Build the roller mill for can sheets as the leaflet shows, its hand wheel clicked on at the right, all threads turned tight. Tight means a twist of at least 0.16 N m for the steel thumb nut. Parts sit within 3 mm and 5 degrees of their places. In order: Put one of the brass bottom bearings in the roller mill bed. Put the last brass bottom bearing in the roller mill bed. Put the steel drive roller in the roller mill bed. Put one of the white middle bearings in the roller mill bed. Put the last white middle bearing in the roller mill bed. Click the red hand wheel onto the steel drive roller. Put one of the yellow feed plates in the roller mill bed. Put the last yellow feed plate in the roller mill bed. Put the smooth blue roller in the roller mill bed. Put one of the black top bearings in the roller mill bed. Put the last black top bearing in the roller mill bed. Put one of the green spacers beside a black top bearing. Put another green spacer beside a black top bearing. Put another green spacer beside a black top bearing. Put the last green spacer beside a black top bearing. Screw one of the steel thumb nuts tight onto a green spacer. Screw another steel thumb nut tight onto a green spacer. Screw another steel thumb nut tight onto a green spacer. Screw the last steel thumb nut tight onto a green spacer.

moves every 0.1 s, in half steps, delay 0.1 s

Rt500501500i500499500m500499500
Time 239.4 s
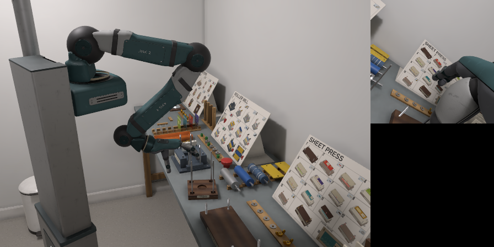C521 R494645519546588508588453506096t515488623i521606624m504606625e507550516

R508500490503506503500t500505501i500495501m500495500
R518500477506514507500t500504501i500494501
R530502463511522509500t500505501m500495500
R538504453513528510500t500505501i500497501m500500501
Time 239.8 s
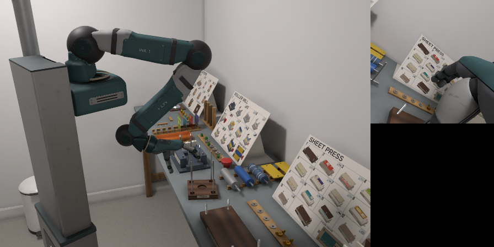C521 R497646515543590508590457496093t515492624i521600625m504602625e508545511

R542504448515530510500t500510502i500495501m500499500
R541504446514530512500t500501500i500500499m500498500
R541504446516528513500i500501499
R542504444517528511500t500496499
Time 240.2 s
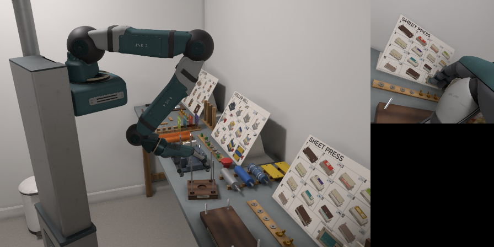C521 R506647504538592510590466473087t515497625i521598625m504600625e508535499

R538504448514526508500
R531504456512520507500
R520502471507514505500t500499500
R508500486503506503500
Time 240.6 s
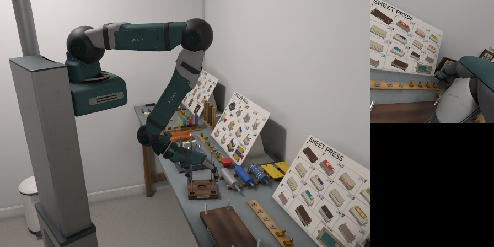C521 R512648496535593513586474457089t515495624i521599625m504599625e507528491

hold
hold
R500500500
B500500502
B500500508
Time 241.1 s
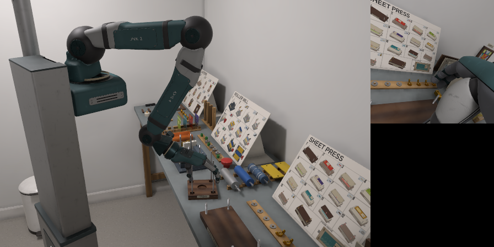C521 R513648496534593513586474456090t515494624i521599625m504599625e507528491

B500500516
B500500525
B500500533
B500500541
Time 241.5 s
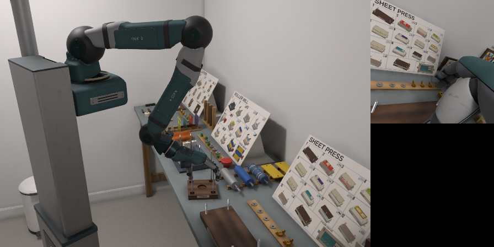C521 R513648501533593514588474461090t515494624i521599625m504599625e507528497

B500500549
R499500502 B500500556
B500500562
B500500567
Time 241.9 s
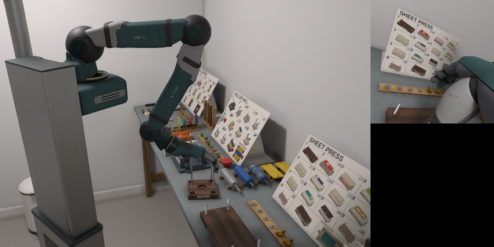C521 R511648515531593519593474474090t515494624i521599625m504599625e506528512

B500500572
B500500577
B500500581
B500500584
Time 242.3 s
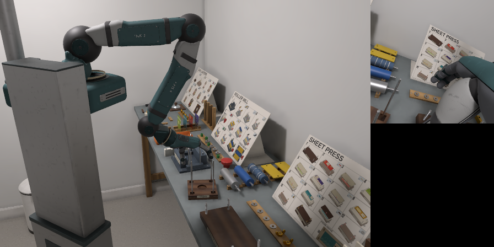C521 R505648536526593525596474494090t515494624i521599625m504599625e501528532

B500500586
B500500587
R499500502 B500500588
B500500587
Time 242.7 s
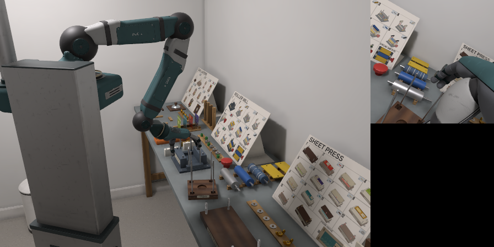C521 R493648557519593531595474518090t515494624i521599625m504599625e490528552

B500500587
B500500584
B500500582
B500500578
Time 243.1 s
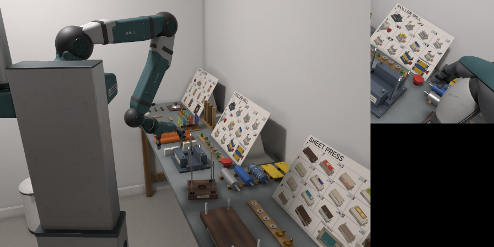C521 R476648576511593535588474541090t515494624i521599625m504599625e474528570

B500500574
B500500569
B500500563
R500498500 B500500557
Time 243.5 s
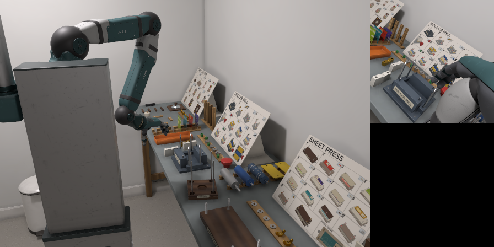C521 R458648587504593536577474558090t515494624i521599625m504599625e459528581

B500500550
R500500500 B500500543
B500500534
R502500501 B500500526
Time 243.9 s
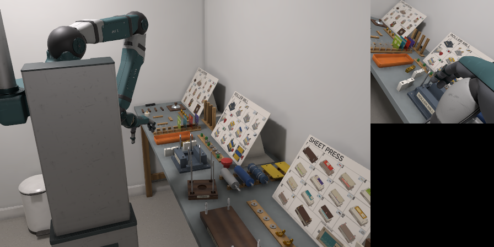C521 R445648593499593536568474568090t515494624i521599625m504599625e448528586

B500500518
B500500510
R501500498 B498500503
B493500500
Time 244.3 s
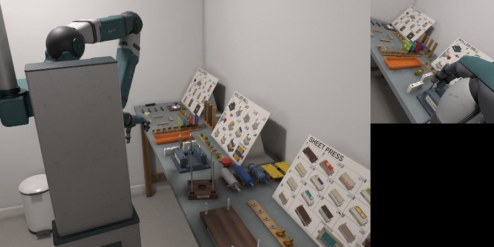C521 R441648594497593536565474571090t515494624i521599625m504599625e445528587

B486500499
B477500499
B469500500
B462500500
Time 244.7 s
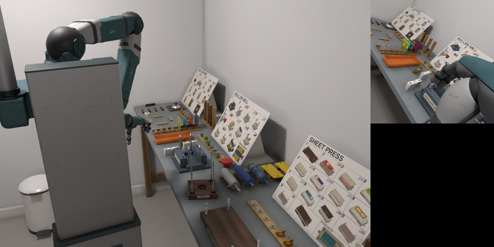C521 R444648588497593536565474571090t515494624i521599625m504599625e448528579

B455500500
B449500499
B443500499
B438500499
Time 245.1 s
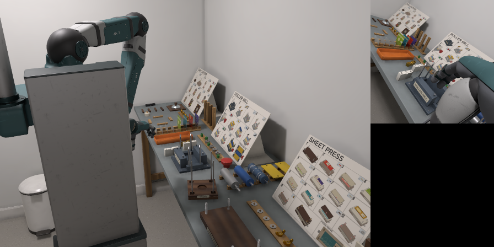C521 R452648570497593536565474571090t515494624i521599625m504599625e456528560

B434500499
B430500499
B427500499
B425500500
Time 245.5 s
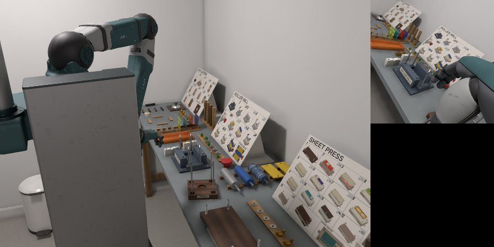C521 R463648545497593536566474571090t515494624i521599625m504599625e468528534

B425500500
B424500499
B425500499
B426500499
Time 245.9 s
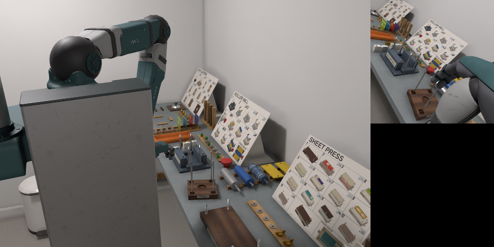C521 R475648516497593536566474571090t515494624i521599625m504599625e480528505

R500500500 B429500499
B433500499
B437500500
B442500500
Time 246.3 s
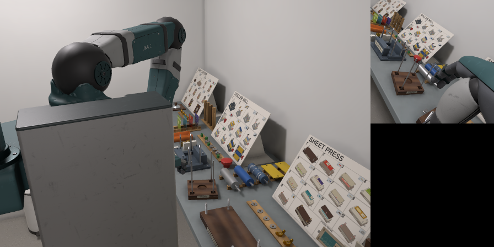C521 R486648489497593536566474571090t515494624i521599625m504599625e491528479

B447500500
B453500499
B460500499
B468500500
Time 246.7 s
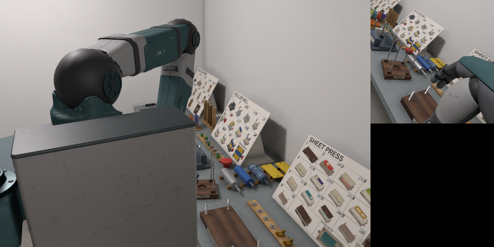C521 R495648469497593536566474571090t515494624i521599625m504599625e499528461

B476500500
B484500500
B491500500
hold
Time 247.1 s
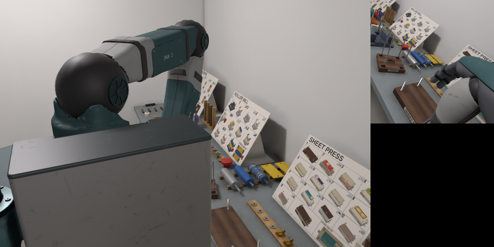C521 R498648461497593536566474571090t515494624i521599625m504599625e502528454

B499500500
B499500500
B497500500
B496500500
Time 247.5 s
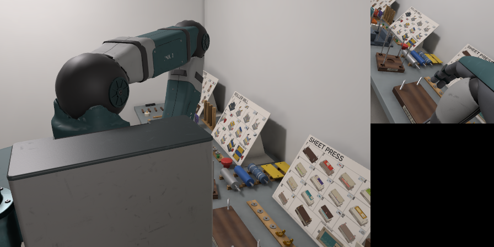C521 R499648461497593536566474571090t515494624i521599625m504599625e502528453

B495500500
B495500500
B494500500
B493500500
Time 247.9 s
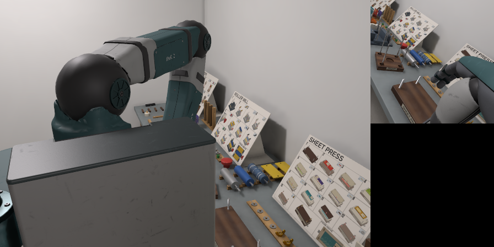C521 R499648459497593536566474571090t515494624i521599625m504599625e503528451

B491500500
B491500500
B491500500
B490500500
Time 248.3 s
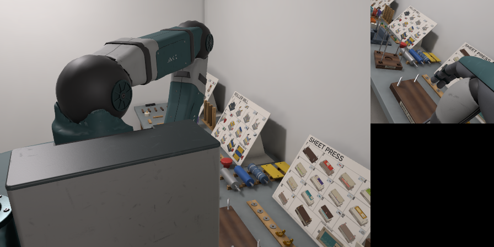C521 R501648455497593536566474571090t515494624i521599625m504599625e504528448

B489500500
B489500500
B489500500
B489500500
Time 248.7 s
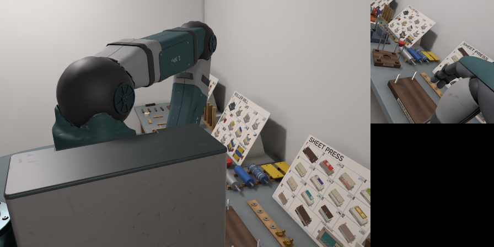C521 R502648451497593536566474571090t515494624i521599625m504599625e506528444

B489500500
B489500500
B488500500
B489500499
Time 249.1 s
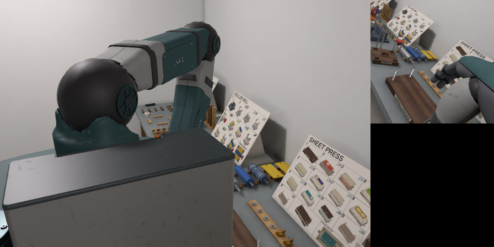C521 R504648447497593536566474571090t515494624i521599625m504599625e508528440

B489500499
B489500500
B489500500
B490500500
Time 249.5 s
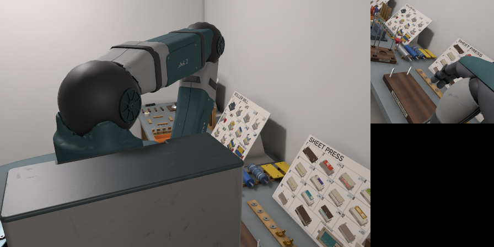C521 R506648443497593536566474571090t515494624i521599625m504599625e510528435

B491500500
B492500500
B492500500
B493500500
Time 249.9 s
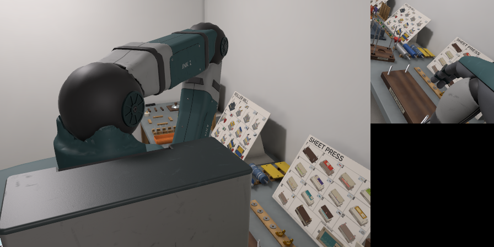C521 R507648439497593536566474571090t515494624i521599625m504599625e511528432

B494500500
B495500500
B495500500
B496500500
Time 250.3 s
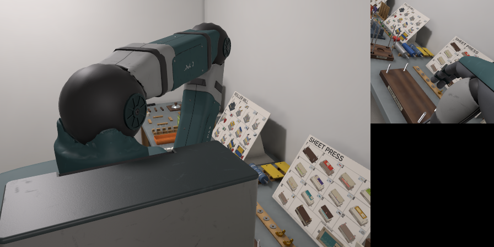C521 R508648437497593536566474571090t515494624i521599625m504599625e512528430

hold
B499500500
hold
hold
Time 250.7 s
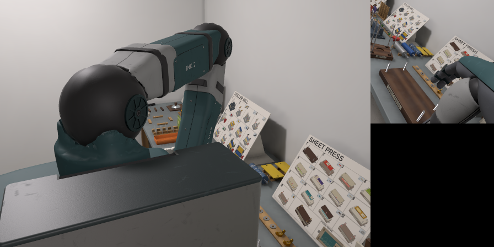C521 R509648436497593536566474570090t515494624i521599625m504599625e512528429

hold
hold
hold
hold
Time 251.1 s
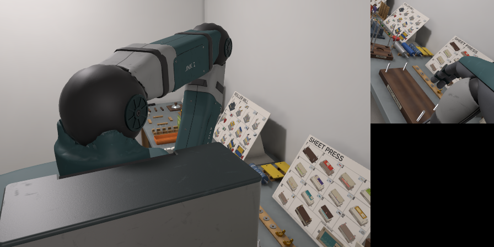C521 R509648436497593536566474570090t515494624i521599625m504599625e512528429

hold
hold
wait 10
R498478521500500504500
R493454545498498510500
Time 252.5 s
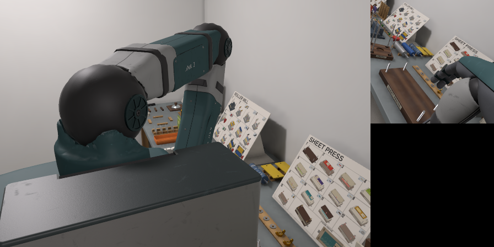C521 R509646438496593536566475571090t515494624i521599625m504599625e511526429

R491436561497498514500
R489430569497498514500
R491426572498500516500
R488426573498500516500
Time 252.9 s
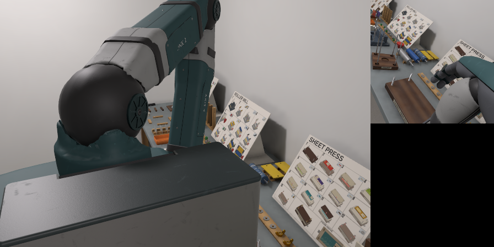C521 R506633451487593534568483572090t515494624i521599625m504599625e503503427

R488426573496502516500
R488426573496502516500
R488426573495502513500
R489428571495502513500
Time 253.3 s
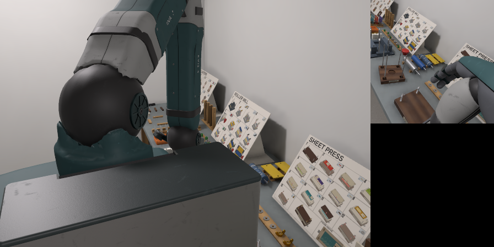C521 R504617466477592532570493571090t515494624i521599625m504599625e495485419

R491440559496502511500
R492454546496502509500
R496474526
hold
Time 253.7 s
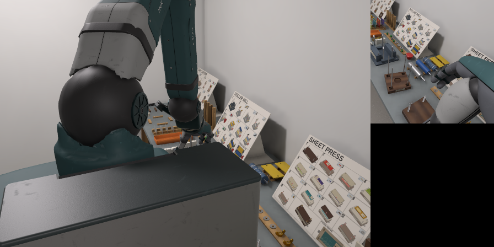C521 R502608475472591530571499570090t515494624i521599625m504599625e491477413

R500500500502500501500
hold
hold
R500500500500500500500
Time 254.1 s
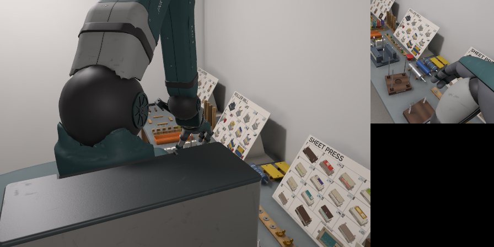C521 R502608476472591530572499570090t515494624i521599625m504599625e491477413

B500500497
B500500493
B500500492
hold
hold
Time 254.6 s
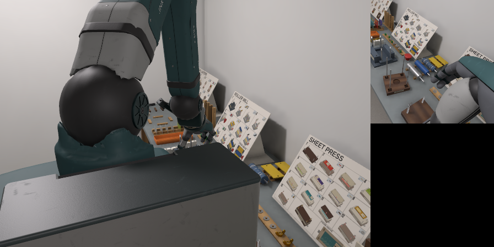C521 R504608475472591531573499569090t515494624i521599625m504599625e492477413

hold
hold
hold
hold
hold
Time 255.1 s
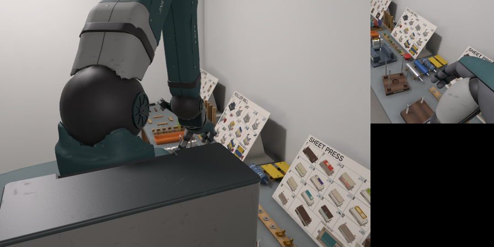C521 R504608475472591531573499569090t515494624i521599625m504599625e492477413

hold
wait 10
R510502523
R520506547
R530510566500502500500
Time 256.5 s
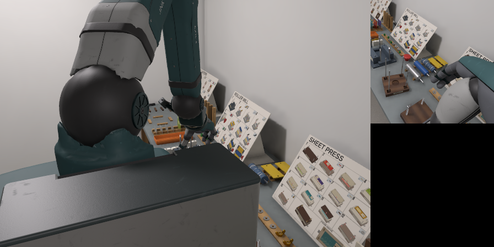C521 R506608480472591531573499569090t515494624i521599625m504599625e493479415

R534512572
R530510564
R522506548
R514502525
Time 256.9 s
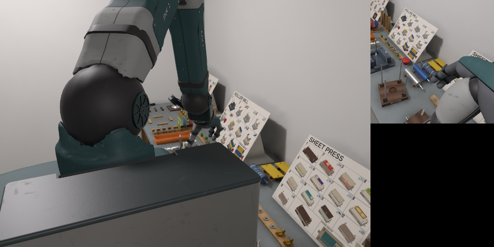C521 R511610493473591531573499568090t515494624i521599625m504599625e495485419

hold
R503500499500500500500
hold
hold
B501500500
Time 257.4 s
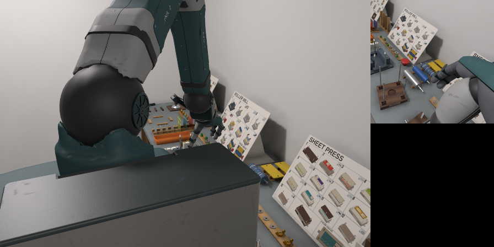C521 R512610494473591531573499568090t515494624i521599625m504599625e495485419

B509500500
B524500500
B540500500
B550500500
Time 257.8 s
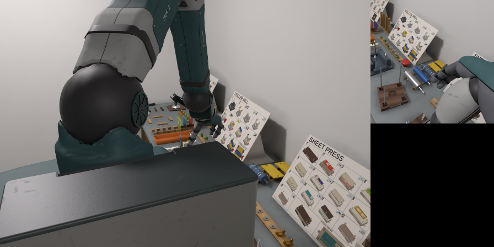C521 R510610498473591531573499568090t515494624i521599625m504599625e492485427

B552500499
B545500499
B532500500
B514500499
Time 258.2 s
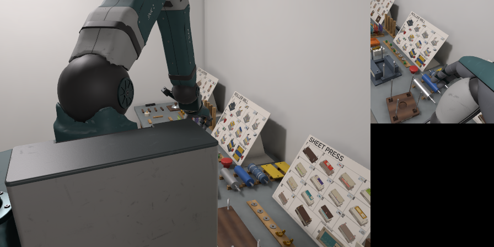C521 R503611518473591530574499568090t515494624i521599625m504599625e485485444

B503500491
B499500476
R503498497 B500500459
B500500444
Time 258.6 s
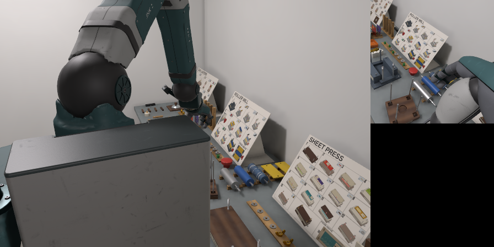C521 R509610517474591532576499565090t515494624i521599625m504599625e490485444

R501502503 B500500434
R503500499 B500500429
B500500429
B500500433
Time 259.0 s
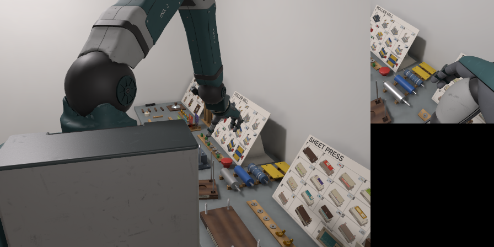C521 R537610507481591536587499549090t515494624i521599625m504599625e504485438

R499500502500500500500 B500500444
B500500457
R498498499 B500500475
B498500490
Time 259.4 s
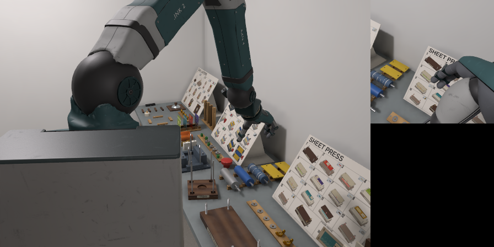C521 R557610496486591539593499535090t515494624i521599625m504599625e513485433

R497500501 B491500499
B479500501
R500498496 B466500501
B455500501
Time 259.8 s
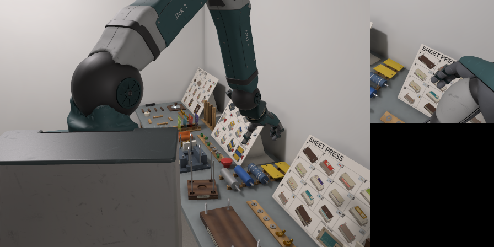C521 R558611491487591538594499535090t515494624i521599625m504599625e513485425

B446500501
B438500500
B433500500
B431500500
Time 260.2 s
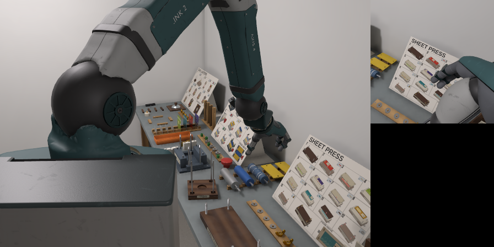C521 R557610467486591539594499535090t515494624i521599625m504599625e513485401

B432500500
B435500500
B441500500
B449500500
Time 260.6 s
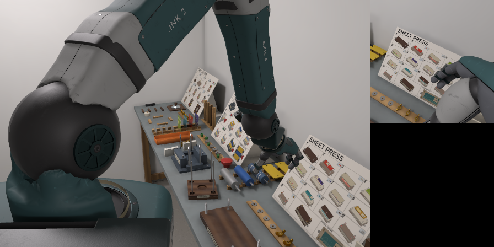C521 R557610439486591539594499535090t515494624i521599625m504599625e513485374

B459500500
B470500500
B483500500
hold
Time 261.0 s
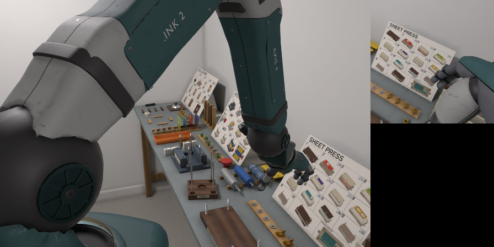C521 R557610423486591539594499535090t515494624i521599625m504599625e512485361

hold
hold
hold
hold
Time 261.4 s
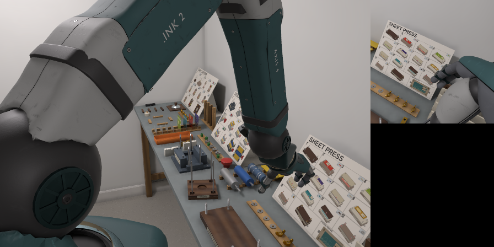C521 R557610423486591539594499535090t515494624i521599625m504599625e512485361

R500502500
R499510502e500508500
R499520502e500520500
R501530498e498530499
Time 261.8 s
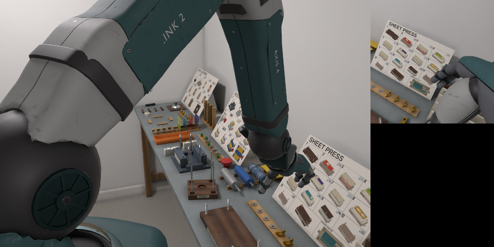C521 R557612423486591539594499535090t515494624i521599625m504599625e513487361

R501538498e500540500
R500550500e501548503
R499556502e503552503
R499554502e503552503
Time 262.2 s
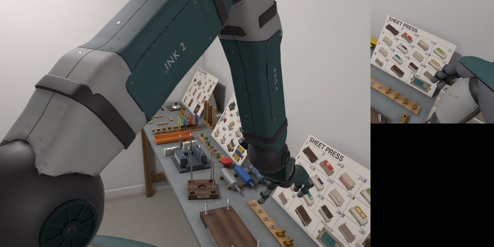C521 R557621423486591539594499535090t515494624i521599625m504599625e513497361

R500546500e500546500
R501542498e498544499
R500542500e498544499
R500544500e500544500
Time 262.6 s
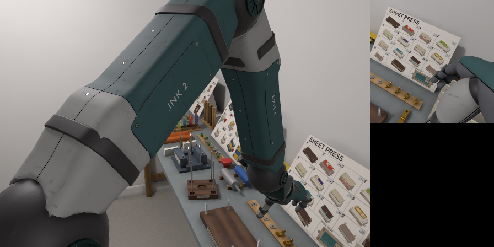C521 R557631423486591539594499535090t515494624i521599625m504599625e513506361

R500546500e502546501
R500544500e500542500
R500544500e500544500
R500542500e500544500
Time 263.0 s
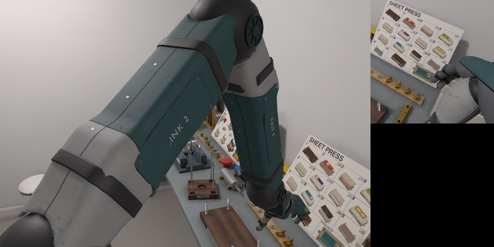C521 R557640423486591539594499535090t515494624i521599625m504599625e513515361

R500544500e500544500
R500542500e500542500
R500542500e500542500
R500542500e500542500
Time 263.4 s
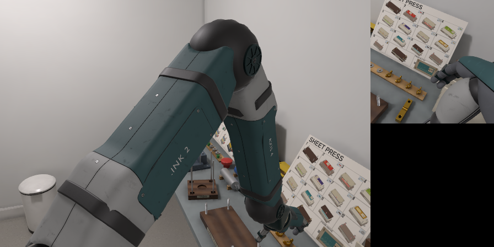C521 R557649423486591539594499535090t515494624i521599625m504599625e513524361

R500542500e498542499
R500542500e498542499
R498542499e498542499
R500536500e497538497
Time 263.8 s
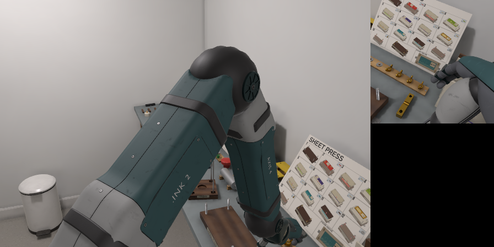C521 R557658423486591539594499535090t515494624i521599625m504599625e513533361

R500528500e496532494
R500516500
hold
hold
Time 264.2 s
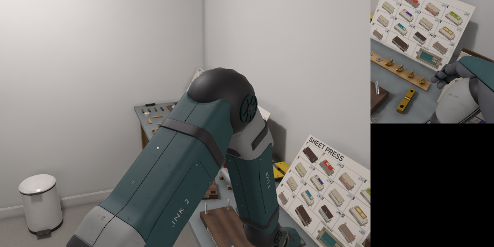C521 R557662423486591539594499535090t515494624i521599625m504599625e512537361

hold
R500502500
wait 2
Rt500499500i499502500m500488499
Rt500497500i497504500m500467489
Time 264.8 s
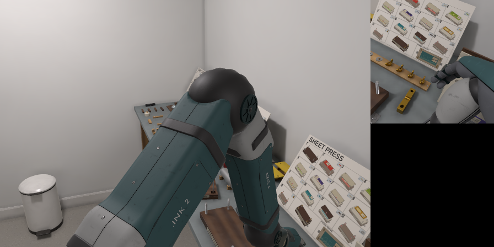C521 R557663423486591539594499535089t515494624i521599625m504597625e513537361

Rt500495499i495505499m501450467
Rt500495499i495504499m502457454
Rm502477460
hold
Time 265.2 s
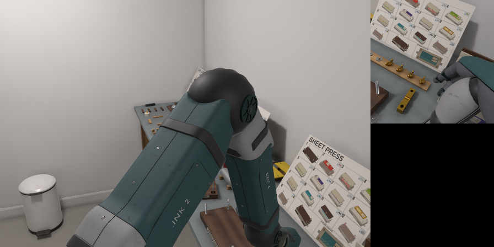C521 R557663423486591539594499535070t515489623i516604624m506545582e513537361

hold
hold
R511516509t500506501i500495501
R524534520
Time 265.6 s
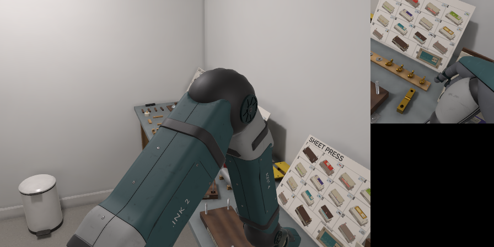C521 R557663424487591539594499535070t515489623i515604624m506544574e513538361

R537552530t500504501
R546558536500502500500t500507502i500497501m500500499
R548560537t500501500i500503499m500500499
R546558536t500507501i499500500
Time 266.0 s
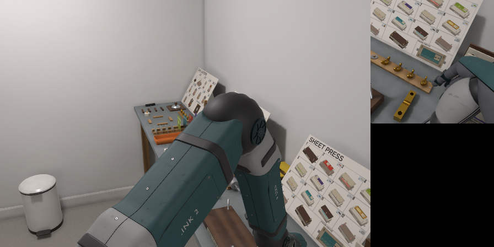C521 R566675431487591538594500534058t515497625i515595627m506544574e519551367

R540550529t500513501i500492501m500500497
R530538521t500521501i500483502
R517520511t500515501i500487501m500500497
R506506502500500500500t500487498i500511497m500500503
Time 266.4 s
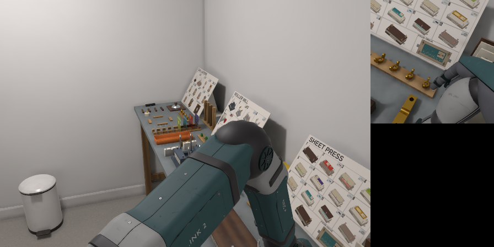C521 R572683436487591538594499534035t515513626i515582628m506544571e522561369

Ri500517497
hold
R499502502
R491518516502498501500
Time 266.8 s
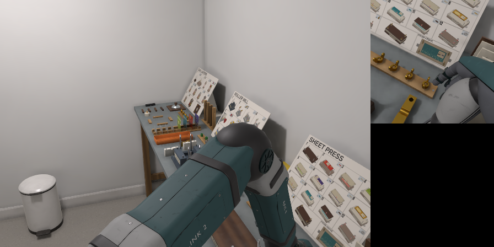C521 R572683436487591538594499534061t515495624i515599626m506544574e522562369

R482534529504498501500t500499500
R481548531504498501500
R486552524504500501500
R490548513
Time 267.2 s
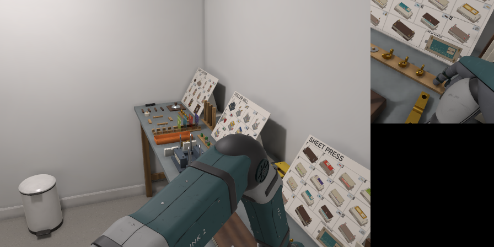C521 R569692442485590540594500535062t515494624i515599625m506544574e521570373

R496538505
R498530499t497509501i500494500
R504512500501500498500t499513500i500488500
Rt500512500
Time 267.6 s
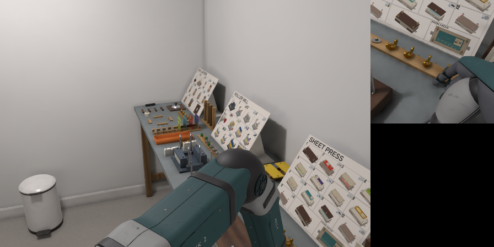C521 R568697443485590540594500535054t515500625i515593626m506544574e521576374

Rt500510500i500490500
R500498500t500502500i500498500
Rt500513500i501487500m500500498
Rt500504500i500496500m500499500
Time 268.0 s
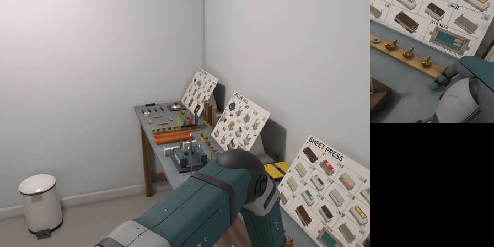C521 R568697442485590541594500535040t515509625i515584626m506544574e521575374

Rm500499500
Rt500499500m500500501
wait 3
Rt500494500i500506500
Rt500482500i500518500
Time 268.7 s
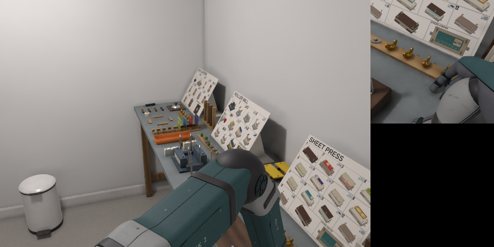C521 R568697442485590541594500535034t515513625i515581626m506544574e521575374

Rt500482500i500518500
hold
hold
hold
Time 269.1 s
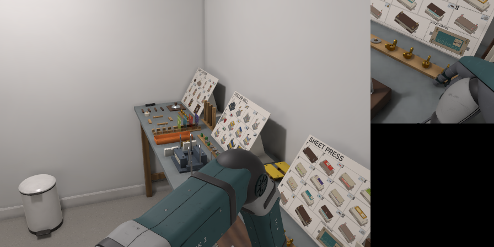C521 R568697442485590541594500535063t515494625i515600626m506544574e521575374

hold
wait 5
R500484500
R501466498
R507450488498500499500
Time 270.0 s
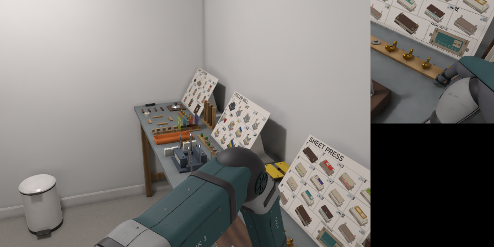C521 R568694442485590541594500535063t515494625i515600626m506544574e521572373

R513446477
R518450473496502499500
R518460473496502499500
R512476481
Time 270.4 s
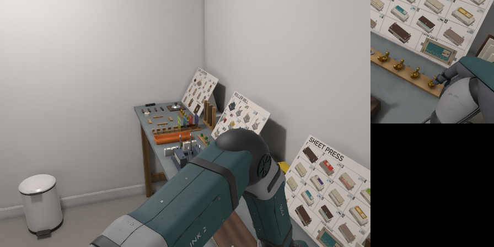C521 R571684437487591539594499534063t515494625i515600626m506544574e522563370

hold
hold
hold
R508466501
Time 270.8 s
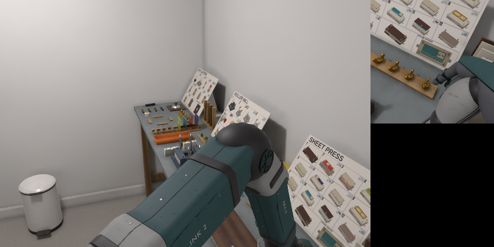C521 R572683436487591538594499534063t515494625i515600626m506544574e522561369

R518430503500502500500
R526402504
R532398506500504500500
R546402510500504500500
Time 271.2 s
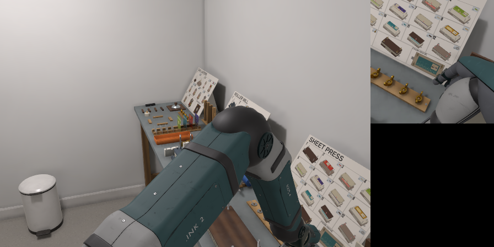C521 R577666437488591539595499532063t515494625i515600626m506544574e520550365

R562414512500506500500
R585446515500508500500
R598476518500510500500
R593496516500508500500
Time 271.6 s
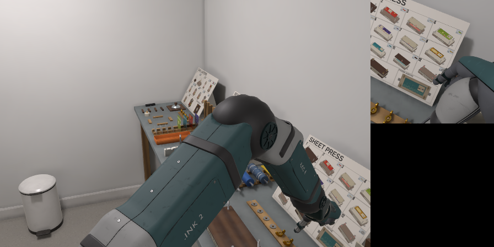C521 R593653440490591539596499527063t515494625i515600626m506544574e523551362

R575500511500506500500
R544500503
R517500500
R503500499
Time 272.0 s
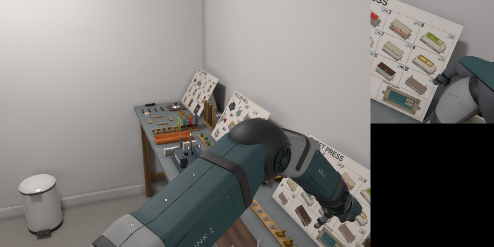C521 R603653442491591539597499524063t515494625i515600626m506544574e526557362

hold
hold
B503500501
B508500503
R499500502500500500500 B515500505
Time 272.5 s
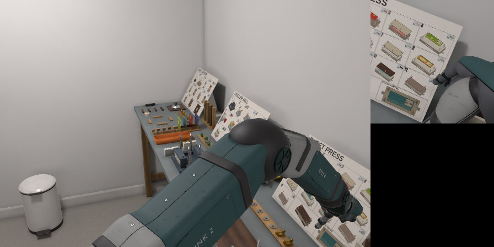C521 R603653442491591540597499524063t515494625i515600626m506544574e526557364

B521500507
B527500508
B532500510
B538500513
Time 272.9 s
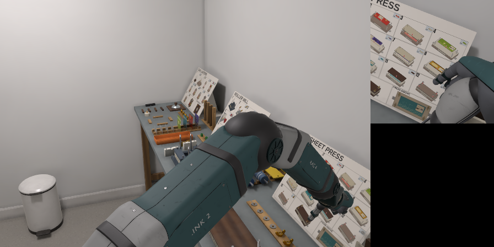C521 R600653454490591540597499526063t515494625i515600626m506544574e525557375

B544501515
B549501516
B553501516
B558501517
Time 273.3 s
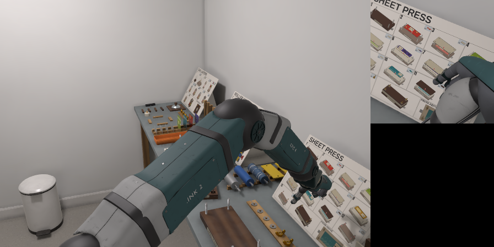C521 R593653478489591539595499530063t515494625i515600626m506544574e521557397

B562501520
B566501521
B569501522
R499500502 B572502523
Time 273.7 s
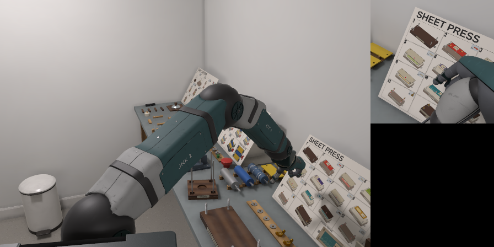C521 R582653511486591538593499536063t515494625i515600626m506544574e514557427

B574502524
B575502523
B577502522
B578502523
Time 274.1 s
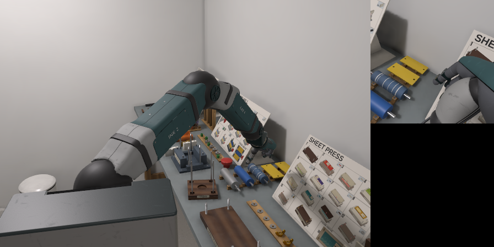C521 R566653549484591537591499542063t515494625i515600626m506544574e504557461

B578502524
B578502524
B577502524
B575502523
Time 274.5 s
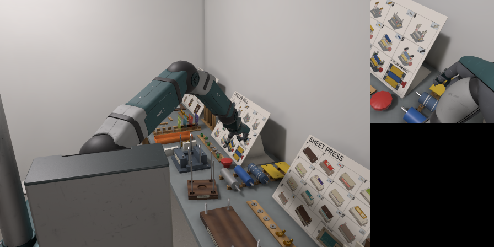C521 R547653588481591536588499548063t515494625i515600626m506544574e491557496

B574502523
B572501521
B569501520
B566501521
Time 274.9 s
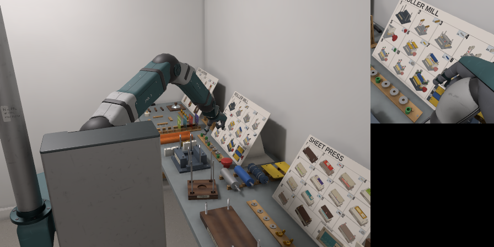C521 R527653623479591535584499554063t515494625i515600626m506544574e478557526

B562501521
B559501519
R501500498 B554501517
B549501516
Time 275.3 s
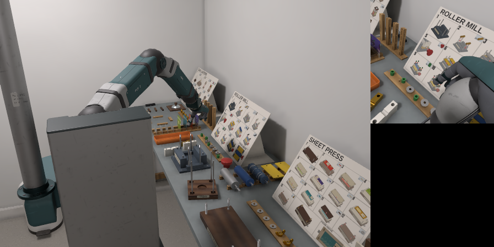C521 R507653651477591533581499559063t515494625i515600626m506544574e464557551

B544501513
B539501512
B534501510
B527500508
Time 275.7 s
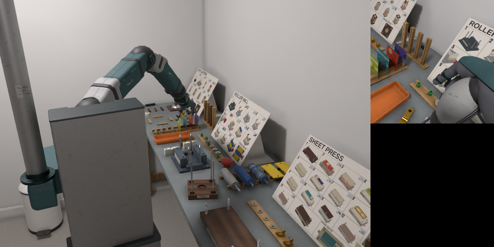C521 R493653670476591532579499562063t515494625i515600626m506544574e455557568

B521500505
B515500504
B510500504
hold
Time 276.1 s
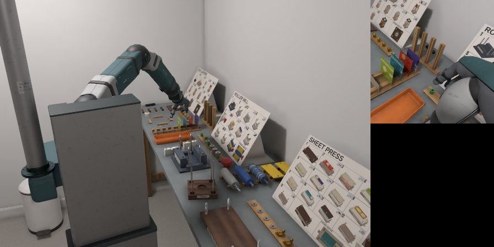C521 R487653678475591532578499563063t515494625i515600626m506544574e451557574

hold
hold
R511522494500502500500 B500500500
R521550491500504500500
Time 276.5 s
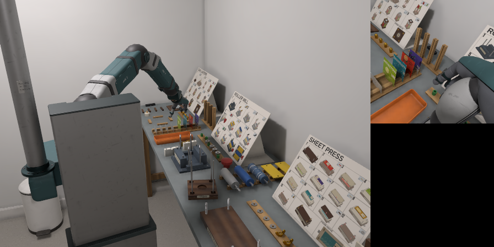C521 R487653679475591532578499563063t515494625i515600626m506544574e451558575

R533574487502508501500
R541584484502508501500
R542590480502508501500
R542588482502508501500
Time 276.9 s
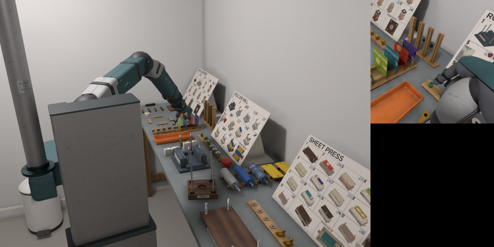C521 R494669676476591534581499559063t515494625i515600626m506544574e456570576

R535574484502508501500
R527556487502506501500
R516528492
hold
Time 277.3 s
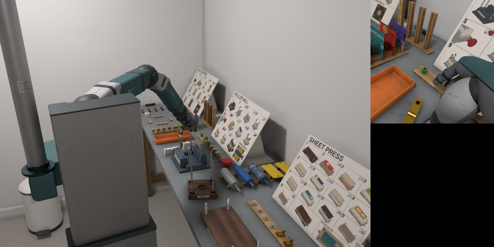C521 R500683673477591535583499555063t515494625i515600626m506544574e459580577

R503500499500500500500
hold
hold
R489518511
R480536522501498503500
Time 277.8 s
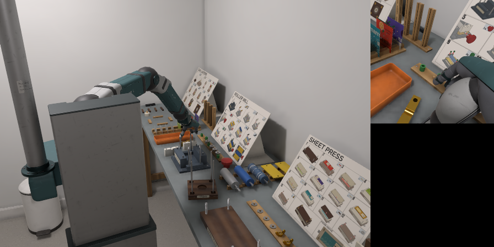C521 R501683673477591536584499555063t515494625i515600626m506544574e459582577

R480550522
R487550516
R493544508502500501500
R495536502
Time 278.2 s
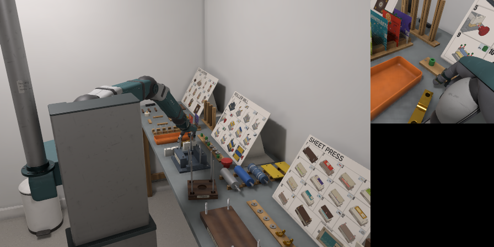C521 R497693677476590536583500556063t515494625i515600626m506544574e457594578

R497522501
hold
hold
Rt500505500i500497500
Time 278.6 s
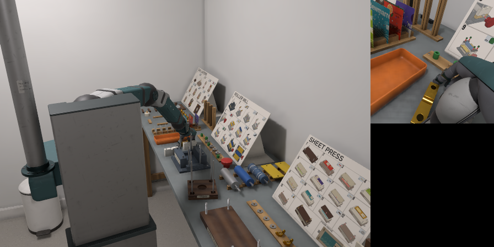C521 R497697678475590536583500556063t515494625i515600626m506544574e457597578

Rt500511500i500491500
Ri500491500
Rt500509499i500491499
Rt500496500i500495500
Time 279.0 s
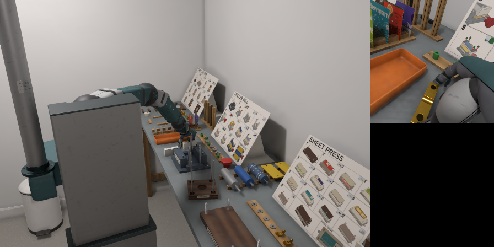C521 R497697678475590536583500556050t515503625i515591626m506544574e457597578

Rt500510501i500491501m500500498
Rt501524499i501479500m500500497
Rt502537496i502470497m500500497
Ri502469497m500500497
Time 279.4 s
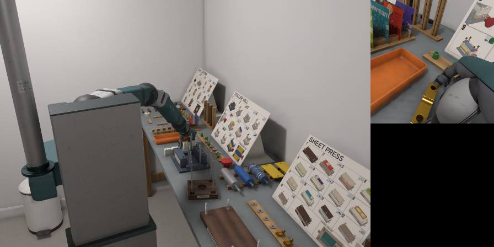C521 R497697678475590536583500556048t515504625i515589626m506544572e457597578

Ri503468496m500500497
Rm500500497
Rm500500497
Rm500500497
R500494500
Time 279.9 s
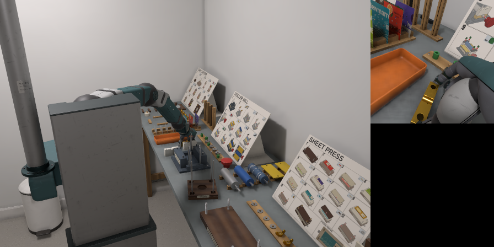C521 R497697678476590536583500556047t515505625i516589626m506544568e457597578

R500474500m500500497
R495450496
R475438481500498500500
R450440463500496500500m500501498
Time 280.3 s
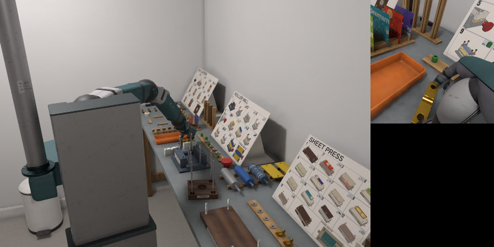C521 R496691677475590536583500556047t515505625i516589626m506544565e457586578

R430448450500494500500
R421454444500492500500
R415458442498490499500
R416458440497490501500
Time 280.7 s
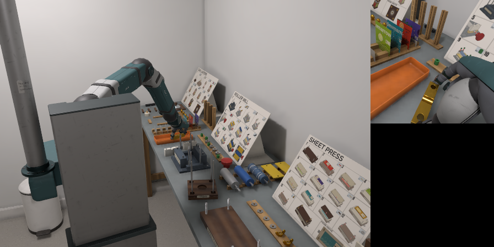C521 R482681667474590536580499560047t515505625i516589626m506545563e452564577

R414458441497490501500
R414460441499490502500
R414460441499490502500
R415460442499490502500t504533496i501467496
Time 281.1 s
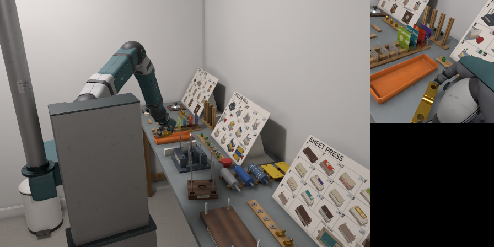C521 R466672654472590534576499565047t515505625i516589626m506545563e445549573

R413458443499488502500
R413458443500488500500
R413458443498486499500
R414460441497486501500
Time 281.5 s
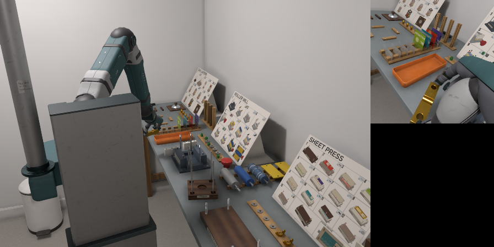C521 R449664642469590532571499571047t517505625i514589626m506545563e437536567

R414460441499486502500
R417460445499486502500
R428466454500486500500t501533495i503468496
R443474464500488500500
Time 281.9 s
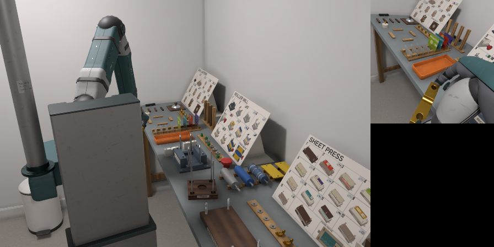C521 R433656630466590528564500577047t517505625i514589626m506545563e429527560

R464486481
hold
R496498500
hold
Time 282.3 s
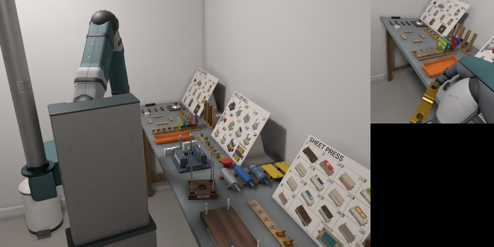C521 R427653626465590527561500580047t517505625i514589626m506545563e427525558

Rt500533496
B501500494
B502500484
B502500471
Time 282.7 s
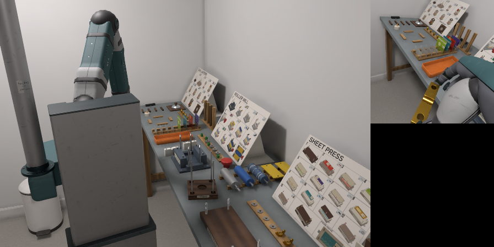C521 R429653626466590527562500578047t515505625i515589626m506545563e428525558

B503500460
R503498499 B504500449
B506500440
R502500501 B506500432
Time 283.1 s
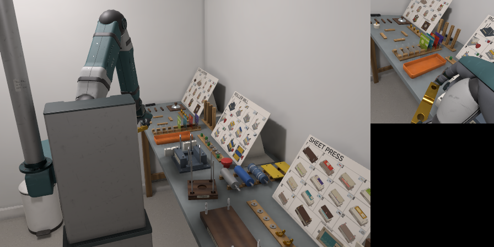C521 R448653626470590532572500569047t515505625i515589626m506545563e437525559

B507500425
B507499420
B507499418
B507499417
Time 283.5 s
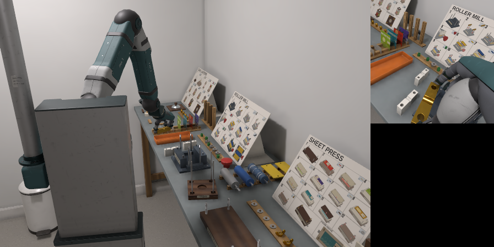C521 R477653620478590538586500551047t515505625i515589626m506545563e452525557

B507499418
B507499420
B507500425
B507500431
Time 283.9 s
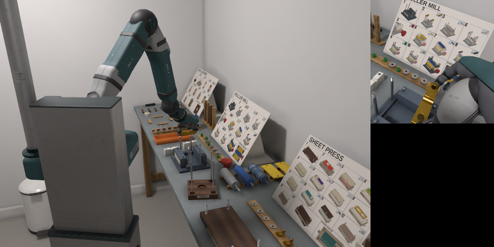C521 R505653608487590542595500531047t515505625i515589626m506545563e466525552

B506500439
B504500448
B503500459
R498498499 B503500470
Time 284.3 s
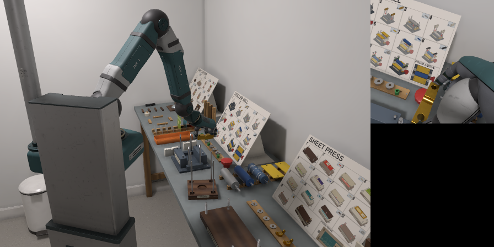C521 R522653596493590543599500516047t515505625i515589626m506545563e475525547

B502500482
hold
R498498499
R498498499
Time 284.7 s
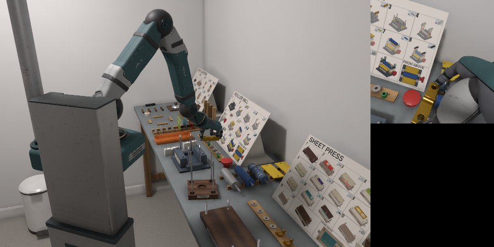C521 R525653594495590544599500512047t515505625i515589626m506545563e477525546

hold
hold
hold
R475510514500494500500
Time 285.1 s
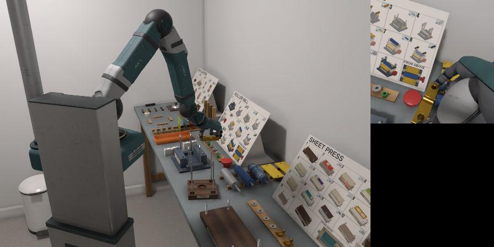C521 R525653594495590544599500513047t515505625i515589626m506545563e477525546

R454522529500488500500
R443526533500486500500
R449524529500488500500
R468512520500492500500
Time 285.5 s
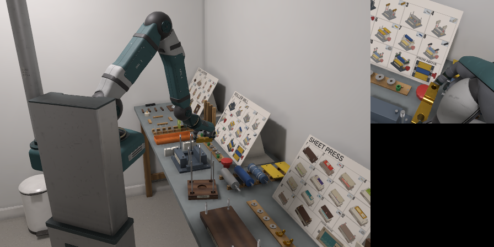C521 R515658599491590543598500521047t515505625i515589626m506545563e476528552

R485504509
hold
hold
R478504513502494501500
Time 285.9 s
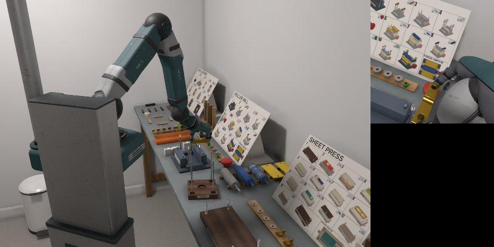C521 R514659601490590543597500523047t515505625i515589626m506545563e475528553

R458510524503490499500
R462518519503492499500
R478520511
R492518503
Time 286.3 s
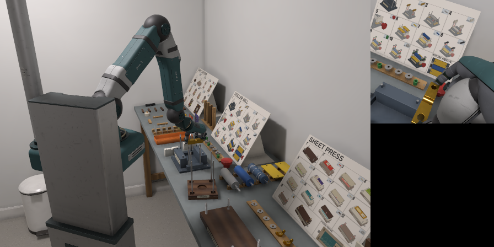C521 R507662604488589544596499527047t515505625i515589626m506545563e475531557

R497514501
R497514501500500500500
R500514500
R500516500
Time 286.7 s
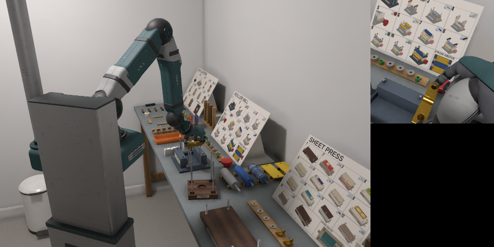C521 R507665604488589544596499528047t515505625i515589626m506545563e476534559

R500518500
R500528500
R500538500
R500546500
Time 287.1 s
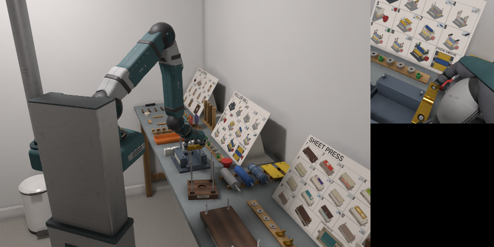C521 R507671604488589544596499528047t515505625i515589626m506545563e479539562

R500550500
R499552497
R499550497
R500542500
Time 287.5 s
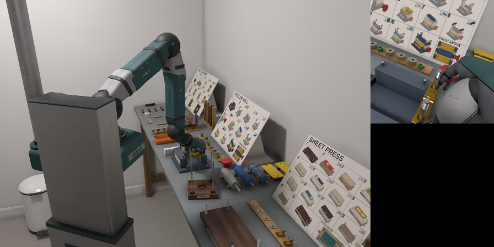C521 R507682604488589544596499528047t514505625i515589626m506545563e483549567

R500534500
R501530498
R501528498
R500518500
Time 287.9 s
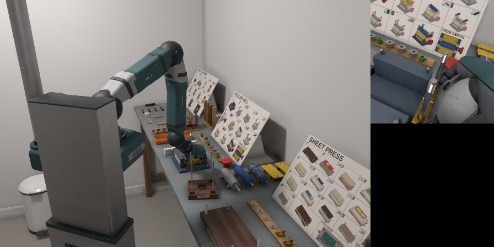C521 R507689604488589544596499528047t514505625i515589626m506545563e485556569

R500506500
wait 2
Rt501525498i502475498
Rt500509500i500492500
Rt500499500i500501500
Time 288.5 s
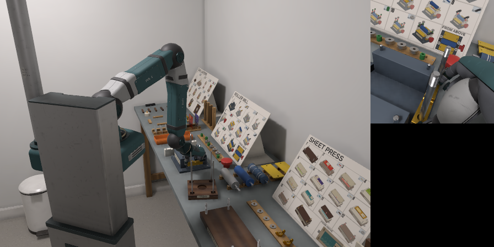C521 R507690604488589544596499528050t515503625i514591626m506545563e485557569

Rt500497500i500503500
Rt500495500i500504500
hold
Rt500496500m500500502
Rm500499505
R500496500i500501500m500500506
R500476500m500500506
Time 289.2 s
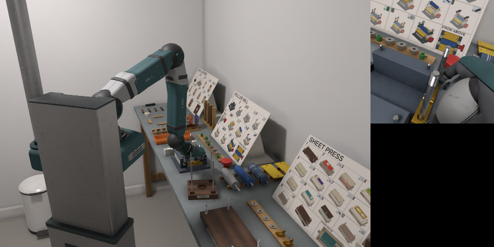C521 R507690604488589544596499528057t515498624i514594626m506544566e485556569

R500454500i501501500m500500506
R502434501i501501500m500499505
R500426500
R499422502
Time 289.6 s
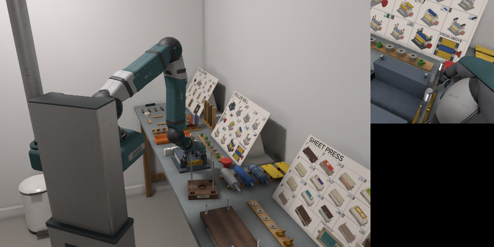C521 R507680604488589544596499527057t515498624i515596626m506544573e482545565

R499424502
R499432502
R500446500
R500470500
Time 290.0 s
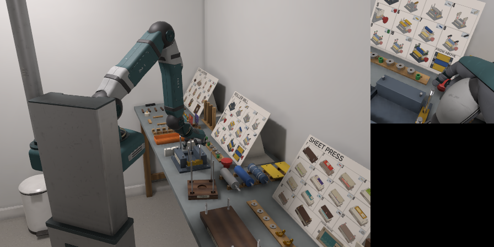C521 R507665604488589544596499527057t515498624i515596626m506543574e475532558

hold
R499500502
hold
R500496496t501497500i500503500
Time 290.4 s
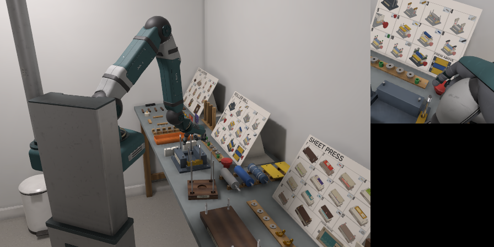C521 R507662604488589544596499527057t515498624i515596626m506543574e475531558

R508486471496500494500
R515472441493500491500
R519462415490502487500t500499500
R526456405488504487500
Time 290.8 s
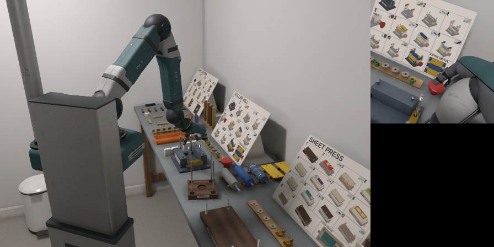C521 R509659596492591541596496527062t515495624i515599626m506543574e474526551

R547454411484504485500
R568454422484506485500
R578458424484506485500
R579464417484508487500
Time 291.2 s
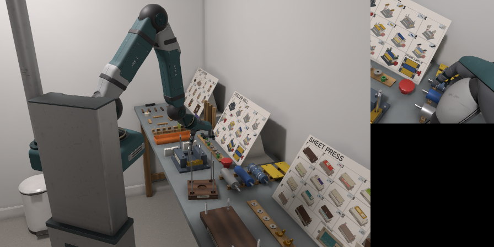C521 R519649579503595532596488525062t515494624i515599626m506543574e473518538

R571470410483510489500
R563476402483510489500
R555482395483510489500
R549488390482512491500
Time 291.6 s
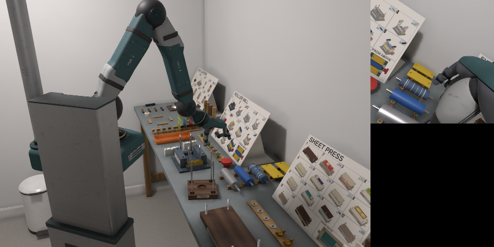C521 R533644560513597520596483520062t515494624i515599626m506543574e472515528

R541492387481512493500
R536496385481512493500
R526500381481512493500
R516502379481512494500
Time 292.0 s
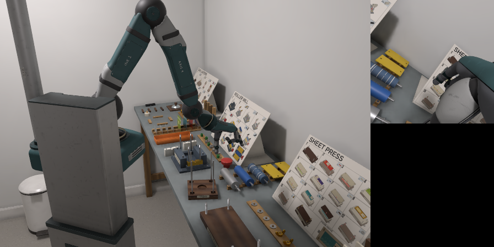C521 R541642538519598507597480515062t515494624i515599626m506543574e474514519

R506502377480512496500
R500500377480512496500
R497500378480512496500
R495502379477512497500
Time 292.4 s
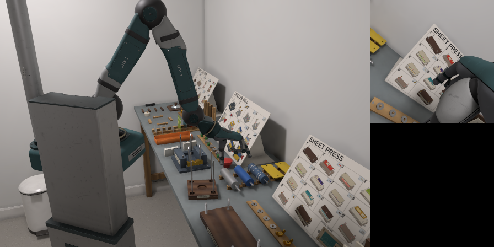C521 R543642514522597493597478510062t515494624i515599626m506543574e474514510

R490502380477510499500
R487502378476510501500
R484508379476510501500
R487516383475508503500
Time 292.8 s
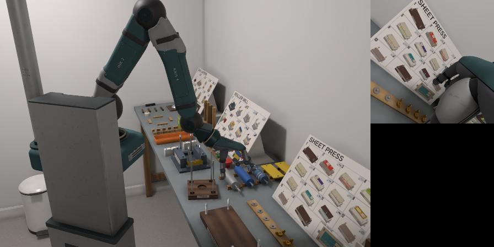C521 R541642490522595476598479506062t515494624i515599626m506543574e474515502

R501528386474504505500
R515538388474502505500
R522550392474502505500
R524560398476500506500
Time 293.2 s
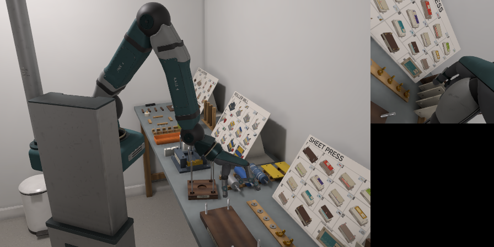C521 R542648467518590459598483507062t515494624i515599626m506543574e481522491

R523570406476498506500
R521576411475496507500
R522580414477496508500
R522582414477496508500
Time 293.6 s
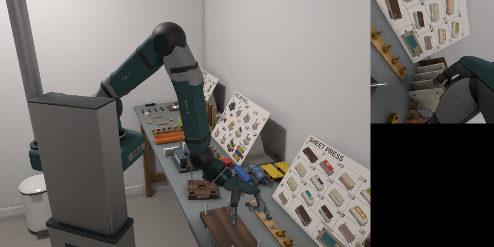C521 R547662448515583446599489511062t515494624i515599626m506543574e492537479

R521582416477496508500
R520580419477494508500
R518570429482494508500
R514556445484496507500
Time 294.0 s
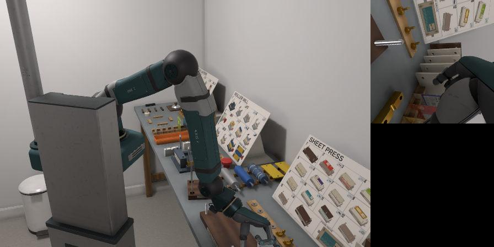C521 R551678430512574434599497515062t515494624i515599626m506543574e497554469

R508532469
hold
hold
hold
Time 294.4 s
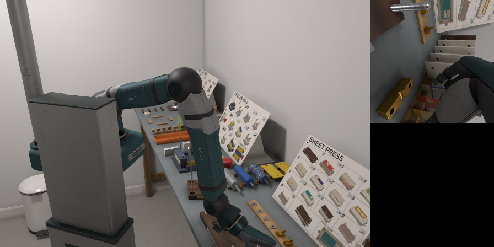C521 R553684424511571431599500517062t515494624i515599626m506543574e498559467

R500522500498498499500
R501544498496498499500
R501552498
R500548500
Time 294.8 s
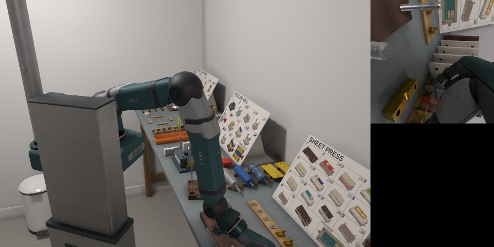C521 R553689424512570430599500517062t515494624i515599626m506543574e500566466

R499542502
R501534503
R502520501
hold
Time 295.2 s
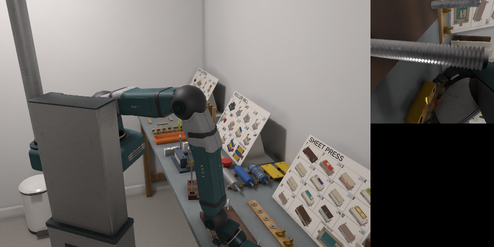C521 R553697424512570429598500517062t515494624i515599626m506543574e501572465

hold
Rt500506500i500495500
Rt500512500i500489500
Ri500489500
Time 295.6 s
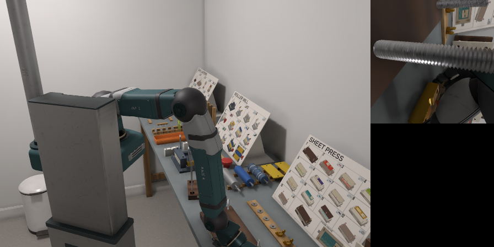C521 R553697424512570429598500517054t515500625i515594626m506543574e501572465

Rt500510500i500490500
Rt500504500i500497500
Rt500517500i501484500m500500498
Rt501530498i502471498m500500497
Rt501534497i502467497m500500497
Rt501535495i502466495m500500497
Rm500500497
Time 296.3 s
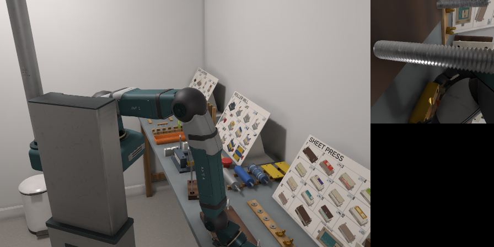C521 R553698424512570429598500517047t515505625i515589626m506543570e501572465

Rt502535495m500500497
Ri503466495m500500497
hold
R500494500m500500497
R499476502
R499452504m500500497
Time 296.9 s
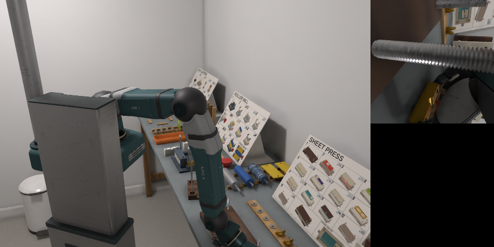C521 R553696424512570430598500517047t516505625i515589626m506544565e501571465

R500434515498496499500
R501422530500494500500
R503418546500492500500m500501499
R501418556500490500500
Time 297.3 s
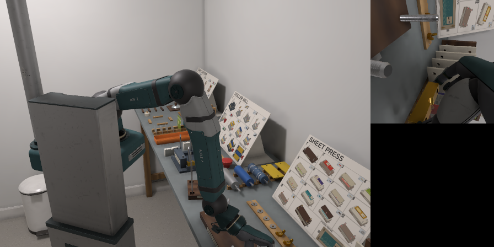C521 R553681430515570430598500521047t516505625i515589626m506544564e499556470

R501420561500490500500
R502418559502490501500
R502418559502490501500
R502422559502490501500
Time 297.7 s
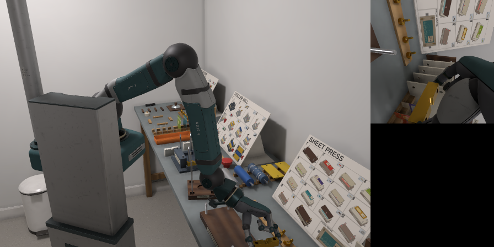C521 R554664443520570431596500528047t516505625i515589626m506544563e494540479

R501434550500490500500
R502450538500492500500
R503472520
hold
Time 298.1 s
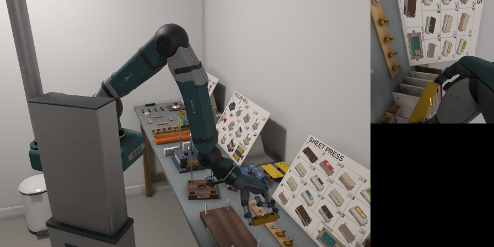C521 R554654451524570433594500533047t516505625i515589626m506544563e489531486

R499498502
R500498500
hold
B500500507
B500500519
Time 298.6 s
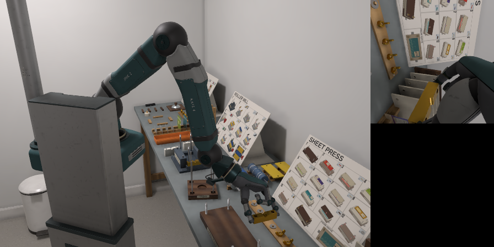C521 R554654451524570433594500534047t516505625i515589626m506544563e489531486

B500500534
R501498503 B500500547
B500500559
R499498502 B500500567
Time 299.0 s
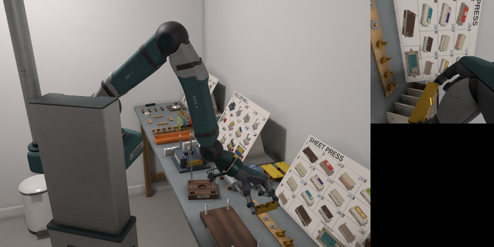C521 R559654468532570436589500545047t516505625i515589626m506544563e490531494

R499500502 B500500574
B500500578
R499498502 B500500579
B500500577
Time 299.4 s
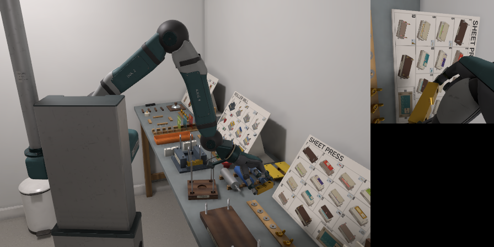C521 R562654498545570445577500563047t516505625i515589626m506544563e489531508

R499498502500500500500 B500500573
R500500500 B500500566
B500500556
B500500545
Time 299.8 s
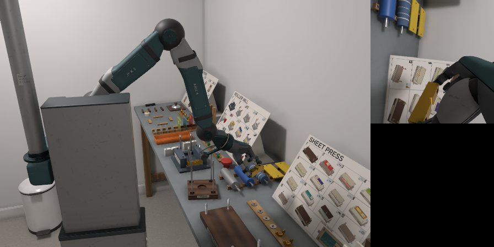C521 R560654524555570455564500577047t516505625i515589626m506544563e486531520

B500500532
R499498497 B500500517
B501500505
R501498498 B505500500
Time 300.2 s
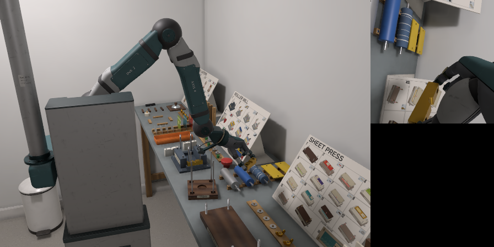C521 R558654532558570458559500581047t516505625i515589626m506544563e485531524

B511500499
B518500499
B525500499
B531500500
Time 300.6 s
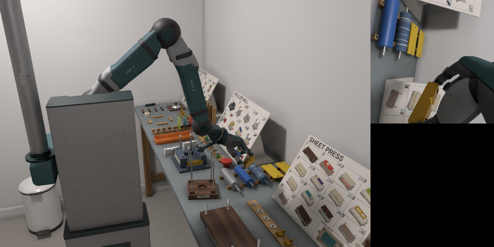C521 R557654538558570458559500581047t516505625i515589626m506544563e483531530

B537500500
B542500500
B548500499
B552500499
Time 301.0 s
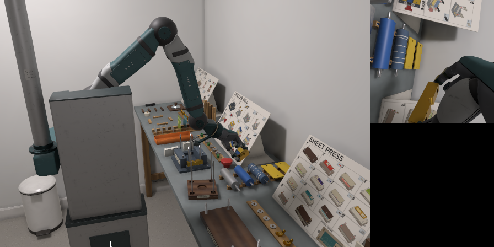C521 R553654555558570458559500581047t516505625i515589626m506544563e479531547

B557500500
B561500500
B565500500
B568500500
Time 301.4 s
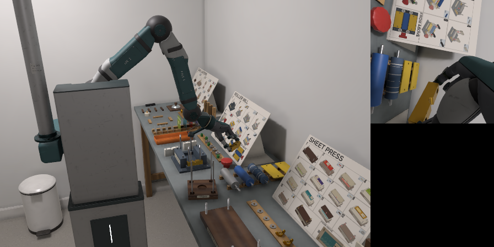C521 R547654579558570458559500581047t516505625i515589626m506544563e473531571

B572500500
B574500500
Rt500534495 B576500500
B577500500
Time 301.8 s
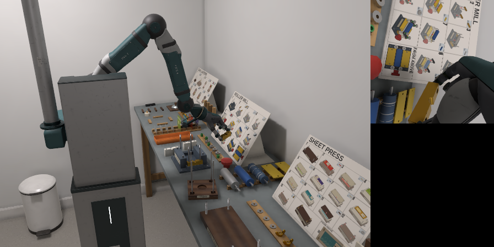C521 R540654608558570458559500581047t516505625i515589626m506544563e466531600

B578500500
B578500500
B577500500
B577500500
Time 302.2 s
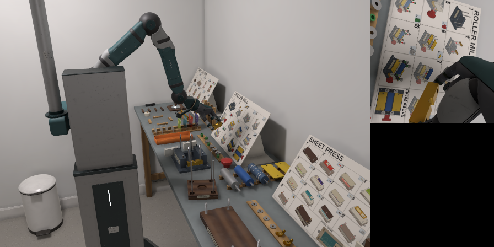C521 R532654639558570458559500581047t515505624i515589626m506544563e459531631

B575500500
B573500500
B571500500
B569500500
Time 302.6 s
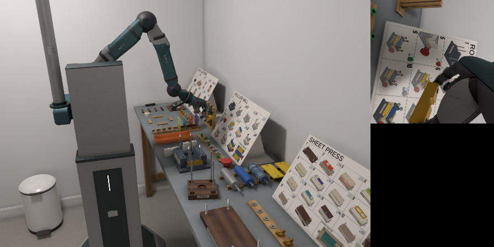C521 R525654669558570458559500581047t515505624i515589626m506544563e452531661

B565500500
B561500499
Rt502535495 B557500499
B553500500
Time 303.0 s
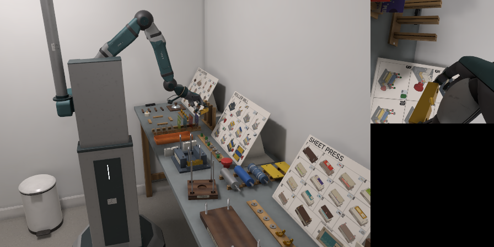C521 R520654694558570458559500581047t515505624i515589626m506544563e446531686

B547500500
B541500500
B536500500
B530500500
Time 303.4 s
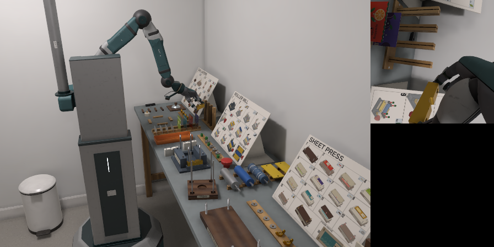C521 R515654711558570458559500581047t515505624i515589626m506544563e442531703

B524500500
B518500500
B512500500
hold
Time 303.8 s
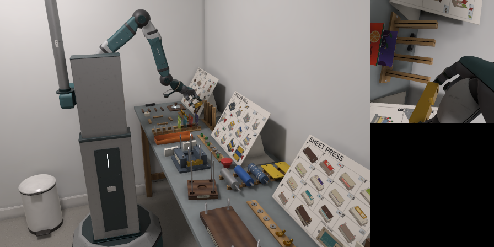C521 R514654719558570458559500581047t515505624i515589626m506544563e440531711

B501500495
B500500484
B500500470
R500500500 B500500458
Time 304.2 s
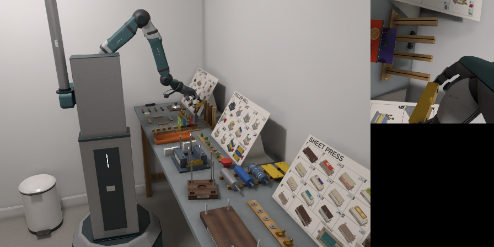C521 R515654714556570455563500578047t515505624i515589626m506544563e441531709

B500500447
Rt503535495 B500500437
R499498497500500500500 B500500429
B500500423
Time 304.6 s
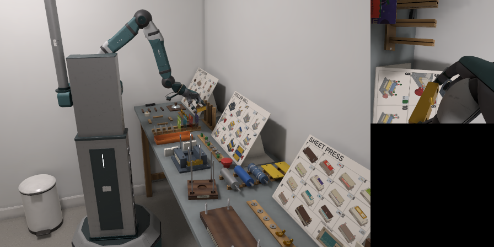C521 R518654690547570446575500566047t516505625i515589626m506544563e444531698

B500500420
B500500419
B500500420
B500500423
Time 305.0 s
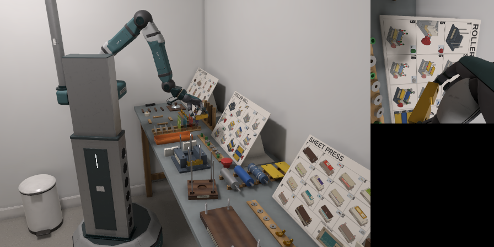C521 R515654659534570437588500547047t516505625i515589626m506544563e445531683

B500500428
B500500437
B500500446
B500500457
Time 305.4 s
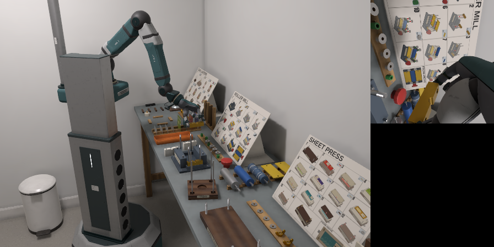C521 R508654634521570432595500530047t516505625i515589626m506544563e444531671

R499498502 B500500468
B500500482
hold
R501500503
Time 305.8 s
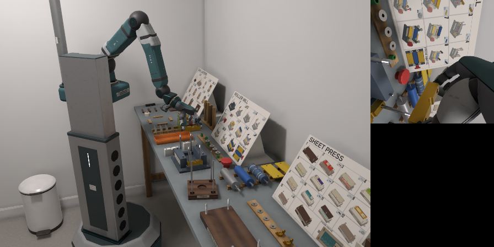C521 R504654626517570431597500524047t516505625i515589626m506544563e443531668

hold
hold
hold
R488504514
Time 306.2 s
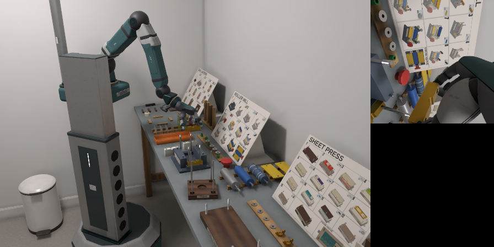C521 R505654627517570431597500524047t516505625i515589626m506544563e443531668

R477512532502498501500
R464518546503496499500
R460520551503496499500
R464520546
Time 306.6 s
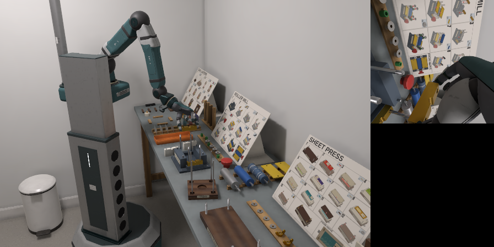C521 R498657635519571432597499526047t516505625i515589626m506544563e444531669

R473514534504498501500
R485508520
hold
hold
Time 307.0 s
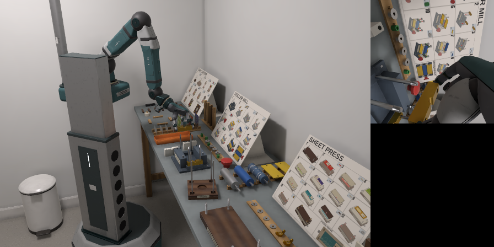C521 R495659640519572434596499527047t516505625i515589626m506544563e445532670

hold
R503510503496496499500
R506520507494494500500
R504524506
R501520503
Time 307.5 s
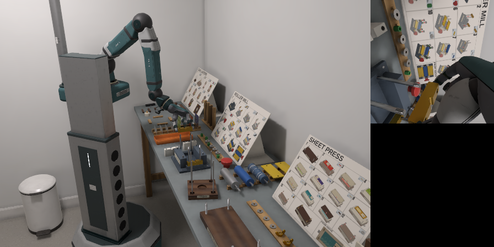C521 R496662640521570432596500530047t516505625i515589626m506544563e448535670

R500516500t500534495
R500514500
R500514500
R500518500
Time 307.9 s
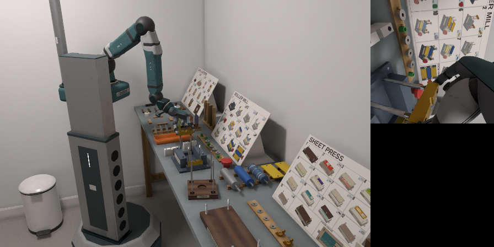C521 R496666640521570432595500530047t515505624i515589626m506544563e450538669

R500526500
R499534502
R499544502
R499552502
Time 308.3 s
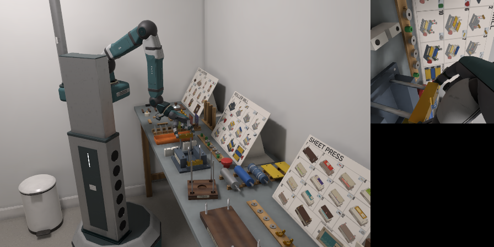C521 R496672641521570432595500530047t515505624i515589626m506544563e454545667

R499554502
R500552500
R500546500
R499538502
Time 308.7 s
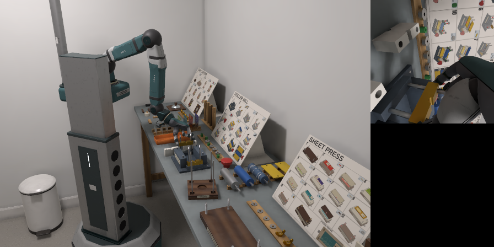C521 R496683640521570432595500530047t515505624i515589626m506544563e459556664

R499532502
R499530502
R499518502
R499506502
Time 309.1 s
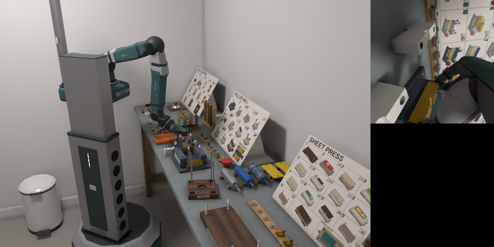C521 R496690640521570432595500530047t515505624i515589626m506544563e461562663

hold
Rt502535495
R500500500t502526498i502474498
Rt500509500i500491500
Rt500499500i500501500
Rt500497500i500503500
Rt500495500i500505500
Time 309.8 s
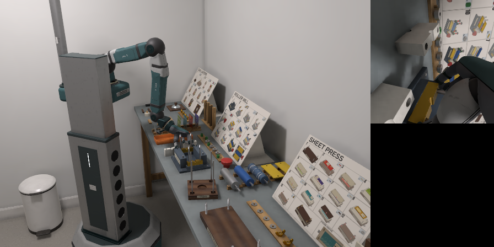C521 R496690641521570432595500530050t515503624i515591626m506544563e461562663

Rt500493500i500507500m500499505
Rt500495500i500505500m500500506
Rt500498500i500501500m500501507
R500494500m500500506
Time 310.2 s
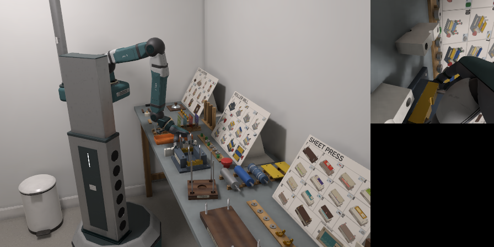C521 R496690641521570432595500530060t515496624i515598626m506544568e461562663

R500472500t500501500m500499505
R500448500
R500430500m500500502
R500420500
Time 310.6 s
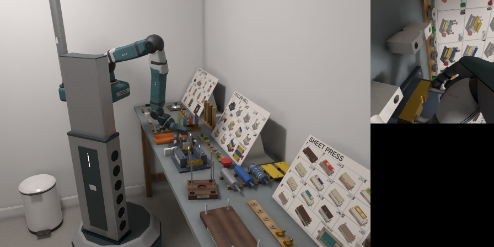C521 R496683641521570432595500530058t515497624i515596626m506543573e458553665

R501416498
R506418496t500506500i500495500
R528430483t500512500i500489500
R553444470t500512500
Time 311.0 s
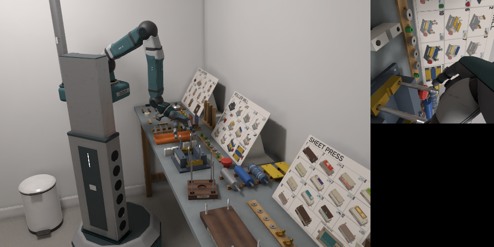C521 R497666640521570432595500530054t515500624i515593626m506544574e450538669

R574462456t500511500i500490500
R584472452t500502500i500499500
R589478452t500512499i500488499m500500498
R585480455501500498500t500503500i500496500m500500501
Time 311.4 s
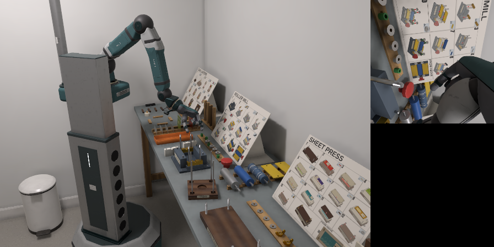C521 R512659631521570432596500529038t515511624i515584626m506544574e449536669

R571482462t500503500i500496500m500500501
R554484472t500506499i500493499m500500501
R531492487t499500500i500501500
Rt500499500i500501500
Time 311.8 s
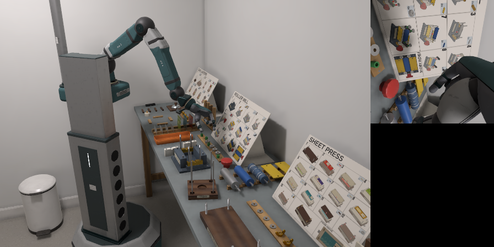C521 R526655624521570432596500529027t515518624i515575625m506544574e450539668

hold
R499498502500500500500
hold
R500500500
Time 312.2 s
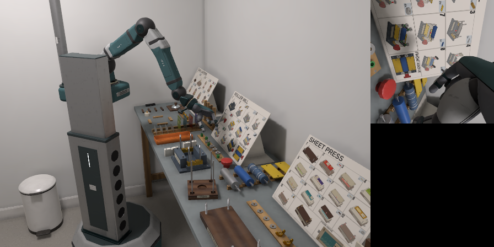C521 R526655624521570432596500529031t515515624i515578625m506544574e450538668

hold
hold
B497500501
B490500506
B478500513
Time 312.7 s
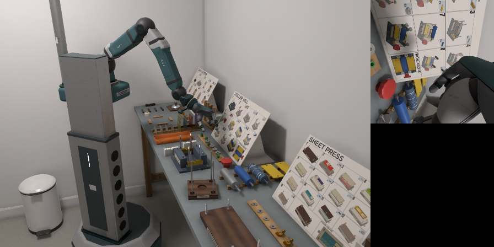C521 R526655624521570432596500529031t515515624i515578625m506544574e450539667

B466499521
B455499527
R500500500 B446499531
B439498535
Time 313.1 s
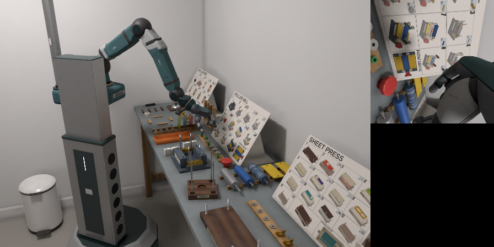C521 R523655619525570433594500535031t515515624i515578625m506544574e444539656

R500500500 B434498540
B431497541
B430497541
B432497540
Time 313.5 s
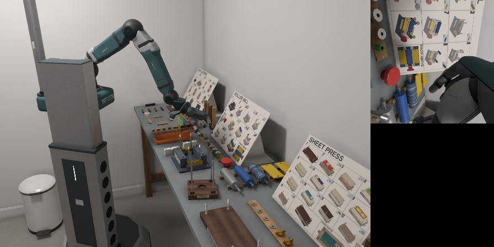C521 R519655611533570437589499546031t515515624i515578625m506544574e436539638

B436498537
B441498534
B449498530
B459499524
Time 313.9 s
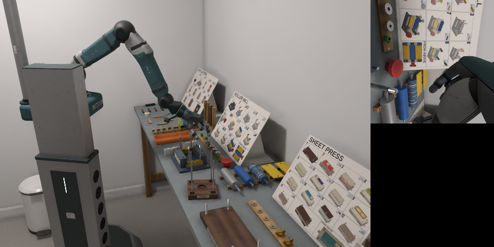C521 R516655602539570441584499555031t515515624i515578625m506544574e430539621

B470499516
R500500500 B482499510
hold
hold
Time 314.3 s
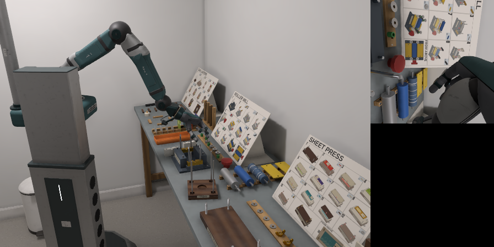C521 R515655598542570442581499558031t515515624i515578625m506544574e429539615

hold
hold
hold
Ri500501500 B500500500
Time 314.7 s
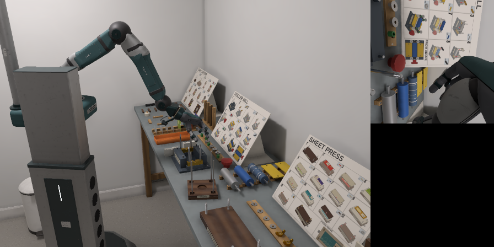C521 R515655598542570442581500558031t515515624i515578625m506544574e429539615

Rt500496501i500506501m500500507
Rt500487501i502516501m499506525
Rt500479500i504520500m498531545
Rt500479499i503518499m499555543
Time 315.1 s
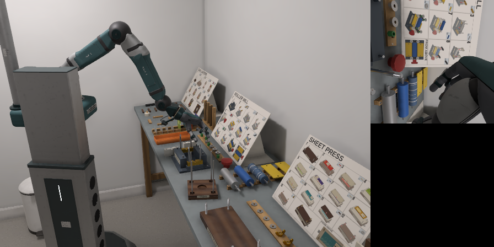C521 R515655598542570442581500558044t515508625i517589627m504544590e429539615

Rt500484498i502511498m503554527
Ri502507498m499538507
Rm499517500
hold
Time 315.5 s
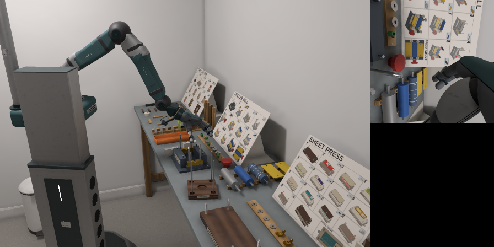C521 R515655598542570442581500558096t515489623i521605624m506602626e429539615

Rt500499500
hold
hold
R517478485506506502500t500508502i500487502m500492500
R536456469510512506500t500514502i500483502m500488500
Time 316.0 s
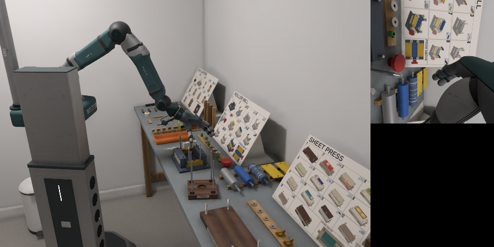C521 R515655598541571442582500558096t515488623i522606624m504606626e428538615

R556448451516518509500t500513501m500489500
R570458438520522510500t500510500i500489500m500488500
R580474429520524510500i500490500m500488500
R583490428520524510500i500490500m500488500
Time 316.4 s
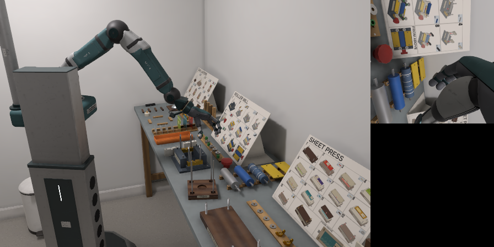C521 R527646587529579446589499546071t515503627i521587626m505591626e429540610

R577516432519522507500t500501498i500497500m500489500
R568544439515520506500t500508500i500496500m500495500
R548576457511514504500t500511500m500496500
R529596475508510501500t500502500
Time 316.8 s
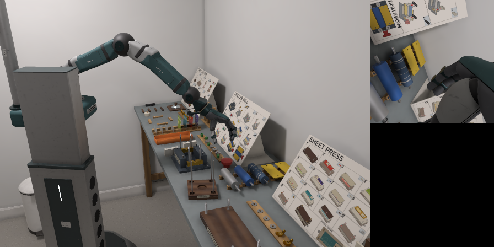C521 R542651574516587453595500532057t515508625i521580626m505580626e437558604

R513606490504506500500t501510499i499490499m500494499
R503606499503504499500t500501500i500498500m500499500
R499594502502502501500t501514499i500493499m500496499
R499574502t499500500i500505500m499502500
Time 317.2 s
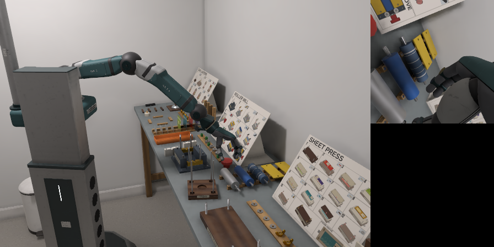C521 R544673572512589456596500528045t515515625i521574626m505576625e441575602

R499542502t500499500
hold
hold
hold
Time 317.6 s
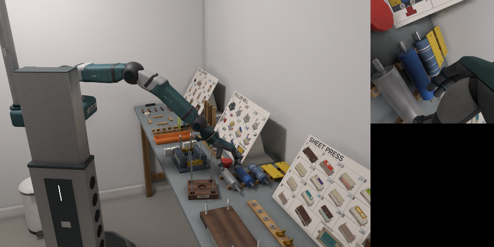C521 R544680572512589456596500528047t515516625i521578625m504578625e442579602

R502522505
R503542508
R501552507
R501548503
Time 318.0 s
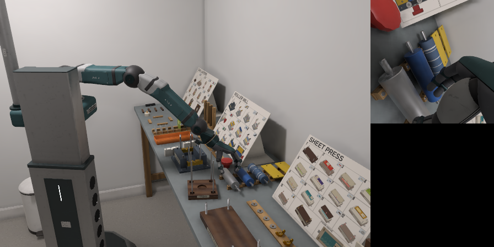C521 R544687573512589457596500528048t515515625i521578625m504578625e442586603

R499542502499500497500
R499534502
R502518501
R500508500
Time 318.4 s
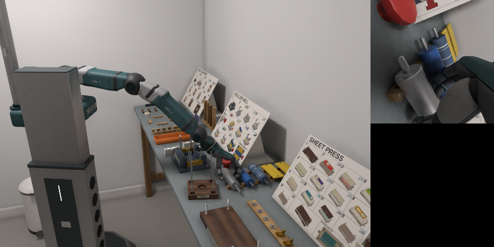C521 R544694573513589456596499528048t515515625i521578625m504578625e442593603

R500500500500500500500
Rt500507500i500494500m500494500
Rt500513500i500488500m500488500
Ri500488500
Rt500502500i500499500m501500500
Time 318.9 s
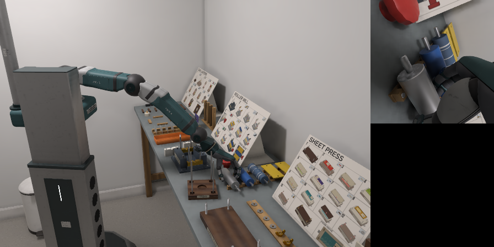C521 R544694573513589456596499528036t515521625i521572626m504572626e442593603

Rt501515496i500492498m501497498
Rt503529490i499484494m501492496
Rt504536486i499478492m500488495
hold
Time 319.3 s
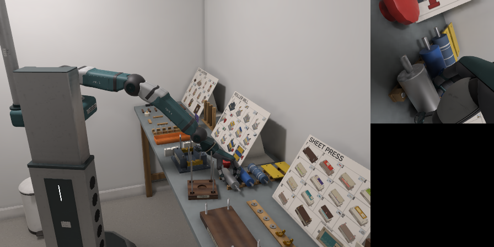C521 R544694573513589456596500528033t515523624i521571625m504572625e442593603

Rt504536486i499475492m500485496
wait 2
R500498500500500500500
hold
R500486500
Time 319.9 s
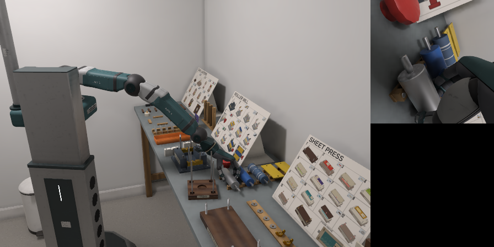C521 R544694573513589456596500528033t515523624i520570625m504571625e442593603

R500464500
R503436499
R503408497
R503400499
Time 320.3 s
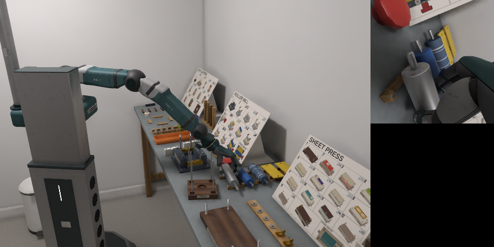C521 R545685573513589456596500528032t519523624i520571625m504570625e442584603

R503416499t499537486m501488496
R503444499
hold
R498486499
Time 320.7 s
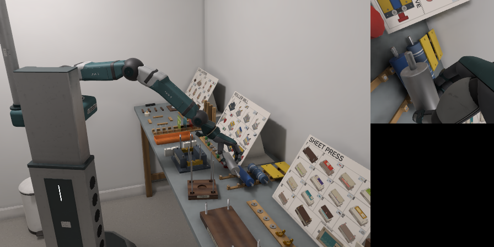C521 R545674573513589456596500528032t519523625i520571625m504570626e442575603

Rt498537485m501488495
hold
hold
hold
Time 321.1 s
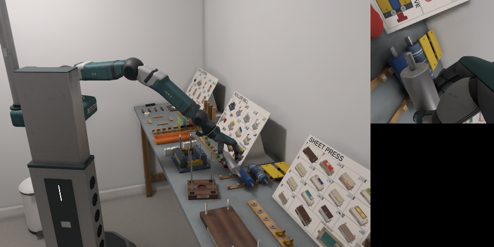C521 R545674573513589456596500528033t517523624i520571625m505571625e441575603

R496490499
hold
Rt498537486i500476492m500487495
hold
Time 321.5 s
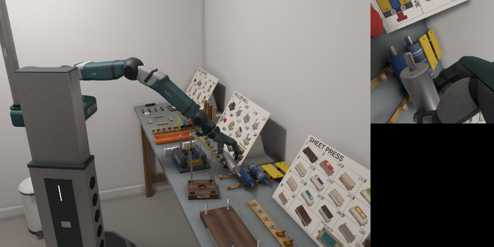C521 R545674573513589456596500528033t517523624i520571625m504571625e441575603

hold
B504500498
B515500492
B531500484
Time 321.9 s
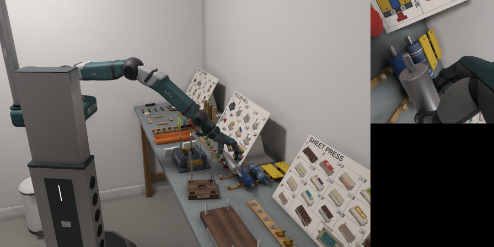C521 R545674573513589456596500527033t515523624i521570625m504571626e442575604

B545499476
R498490506 B555499471
B558498469
B555499471
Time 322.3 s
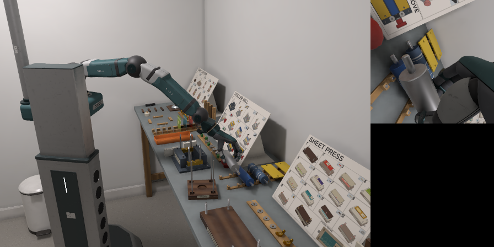C521 R545674580509589455598500520033t515523624i521570625m504571626e445575619

B546499476
B533499484
B516500491
R497492497
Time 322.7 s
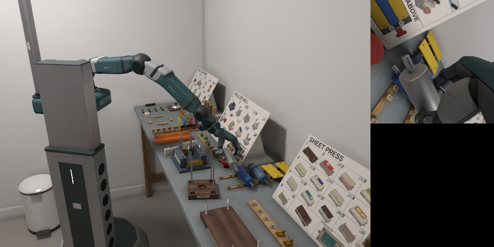C521 R546674584507589455599500515033t515523624i521570625m504571626e447575628

hold
hold
hold
R499490504
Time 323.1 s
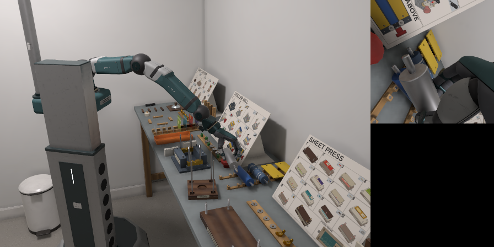C521 R546674584507589455599500515033t515523624i521570625m504571626e447575628

hold
hold
hold
R493460508
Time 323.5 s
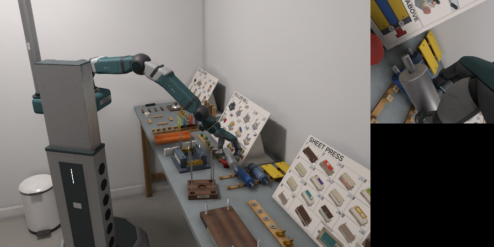C521 R546674584507589455599500515033t515523624i521570625m504571626e447575628

R484428513
R480398518
R475390520500498500500
R477384519t502537485m500486494
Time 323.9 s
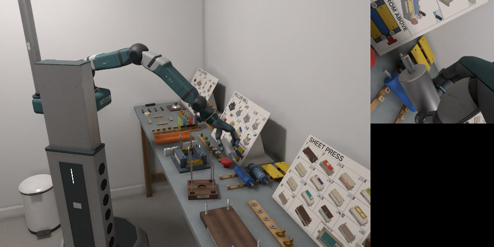C521 R543658587508589455599499515033t515523624i521570625m504572626e444559630

R475384518
R473384519
R469384522500498500500
R461392527
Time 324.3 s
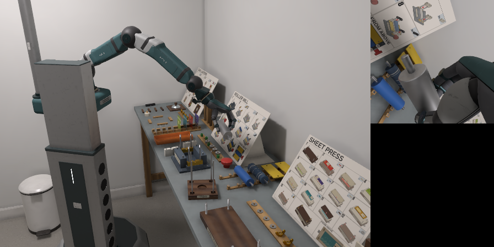C521 R538636591508589455599499516033t515523624i521570625m504571625e436541634

R449400536500498500500
R433418544499498502500
R420436550499496502500
R409460554
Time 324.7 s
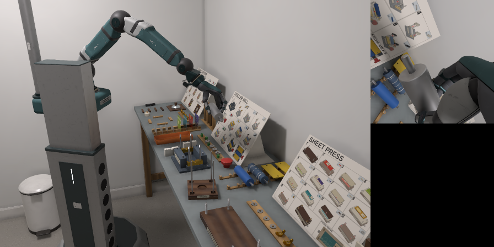C521 R525621600509589455598499519033t515523624i521570625m504572625e423525641

R406476557500496500500
R404488561500496500500
R411492565499494502500
R430504573501492503500
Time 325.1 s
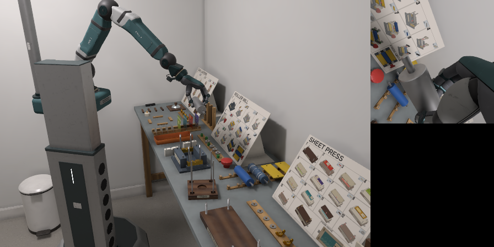C521 R507618612511589455598499522033t515523624i521570625m504571625e409514647

R453520574501490503500
R480554555499490502500
R496584531
R501604513
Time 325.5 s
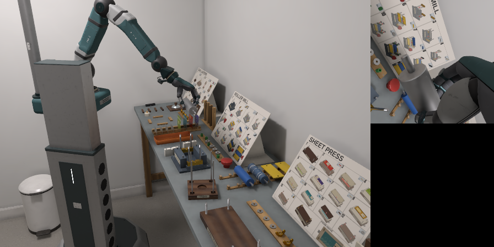C521 R501629623514589456596499528033t515523624i521570625m504571625e411515649

R500606506500500500500
R497604503
R497602503
R497602501
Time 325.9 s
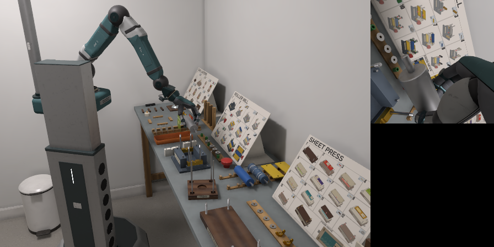C521 R501652624514589456596499528033t515523624i521570625m504571625e427527646

R499600502500500500500
R497586503
R497564503
R497532501
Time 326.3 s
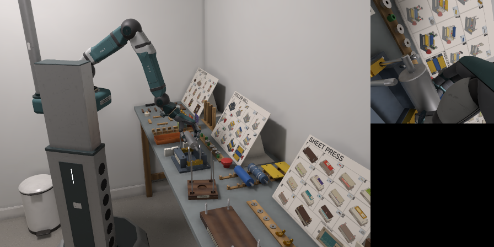C521 R501672624513589457596500528033t515523624i521570625m504571625e438541643

R497506501
hold
hold
hold
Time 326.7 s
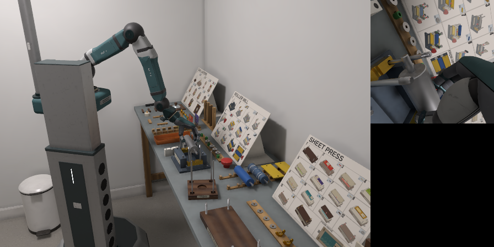C521 R501674624513589457596499528033t515523624i521570625m504571625e439542643

hold
R494500498499500493500
R493508495496500488500
R493514495
R497512497498500495500
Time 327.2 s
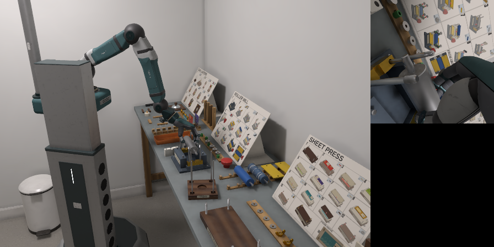C521 R501676623518588455596495528033t515523624i521570625m504571625e441545642

R496510499
R496506500
R497506501
R497506501
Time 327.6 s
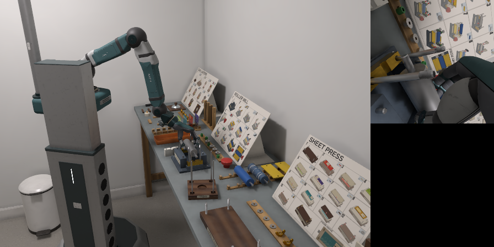C521 R501679623519587455596494528033t515523624i521570625m504571625e442548641

R498506499
R498506499
R497508501
R499506502
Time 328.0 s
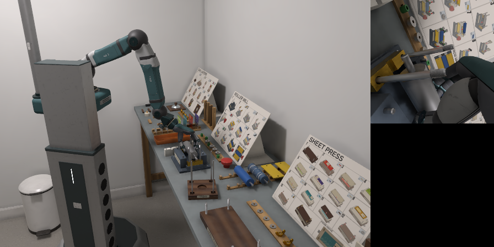C521 R501682623518587455596494528033t515523624i521570625m504571625e444551641

R499506502
R497506501t503537486
hold
hold
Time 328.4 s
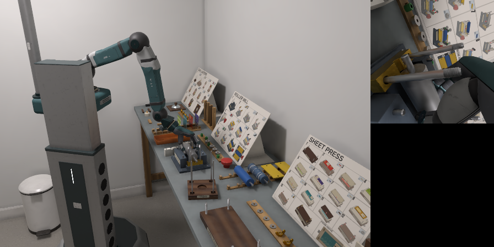C521 R501685623519587455596494528033t515523624i521570625m504571625e445553641

R498496499
hold
R499502497t501529491i500482495m500490497
Rt500510498i500494499m500496499
Rt500499500i500501500m500501500
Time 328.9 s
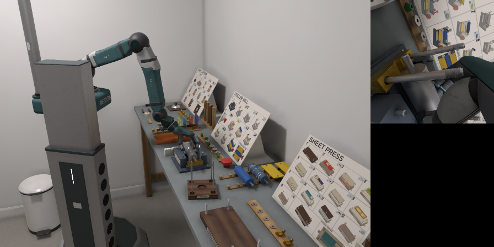C521 R501685623519587455596493528033t516523625i521570625m504571625e445553641

Rt500497500i500504500m500503500
Rm500503500
R497502497
Rt500496500
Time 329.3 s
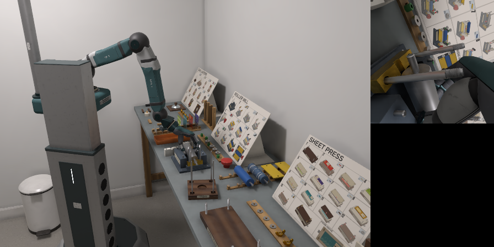C521 R501685623519587455596494528035t516523625i521571626m504575625e445553641

Rt499495500i500503500m500497500
Rt499494500i500504500
Rt499493499i500504499
Rt499492499i499505499
hold
Rt499491500i499506500
Rt499490500i499507500m500498499
Rt499489500
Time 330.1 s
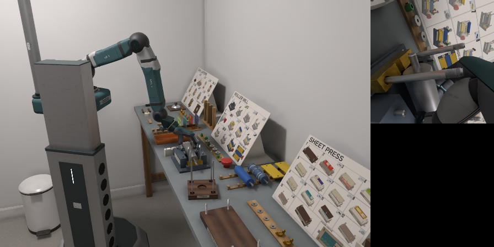C521 R501685623519587455596494528034t516523624i521570625m504572625e445553641

Rt499500500i500501500m501497499
Rt500515497i500492498m501494499
Rt502528492i500484496m501491498
Rt503532489i500481494m500489497
hold
R500502496i499480494
R500500494
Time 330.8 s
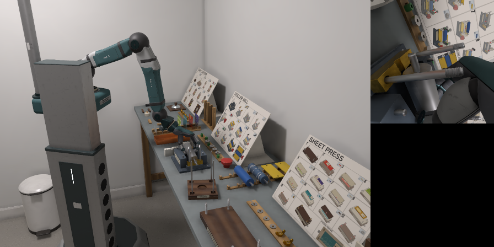C521 R501685623519587455596494528033t516524624i521571625m504572625e445553641

hold
R501500492
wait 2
Rt501517496i500490498m500495499
Rt500501500i500501500m500500501
Rt500498500i500502500m500502500
Ri500503500
hold
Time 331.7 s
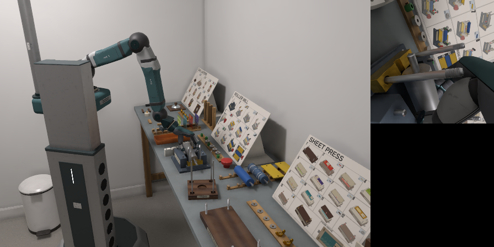C521 R501685623519587455596494528034t517523625i521572626m503574625e445553641

hold
R500500494t499497500
hold
Rt499496499i499503499
hold
Rt498495499i499504499
hold
Rt498494500i498505500
hold
Rt498493500i498506500
Rt499511498i500494499m501496499
Rt501525493i500485496m501491497
Rt503536486i500477493m501487496
Rt503536486
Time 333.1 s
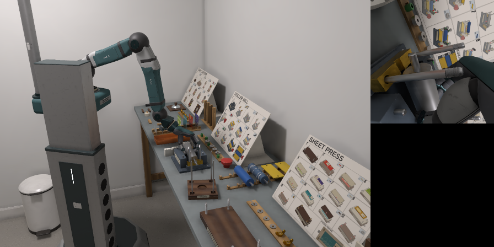C521 R501685623519587455596494528033t517524624i521572625m504572625e445553641

Rm500489497
R500496494
R500494494
R500492494
R500490496
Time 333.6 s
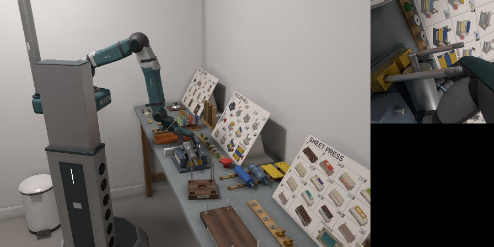C521 R501685623519587455596494528033t517524624i522571625m504572625e444553641

hold
hold
R500490496
R500490494
hold
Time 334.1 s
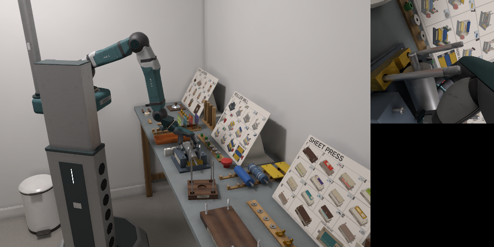C521 R501684622518587454596494528033t517524624i522572625m504572625e444552640

R499492497500500500500
hold
hold
R498496499t501530489i498481494m501493498
Rt500520494i498487497m500496499
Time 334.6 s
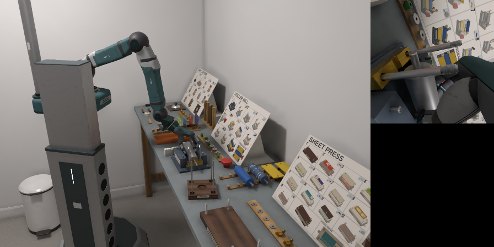C521 R501684622518587454596495528033t518524624i522572625m504572625e444552640

R498498499t500507499i499496500m500498500
R500498500t500499500i500501500m500501500
R501498498t500498500i501502500m500502500
hold
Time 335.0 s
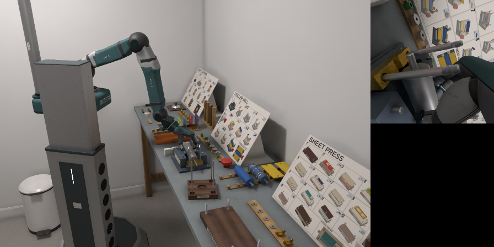C521 R501684622519587454596494528035t518522625i522572626m504573625e444553640

Rm500499500
hold
Ri500503500
hold
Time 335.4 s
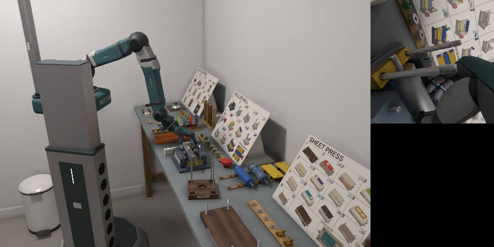C521 R501684622518587454596494528035t518523624i522573625m504572625e444552640

Ri500503500
R498502499i500503500
Rt500497500i500505500m500501500
Rt500496500i500505500
R500498500t500495500i501506500
R500484500t500494500
R500466500i501506501
R500458500
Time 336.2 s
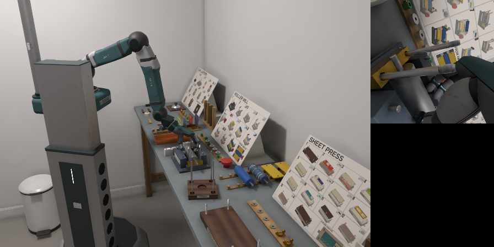C521 R501682622518587454596494528040t518520624i523577625m504573625e443550641

R498462499t499499500i499497500m500501500
R500476500t499501500i499494499
Rt498501500
Ri499497500
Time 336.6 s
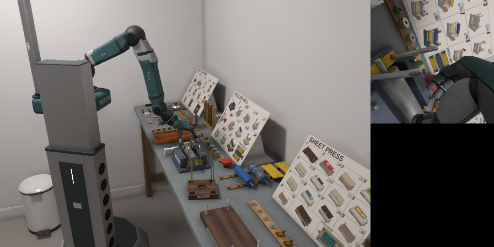C521 R501675622518587454596494528041t517518624i522575625m504573625e440545641

Rt499501500
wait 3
R502502501
hold
hold
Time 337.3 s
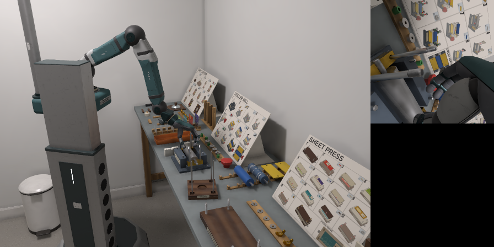C521 R501676622518587454596494528039t516519624i521574625m504574625e441545641

hold
R499474513502500501500t499488500i500513500m500513500
R500448528506498502500t499476501i500525500m500523501
R500428543507498503500t500476500i500522500m500523500
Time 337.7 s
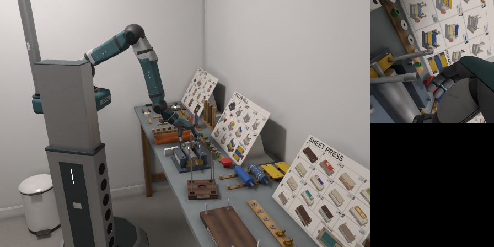C521 R501671625518588456596494528060t515510625i521585626m504584626e438541643

R500422554509496506500i500514500m500515500
R501430567509494506500
R501448582509492506500i500502500
R499476592510490506500
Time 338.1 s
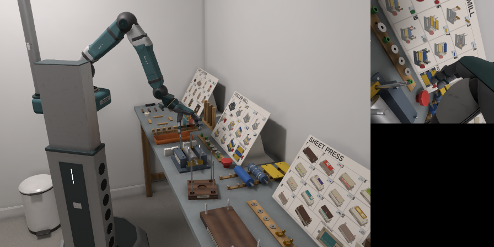C521 R501657638517591462595496532090t515494624i521599626m504599626e430529651

R500500597509488506500
R500530591509490506500
R501554582509492506500
R503574568508494507500
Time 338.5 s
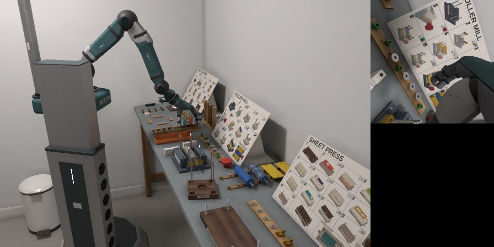C521 R501662656516594469592498539090t515494624i521599626m504599626e433531659

R501582556508498507500
R500574543507500505500
R500558532506500502500
R499534519
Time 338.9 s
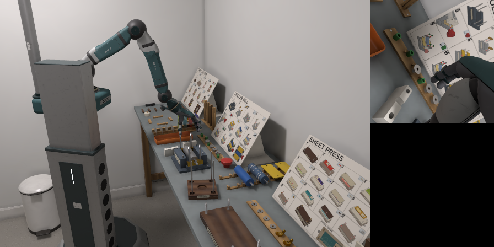C521 R501677665512596473592500540090t515494624i521599626m504599626e441542663

hold
hold
hold
hold
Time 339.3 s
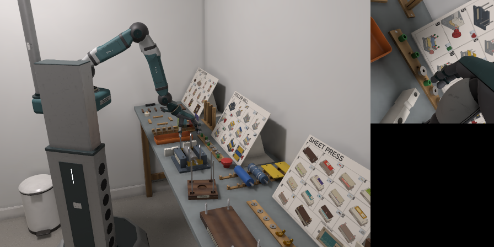C521 R501679666512596474592499540090t515494624i521599626m504599626e442544664

hold
R500520500
R500542500499500502500
R502552501
R502548501
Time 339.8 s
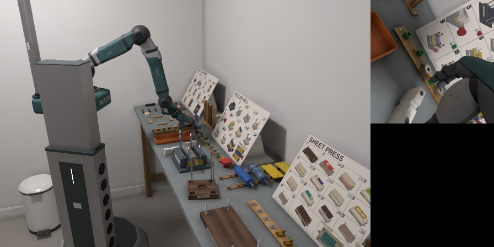C521 R501685666511596474592500540090t515494624i521599626m504599626e445549664

R500540500
R498534499
R500520500
hold
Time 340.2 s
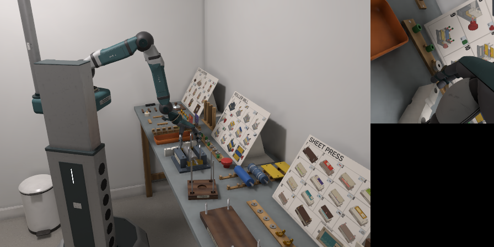C521 R501692666511596474592500540090t515494624i521599626m504599626e448556664

hold
Rt500507501i500495500m500495500
Rt500513501i500489500m500489500
Rt500513500i500489500m500489500
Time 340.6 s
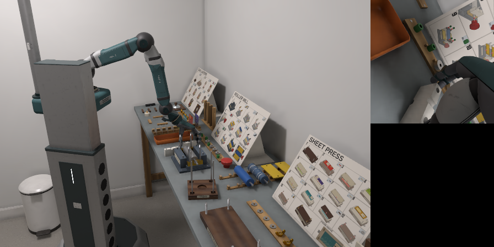C521 R501692666511596474592500540080t516499625i521594626m504595626e448556664

Rt500510500i500490500m500488500
Rt500502500i500499500m500499500
Rt500514500i499493500m500497499
Rt500527499i499486500m500494499
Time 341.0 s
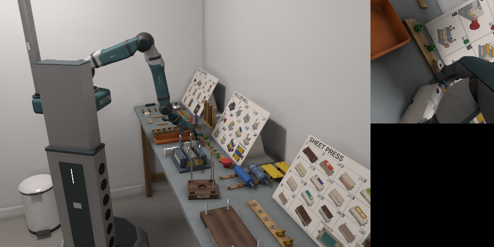C521 R501692666511596474592500540073t516502624i521590626m504590626e448556664

Rt501530498i499483500m500491499
Rt501531497i500480499m501488499
hold
hold
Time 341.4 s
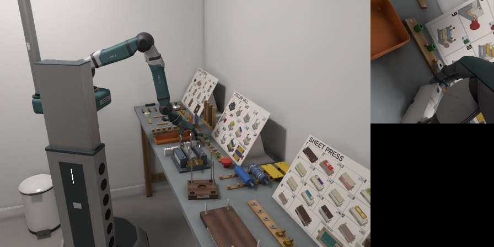C521 R501692666511596474592500540070t515505625i521589626m504590625e448556664

R500472500
R501444498
R510420487500502500500
R519408473500506500500
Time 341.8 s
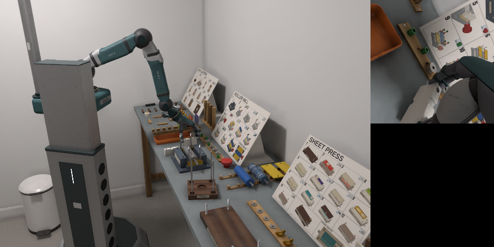C521 R502683665511596473592500539070t515504625i522589626m505590625e444547663

R528402464500508500500
R530400458500508500500
R531400454500510500500
R531400454500510500500
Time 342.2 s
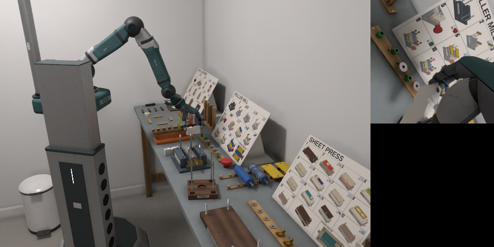C521 R507662657510596473594500534070t515504625i522589626m505590625e435533659

R526416461499508502500t503530497m500488499
R519434469
R512464481500502500500
R503486493
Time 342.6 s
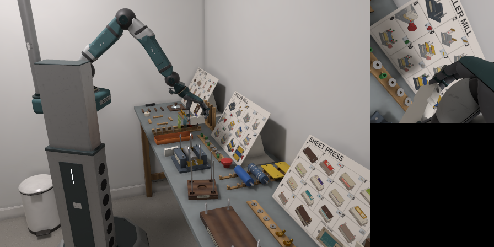C521 R512649651508596472595500530070t516504625i522589626m504590625e428527657

R501498498500500500500
R500500500
B499500500
B492500502
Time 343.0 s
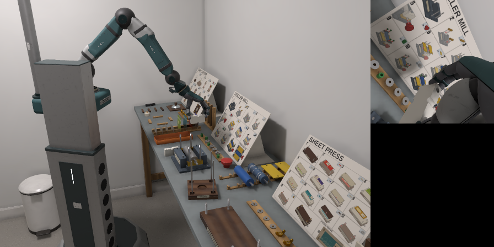C521 R512648651508596472595500530070t517504625i522589626m504589625e428527657

B479500505
B463500510
B451499514
B443499516
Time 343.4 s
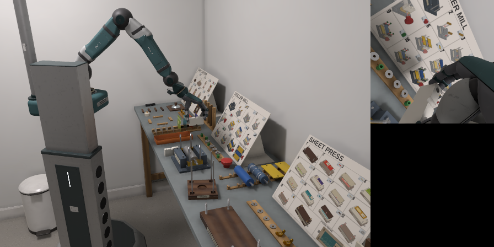C521 R508649641509596473595500532070t517504625i522589626m504589625e425527645

B439499515
B440499513
B446499513
B457499510
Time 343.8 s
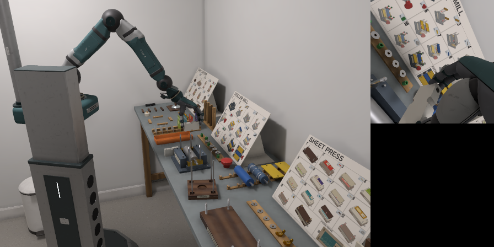C521 R502648623510596473593500536070t517504625i522589626m504589625e419527624

Rt500530497 B471499506
B486500502
hold
hold
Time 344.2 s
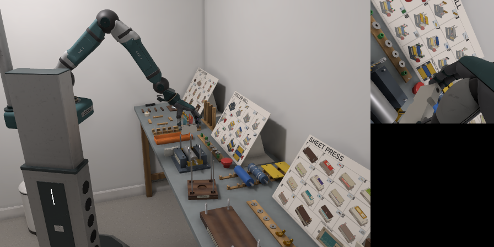C521 R500649618510596473593500537070t516504625i522589626m504590625e417527617

hold
hold
hold
hold
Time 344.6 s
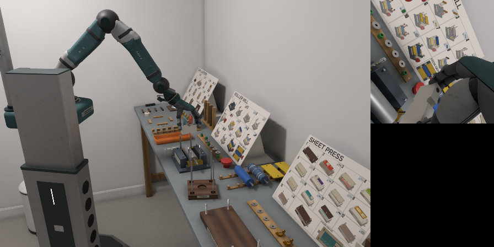C521 R500649618510596473593500537070t516504625i522589626m504590625e417527617

hold
R512498475500506500500
R525496450500510500500
R531496439500512500500
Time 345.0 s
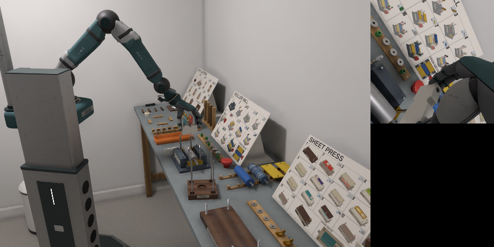C521 R503648613509596473594500533070t516504625i522589626m504590625e418527615

R528496447500512500500
R516498466
hold
hold
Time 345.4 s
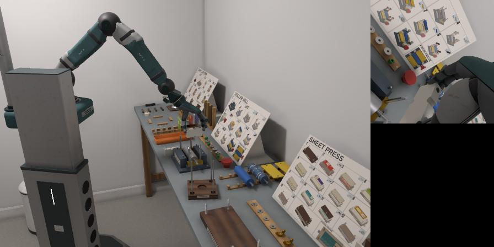C521 R506648606508596473596500529070t516504625i522589626m504590625e419529612

hold
R501514498
R499528497500502500500
R499536497
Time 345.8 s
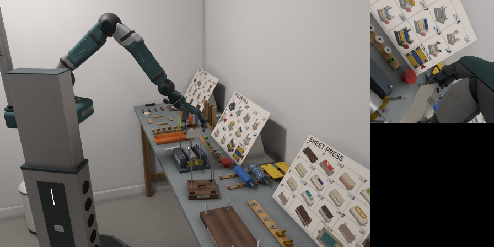C521 R506651605508596473596500528070t516504625i522589626m504590625e421531612

R501534498
R498532499
R500524500
R499520502
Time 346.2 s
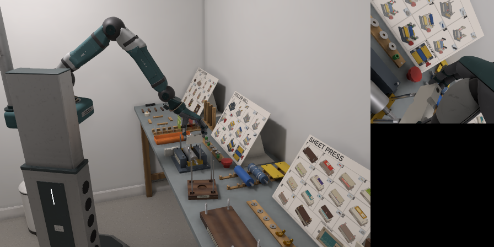C521 R506657605507596473596500528070t516504625i522589626m504590625e424535612

R500516500
R500514500
R500516500
R499516502t502530497
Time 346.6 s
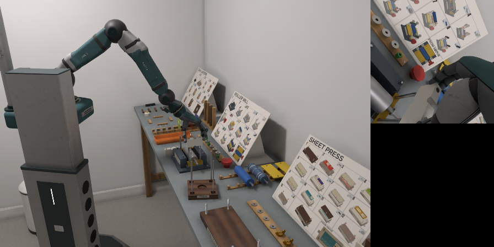C521 R506661605508596473596500528070t516504625i522589626m504590625e426537612

R497520501
R498530499
R501540498
R503546499
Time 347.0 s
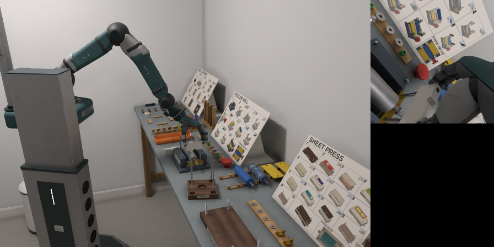C521 R506667605507596473596500528070t516504625i522589626m504590625e429541611

R500548500
R498544499
R500536500
R500532500
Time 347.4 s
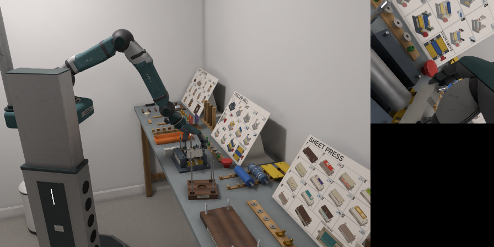C521 R506676605508596473596500528070t516504625i522589626m504590625e433548611

R500530500
R500520500
R500506500
hold
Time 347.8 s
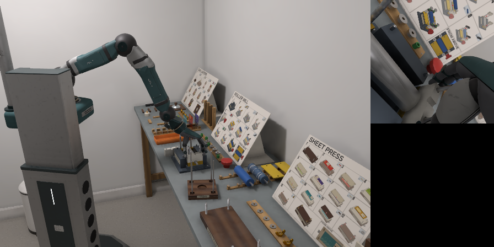C521 R506680605508596473596500528070t516504625i522589626m504590625e434551611

hold
R500500500t501523498i499485499m500491499
Rt500508500i500495500m500497500
Rt500499500i500501500m500501500
Rt500497500i500503500m500503500
Rt500495500i500505500m500505500
Rt499495500i500506500m500506500
hold
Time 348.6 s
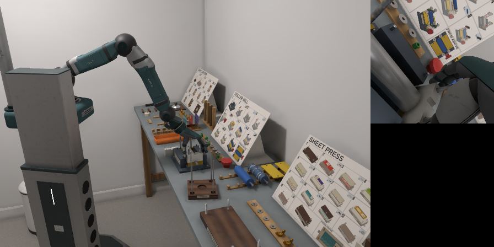C521 R506680605508596473596500528079t516500625i522593625m504593626e434551611

Rt499499500i499502500m500502500
R500496500
R500472500
R500444500
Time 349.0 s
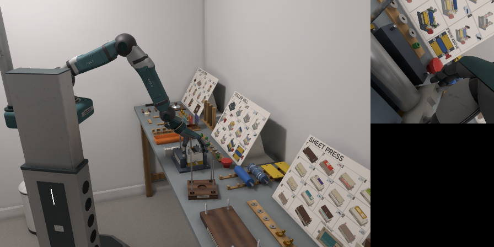C521 R506679605507596473596500528084t515497625i521597625m504597625e433549611

R500424500
R498418499
R500424500
R500436500
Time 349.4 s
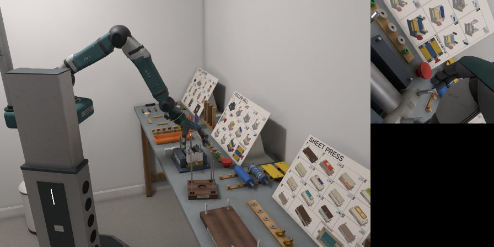C521 R506664605508596473596500528084t515497625i521597625m504597625e426538612

R500462500
hold
hold
hold
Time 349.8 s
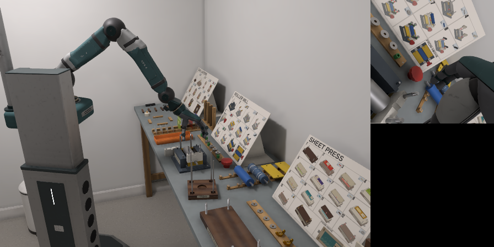C521 R506657605508596473596500528084t515497625i521597625m504597625e424535612

R482500523502500501500t500497500i500503500m500503500
R465500549506498500500
R450498570508498501500
R444500579510496502500
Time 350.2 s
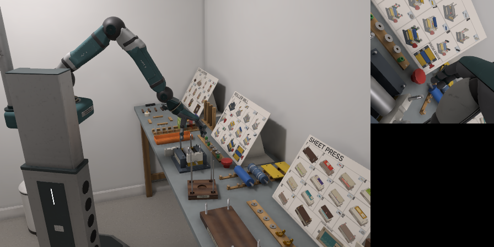C521 R502657611508597475596500529090t515495625i521599625m504599626e422532615

R440500584510494502500
R440500586509494504500
R440502586509494504500
R441506586509492504500
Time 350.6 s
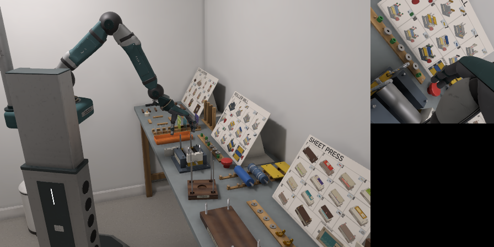C521 R490657628507598482595499532090t515494624i521600625m504599625e417528623

R442518585509492504500
R447534578509494506500
R462562558507496505500
R477582536506498502500
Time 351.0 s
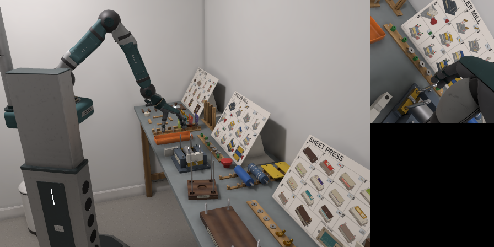C521 R478662644505599488593500537090t515494625i521600625m504599625e419530630

R489582517
R497566507
R499538504
R499514502
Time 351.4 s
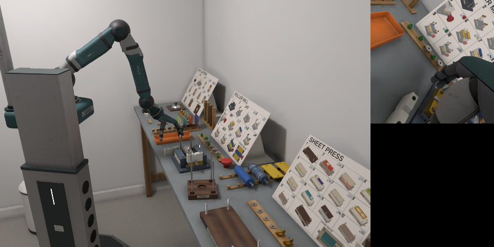C521 R476678647504599490593500537090t515494625i521600625m504599625e427541633

hold
hold
R500520500
R500542500
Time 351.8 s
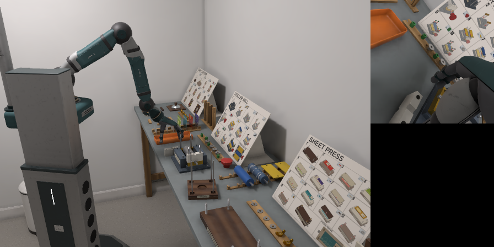C521 R476679647505599490593499537090t515494625i521600625m504599625e427542634

R500552500
R502546501
R500540500
R500534500500502500500
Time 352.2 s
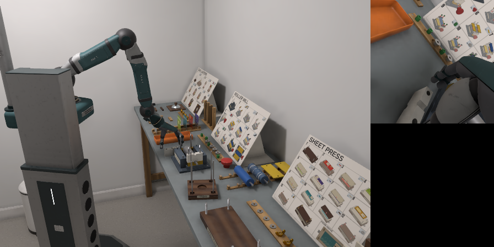C521 R476689647504599490593500537090t515494625i521600625m504599625e432551635

R498520499
hold
R500500500500500500500
Rt500506500i500494500m500494500
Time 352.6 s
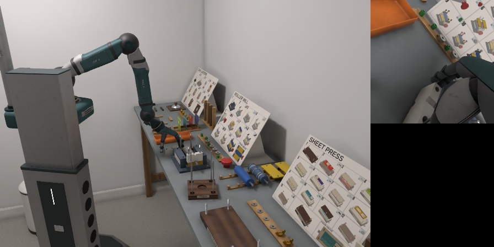C521 R476692647504599490593500536090t515494625i521600625m504599625e433553635

Rt500512500i500488500m500488500
Ri500489500
Rt500510500i500489500m500488500
Rt500504500i500499500m500500499
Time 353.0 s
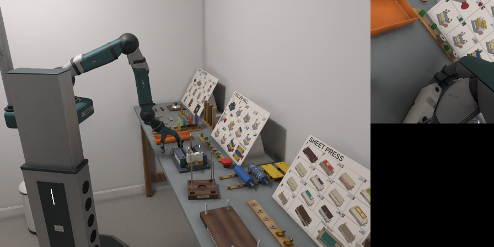C521 R476692647504599490593500536073t515502624i521590625m504590626e433553635

Rt500516500i500492500m500497499
Rt501528499i500486500m500494499
Rt501530498i500482500m500491499
Rt502531497i499480499m500488499
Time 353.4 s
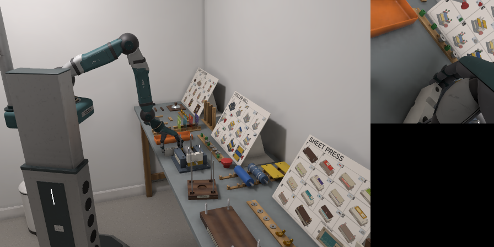C521 R476692647504599490593500536071t515504625i521590625m504590625e433553635

Ri499479499
hold
hold
R500472500
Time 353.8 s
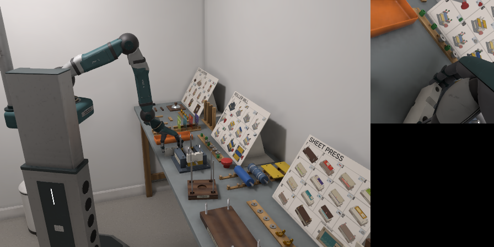C521 R476692647504599490593500536070t515505625i521589626m504590625e433553635

R502444501
R505416498
R509402495500502500500
R515392491500504500500
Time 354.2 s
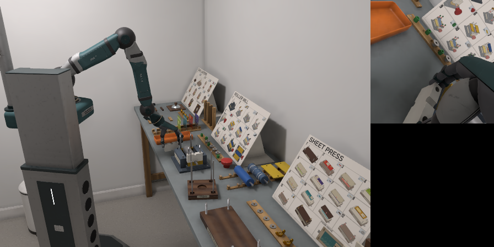C521 R477680647504599490593500536070t515505625i521589626m504590625e426540633

R518390488
R525392486499506502500
R533398481501508503500
R556426469502510501500
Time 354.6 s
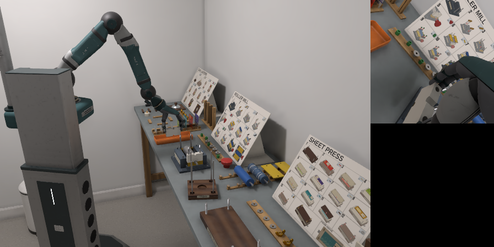C521 R481657645503599490594500533070t515505625i521589626m504590625e414525628

R573462458500512500500
R573502458500512500500
R559524466500508500500
R532522480500504500500
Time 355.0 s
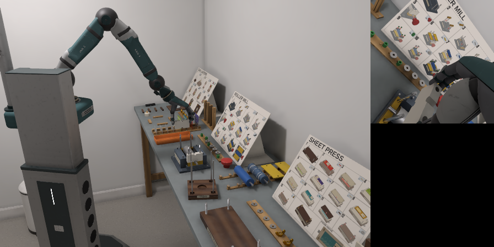C521 R495652637502600491597500526070t515505625i521589626m504590625e417528625

R512510492
hold
hold
R493508517499496497500
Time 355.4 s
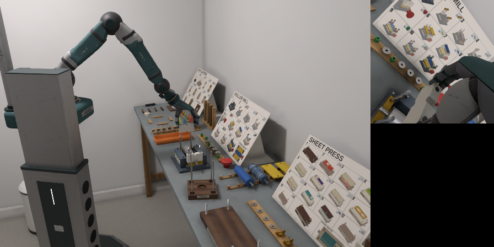C521 R497654636502600490597500524070t515505625i521589626m504590625e419529624

R489516532499492497500
R491520529
R497520514
R499516502500500500500
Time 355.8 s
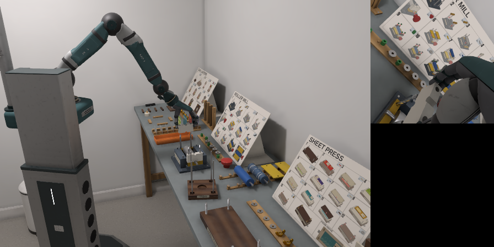C521 R496657640503599490596500528070t515505625i521589626m504590625e420531626

R500514500
R499514502
R499516502
R500516500
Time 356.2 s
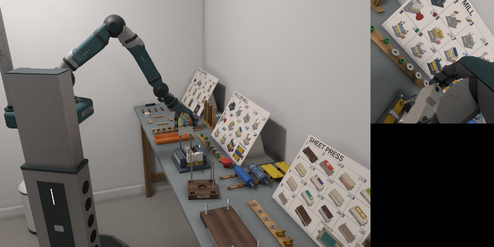C521 R496660640503599490596500528070t515505625i521589626m504590625e422533627

R500520500
R500530500
R500542500
R500548500
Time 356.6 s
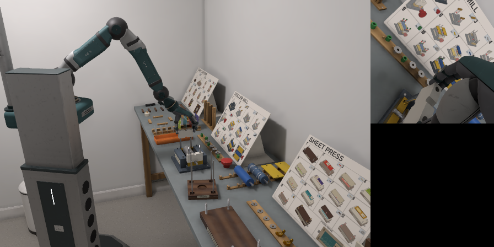C521 R496666640503599490596500528070t515505625i521589626m504590625e426537627

R498548499
R500540500
R500534500
R500532500
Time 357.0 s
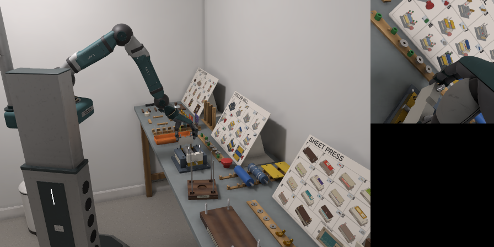C521 R496675640503599490596500528070t515505625i521589626m504590625e430544628

R500528500
R500518500
hold
hold
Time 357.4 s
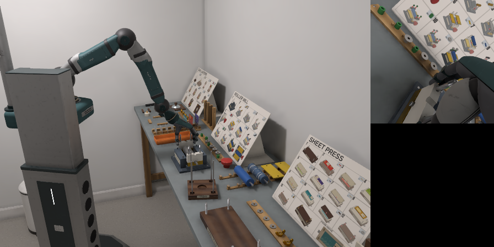C521 R496680640503599490596500528070t515504625i521589626m504590625e432547628

hold
hold
Rt500517500i500489500m500494500
Rt500502500i500499500m500499500
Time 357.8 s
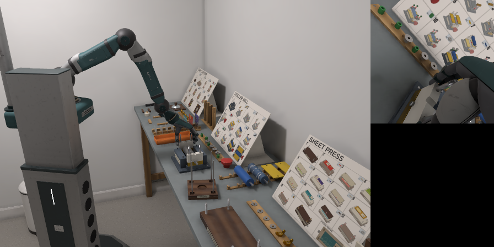C521 R496680640503599490596500528073t515502625i521590625m504591625e432547628

Rt500498500i500502500m500502500
Rt500496500i500504500m500504500
Rt500495500i500505500m500506500
Rt500495500i500505500
Rt500497500i500503500
Rt500499500
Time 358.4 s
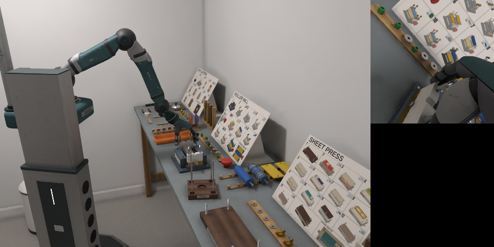C521 R496680640503599490596500528085t515497625i521596626m504596625e432547628

R498488499
R498462499
R500436500
R500420500
R499418502
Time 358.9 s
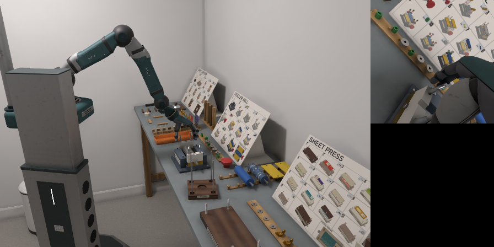C521 R496671640504599490596499528085t515497625i521596626m504597625e426539627

R500426500
R500448500
R500474500
hold
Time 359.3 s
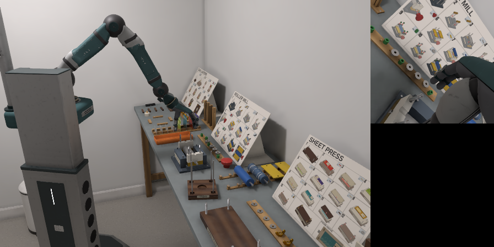C521 R496658640504599490596499528085t515497625i521596626m504597625e420531627

hold
R526510484502506501500t500504500i500496500m500495500
R554522468502512501500
R577532453504516500500i500496500m500495500
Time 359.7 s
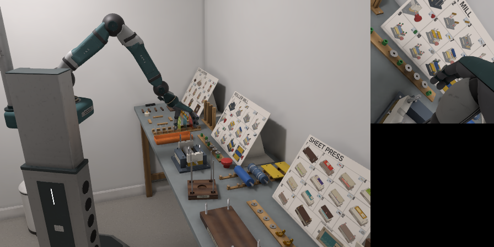C521 R499659638503600491597500526081t515499625i521594626m504594625e423534625

R586536448504518500500t500503500i500496500m500496500
R589538445504518500500t500503500i500496500
R592538442504518500500t500503500
R594538443504518500500t500503500m500498500
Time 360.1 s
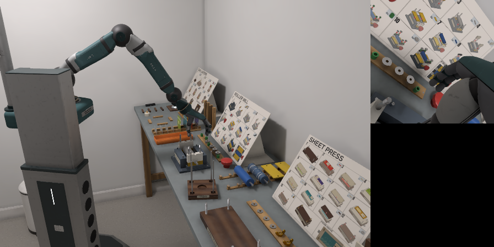C521 R516666629501600494599500514072t515503625i521589626m504590625e433548620

R595538441505518498500t500512500i500493500m500495500
R592538442505518498500t500503500i500498500m500498500
R587538445505516498500t500499500i500501500m500501500
R576532451505514498500
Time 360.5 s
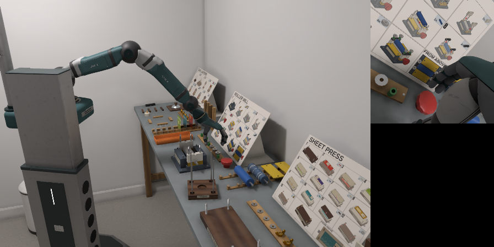C521 R536674617500600498600500501061t515510625i521585626m504586625e440567615

R559526461503510497500
R533514477
R512504492501502498500
hold
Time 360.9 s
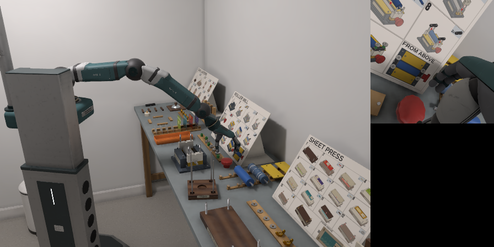C521 R546679611500600500600500495068t515505625i521588626m504589625e442579613

hold
R502520501
R502542501
R500554500
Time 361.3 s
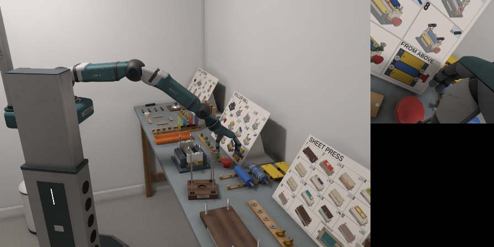C521 R546681611500600500600500495068t515505625i521588626m504589625e443583613

R500548500
R500542500
R500534500
R500520500
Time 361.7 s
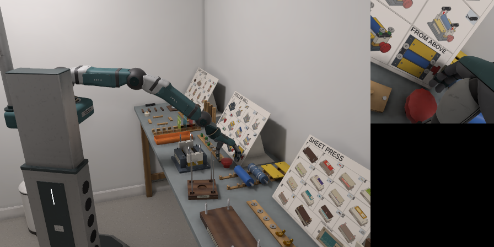C521 R546691611500600500600500495068t515505625i521588626m504589625e443591613

R500508500
hold
Rt500504500i500495500m500494500
Rt500510500i500489500m500488500
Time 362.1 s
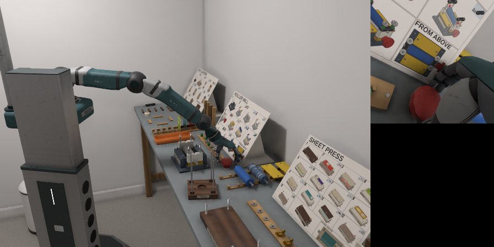C521 R546692611500600500600500495068t515505625i521588626m504589625e443592613

Ri500489500m500488500
Rt500510500i500489500m500488500
Rt500503500i500497500m500499500
Rt501517498i500490499m500496499
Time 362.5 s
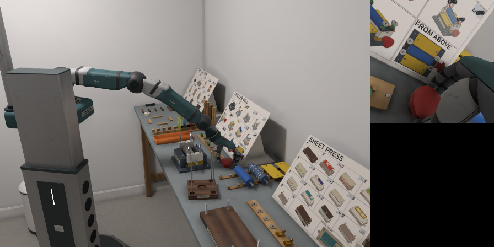C521 R546692611500600500600500495053t515511625i521579626m504578626e443592613

Rt502531493i499483496m501493497
Rt502535492i499480495m501490497
Rt503536490i499476494m501486496
Rt503535491i499475494m500485496
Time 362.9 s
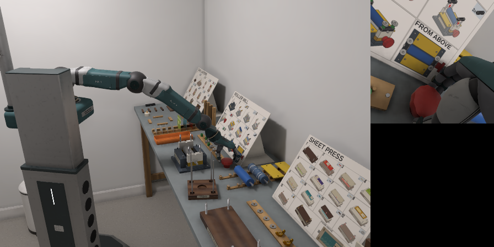C521 R546692611500600500600500495050t515514625i521579625m504579625e443592613

hold
hold
hold
R500474500
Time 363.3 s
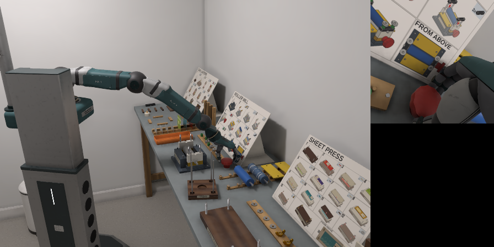C521 R546692611500600500600500495050t515513625i521578625m503578625e443592613

R497446501
R484422508500498500500
R467414517
R458408524499496502500
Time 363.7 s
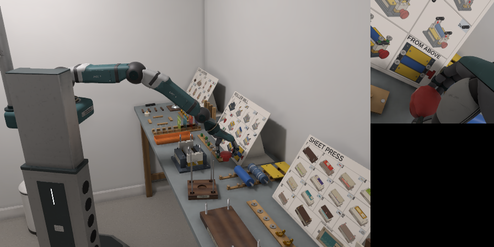C521 R543679612501600500600499495050t515513625i521578625m503578625e442575613

R450406527499496502500
R445408530499496502500
R439412529499496502500
R430420530499494502500
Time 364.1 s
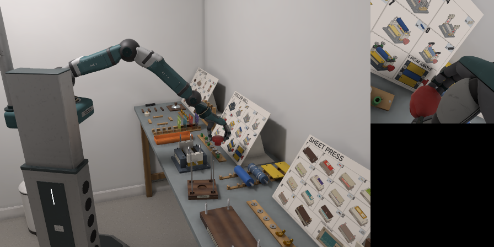C521 R532660618501600500600499499050t515513625i521578625m503578625e435552616

R421432531
R410448531501496503500
R402462529501496503500
R397478530499494502500
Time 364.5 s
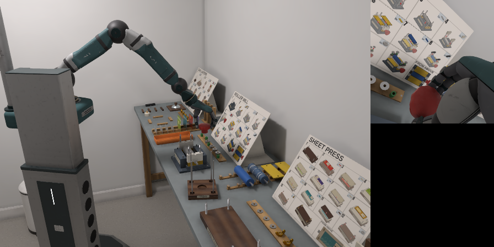C521 R514649624501600500600499502050t515513625i521578625m503578625e423534618

R393490530499494502500
R394498533499492502500
R399502541499490502500
R419508562499486502500
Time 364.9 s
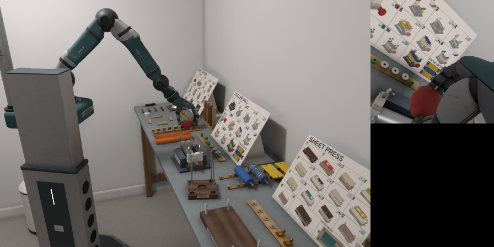C521 R493647630502600500600499508050t515513625i521578625m503578625e413523621

R438518579501484503500
R450544575501484503500
R451570562499486502500t502535491m501486497
R450584549500488500500
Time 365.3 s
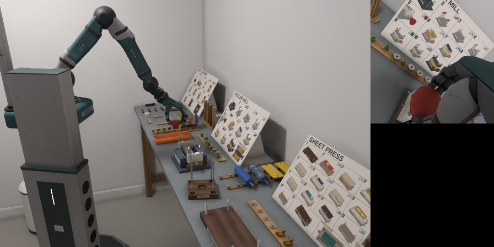C521 R482656644501600500598499519050t515513625i521578625m503578625e414525627

R449588540500488500500
R447590535500490500500
R447590530500490500500
R455578527500492500500
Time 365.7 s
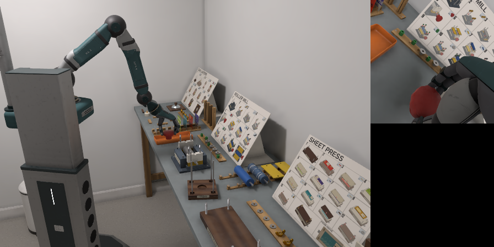C521 R471674651501600500596499526050t515513625i521578625m503578625e423536634

R463562522500494500500
R480534513
R491512505
R499500502500500500500
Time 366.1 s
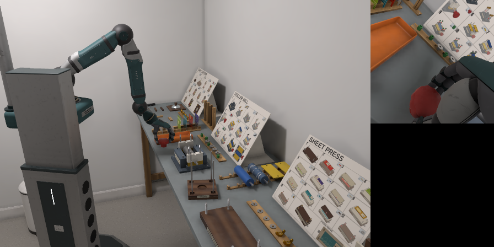C521 R466683653501600500596499529050t515513625i521578625m503578625e427543638

hold
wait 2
R497508501
R496518500500498500500
R497522501
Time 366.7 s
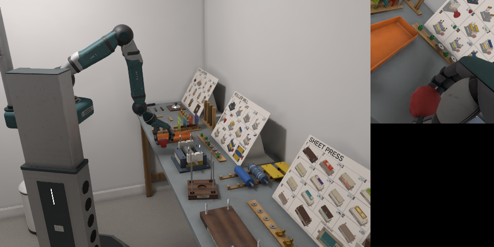C521 R466684654501600500595499530050t515513625i521578625m503578625e428545638

R500520500
R500516500500500500500
R498516499
R500516500
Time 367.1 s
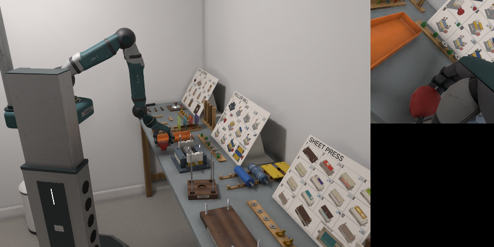C521 R466688654501600500595500530050t515513625i521578625m503578625e430548639

R500516500
R500516500
R500514500
R500508500
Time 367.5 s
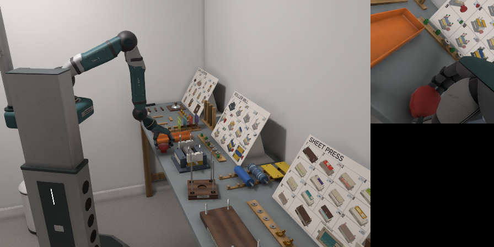C521 R466692654501600500595500530050t515513625i521578625m503578625e431551640

hold
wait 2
R500500500t500518497i500488498m501493498
Rt500501500i500499500m500499500
Rt500498500i500502500m500502500
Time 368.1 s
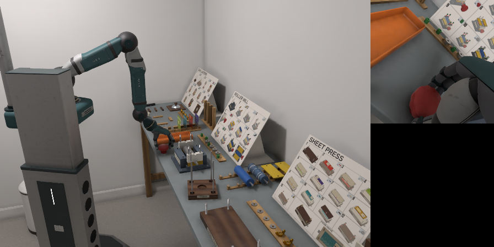C521 R466692654501600500595499530051t515512625i521578625m504578625e432552640

Rt500497500i500505500m500504500
Rt500492500i500510500m500510500
Ri500509500m500509500
Rt500497500i500504500m500505500
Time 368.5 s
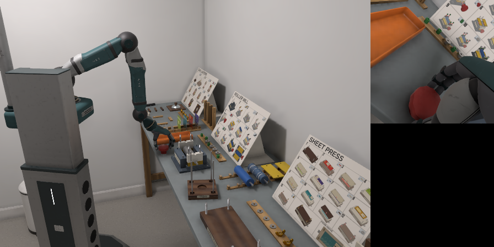C521 R466692654501600500595499530063t515507625i521586625m504585626e432552640

hold
R497484501500498500500t500501500i500501500m501501500
R495456507499496497500i500501500
R488446519498488495500
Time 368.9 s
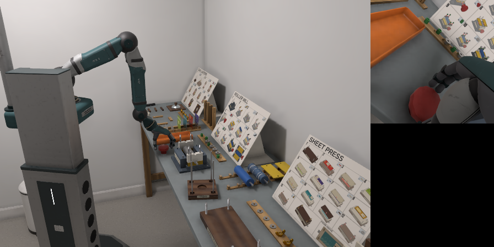C521 R466690654501600499595499531068t515505625i521588625m504588625e430548639

R476462538494478489500
R469482550491468485500
R465494555492466484500
R464496557492466484500
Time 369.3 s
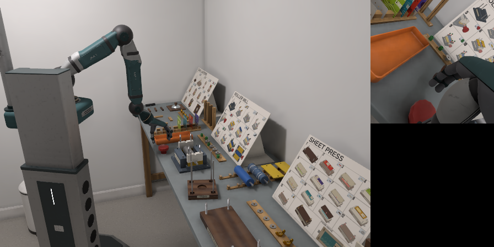C521 R461683661510599496588493547069t515505625i521589625m504589625e425544645

R462498556492466482500
R462498558492466482500
R462500558494468483500
R463498559494468483500
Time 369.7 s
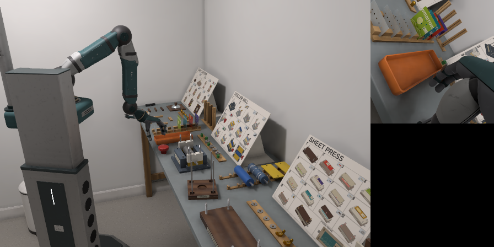C521 R454682672524597494573486567069t515505625i521589625m504589625e422547654

R462498556495468481500
R462498556493468480500
R462498556493468480500
R462498556496468479500
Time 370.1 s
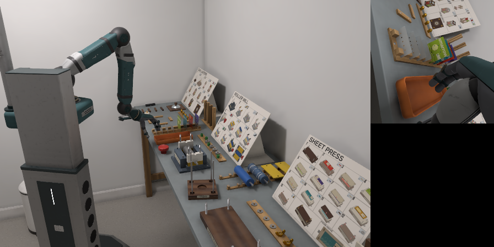C521 R447681684538592496553481582069t515505625i521589625m504589625e418549663

R460500557496468479500
R462500558496468479500
R462498558496468477500
R460498557496470477500
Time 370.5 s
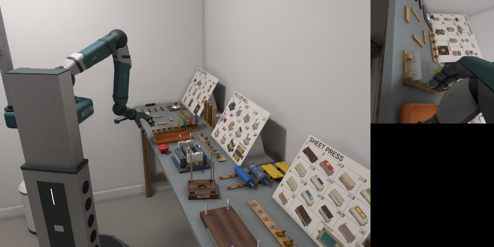C521 R440681695552585503530478593069t515505625i521589625m504589625e412553672

R460498557496470477500
R462500558497470475500
R461500560500470474500
R459500559500472474500
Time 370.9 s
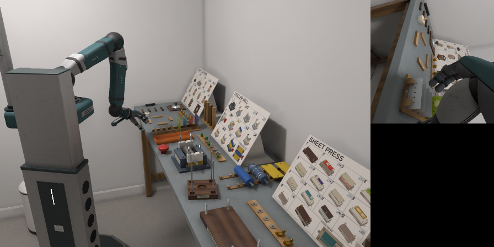C521 R433680707565575514506477597069t515505625i521589625m504589625e406558680

R458500561500472474500
R458500561500472474500
R457500563500472472500
R457500563500474472500
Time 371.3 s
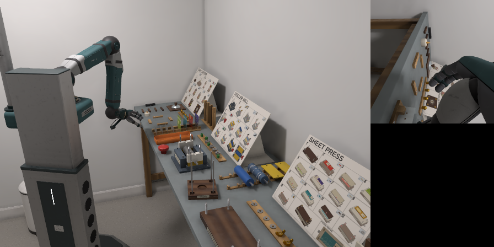C521 R425680720574562527482479596069t515505625i521589625m504589625e399563687

R457498563503474471500
R460500557502478473500
R468500547502482479500
R478500532502488486500
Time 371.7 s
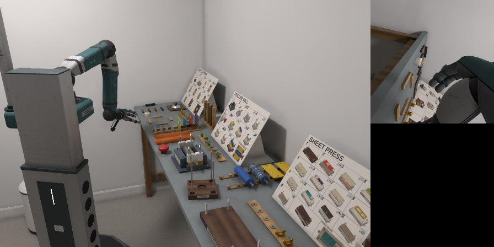C521 R418679733579546541462484591069t515505625i521589625m504589625e392568693

R488500514
R494500504
hold
hold
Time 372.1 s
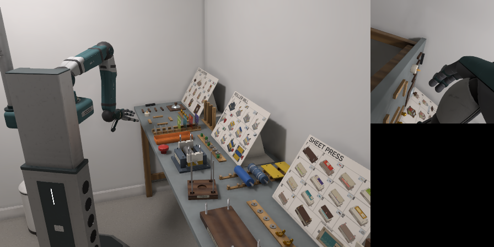C521 R415679736579543544458485590069t515505625i521589625m504589625e390569693

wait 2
B497500494
B493500484
B487500472
R503498497 B483501460
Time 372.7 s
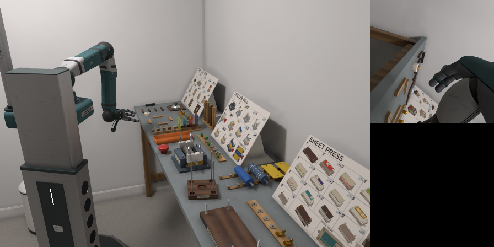C521 R419679732580543542461485591069t515505625i521589625m504589625e393569689

B478501449
B474501441
B470502434
B467502426
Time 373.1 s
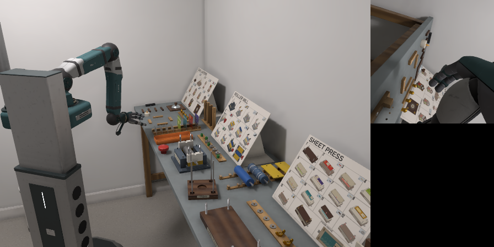C521 R435679712586543529475485596069t515505625i521589625m504589625e404569672

R501500498 B465502422
R501500498 B464503419
B464503417
B464503418
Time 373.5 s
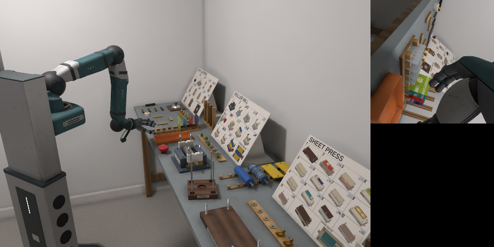C521 R454679676590543508498485599069t515505625i521589625m504589625e415569644

B464503422
B466502424
B469502431
B473502438
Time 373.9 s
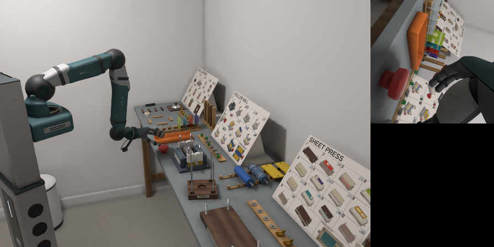C521 R463679639590543488520485597069t515505625i521589625m504589625e418569617

R502502501500500500500 B476502446
R500500500 B481501457
B486501469
R499500502 B491501480
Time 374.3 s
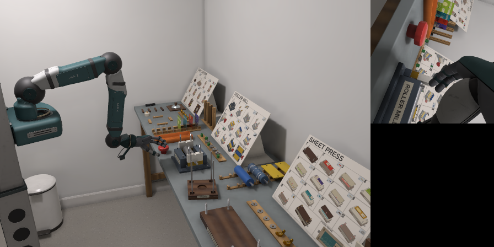C521 R465679614587543476534485593069t515505625i521589625m504589625e417569601

R501500503
R501500503
hold
hold
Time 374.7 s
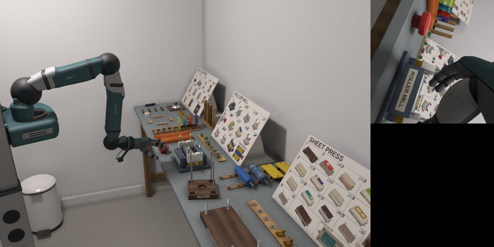C521 R465679610587543474536485592069t515505625i521589625m504589625e417569599

hold
B500500500
Rt500498500i499503500m500495499
Rt500493500i497508500m500478490
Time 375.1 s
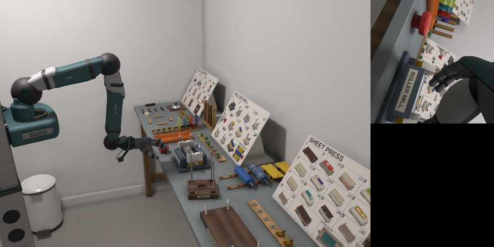C521 R465679610586543474536485592069t515505625i521589625m504588625e417569599

Rt500487500i495512500m501462473
Rt500485498i495511499m501462459
Ri498509498m499476462
Rm500489478
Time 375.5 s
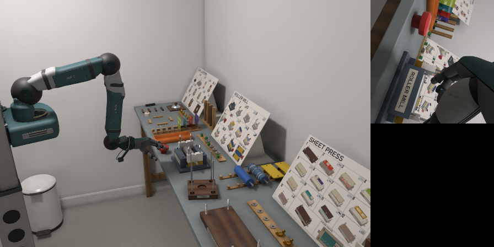C521 R465679610586543474536485592068t515490623i517600626m505546587e417569599

Ri498505498m501498492
Rm501499494
hold
R500500504500498500500t500510502i499494501m500500496
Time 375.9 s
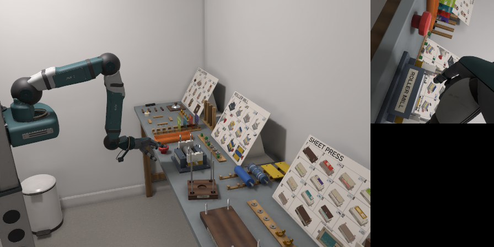C521 R465679610586543474536485592070t515488623i516602625m506543576e417569599

R499502523496494494500t500517502i499488501m500500499
R498504547492488488500
R498506570488482482500t500505500
R499506584485478479500t500503500i500501499
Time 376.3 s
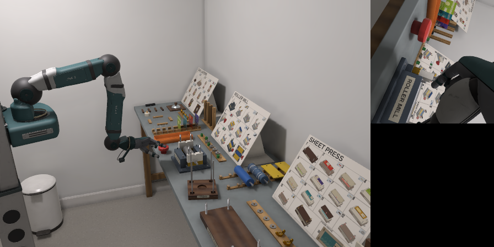C521 R465679619591535479527487595048t515504625i515590626m506543574e416572604

R499506592484476476500i500499499
R497506598486478475500t500508500i501495500m500500499
R496508600486478475500t500501500i500498500m500501500
R497508598486480475500t501510500i501490501m500500499
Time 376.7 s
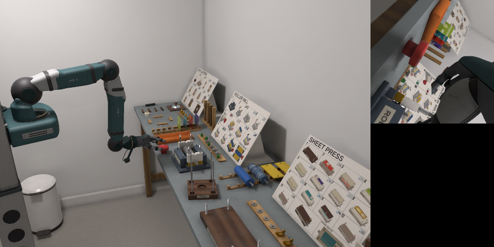C521 R465680639598517491510494599043t515507625i515587626m506544574e411580614

R498506585490484477500t500497500i500501500m500500501
R497504566492488482500
R496502537496492490500
R496500516
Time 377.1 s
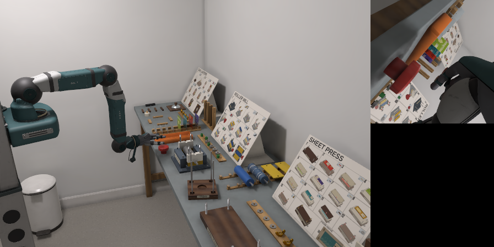C521 R465680652600503499501500600045t515506625i515588626m506544575e408586620

hold
R499500502i500501500m500500499
R499504502
R499520502
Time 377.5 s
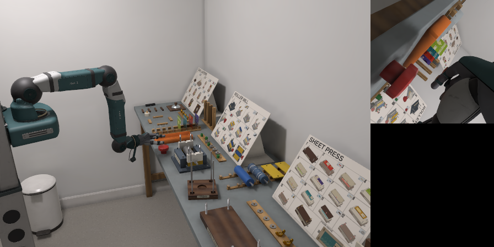C521 R465681653600503500500500600046t515505625i515589626m506544574e407587620

R499538504
R498548506
R499548504499500502500
R499540502
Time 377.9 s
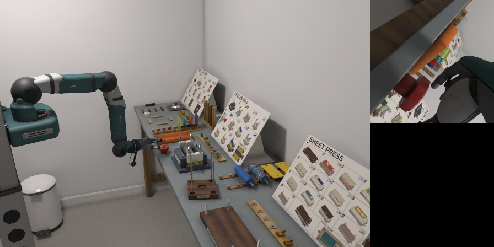C521 R465689654600503500500500600047t515505625i515589626m506544574e407595621

R499532502
R499520502500500500500
hold
hold
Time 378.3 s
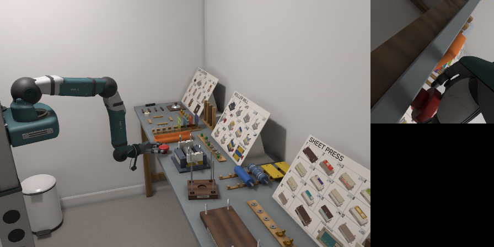C521 R465694654600504500500500600047t515505625i515589626m506544574e407600620

Rt500504500i500496500
Rt500510500i500490500
Ri500490500
Rt500509500i500490500
Rt500502499i500496499
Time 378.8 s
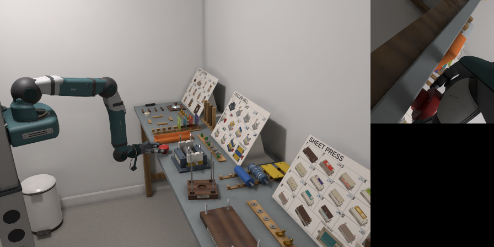C521 R465694654600504500500500600036t515512625i515581626m506544574e407600620

Rt501515498i502483497m500500498
Rt502528494i503472493m500500497
Rt502533493i503469492m500500497
Rt503536491i504466490m500500497
Rm500500497
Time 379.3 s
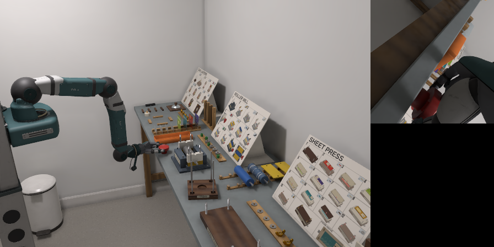C521 R465694654600504500500500600033t515513624i515579625m506544571e407600620

Rm500500497
Ri503465490m500500497
hold
R500496500m500500497
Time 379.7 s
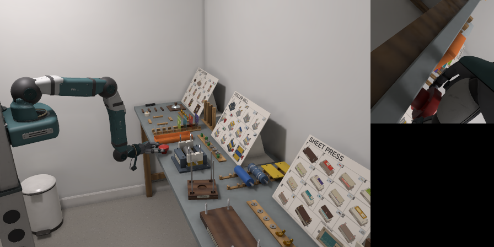C521 R465694654600504500500500600033t515513624i516579625m506544567e407600620

R498472499
R495446502501500503500m500500497
R473426508504496512500
R450416517508494523500
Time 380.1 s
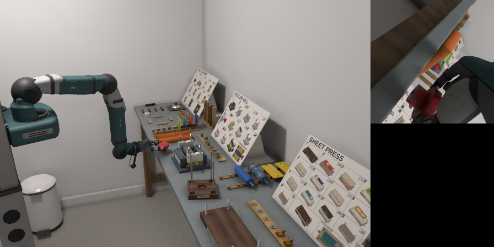C521 R464687654600506501499499600033t516513624i515579625m506544564e407589622

R432414520511492530500t502535491m500501499
R424414523512492535500
R421414524511492537500
R422414527511492537500
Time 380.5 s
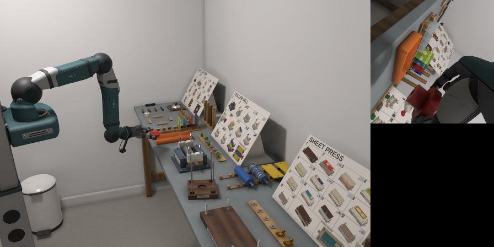C521 R449670659596527508494492599034t516513624i514579625m506545563e399562625

R422414527510494539500
R422416527508494538500
R420416526507496537500
R420416528506496539500
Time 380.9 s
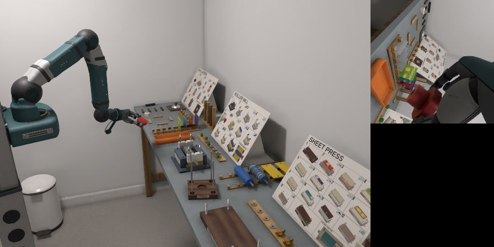C521 R433654664585551514493483598034t516513624i514579625m506545563e385537621

R420414528504496538500
R422418527502498538500
R435430523502498533500
R449444520500500526500
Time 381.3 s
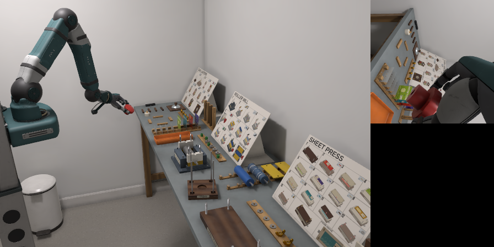C521 R416638669569571517496480598034t516513624i514579625m506545563e367518609

R469468513t501535491
hold
hold
R499500502500500500500
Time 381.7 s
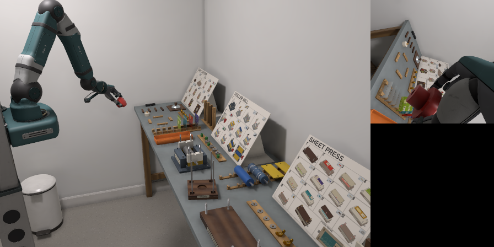C521 R411632671562576518498479598034t515513624i514579625m506545563e363515605

hold
hold
B501500498
B504500492
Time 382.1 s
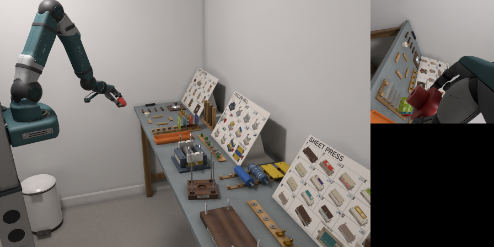C521 R411632671562576518498479598034t515513624i514579625m506545563e363514605

B509500482
B515500471
R504500500 B520499461
B524499452
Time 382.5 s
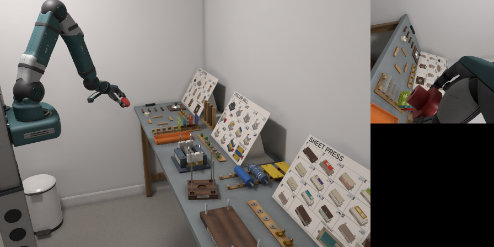C521 R420632669563576514503479598034t515513624i514579625m506545563e371514605

R503500499 B528499445
B532498438
B535498430
B538497425
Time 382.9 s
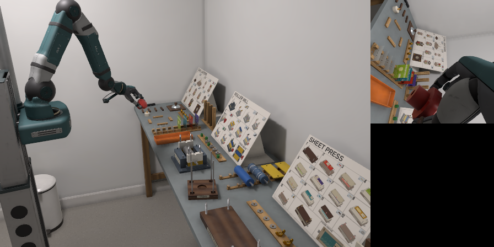C521 R448632657565576503519479596034t515513624i514579625m506545563e389514603

R501500498 B541497422
B543497418
R503500499 B544496416
B544496413
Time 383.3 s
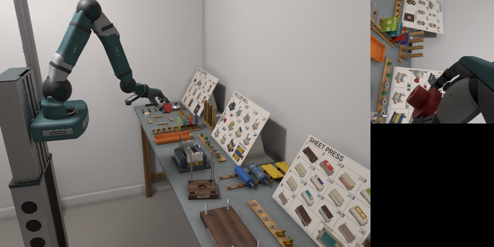C521 R482632635564576489540479589034t515513624i514579625m506545563e413515595

B544496415
B544496417
B543496419
B541497423
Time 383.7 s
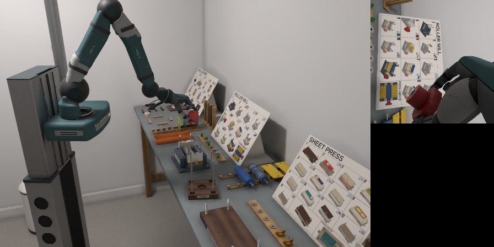C521 R512632602559576473561479576034t515513624i514579625m506545563e435515580

B538497428
B535497432
Rt501535491 B532498438
B528498447
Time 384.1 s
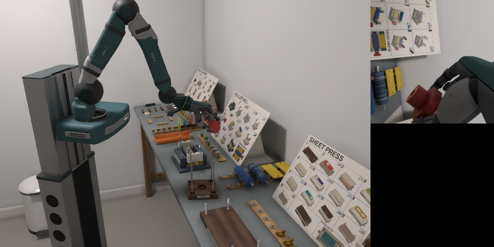C521 R530632570552576461576479562034t515513624i514579625m506545563e450515565

B524498454
B519499463
R497498501 B515499473
B509499481
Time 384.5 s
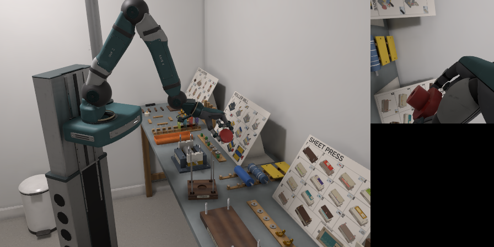C521 R538632549547576455583479552034t514513624i514579625m506545563e457515555

hold
R499498502
hold
R500500500
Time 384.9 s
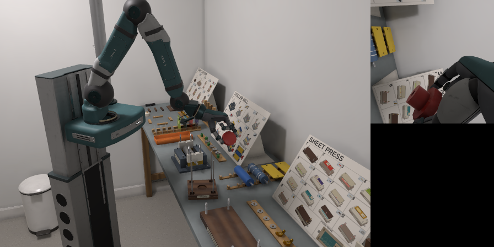C521 R539632546546576454584479550034t514513624i514579625m506545563e457514554

hold
hold
hold
hold
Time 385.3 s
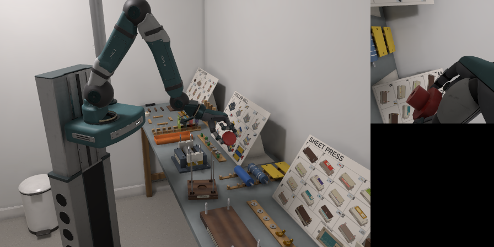C521 R538632545546576454584479550034t514513624i514579625m506545563e457515554

hold
R490482515506500502500
R478466534510498506500
R465468561515496510500
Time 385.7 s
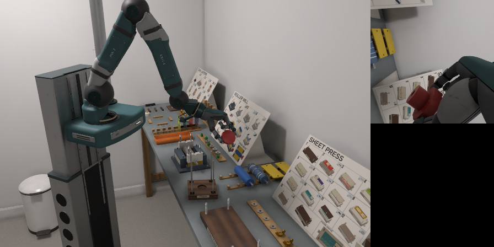C521 R537629548545578457584479550034t514513624i514579625m506545563e453512555

R460484583520494515500
R464502595523494518500
R466520596524494520500
R465544587523498522500
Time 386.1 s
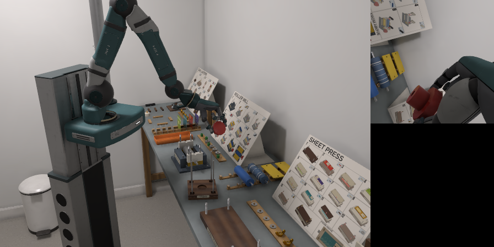C521 R528629566536588471585482550034t513513624i514579625m506545563e445509560

R464566574523502522500
R463584554521508522500
R461592538518510520500
R460596525516512519500
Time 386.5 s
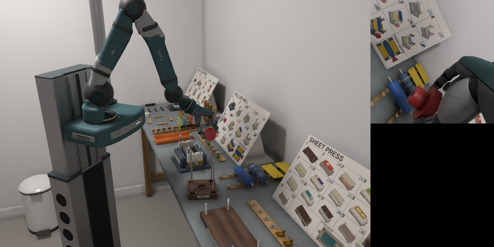C521 R520645578521596483589488544034t513513624i514579625m506545563e456514565

R463598517514512519500
R472602517512514518500
R482604517512514518500t504535491
R489606517512516518500
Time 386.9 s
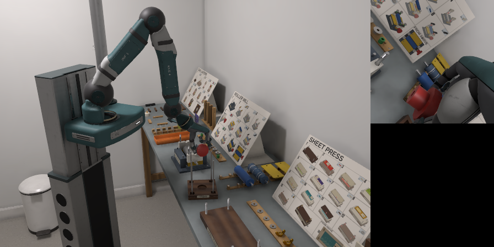C521 R514667581507599491594496534034t513513624i514579625m506545563e473528570

R491604516512516518500
R492588514509514515500
R493568512506510511500
R495538507504506506500
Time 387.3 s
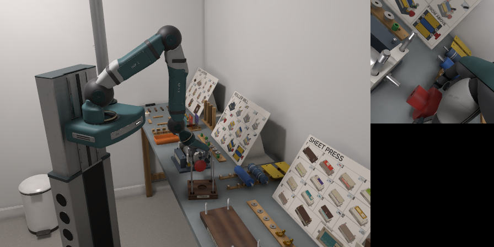C521 R512685584496600497597505525034t514513624i514579625m506545563e485543574

hold
hold
hold
hold
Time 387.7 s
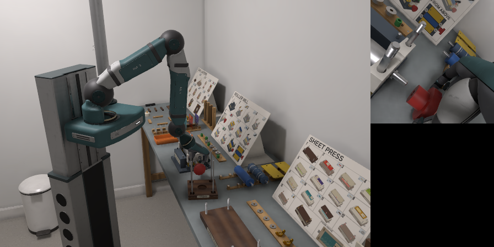C521 R512687585495600498597506524034t514513624i514579625m506545563e486545575

R503502514500500506500
R505502526500498511500
R505502526502498505500
R499500519503498499500
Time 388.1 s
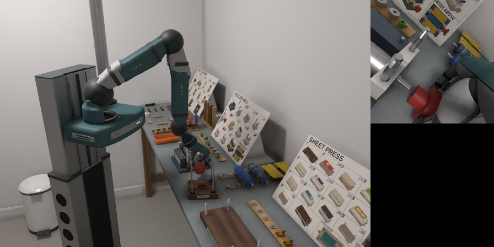C521 R512688588490600499596510525034t514513624i514579625m506545563e485545577

R495500513504498495500
R494498510503500493500
R495500507502500494500
hold
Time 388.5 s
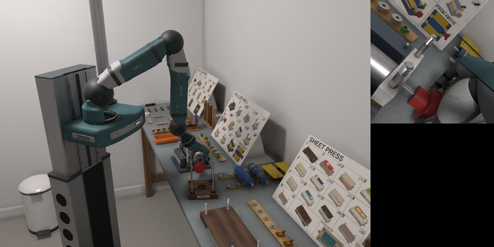C521 R512688590494600501597505525033t512513624i514579625m506545563e485546578

R499498504
R499498504
hold
Rt508535491
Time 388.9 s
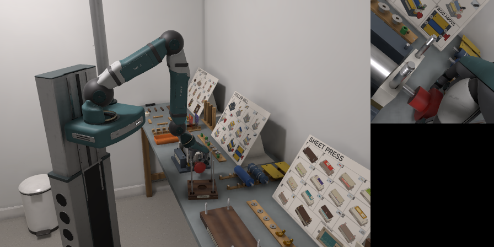C521 R512688590494600501597505525033t511514624i514579625m506545563e485546578

R501498503
hold
R499496502
R497496503
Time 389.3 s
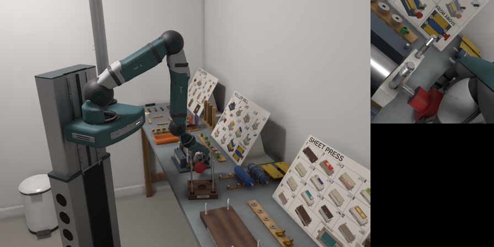C521 R512688590494600501597505526033t511513624i514579625m506545563e485546578

R495498502
hold
R497500503t509535491
R497502503
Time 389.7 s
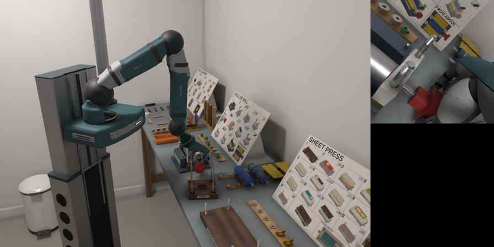C521 R512688590494600501597505525033t512514624i514579625m506545563e485546578

R499502504
R500502504
R502500505
R503498503
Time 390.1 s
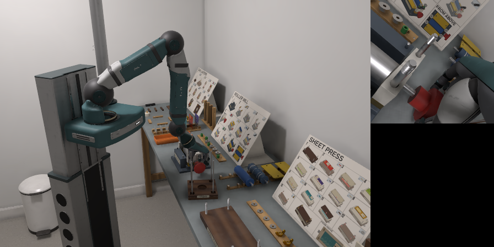C521 R512688590494600501597505526034t511513624i514579625m506545563e485546578

R503496503
R499496502
R497498503
hold
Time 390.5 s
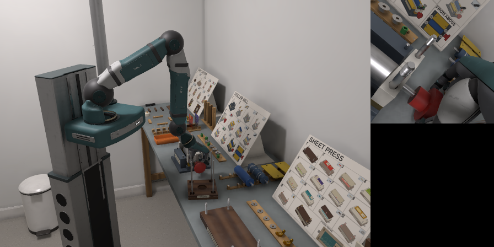C521 R512688590494600501597505526033t512513624i514579625m506545563e485546578

hold
Rt510535491i506466491
hold
hold
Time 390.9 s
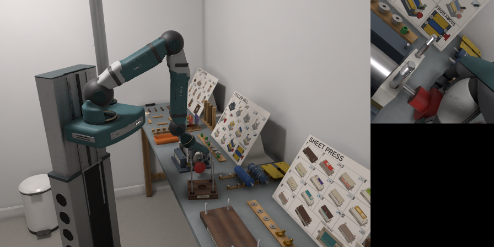C521 R512688590494600501597505526033t512514624i515579625m506545563e485546578

R500498504
R502496505
hold
R499494504
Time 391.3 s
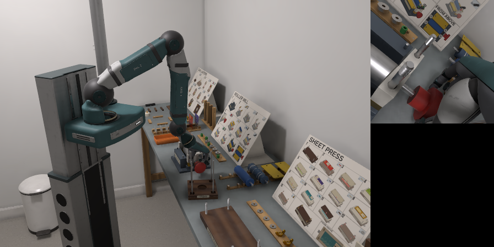C521 R512688590494600501597505526033t512514624i516579625m506545563e485546578

R494494504t512535491
R492496503
R492500503
R494502504
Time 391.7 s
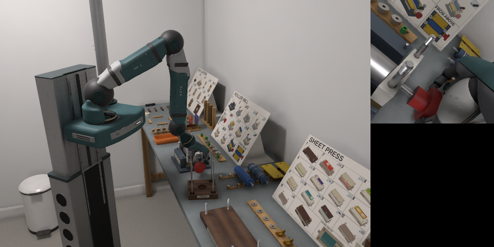C521 R511687590494600501597505525033t513514624i516579625m506545563e485545578

R496504505
R500504506
R501502507
R504498506t512535491
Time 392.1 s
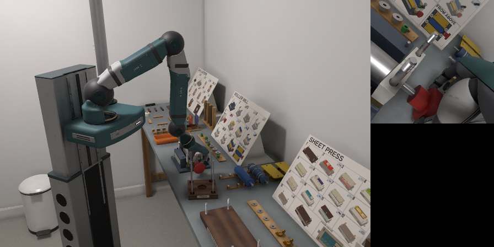C521 R511688590494600501597505526033t512514624i517579625m506545563e486546578

R506496507
R504494506
R500496504
R496496505t505534492i502465490
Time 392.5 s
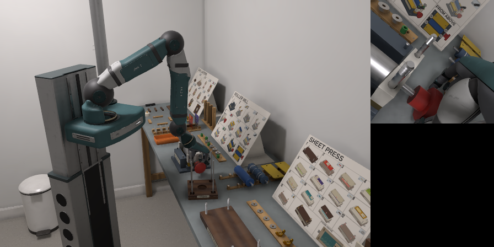C521 R512688590494600501596505526033t512514624i516579625m506545563e485546578

hold
R497498503
hold
hold
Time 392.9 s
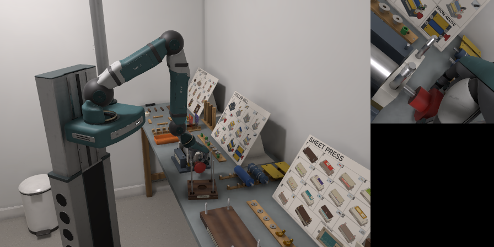C521 R512688590494600501597505526033t511513624i513579625m506545563e485546578

R496498509501500498500
R493498517503498497500
R492498520503498497500
R491498522503498497500
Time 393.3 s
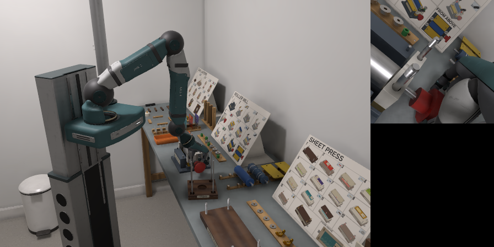C521 R511687593496600502596504526034t511513624i513578625m506545563e485546580

R497500514t504535491
R499502508503498499500
R498500510
R498500510
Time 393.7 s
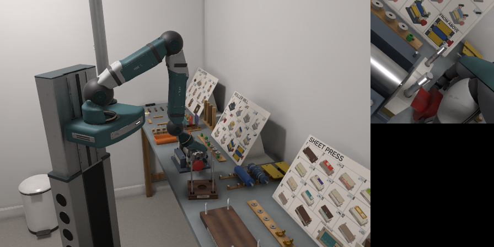C521 R510687595497600504596502527034t511512624i513578625m506545563e485546582

hold
Rt504535491
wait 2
R500502500
R502502494t502536491i506466490
R504502491498500499500
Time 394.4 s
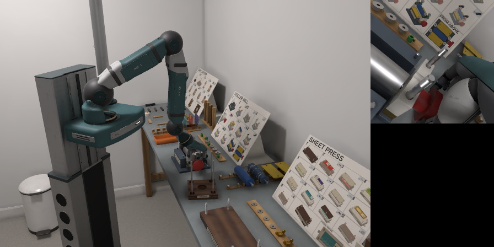C521 R510687595497600504596502527034t511512624i513578625m506545563e485546582

R504502489
Rt499535491
R500502496
hold
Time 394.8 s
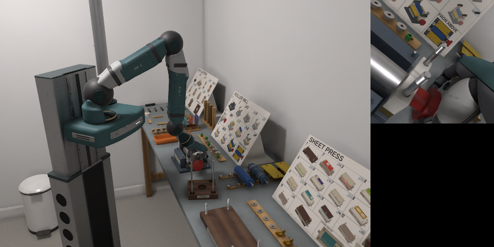C521 R511687594497600503596502527034t514512624i516578625m506545563e485546581

Rt497536491
hold
R499502497
R500502500
Rt496536490
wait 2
Rt497519497i502482497
Rt501500500i500499500
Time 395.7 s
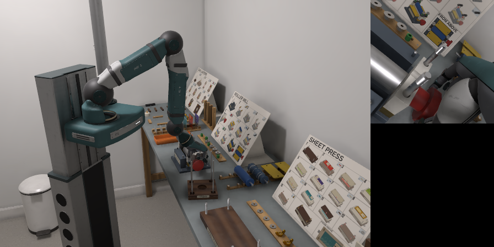C521 R511687594497600503596502527034t513512624i516578625m506545563e485546581

Rt500498500i500502500
R498502499t499496500i499504500
Rt499492499i499509500m500499503
Rt500494500i499510500m500500506
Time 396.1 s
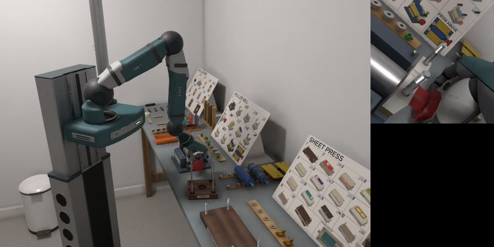C521 R511688594497600503596502527041t513507624i516582625m506544563e485547581

Rt501498500i499505500m500500506
Rt501502501m500500506
R500490500i500498500m500500505
R500472500t501502500m500499505
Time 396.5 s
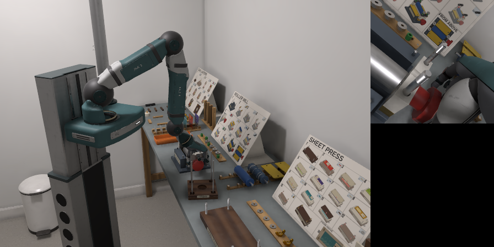C521 R510687594497600503596502527045t515505625i515588625m506544571e485546581

R500460500i500499500
R498458499
R500468500
hold
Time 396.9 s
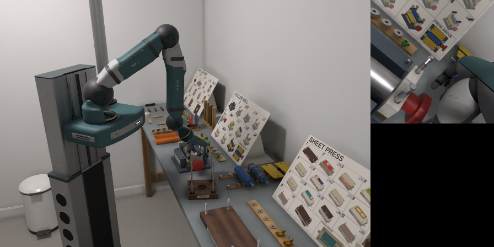C521 R510679594497600503596502527044t515506624i515587625m506543574e480538580

hold
R500500500
hold
R506490496500502500500t500503500i500497500
R520472489500504500500t500508500i500492500m500500498
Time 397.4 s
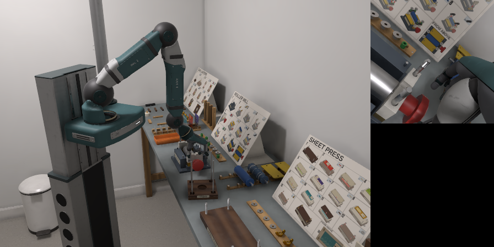C521 R510679594497600503596502527043t515507624i515587625m506543574e479537579

R546468477498506499500t500503500i500496500m500501500
R575480470496508499500t500499500i500501500
R594494471496506499500t500497500i500504500m500500501
R605500480495504496500
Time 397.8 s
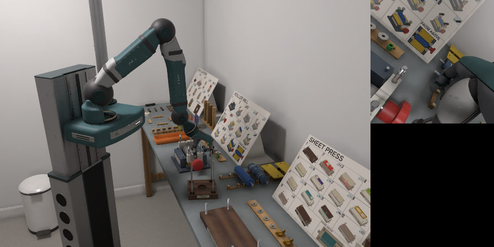C521 R522674590498600502597502522039t515510624i515583625m506544574e479535574

R606500489495500496500
R605498495495498496500
R608498500495496496500
R607500502495496496500
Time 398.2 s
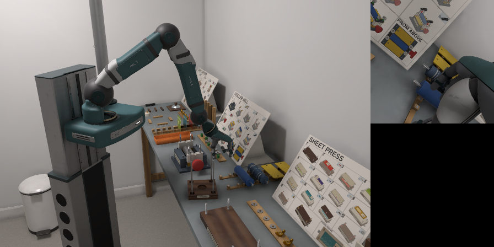C521 R544674588500600498597501523041t515509624i515585625m506543574e484541572

R606502504
R606502504497496497500
R606506504495496496500
R605510501495496496500
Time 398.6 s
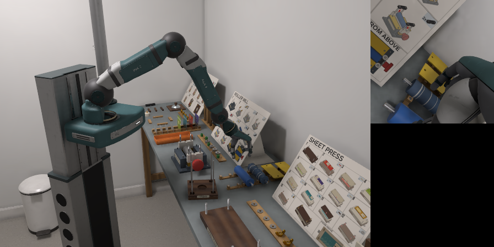C521 R566674589501600495597500525041t515509624i515585625m506543574e490551572

R604514499495496496500
R603520496495496496500
R593524494
R578524495498498495500
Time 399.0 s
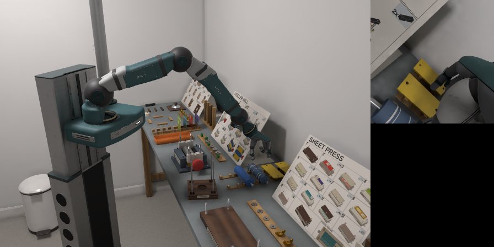C521 R587678589503600492596500528041t515509624i515585625m506543574e496568571

R552516495
hold
R504500500
hold
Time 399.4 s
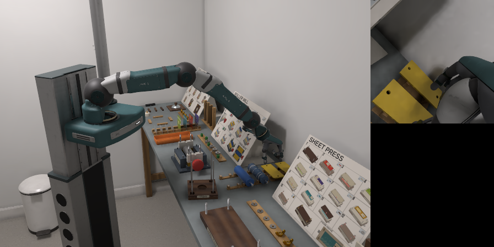C521 R596680588505599491596498528041t515509624i515585625m506543574e498575570

R500500500
R501512498500500500500
R501532498
R499546497
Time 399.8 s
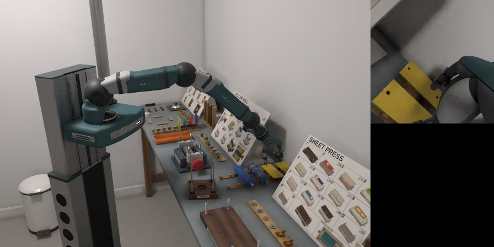C521 R596682588505599491596498528041t515509624i515585625m506543574e498578570

R498550499
R498544499
R500538500
R500528500
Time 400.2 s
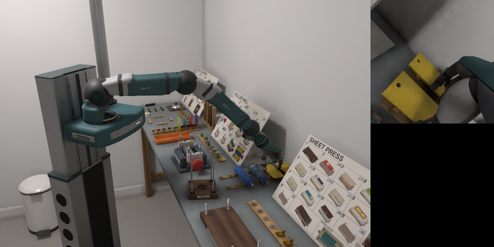C521 R596692588505599491596498528041t515509624i515585625m506543574e499586571

hold
hold
hold
Rt500513500i500488500
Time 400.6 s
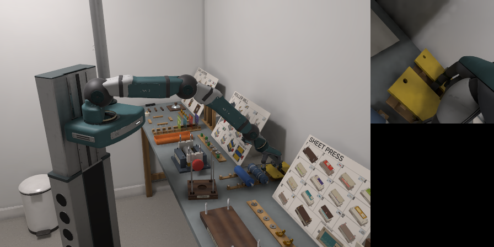C521 R596694588505599491596498528041t515509624i515585625m506543574e499588571

hold
Rt500512500i500488500
Rt500502500i500497500
Rt501509499i501489499m500500498
Rt501517497i502482497m500500497
Rt501520496i502480496m500500497
Rt501521496i502478495m500500497
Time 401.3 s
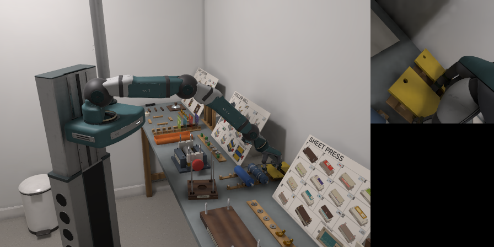C521 R596694588505599491596498528031t515515624i515578626m506543571e499588571

Rm500500497
Rm500500497
Rm500500497
R501484498
R501458498m500500497
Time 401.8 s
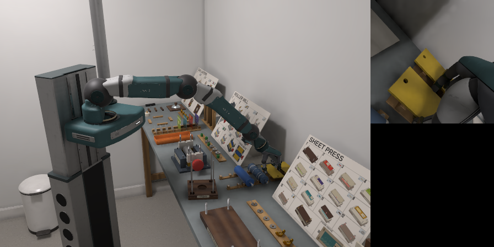C521 R596694588505599491596498528031t515515624i514577625m506544567e499587571

R500426500
R500404500m500500497
R497390501
R491384501
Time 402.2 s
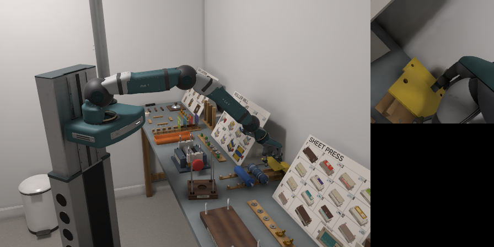C521 R596679588505599491596498528031t515514624i514577625m506544564e497571570

R470392505500498500500i503480496m500501499
R438412509500496500500
R410438513499494502500
R393464515499494502500
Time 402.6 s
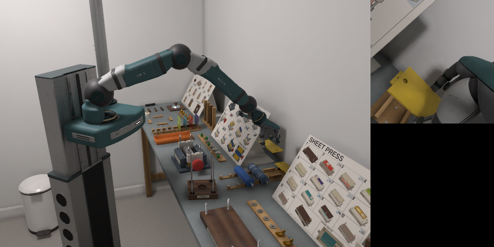C521 R588659589506599491595497530031t515515624i515577625m506544563e489549570

R386484516499494502500
R382496519499494502500
R384500526499492502500
R385502533499490502500
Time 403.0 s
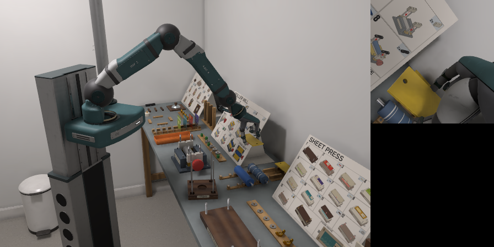C521 R565655592507599491594497534031t515515624i515577625m506545563e479535572

R393502547499486502500
R404500567499482502500
R423500579499480502500
R443502576499482502500
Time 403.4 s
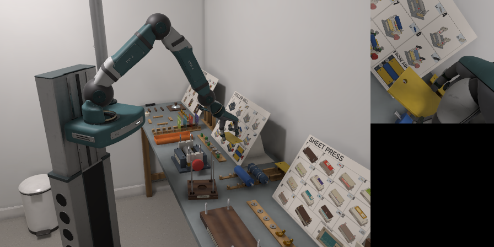C521 R544655603507599491590497545032t515515624i515577625m506545563e472528578

R464502557501488503500
R483500532501494503500
hold
hold
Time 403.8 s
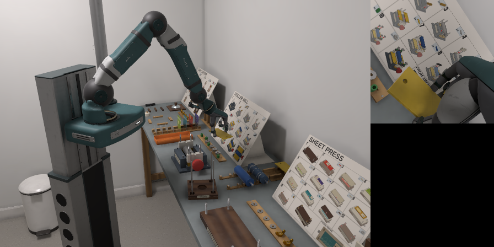C521 R538655612507599492586498551031t515515624i515577625m506545563e470528581

hold
hold
B499500500
B494500496
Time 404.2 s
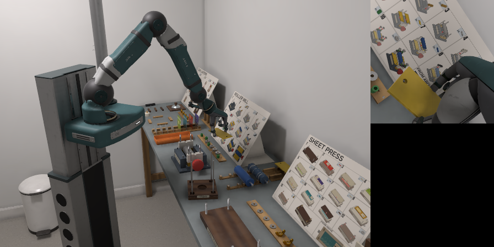C521 R538656613507599492586498551031t515515624i515577625m506545563e470528581

B483500487
B470501474
R496498500 B458502459
R497498497 B448503450
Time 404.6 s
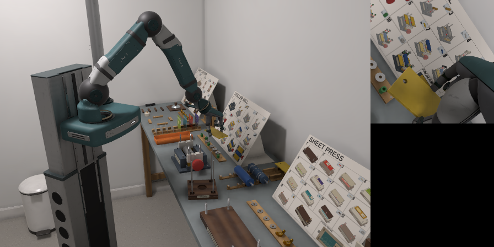C521 R530656613507599492588498548031t515515624i515577625m506545563e461528584

B440504446
B435505443
B432506443
B432506445
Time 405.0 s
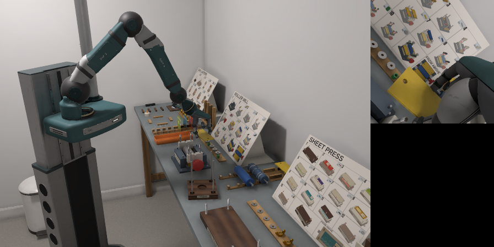C521 R513656607505599491594498535031t515515624i515577625m506545563e441528588

B434506450
B440505456
B448505464
R503500499500500500500 B458504472
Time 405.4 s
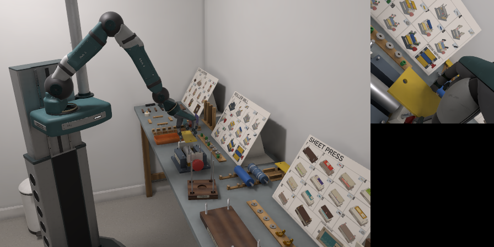C521 R496655605504599490597498522031t515515624i515577625m506545563e422528595

B469503482
R502500501 B482503493
hold
hold
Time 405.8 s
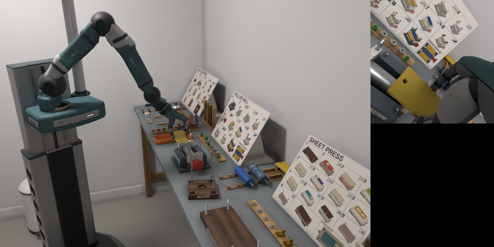C521 R490655607504599490598498519031t515515624i515577625m506545563e416528600

hold
hold
R497498501
hold
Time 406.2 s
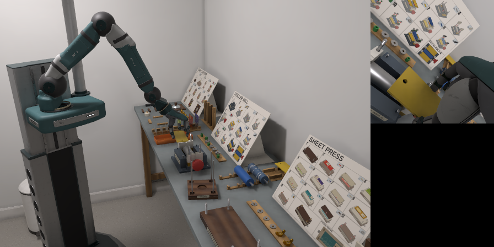C521 R490655606504599490598498519031t515515624i515577625m506545563e416528599

hold
hold
hold
R498514525500494500500 B500500500
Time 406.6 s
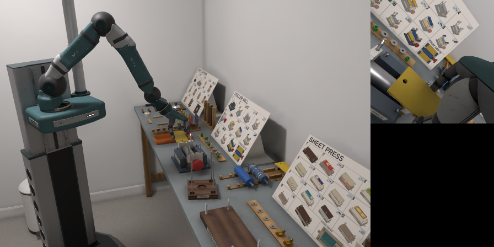C521 R490656606504599490598498519031t515515624i515577625m506545563e416528599

R497530551500490500500
R496538563500486500500t502522496
R497532557500488500500
R497518535
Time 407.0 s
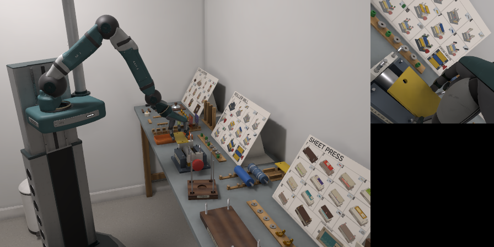C521 R490662617505599490596498527031t515515624i515577625m506545563e419532605

R498506514
hold
hold
R497512501501500498500
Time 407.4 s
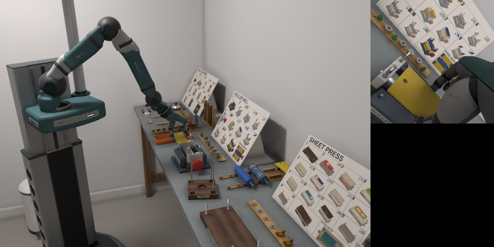C521 R490663618505599491596498528031t515515624i515577625m506545563e420533606

R497526501
R498534499501500496500
R500532500
R498532499500500496500
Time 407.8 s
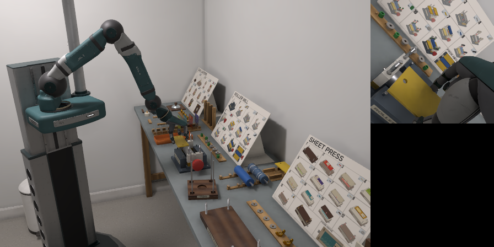C521 R489669619506599491596496528031t515515624i515577625m506545563e423537606

R497532501
R497534501500500496500
R497532501501500496500
R498530499501500496500
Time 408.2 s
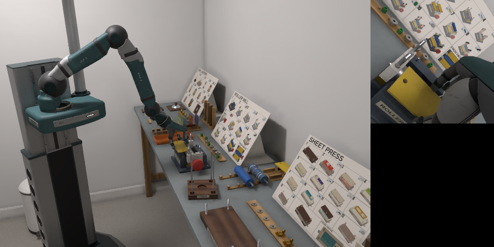C521 R489676619509599492596493528031t515515624i515577625m506545563e427543607

R498528499
R500524500501500498500
R500518500
R500514500
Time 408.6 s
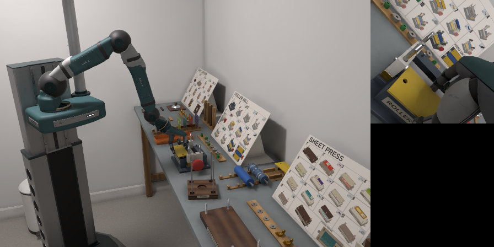C521 R489681619510599492596492528031t515515624i515577625m506545563e430547607

R498512499
R500508500
hold
hold
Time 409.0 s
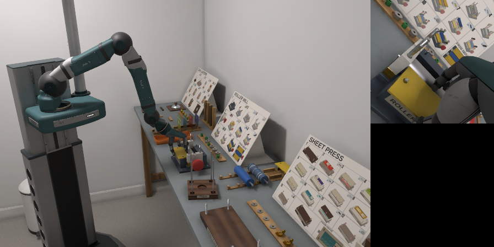C521 R489683619511599492596492528031t515515624i515577625m506545563e430549607

hold
R498500499t501511499i500490499
R496498499t500501500i500500501
Rt500498500i500502500
R498496499t500496500i501504500
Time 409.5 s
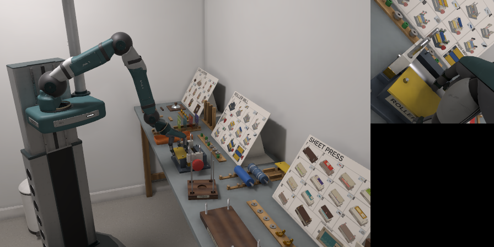C521 R489683619511599492596492528033t515514625i515579626m506545563e430549607

R498494499t500493500i500507500m500499503
R498488499t500498500i500502500m500499505
R501464498t500489500i500514499m500499507
R504436495500502500500t500485500i500518499m500500506
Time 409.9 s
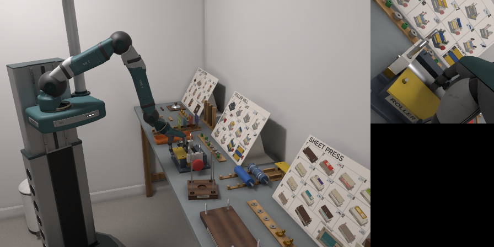C521 R488681619511599492596492528040t515509625i515583626m506543567e429546607

R514414486501506503500i500515500m500500506
R526406478505510504500
R543410468505514504500
R558424457507518505500i500499500m500500501
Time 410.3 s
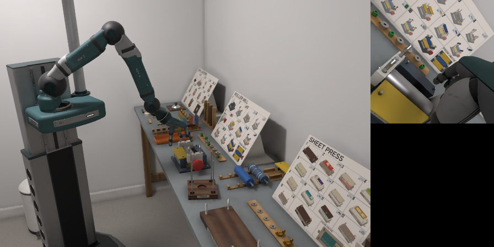C521 R492664616509599493597493523063t515494625i515600625m506543573e421533603

R572454445507520505500
R581480438507520505500
R575498442505518504500
R560500453504514501500
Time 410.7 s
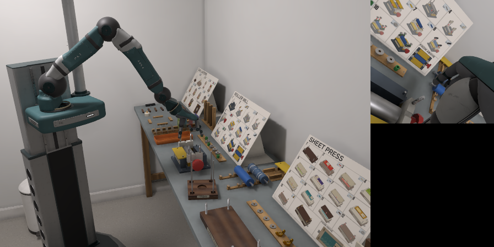C521 R507655605504600497600496509063t515494625i515599625m506543574e423536598

R533498472
hold
hold
R498502499500500500500
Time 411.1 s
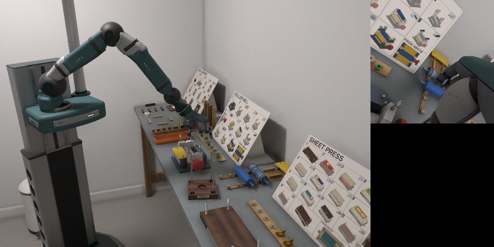C521 R513655600504600498600496504063t515494625i515600625m506543574e424538596

hold
B505500503
B514500507
B525500511
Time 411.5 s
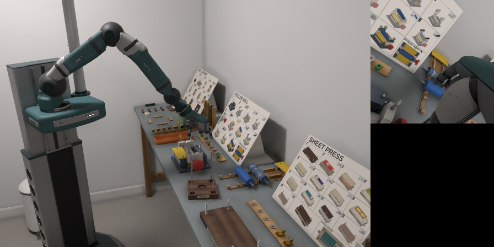C521 R514655601504600498600496505063t515494625i515600625m506543574e426538596

B535500513
B544500517
B552501522
B558501527
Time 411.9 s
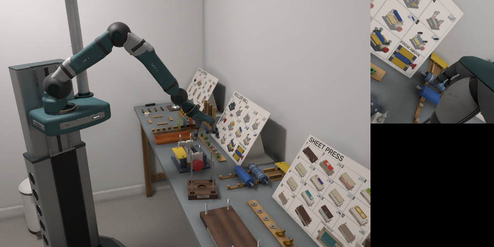C521 R524655598504600498599496510063t515494625i515600625m506543574e439538588

B564501530
R500500500 B568502532
B571502535
B572502534
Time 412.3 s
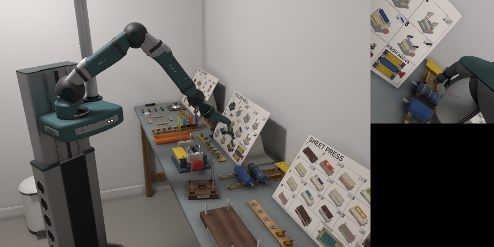C521 R543655595504600498598496519063t515494625i515600625m506543574e459538577

B572502534
B570502534
B566502532
B560502529
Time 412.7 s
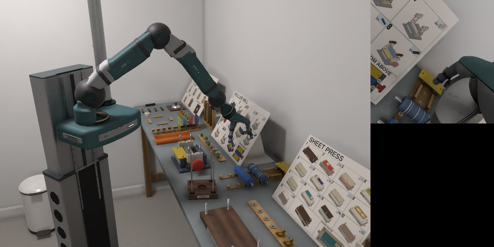C521 R565655594504600499596496528063t515494625i515600625m506543574e482538567

B554501526
B547501521
B538501518
B528501514
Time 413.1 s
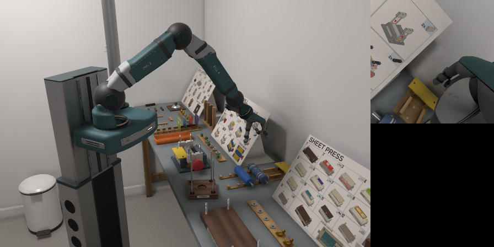C521 R580655594504600499594496535063t515494625i515600625m506543574e498538562

R497498501 B517500508
B507500503
hold
hold
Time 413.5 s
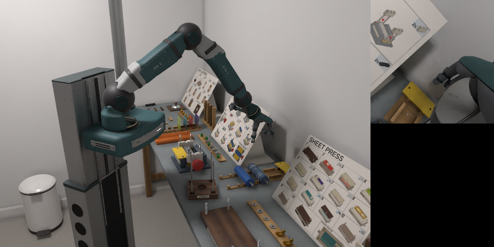C521 R585655594504600499593496536063t515494625i515600625m506543574e502538561

hold
hold
hold
hold
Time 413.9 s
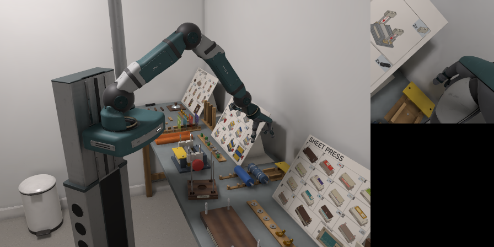C521 R584655594504600499593496537063t515494625i515600625m506543574e502538561

R520520497500502500500 B500500500
R545542496500504500500
R564562496501506503500
R574570493502508501500
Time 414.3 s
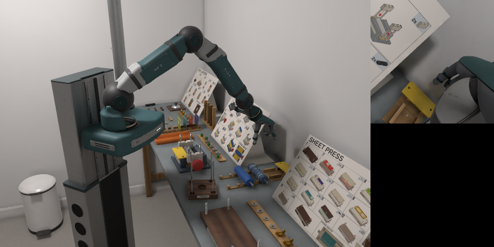C521 R590661594504600499594497535063t515494625i515600625m506543574e508546562

R577574492502508501500
R577572492502506501500
R565560494500506500500
R550546494501504498500
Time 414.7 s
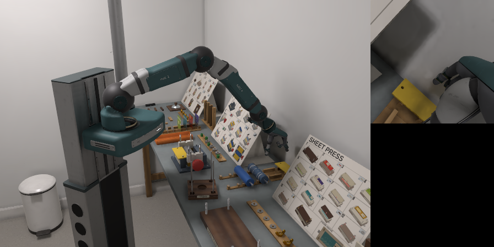C521 R605676593501600500595499530063t515494625i515600625m506543574e516567562

R527524496
R512508498
hold
hold
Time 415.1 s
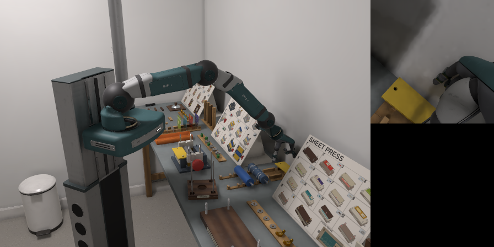C521 R611680593502600500596498529063t515494625i515600625m506543574e518572562

R499520497
R499542497
R499552497
R501548498
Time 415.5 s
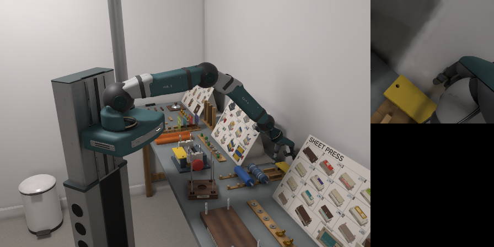C521 R610686592502600500596498529063t515494625i515600625m506543574e519578562

R501540498
R498534499
R500520500
hold
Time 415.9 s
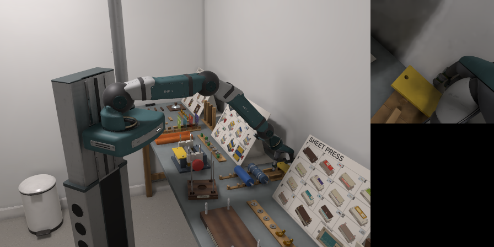C521 R610694592502600500596498529063t515494625i515600625m506543574e519584562

hold
Rt500505500i500494500
Rt500511500i500488500
Rt500511500i500489500
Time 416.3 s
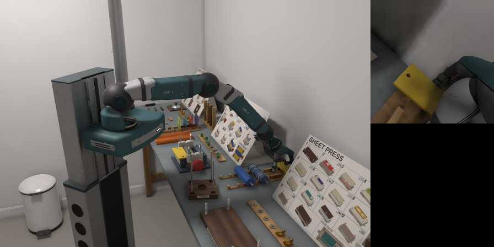C521 R611694592502600500596498529055t515499625i515594626m506543574e519584562

Rt500510500i500503500
Rt500510500
Rt500510500
Rt500509500
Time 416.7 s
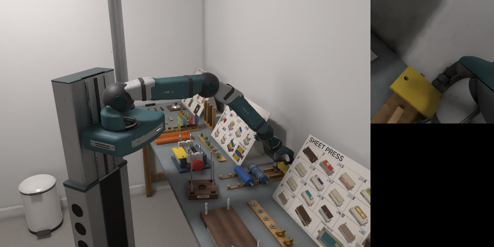C521 R611694592502600500596498529044t515511625i515596626m506543574e519584562

Rt500509500
Rt500508500i500501500
Rt500499500i499500500
Rt500501499i500493501
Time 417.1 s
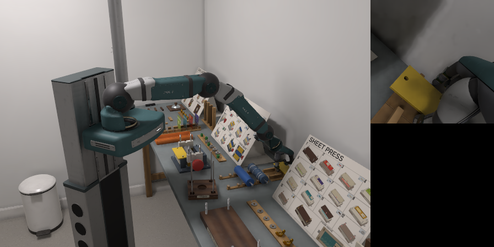C521 R611694592502600500596498529036t515520625i515597626m506543574e519584562

Rt500501500i500496500
Rt500501500i500490500
Rt500501500i500492499
Rt500502500i500491500
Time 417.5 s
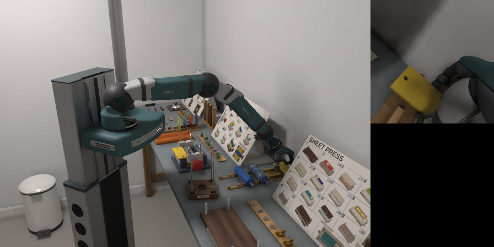C521 R611694592502600500596498529031t515519625i515588626m506543574e519584562

Ri500503500
Rt500503499i500497500
Rt501510498i501489500m500500497
Rt501516496i501479498
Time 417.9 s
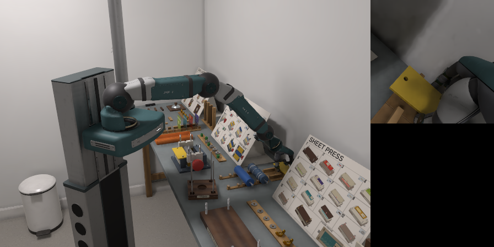C521 R611694592502600500596498529029t515521624i515586626m506543573e519584562

Rt501517496m500500497
Rt501519496i501480498m500500497
Ri502481498m500500497
Rm500500497
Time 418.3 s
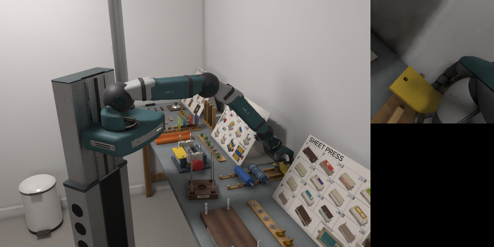C521 R611694592502600500596498529028t515521624i515584626m506543569e519584562

Rm500500497
hold
R498494499t501519495m500500497
R489472496
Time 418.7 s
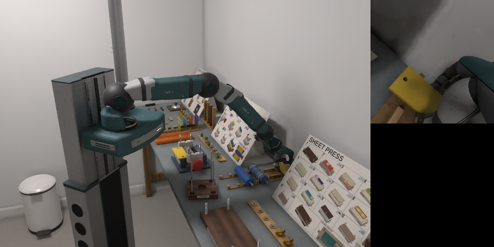C521 R610694592502600500596498529028t515521624i515584626m506543566e519584562

R479446494
R471420491m500501498
R471404492
R479392494
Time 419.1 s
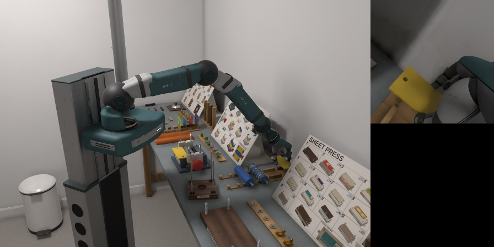C521 R606679590503600500596497529028t515521624i515584626m506544564e517567561

R486388498
R470392499
R445404497
R415432496499498502500
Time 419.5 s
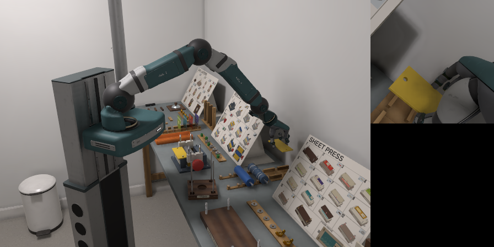C521 R599658590503600500596497529028t515521624i515584626m506544563e509547559

R396458495499496502500
R385482497499494502500
R383494502499492502500
R384502516499490502500
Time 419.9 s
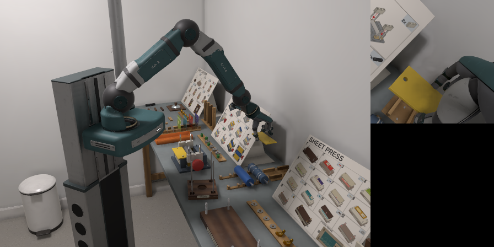C521 R577653589503600500594497533028t515521624i515584626m506544563e498532559

R392502532499486502500
R423502553499484502500
R457500563499486502500
R483500547499490502500
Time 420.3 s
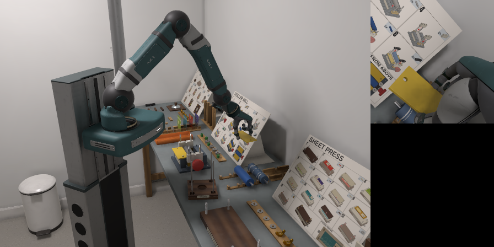C521 R561653598503600500591497542028t515521624i515584626m506544563e491527563

R494500521
hold
hold
hold
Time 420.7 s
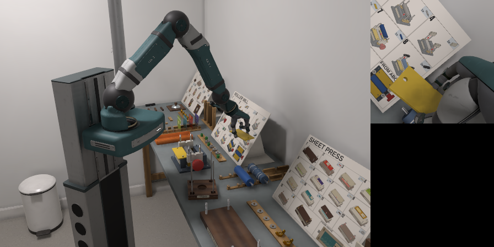C521 R560653600502600500590498544028t515521624i515584626m506544563e491527564

hold
B497500498
B489500493
B478500486
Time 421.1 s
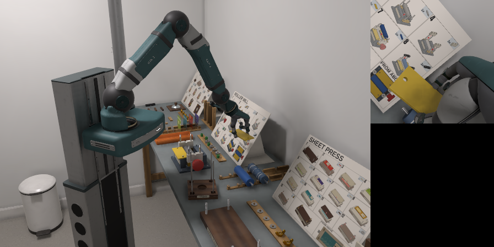C521 R559653600502600500590498543028t515521624i515584626m506544563e490527564

B465501479
R496498500 B454501473
B446502468
R498498499 B439502464
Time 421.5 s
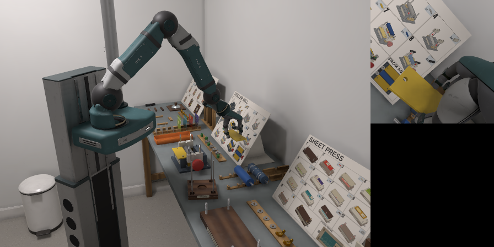C521 R547653599502600500593498537028t515521624i515584626m506544563e476527568

B433502460
Rt502519496m500501499 B430502459
R498498499501502498500 B431503457
R501500498 B433503459
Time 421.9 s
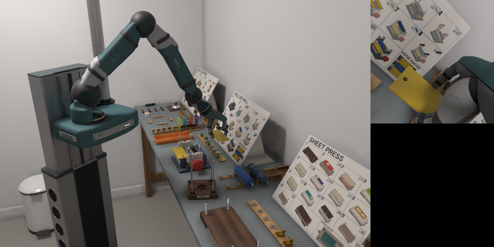C521 R529653599503600500597497525029t515521624i515584626m506545562e455527576

R503500499500500500500 B438502463
B445502468
B453501472
B463501478
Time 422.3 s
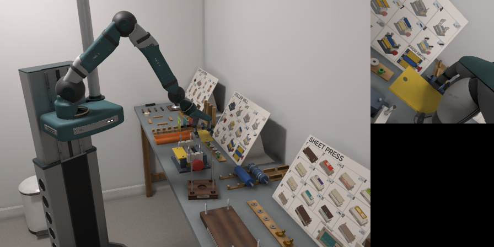C521 R514653600503600499599497515029t515521624i515584626m506545562e437527585

B475501485
B487500492
R503502499
hold
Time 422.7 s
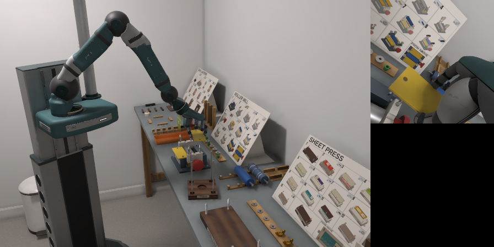C521 R509653601503600499599497513029t515521624i515584626m506545562e433527588

R500500500
hold
hold
hold
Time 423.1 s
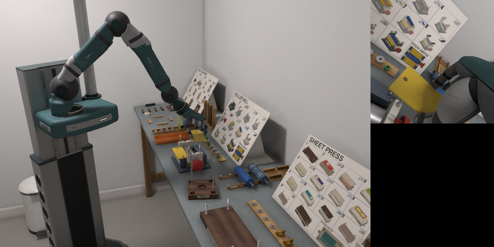C521 R510653601503600500599497513029t515521624i515584626m506545562e433527588

R504504521500496500500
R510508545500492500500
R516512567500488500500
R518514574500486500500
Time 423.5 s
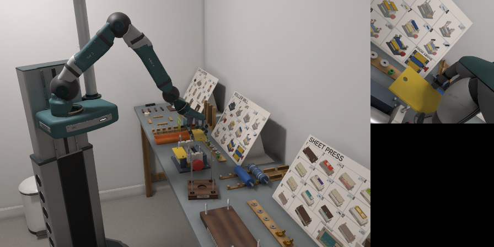C521 R511654609502600500598498518029t515521624i515584626m506545562e434529592

R516512567500486500500
R511510552500490500500
R505504530
hold
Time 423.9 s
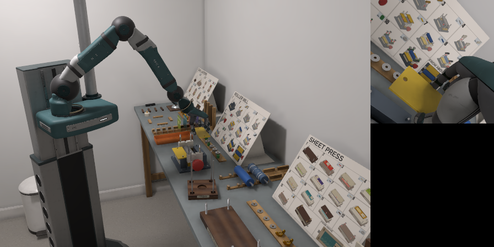C521 R514657619502600500597498525029t515521624i515584626m506545562e437533597

R498498506
hold
R499502504
R495516517499496502500
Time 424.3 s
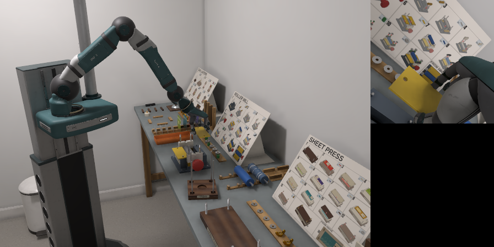C521 R514657620502600500597498525029t515521624i515584626m506545562e437533597

R490534530499494504500
R491556527500494506500
R496572516500498506500
R500576506500500506500
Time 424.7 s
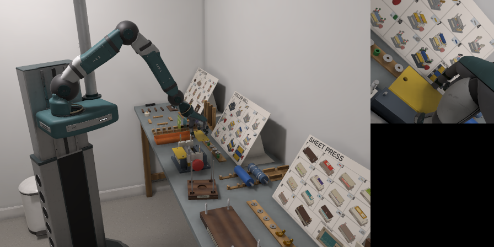C521 R512667625498600499596502528029t515521624i515584626m506545562e441540601

R499570504500500506500
R499552504
R499532502
R498520499
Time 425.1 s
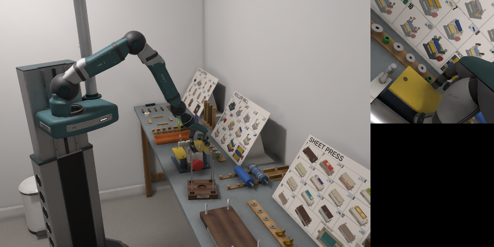C521 R512679626495600499596505528029t515521624i515584626m506545562e446549602

R498516499
R498516499
R500514500
R501508498
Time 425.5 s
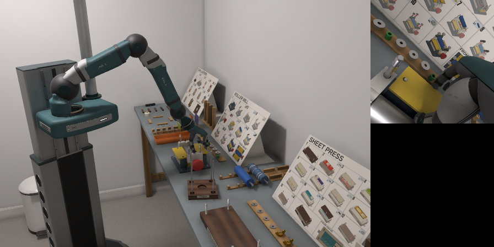C521 R512682626495600499596505528029t515521624i515584626m506545562e447551603

hold
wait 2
R500500500t501509498i500490499
Rt500499500i500499500
R502500501t500498500i500502500
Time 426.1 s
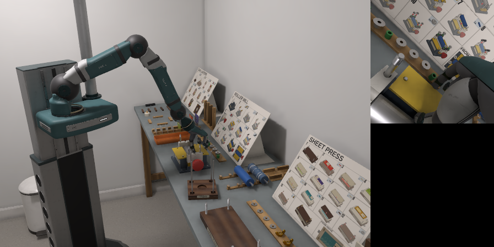C521 R512683626495600499596505528029t516521624i515585625m506545562e447551603

R502498501t500496500i500504500
R502490501t500488500i500505500m500499503
R502480501t500487500m500498507
R502464501t500487500i500499500m500498508
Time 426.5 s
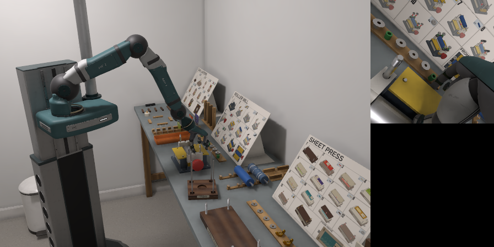C521 R513681626496600499596505528038t515514624i515589626m506545564e447550603

R500452500t500496500i500495500m500499507
R500464500m500500505
R500484500t500502500m500500504
hold
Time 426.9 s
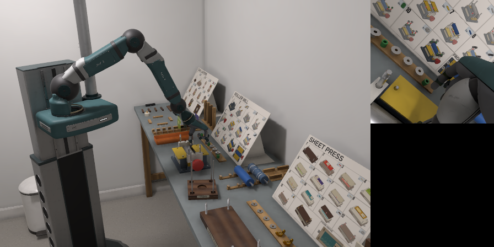C521 R513674626496600499596504528042t515507624i515585626m506543572e444545602

hold
hold
Rt500498500i500503500m500500504
R501500498t500492501i502510501m499503521
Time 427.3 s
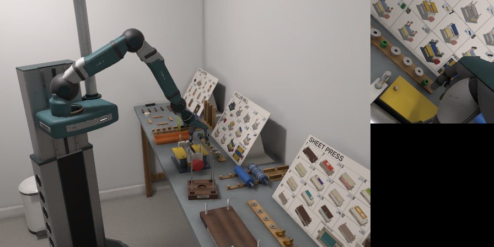C521 R513674626496600499596505528041t515508624i515585626m506543574e444545602

Rt500485500i504517500m498525543
Rt500483499i506517499m498549545
Rt500487498m499559530
hold
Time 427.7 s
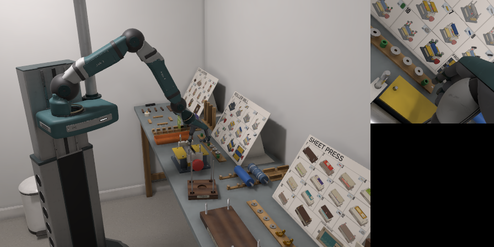C521 R513674626496600499596505528082t515492624i520603625m504574621e444545602

Rm500522500
Rm500507499
R501496496t500505502i500495501m500494500
R515476484498500499500t500512501i500488500m500487500
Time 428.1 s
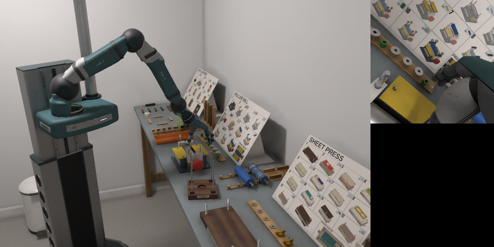C521 R513674626496600499596505528096t515487623i521604625m504606625e444545602

R529450471495500496500t500511501i500490500
R543430457493500495500t500512501i500494499m500488500
R551426447493500495500i500492499m500488500
R563436439491500494500t500505499i500489500m500488501
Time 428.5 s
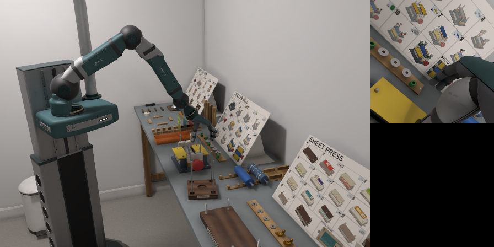C521 R520663619498600496596503528075t515502626i521592626m504590625e442539597

R571450431491502494500t500507499i500489500m500494500
R576468425491502496500t500508499i500495500m500495500
R578486419491504496500t500509500i500496500m500497500
R579506417491504494500t499500500
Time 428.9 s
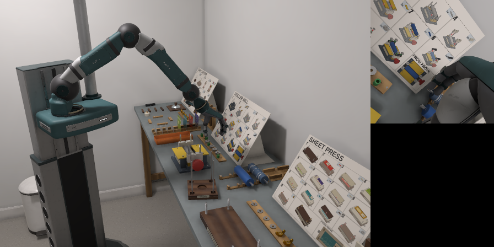C521 R534654605501599490596502527056t515510624i521581626m504581625e445542590

R578520419491502494500t500506500i500492499m500495499
R573540426491500494500t500501500i500499500m500499500
R566558434491498496500t501510499i500495499m500497499
R555578443491496494500t500502500i500503500m500502500
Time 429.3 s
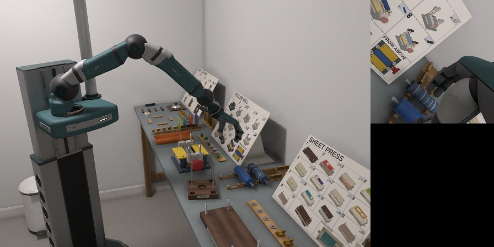C521 R550660589503599484597501525048t515514625i521576625m504577625e452556584

R549586449491496494500
R538580459491496494500
R530564469493496495500
R516538483t500499500
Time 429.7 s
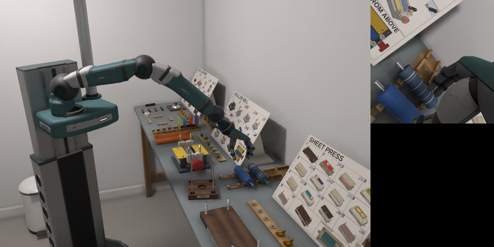C521 R560676580506597478596500528047t515516625i521578625m504578625e458575580

hold
R500502500
R499502504
R501504503
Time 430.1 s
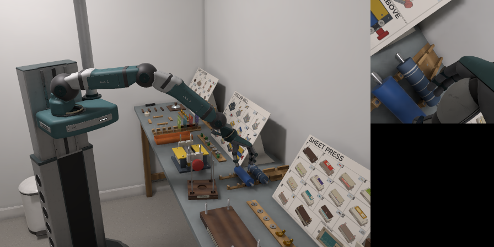C521 R561679578507597477596500529048t515515625i521578625m504579625e458577580

R500520500
R500540500
R500550500
R500550500
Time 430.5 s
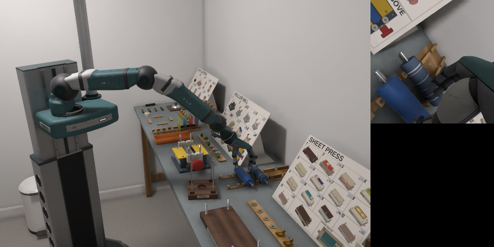C521 R561684578507597477596500529048t515515625i521578625m504579625e459583580

R500542500
R500534500
R500520500
hold
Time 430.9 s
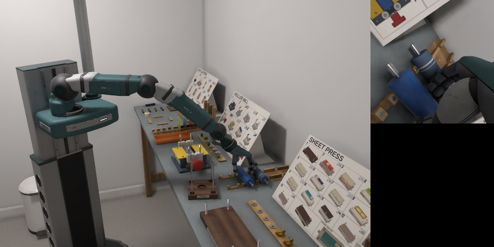C521 R561693578507597477596500529048t515515625i521578625m504579625e459591580

hold
Rt500506500i500494500m500495500
Rt500512500i500488500m500489500
Rt500512500m500488500
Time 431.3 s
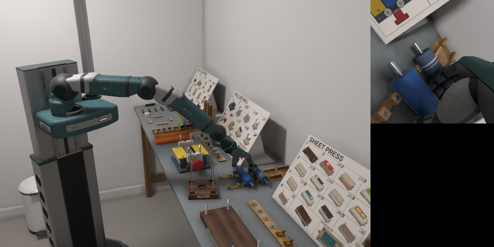C521 R561693578507597477596500529039t515520625i521573625m504574625e459591580

Rt500504500i500490500m500489500
Rt501513497i500494498m500499499
Rt502528491i499486495m500495497
Rt504539485i499479492m500492495
Rm500490496
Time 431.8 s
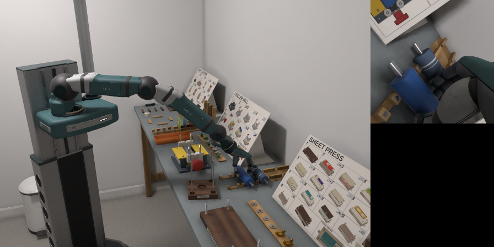C521 R561693578507597477596500529034t515522624i521571625m504572625e459591580

Rt504537486i499475492m501486496
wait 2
R500474500
R500450496
R500430474500504500500
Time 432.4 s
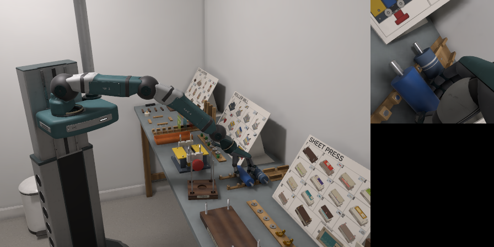C521 R561690578507597477596499529033t515523624i521571625m504571625e459586580

R494428450502508501500
R492428428502512501500
R492434419500512500500
R493444426500512500500
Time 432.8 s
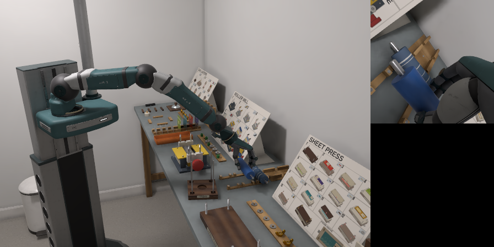C521 R560676568506597477597499523033t515523624i521571625m504571625e457573574

R495458444500508500500
R496476468500504500500
hold
hold
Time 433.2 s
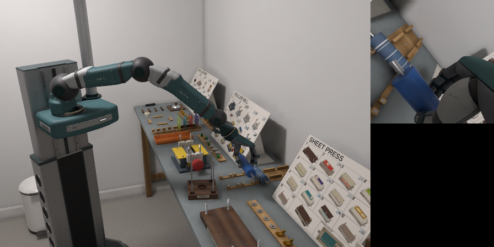C521 R560669558505597477598499518033t515523624i521571625m504571625e456569571

hold
B497500503
B488500512
R497496501500500500500 B475499524
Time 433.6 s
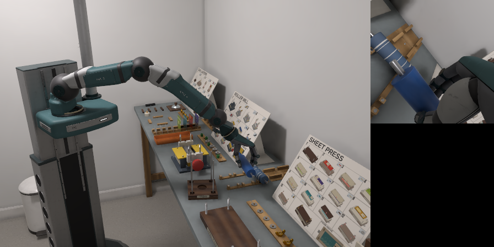C521 R559670561505597477598499519033t515523624i521571625m504571625e455569573

R497494507 B463499535
B452498545
B443497553
B436497560
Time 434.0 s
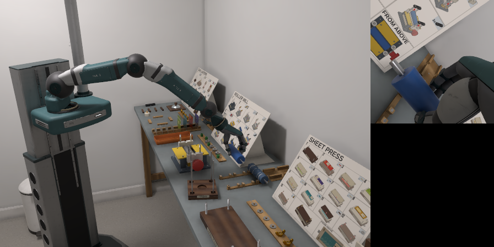C521 R548669600508597478595499531033t515523624i521571625m504571625e443569598

R497496503 B433497562
B433496564
B436496563
B441497556
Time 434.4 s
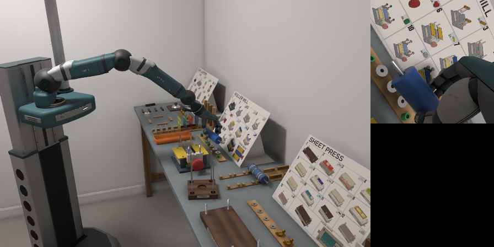C521 R523669652512597480588499548033t515523624i521571625m504571625e421569631

B449498547
B459498539
R501498496 B472499528
B486499514
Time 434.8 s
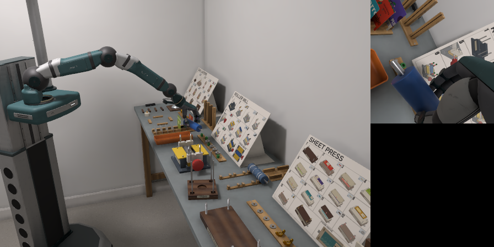C521 R501669682515597481581499558033t516523624i521571625m504571625e403569649

R505500493
hold
hold
hold
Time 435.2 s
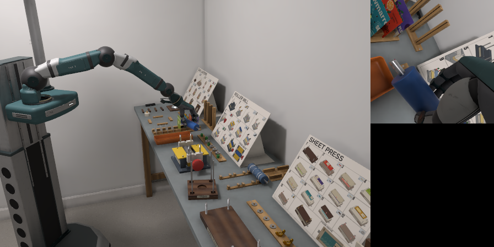C521 R501669683514597481581499558033t516523624i521571625m504571625e402569650

hold
hold
R500494496 B500500500
R499476480500502500500
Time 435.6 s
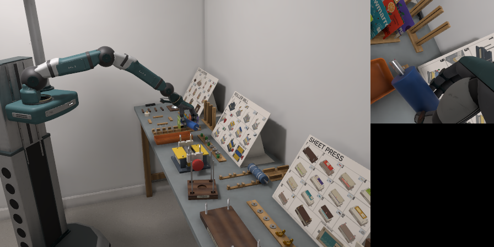C521 R501669683514597481581499558033t516523624i521571625m504571625e402569650

R499454459500506500500
R499436437500510500500
R498432424500512500500
R499442411500514500500
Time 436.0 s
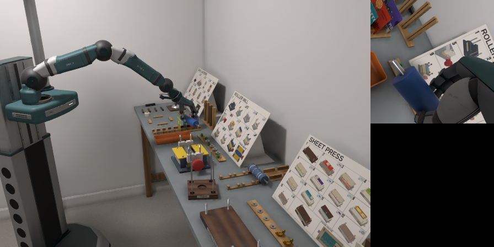C521 R501658672514597480585499553033t516523624i521571625m504571625e400558644

R501458401500516500500
R501476395500516500500
R501490390500516500500
R501502390500516500500
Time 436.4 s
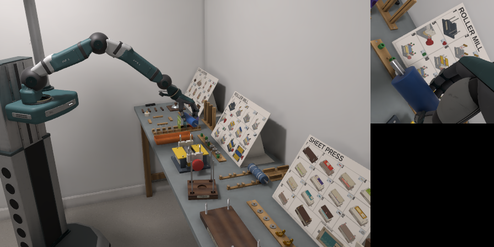C521 R501653651512597479590498543033t516523624i521571625m504571625e399551635

R501510390500516500500
R500524394500516500500
R499534400500516500500
R499538416500514500500
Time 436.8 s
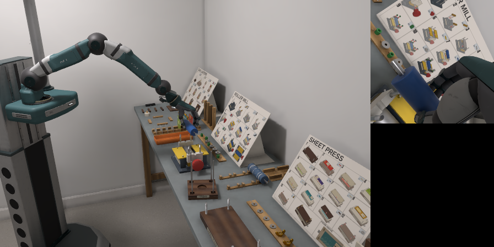C521 R501658630509597478595498532033t516523624i521571625m504571625e400552626

R500534435500510500500
R500520463
hold
hold
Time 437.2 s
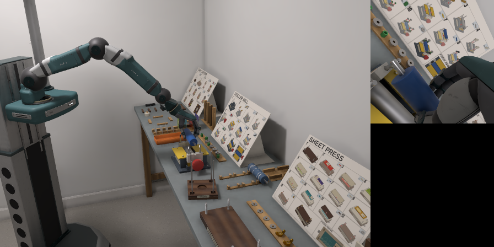C521 R501663622508597478596499528033t516523624i521571625m504571625e402556623

Rt502537486m500487495
R499498497
hold
hold
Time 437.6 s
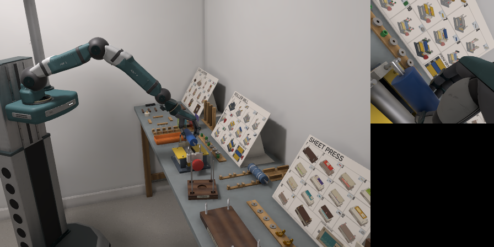C521 R501663621508597478596499528033t515523624i521571625m504571625e402555623

R499496497
hold
R499498497500500500500
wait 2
R499504508500500494500
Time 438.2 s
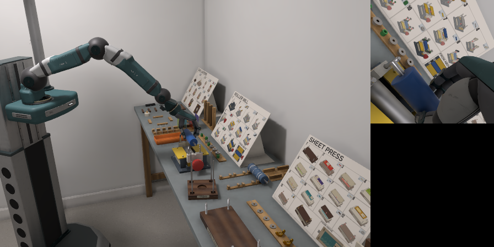C521 R501663621508597477596499528033t515523624i520571625m504571625e402555622

R496510516501500487500
R495516513
R498516506500500496500
R500514500
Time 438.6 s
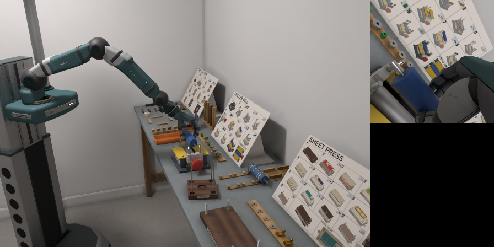C521 R501665623513597478596493528033t515523624i520571625m504571625e402556623

R500512500
R499512502
R499512502
R500512500
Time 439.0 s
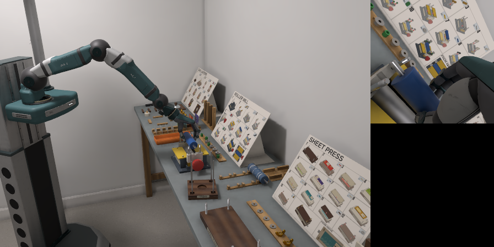C521 R501668623514597478596493528033t515523624i520571625m504571625e403558623

R498514499
R498520499
R498526499
R500528500
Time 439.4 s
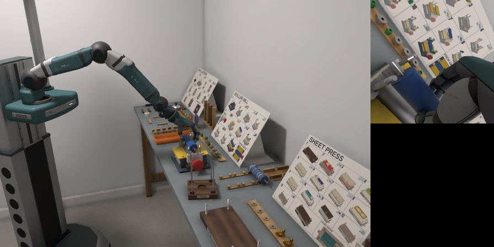C521 R501672623514597478596493528033t515523624i520571625m504571625e404562623

R500526500
R500514500
hold
hold
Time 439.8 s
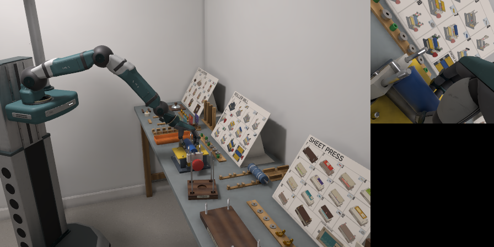C521 R501677623514597478596493528033t515523624i520571625m504571625e405565623

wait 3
R499496502
hold
R499498502500500500500
hold
R500498500
R500498500t502519495i500487497m500493498
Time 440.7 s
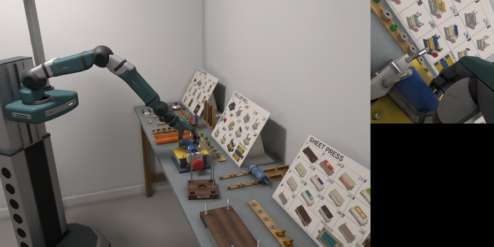C521 R501677623514597478596493528033t515523624i521571625m504571625e405565624

Rt499500500i500499500m500499500
Rt500498500i500502500m500502500
Rt500496500i500504500m500504500
Rt500492500i500508500m500508500
Ri500508500
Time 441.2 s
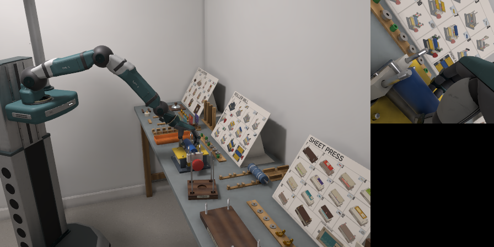C521 R501677623514597478596493528042t514518625i521575625m504575625e405564624

Rt501496500i500503500m500503500
Rt501501500
R498486499
R496460499m500499500
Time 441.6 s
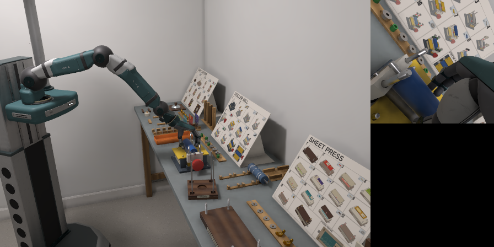C521 R501676623514597478596493528049t515515625i521578625m504579625e405564624

R479442494504506501500t500511500i500489500m500489500
R448442484508512501500t500509498i500495499m500497499
R423452478512518503500t500504500i500497500m500496500
R411460475515520506500t500504500i500496500m500495500
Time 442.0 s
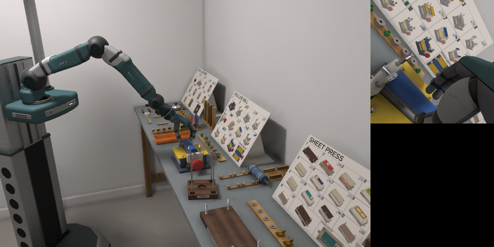C521 R492665621512598482597492521034t515523624i521572625m504573625e399550622

R407466473515522506500t500501500i500497500m500496500
R405466473515524506500t500504500i500495500m500495500
R404466472515524506500t501509498i500494499m500497499
R406468471515524506500t502521494i500487497m500493498
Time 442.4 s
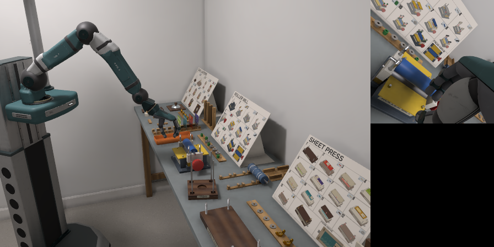C521 R472658616507599491600494504026t515527624i521567625m504568625e390535619

R406468471515526506500t500504499i500498499m500498499
R406468471515526506500t499494502i500504501m500501501
R415470475513524505500
R429476478511520504500
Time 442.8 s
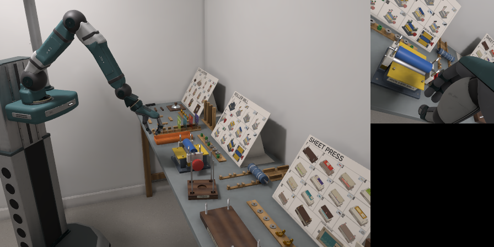C521 R453651611504600500599497486022t515529624i521566625m504567625e379524617

R454486486507514505500
R480494492
R495500496
hold
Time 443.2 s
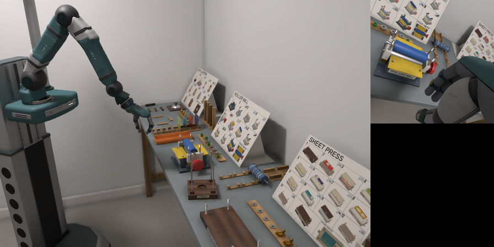C521 R447649610502600503598499480026t515527625i521568625m504567625e375521616

R501500498500500500500
B500500503
R500500500 B500500510
B500500522
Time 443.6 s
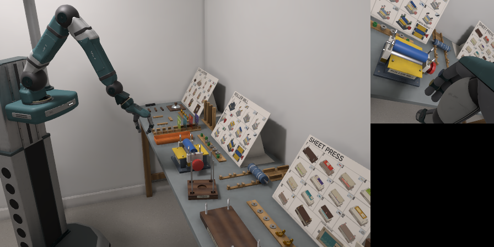C521 R448649611502600504598499481026t515527625i521568625m504567625e375521617

R499500502 B500500535
B500500547
B500500557
R499500502 B500500565
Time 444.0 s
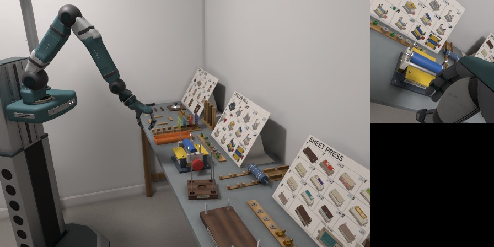C521 R449649628501600504600499494026t515527625i521568625m504567625e376521625

B500500572
B500500578
B500500581
B500500583
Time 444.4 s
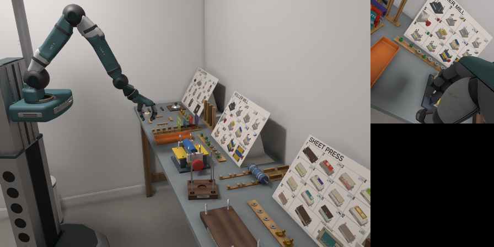C521 R445649659500600504599499516026t515527625i521568625m504567625e375521640

B500500582
B500500580
B500500576
B500500571
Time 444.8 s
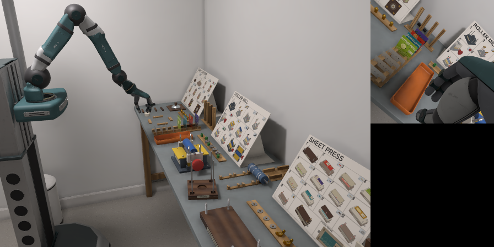C521 R435649689500600504593499538026t515527625i521568625m504567625e371521655

B500500563
B500500553
B500500543
B500500532
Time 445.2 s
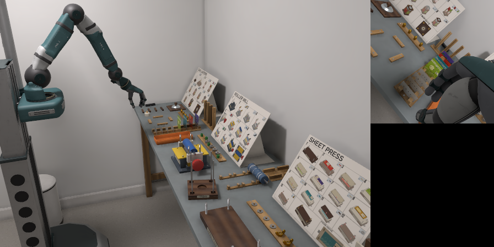C521 R424649709499600504585499552026t515527625i521568625m504567625e366521664

R501500498 B500500520
B501500508
R503500499 B506500501
B514500499
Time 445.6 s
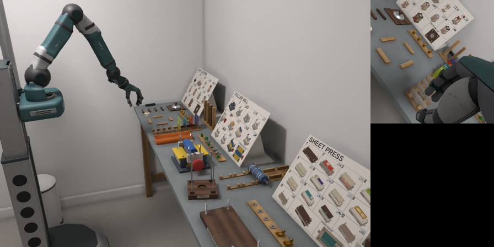C521 R422649713499600504584499555026t515527625i521568625m504567625e366521666

B523500500
B533500500
B542500501
B550500501
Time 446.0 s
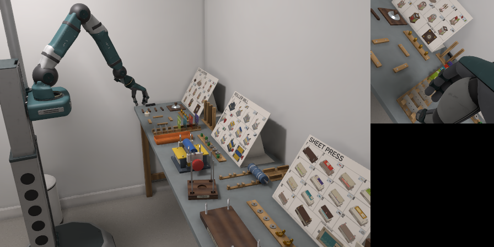C521 R433649717499600504584499555026t515527625i521568625m504567625e377521671

R502500501 B556500501
B562500501
B567500501
B571500501
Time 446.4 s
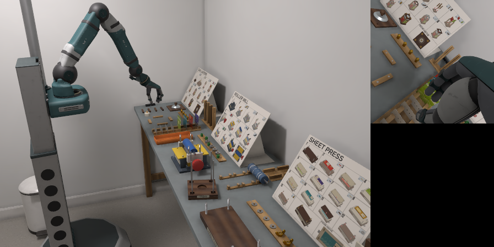C521 R456649728499600504583499555026t515527625i521568625m504567625e400521681

B573500501
B573500502
B573500502
B571500501
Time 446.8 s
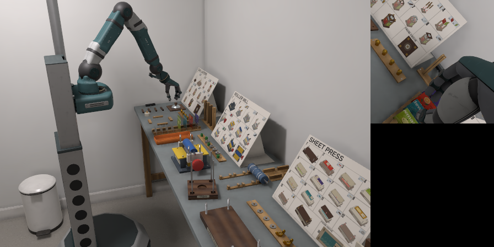C521 R483649740499600504583499555026t515527625i521568625m504567625e427521693

B569500501
B564500501
B559500501
B552500501
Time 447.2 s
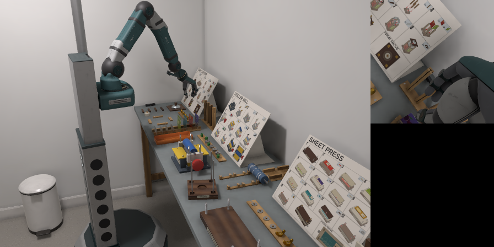C521 R508649751499600504583499556026t515527625i521568625m504567625e452521704

B544500501
B536500501
B527500500
B518500500
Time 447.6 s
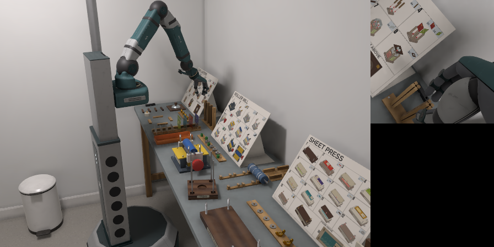C521 R522649758499600504583499556026t515527625i521568625m504567625e466521710

hold
hold
hold
hold
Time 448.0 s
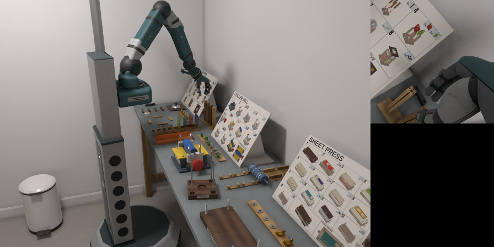C521 R524649758499600504583499556026t515527625i521568625m504567625e468521711

hold
hold
hold
R532500502503510503500
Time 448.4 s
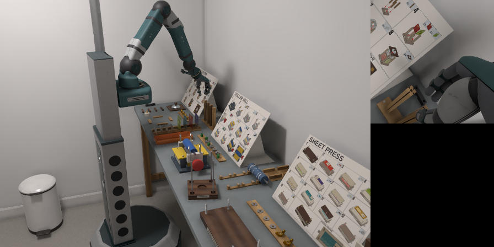C521 R524649758499600504583499556026t515527625i521568625m504567625e468521711

R569502504505520509500
R597506507508530512500
R604516505510532513500
R591544504512534513500
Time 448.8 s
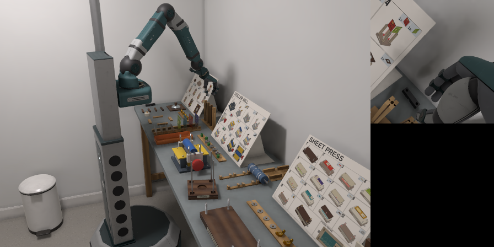C521 R540651760492599510592503540026t515527625i521568625m504567625e476527712

R573576501512532513500
R554600500510530513500
R538606496510528513500
R527596496509522510500
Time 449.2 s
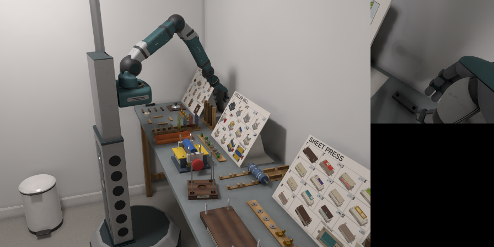C521 R552669761485597519597511520026t515527625i521568625m504567625e489543716

R520578497508518507500
R512546498
hold
hold
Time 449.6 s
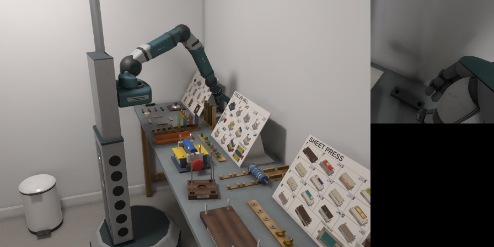C521 R555679761483596523598514512026t515527625i521568625m504567625e494552718

hold
R508522516500498500500
R514546534500496500500
R516564541500494500500
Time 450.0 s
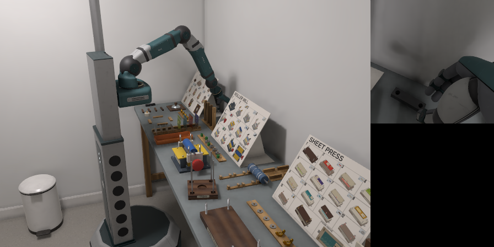C521 R556684764483596523598514513026t515527625i521568625m504567625e495557720

R513566538501494498500
R508558523
R503546508
R502526501500500500500
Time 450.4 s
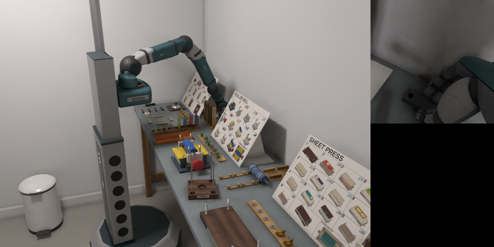C521 R558695769483596523598514516026t515527625i521568625m504567625e497569723

R500510500
hold
Rt500507500i500496500m500496501
hold
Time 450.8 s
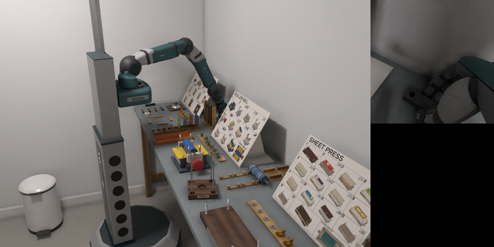C521 R559696769483596523598513516024t515527625i521567625m504566625e497570724

Ri500495500
Rt500500499i500495500m500495500
Ri500495500m500501500
Ri500495500m500501500
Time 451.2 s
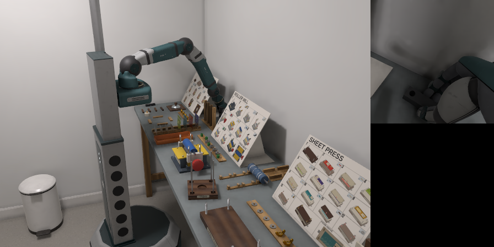C521 R559696769483596523598513516016t515530624i521561625m504561625e497570724

Rt500504499i500499499m500499499
Rt501512497i500495498m500496499
Rt502519494i500491496m500494498
Rt502521493i500489496m500494498
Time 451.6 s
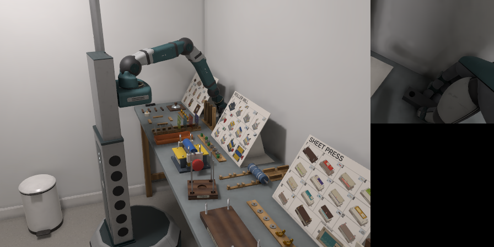C521 R558697769483596522598514516014t515532624i521560625m504561624e497570724

Rt502519494
Ri499489496m500494498
hold
hold
R489474496
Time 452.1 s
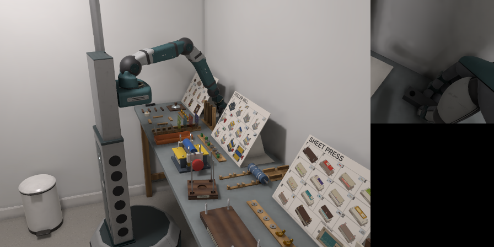C521 R558697769483596522598514516013t515533624i521560625m504561624e497570724

R479446494
R473418493500498500500
R471404492t501516495i500490496
R480392496t501518494i500488496m501493498
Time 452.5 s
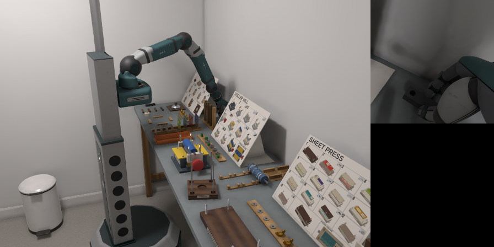C521 R554685768483596522598514517013t515533624i521560625m504561625e493556722

R491386496
R494384489
R492388473500504500500m500493497
R481408445500508500500
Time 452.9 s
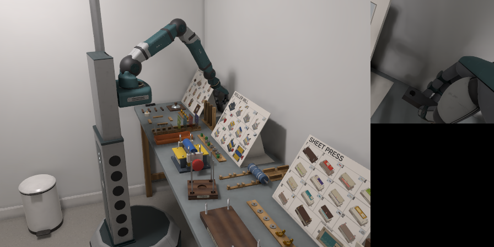C521 R552662766483596522598513517013t515533624i522560625m504561626e485538716

R472432420500512500500
R464460401499514502500
R464480393499516502500
R463492388499518502500
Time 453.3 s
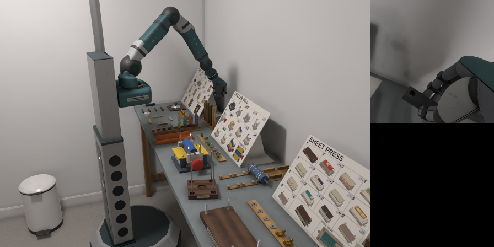C521 R546650749485596524599513508013t515533624i522560625m504561625e478525705

R462498386499518502500
R460500385500520500500
R462500386500522500500
R463500384499524502500
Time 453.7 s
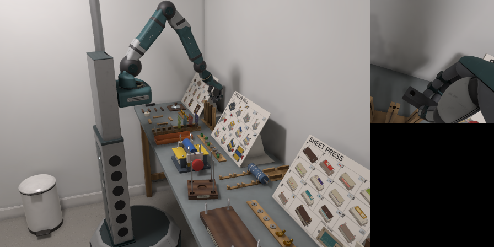C521 R538649726489596526599513494013t515533624i522560625m504561625e474519695

R464500382499524502500
R462500381499526502500
R462500381500528500500
R464502382500530500500
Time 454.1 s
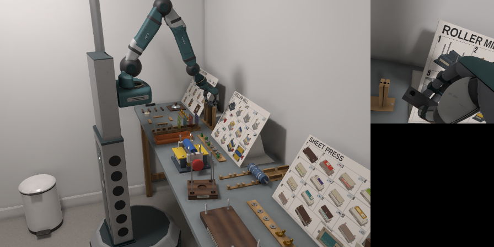C521 R530649703493596528596514476013t515533624i522560625m504561625e470515686

R468500381498530499500t503517494
R480500378497532501500
R496500376497534501500
R501502373499534502500
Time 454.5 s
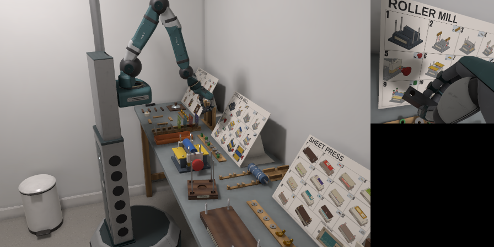C521 R525649681499596529589514456013t516533624i522560625m504561625e468514676

R498500372498534499500
R487500372498534499500
R477500374498534499500
R466500376498534499500
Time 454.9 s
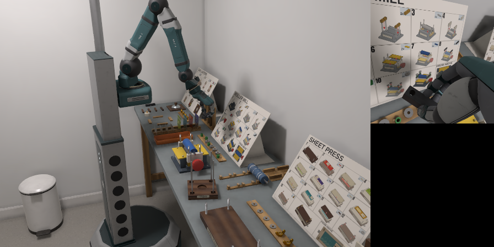C521 R524650657506596528576514436013t516533624i522560625m504561625e466514666

R458498380498534499500
R448498384499534502500
R440500387499534502500
R431500392498534499500
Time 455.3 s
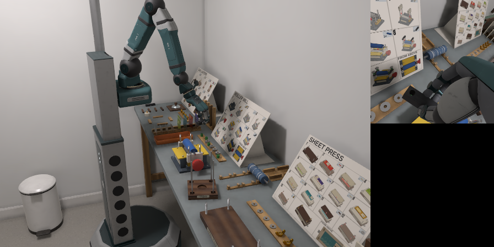C521 R516650634512596526558514420013t516533624i522560625m504561625e462514657

R423500398498534499500
R422500400497534501500
R429500398499532502500
R441502390499530502500t501517494i498488495m501492496
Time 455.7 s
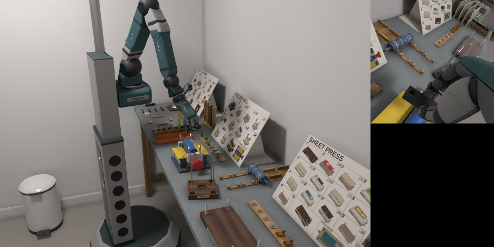C521 R502650615518596522538514409013t516533624i522560625m504561625e455514649

R450504383498530499500
R456518385498526499500
R458536390499524502500
R465566410499518502500
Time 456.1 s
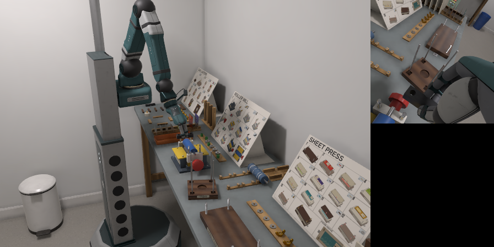C521 R493652593522596518519514403013t516533624i520560625m505560625e453519638

R472590435498512499500i500488496m500494498
R483608463498506499500
R492612484
R496602494
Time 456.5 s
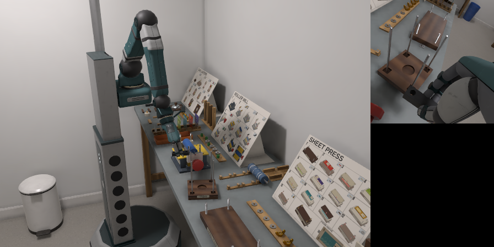C521 R489671582523596517512514402013t516533624i521561625m505561625e459535621

R496582499
R496548499
Rt500517495m500493497
hold
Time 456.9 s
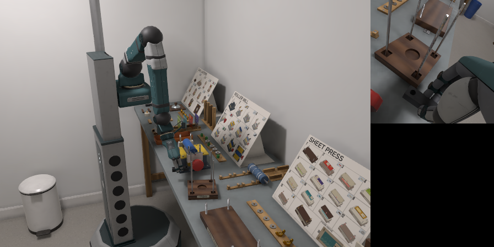C521 R489685581523596516512514402013t516533624i521561625m505561625e462545615

R498498499500500500500
R500502500
R502512501494496500500
R501522503489492500500
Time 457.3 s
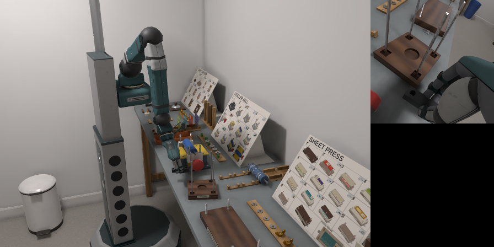C521 R489685581523596516512513402013t515533624i521560625m504561625e462546615

R501524503491492501500
R499520502
R500516500
R500516500
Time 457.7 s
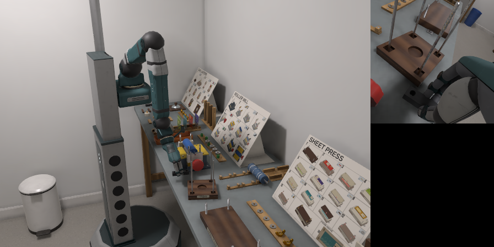C521 R489690581522597512516509402013t515532624i521560625m504561625e464551613

R500516500
R500516500
R500514500
R500514500
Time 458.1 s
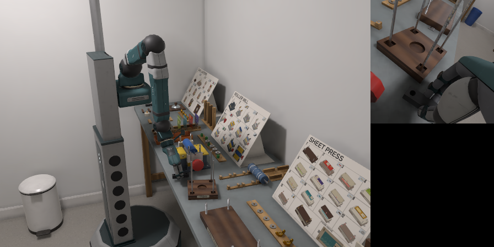C521 R489693581522597512516509402013t515532624i521560625m504561625e464554612

R499514502
R500514500
hold
R500502500
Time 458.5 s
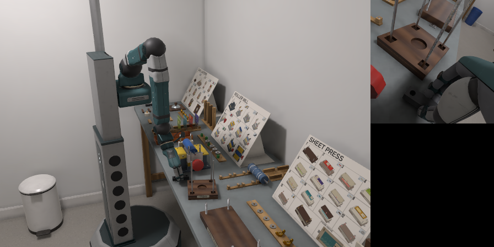C521 R489696581522597512516509402013t515532624i521560625m504561625e465557611

hold
hold
hold
R500500500t500513496i500491497m500494498
Rt500504499i500497499m500498499
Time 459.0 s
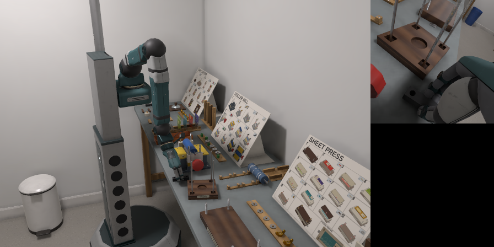C521 R489697581522597512516509402013t515532624i521560625m504561625e465557611

Rt500499500i500501500m500501500
Rt500497500i500503500m500503500
Rt500495500i500505500m500505500
Rt500495500i500506500m500506500
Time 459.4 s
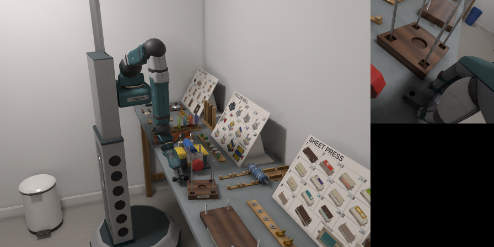C521 R489696581522597512516509402019t515529624i521563625m504563625e465557611

Rt500497500i500504500m500504500
hold
R500498500
R500482500
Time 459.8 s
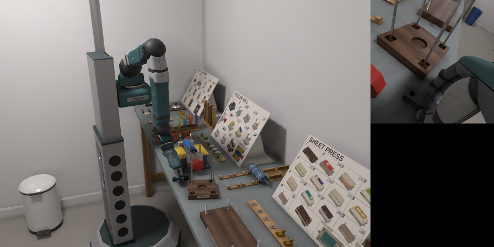C521 R489696581522597512516509402026t515526624i521567625m504567625e465556611

R500466500t500494500i500506500m500506500
R500458500t500482500i500518500m500518500
R501462498t500471500i500529500m500527500
R501476498t500473500i500526500m500523501
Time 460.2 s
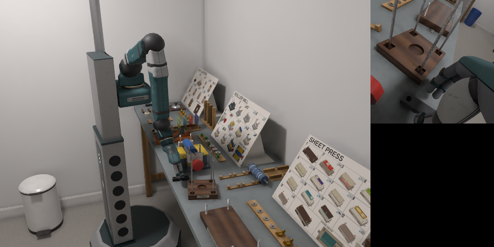C521 R489689581522597512516508402056t515511625i521583626m504583625e463550613

Rm500517500
R502498501
hold
hold
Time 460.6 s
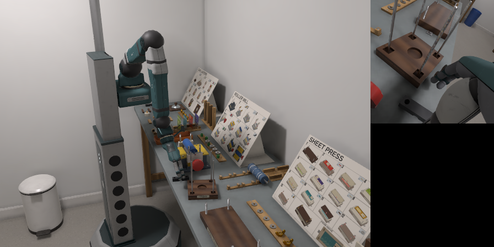C521 R489688581522597512516509402090t515494625i521599625m504599626e463548614

B495500504
B487500512
B476500521
B466499529
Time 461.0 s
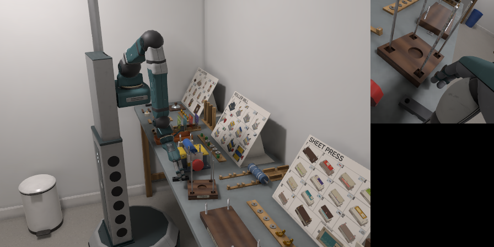C521 R488688581522597513519509402090t515494625i521599625m504599626e460548614

B457499536
R500500500 B449498542
R500500500500498500500 B442498548
B436497554
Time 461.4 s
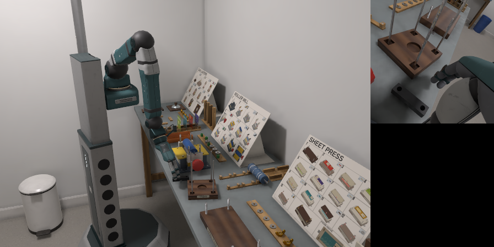C521 R480688582520597515531509405090t515494625i521599625m504599626e449548610

B432496557
R500500500 B429496559
B427496559
B427496560
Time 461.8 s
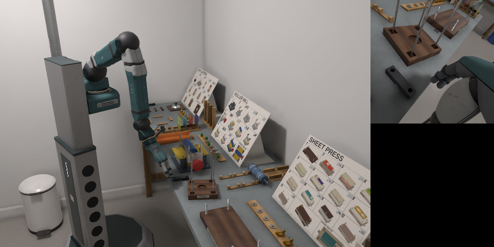C521 R469688581517597518547508412090t515494625i521599625m504599626e434548604

B429496559
B432496556
B436497552
B443497547
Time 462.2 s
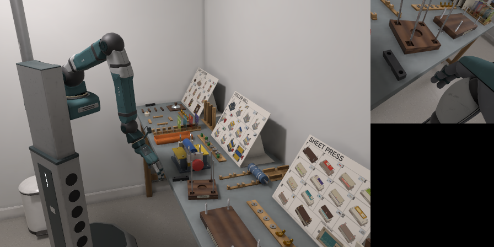C521 R459688578514597521560508421090t515494625i521599625m504599626e420548595

B450498541
B458498535
B466499527
R500500500 B476499519
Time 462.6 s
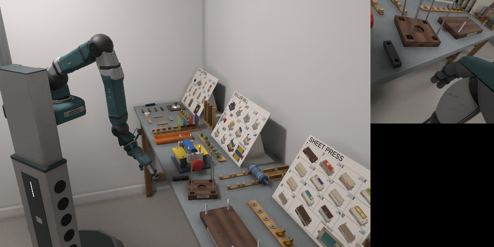C521 R453688575512597522569509428090t515494625i521599625m504599626e412548588

R500500500 B487499510
hold
R502500501
R500500500500500500500
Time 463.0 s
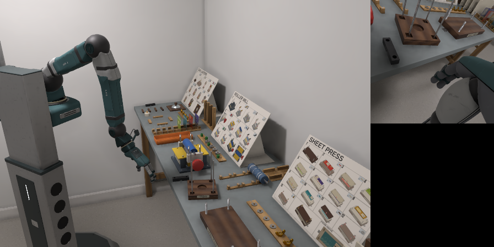C521 R451688574511597522570508429090t515494625i521599625m504599626e411548586

hold
hold
hold
R512498503496492500500
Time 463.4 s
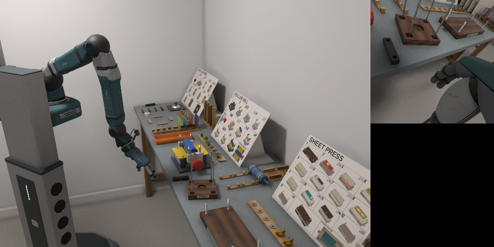C521 R451688574511597522570508429090t515494625i521599625m504599626e411548587

R522496505493484501500
R533496509488476504500
R540496512485470505500
R546494514483468504500
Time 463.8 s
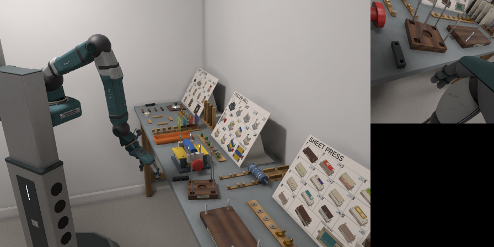C521 R457687576506599516580505440090t515494625i521599625m504599626e412549589

R547494512481468503500
R547494512481468503500
R545494512481468503500
R546494514481468503500
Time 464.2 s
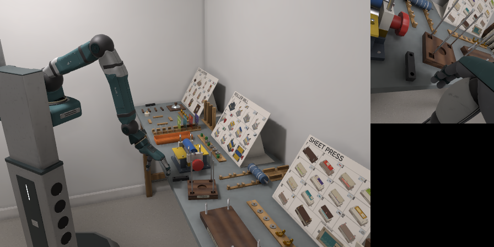C521 R467686577501600504591501460090t515494625i521599625m504599626e414549593

R546494514481468503500
R546496514481468503500
R546496514480468503500
R546494514480468501500
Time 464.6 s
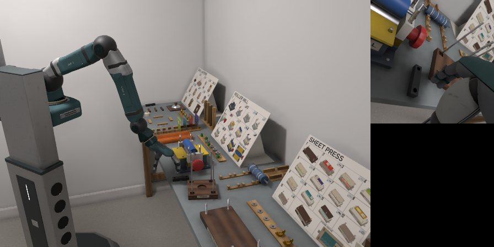C521 R476685579499599490598499482090t515494625i521599625m504599626e416551596

R548494515480470501500
R546494514480470503500
R544496513482472501500
R536496512485476500500
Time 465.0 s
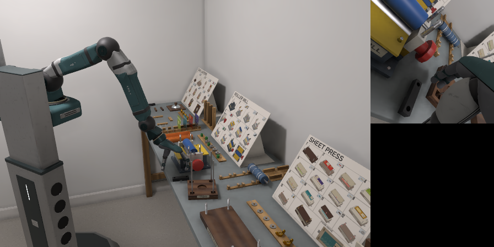C521 R486684582502597476600499504090t515494625i521599625m504599626e418553600

R525498508489482500500
R511498504
R504498501498498499500
hold
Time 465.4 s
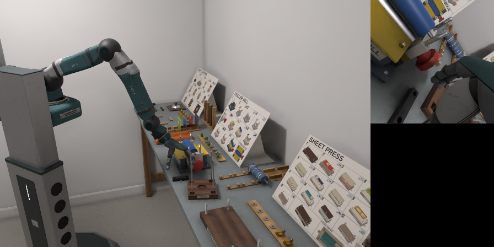C521 R489683582504596471599500512090t515494625i521599625m504599626e419554601

R499500502500500500500
R501504503
R502522501497498501500
R502542501496496500500
R502550501496496500500
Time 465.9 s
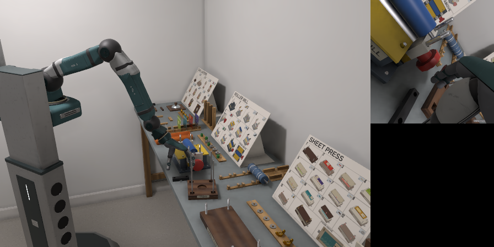C521 R489686583504596471599500513090t515494625i521599625m504599626e421558600

R502548501
R500542500
R500534500
R500520500
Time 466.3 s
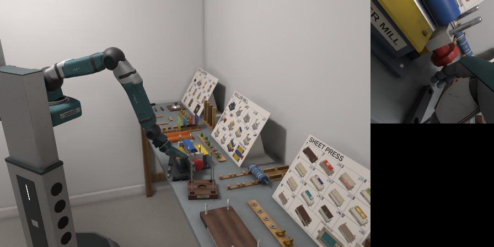C521 R489696582504595470599501514090t515494625i521599625m504599626e423566600

hold
hold
Rt500505500i500494500m500495500
Rt500511500i500488500m500488500
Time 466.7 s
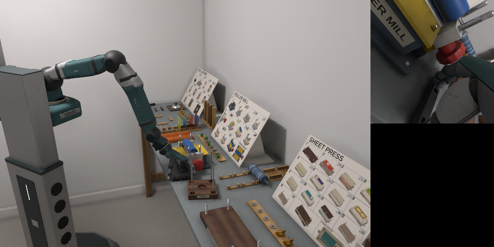C521 R490697582504595470599500514089t515495625i521599625m504599625e423566600

Rt500511500i500487500
Rt500510500i501487500m500488500
Rt500499500i501499501m500500499
Rt500510501i500494501m500498500
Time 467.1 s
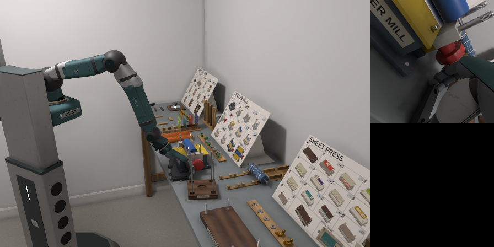C521 R490697583505595470599500514073t515501624i521589625m504589626e423566600

Rt500521500i500488500m500495499
Rt501529498i500483499m500491499
Rt501526498
R498502499t501526498i500482499m500490499
hold
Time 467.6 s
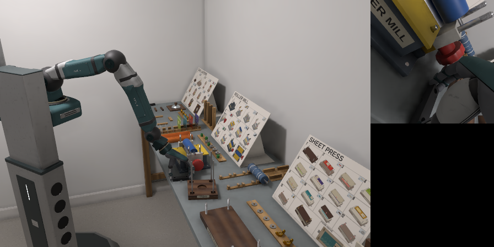C521 R490697583505595470599500514070t515504625i520589625m504590625e423566600

hold
R498476499
R500448500
R507418505498498499500
R508406512500496500500
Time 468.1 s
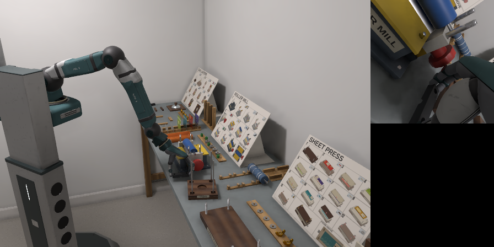C521 R490688583505595469599500515070t515504625i521589625m504590625e421559601

R512396518500496500500
R517394522500494500500
R525398529500492500500
R530408542500490500500
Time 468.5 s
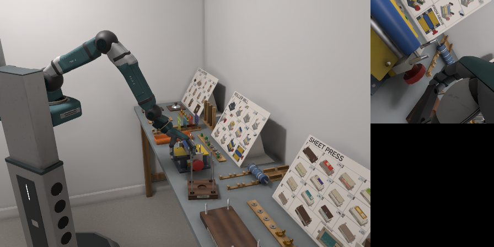C521 R493667588506595469598500519070t515504625i521589625m504590625e414543605

R544438561500486500500
R554470576500484500500
R552492575500486500500
R544498563500488500500
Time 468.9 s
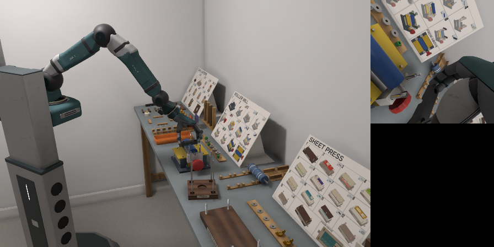C521 R503659601509595469596500528070t515504625i521589625m504590625e414541612

R524498538
hold
R500500504
hold
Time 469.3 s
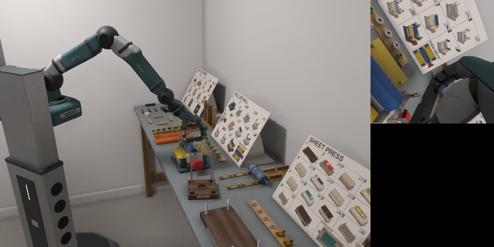C521 R506659606510595470595500531070t515504625i521589625m504590625e415543614

hold
R501512498502502501500
R501524496504504500500
R501526496503504499500
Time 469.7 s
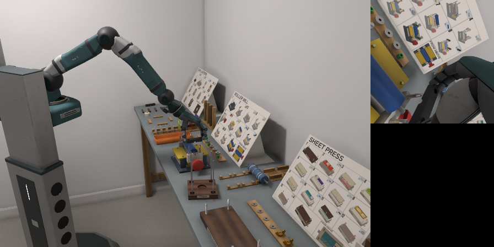C521 R506661606509595471595500530070t515504625i521589625m504590625e416545614

R501520498
R498516499
R497514501
R500516500
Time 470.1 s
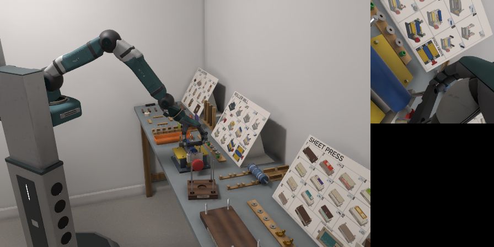C521 R506665606510595471596499529070t515504625i521589625m504590625e418547614

R500518500
R500524500
R499530502
R499534502
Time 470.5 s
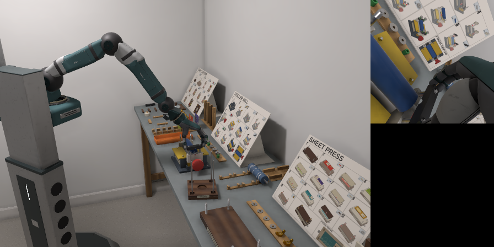C521 R506670606509595471596499529070t515504625i521589625m504590625e420551614

R500528500
R500518500
hold
hold
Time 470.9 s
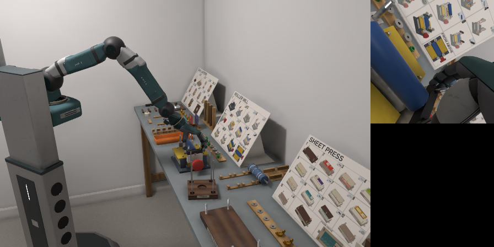C521 R506675606510595471596499529070t515504625i521589625m504589625e421554613

hold
hold
hold
Rt500513500i500491500m500495500
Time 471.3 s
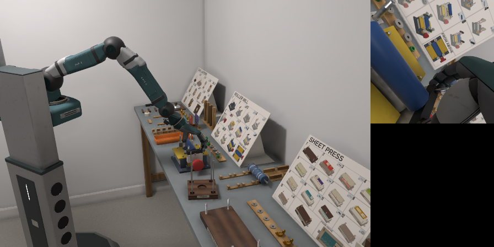C521 R506675606510595471596499529070t515504625i521589625m504589625e421554613

Rt500499500i500499500m500499500
Rt500498500i500502500m500502500
Rt500496500i500504500m500504500
Rt500496500i500508500m500507500
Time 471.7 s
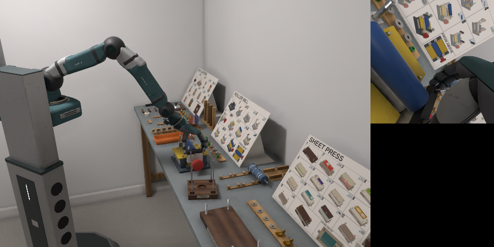C521 R506674606510595471596499529076t515500625i521591625m504591625e421554613

Rt500495500i500506500
Rt500498500m500503500
hold
R497486501
R497458503502502501500
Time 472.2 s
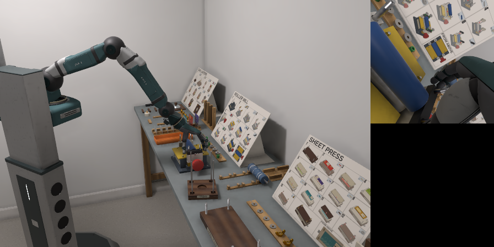C521 R506674606510595471596499529085t515497625i521597625m504596625e421553614

R486438518507504499500t500498500i500502500m500502500
R468436543512508496500
R452446565517510496500
R444456574521512496500
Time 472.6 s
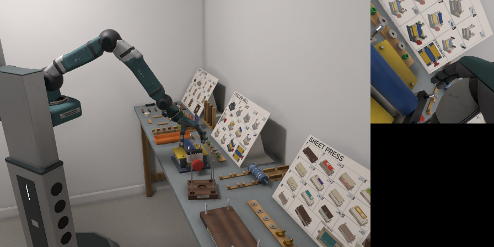C521 R502663612510597477597496525088t515495625i521599625m504598625e414541617

R440468579521512496500
R438478583523510496500
R440484586522508498500
R440490586522508498500
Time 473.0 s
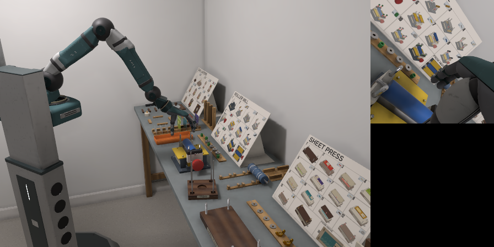C521 R490657628512599491598489517089t515495625i521599625m504598625e408532624

R437496587524508499500
R437500587524506499500
R437504587523504501500
R437510587523504501500
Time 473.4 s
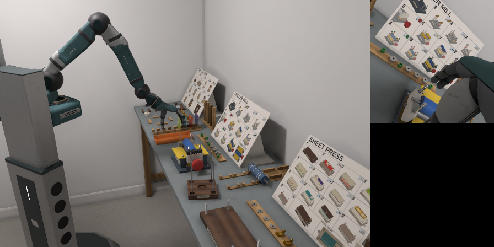C521 R477656646514599507598486510089t515495625i521599625m504598625e403529631

R437518587525504502500
R440526586525504502500
R441536582525504503500
R443548578526504506500
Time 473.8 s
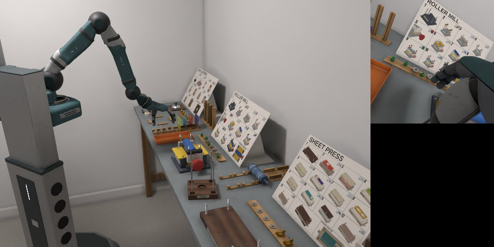C521 R464660663513596523599485504089t515495625i521599625m504598625e404531640

R450548570524504505500
R459544559520502504500
R471530540512500503500
R485514520506500500500
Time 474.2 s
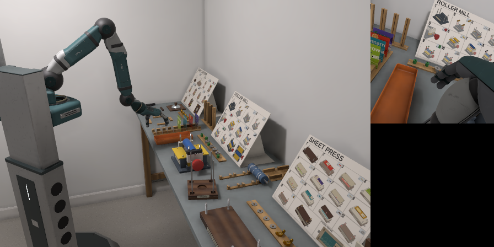C521 R455669677511592537599488500089t515495625i521599625m504598625e407539648

hold
hold
R499500502
hold
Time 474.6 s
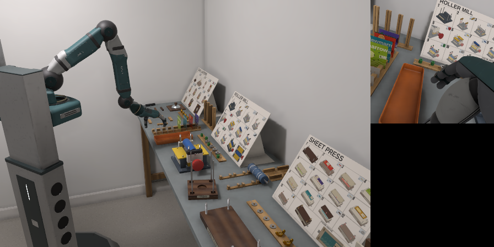C521 R454670678511592539599488500089t515495625i521599625m504598625e407539649

hold
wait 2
R497500501 B501500500
B507500503
B516500509
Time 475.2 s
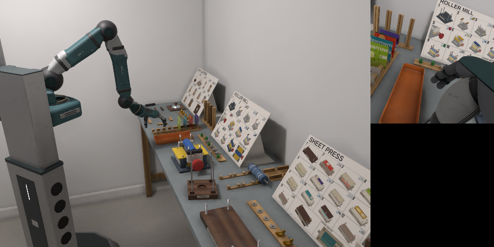C521 R454670678511591539599488500089t515495625i521599625m504598625e408539649

B525501518
B533501528
B541502534
R499500502 B549503538
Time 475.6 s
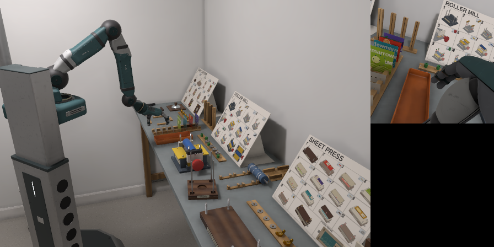C521 R458670690510591539599488502089t515495625i521599625m504598625e413539663

B556504541
B561504541
B566505541
R500500500500500500500 B569505542
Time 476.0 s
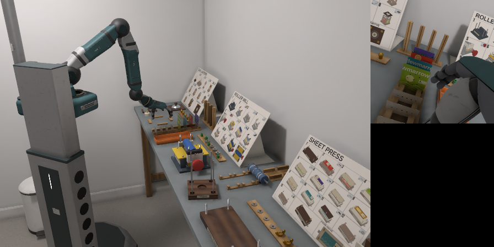C521 R461670722506591540599488512089t515495625i521599625m504598625e419539692

B573505541
B574505539
B576505539
B575505537
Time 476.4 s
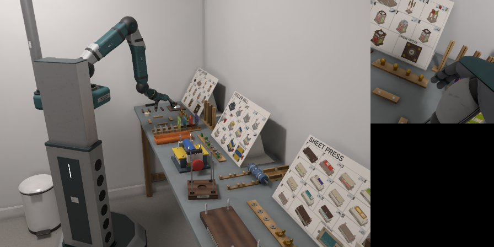C521 R461670763501591540596489524089t515495625i521599625m504598625e423539728

B573505535
B570504533
B567504530
B562504528
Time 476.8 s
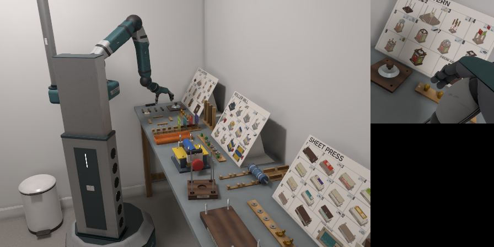C521 R457670802497592540593489534089t515495625i521599625m504598625e424539762

B556503525
B550503520
B543502518
R501500498 B536502514
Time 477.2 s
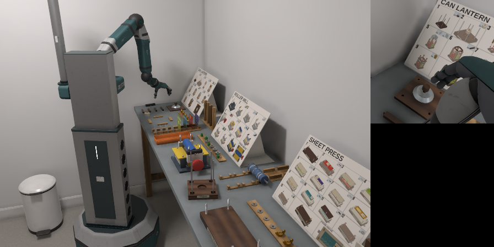C521 R452670831493592540590489542089t515495625i521599625m504598625e422539787

B527502508
B518501503
B509501499
hold
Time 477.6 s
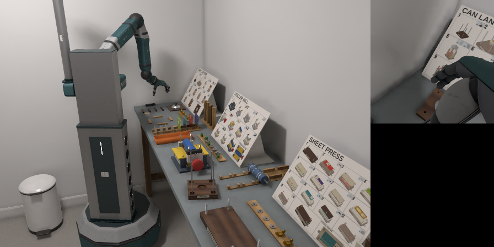C521 R449670844492592539589488545089t515495625i521599625m504598625e421540797

hold
hold
hold
hold
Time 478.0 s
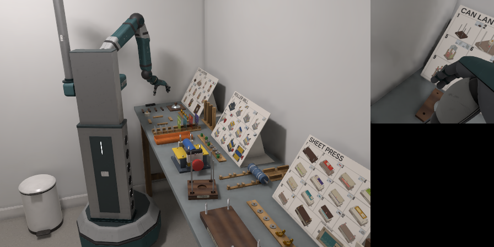C521 R450670843492592540589488544089t515495625i521599625m504598625e421540796

hold
hold
hold
B500500500
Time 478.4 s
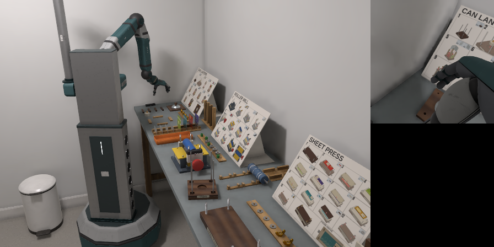C521 R450670843492592540589488544089t515495625i521599625m504598625e421540797

Rm500498500
Rt500498500i498502500m500483497
Rt500496499i496505499m501457480
Rt500494499i495506499m502451462
Rt500495499m502464458
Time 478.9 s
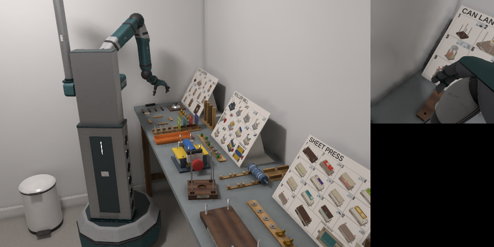C521 R450670843492592540589488544078t515492624i518602625m505568616e421540796

Ri498502499
hold
Rm500498493
Rm500500495
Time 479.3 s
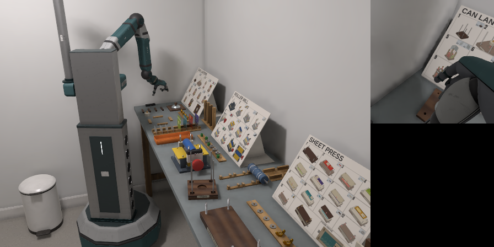C521 R450670843492592540589488544071t515488623i515605624m506544580e421540796

R497502501t501507501i500493502m500500496
R477516508507502505500t501508502i500489503m500500498
R455534516513504512500t500506501i500494502m500500499
R434552525517506518500
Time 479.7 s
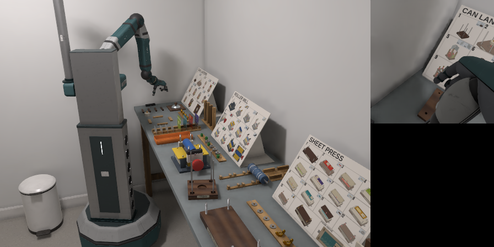C521 R447672844490590542590489543061t516494624i515598626m506543575e421543800

R422560529520506521500
R427554527520506521500
R440544521517504518500
R464526514
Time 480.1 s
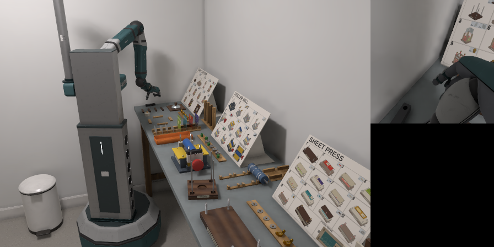C521 R432683850480582554592497538060t515496624i515598626m506543574e417556810

R485510505503500503500
R497500501
hold
R499500504
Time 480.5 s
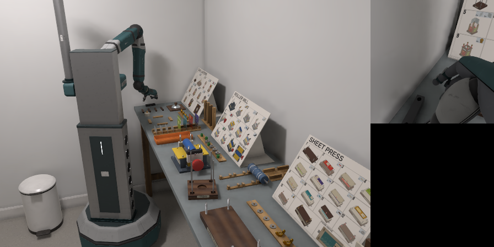C521 R429685851478580556592498538060t515496624i515598626m506543574e416557811

R496512516502498501500
R494528530501498503500
R493540534501498503500
R494546526501498503500
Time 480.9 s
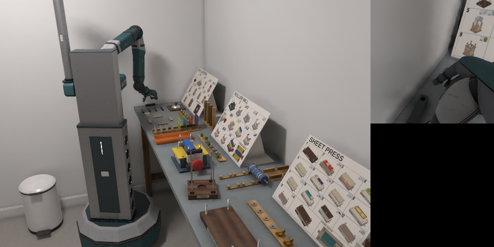C521 R428689855477579556592499539060t515496624i515598626m506543574e415562814

R497544512
R499536504
R500522500
hold
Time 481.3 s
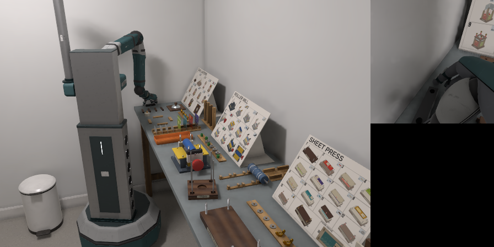C521 R427697858476579557592500540060t515496624i515598626m506543574e415570816

hold
Rt500504500i500497500
Rt500512500i500489500
hold
Rt500511500i500491499
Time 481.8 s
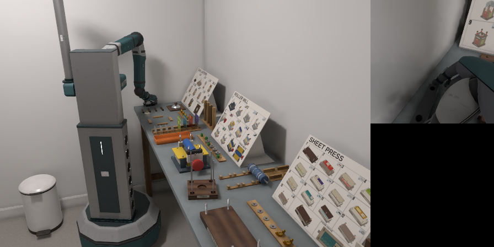C521 R427697858476579557592500540050t515502625i515591626m506543574e415570816

Rt500503500i500499500
Rt501514500i501487501m500500497
Rt501525499i501476500
Rt502529497i502470498m500500497
Rt502530497i502469497m500500497
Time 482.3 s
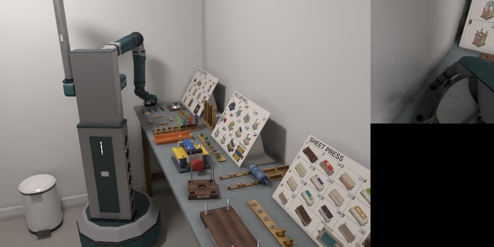C521 R427697858476579557592500540047t515505625i515590626m506543572e415570816

Rm500500497
Rm500500497
Ri502470497m500500497
hold
R500498500m500500497
R501476498
R504450495500502500500m500500497
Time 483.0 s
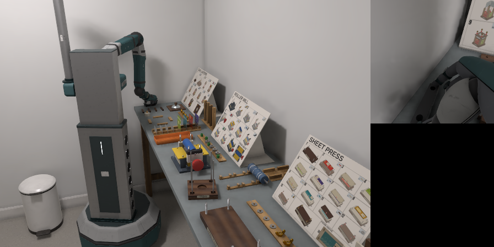C521 R427697858476579556592500540047t515505625i515590626m506544566e415568816

R527442476500508500500
R552450452500516500500
R569460435500522500500m500501499
R579466428500524500500
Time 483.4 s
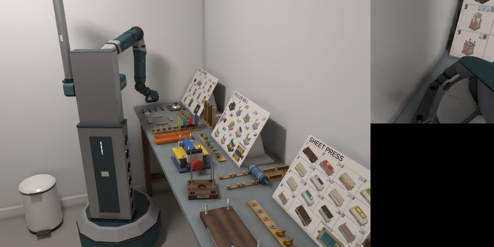C521 R434686851480579558595500533047t515505625i515590626m506544564e421558809

R579468426500526500500
R582470425500526500500
R583470423500526500500
R583470423500526500500
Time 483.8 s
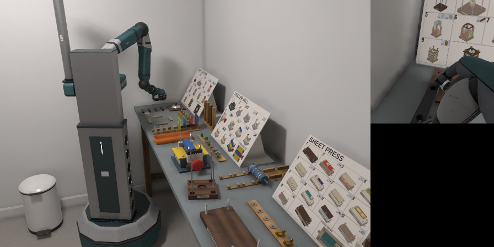C521 R451680837491579561599500515047t515505625i515590626m506545563e430552798

R583470423500526500500
R585470424500526500500
R583470421500526500500
R581470423500526500500
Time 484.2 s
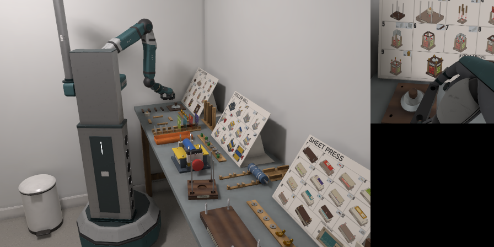C521 R468674822502579562600500496047t515505625i515590626m506545563e437546785

R572474434498522499500
R558480448498516499500
R534488469499510497500
R513494484
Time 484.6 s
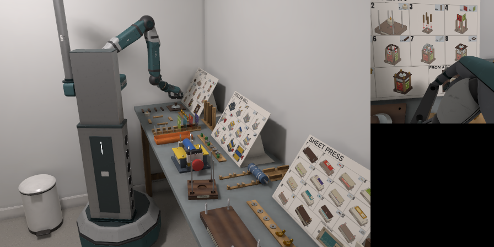C521 R482669810511579560598500482047t515505625i515590626m506545563e440542776

hold
hold
R500500500
B498500501
B494500502
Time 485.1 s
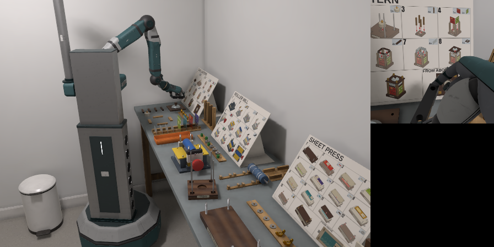C521 R482669809512579560598499482047t515505625i515590626m506545563e440542776

B488500504
B483500507
B478500510
B473500512
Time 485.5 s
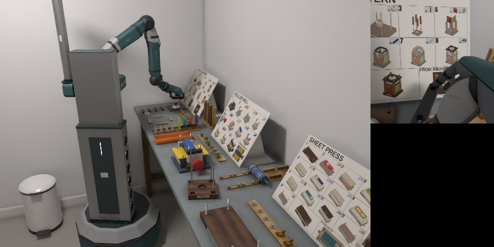C521 R481669804511579560598499482047t515505625i515590626m506545563e439542770

B467499513
B463499515
B458499516
B454499516
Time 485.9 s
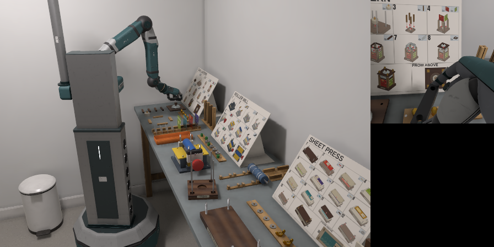C521 R477669795509579561599499486047t515505625i515590626m506545563e436542758

B449499517
B446499518
B442499520
B439499522
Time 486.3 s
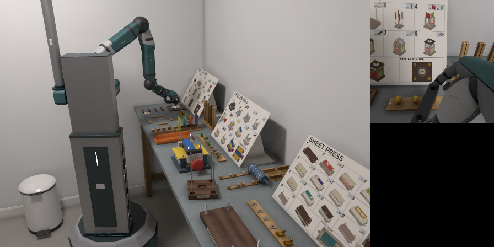C521 R472669779506579561600499491047t515505625i515590626m506545563e433542739

B435498522
B432498524
B430498523
B428498524
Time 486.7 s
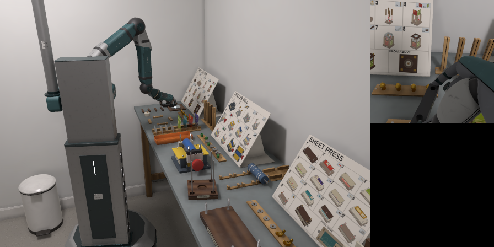C521 R466669758502579561600499498047t515505625i515590626m506545563e430542715

B426498525
B424498525
B422498526
B421498527
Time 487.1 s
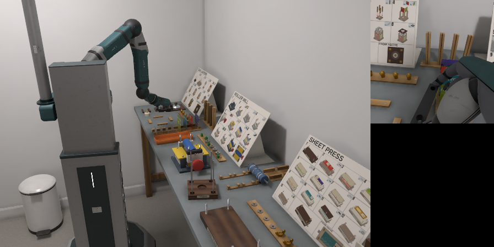C521 R462669734497579561600499505047t515505625i515590626m506545563e429542688

B421498527
R499500502 B421498527
B421498527
R499500502499500502500 B421498527
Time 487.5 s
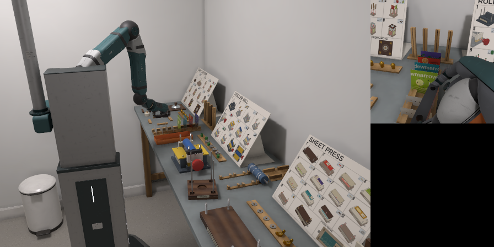C521 R460669708492579561599499513047t515505625i515590626m506545563e430542660

B422498527
R500498500500500500500 B424498527
B425498526
B427498525
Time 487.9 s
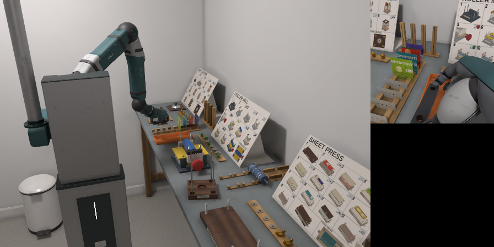C521 R459669683487579560598500521047t515505625i515590626m506545563e434542633

B429498524
B432498523
B434498522
B438499520
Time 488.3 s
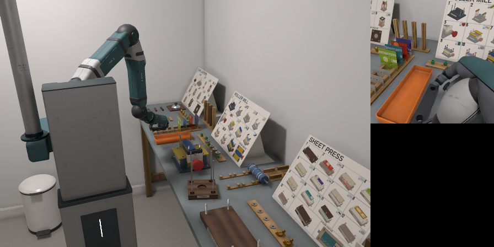C521 R460669660483579559596500528047t515505625i515590626m506545563e438542609

R500500500 B440499519
B444499519
B449499519
B453499516
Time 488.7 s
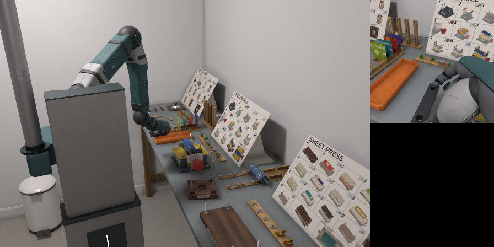C521 R463669641480579558594500533047t515505625i515590626m506545563e444542589

B457499515
B461499513
B466499511
B471499509
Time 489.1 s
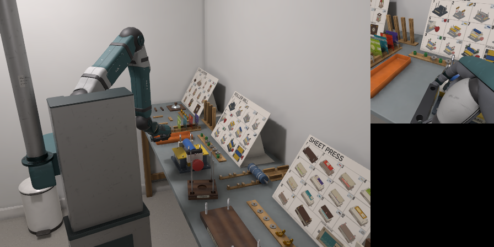C521 R465669627477579557593500538047t515505625i515590626m506545563e448542576

B476499507
B482500505
B487500504
B492500504
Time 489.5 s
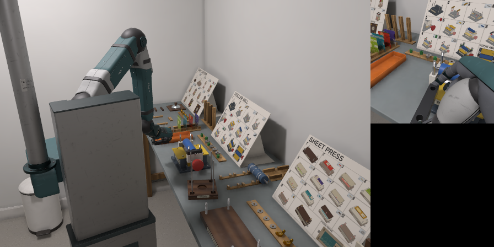C521 R467669620476579557592500539047t515505625i515590626m506545563e450542569

hold
hold
hold
R518488503500504500500 B500500500
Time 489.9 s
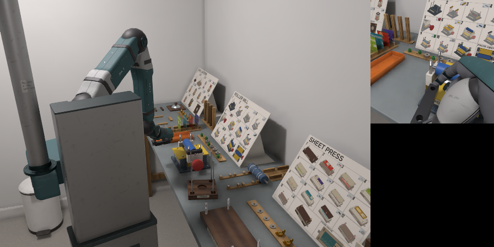C521 R467669619476579556592500540047t515505625i515590626m506545563e451542568

R540476508500508500500
R558464512500510500500
R566460514500510500500
R558462511500510500500
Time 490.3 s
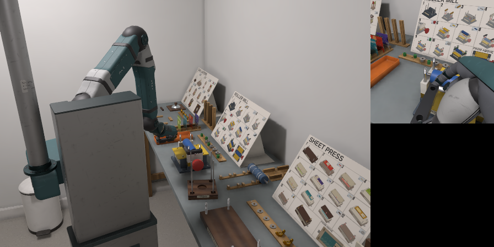C521 R476664621479579558594500535047t515505625i515590626m506545563e453537563

R546472508500508500500
R527484502
hold
hold
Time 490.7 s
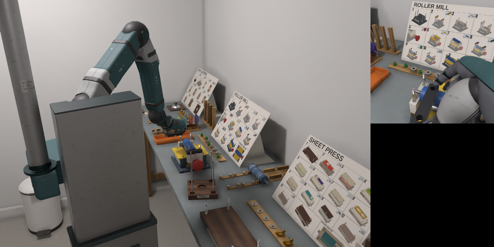C521 R484659623481579558595500530047t515505625i515590626m506545563e454535560

hold
R517500522
R532502543502502501500
R543504558
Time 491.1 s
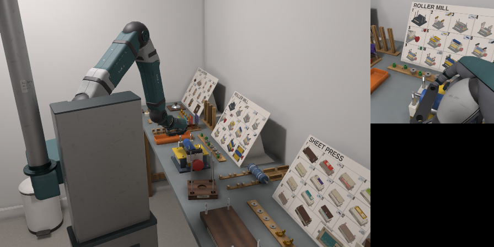C521 R487659627481579559595500530047t515505625i515590626m506545563e455536562

R545504559
R543506554500502500500
R537508543
R523514524502502501500
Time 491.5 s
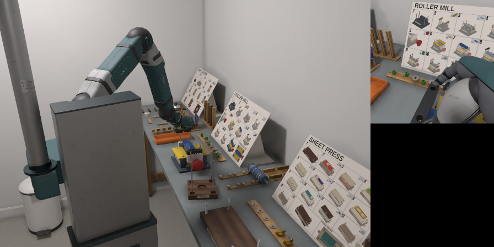C521 R495661638482579559596501529047t515505625i515590626m506545563e457542565

R510516508
R501516498
R501512498
R500514500
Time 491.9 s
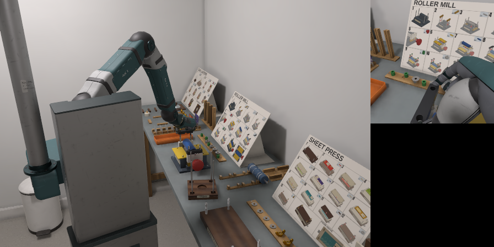C521 R496664639482578560596500529047t515505625i515590626m506545563e458545566

R500514500
R500516500
R501518498
R500524500
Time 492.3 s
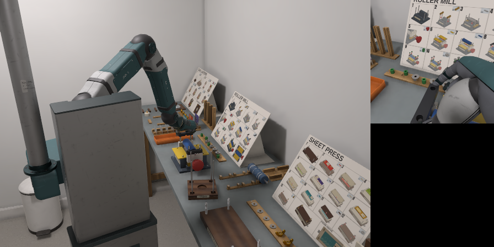C521 R496668639482578560596500529047t515505625i515590626m506545563e459548567

R500528500
R500532500
R500528500
R498518499
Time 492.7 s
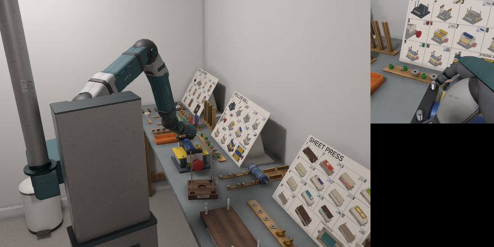C521 R496674639482578560596501529047t515505625i515590626m506545563e461553570

R500506500
R500500500
hold
Rt502523498i502477499
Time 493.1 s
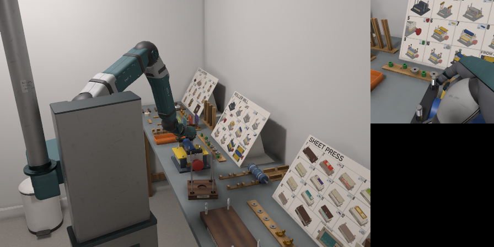C521 R496675639482578560596500529047t515505625i515590626m506545563e461554570

Rt500508500i500492500
Rt500499500i500501500
Rt500497500i500503500
Rt500495500i500505500
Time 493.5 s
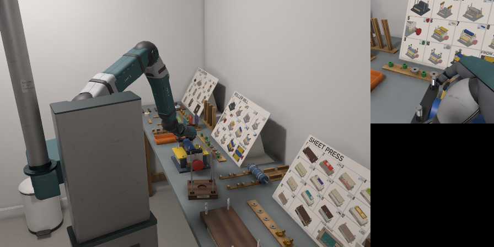C521 R496675640482578560596500529051t514502624i515592626m506545563e461554570

hold
Rt500496500i500501500m500500502
Ri500501500m500499506
R500496500m500498507
R501476498t501499500m500499507
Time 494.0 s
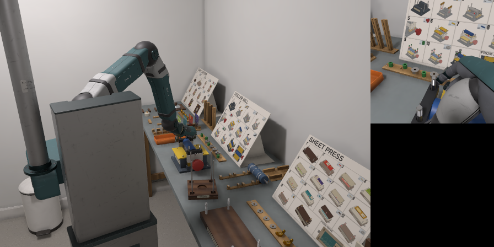C521 R496674640482578560596500529057t514498624i515596626m506543568e461554570

R504454495496498499500t501506500i500495500m500500506
R516448481490496494500t501512500i501489500
R531456465481492488500i500489500
R540470454478488485500t500511500i500490500
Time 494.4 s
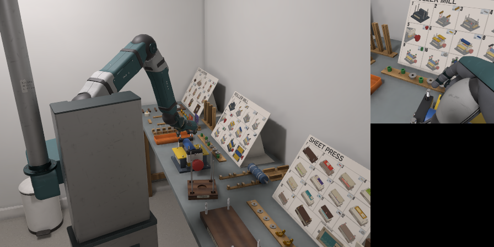C521 R500665635484583554595498531043t515507625i515587626m506543574e460545565

R543480453476486484500t500511500i500489500
R544484451474486483500t500510500i500489500
R543486453476486486500t500509500i500488500
R535486460480488490500t500509500i500494500
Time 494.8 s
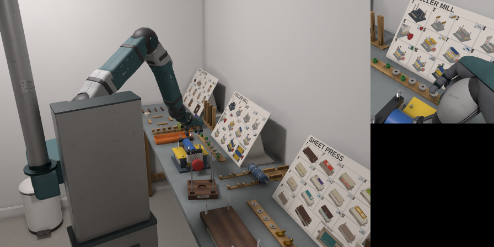C521 R509662625489592538591494541026t515518625i515574626m506543574e463540558

R527490470483492493500t500508500i500494500
R516494483491496496500t500501499i500494499
Rt501510498i502484497m500500498
Rt500503499i500495499m500501500
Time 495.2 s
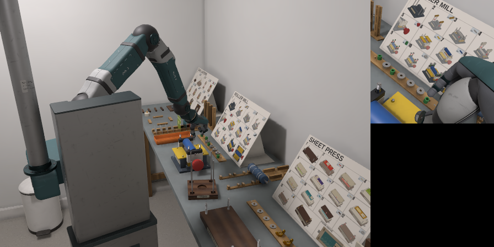C521 R512661621491595531589494545015t515524624i516565625m506543574e463538556

Rt500513497i501490497m500500498
Rt499498501i499507501m500500502
Rm500500501 B505500496
Ri499508502 B515500489
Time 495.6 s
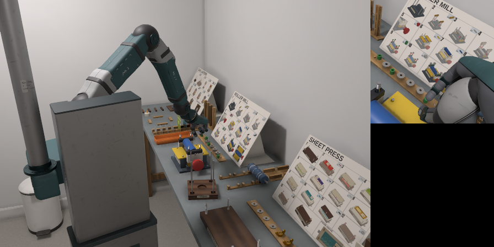C521 R513661621491595531589494545009t515529624i516564624m506543574e463538556

R499502502 B526500481
B537499474
R500500500 B546499467
B554498461
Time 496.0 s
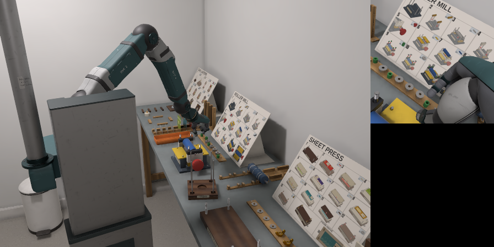C521 R515661627493595531592494538014t515527624i515567625m506544574e462538566

B561498457
R502502501 B566497453
B570497451
B571497449
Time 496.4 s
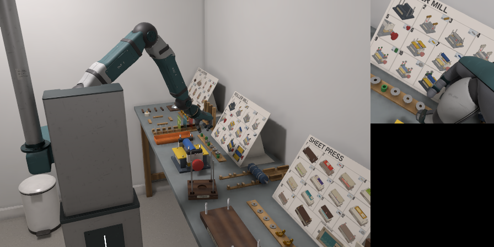C521 R521661637498595532596494526014t515527624i515567625m506544574e460538584

B571497450
B568497450
B565497453
B559497457
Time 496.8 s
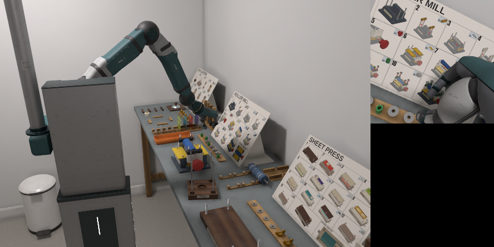C521 R529661648502595532599494512014t515527624i515567625m506544574e461538604

R500500500 B552498463
B544498470
B534499477
B523499484
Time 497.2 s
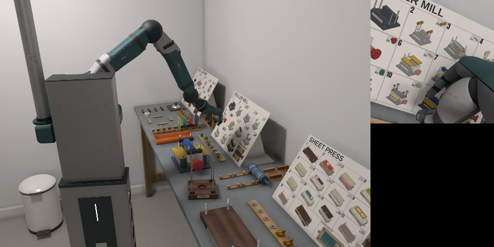C521 R535661654505595531600494502014t515527624i515567625m506544574e463538617

R498498499 B512499492
hold
hold
hold
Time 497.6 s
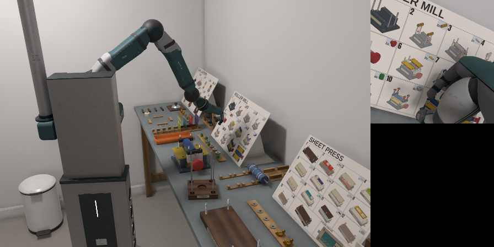C521 R536661656506595532600494501014t515527624i515567625m506544574e464538619

hold
R501502498 B500500500
R501514481492496499500
R500530461485490500500
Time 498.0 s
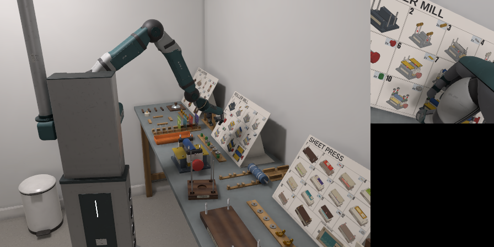C521 R536662654505595530600494502014t515527624i515567625m506544574e464538619

R503546445478486502500
R504554432473484502500
R503560428471482501500
R503558428473480502500
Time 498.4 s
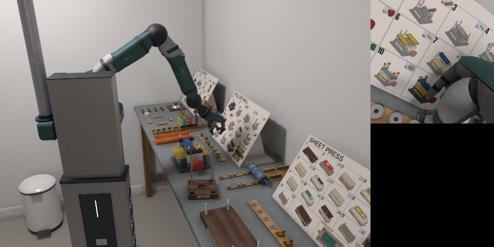C521 R536673641502599513599496514014t515527624i515567625m506544574e469544615

R503550439478484502500
R502536453482488501500
R500520472
R501506487496498500500
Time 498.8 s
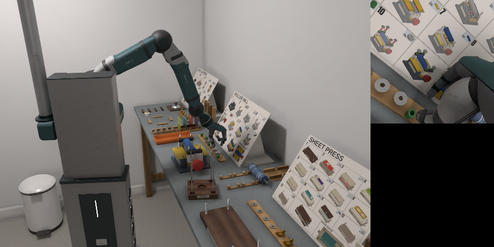C521 R537681631500600501597500523014t515527624i515567625m506544574e473549612

hold
hold
R502522501500500500500
R501542503
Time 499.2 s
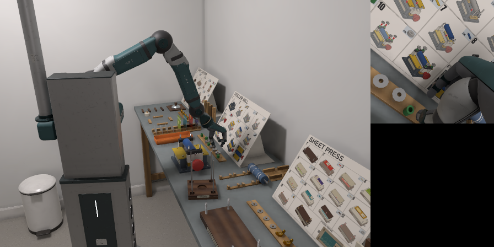C521 R537682631500600500597500524014t515527624i515567625m506544574e474550612

R501552503
R501548503
R500540500
R498532499
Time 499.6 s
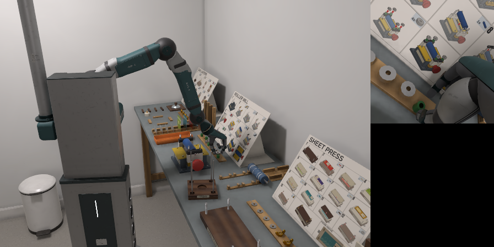C521 R537692631500600500597500524014t515527624i515567625m506544574e477558613

R500520500
hold
hold
Rt500506500i500495500
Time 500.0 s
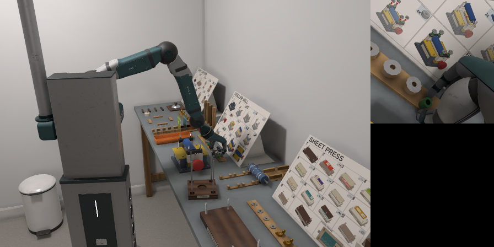C521 R537695631500600500597500524014t515527624i515567625m506544574e478561613

Ri500490500
hold
Rt500505500i500495500
Rt500501499
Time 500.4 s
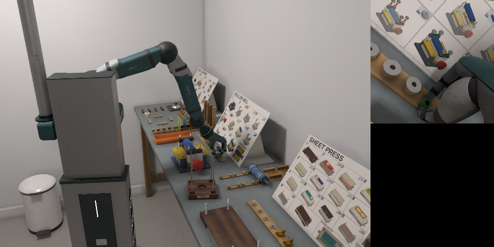C521 R537695631500600500597500524006t515531625i516560626m506544574e478560613

Rt501506498i501495498m500500499
Rt501509497i501491497m500500497
Rt501510497i502490496
Rt501509498i501492497m500500497
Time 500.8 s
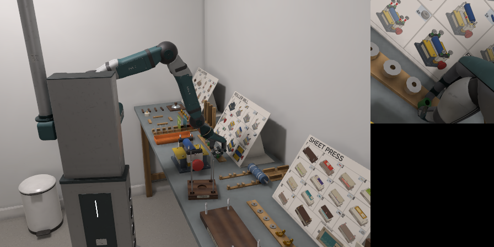C521 R537695631500600500597500524004t515533624i516558625m506544572e478560613

Rt501505499i501495499m500500497
Rt500504499i500497499m500500497
Rm500500497
Rm500500497
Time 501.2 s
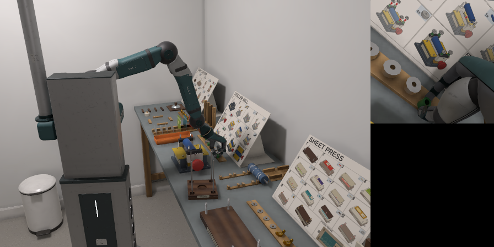C521 R537695631500600500597500524004t515532624i516559625m506544569e478561613

R500496500t501504499
R500474500
R497448497
R482428486500502500500
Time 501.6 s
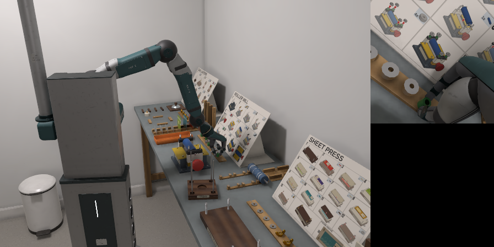C521 R537689631500600500597500524004t515532624i516559625m507544567e477556612

R462422472499504502500
R448418462499506502500t500505499
R442420457500506500500t500506499i501494499
R441420455500508500500t500507498i501493498m500500499
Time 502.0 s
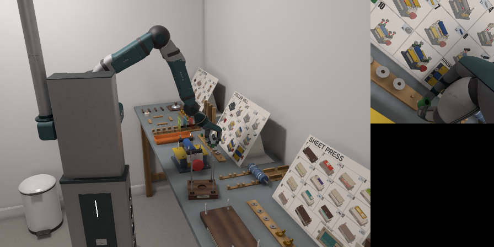C521 R528673624501600500598499520004t515532624i516559625m507544567e468539608

R441422453499508502500t500508498i501492498m500501498
R449432460499506502500t501509497i501491497m500500497
R461448469499506502500t501510497m500501497
R479472483
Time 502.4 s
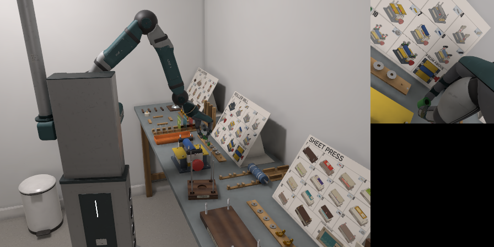C521 R517659616501600500599499515000t515535623i516556625m507545564e457525603

Ri501492497
R501500498
R501500498t499497502i499505502m500498511
Rt500496501i500504501
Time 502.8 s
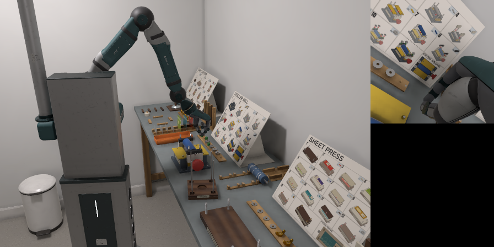C521 R517658615500600500599500515000t515539622i517552623m507544564e455524602

Rt500501500i500499500m500499507
Rt500498501i500501501m499501503
Rt500503500i500498500m499500500
Rt501506498i501495498m500500497
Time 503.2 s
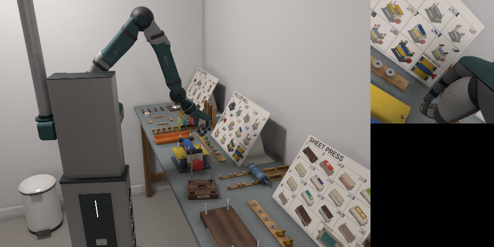C521 R516658615500600500599500515000t515538624i517555625m506544573e455524602

Rt500499501i500502501m500500501
Ri499504501
Rm500500502
Rm500500501
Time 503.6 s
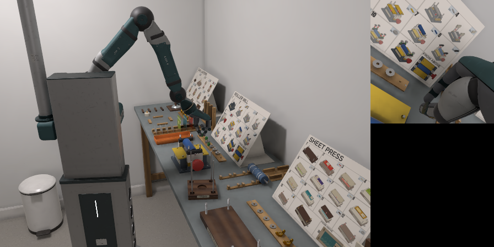C521 R516658615500600500599500515000t515537624i516556625m506544573e455524602

R498500514500498500500t500489500i499511500m500500501
R493498545504496500500
R488498573507492499500t500491500
R484500593509490499500
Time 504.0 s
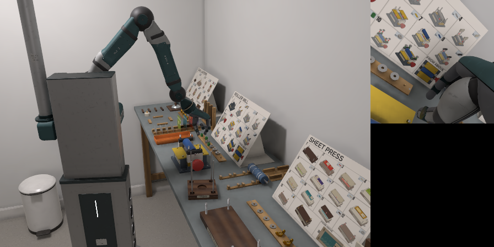C521 R515658623500600503598499518012t515527624i515566625m506544574e455524606

R484500604511490500500
R483500607512490503500
R482502609512490503500
R482504609512492503500
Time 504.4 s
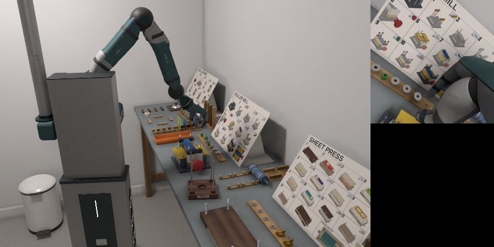C521 R512658644499600510597499525014t515526625i515567625m506544574e454525615

R483510607512492503500
R482520603512494503500
R482536598512496503500
R483556590514498503500
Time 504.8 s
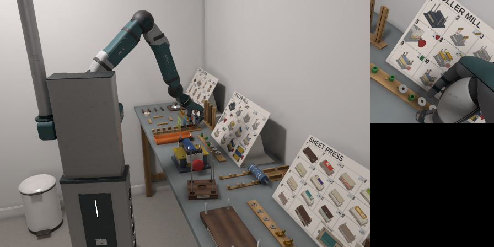C521 R509662665496598518596499529014t515526625i515567625m506544574e454531626

R485570580512500503500
R488580568512502503500
R489580558511502504500
R492570546509502504500
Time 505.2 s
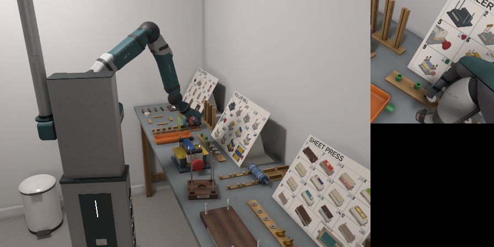C521 R506677679493596526596500529014t515526625i515567625m506544574e459545637

R494548532
R496524516504500500500
hold
hold
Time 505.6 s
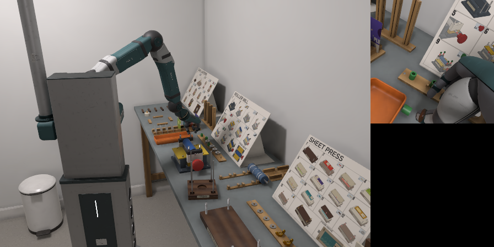C521 R505684684492596528596499528014t515526625i515567625m506544574e461551641

hold
R497518512502502501500
R495538522503502503500
R495552522503502503500
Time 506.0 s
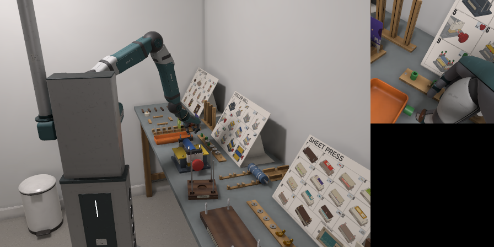C521 R505687686491595530596500528014t515526625i515567625m506544574e461555642

R496550516504502501500
R497544507
R497536501
R500522500
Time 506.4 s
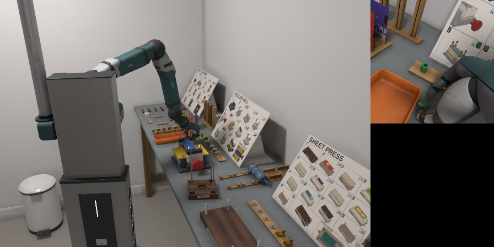C521 R504697688491595531596500527014t515526625i515567625m506544574e463564645

hold
Rt500507500i500495500
Ri501490500
hold
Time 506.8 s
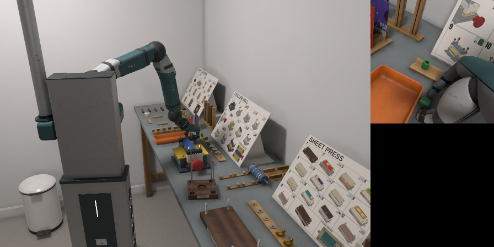C521 R504697688491594531596500527010t516529625i515563625m506544574e463564645

Rt499506500i500495500
Rt499506499i500498500
Rt500505498i500497499
Rt500508497i501493497m500500497
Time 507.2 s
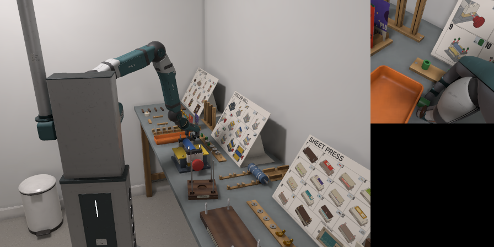C521 R504697688491594531596500527005t516532625i516559626m506544574e463564645

Rt500510497i502489496
Rm500500497
Rt500511497m500500497
Rm500500497
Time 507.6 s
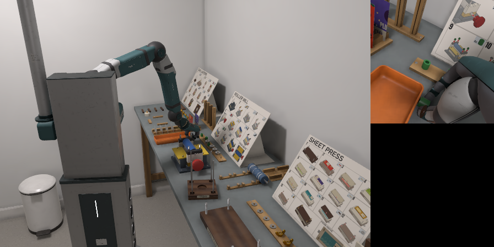C521 R504697688491594531596500527004t516532624i516557625m506544571e463564645

Rm500500497
hold
R501498498m500500497
R501480498
R500458496499498497500t500508498i501492498m500500497
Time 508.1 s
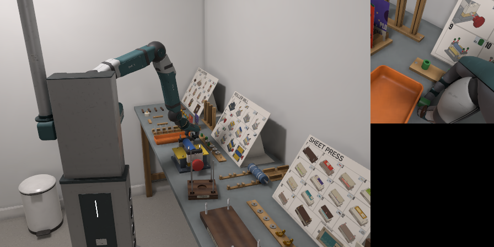C521 R504696688491594531596500527003t515532624i516557625m506544567e463563645

R495446474495494491500t500505499i500496499m500500497
R490450449492488484500t500504499
R487462430489486478500t501504499m500501500
R485470420486484475500t501506498i501494498m500500501
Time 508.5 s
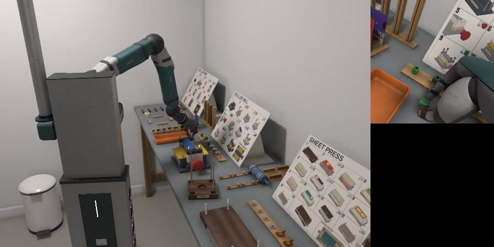C521 R503686679499596527594492534004t515532624i516558625m506544564e462553640

R484476418484484474500t501507498i501493498
R485478420482484475500t501508498i501492497m500500499
R486480432485488479500t501509498i502491497m500501498
R490486449489492485500t501510497i502490496
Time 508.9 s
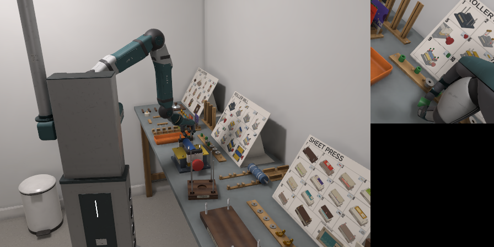C521 R500681663513598516587481545004t515532624i516557625m506545564e463548634

R495492470493496491500
Rt501508498i501492498m500500499
Rt501505499i500496499
Rt501504499i500496499m500499501
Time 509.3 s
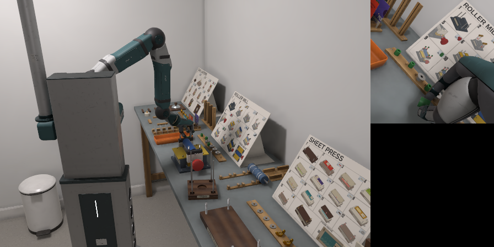C521 R500680659517598514586478547004t515532624i516558626m506545563e464547632

Rm500499503
R500494500e500494500
R500484500t500504499e500482500
R500470500e500470500
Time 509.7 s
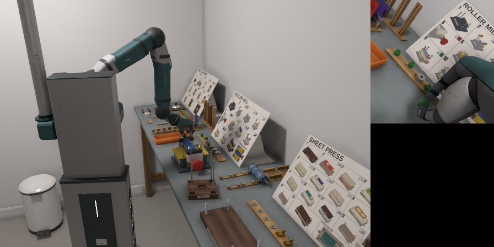C521 R500679659517598514586478547004t516532624i516558625m506544566e464546632

R500458500e498458499
R500448500e494448498
R500452500e496452499
R499456502e498456499
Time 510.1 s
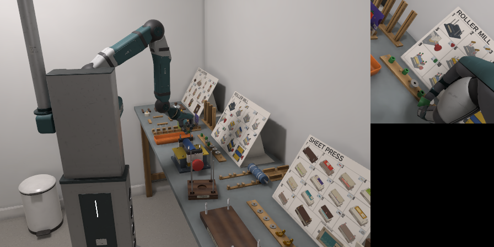C521 R500669659517598514586478547004t516532624i516558625m506544566e463536632

R499458502e500458500
R500458500e500456500
R500460500e502460501
R500458500e502458501
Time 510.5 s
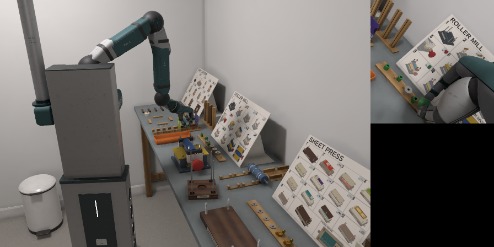C521 R500661659517598514586478547004t516532624i516558625m506544566e463528632

R500454500e500454500
R500454500e500454500
R500456500e500456500
R500456500e500456500
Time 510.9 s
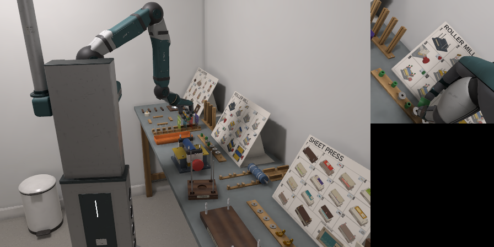C521 R500651659517598514586478547004t516532624i516558625m506544566e463518632

R500458500e500456500
R500458500e500458500
R500458500e500458500
R500462500e502460501
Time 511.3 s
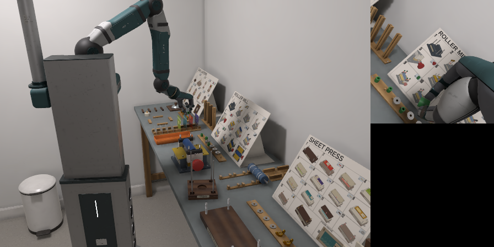C521 R500642659517598514586478547004t516532624i516558625m506544566e463510632

R500472500e505470504
R500484500e505482504
hold
hold
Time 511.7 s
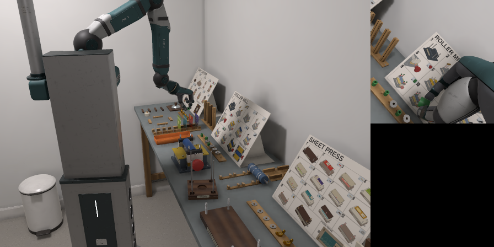C521 R500639659517598514586479547004t516532624i516558625m506544566e464506632

hold
hold
hold
R498504488496496494500
R498510473490492487500
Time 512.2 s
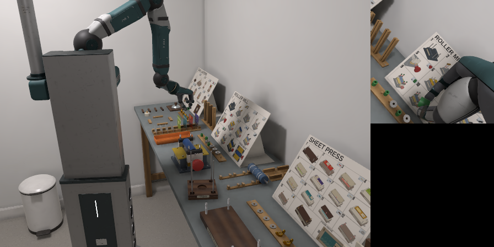C521 R500639659517598514585478547004t516532624i516558625m506544566e464506632

R495516459484486481500
R494518450479484477500
R495520448478484474500i501495498m500500501
R496520447476486473500
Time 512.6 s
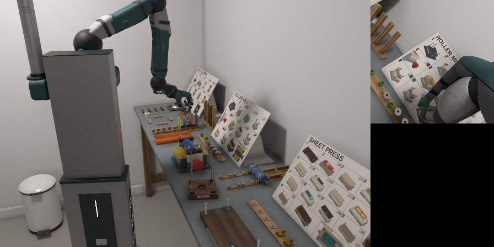C521 R500642650531595504577473558004t516532624i516558625m506544566e469512630

R496522447476486473500
R496522447476488473500
R496522447476490475500
R496522447474490474500
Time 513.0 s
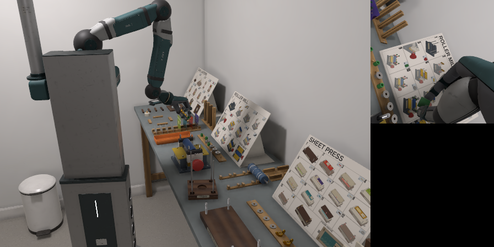C521 R499646639548587492565470569004t516532624i516558625m507544567e474522627

R496522447472490474500
R495522448471492475500
R497522449470494477500
R497522449470494477500
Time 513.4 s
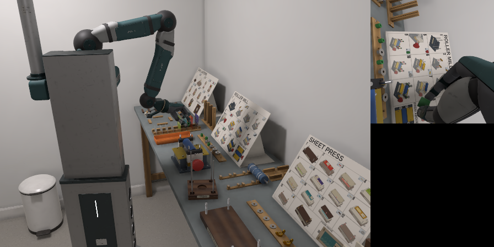C521 R499650628563575480555474579004t516532624i516558625m507544567e479533623

R495524448470496477500
R496524447470496477500
R498522447470498477500
R497522449468498478500
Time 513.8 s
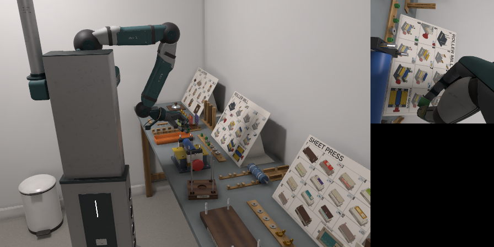C521 R499654617575558468549483586004t516532624i516558625m507544567e482546617

R497522449467500480500
R498522452469500481500
R499518461476502486500
R499512471482502491500
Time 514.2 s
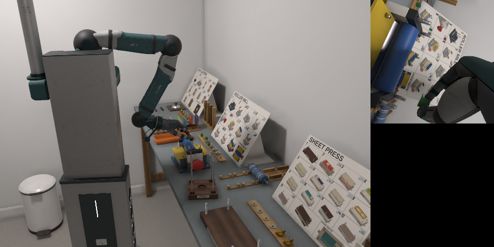C521 R499658607582538458547496588004t516532624i516558625m507544567e483557610

R500506485
R500502496496500499500
hold
hold
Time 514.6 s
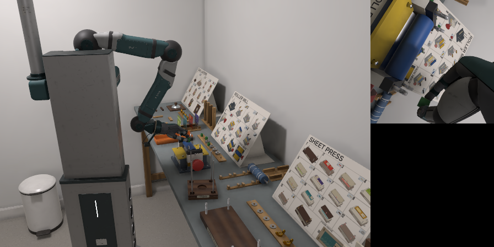C521 R499659604583533455547500588004t516532624i516558625m507544567e483559609

R501514498
R501528498
R500528500503500499500
R500520500
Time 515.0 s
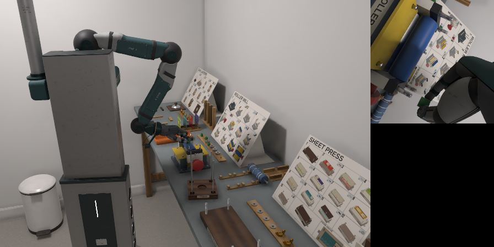C521 R499663604583533455548500588004t516532624i516558625m507544567e482563608

R500516500
R500512500
hold
hold
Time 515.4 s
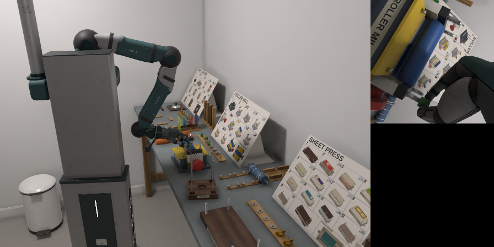C521 R499666604583533455548499588004t516532624i516558625m507544567e482565608

R500500500
hold
R500502500
R500508500
R500514500
R500516500
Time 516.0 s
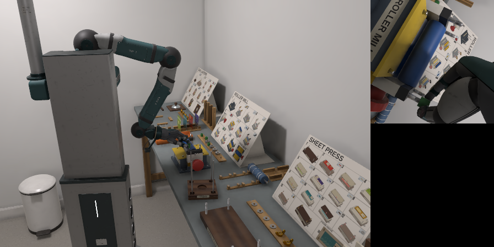C521 R499667604583533455548499588004t516532624i516558625m507544567e481567608

R500516500
R498516499
R500514500
R500510500
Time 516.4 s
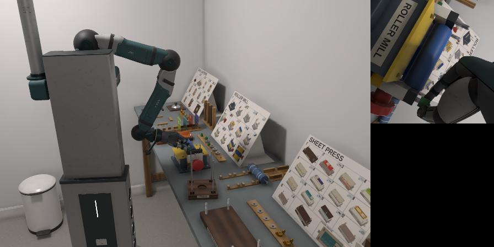C521 R499670604583533455548499588004t516532624i516558625m507544567e481570608

hold
hold
hold
Rt500502500i500498500
Rt500501500i500499500
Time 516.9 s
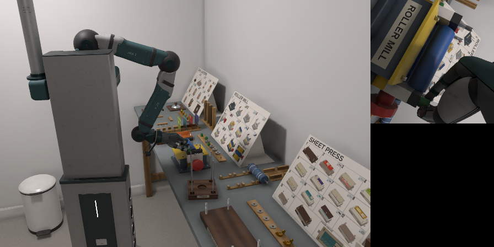C521 R499671604583533455548499588005t516532624i516558625m507544567e480570608

Rt500498500i500502500
Rt500496500i500504500
hold
Ri499504500m500500501
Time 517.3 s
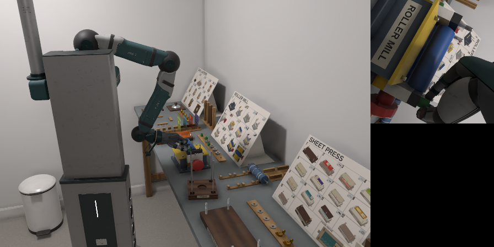C521 R499671604583533455548499588009t515528625i516561625m507544567e480570608

Rt500500499i499503500m500499503
Rt500501500i499503500m500498504
Rm500499504
Rm500499503
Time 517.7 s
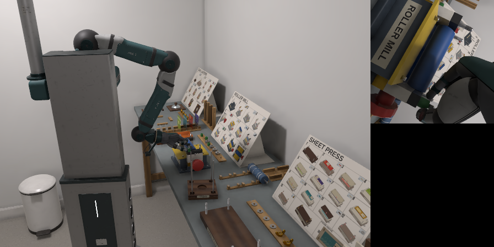C521 R499671604583533455548499588010t516528624i515565625m507543571e480570608

R500490500m500500502
R500472500m500500502
R500460500
R501458498500500500500m500501502
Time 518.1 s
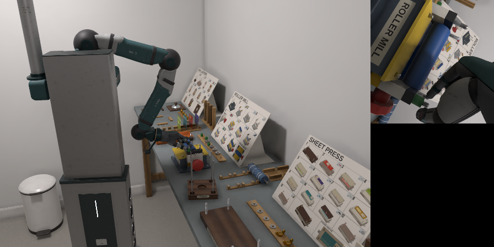C521 R499666604583533455548499588010t516529625i515565625m507542573e481566608

R501468498
hold
R500496500
hold
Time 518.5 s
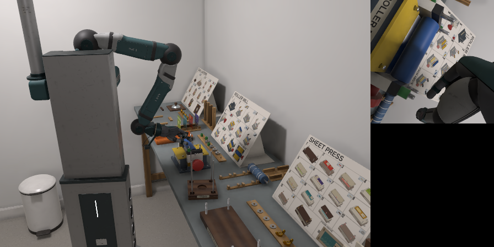C521 R499662604583533455548499588011t516529625i515565625m507543574e482562608

hold
R506482511507500505500t500498500i500502500
R515468528513498512500
R524470546521498517500
R529482561528498522500
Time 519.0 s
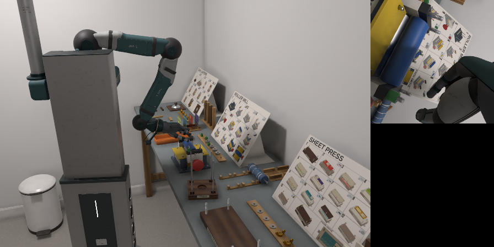C521 R501658609581543459547495588013t515527625i515567625m507543574e483553612

R532488569529498525500
R534492572528500526500
R534494572527502528500
R533494574527504530500
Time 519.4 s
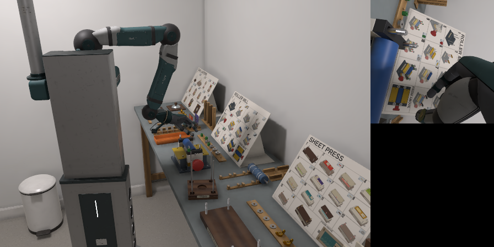C521 R508657623571564470549486586014t515527625i515567625m507543574e481539620

R535496574525504529500
R535498574525506529500
R535500574525510529500
R534504572523512529500
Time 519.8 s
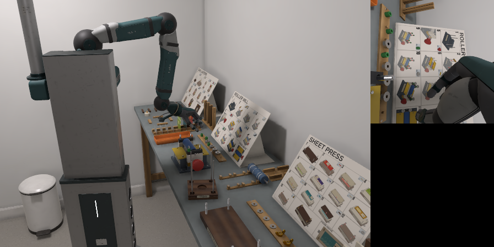C521 R515658638555581480557482580014t515527625i515567625m507543574e477530626

R532512569520512530500
R531518567520514530500
R529526561520518530500
R526532558518518529500
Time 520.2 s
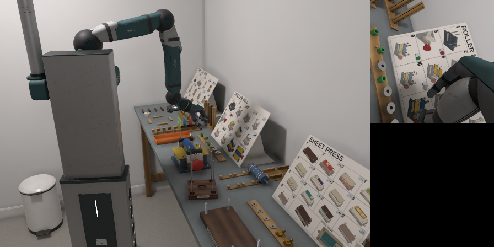C521 R521662652534593488568484571014t515527625i515567625m507543574e475529630

R526542554517520528500
R524550548515522528500
R523556546515522528500
R521558543514522525500
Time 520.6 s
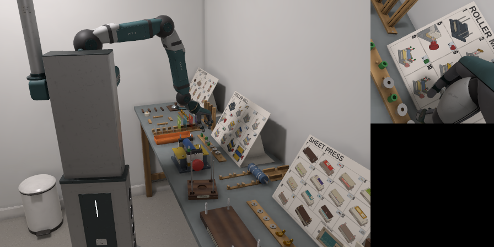C521 R525672662513599495581492559014t515527625i515567625m507543574e475538633

R518552535511520522500
R515540528508516516500
R508522516505510509500
hold
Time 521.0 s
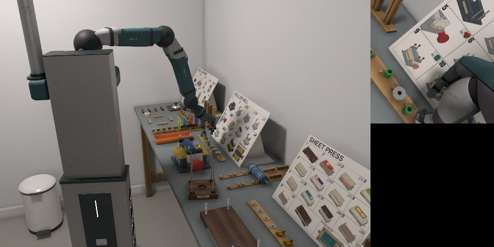C521 R528681668500600500588500548014t515527625i515567625m507543574e474547635

hold
R500498500500500500500
hold
hold
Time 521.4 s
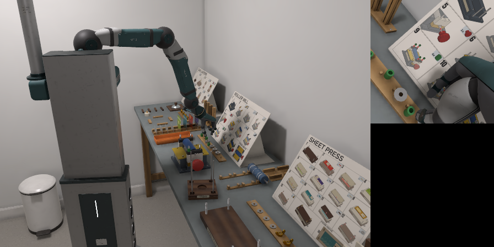C521 R528681668500600500588500548014t515527625i515567625m507543574e474547635

R500522500
R500542500
R501552498
R503548499
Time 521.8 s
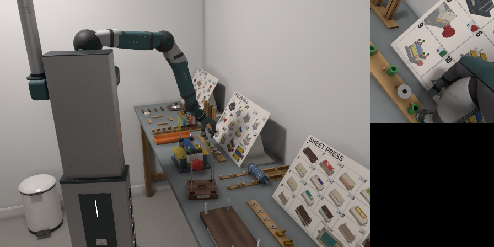C521 R528688668500600500588500548014t515527625i515567625m507543574e474554635

R500542500
R500534500
R500520500
hold
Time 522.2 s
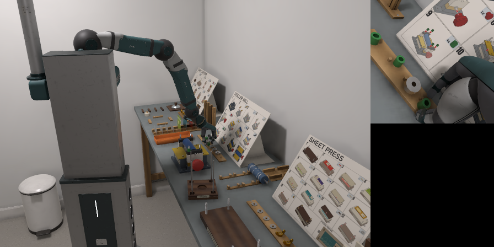C521 R528695668500600500588500548014t515527625i515567625m507543574e473562634

hold
Rt500506500i500495500
hold
Rt499506500i500495500
Rt500505500i501494500
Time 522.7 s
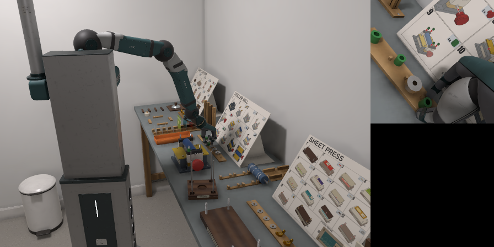C521 R528695668500600500588500548007t515531625i515563626m507543574e473562634

Rt500505500i501494500
Rt500503499i500496499
Rt501507497i501493497m500500497
Rt501511496i502490496
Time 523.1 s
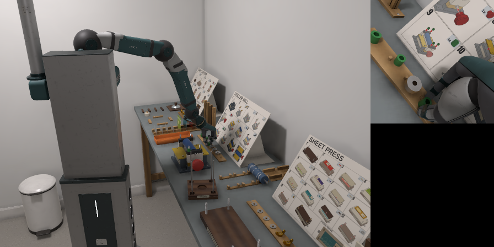C521 R528695668500600500588500548004t515533625i515560626m507543574e473562634

Rm500500497
Rm500500497
Rm500500497
Rm500500497
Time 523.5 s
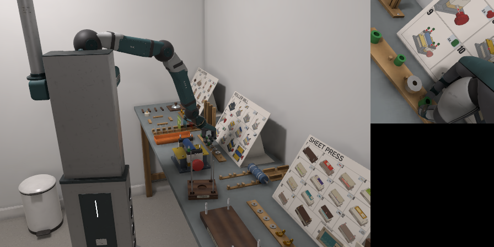C521 R528695668500600500588500548002t515534624i516560625m507544570e473562634

Rm500500497
R500496500
R498474499m500500497
R498450495
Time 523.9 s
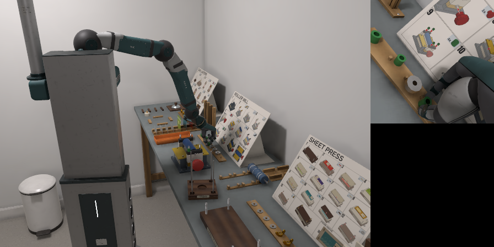C521 R528694668500600500588500548003t515534624i516560625m507544567e474560634

R493438469500504500500t500507498i500493498m500500497
R488438439500510500500t501508498
R482442417499514502500t501509497i501491497m500501498
R479446407499514502500t501510497i502490497
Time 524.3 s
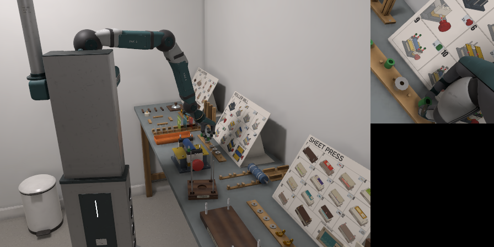C521 R526682660501600501590499544003t516534624i516560625m507544564e477544630

R479450403499516502500m500501499
R479452401500518500500
R479452401500518500500
R478450400499518502500
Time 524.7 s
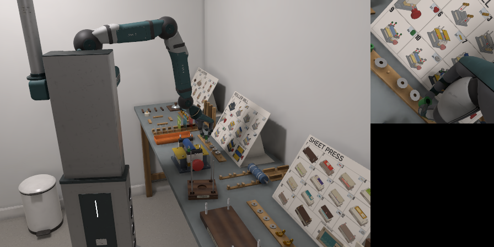C521 R521671641501600501594499533003t516535624i516560625m507545563e479531620

R480450399499520502500
R481452402499520502500
R482460415500518500500
R488468435500514500500
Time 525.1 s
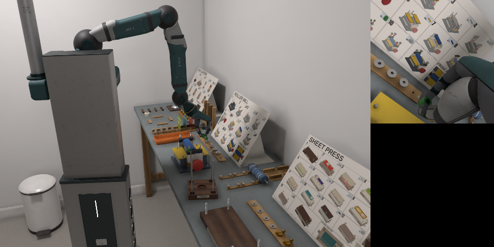C521 R517661622500600500598500520003t516535624i516560625m507545563e480520609

R493482463
R498494484t501508498i501491497
Rt500505499i500495498
Rt500504499i500496499m500500501
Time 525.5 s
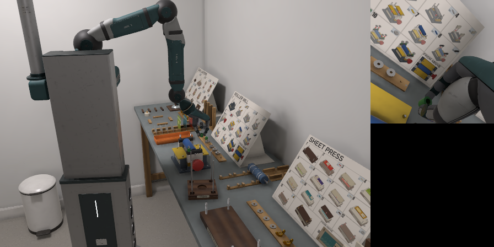C521 R516658615501600500599499515003t516534624i516560625m507545563e479518606

R501500498500500500500m500499502
Rm500499503
hold
R503500499
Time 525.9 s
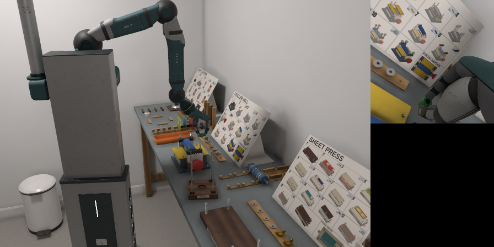C521 R516658615501600500599499515003t516534624i515561626m507544565e479518606

hold
hold
hold
R490504472500506500500
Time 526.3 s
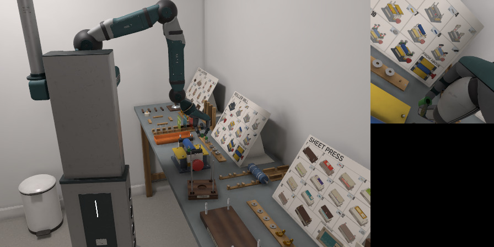C521 R516658615500600500599499515003t516534624i515561626m507544566e479518606

R482510449500512500500
R483516452500510500500
R490520470500506500500
R496522488
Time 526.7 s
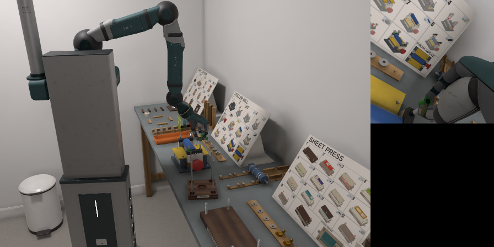C521 R513661607501600500600499509003t516534624i515561626m507544566e481521600

R500520496
R501516498
R499516497
R498516499
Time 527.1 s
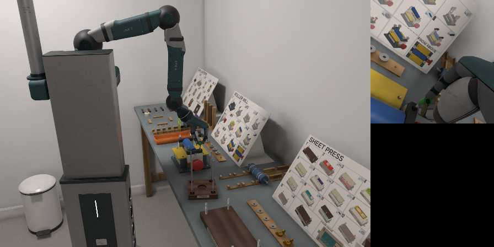C521 R513665606500600500600500508003t516534624i515561626m507544566e482524600

R500516500
R500516500
R500516500
R500516500500500500500
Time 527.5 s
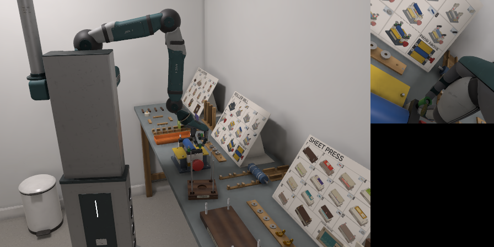C521 R513668606500600500600500508003t516534624i515561626m507544566e483528600

R500516500
R500510500
Rt499504499i501494498m499500501
hold
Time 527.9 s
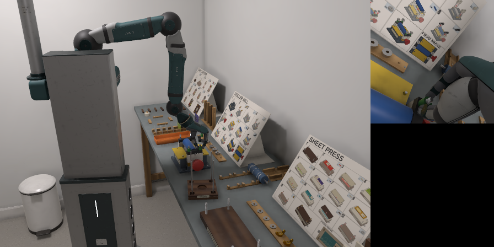C521 R513670606500600500600500508003t516534624i515561625m507544566e483530600

hold
hold
Rt500503499i501496499
Rt500501500i500499500
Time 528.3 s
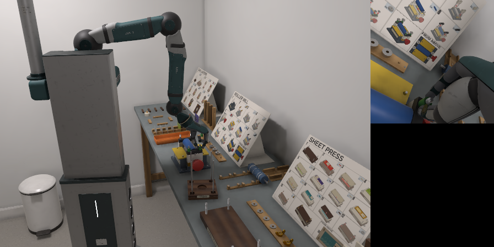C521 R513670606500600500600500508003t515534624i516560625m506544567e483530600

Rt500499500i500501500
Rt500497500i499503500
Rt500496500i499504500
Ri500503500
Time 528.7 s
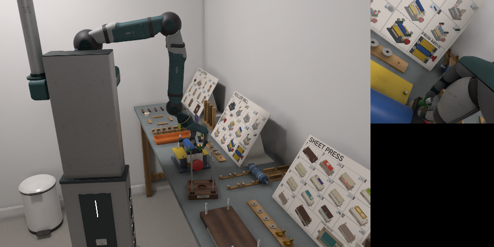C521 R513670606500600500600500508007t515531624i515563625m506544567e483530600

Rt500497500i500502500m500500502
Ri500501500m500499504
R500496500
R500482500m500499504
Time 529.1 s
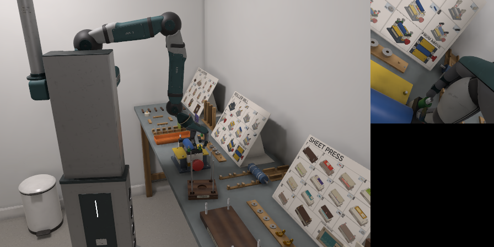C521 R513670606500600500600500508011t515528624i515565625m506543570e483530600

R500466500m500500502
R500458500m500500502
R500462500m500501502
R500476500
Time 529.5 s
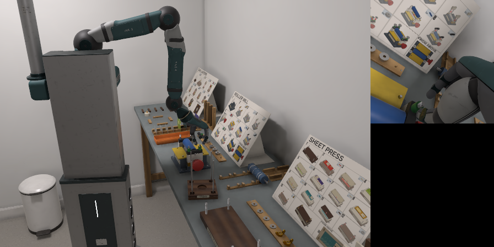C521 R513663606501600500600500508011t515528624i515565625m506543572e481522600

Rm500501502
hold
hold
R505506530500492500500t500498500i500502500
R509514564500484500500
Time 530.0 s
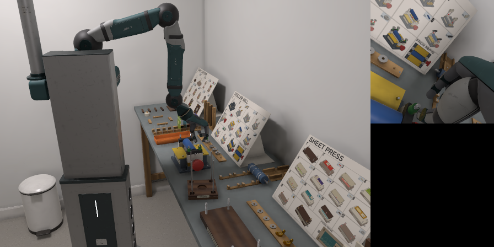C521 R513662606500600500600500508011t515528624i515565625m506544574e481522601

R513522591500478500500
R514526605500476500500
R515526612500476500500
R515526614502476501500
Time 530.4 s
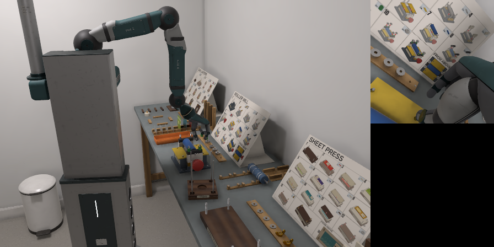C521 R516666625500600499597500524014t515526624i516567625m506544574e480527615

R516524616502478501500
R516524616500478500500
R514524616500478500500
R515524614501480498500
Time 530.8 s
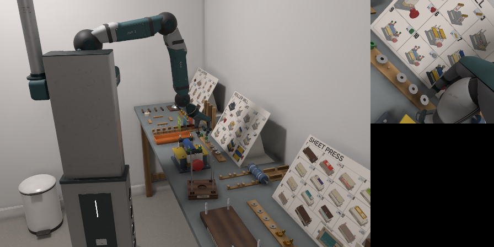C521 R520672648500600499592501539014t515526624i516567625m506544574e477534628

R515526614503482499500
R515526614502482501500
R515526614500482500500
R513524611501484498500
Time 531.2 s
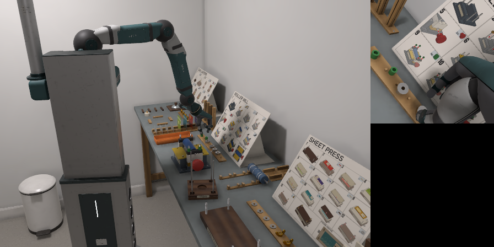C521 R523677671499600499586501551014t515526624i516567625m506544574e472544638

R511520595501486498500
R507516574500490500500
R504508543
hold
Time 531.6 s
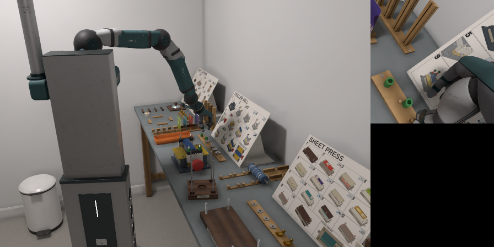C521 R525681689499600499581501559014t515526624i516567625m506544574e469552644

hold
R498500499501500498500
hold
R500500500
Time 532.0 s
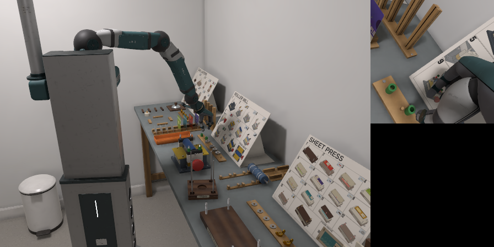C521 R525681689500600500581500559014t515526624i516567625m506544574e469552644

R500502500
R502520501
R502540501
R502550501
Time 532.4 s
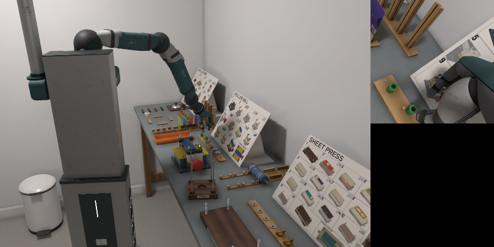C521 R525685689500600499581501559014t515526624i516567625m506544574e468557643

R502548501
R502542501
R500534500
R500518500
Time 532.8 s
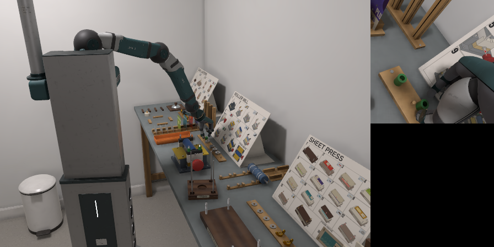C521 R526694690500600499581501559014t515526624i516567625m506544574e467567642

R500506500
hold
Rt500506500i500494500
Ri500490500
Ri500495500
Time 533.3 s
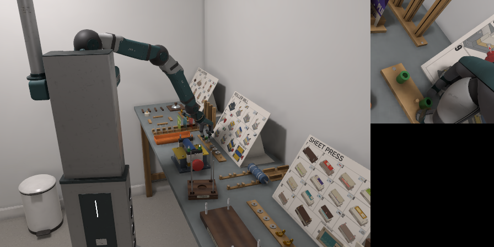C521 R526695690500600500581500559011t515529624i516564626m506544574e466568642

Rt500505500i500494500
Rt500501500i500498500
Rt501504498i501494498m500500499
Rt501507497i502490496m500500497
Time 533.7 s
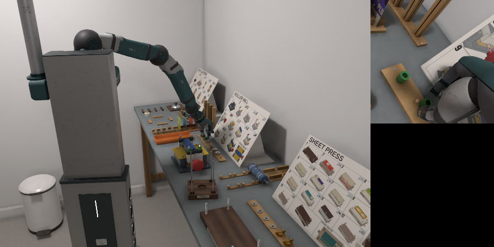C521 R526695690500600500581500559005t515532625i516559626m506544574e466568642

Rt501510497i502489496
Rm500500497
Ri501492497m500500497
Rt501510497m500500497
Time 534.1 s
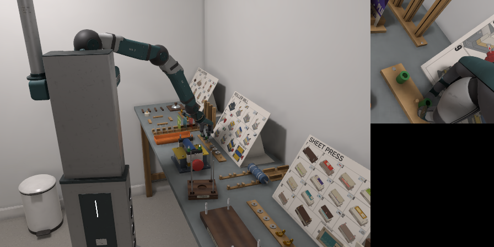C521 R526695690500600500581500559003t515532624i516557625m506544571e466568642

Ri501491497m500500497
hold
Rm500500497
hold
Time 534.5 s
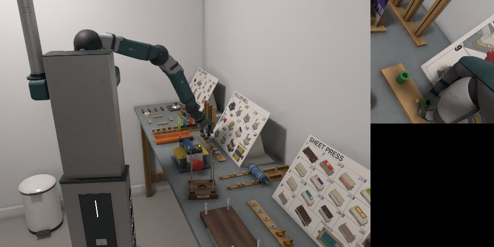C521 R526695690500600500581500559003t515533624i516558625m506544568e466568642

hold
Rm500500497
hold
hold
R500474500m500501498
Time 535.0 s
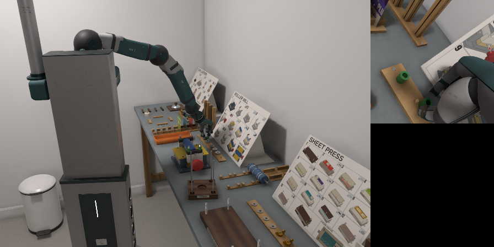C521 R526695690500600500581500559003t515533624i516558625m506544564e466568642

R498448499502502501500
R494424487
R489414474500502500500
R484406464500504500500
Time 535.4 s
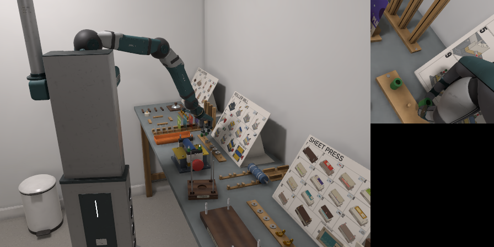C521 R525684688500600500581500558004t515533624i516558625m506545563e469551643

R482406454499504502500
R477412443499506502500
R473422433499508502500
R468444420499510502500
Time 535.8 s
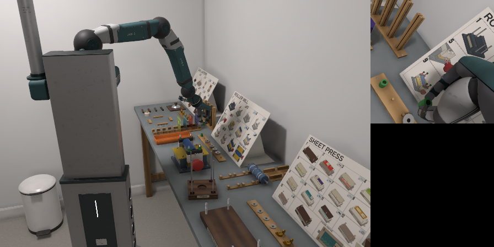C521 R521665678501600501584499555004t515533624i516558625m506545563e470529639

R464462408497510501500
R461482400497512501500
R459494397499514502500
R459500397499516502500
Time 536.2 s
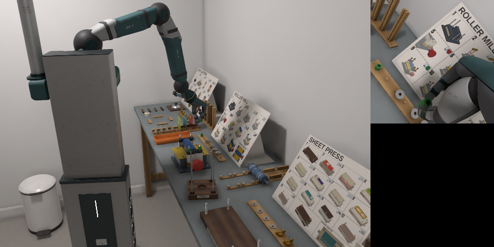C521 R513658659500600500588500548004t515533624i516558625m506545563e471520631

R461502400499516502500
R466502413499516502500
R474500431500512500500
R486500460
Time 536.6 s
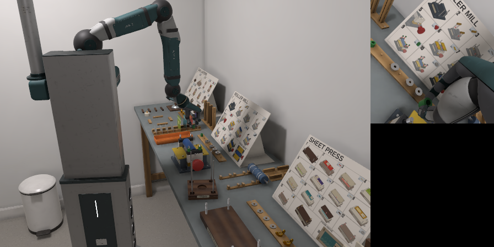C521 R505658641500600500593500538004t515533624i516558625m506545563e474518623

R494502483498502499500
hold
R501500498
hold
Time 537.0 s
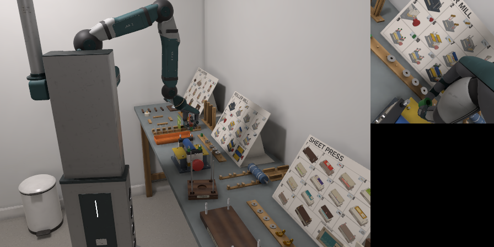C521 R504658637500600500593500536004t515533624i516558625m506545563e475518622

hold
R495508517500496500500
R491514533500492500500
R493518527500492500500
R497518512
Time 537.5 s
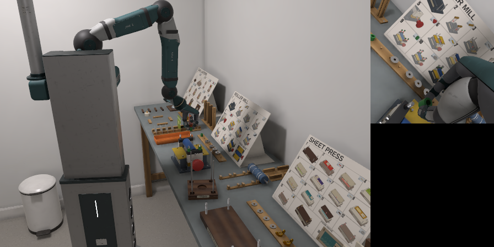C521 R503660641500600500592500539004t515533624i516558625m506545563e474520625

R499518502
R500516500
R499516502
R499516502
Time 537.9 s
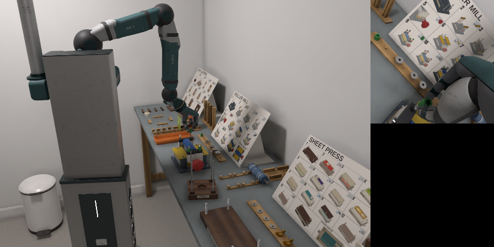C521 R503664642500600500592500540004t515533624i516558625m506545563e475524626

R500514500
R500514500
R500516500
R500516500
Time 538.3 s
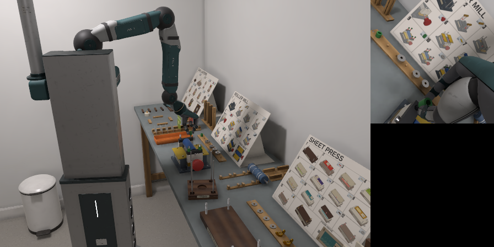C521 R503667642500600500592500540004t515533624i516558625m506545563e476527627

R500516500
R498514499
R500508500
hold
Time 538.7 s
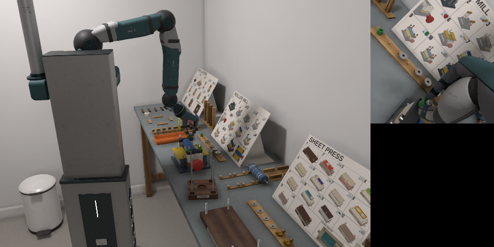C521 R503670642500600500592500540004t515533624i516558625m506545563e477530627

hold
hold
Rt500504499i501495499
Rt500501500i500499500
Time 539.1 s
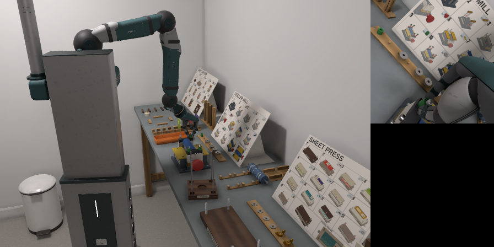C521 R503670642500600500592500540004t515533624i516558625m506545563e477530627

Rt500498500i500502500
Rt500496500i499504500
Rt500496500
hold
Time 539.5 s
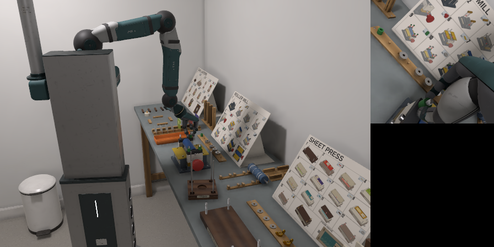C521 R503670642500600500592500540009t515529624i515562626m506545563e477530627

Rt500499500i500503500m500500503
Rm500498507
Rm500497506
Ri500501500m500500505
R500490500m500501504
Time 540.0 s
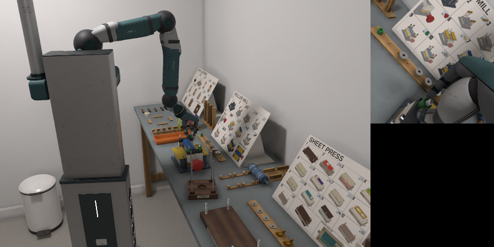C521 R503670642500600500592500540010t515528624i515565626m507543569e477530627

R500472500m500501504
R500460500m500500502
R498458499m500500502
R500470500
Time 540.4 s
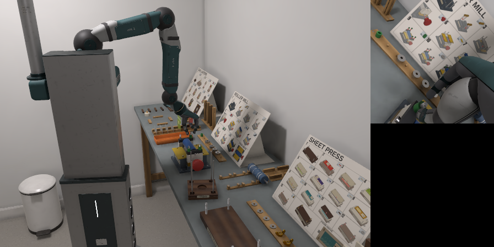C521 R503664642500600500592500540011t515528624i515565626m507544572e475523626

R500484500
Rm500500501
hold
hold
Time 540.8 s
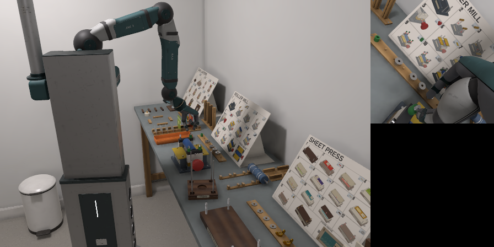C521 R503661642500600500592500540011t515528624i515565626m507544574e475521626

R510490530500494500500t500498501i500502500
R518482561500488500500
R525478588500484500500t500498500
R526480601499482502500
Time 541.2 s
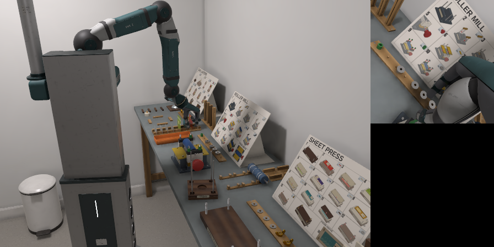C521 R506659652500600500589500546014t515526625i515567626m507544574e472519631

R529484609500482500500
R529492609500484500500
R527506610502486501500
R526518607502486501500
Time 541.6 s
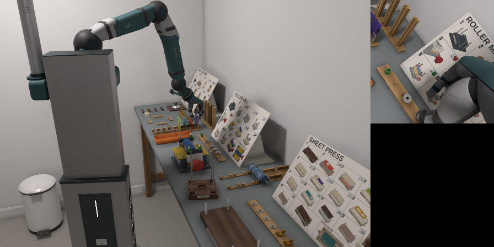C521 R512657674500600499583501556014t515526624i515567626m507544574e467521639

R524538600500488500500
R524556591501488498500
R518576578503492499500
R514586566503494499500
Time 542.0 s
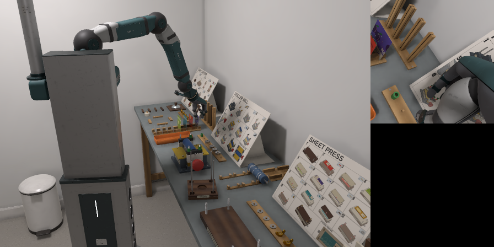C521 R517668693499600499578501563014t515526624i515567626m507544574e466537647

R512580550501494498500
R510564539501496498500
R504538521
hold
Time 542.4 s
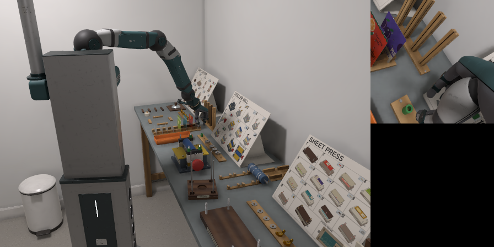C521 R519681702499600499576501565014t515526624i515567626m507544574e464554649

R500502500
hold
R500504500
R500520500
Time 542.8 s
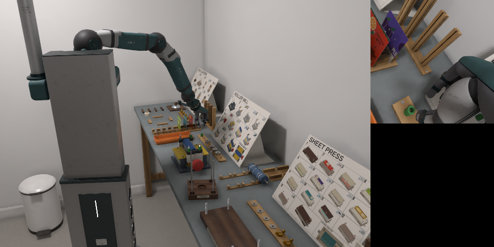C521 R519681702500600500576500565014t515526624i515567626m507544574e464555649

R502540501
R502550501
R500548500
R500540500501500498500
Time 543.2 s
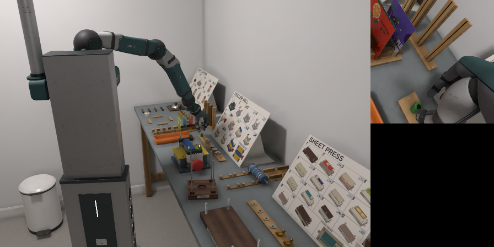C521 R520690702499600500576501565014t515526624i515567626m507544574e463565648

R500534500
R500520500
hold
hold
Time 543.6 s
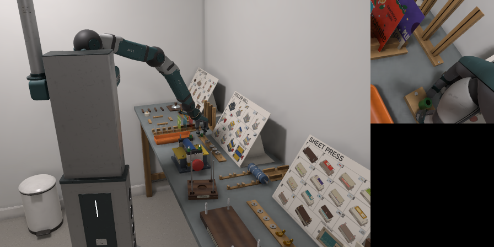C521 R520695702500600500576500565014t515526624i515567626m507544574e462571647

Rt500506500i500494500
Rt500511500
Ri500494500
Rt500504500i500494500
Rt500499500i500497499
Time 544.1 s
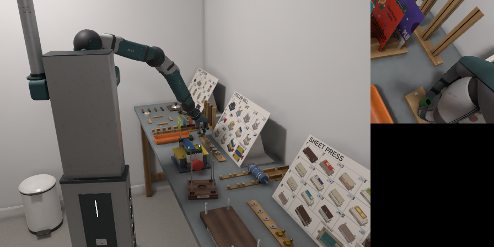C521 R520695702500600500576500565004t515534625i515562626m507544574e462570647

Rt500503499i501493498m500500499
Rt501509497i502491496m500500497
Rt501512496i501490497
Rm500500497
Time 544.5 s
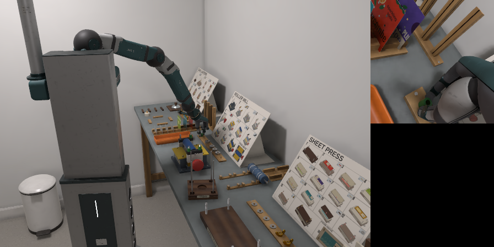C521 R520695702500600500576500565003t515533624i516559625m507544572e462571647

Ri501490497m500500497
Rm500500497
Rm500500497
hold
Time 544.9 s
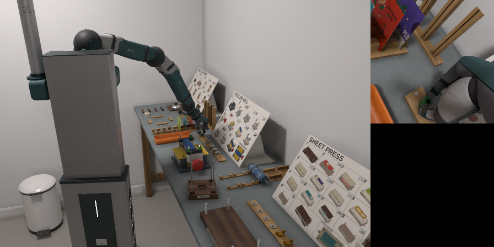C521 R520695702500600500576500565002t515535624i516560626m507544568e462571647

R500496500m500500497
R500474500
R499450497
R493426484m500500497
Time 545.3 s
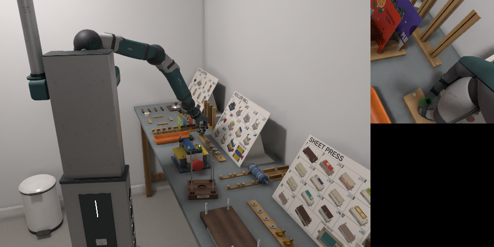C521 R520690702500600500576499565002t515535624i516560626m507544566e463564648

R485416468500502500500
R479408455499504502500
R474410446499504502500
R471416439499506502500
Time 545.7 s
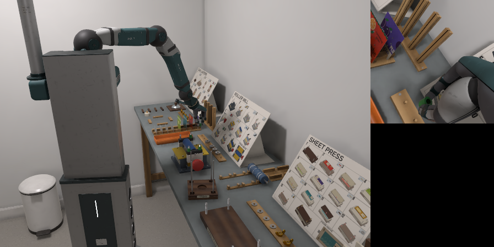C521 R516672694501600501577499563002t515535624i516560626m507544563e465541648

R466426428499506502500
R462442418499508502500
R457458409499510502500
R455478402499512502500
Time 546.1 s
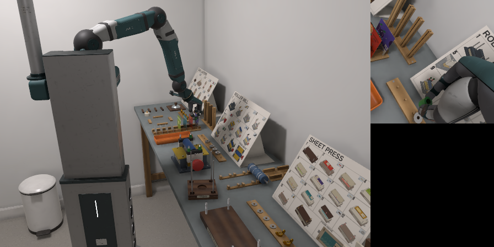C521 R508659678501600501581499559002t515535624i516560626m507544563e466523642

R454492400499512502500
R454500400499512502500
R452500399500514500500
R454500400500514500500
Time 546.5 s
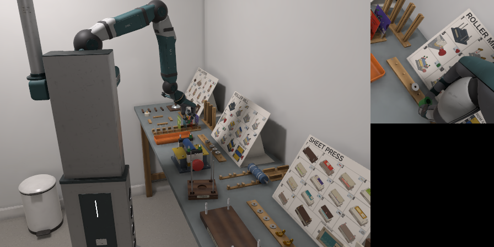C521 R498658657501600501586499551002t515535624i516560626m507544563e469518635

R456500400499516502500
R462502413499514502500
R469502432500512500500
R482502458
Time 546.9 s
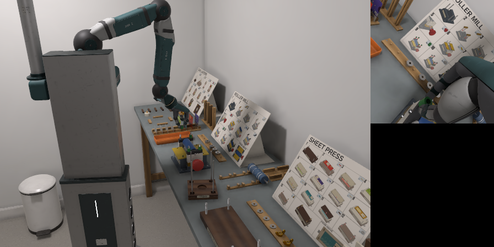C521 R490658640501600501591499542002t515535624i516560626m507544563e473518628

hold
R501500496499500502500
hold
R503500499500500500500
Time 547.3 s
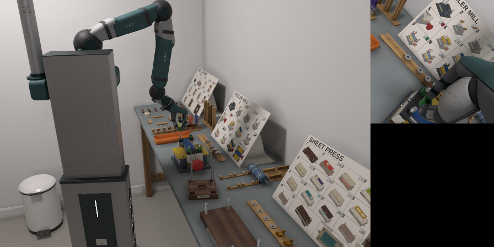C521 R489658638500600500591500541002t515535624i516560626m507544563e473518627

R500500500
hold
R500502500
R500514500
R498526499
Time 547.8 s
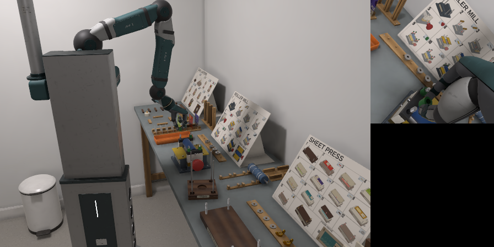C521 R489659638500600500591499541002t515535624i516560626m507544563e474519627

R498528499
R500522500
R500518500
R500516500
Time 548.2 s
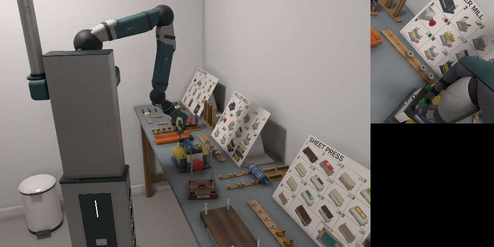C521 R489664638501600500591499541002t515535624i516560626m507544563e475525627

R498516499
R500516500
R500516500
R500516500
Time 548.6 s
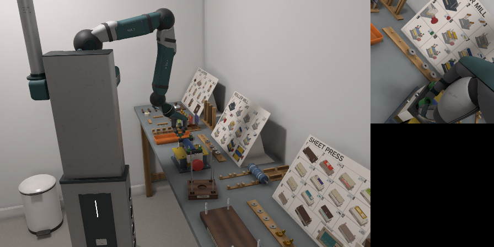C521 R489668638500600500591499541002t515535624i516560626m507544563e476528628

R500516500
R500514500t500509497i502488496m500501499
hold
hold
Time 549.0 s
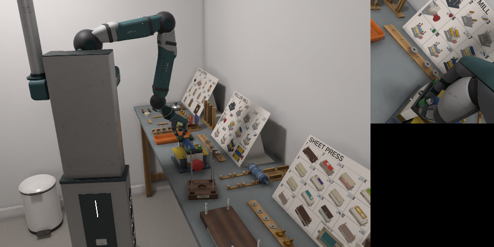C521 R489670638500600500591499541003t515534624i516559625m507545563e476531628

R500500500
hold
Rt500507498i501492497
Rt500503499i500497499
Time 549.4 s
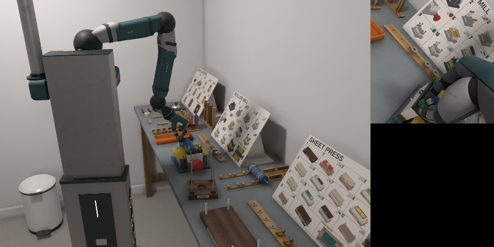C521 R489670638500600500591499541003t515534624i516559625m507545562e476531628

Rt500499500i500501500
Rt500497500i500503500
Rt500496500i499504500
hold
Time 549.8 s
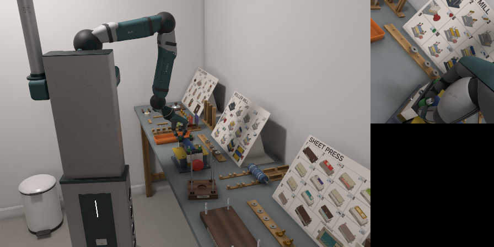C521 R489670638500600500591499541007t515531624i516562625m507545562e476531628

Ri499503500m500500502
Ri500502500m500500504
R500496500t500499500m499498508
R500482500m499499504
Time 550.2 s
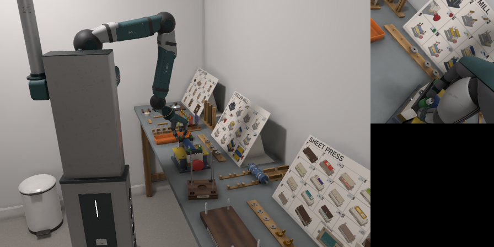C521 R489670638500600500591499541011t515530624i515565625m507545566e476531628

R500466500m500497505
R500458500m500499504
R500462500m500499504
R500476500
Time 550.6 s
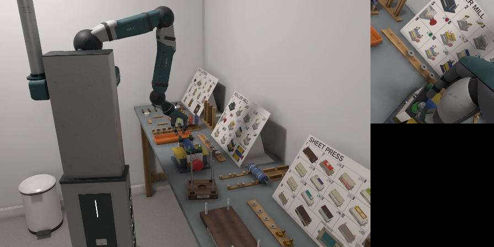C521 R489663638501600500591499541010t515529624i515566625m506542572e475523627

Rm500501502
hold
hold
R530488501500504500500t500492501i500507500
R561476503500506500500
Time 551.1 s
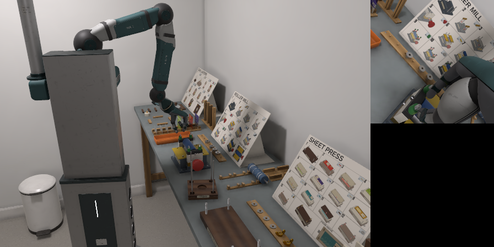C521 R490662638500600500591500541011t515529624i515566625m507543574e474521626

R591474504500508500500
R604482503500508500500
R611492504500508500500
R609506503500508500500
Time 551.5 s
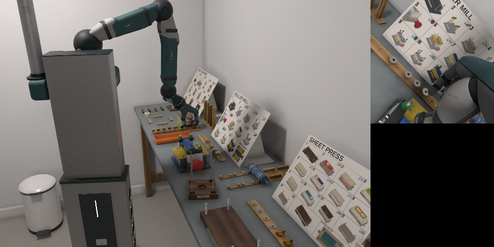C521 R509657639500600500594499535022t515521625i515572626m507543574e475518622

R602532503500506500500
R592556502500506500500
R575578502
R558588502
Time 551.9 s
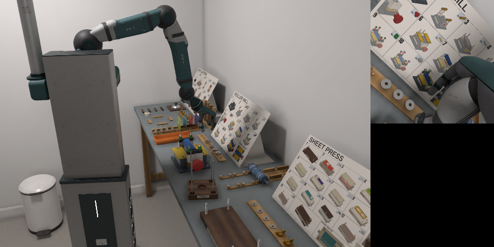C521 R529665640499600500595501531022t515521625i515572626m507543574e480531620

R541584499501502498500
R530568499501502498500
R518540499
hold
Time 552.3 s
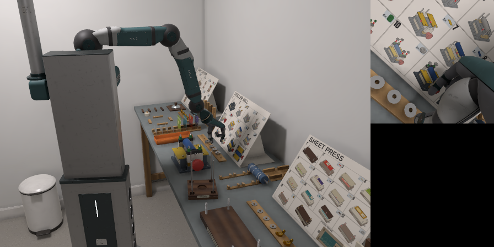C521 R537681640499600500595501530022t515521625i515572626m507543574e481546619

hold
R498500499
R500504500
R500522500
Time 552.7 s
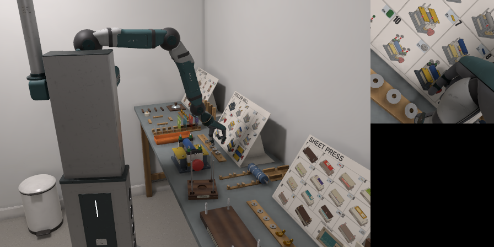C521 R538682640500600500595500530022t515521625i515572626m507543574e481547619

R500540500
R500550500
R500548500
R500540500
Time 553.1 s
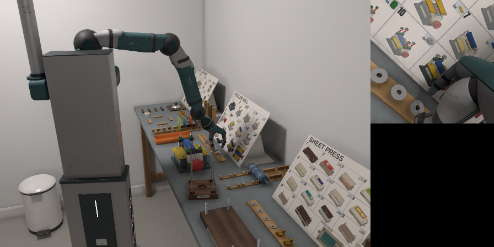C521 R538690640500600500595500530022t515521625i515572626m507543574e481556619

R500532500
R500520500
hold
hold
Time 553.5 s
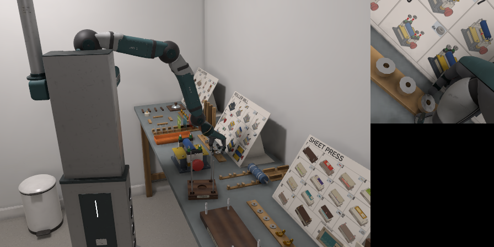C521 R538696640500600500595500530022t515521625i515572626m507543574e480561619

Rt501507500i500494500
Ri500489500
Rt500507500i500492500
Rt500506500i500494500
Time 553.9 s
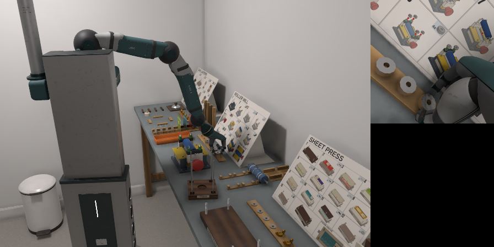C521 R538695640500600500595500530014t515526625i515566626m507543574e480561619

Rt500506498i500496498
Rt501511497i502490497m500500498
Rt501516495i502484495m500500497
Rt501516495i503483495
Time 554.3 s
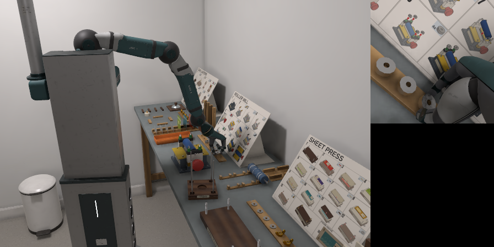C521 R538695640500600500595500530012t515528624i515566626m507543572e480561619

Rm500500497
Ri503483495m500500497
Rm500500497
Rm500500497
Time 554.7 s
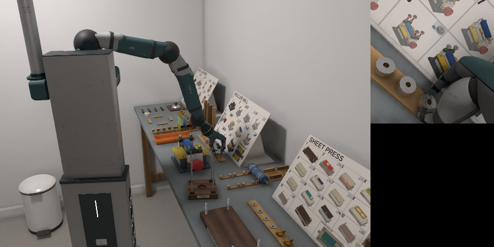C521 R538695640500600500596500530011t516529624i516566626m507544568e480561619

hold
R500496500m500500497
R498478499
R497454497m500500497
R489438485500502500500
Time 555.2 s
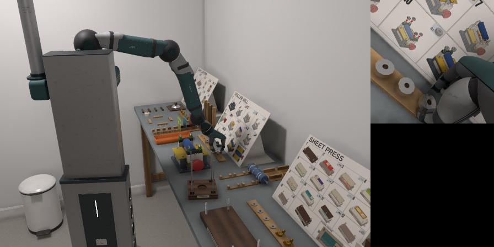C521 R537691640500600500596500530011t515528624i516565625m507544565e481556619

R475432471500504500500
R461432456500506500500m500501499
R453434446500508500500
R450434443499510502500
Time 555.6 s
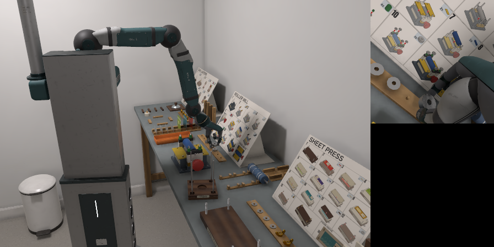C521 R530677632501600500597499526011t515528624i516565625m507544563e482540615

R450434443499510502500
R450436441499510502500
R451440444499510502500
R459448451500508500500
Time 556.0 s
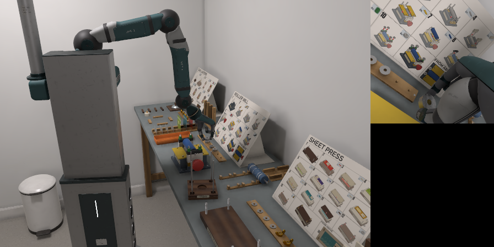C521 R520664620500600500598500519011t515528624i516565625m507544563e481524609

R469460464500506500500
R483480478499504502500
hold
R499500497
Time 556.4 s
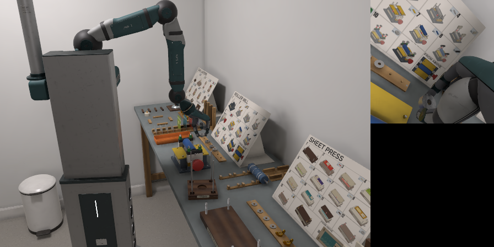C521 R516659615500600500599500516011t515528624i516565625m507544563e479519606

hold
R500500496
R494502478500506500500
R487506458500510500500
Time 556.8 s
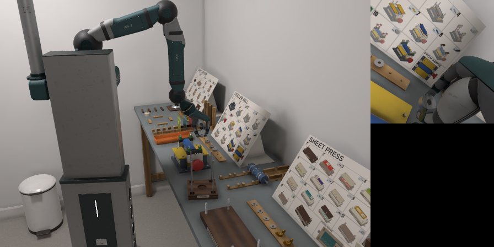C521 R515659614500600500599500514011t515528624i516565625m507544563e480519605

R486512455500510500500
R490516466500508500500
R495518481
R499518493
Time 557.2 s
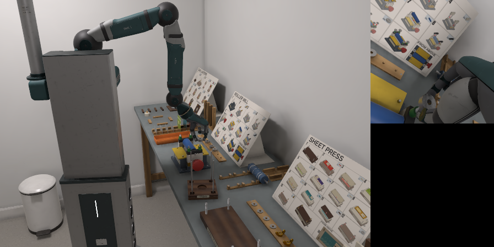C521 R513662607500600500600500508011t515528624i516565625m507544563e481521601

R501516498
R499514497
R499514497
R500512500
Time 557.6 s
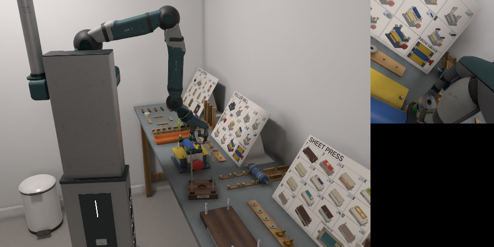C521 R513665607500600500600500508011t515528624i516565625m507544563e482524600

hold
R500502500
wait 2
Rt501512497i501488496
Rt500504499i500496499
R498502499t500499500i500501500
R488500497t500498500i501501500
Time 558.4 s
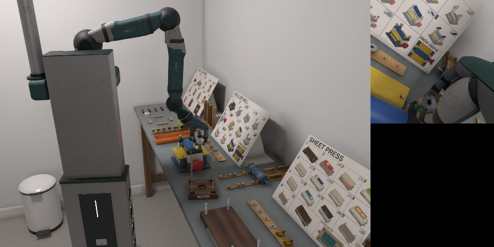C521 R513666607500600500600500509013t516528624i515566625m507544563e482525600

R479496494500502500500t500499500
R487498478500506500500
R506500470500508500500
R522500494500502500500i500492499
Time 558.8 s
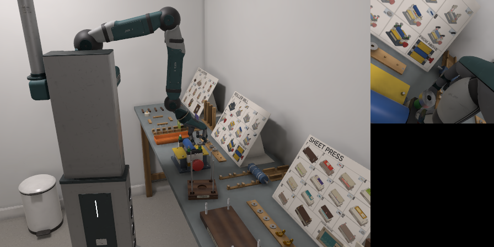C521 R512666604500600500600500506017t515527624i516572626m507544563e482525598

R531500525500494500500
R514500545499490502500i499500500m500499505
R494500543500490500500m500499506
R477500510500498500500t504507499i500502500
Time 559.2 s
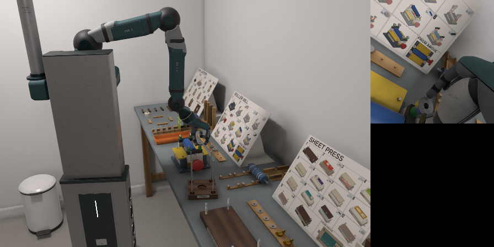C521 R515665609500600500600500510019t513521625i515566625m507544565e482525602

R470500473500506500500
R486498455500512500500t500502500m500500502
R504500458500510500500t500500501m500500503
R523502490500502500500i500493499
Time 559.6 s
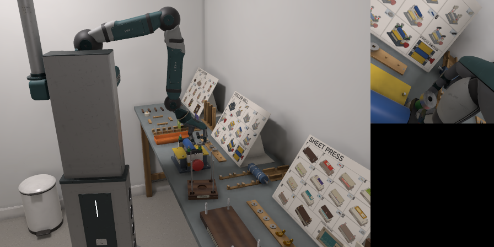C521 R512665604500600500600500506015t515527624i515572626m507543570e482525598

R531500525500494500500t500499500
R514500545500490500500i500499500m499500502
R494500541500490500500
R477500508500498500500t504507499
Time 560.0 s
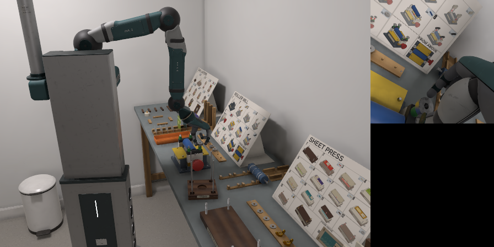C521 R515666609500600500600500510019t513521625i516567625m506543572e482525602

R469500475500506500500
R484500455501510498500t500502500m500500501
R504500458500510500500t499500500
R523500490500502500500i499493499
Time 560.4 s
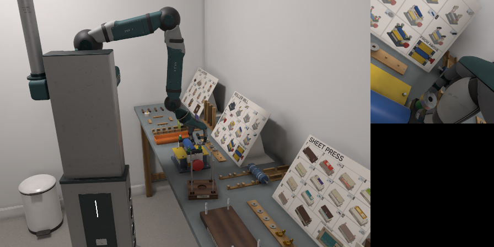C521 R512666604501600500600499506015t515527624i516572626m506543573e482525598

R531500525500494500500t500499500
R514502545500490500500i499499500
R494500543500490500500
R477500510500498500500t505506500i500501500
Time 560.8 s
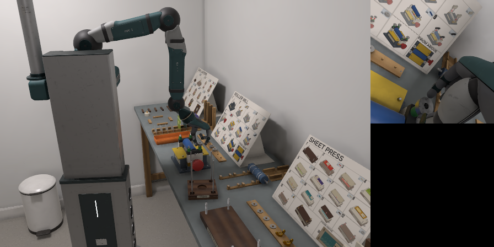C521 R515666609500600500600500510019t512521625i515567625m506543574e482525602

R469500475500506500500t503505500
R484500455500512500500t500502500
R504500458500510500500
R523500490500502500500t499499500i500493499
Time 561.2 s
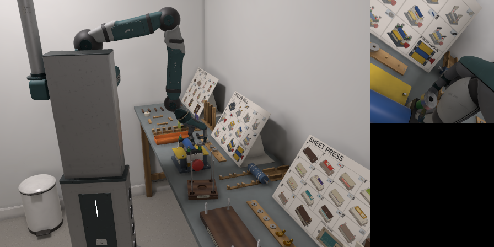C521 R511666604500600500600500506016t516527625i515572626m506543574e482525598

R531500525500494500500
R515502543499490502500i500498500
R494500541500490500500
R477500508501498498500t504506499
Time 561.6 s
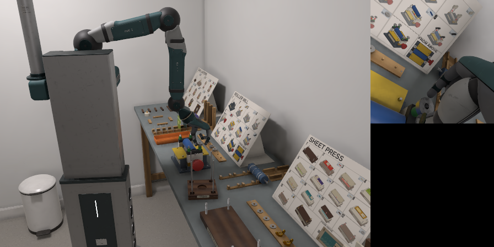C521 R515666609500600500599500510019t512521625i515567625m506543574e482525602

R469500475500506500500t503505499
R484500455500510500500t501502500
R504500458500510500500i500497499
R522502489500504500500t499499500i500493498
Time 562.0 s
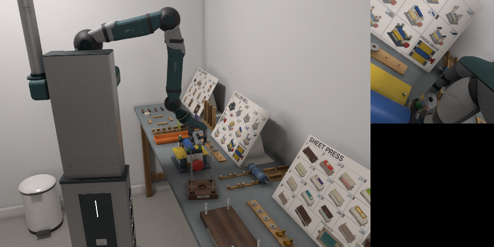C521 R512666604500600500600500506016t516527624i515572626m506543574e482525598

R531500525500494500500
R516500545499490502500i500499500
R494498541500490500500t502502500
R475500507501498498500t504506500
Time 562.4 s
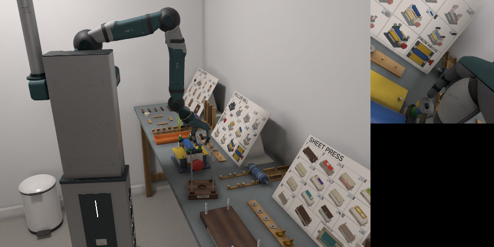C521 R515666609500600500600500510019t512521625i515567625m506543574e482525602

R467500474500506500500t503506499
R484500455500510500500t501502500
R503502456500510500500
R508502471500508500500t499499500i500493499
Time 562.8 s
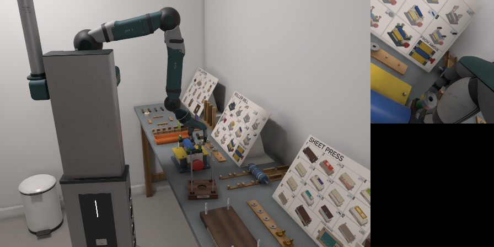C521 R511666604500600500600500506015t516527624i515572626m506543574e482525598

Ri500495499
Ri500499500
hold
R502500501
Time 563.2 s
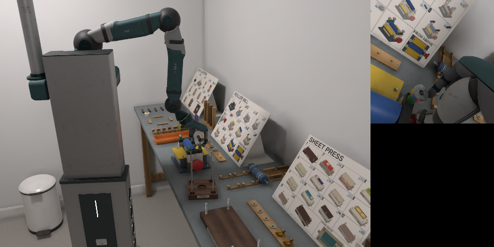C521 R512666602500600500600500504013t515527624i515567625m506543574e482526597

R517498518500496500500
R528498537499490502500
R515500547499488502500
R492500542500490500500
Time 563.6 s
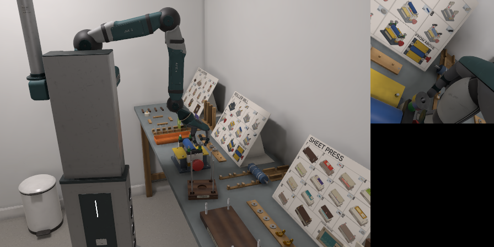C521 R515666606499600500600501508019t511522624i515567625m506543574e482525601

R475500509501498498500t505507500
R469500475500506500500t504506500
R486500455500512500500t501502500
R504502458500510500500t500499500
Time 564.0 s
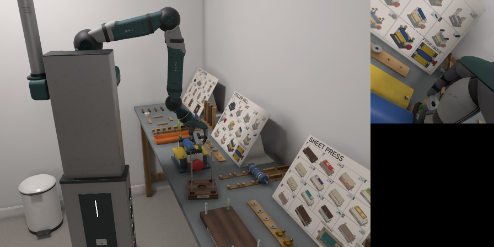C521 R511666607500600500600500508016t516527624i515573626m506543574e482525600

R522502489500504500500t499499500i500493499
R531500525500494500500
R516500545500490500500i500499500
R494500541500490500500
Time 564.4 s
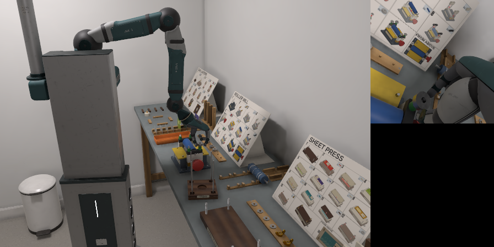C521 R515666606500600500600500508018t512521625i515567625m506543574e482526601

R477500508500498500500t504506499
R469500475500506500500t503506499
R484500455500510500500t501502500
R504500458500510500500t500500501
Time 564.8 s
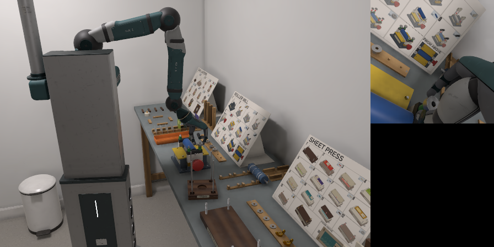C521 R511666607500600500600500508016t516527624i516572626m506543574e482525600

R522500489500504500500t499499500
R531500525500494500500i500496499
R516502545499490502500i500499500
R494500541500490500500t502502500
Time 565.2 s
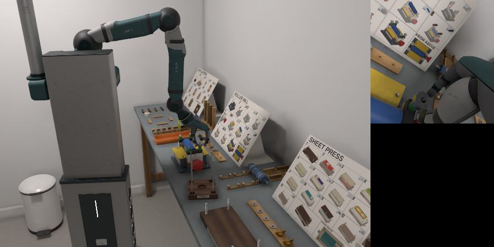C521 R515666606500600500600500508018t511522625i516567625m506543574e482526601

R477500508501498498500t505506500
R469500475500506500500t503506500
R484500455500510500500t501502500
R504500458500510500500i499497499
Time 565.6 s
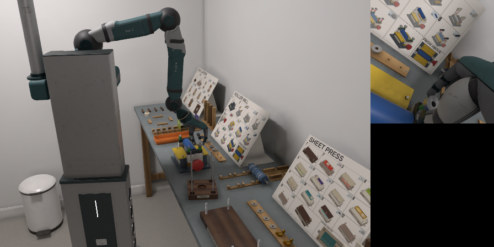C521 R511666607500600500600500508016t516527625i516573627m506543574e482525600

R522500489500502500500t499499500i499493499
R531500525500494500500i500496499
R516500545500490500500i500499500
R494500541500490500500
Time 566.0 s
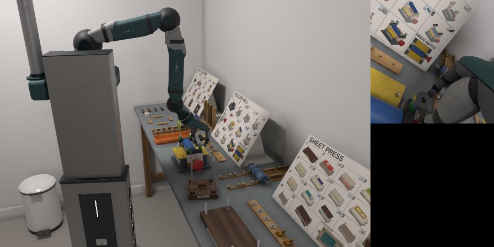C521 R515666606500600500600500508018t511522625i515567625m506543574e482526601

R477500508500498500500t505506499
R469500475500506500500t504506499
R484500455500512500500t501501500
R504502458500510500500i500497499
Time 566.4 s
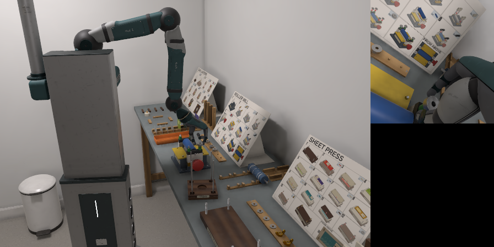C521 R511666607500600500600500508016t516527624i515573627m506543574e482525600

R522502489500502500500t499499500i500493498
R530500527500494500500i500496499
R516500545500490500500i500499500
R494500541500490500500
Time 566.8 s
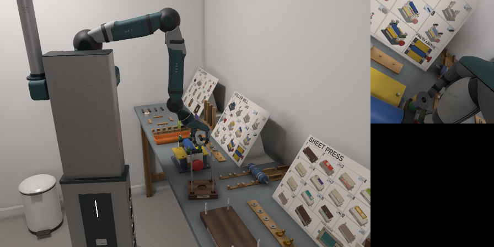C521 R515666607500600500600500508018t512522625i515567625m506543574e482526601

R477500508500498500500t504506499
R469500475500506500500t502505499
R484498455500512500500t501501500
R504500458500510500500
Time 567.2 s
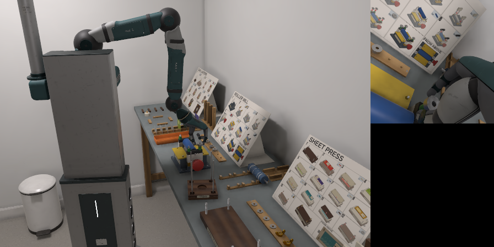C521 R511666607500600500600500508016t516527624i515573626m506543574e482526600

R522502489500502500500t500499501i500493499
R531500525500494500500
R516500545500490500500i500499500
R494500541500490500500t501502499
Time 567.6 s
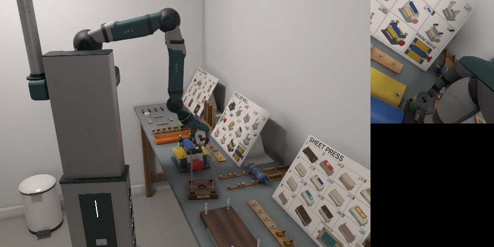C521 R515666607500600500600500508019t513521625i515567625m506543574e482526601

R475500507500498500500t503506499
R467500474500506500500t502505499
R484500455500510500500t501501500
R503500456500510500500
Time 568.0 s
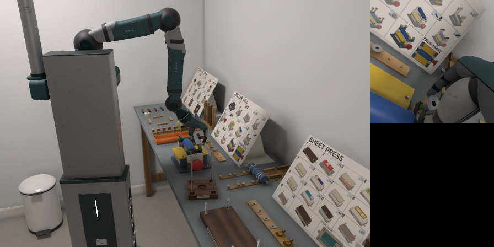C521 R511666607500600500600500508016t515527624i516573626m506543574e482526600

R506500470500508500500i500493499
R503500486i500495499
Ri500499500
hold
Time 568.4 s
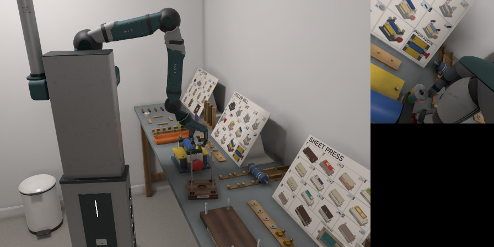C521 R512666602500600500600500504013t516527624i516567625m506543574e483526597

R503500503
R516500519500496500500
R527500539499490502500
R515500547499488502500
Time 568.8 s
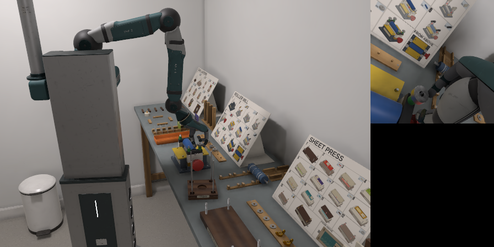C521 R514667604500600500600500506014t515526624i516567626m506543574e482526599

R494498541500490500500t501502500
R477500508501498498500t503506499
R469500475501506498500t502505499
R483500457500512500500t501502500
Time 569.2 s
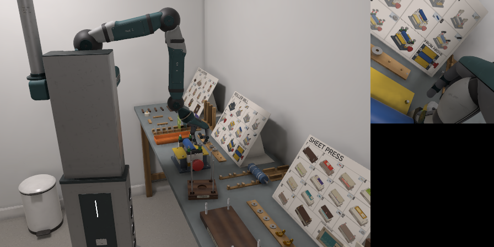C521 R512667609500600500599500510014t515526624i516567626m506543574e482526601

R506500459500510500500t500500501
R523500490500502500500t500499500i500493498
R531500525500494500500
R514500545499490502500i500499500
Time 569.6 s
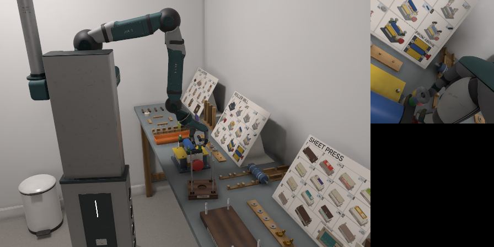C521 R514666604500600500600500506014t515526625i516567625m506543574e482526600

R494500541500490500500
R477500508500498500500t503507499
R467500474500506500500
R484500455500512500500t500501500
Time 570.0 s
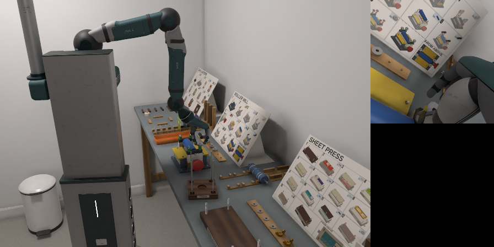C521 R512667609499600500599501510014t515526624i516567626m506543574e482526601

R506502459500510500500i499497499
R523502490500502500500i499493498
R531500525500494500500
R514500545500490500500i500499500
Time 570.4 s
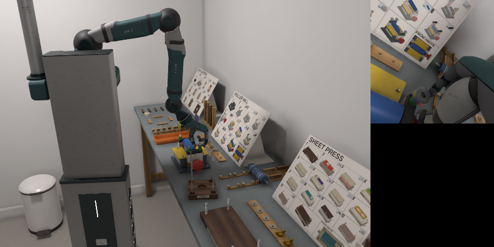C521 R514667604500600500600500506014t515526624i515567625m506543574e482526600

R494500541500490500500
R477500508500498500500t504507500
R469500475500506500500
R484498455500512500500t501501500
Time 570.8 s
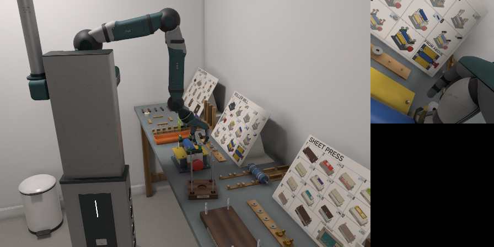C521 R512667609499600500599501510014t515526624i515567625m506543574e482526601

R504500458500510500500
R522502489500502500500t500499500
R531500525500494500500i500496499
R516500545500490500500i500499500
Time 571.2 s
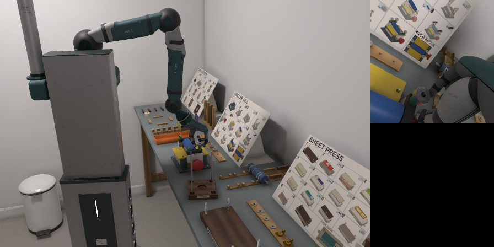C521 R514667604500600500600500506014t515526625i515568626m506543574e483526600

R494500541500490500500
R477500508500498500500t504506499
R469500475500506500500t502505499
R483500457500510500500t500501500
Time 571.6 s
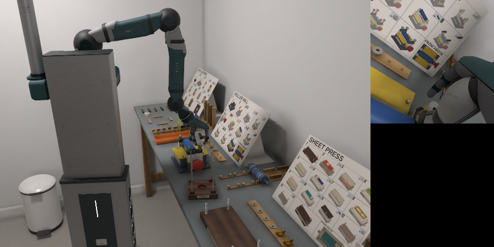C521 R512667609499600500599501510014t515526624i515567626m506543574e482526601

R504500458500510500500
R522500489500504500500i500493499
R531500525500494500500i500495499
R516500545500490500500i500499500
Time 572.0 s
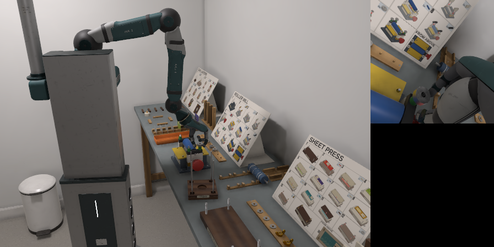C521 R514667604500600500600500506014t515526625i515567626m506543574e482526600

R494500541500490500500
R477500508500498500500t504506499
R470500473500506500500t502505499
R484500455500510500500t501501500
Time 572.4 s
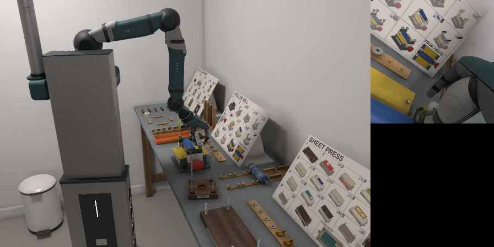C521 R512667609499600500599501510014t515526624i515567626m506543574e482526601

R504502458500510500500
R522502489500502500500t500499500i500494498
R531500525500494500500i500495499
R516500545500490500500i500499500
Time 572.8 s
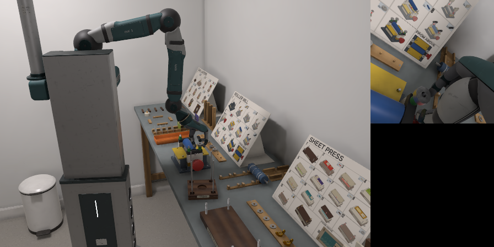C521 R514667604500600500600500506014t515526625i516567625m506543574e483526600

R494500543500490500500
R475500507500498500500t504507499
R468500472500506500500
R484498455500512500500t500501500
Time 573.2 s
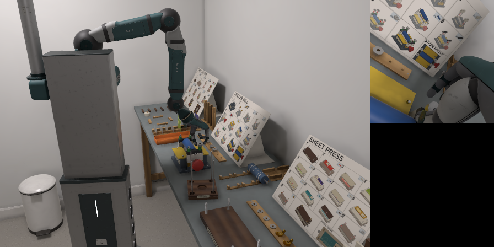C521 R512667609500600500599501510014t516526624i516567626m506543574e482526601

R503500456500512500500i499497499
R506500468i499493498
R503500486i499494498
Ri500499500
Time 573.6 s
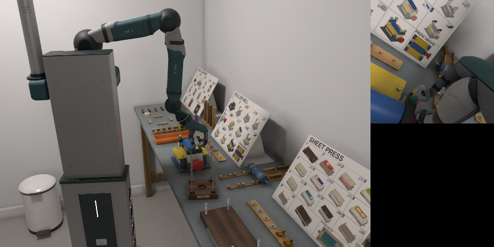C521 R512667602500600500600500504014t515526624i515567625m506543574e483526597

hold
R502500501500498500500t500496500i500505501
R504500517496488500500i500504500
R505500535489478500500
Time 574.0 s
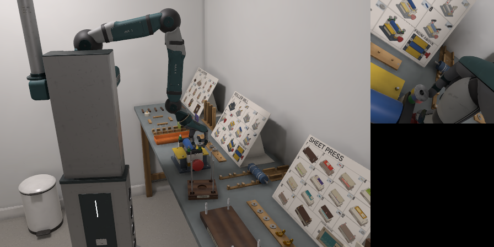C521 R512667602500600500600500505017t515525624i515569626m506543574e483526598

R505500530486472498500
R502500516482472497500
R498500506481472494500
R497500503481470494500
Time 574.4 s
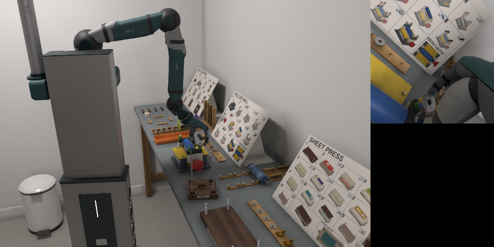C521 R513667607502599489597500524020t515522624i515571625m506543574e482526602

R496502505481472494500
R498502506481472493500
R497500503480472490500
R497500503482474491500
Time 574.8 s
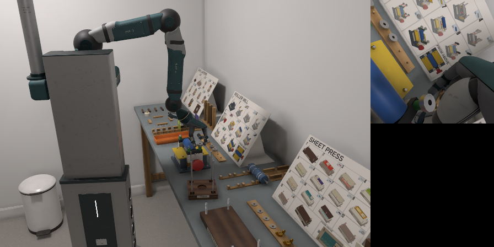C521 R513667607511597476590500544020t515522624i515571625m506543574e482527604

R497502503488484493500
R499502502
R500500500
hold
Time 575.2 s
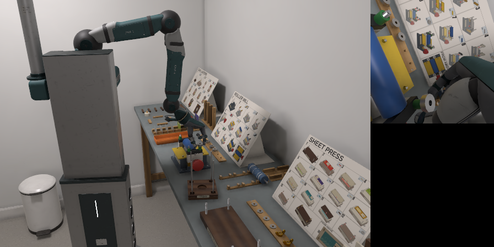C521 R513667607518594471585500553020t515522624i515571625m506543574e482528604

Rt500506500i500490500
hold
Ri500495500
Rt500505500
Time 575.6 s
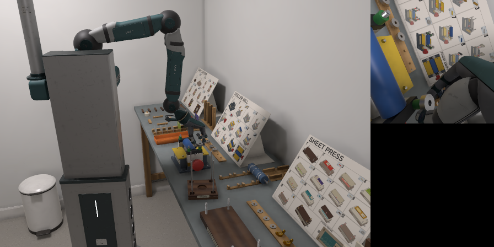C521 R513667607518594471585500552012t515528625i515566626m506543574e482528604

Rt500505499i501492498
Rt501517495i503480494m500500498
Rt503527489i505469487m500500497
Rt503530488i506467485m500500497
R500500500505506504500t504530488m500500497
R501498498512518507500m500500497
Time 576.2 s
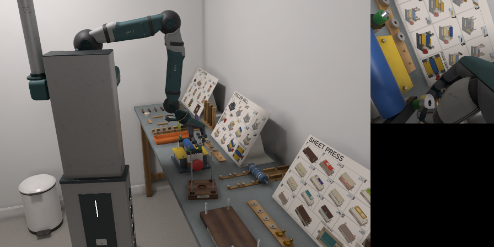C521 R513667607517595472586500551009t514529624i515563625m506543571e482528604

R502498494518526509500m500500497
R502498494520530510500i506469486m500500497
R503498493520532508500t506529489i505470487m500500497
R501498492521532506500t508528489i505472488m500500497
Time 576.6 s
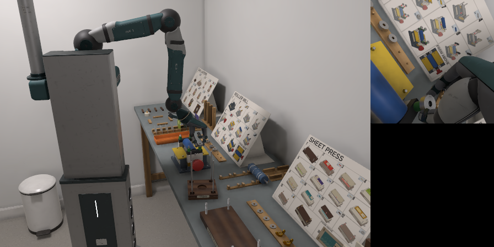C521 R513667607506598483594500533010t511529624i516563625m506543567e482527603

R501498492521532506500t509526490i504473489m500500497
R501498492521532506500t510525491i503474490
R499498491520532504500i503475490m500501498
R498498488521532502500t511525492i505476491
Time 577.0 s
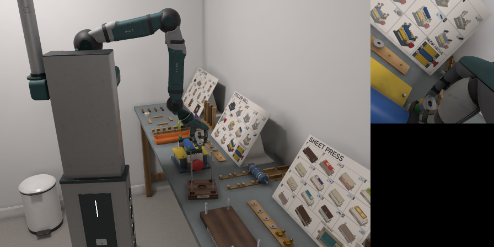C521 R513667607500600498599500512010t510528624i515563625m506544564e482526601

R498500488521532502500t511524492i504477491
R497500490522532500500t512523492m500501499
R499500493517526500500t511522493
R497500492t513522493i502478492
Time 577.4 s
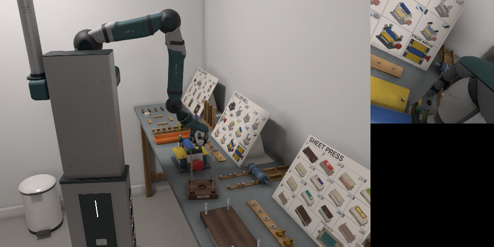C521 R514667607501599512600500491011t509528624i516563626m506545563e483527599

Rt514524492
R497500492500502500500
hold
Rt508512497i501488496
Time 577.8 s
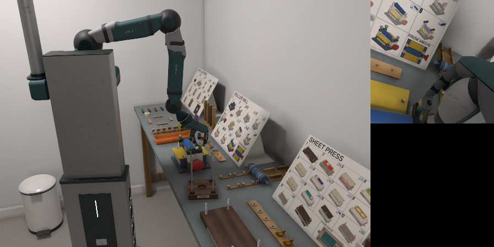C521 R513667607501599513599500490011t510528624i517563626m506545562e483527599

Rt499500500i499500500
Rt500498500i500502500
Rt500496500i499504500
Rt502493500i500507499m500499503
Rt504495500i499506499m500499506
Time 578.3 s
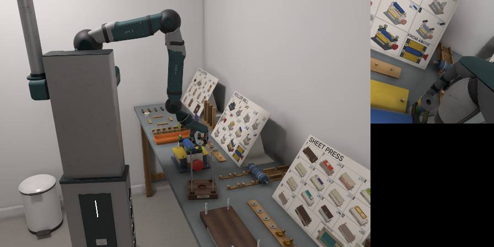C521 R513667606501599513599500489016t509526624i516567626m506545562e483527599

Rt504497500
Rt504500500i499501500m500500506
R500492500i499499500m500500506
R500480500
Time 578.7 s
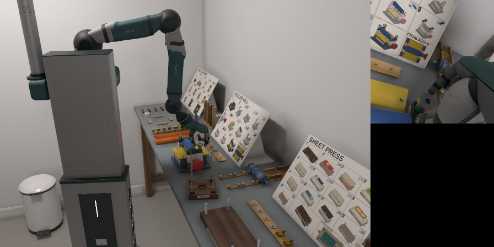C521 R513667606501599513599500489022t514522624i515573625m506544569e483527599

R500470500i500499500m500499503
R500470500m500500502
R500478500
hold
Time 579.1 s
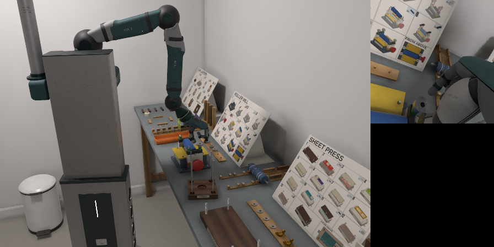C521 R513661606501599513599500489021t515522624i515572625m506543574e481521599

hold
hold
R514486529498490499500t501499500i500501500
R528476559496482500500
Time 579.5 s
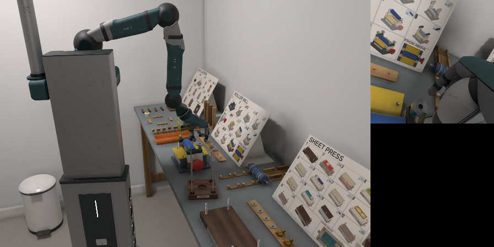C521 R513661606501599513599501490021t515522624i515572625m506544574e481520600

R541474586496474500500
R547482599494470500500
R551494604494470500500
R548508606494470500500
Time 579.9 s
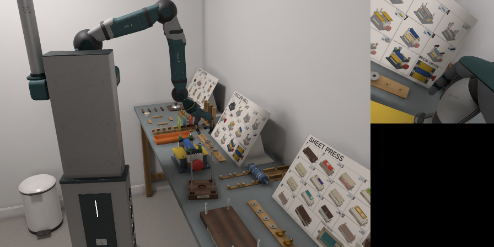C521 R522656623499600508600500509022t515521624i515573625m506544574e478518611

R545534598494472498500
R538560587494476498500
R530584570494480498500
R524594557494482498500
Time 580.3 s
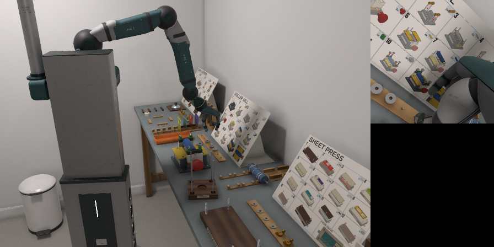C521 R531665642498600503596501527022t515521624i515573625m506544574e479531621

R517588543494486498500
R513570533497490497500
R506542517499494497500
hold
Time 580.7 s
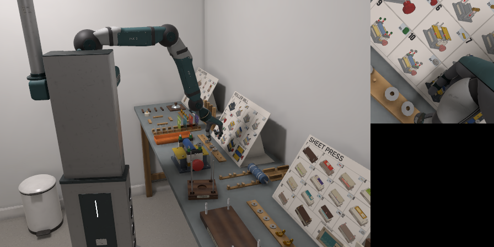C521 R535681650499600500593501536022t515521624i515573625m506544574e479547625

hold
hold
R500520500
R500540500
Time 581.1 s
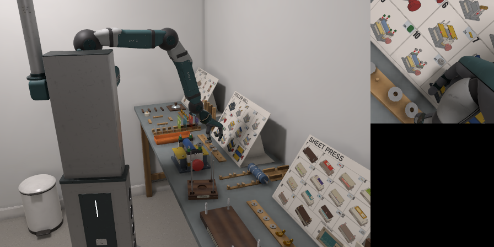C521 R535682650500600500593500537022t515521624i515573625m506544574e479549625

R500550500501500498500
R501546498
R501540498
R500532500
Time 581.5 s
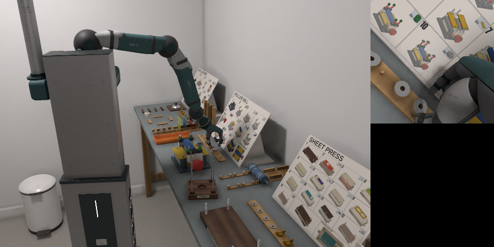C521 R535692650500600500593500537022t515521624i515573625m506544574e478559624

R500520500
hold
hold
Rt500505500i500494500
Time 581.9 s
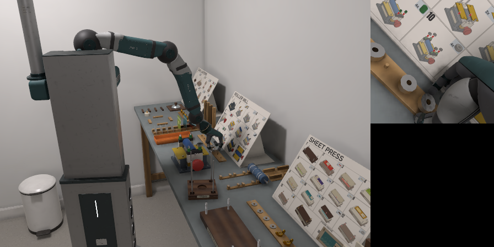C521 R535696650500600500593500537022t515521624i515573625m506544574e478562624

Rt500511500i500489500
Rt500508500i500492500
Rt500504500i500496499m500500499
Rt500507498i501492497m500500497
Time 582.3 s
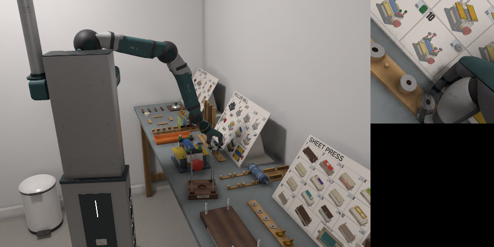C521 R535695650500600500593500537013t515527624i515566626m506544574e478562624

Rt501513496i502486495
Ri502487496m500500497
Rt501514496i502486496m500500497
Rt501512497i502489497m500500497
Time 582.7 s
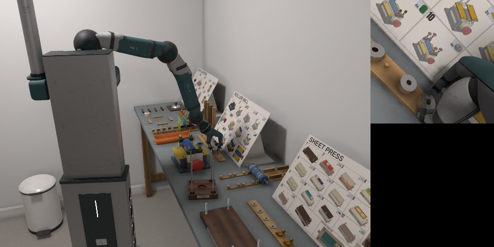C521 R535696650500600500593500537011t516528624i515565625m506544570e478562624

Rt500506499i501493499m500500497
Rt500505499i501495499m500500497
R500494500m500500497
R500474500m500500497
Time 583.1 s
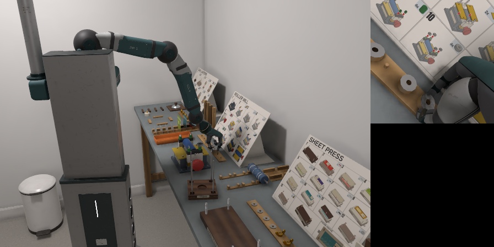C521 R535695650500600500593500537012t516528624i516566625m507544567e478561624

R499448497m500500497
R494422489500502500500
R485406479500504500500t500507499i500494499m500501499
R480398470500506500500t500508498i500492498m500501499
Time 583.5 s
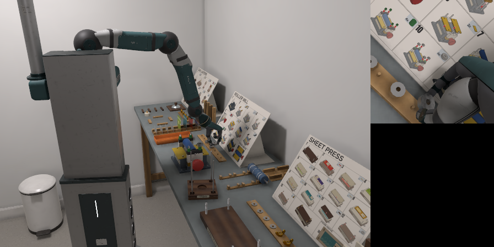C521 R533681648501600500594499535012t516528624i516566625m507544564e479546624

R476396464499506502500t501510498i501490498
R470402456499506502500t501511497i502488497
R464410445499508502500t500512496i502487496
R455428430499512502500t500514496i502486495
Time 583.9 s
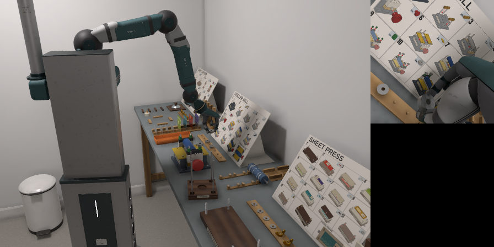C521 R528661639501600501595499531012t516529624i515565625m507545563e478524619

R447448418499514502500
R442474410499516502500
R439494404499518502500i502487496
R439510404500520500500
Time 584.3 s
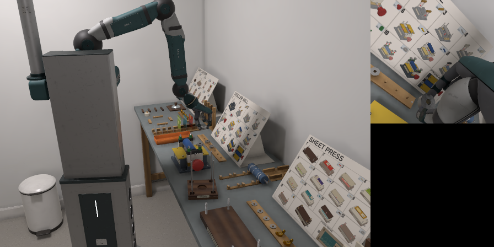C521 R516654622501600501598499520011t516528624i515565625m507545563e477514610

R441518405500520500500
R449522419499518502500
R459522436499514502500t500512497i502488497
R477514461498508499500t500507498i501493498m500500499
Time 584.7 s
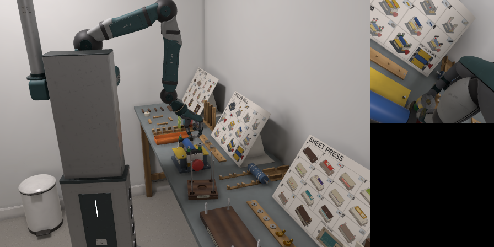C521 R505658606500600501600499507011t516528624i515565625m507545563e480517600

Rt500505499i501495499
Rm499500500
Rm500500501
R496502499
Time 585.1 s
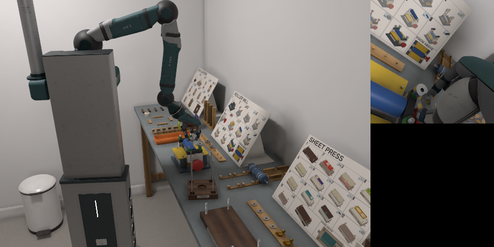C521 R504659604501600500600499506013t515528624i515566625m506545563e480518599

R483508493500502500500
R470514490
R473518491
R486518497
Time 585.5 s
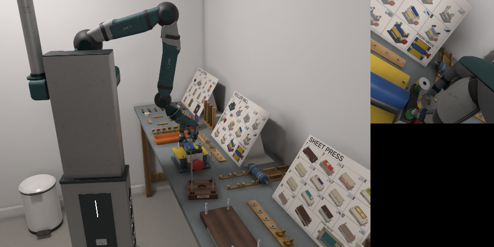C521 R500661602501600500600499505013t515528624i515566625m507545563e481521598

R498518499
R500516500
R500516500
R500514500
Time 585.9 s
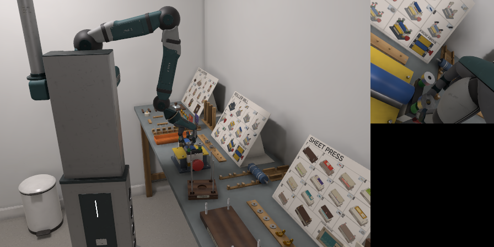C521 R500665602501600500600499505013t515528624i515566625m507545563e482525598

hold
R500502500
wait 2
Rt500503499i500497499
Rt500499500i500499500
R492500499i500501500
R481498499501500503500i501500500
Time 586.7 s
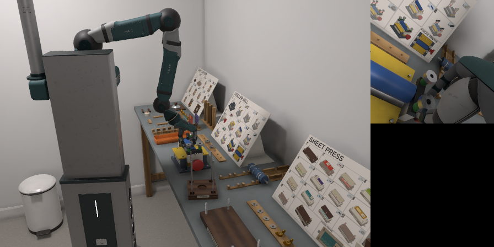C521 R500666602501600500600499505014t515527624i515567625m507545563e483526598

R480498490501504503500i500499500
R496500473501508503500
R513500477i500492499
R529500509500498500500i501492498
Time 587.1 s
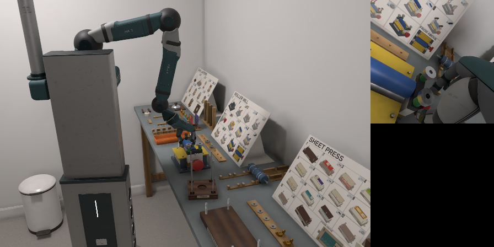C521 R498666599500600500600500502015t515527624i515570626m507545563e483526595

R526500536500490500500i500498499m500500502
R505500547500486500500i500501500m500497504
R485500526m500497504
R470500490500502500500t504506500m500498503
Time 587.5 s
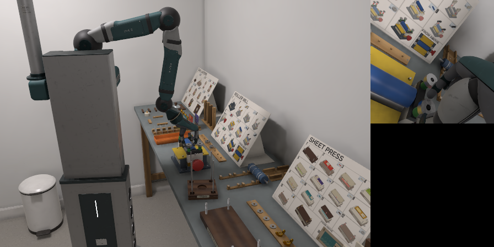C521 R501665606500600500600500508016t514523624i515566625m507543566e482525601

R474500462500510500500t501502500m500500502
R495500455500514500500m500500502
R511502472i500494499m500501504
R529500509500498500500i500494499
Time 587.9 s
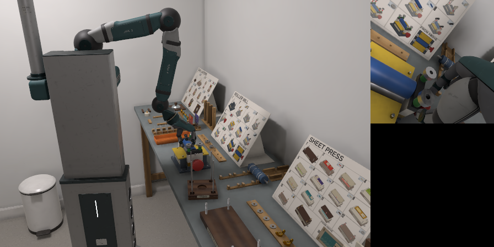C521 R498666599500600500600500502014t516527624i515570625m507542569e483526595

R526500536500490500500i500498500m500501503
R505500545500486500500
R485500526500492500500i500501501m500501502
R470500490500502500500i500501500
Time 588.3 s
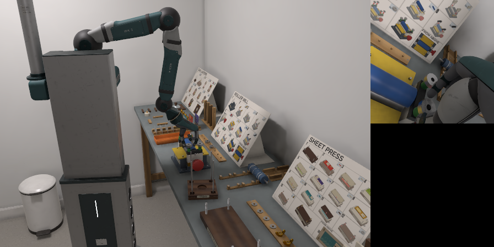C521 R501666606500600500600500508017t514523625i515567625m507543572e482525601

R474500464500510500500
R495500455501514498500
R513502473i500493499
R529500508500498500500i500493499
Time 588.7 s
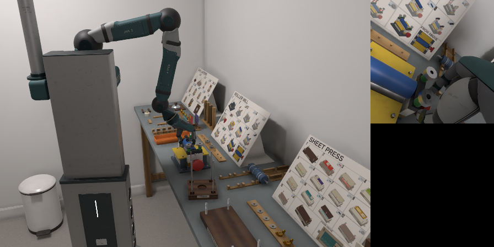C521 R498666599500600500600500502016t515527624i515570626m507544573e483526595

R526500536499490502500i500498500
R505500545500486500500m499500501
R485500526500492500500
R470500490500502500500
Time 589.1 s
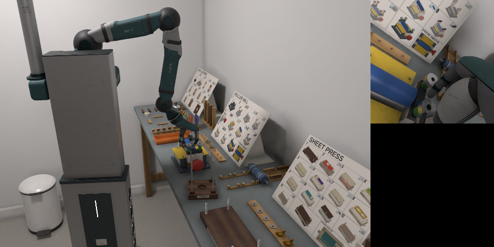C521 R501666606500600500600500508017t514523625i515567625m506544574e482526600

R474500464500510500500
R495500455500514500500
R513502473500508500500i500494499
R529500508500498500500i500493499
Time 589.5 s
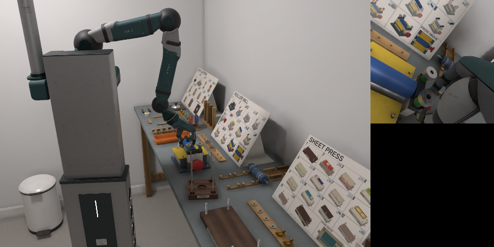C521 R498666599500600500600500502015t515527624i515570626m506544574e483526595

R526500536500490500500i500498499
R505500545500488500500t500499500
R485500526t503504500i500501500
R470500490500502500500t503506500
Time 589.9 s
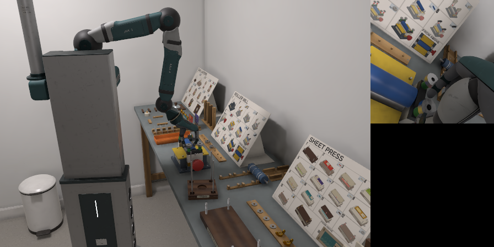C521 R501666606500600500600500508017t514523625i515566625m506544574e482526600

R474500464500510500500t501503500
R495500455500514500500t500501500
R513500473500508500500t500499500i500494499
R529500508500498500500i500493499
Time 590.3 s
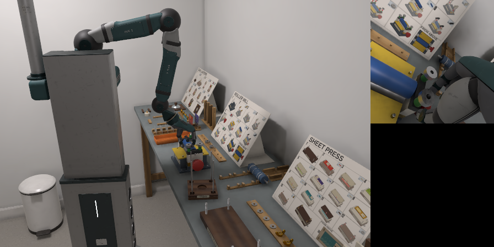C521 R498666599500600500600500501015t515527625i515570626m506544574e483526595

R526500536500490500500i500498500
R505500545500486500500
R485500526500492500500
R470500490500502500500t503506499
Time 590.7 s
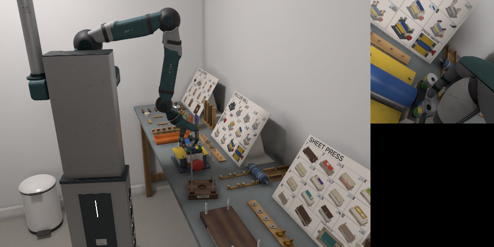C521 R501666606500600500600500508018t514523625i516567625m506544574e482526600

R472500463500510500500t501503499
R495500455500514500500t500501500
R504502463500512500500
R504500480500506500500i500493498
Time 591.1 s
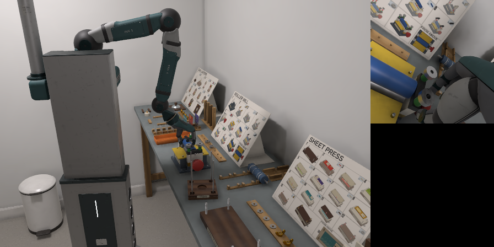C521 R498666599500600500600500501015t515527624i515570626m506544574e483526595

Ri500498499
hold
R501500498
R510500508500496500500
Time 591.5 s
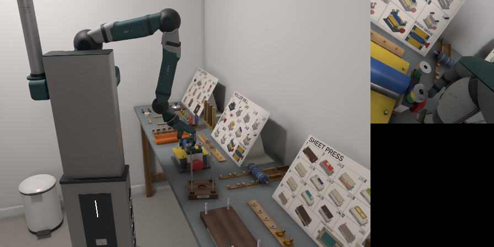C521 R498666598500600500600500500014t515526625i516566625m506544574e483526594

R527500528500492500500i499501501
R526500543500488500500
R505498547500486500500
R484498528
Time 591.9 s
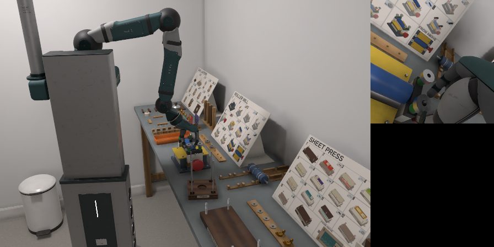C521 R502666603499600500600501506020t511521625i515568626m506544574e482526599

R471500492500502500500t504506499
R474502464500512500500
R495500453500514500500t500501500
R513500473500508500500i501494499
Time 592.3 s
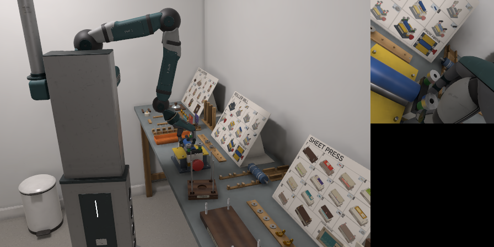C521 R498666601500600500600500504016t515527624i515572626m506544574e483526596

R529500509500498500500t500499500
R526500536500490500500i500498499
R505500545500488500500
R485500526
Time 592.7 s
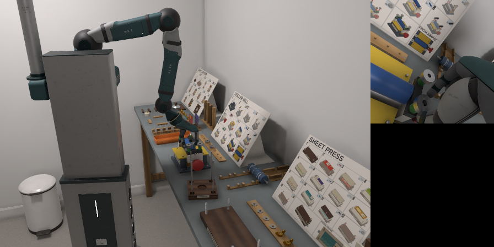C521 R502666603499600500600501506019t512521625i516567625m506544574e482526600

R470500490500502500500t504506499i500501500
R474500464500510500500t501503500
R495500455500512500500t500501500
R513502473i499494499
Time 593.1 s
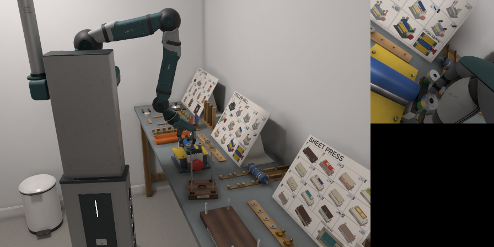C521 R498666601500600500600500504017t516527624i515573626m506544574e483526596

R529500508500498500500
R526500536500490500500i500498500
R505500547500488500500
R485500526
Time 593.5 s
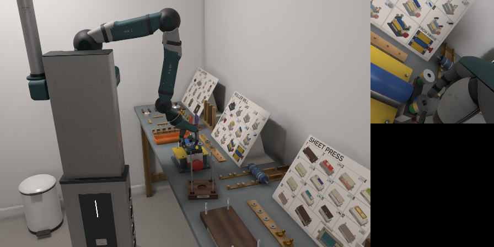C521 R502666603499600500600501506019t512521625i515567625m506544574e482526600

R470500490500502500500t504506499
R474500462500510500500t501503500
R495500455500512500500t500501500
R513502473
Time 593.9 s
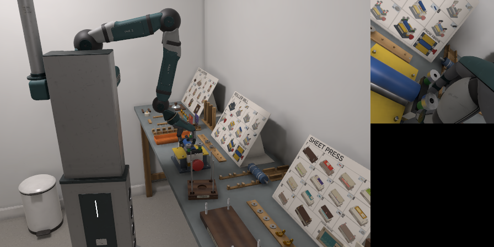C521 R498666601500600500600500504016t516527624i515572626m506544574e483526596

R529500509500498500500i500494499
R526500536500490500500t500499500i500498500
R505500545500488500500
R485500526t504504500i500501500
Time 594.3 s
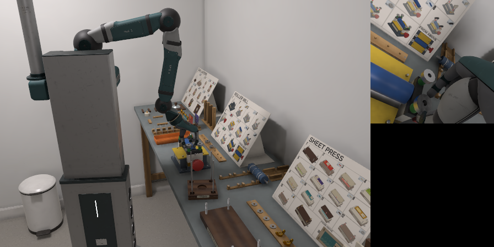C521 R502666603499600500600501506019t512522625i516567625m506544574e482526600

R471500491500502500500t504506499
R474500464500510500500t501503500
R495500455500514500500t500501500
R513500473500508500500i499494499
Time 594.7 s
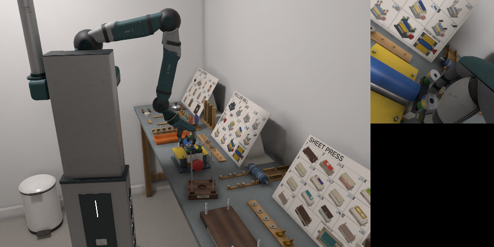C521 R498666601500600500600500504017t516527624i516573626m506544574e483527596

R529500508500498500500i499493499
R526500536500490500500i500498500
R505500545500486500500
R485500526500492500500
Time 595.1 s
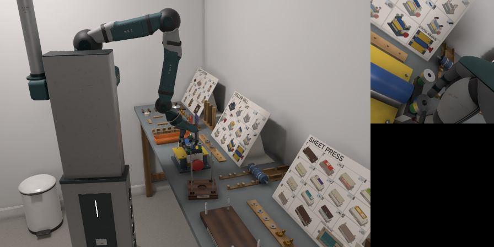C521 R502666603499600500600501506019t512522625i515567625m506544574e482526600

R470500490500502500500
R474500464500510500500t501503499
R495500455500514500500t500501500
R513502473500508500500
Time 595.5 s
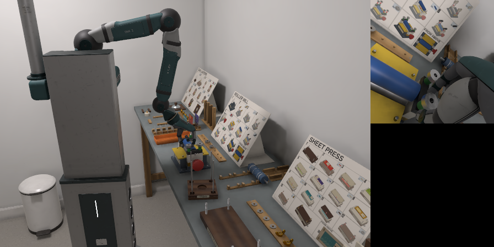C521 R498666601500600500600500504016t515527624i515573626m506544574e483527596

R529500508500498500500t500499500i500494499
R526500536500490500500i500498500
R505500547500488500500
R485500526
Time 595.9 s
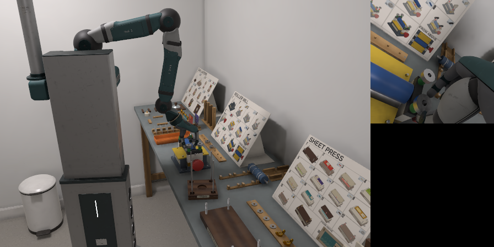C521 R502667603499600500600501506019t512521625i516567626m506544574e482526600

R470500490500502500500t504506500
R474500462500510500500t501503500i499500500
R495500455500514500500t500501500
R504500463500510500500
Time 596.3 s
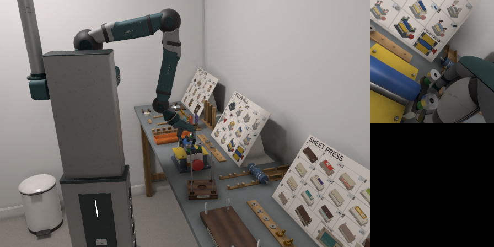C521 R498666601500600500600500504016t516527625i515572627m506544574e483527596

R504500480500506500500i500494499
Ri500498499
hold
Ri500501500
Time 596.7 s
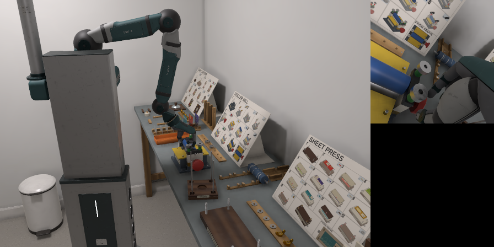C521 R499666598500600500600500500014t515527624i515566625m506544574e483527594

R509500510500496500500
R525500529500492500500
R525500545500488500500
R505498547500486500500
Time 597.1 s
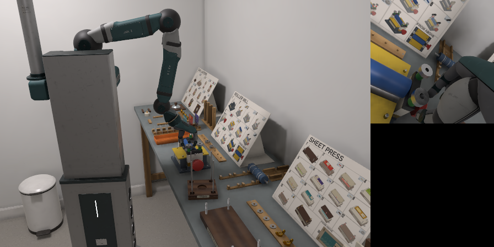C521 R501667601500600500600500504016t513525625i515567626m506544574e483526598

R485498526
R471500491500502500500t504506499
R474500464500510500500
R495500455500514500500t501501500
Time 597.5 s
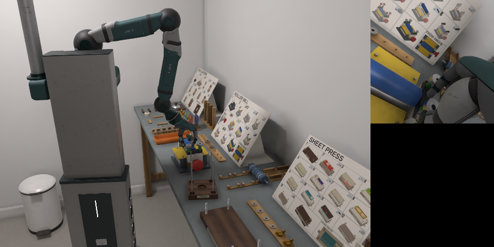C521 R498666603500600499600500507016t515526624i515571626m506544574e483526598

R513502473i500494499
R529500509500498500500t499499500i500494499
R526500536500490500500i500498499
R505500545500488500500
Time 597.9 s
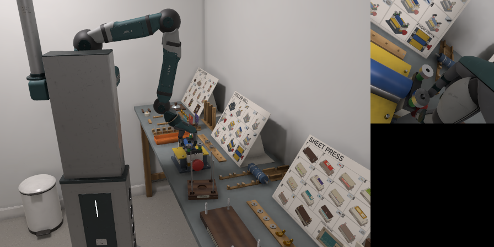C521 R501666601500600500600500504016t513524624i515567625m506544574e483526598

R485500526t504505500i500501500
R470500490500502500500t504507500
R474500464500510500500t502503500
R495500455500512500500t500501500
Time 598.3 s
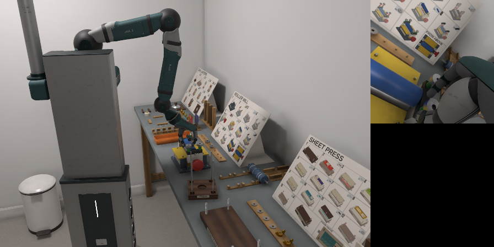C521 R498666603500600500600500506016t516527625i516571626m506544574e483527598

R514502471t500499500i500494499
R529500508500498500500i500494499
R526500536500490500500i500498500
R505500547500488500500
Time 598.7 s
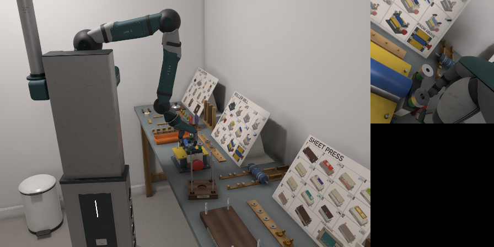C521 R501667601500600500600500504016t514524625i516567625m506544574e483526598

R485500526
R470500490500502500500t503506499
R474500462500510500500
R495500455500514500500t500501500
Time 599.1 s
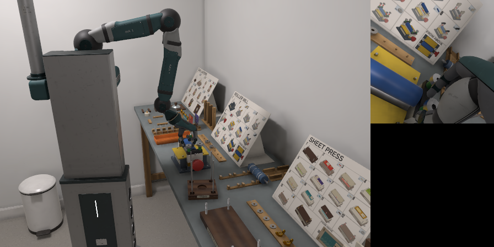C521 R498667603500600500600500507016t516526624i516571626m506544574e483527598

R513500473500508500500
R529500509500498500500i499494499
R526500536500490500500i499498500
R505500547500486500500
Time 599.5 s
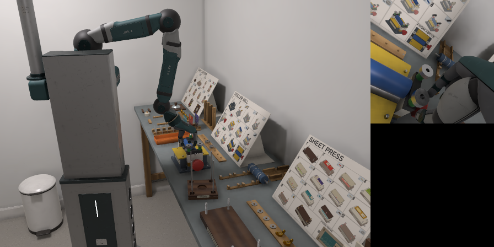C521 R501667601500600500600500504016t514524625i515567625m506544574e483526598

R485500526500492500500i500501500
R470500490500502500500t503506499
R474500462500510500500
R495500455500514500500t500501500
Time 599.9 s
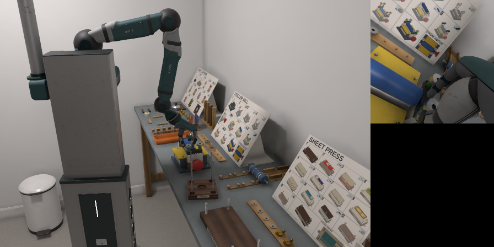C521 R498667603500600499600500507016t515526624i515571626m506544574e483527598

R513502473500508500500i500494499
R530500510500498500500t500499500i500494499
R526500536500490500500i500498500
R505500545500488500500
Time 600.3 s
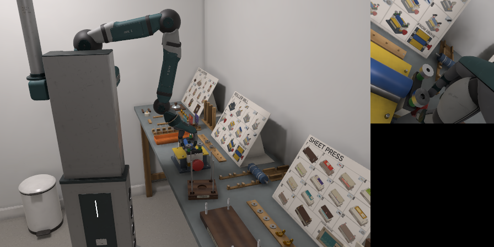C521 R501667601500600500600500504017t513524625i515567625m506544574e483526598

R485500526t504505500
R470500490500502500500
R474500464500510500500
R495500455500512500500
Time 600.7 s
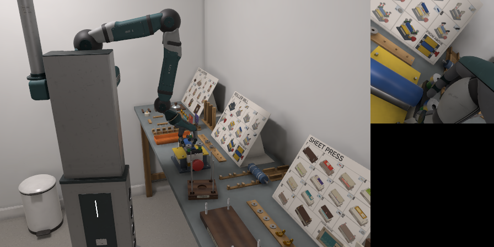C521 R498667603500600500600500507016t515526625i515571626m506544574e483527598

R513502473i500494499
R529500509500498500500t499499500i500494499
R526500536500490500500i500498500
R505500545500488500500i500500499
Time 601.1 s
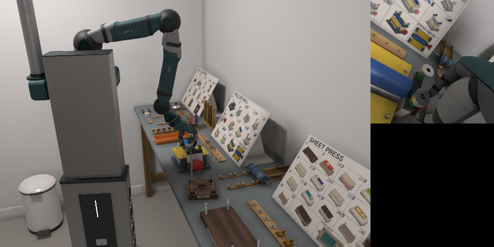C521 R501667601500600500600500504016t513524625i515567625m506544574e483527598

R485500526t506504500i500501500
R469500492500502500500t506507499
R474500464500510500500
R495500453500514500500t500501500
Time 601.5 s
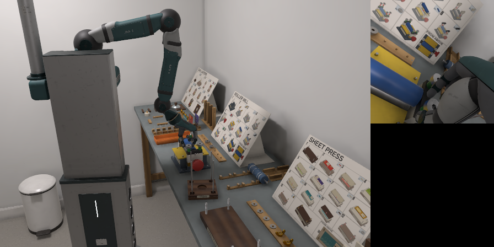C521 R498667604500600500600500507016t516526624i516571626m506544574e483527598

R504502458500512500500i499494499
R505500478i500494499
Ri500498500
hold
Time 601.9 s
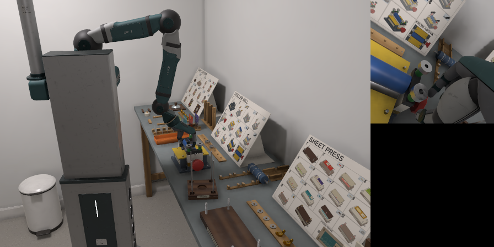C521 R499667597500600500600500501014t516527625i515567625m506544574e483527594

hold
R516500519500494500500
R529498540500490500500
R517498550500488500500
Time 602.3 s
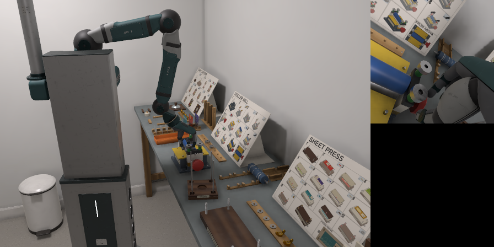C521 R501667600500600500600500503014t515526625i515567626m506544574e483527597

R496498542500488500500
R477500510500498500500t507506499
R468500477500508500500t504505499
R483500457500512500500t501502500
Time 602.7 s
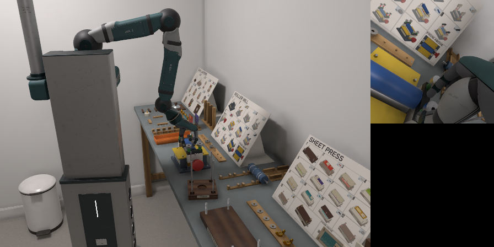C521 R499667605500600500600500507015t515526624i515568626m506544574e483527599

R504500458500512500500t499500500
R522500487500504500500t499499500i500493498
R532500523500494500500
R516500545499488502500i500499500
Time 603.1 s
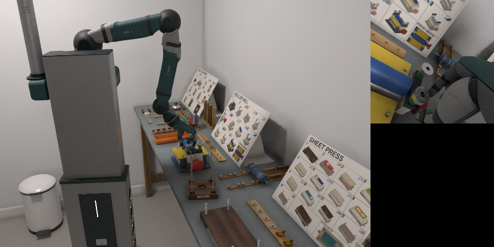C521 R501667600500600500600500503014t515526624i516567625m506544574e483527597

R494500541500488500500
R477500510501498498500t507507500
R469500475500508500500
R484500455500512500500t501502500
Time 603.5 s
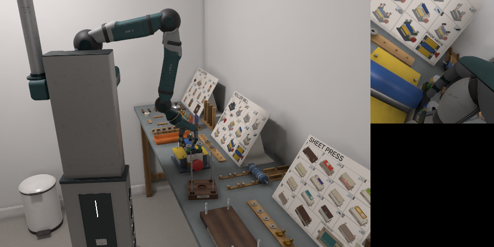C521 R499667605500600500600500507015t515526624i516567626m506544574e483527599

R501500455500512500500i499497499
R506500470500508500500t499499500i499494499
Ri499496499
Ri500499500
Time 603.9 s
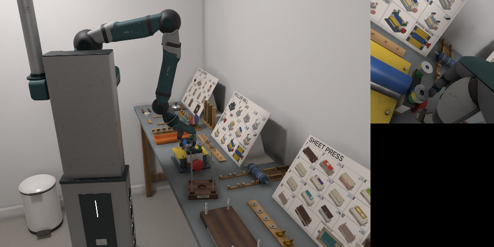C521 R499667598500600500600500501014t516527624i515568626m506544574e483527594

R501500498
hold
hold
R503500519496490500500t500496500i500504500
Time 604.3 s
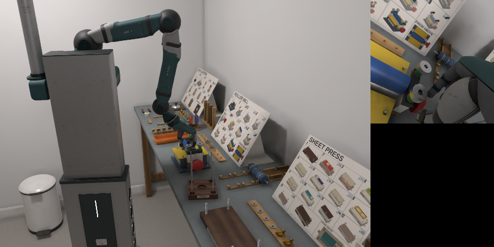C521 R499667597500600500600500500015t515526625i515567626m506544574e483527594

R507500537494480500500
R506500533487474499500
R502500516484474498500
R500500506484474498500
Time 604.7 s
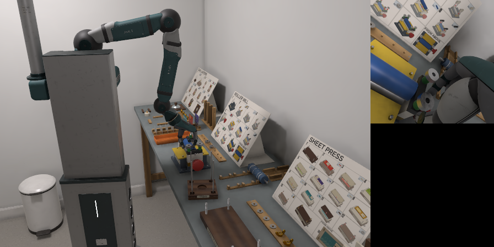C521 R500667602501600493599500515020t515522625i515571626m506544574e483527599

R499500504483474495500
R498500506483474495500
R496502505483474495500
R497502503483474493500
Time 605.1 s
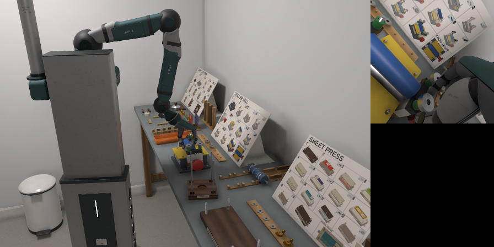C521 R500667603506598482594500533020t515522625i515571626m506544574e483527601

R497502503483476493500
R497500501489486496500
hold
hold
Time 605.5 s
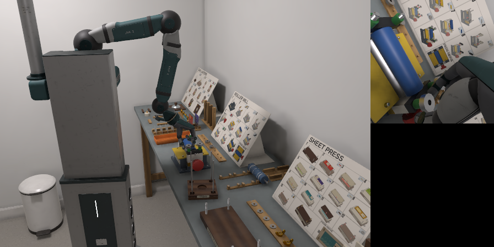C521 R499667603513596474589500545020t515522625i515571626m506544574e483528602

R502500501500500500500t500507500i500494500
hold
hold
Rt500505500i500494500
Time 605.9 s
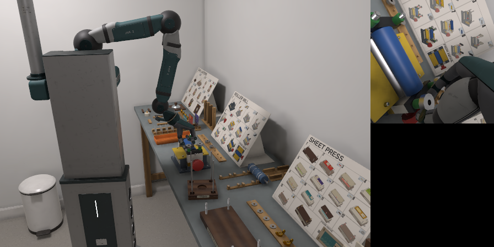C521 R500667603513596474589500545012t515528625i515567626m506544574e483528602

Rt500506498i500493498
Rt502518494i503482494m500500497
Rt503528489i505472488
Rt504531487i505470486
R498498499502502501500t504531487i506470486m500500497
R501498498507512503500m500500497
R501498496515522506500
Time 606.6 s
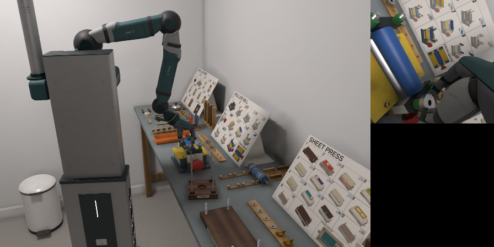C521 R500667603512596475590500544009t514530624i515564625m506544570e483528602

R501498496519526507500t505531487i506470487m500500497
R502498494519528506500
R501498492519530506500m500500497
R501498492519530506500
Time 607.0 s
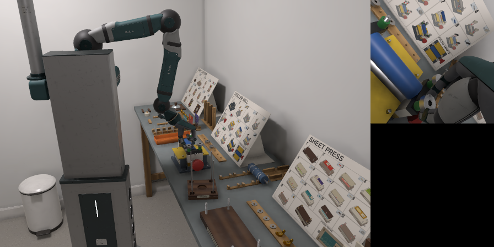C521 R500667603504599486596500527010t511530624i515564625m506544567e483527600

R501498492520530504500t509530488i506471488m500500497
R499498491518530503500
R499498491519530501500i505472488m500500497
R499498491519530501500
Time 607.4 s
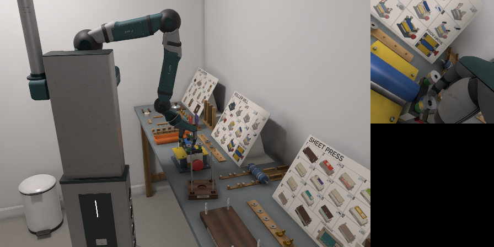C521 R500667603500600499600500507010t510530624i515564625m506544564e483527598

R498498488520530499500t511529489i505473489m500501499
R497500490520530499500
R497500492520530497500t512530488i502472488
R496500490519528497500
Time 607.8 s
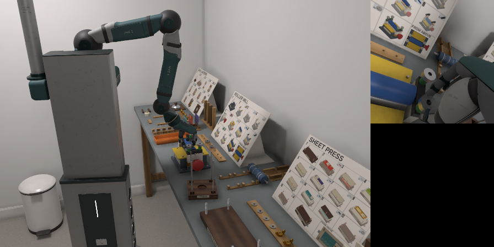C521 R500667603502599513599500486010t509530624i517564625m506545563e483528596

R496500490512518498500t515529488i503473488
Rt515529488i501471487
Rt516530487i501470486
hold
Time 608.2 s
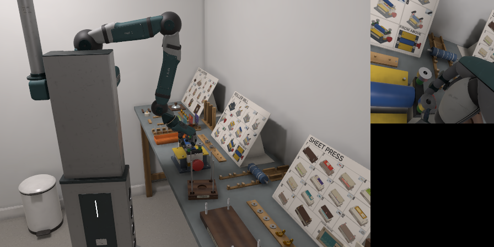C521 R500667602504598520597500476009t509531623i520564626m506545563e483529596

R498498495501502498500
R497498492507510499500t516531487
R495500491514520497500
R495500491517524494500t517531487i504471488
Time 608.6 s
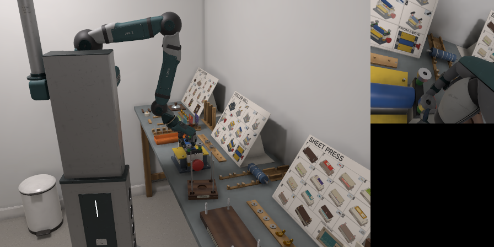C521 R500667602506597522596500472009t511530624i516564625m506545563e484530595

R497500497517524494500t514529488i505473489
R500500500510516496500
Rt514527489i505474490
Ri504475490
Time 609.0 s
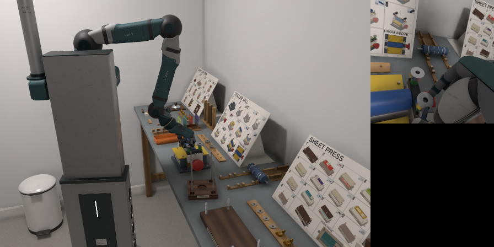C521 R499667601513594530592500460008t512531624i515564625m506545563e484533594

Rt514526489
R502498501500500500500t511520493i503481493
Rt504507498i501493498
Rt500499500i500501500
Rt500497500i500503500
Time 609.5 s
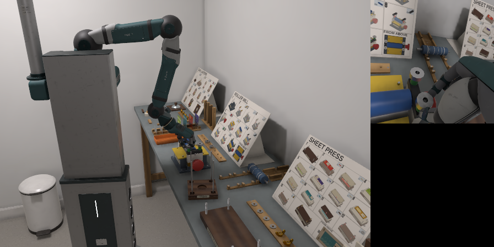C521 R499667601513594530592500460010t511530623i515565625m506545563e484532594

R502500501t501495500i500504500
Rt503491501i500507500m500498503
R500500500t504491501i500505500m500499503
Rt503495501i500502500m500499508
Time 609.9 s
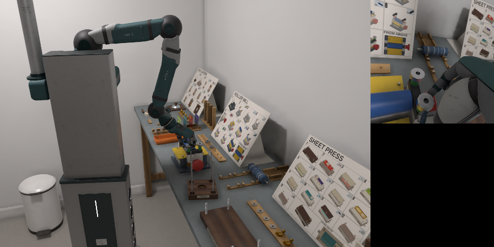C521 R499667601513594530592500460020t513522624i515572625m506544565e484532594

R500498500t501499500m500499507
R500486500t500502500m500500507
R500474500t500502500m500500502
R499470502m500500502
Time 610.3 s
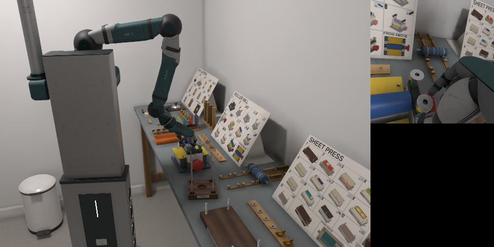C521 R499664601513594530592500460021t515522624i515572625m506543572e483530594

R499474502m500500502
R500484500
R500494500
hold
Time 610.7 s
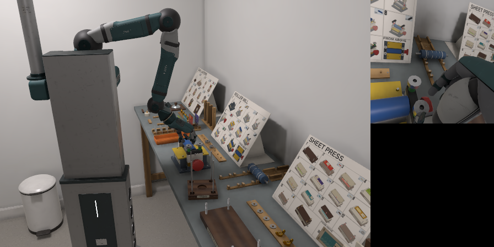C521 R499661601513594530592500460020t515522624i515572625m506543574e483526594

hold
R513492522497490501500t500498500i500501500
R527484545493480501500
R540480568491472501500
R543480580489466500500
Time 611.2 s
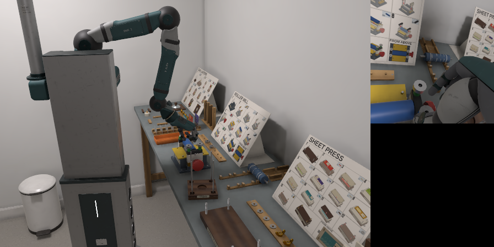C521 R503659607510595529595500469022t515521624i515573625m506543574e481522600

R547484588488464502500
R550488591488464502500
R551494594487464499500
R552500596487464499500
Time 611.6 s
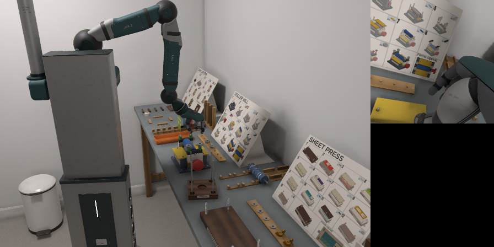C521 R512656624503598522600499493022t515521624i515573625m506543574e478518612

R551512598487466499500
R549524597487466499500
R545544591486466498500
R541562581486468497500
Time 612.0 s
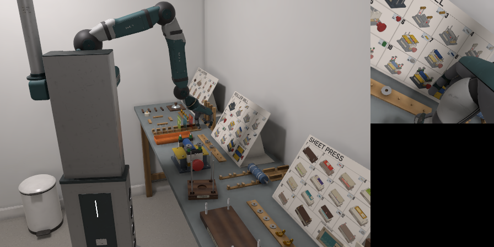C521 R523660644499599512598499519022t515521624i515573625m506543574e477524623

R534578570488472497500
R528584559488476497500
R522578548491478496500
R517564537493484497500
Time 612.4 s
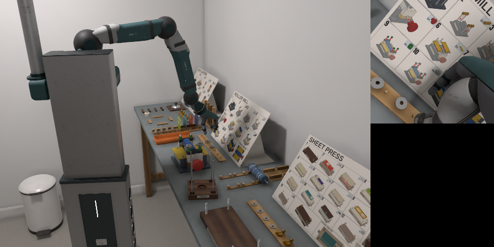C521 R530676657498600502593501538022t515521624i515573625m506543574e477543629

R510536519496492499500
hold
R499500502
R497500501501500498500
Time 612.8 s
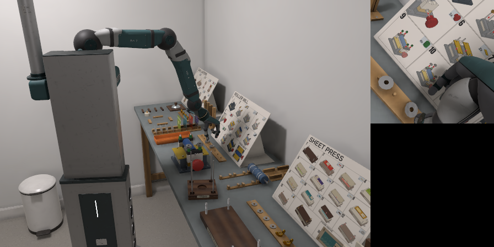C521 R532682660499600500590501543022t515521624i515573625m506543574e477548630

hold
R500500500
R501504498
R501520498
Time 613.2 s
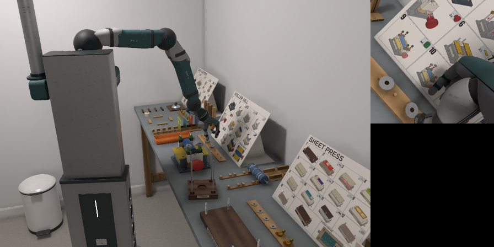C521 R532682661500600500590500543022t515521624i515573625m506543574e477548630

R503540499
R500550500
R500548500
R500540500
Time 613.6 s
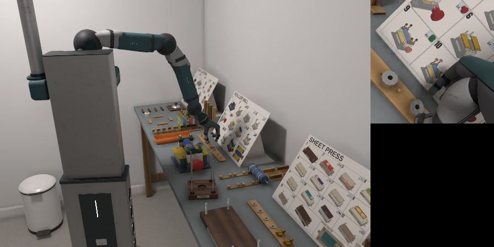C521 R532690661499600500590501543022t515521624i515573625m506543574e476558630

R500532500
R500518500
hold
hold
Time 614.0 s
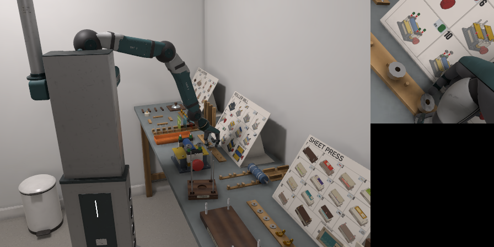C521 R532695661500600500590500543022t515521624i515573625m506543574e475562630

Rt500507500i500494500
R500500500t500503500i500497500
Rt501508499i501493499m500500499
Rt500505500i500495500m500501500
hold
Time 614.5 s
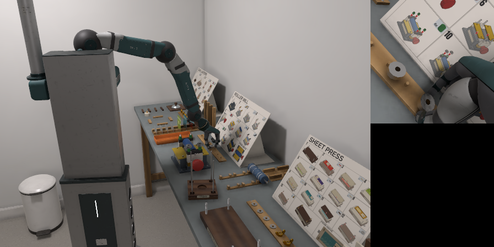C521 R532695661500600500590500543014t515526624i516568625m506543574e475562630

Rt500499500i500501500m500500501
Rt501505498i501495498m500500499
Rt501511497i501489497m500500497
Rt502515496i502486496
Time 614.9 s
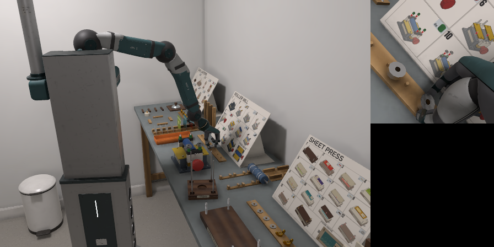C521 R532695661500600500590500543012t515528624i516566625m506544574e475562630

Rt501513496m500500497
Rt501514496i502486496m500500497
Rm500500497
Rm500500497
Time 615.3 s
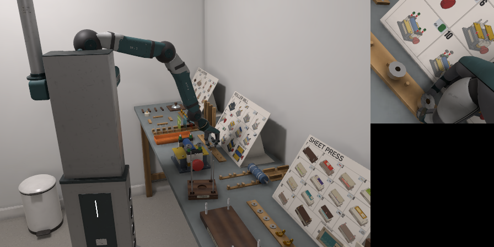C521 R532695661500600500590500543010t516529624i516565625m506544570e475562630

R500496500m500500497
R498472499
R499444497m500500497
R492416493
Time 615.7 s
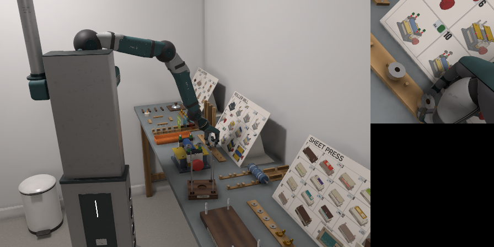C521 R532692661500600500590500543010t516529624i516565625m506544566e476556630

R482402486m500500497
R474392479
R468392472499502502500
R456404461499504502500
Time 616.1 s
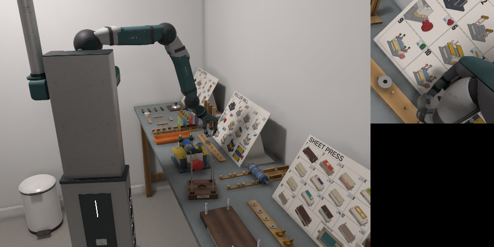C521 R528672657501600500590499543010t516529624i516565625m507544563e476533629

R439424447499504502500
R425456435499506502500
R416484430499508502500
R423498434499508502500
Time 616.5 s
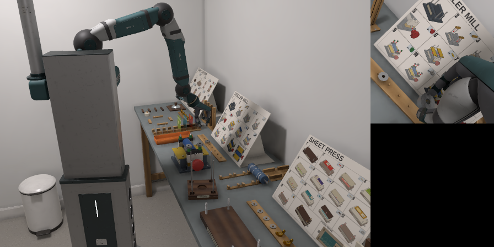C521 R515658646500600500592500539010t516529624i515565625m507544563e474519625

R438502445499506502500
R463500468
R486500486500502500500
hold
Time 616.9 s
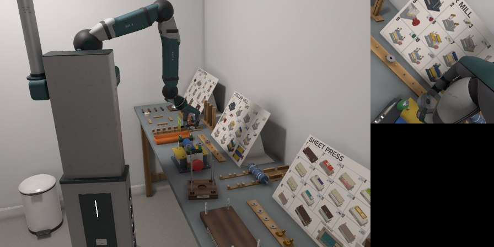C521 R504658637500600500593500536010t516529624i515565625m507544563e475518622

hold
R497508518499494502500
R490516535500490500500
R492520529
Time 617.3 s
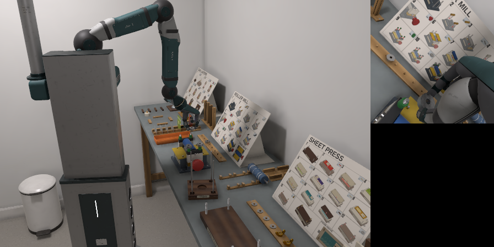C521 R504660639500600499593500538010t516529624i515565625m507544563e475519624

R497520514
R499518502
R500516500t500514496m500501499
R500516500
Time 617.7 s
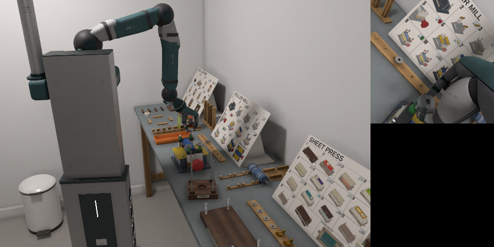C521 R503663642500600500592500539010t516529624i515565625m507544563e475523626

R499514502
R498508499
hold
hold
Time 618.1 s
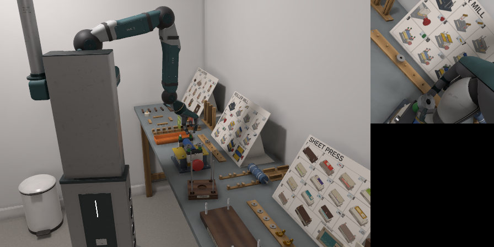C521 R503666642500600500592500539011t515529624i515565625m507545562e476525626

hold
Rt500507498i501493498
Rt501500500i500499500
R494500498t500499500i500501500
R483500493
R486500486499502502500i500499500
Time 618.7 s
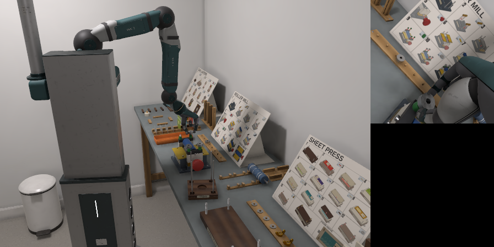C521 R502666641500600500592500539014t515528624i515570625m507545562e476525626

R504500474499506502500
R521500485i501492499
R525500519500498500500i501492498
R513500544500492500500t500499500i500497499m500499503
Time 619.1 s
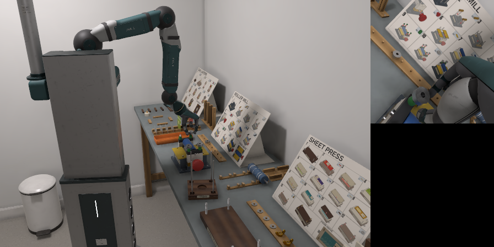C521 R505666640500600500593500538012t515528624i516565625m507545562e476525625

R488500547500488500500i500501500m500499506
R477500521
R475500481500502500500t505507500m500500502
R490500455500510500500t502503500m500500502
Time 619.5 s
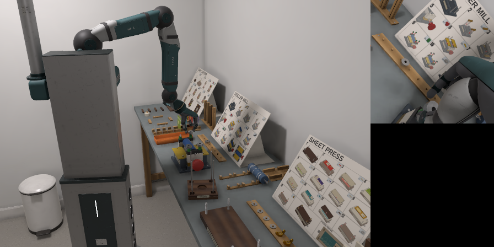C521 R501666644500600499591501542014t515527624i516566625m507544568e475525628

R512500455500512500500t500501500i499500500m500499503
R522502479t499499500m500500504
R525500519500498500500i500494499
R511500543500492500500i500498500m500500502
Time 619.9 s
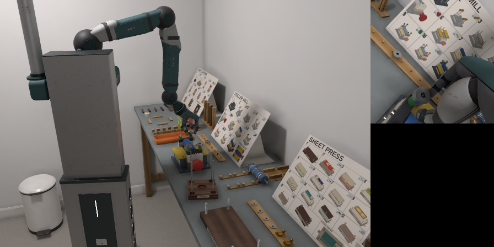C521 R505666640499600500593501538013t515527624i515567625m507543571e476525625

R488500545500488500500i500500501m500500502
R477500521t504505500
R475500481501502498500t504506499
R487500456500510500500t502503500
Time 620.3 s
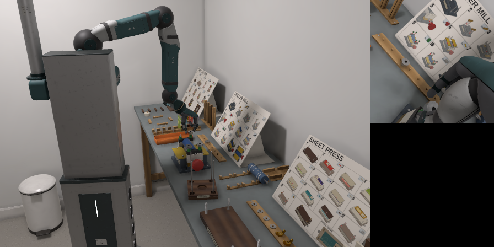C521 R501666644500600499591500542014t515526624i515568626m507543573e475525628

R512500455500512500500t501500500i500500499m500500501
R523502479t500499500i500494498
R525500519500498500500i500494498
R511500543500492500500i500498500
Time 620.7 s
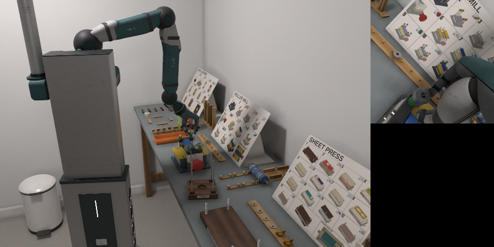C521 R504666640500600500593500538014t515526624i515567625m507543573e476525625

R488500545500488500500
R477500519t503505500i500500501
R476500480500502500500t503507500
R488500454500510500500t501503500
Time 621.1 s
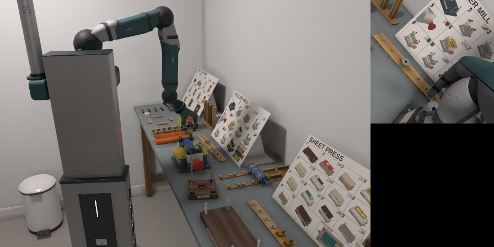C521 R501666644500600499591501542014t515526624i515567626m507543573e475525628

R512498455500512500500t500501500m499500501
R522502479i500494499
R525500519500498500500i500494498
R510500545500492500500t500499500i500498499
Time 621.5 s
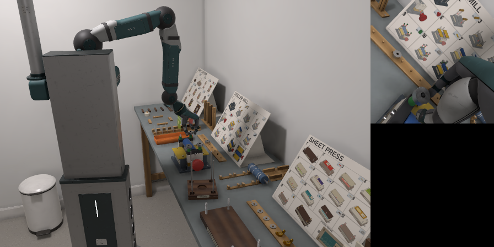C521 R504666640499600500593501538013t515527624i515567626m506543574e476525625

R489500548500488500500i500500499
R477500519i500501500
R476500480500502500500t504506499
R488500454500510500500t501503500
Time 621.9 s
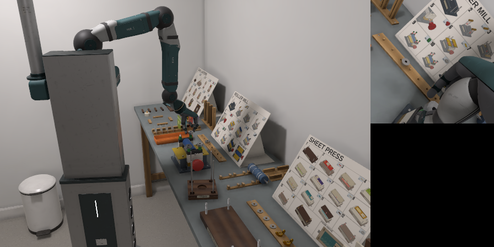C521 R501666644499600499591501542015t515526624i515567625m506543574e475525628

R512500455500512500500t500501500
R522502479
R525500519500498500500i500494500
R510500545500492500500i500498500
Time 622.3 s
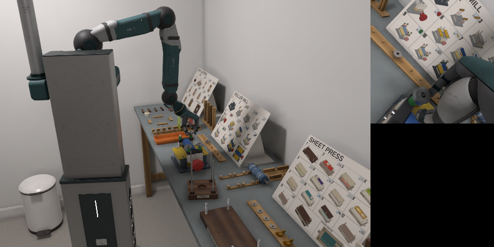C521 R504666640499600500593501538014t515527625i515568625m506543574e476525625

R488500545500488500500
R477500519
R476500480501502498500t503506499
R487500456500510500500t501502499
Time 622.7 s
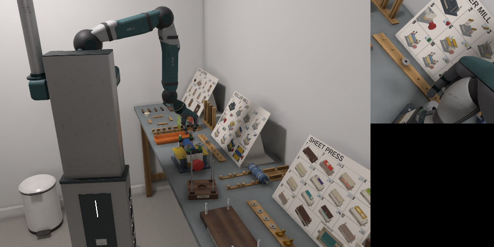C521 R501666644500600499591500542014t515526624i515567625m506543574e475525628

R512500455500512500500
R518500466500510500500t500499500
R511500483i500494499
R504500495i500498500
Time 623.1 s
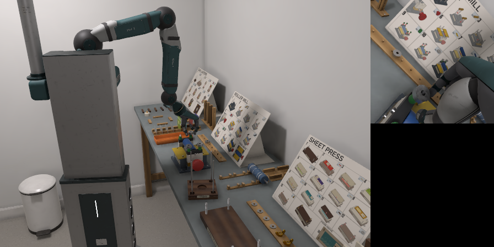C521 R503666637500600500593500536014t515526624i515568625m506543574e477525623

hold
hold
R511498522500496500500
R514498545500492500500
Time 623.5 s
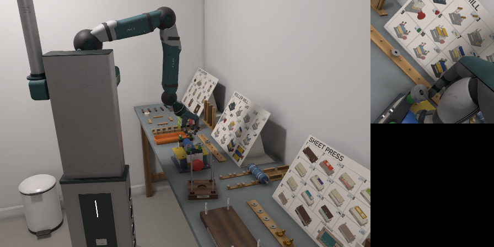C521 R504666639500600500593500537014t515526624i516567626m506543574e477525624

R499500551499488502500
R481500537500490500500
R476500501500498500500t504506500
R479500466500506500500t503506500
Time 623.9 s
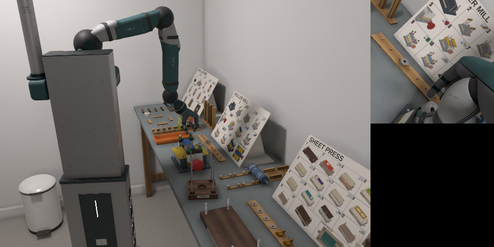C521 R502666645500600499591501542015t515525624i516567626m506543574e475525628

R498500452500510500500t501502500
R518500462500510500500
R524502499500504500500t499499500
R521500534500494500500
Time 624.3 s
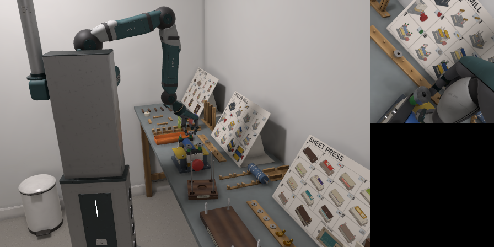C521 R504666639500600500593500537014t516527624i516568626m506543574e477525624

R500500548500490500500
R481498536500490500500
R474500500500498500500t504506499
R479500466500506500500t503506499
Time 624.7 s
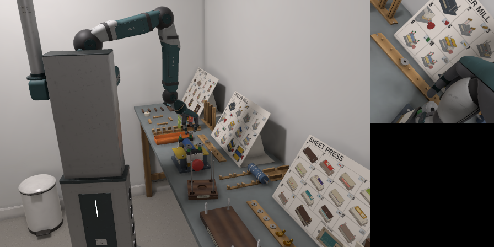C521 R502666645499600499591501542015t514525625i516567626m506543574e475525628

R500500452500512500500t501502500
R518502462500510500500
R525502497500502500500t500499500
R521500534500494500500i500496499
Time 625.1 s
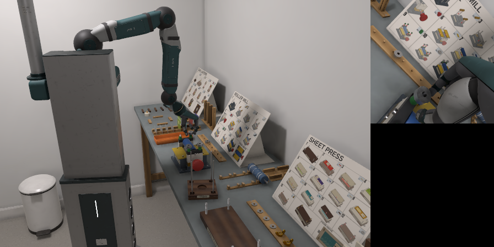C521 R504666639500600500593500537014t515527624i516568626m506543574e477526624

R500500548500490500500i500499500
R481500537500490500500
R476500501500498500500t503506500
R480500464500506500500t502505500
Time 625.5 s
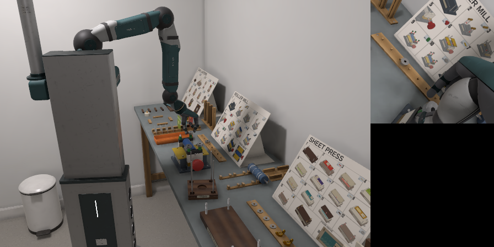C521 R502666645499600500591501542015t515525624i516567626m506543574e475526628

R498498452500512500500t500501500
R517500464500510500500i499497499
R524500499500502500500i500493499
R521500534500494500500i500496499
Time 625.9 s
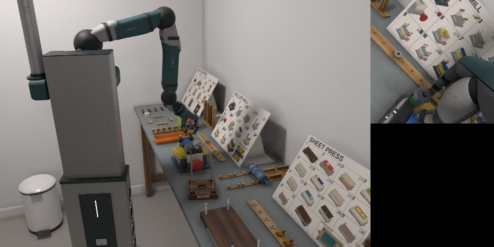C521 R504666639500600500593500537014t515526624i515568626m506543574e477526624

R500500548500490500500i500499500
R481500536500490500500
R476500501500498500500t504506499
R480500464500506500500t503505500
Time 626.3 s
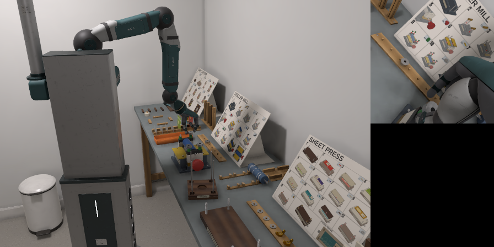C521 R502666645499600500591501542015t515525624i515567626m506543574e475525628

R500500452500510500500t501502500
R518502462500510500500t499500500
R524502499500502500500t499499500i500493499
R521500534500494500500i500496499
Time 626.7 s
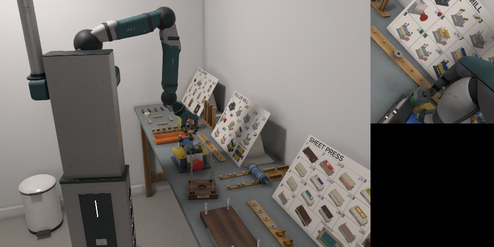C521 R504666639500600500593500537014t515527624i515568626m506543574e477526624

R500500548500490500500i500499500
R481500536500490500500
R474500500500498500500t504506499
R479500466500506500500t503505499
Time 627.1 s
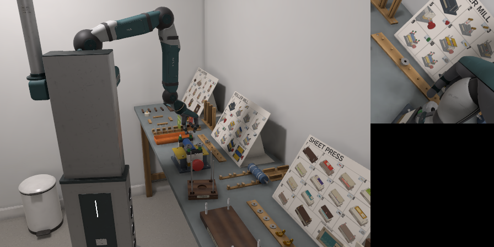C521 R502666645499600499591501542015t514525625i516567626m506543574e475526628

R500498452500512500500t501502500
R518500462500510500500
R525502497500502500500t499499500i499493498
R521502534500494500500
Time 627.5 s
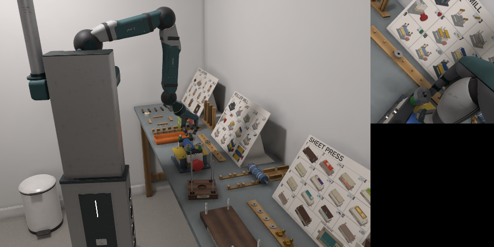C521 R504666639500600500593500537014t515527624i515568626m506543574e477526624

R500500548500490500500i500499500
R481498537500490500500t502502500
R474498500500498500500t504506500
R480500464500506500500t503505500
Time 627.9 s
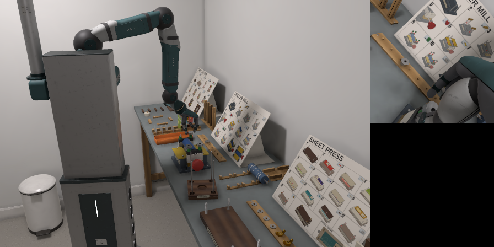C521 R501666645499600500591501542015t514525624i515567626m506543574e475526628

R500500452500512500500t501502500
R516502459500512500500
R515502474t500499500i500493498
hold
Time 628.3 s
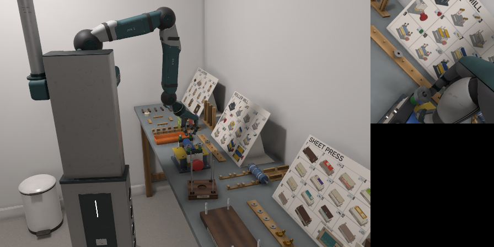C521 R503667638500600500593500536014t516527624i516568626m506543574e477526624

Ri500499500
hold
R504498501
R511498522500496500500
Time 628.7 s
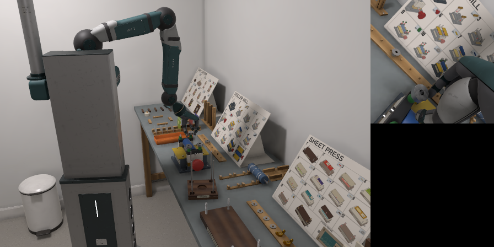C521 R503666637500600500593500536014t515526624i516567626m506543574e477526623

R514500545500492500500
R499500549500488500500
R481500537500490500500
R474500500500498500500t504507499
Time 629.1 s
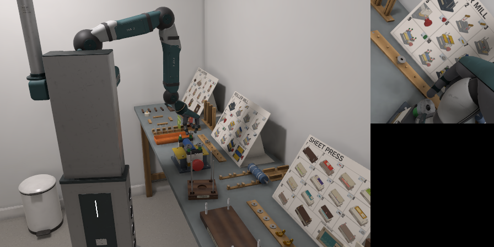C521 R503666645500600500591500542018t514522625i516567626m506543574e475526628

R479500466500506500500t502506499
R500498452500512500500t500502500
R518500462500510500500i499497499
R524502499500502500500i499494498
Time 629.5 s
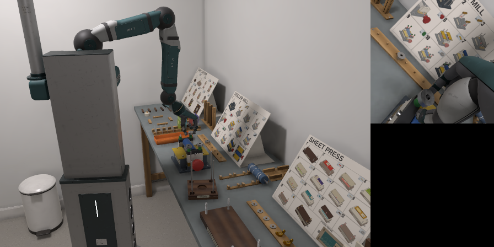C521 R503666638500600500593500537014t515527624i515570626m506543574e477526624

R520502536500494500500t500499500
R500500548500490500500i500499500
R481498536500490500500
R476500501500498500500t504506499
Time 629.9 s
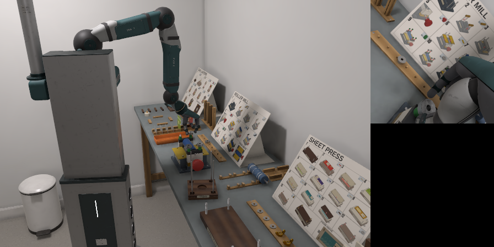C521 R503666645500600500591500542018t514522625i515567625m506543574e475526628

R479500466500506500500t502505499
R498500452500512500500t501502500
R518500462500510500500
R525502497500502500500t500500501
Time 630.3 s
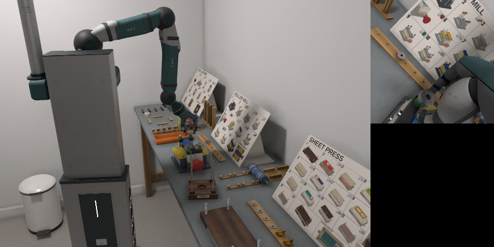C521 R503666639500600500593500537015t516527624i515570626m506543574e477526624

R521500534500494500500i500496499
R500500548500490500500i500499500
R481500537500490500500t502502499
R476500501500498500500t504506499
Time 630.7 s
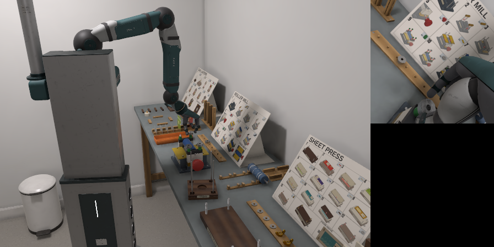C521 R503667645500600500591500542017t514523625i515567626m506543574e475526628

R480500464500506500500t502505499
R500498452500510500500t501501500
R517500464500510500500t499500500
R524502499500504500500t500499500i500493499
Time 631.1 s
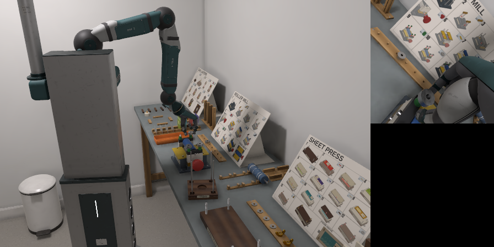C521 R503666639500600500593500537015t516527624i515570626m506543574e477526624

R521502534500494500500i500496499
R500500548500490500500i500499500
R481498536500490500500
R476500501500498500500t504506499
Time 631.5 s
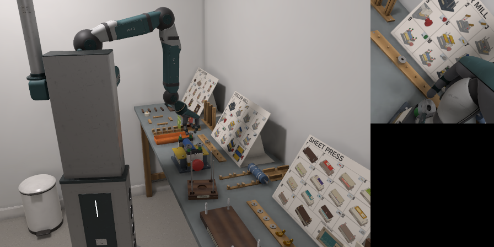C521 R503667645499600500591501542017t514523625i516567626m506543574e475526628

R480500464500506500500t502505500
R498500452500510500500t500502500
R518500462500510500500t499500500
R524502499500502500500i499493498
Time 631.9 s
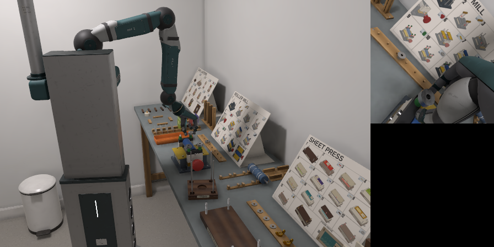C521 R503667639500600500593500537015t516527624i515570626m506543574e477526624

R521500534500494500500i500496499
R500500548500490500500i500499499
R481500536500490500500t502502500i500501500
R476500501500498500500t505506499
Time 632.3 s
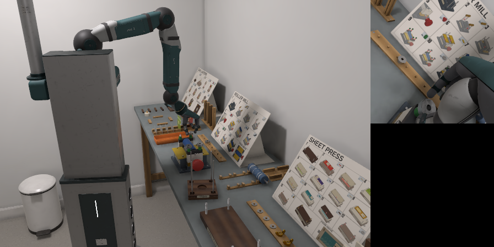C521 R503667645500600500591501542017t513523625i515567625m506543574e475526628

R479500466500506500500t503505499
R500498452500512500500t501501500
R518500462500510500500
R525500497500502500500i500493499
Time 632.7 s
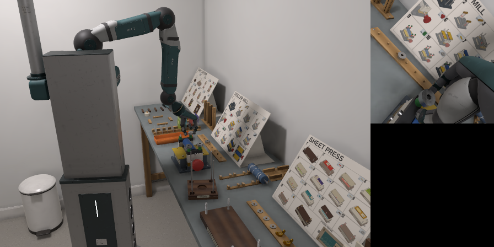C521 R503667639500600500593500537015t516526624i515570626m506543574e477526624

R521500534500494500500
R500500548500490500500i500498500
R481500537500490500500
R475500503501498498500t506507499
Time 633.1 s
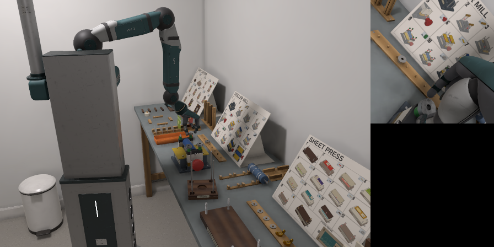C521 R503667645499600500591501542017t514523625i515567625m506543574e475526628

R479500466500506500500
R498500452500512500500t500501500
R517500457500512500500
R516502472
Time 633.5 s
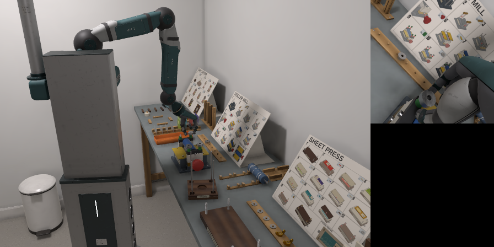C521 R502667639500600500593500537015t516527624i515570626m506543574e477526624

R507500488i500495499
Ri500499500
hold
R501500503500498500500t500496500i500505500
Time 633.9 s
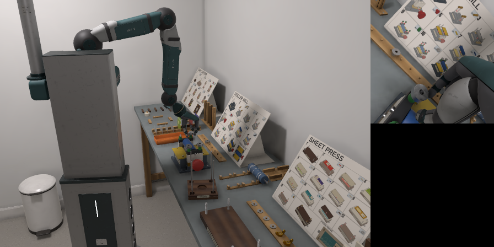C521 R503667637500600500593500536014t515526624i516567625m506543574e477526623

R499500519496488499500
R495500535491478496500
R494500530487472495500
R496500516484472491500
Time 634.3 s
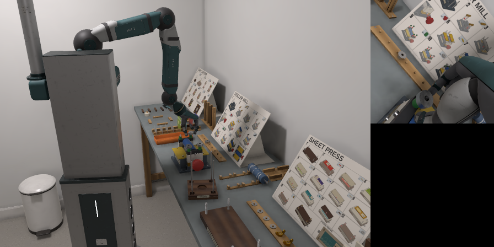C521 R503667642503600494588500547020t515523625i516571625m506543574e476526627

R498500506483470489500
R497500503483470489500
R496500505484472487500
R497500503486474488500
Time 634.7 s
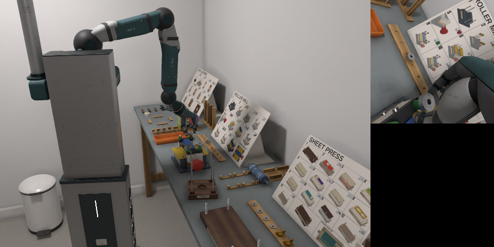C521 R503667642513598484576500565020t515522625i516572625m506543574e475527629

R497502501490484492500
hold
hold
R499500502500500500500
Rt500506500i500489500
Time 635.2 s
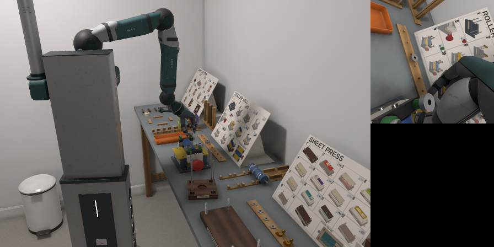C521 R503667642518597481571500570020t515522625i516572625m506543574e475527629

hold
Rt500506500i500493500
Rt500505500i500500499
Rt501507498i501492497
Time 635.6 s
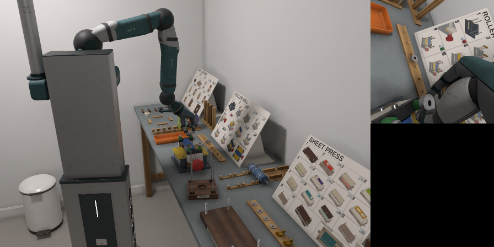C521 R502667642518597481571500570011t515528625i516565625m506543574e475527629

Rt502518494i503479493m500500497
Rt503528489i505469488
Rt503530488i505467486
R499498497503506503500m501500497
R501498496510516508500m501500497
R501498496514524512500t504530488m500500497
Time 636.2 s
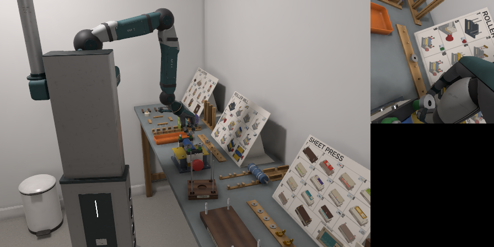C521 R503667642516597482573500568009t515529624i517563626m506543570e475527629

R501498496516528513500i504469486m500500497
R502498494516530513500t506529489i504470487m500500497
R503498493517530511500t507527490i503472488m500500497
R503498493518530509500t508526490i504473489m500500497
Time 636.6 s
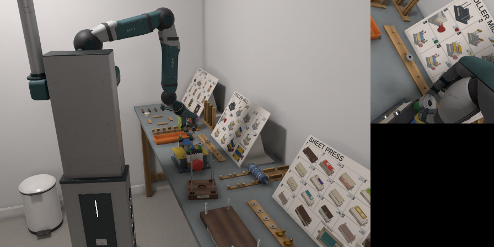C521 R503667643505600492585500552010t512529624i515563625m507543567e475526628

R502498490518530509500t508525491i504475490
R501498492518530509500t509523492i503476491m500501498
R501500492517528507500i503477491
R500500489519530506500t510523492m500501499
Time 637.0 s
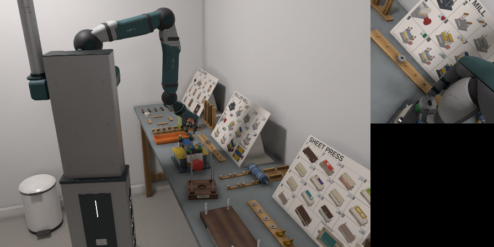C521 R503667642498600504594500534010t511529624i517563626m506544564e476527626

R500500489519530506500t510522493m500501499
R499500491519530506500t510524492i501475490
R500500489520528504500t512525491i502474489
R500500489516524502500t513525491
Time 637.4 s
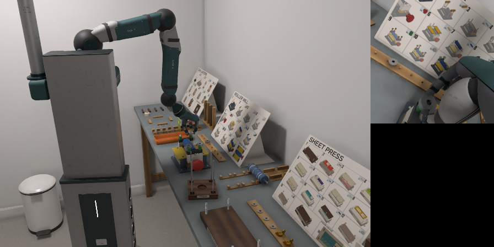C521 R503667642497598518599500515010t510529624i516564626m506545563e477528625

Ri504476490
Rt514525491i504476491
hold
Rt512525491i505475490
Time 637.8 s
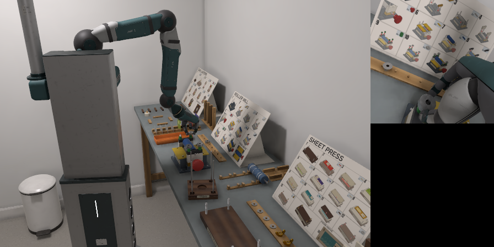C521 R503667641498597524600500507010t513529624i515564625m507545563e477529624

Rt505513497i502487496
Rt498500500i499500500
R499498504t498498500i496502500
Rt498496500i498504500
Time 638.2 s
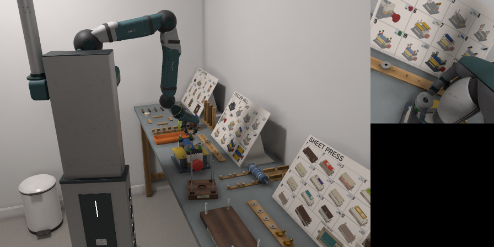C521 R503667641498597524600500507012t513528624i516565626m507545563e477529624

Rt501493500i500507500m500500502
Rt502493500i500506499m500497504
Rt502497500i500504499m500499506
Ri500501499m500500506
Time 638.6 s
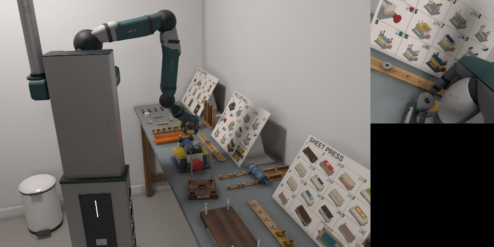C521 R503667641498597524600500507021t514522624i515572625m507544565e477529624

R499500502496494499500t501501500i500499500m500500506
R500498504487484499500m500500506
R501498507482476497500m500500502
R500498506480472496500m500500502
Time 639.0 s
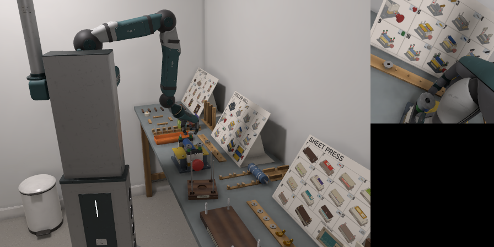C521 R503667641497598518599500514020t515522624i515572625m507543573e477528625

R498500506480470496500
R498500506480470496500
R500500504481470494500
R500500504481472493500
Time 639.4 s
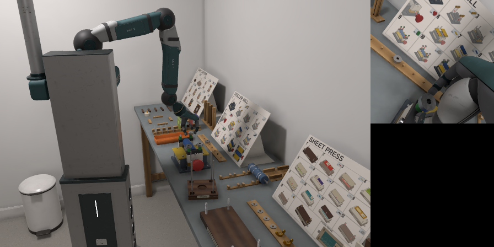C521 R503667642498600503594501534020t515522624i515571625m507543574e476526626

R498500506482472491500
R496500505482470491500
R496500505483470489500
R497500503483472489500
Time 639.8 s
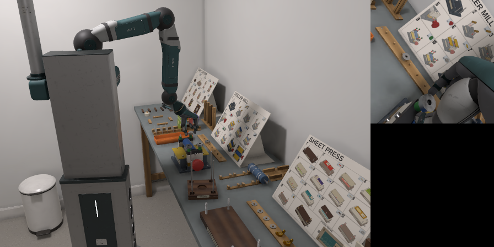C521 R503667642505599491585500553020t515522624i515571625m507543574e475526628

R497500503484472487500
R497500503484472487500
R495500502484472485500
R495502502484472485500
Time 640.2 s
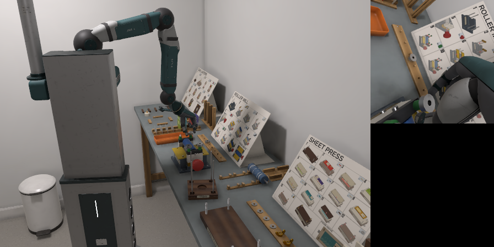C521 R502667642517597482572500569020t515522624i515571625m507543574e475527629

R495502502488478487500
hold
hold
hold
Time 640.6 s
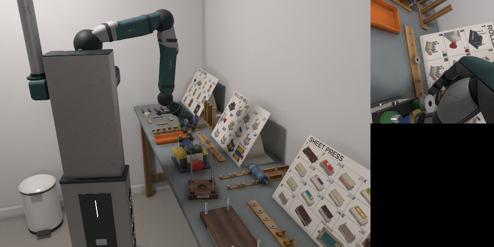C521 R502667643527594478563500578020t515522624i515571625m507543574e475528630

Rt500511500i500489500
Rt501507499i501493499
Rt500503500i500497500
Rt501504499i501493498
Rt502517495i503481494m500500498
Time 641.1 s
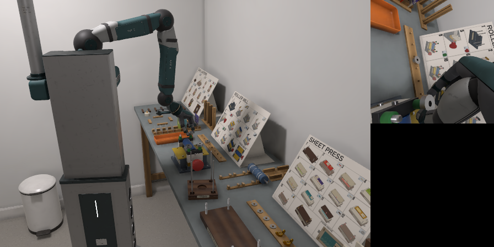C521 R502667643527594478563500578012t515528624i515566625m507543573e475528630

Rt503528490i505471489m500500497
R501500498503506503500t503530488i505469487m500500497
R503498499509516510500m500500497
R503498497514524514500m500500497
R503498497516528515500m500500497
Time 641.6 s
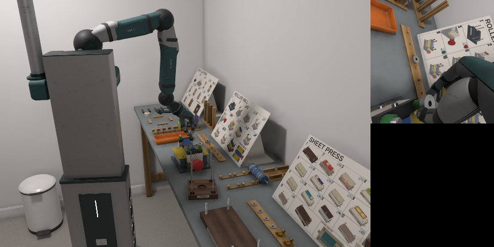C521 R502667643519596481570500571010t515529624i517564625m507543570e475527630

R503498497516528515500m500500497
R503498497516528515500
R503498497516530513500t505529489m500500497
R502498494517530511500
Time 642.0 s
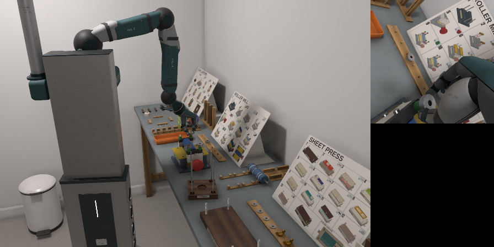C521 R503667643506599490583500555009t512529623i518564625m507543566e475526628

R502498494518530509500
R502500494518528509500t509529488m500501498
R502500494518528509500
R501498492519530507500
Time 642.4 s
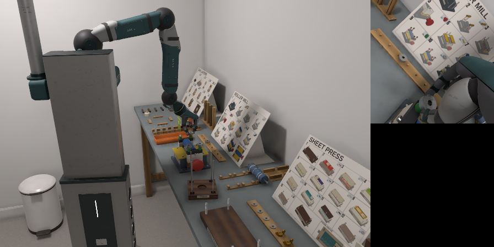C521 R503667642499600502593500537009t510530623i518563625m507544564e476526627

R501500492519530506500
R501500492519530506500t513529488m500501499
R499500491520530504500
R499500491520528504500t516528488
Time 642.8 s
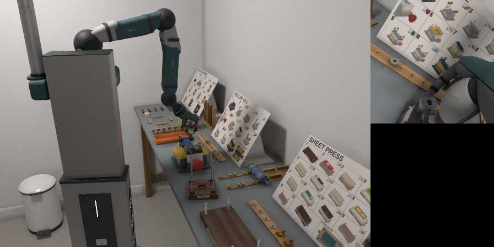C521 R503667642497599517599500517008t508531623i519563625m507545563e477528625

R499500491516522502500
R501500492508512501500
Rt518528489
hold
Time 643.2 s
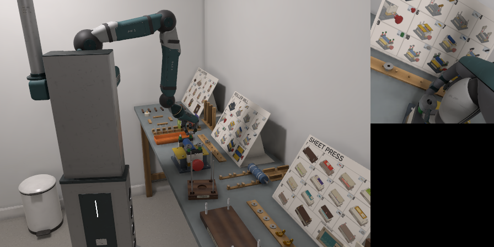C521 R503667642498597524600500507008t508531622i519563625m507545563e477529625

Rt520528489
Rt511515496i500484494
Rt499500500i500499500
Rt499498500i500502500
Rt500496500i500504500
Rt503493501i499506500m500499503
Rt506492501i497507500m500499506
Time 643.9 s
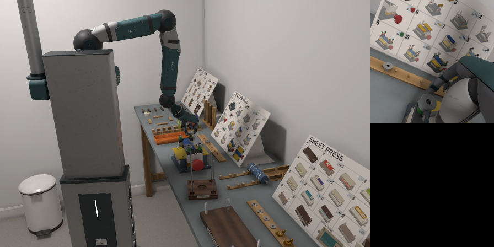C521 R503667642498597524600500507013t507528623i520567625m507545563e477529624

Rt506495501i496506500
Rt505498501i497501500m500500506
R500492500t503500501m500500506
R500480500i499498500
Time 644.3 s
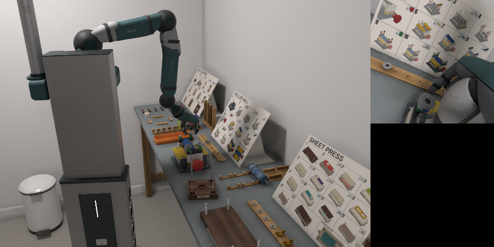C521 R503667641498597524600500507021t513522624i516573626m507544570e477528624

R500470500m499499503
R500470500t501500500
R500478500
R500490500
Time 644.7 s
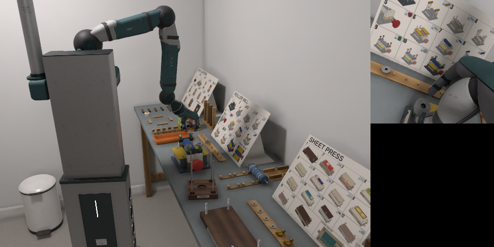C521 R503661641498597524600500507020t515522624i515571626m506543574e476523624

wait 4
R499500502
hold
hold
hold
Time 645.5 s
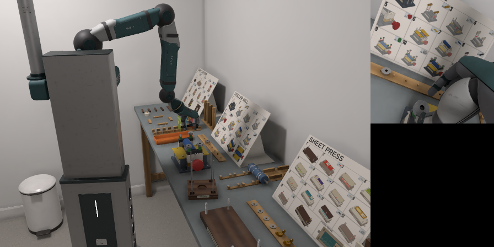C521 R503661642498597524600500507020t515522624i515571626m506543574e476522624

R514488523498492499500t500498500i500502500
R532476549494484498500
R546474573491476496500t500499500
R555482583488472497500
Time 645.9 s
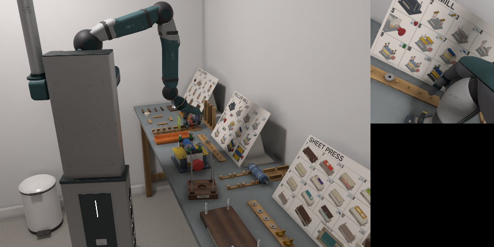C521 R508657650497598520599499517022t515521624i515573626m506543574e473519627

R557496588486470497500
R557512588488472497500
R550540580489474496500
R541564568487474495500
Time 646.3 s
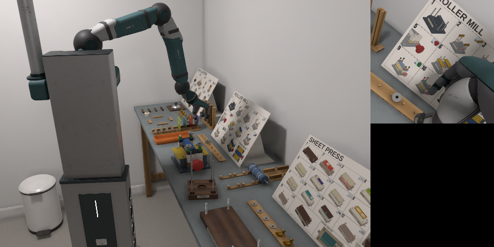C521 R520660667496599510593500536022t515521624i515573626m506543574e472525634

R530584553488476493500
R525590540490480494500
R518582529491484494500
R513566522493486495500
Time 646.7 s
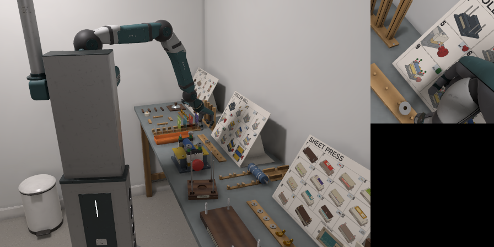C521 R526677676498600501587501550022t515521624i515573626m506543574e472544638

R506538511
hold
R500500500
hold
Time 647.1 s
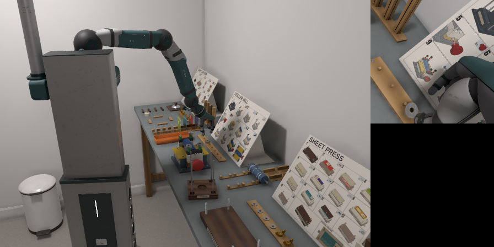C521 R526682677500600500585500553022t515521624i515573626m506543574e472550639

R500504500
R500522500
R500540500
R500548500
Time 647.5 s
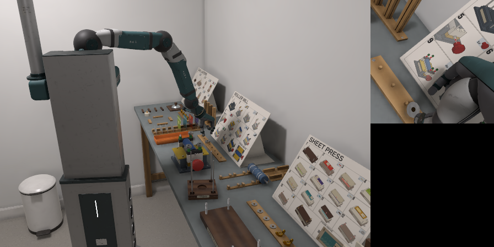C521 R526686677500600500585500553022t515521624i515573626m506543574e472554639

R500546500
R500540500
R501532498
R500518500
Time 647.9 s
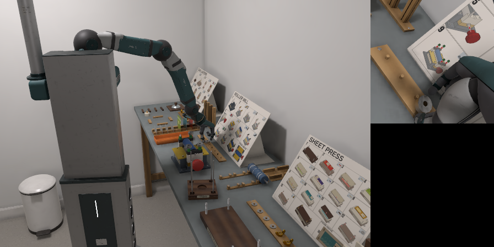C521 R527695677499600500585500553022t515521624i515573626m506543574e471564638

R500508500
hold
Rt500507500i500494500
Rt500502500i500497500
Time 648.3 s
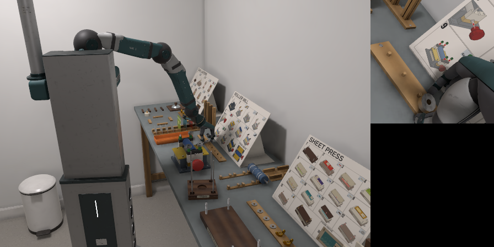C521 R527696677500600500585500553021t515522624i515572626m506543574e470565638

Rt501507499i501493499m500500499
Rt500505500i500494500m500500501
Rt500504500
Rt500503500i499501500
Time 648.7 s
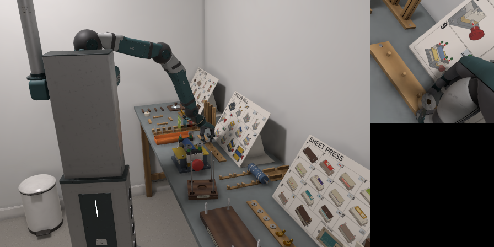C521 R527696677500600500585500553013t515528624i516568626m506543574e470565638

Rt500501500
Rt500505499i500492498m500501499
Rt501510497i502485496m500500497
R500500500t500508498i501488498
Ri502488497m500500497
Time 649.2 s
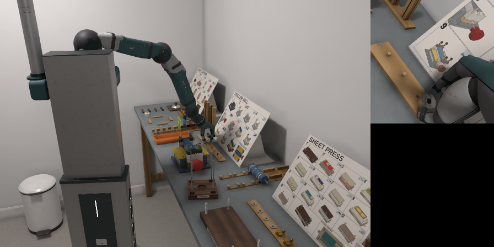C521 R527696677500600500585500553010t515530624i515567626m506543572e470565638

Rt501508498i502487497m500500497
Rt501510497i502485496m500500497
Rt501511497i502484495m500500497
Rt501513496i502482494m500500497
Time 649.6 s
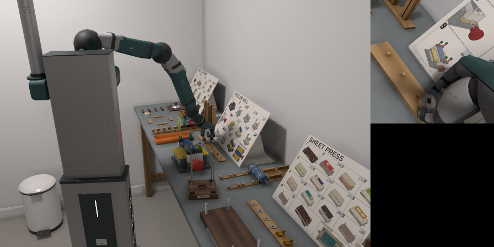C521 R527696677500600500585500553009t515531624i515567626m506543569e470565638

R496496499m500500497
R496474499i503482495m500500497
R497448497m500500497
R495422491
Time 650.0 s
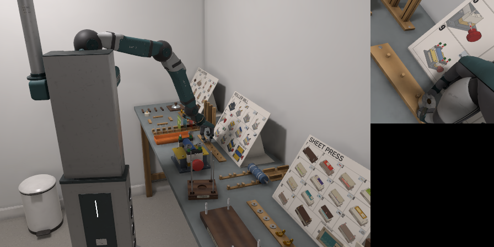C521 R526691677500600500585500553010t515530624i515565625m506544565e471559638

R488410482500502500500t501513497i502486496m500501498
R480400475t502514496i502485495
R476396469500502500500
R471400460499504502500t502515496
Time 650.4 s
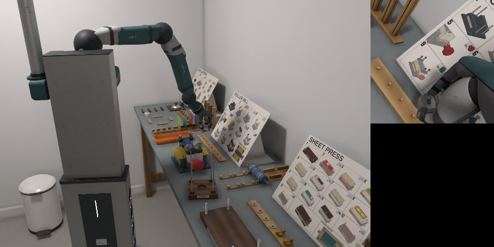C521 R523671672501600501586499552010t515529624i515564625m506545563e472537637

R465408453499506502500
R456426439499506502500
R446444426499508502500
R439470417499510502500
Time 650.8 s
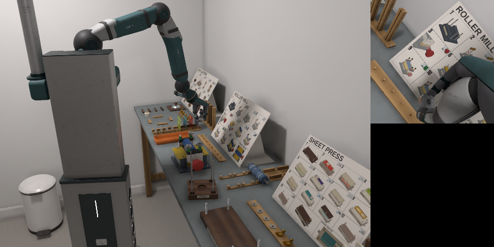C521 R514655660500600500588499548011t515529624i515564625m506545563e470518632

R436490412499512502500
R435508409499512502500
R438518413500512500500
R446524424500512500500
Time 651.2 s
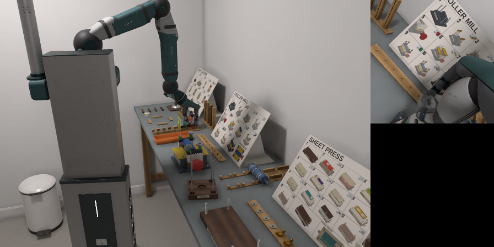C521 R501655643500600501592500540011t515529624i515564625m506545563e472515626

R459524440500510500500t501513497i502488497
R477514465t501508498i501493498m500501499
Rt501507499i501494499m500501500
R499500497499500502500
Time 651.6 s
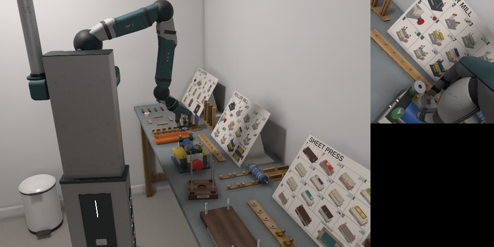C521 R495659635500600501593499536011t515529624i515565625m506545563e475518623

Rm500500501
hold
hold
hold
R480506513501494498500
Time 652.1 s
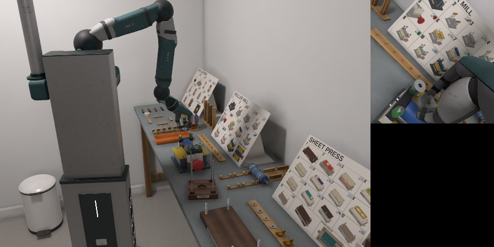C521 R495659635500600500593500536012t516529625i515566626m506545563e475518623

R462512524501488498500
R466518521
R484520508500496500500
R497520503
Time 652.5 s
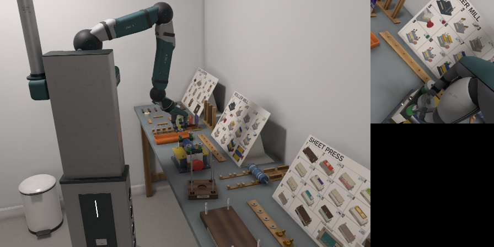C521 R489662638501600500591499541012t516529625i515566626m506545563e474522627

R500518500
R499516502
R499514502
R500510500
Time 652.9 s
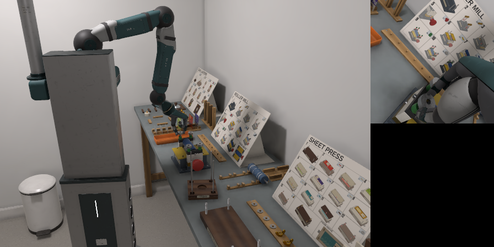C521 R489665638501600500591499541012t515529625i515565626m506545563e475526628

Rt501507498i501492498
Rt501509497i501491497
Rt501511497i501489497
Rt501509498i501491498
R500500500t500503500i500497500
Rt500499500i500502500
Rt500497500i500503500
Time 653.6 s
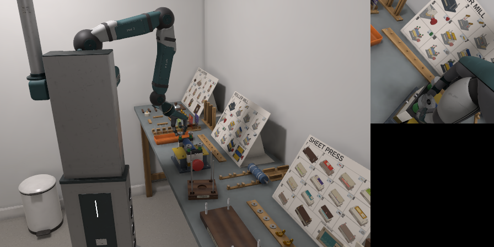C521 R489666638501600500591499541013t515528625i515566626m506545563e475526628

hold
hold
R498500499m500500502
R489498496m500499505
R483496489i500499500m500498507
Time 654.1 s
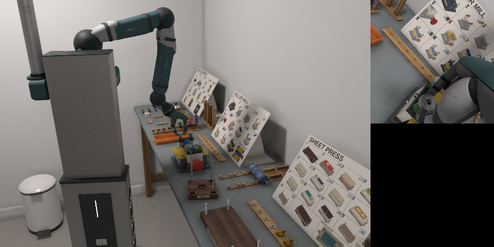C521 R489666638501600500591499541016t515526624i515568626m506545564e475526628

R497498480499504502500m500499506
R516500476499508502500m500499504
R525500502500502500500i501493499m500500502
R521500534500494500500t500501500m500500502
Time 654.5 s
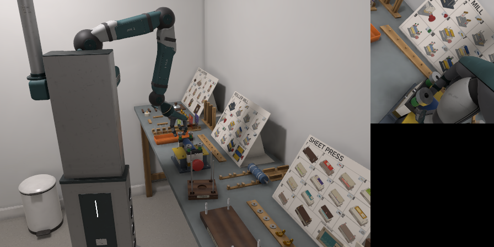C521 R490666635500600500593500538015t515526624i515569626m506543571e476526625

R498500547500488500500i500499500
R479500537500488500500m500500502
R474500500500498500500t504507499
R480500464500508500500
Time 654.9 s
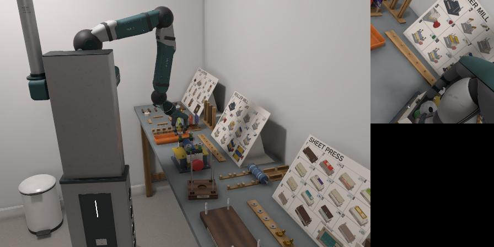C521 R489666642500600500590500545016t514524625i515567626m506543573e474526630

R502500453500512500500t501501500
R519500463500512500500
R524500499500502500500t500499500i500494498
R521500534500494500500i500496499
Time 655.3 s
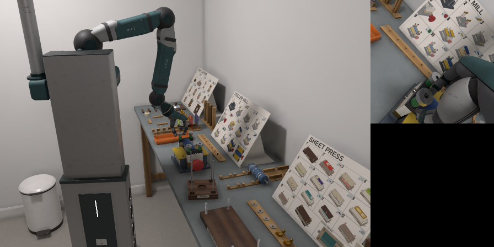C521 R490666634500600500593500538014t515527624i515569626m506543573e476526625

R500502548500488500500i500499500
R481500536500488500500t502503500
R475500498500496500500t504507500
R480500464500508500500t502506500
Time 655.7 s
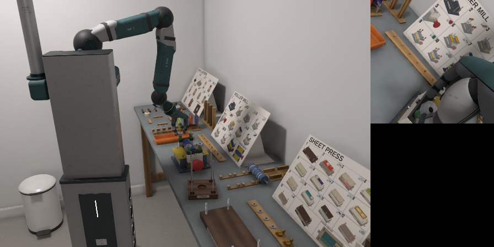C521 R489666642500600500590500545016t514524625i515567626m506543573e474526630

R500500452500514500500t501502500m500500501
R519500464500512500500t499500500
R524502499500502500500i500494499
R521500534500492500500i500496499
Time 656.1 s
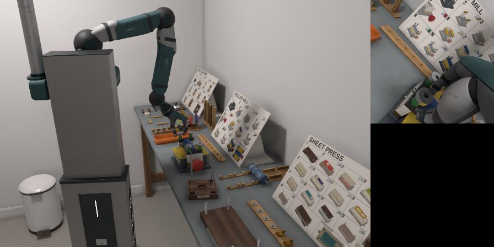C521 R490666634500600500593500538014t515527625i515568626m506543574e476526625

R500500548500488500500t500499500i500499500
R481500537500488500500
R474500500500498500500t506507499i500501500
R480500464500508500500t504506499
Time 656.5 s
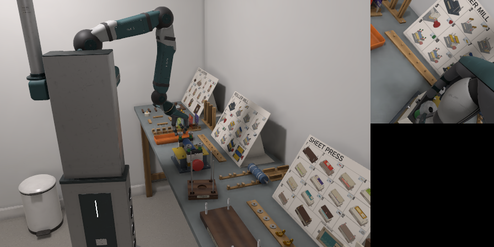C521 R489666642500600500589500545016t514524625i515567626m506543574e474526630

R500500452500512500500t501502500
R519500463500512500500t499500500
R524500499500504500500i500493499
R521500534500494500500
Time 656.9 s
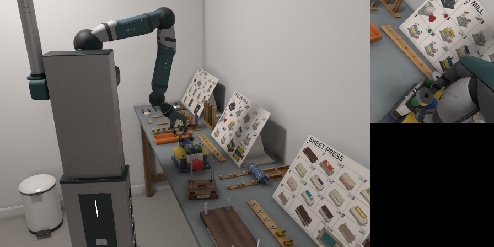C521 R490666634500600500593500538014t516527624i515569626m506543574e476526625

R500500548500488500500i500499500
R481500537500488500500
R474502500500496500500t505506499
R480502464500506500500t503506499
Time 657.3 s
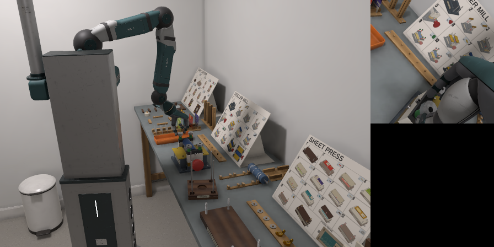C521 R489666642500600500590500544016t514524625i516567626m506543574e474526630

R500500452500512500500t501502500
R519500463500512500500t499500500
R524500499500504500500i499493499
R521500534500494500500i500495499
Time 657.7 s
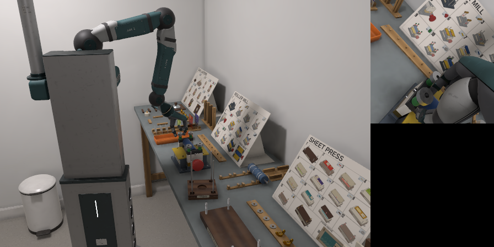C521 R490666634500600500593500538014t515527624i515569626m506543574e476526625

R500500548500488500500i500499499
R481500536500488500500t502502500
R477500499500498500500t505506500i500501500
R479500466500508500500t504506500
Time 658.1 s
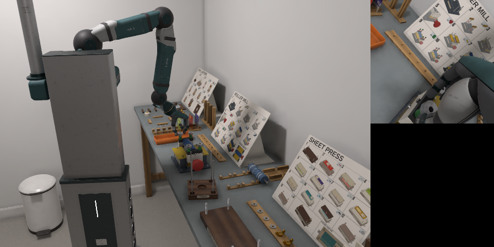C521 R489666642500600500590500544016t514524624i515567625m506543574e474526630

R500500452501512498500t501502500
R516500459500512500500
R517500474t499499500i500493499
R508500490500504500500
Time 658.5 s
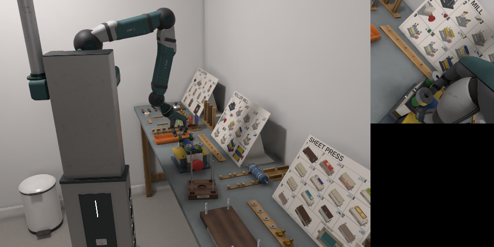C521 R490666634500600500593500537014t516527624i515569625m506543574e477526624

Ri500499500
R501500498
hold
hold
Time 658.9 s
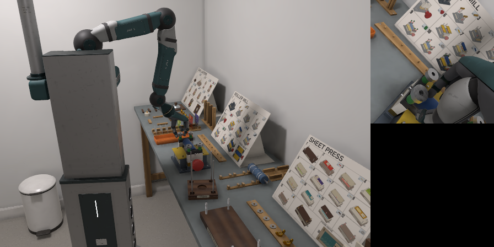C521 R490666633500600500593500536013t515527625i515567625m506543574e477526624

hold
hold
hold
R508498523500494500500
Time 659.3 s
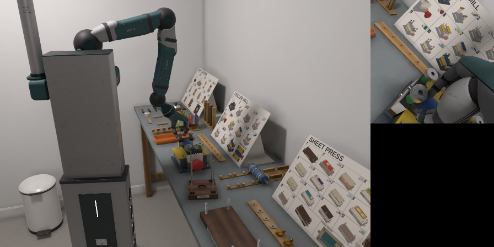C521 R490666633500600500593500536014t515527625i515567625m506543574e477526624

R514498546500488500500
R498500553499486502500
R479500537500488500500
R474500500500498500500t505506499
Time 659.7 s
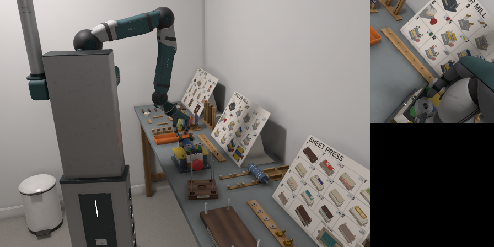C521 R490666641500600500590501543019t512521625i515567625m506543574e474526630

R479500466500508500500t503506499
R502500453502514501500t501502500
R518502462500512500500
R524502499500502500500t499499500i499494499
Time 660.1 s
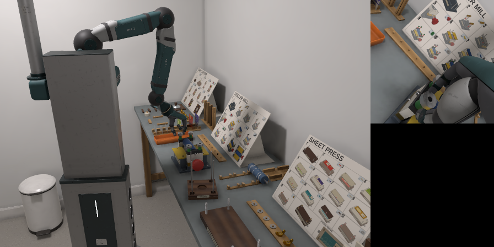C521 R489666635500600500592500539015t516527624i515572626m506543574e476526625

R521500534500492500500
R500500548500488500500i500499500
R481500536500490500500
R475500498500498500500t504507499
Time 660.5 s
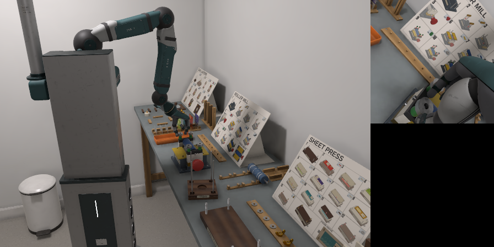C521 R490666641500600500590500543019t512521625i515567625m506543574e474526630

R480500464500506500500t503506500
R500500452500512500500t501502500
R517500464500512500500
R524500499500504500500t500499500i500494499
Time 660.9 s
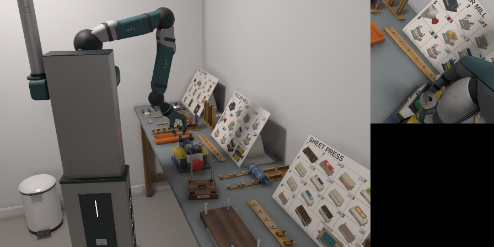C521 R489666635500600500592500539015t516527624i515572626m506543574e476526625

R521500534500494500500i500496499
R500500548500488500500i500499500
R481500537500488500500
R476500501500498500500t504506499
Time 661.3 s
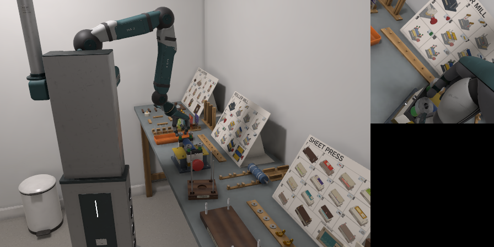C521 R490666641500600500590500543019t513521625i515567625m506543574e474526630

R480500464500508500500t502505499
R501500451500512500500t501501500
R518502462500512500500t499500500
R524502499500502500500i500494499
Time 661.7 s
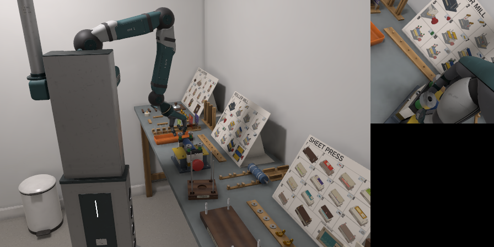C521 R489666635500600500592500539016t516527624i515572626m506543574e476526625

R520500536500492500500
R500500548500488500500
R481500536500488500500t503502500
R475500498500498500500t505506500
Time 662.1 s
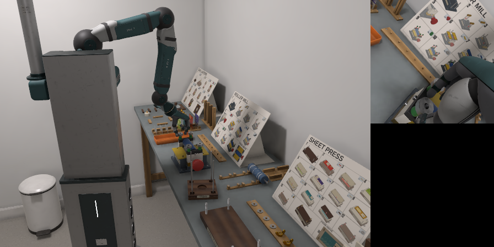C521 R490666641500600500590500543019t512521625i515567625m506543574e474526630

R479500466500508500500t504506500
R500498452500512500500t501502500
R519500463500512500500t499500500
R524502499500504500500t499499500i500493499
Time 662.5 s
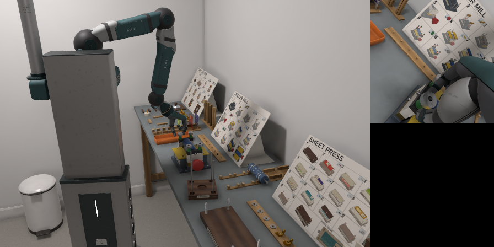C521 R489666635500600500592500539015t516527624i515572626m506543574e476526625

R521500534500494500500
R500500548498488499500i500499500
R481500537500488500500
R474500500500498500500t504506499i500501500
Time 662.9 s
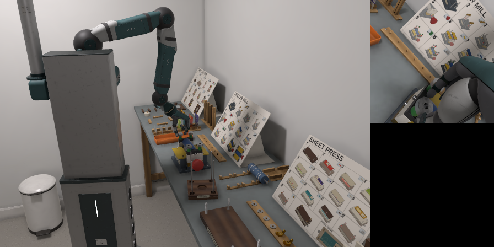C521 R490666641500600500590500543019t512521625i515567625m506543574e474526630

R480500464500506500500t503506499
R501500451500512500500t501502500
R519500463500512500500t500500501
R524500499500504500500t500499500i500493499
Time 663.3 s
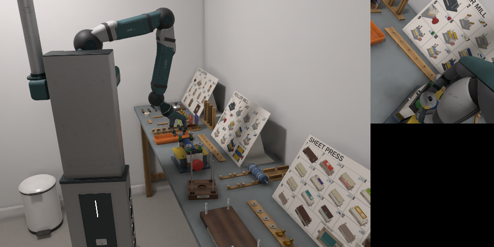C521 R489666635500600500592500539015t516527624i515572626m506543574e476527625

R520500536500494500500
R500500548500488500500i500499500
R481500536500488500500
R475500498500496500500t503506499
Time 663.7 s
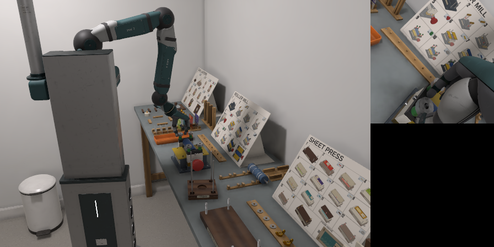C521 R490666641500600500590500543019t513521625i515567625m506543574e474526630

R480500464500506500500t502506500
R500500452500512500500t500502500
R516502459500514500500t500500501
R515500474t500499500i500493499
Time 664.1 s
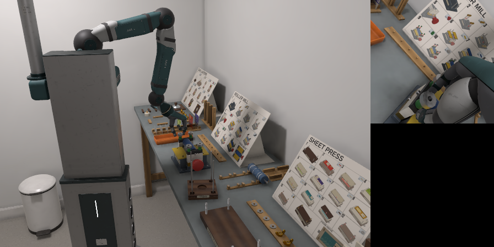C521 R489666635500600500592500539015t516527624i515572626m506543574e477527625

R508500490500504500500
R503500499i500499500
hold
R501500503
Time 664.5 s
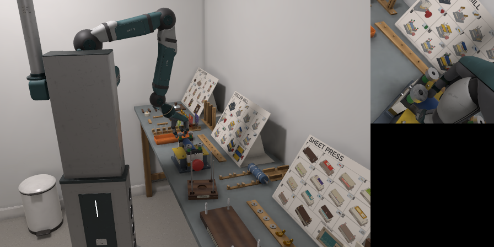C521 R490666633500600500593500537013t515527624i515567626m506543574e477527624

R508500523500494500500
R514500546500488500500
R499500551500486500500
R479498537500488500500
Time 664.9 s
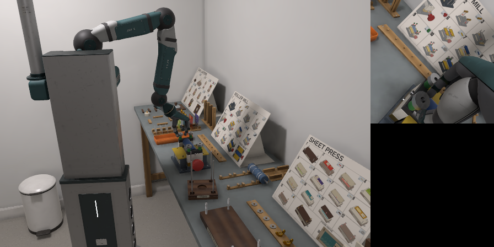C521 R491666639500600500591500541019t512521625i516567626m506543574e475526628

R475500498500498500500t504507500
R480500464500508500500
R500500452500514500500t500501500
R519500464500512500500
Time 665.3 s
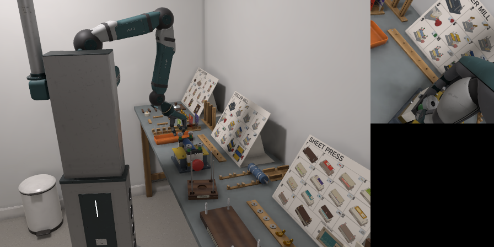C521 R488666637500600500591500541016t516527625i515573627m506543574e476527627

R524500499500502500500i500493499
R521500534500494500500i500496499
R500500548500488500500i500499500
R481500536500488500500
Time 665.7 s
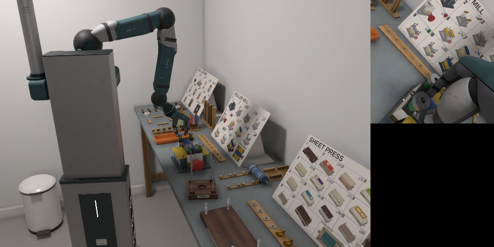C521 R491666639500600500591500541018t512522625i516566625m506543574e475526628

R475500498500498500500t504506499
R479500466500508500500t503506499
R500500452500512500500t501502500
R519500463500512500500
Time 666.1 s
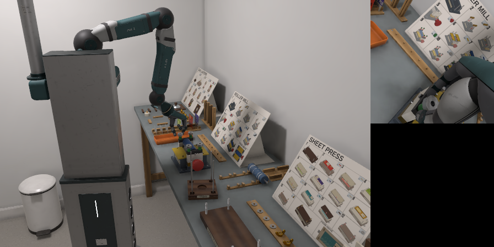C521 R488666637500600500591500541016t515527624i516573627m506543574e476527627

R524500499500502500500t500499500i500494498
R521500534500492500500i500496499
R500500548500488500500i500499500
R481500536500490500500i500501500
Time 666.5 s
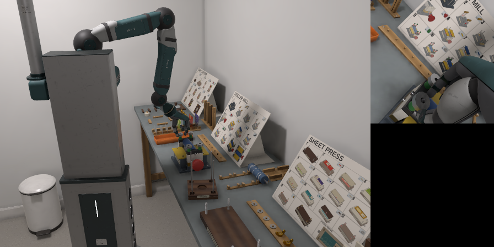C521 R491666639500600500591500541018t512522625i516566625m506543574e475526628

R475500498500498500500t504506499
R479500466500506500500t502506500
R500500452500512500500t500502500
R519500463500512500500i499497500
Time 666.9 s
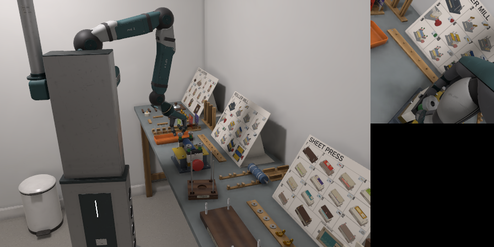C521 R488666637500600500591500541016t516527624i516573626m506543574e476527627

R524500499500504500500t499499500i499493499
R521500534500494500500t500499500
R500500548500488500500i500499500
R481500536500488500500
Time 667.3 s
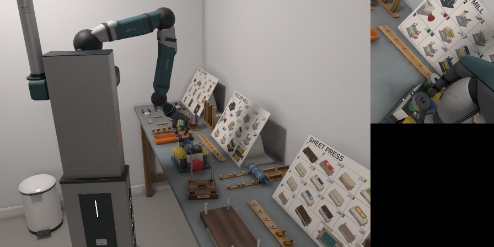C521 R491666638500600500591500541018t512522625i515567625m506543574e475526628

R474500500500498500500t504506499
R479500466500506500500t503506499
R500500452500512500500t501502500
R518500462500512500500
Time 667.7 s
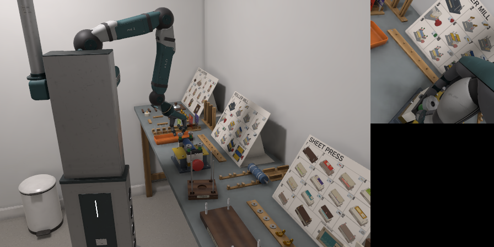C521 R488666637500600500591500541016t516527624i515573626m506543574e476527627

R524500499500504500500i500493499
R521500534500494500500t499499500
R500500548500488500500i500499500
R481500536500488500500
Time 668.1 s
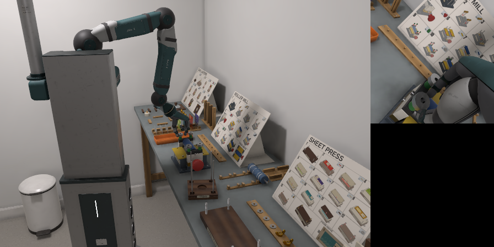C521 R491666639500600500591501541018t512522625i515567625m506543574e475526628

R477500499500496500500t504506500
R480500464500506500500t503506500
R500500452500512500500t501502500
R518500462500512500500
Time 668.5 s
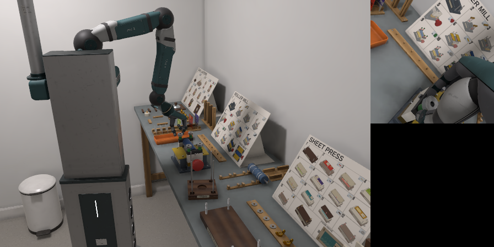C521 R488666637500600500591500541016t516527625i515573627m506543574e476527627

R524500499500504500500t499499500i500493499
R521500534500494500500
R500500548500488500500i500499500
R481500536500488500500
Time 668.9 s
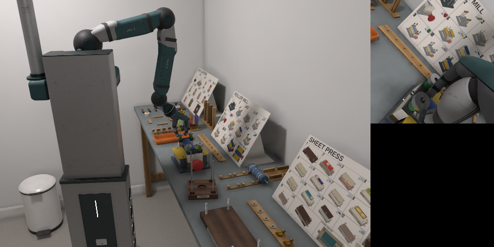C521 R491666638500600500591501541018t512522625i515567626m506543574e475526628

R474500500500498500500t505506499
R479500466500508500500t503505499
R500498452501512498500t501501500
R516500459500512500500i500497499
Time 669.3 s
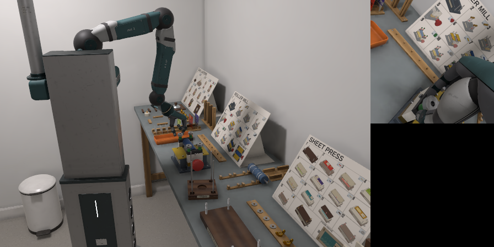C521 R488666637500600500591500541016t515527624i515573627m506543574e476527627

R515500474i500493498
R509500489500504500500
Ri500499500
hold
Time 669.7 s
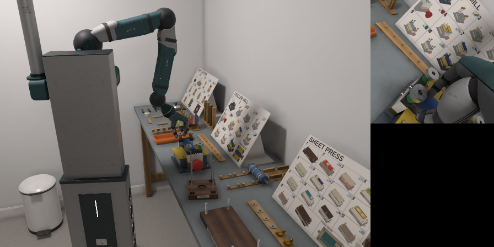C521 R490666633500600500593500537014t515526625i515566625m506543574e477527624

R499500502500498500500t500496500i500505501
R496500520494488498500i500504500
R494502536491474496500
R495502533486468492500
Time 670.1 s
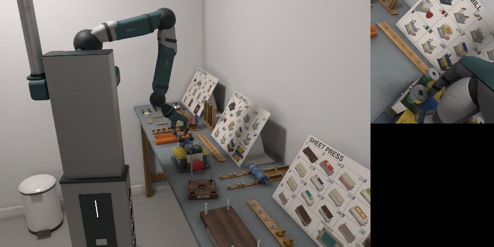C521 R490666635501600498591500542019t515523625i516570626m506543574e476527627

R496502516482468491500
R496500505483468489500
R495500502482468486500
R494500504483468484500
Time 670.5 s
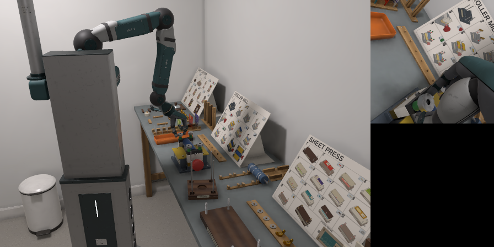C521 R489667638510599487579500562020t515522625i515571625m506543574e475527630

R494502504483470484500
R497502503485470483500
R496502500483472482500
R496502500484472481500
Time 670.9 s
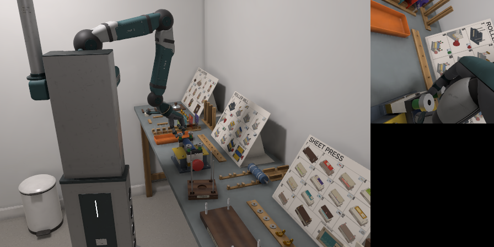C521 R489667638525594479563500577020t515522625i515571625m506543574e474529632

R495502502485472479500
R493502501486472475500
R494502500488476476500
R496502499492484484500
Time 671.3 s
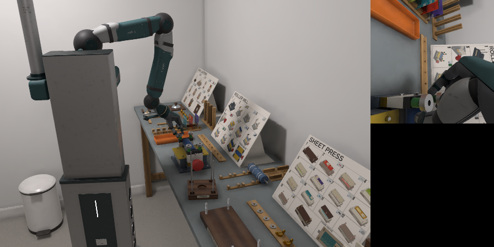C521 R489667638545586477546500589020t515522625i515571625m506543574e474535634

hold
hold
hold
Rt500507500i500490500
hold
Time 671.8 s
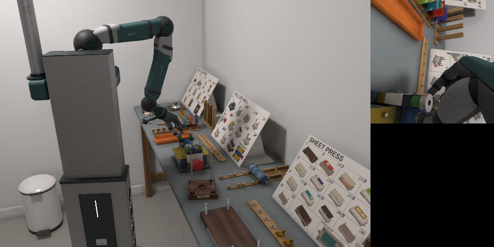C521 R489667638550583477542500591020t515522625i515571625m506543574e474536634

Rt500507500i500495500
Ri500501499
Rt501512497i502486496m500500499
Rt502524492i504474491m500500497
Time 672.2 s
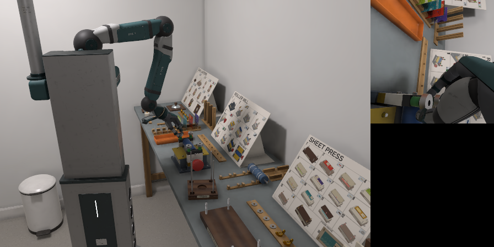C521 R489667638550584477542500591012t515528625i515567626m506543574e474536634

Rt503532486i506465485
Rm500500497
R498500499504506506500t504531487m500500497
R500498500508516516500m500500497
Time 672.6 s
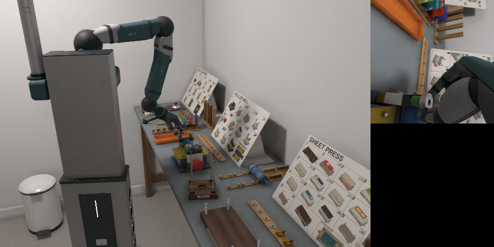C521 R489667638548584477544500590009t514530624i515565625m506543571e474535634

R502496501513524522500m500500497
R503496499514526525500
R503496497514528523500t507530488i506470487m500500497
R503496497515530521500
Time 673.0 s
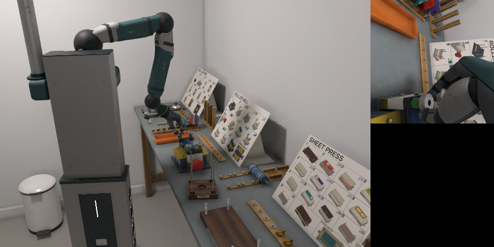C521 R489667638530593478559500581009t512529624i515564625m507543567e474530632

R503496497516530519500t507528489i505472489m500500497
R504498495517530518500t507528489m500500497
R504498495517532518500t507527489i505473489m500501498
R505498493517532516500t508527490m500501498
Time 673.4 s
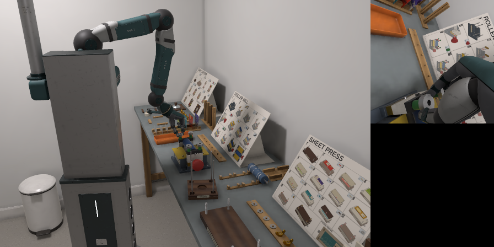C521 R489667638514598485575500566009t512530624i516564625m507544564e474527630

R505498493518532514500
R503498493519532512500
R503498493519532512500t508526490i504474490m500501500
R503498493519532512500
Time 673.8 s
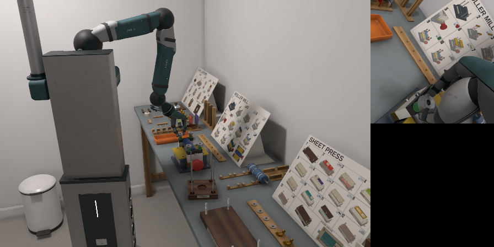C521 R489667638503600496588500548009t512530624i516564625m507545563e475527628

R503500493514526508500
R500500494507514503500t511525490i504475490
Rt511525491
Rt512525491
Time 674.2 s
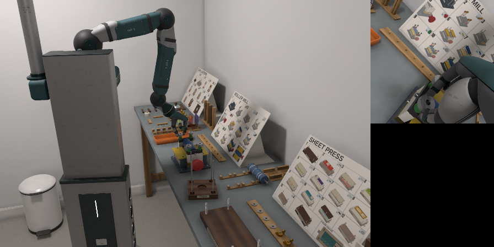C521 R490667638499600503593500537010t511530624i518564625m507545563e476527627

Rt512527490i503473489
R500500496504508501500t512528489i503472488
R500500494511520504500
R499500491519528506500t511528489i505474489
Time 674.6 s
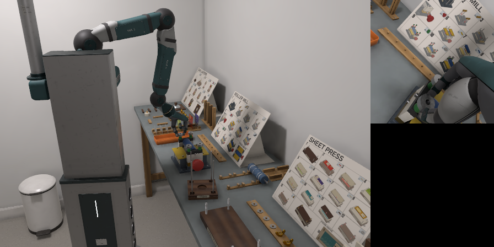C521 R490667638498600506595500532010t512530624i515564625m507545563e476527627

R499500491521532506500t512527490i505475490
R499500491517526505500
hold
Rt511529488i499469486
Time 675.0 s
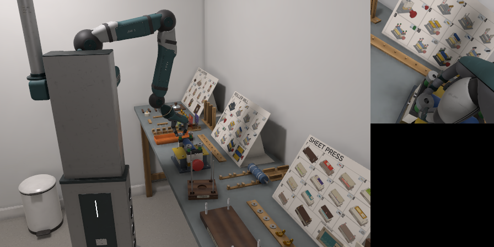C521 R490667637497598518599500516009t514531624i523564626m507545563e477529625

R500498500500502500500t511530487i499467484
hold
Rt512530487i502468486
R500500496504506500500t513529488i504471488
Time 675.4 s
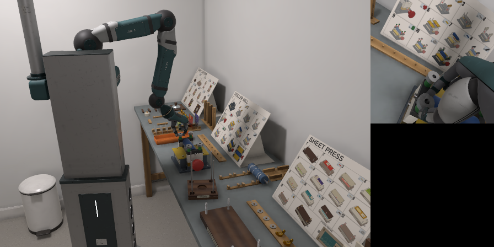C521 R490667637497598518599500516010t513530624i516564625m507545563e477529626

R499500493513518501500t513527489i504474490
R499500493519526501500t513525490i503475490
R499500491521528502500t513524491i502476491
R499500493517522500500t512523491i500475490
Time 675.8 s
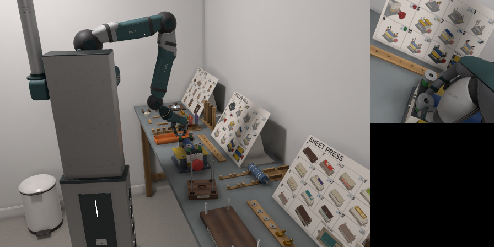C521 R489667637500596529600500501009t515531624i515564626m507545563e478531625

R501500498511512500500t511522492i504478492
Rt509521492
Ri504478492
Rt509522492i504477492
Rt505512497i502488497
R501498503t500501500i499500500
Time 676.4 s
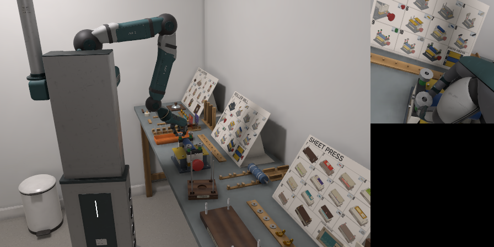C521 R489667636501594533600500496009t516531624i515564626m507545563e478533624

Rt500498500i500502500
Rt501496500i500504500
Rt501492500i500506500m500500502
Rt501492500i501506499m500498506
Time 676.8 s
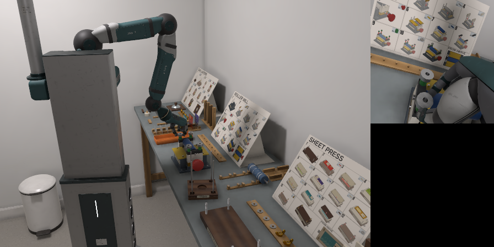C521 R489667637501594533600500496015t516527624i515568626m507545563e478532624

R502500501500500500500t499495500i500504499m500500506
Ri500501500m500500506
R500486500498498499500t499490500i500510500m500500506
R501462503496496499500t500488500i500512500
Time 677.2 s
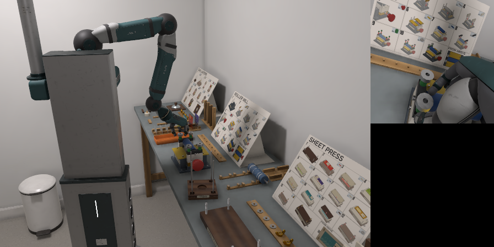C521 R489666637501595533600500496024t515520624i515574625m507544571e478531624

R505448504492490499500t500489500
R508450507486482498500i500505500
R510458508480474496500
R511464511480472496500
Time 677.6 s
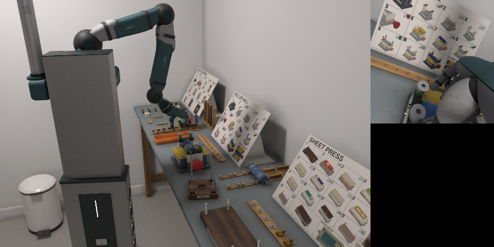C521 R491656637500597524600498508039t515510624i515584625m507544574e475519624

R511468511480472496500
R511468511480472496500
R510468508480474496500
R510470508482474497500
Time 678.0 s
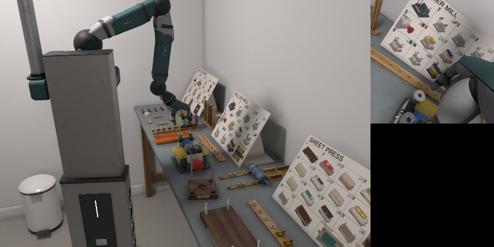C521 R493650638499600509596498528040t515509624i515584625m507544574e471510624

R508474507484478498500
R506480507487482499500
R503488503492490499500
hold
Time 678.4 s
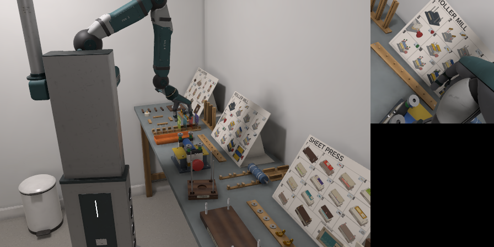C521 R494645639500600500592500540040t515509624i515584625m507544574e468505624

hold
R499500502500500500500
hold
hold
hold
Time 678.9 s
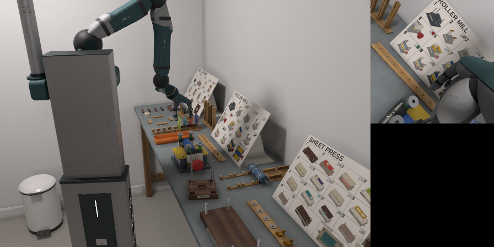C521 R494645639500600500591500541040t515509624i515584625m507544574e468505624

hold
hold
hold
hold
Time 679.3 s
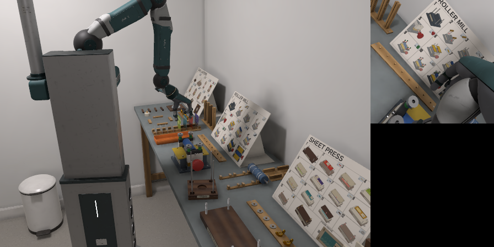C521 R494645639500600500591500541040t515509624i515584625m507544574e468505624

hold
hold
hold
hold
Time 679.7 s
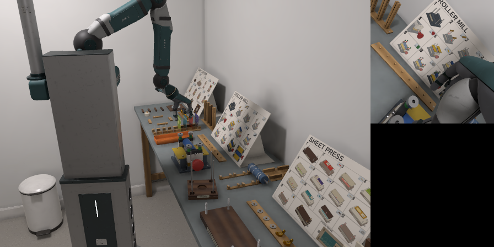C521 R494645639500600500591500541040t515509624i515584625m507544574e468505624

done
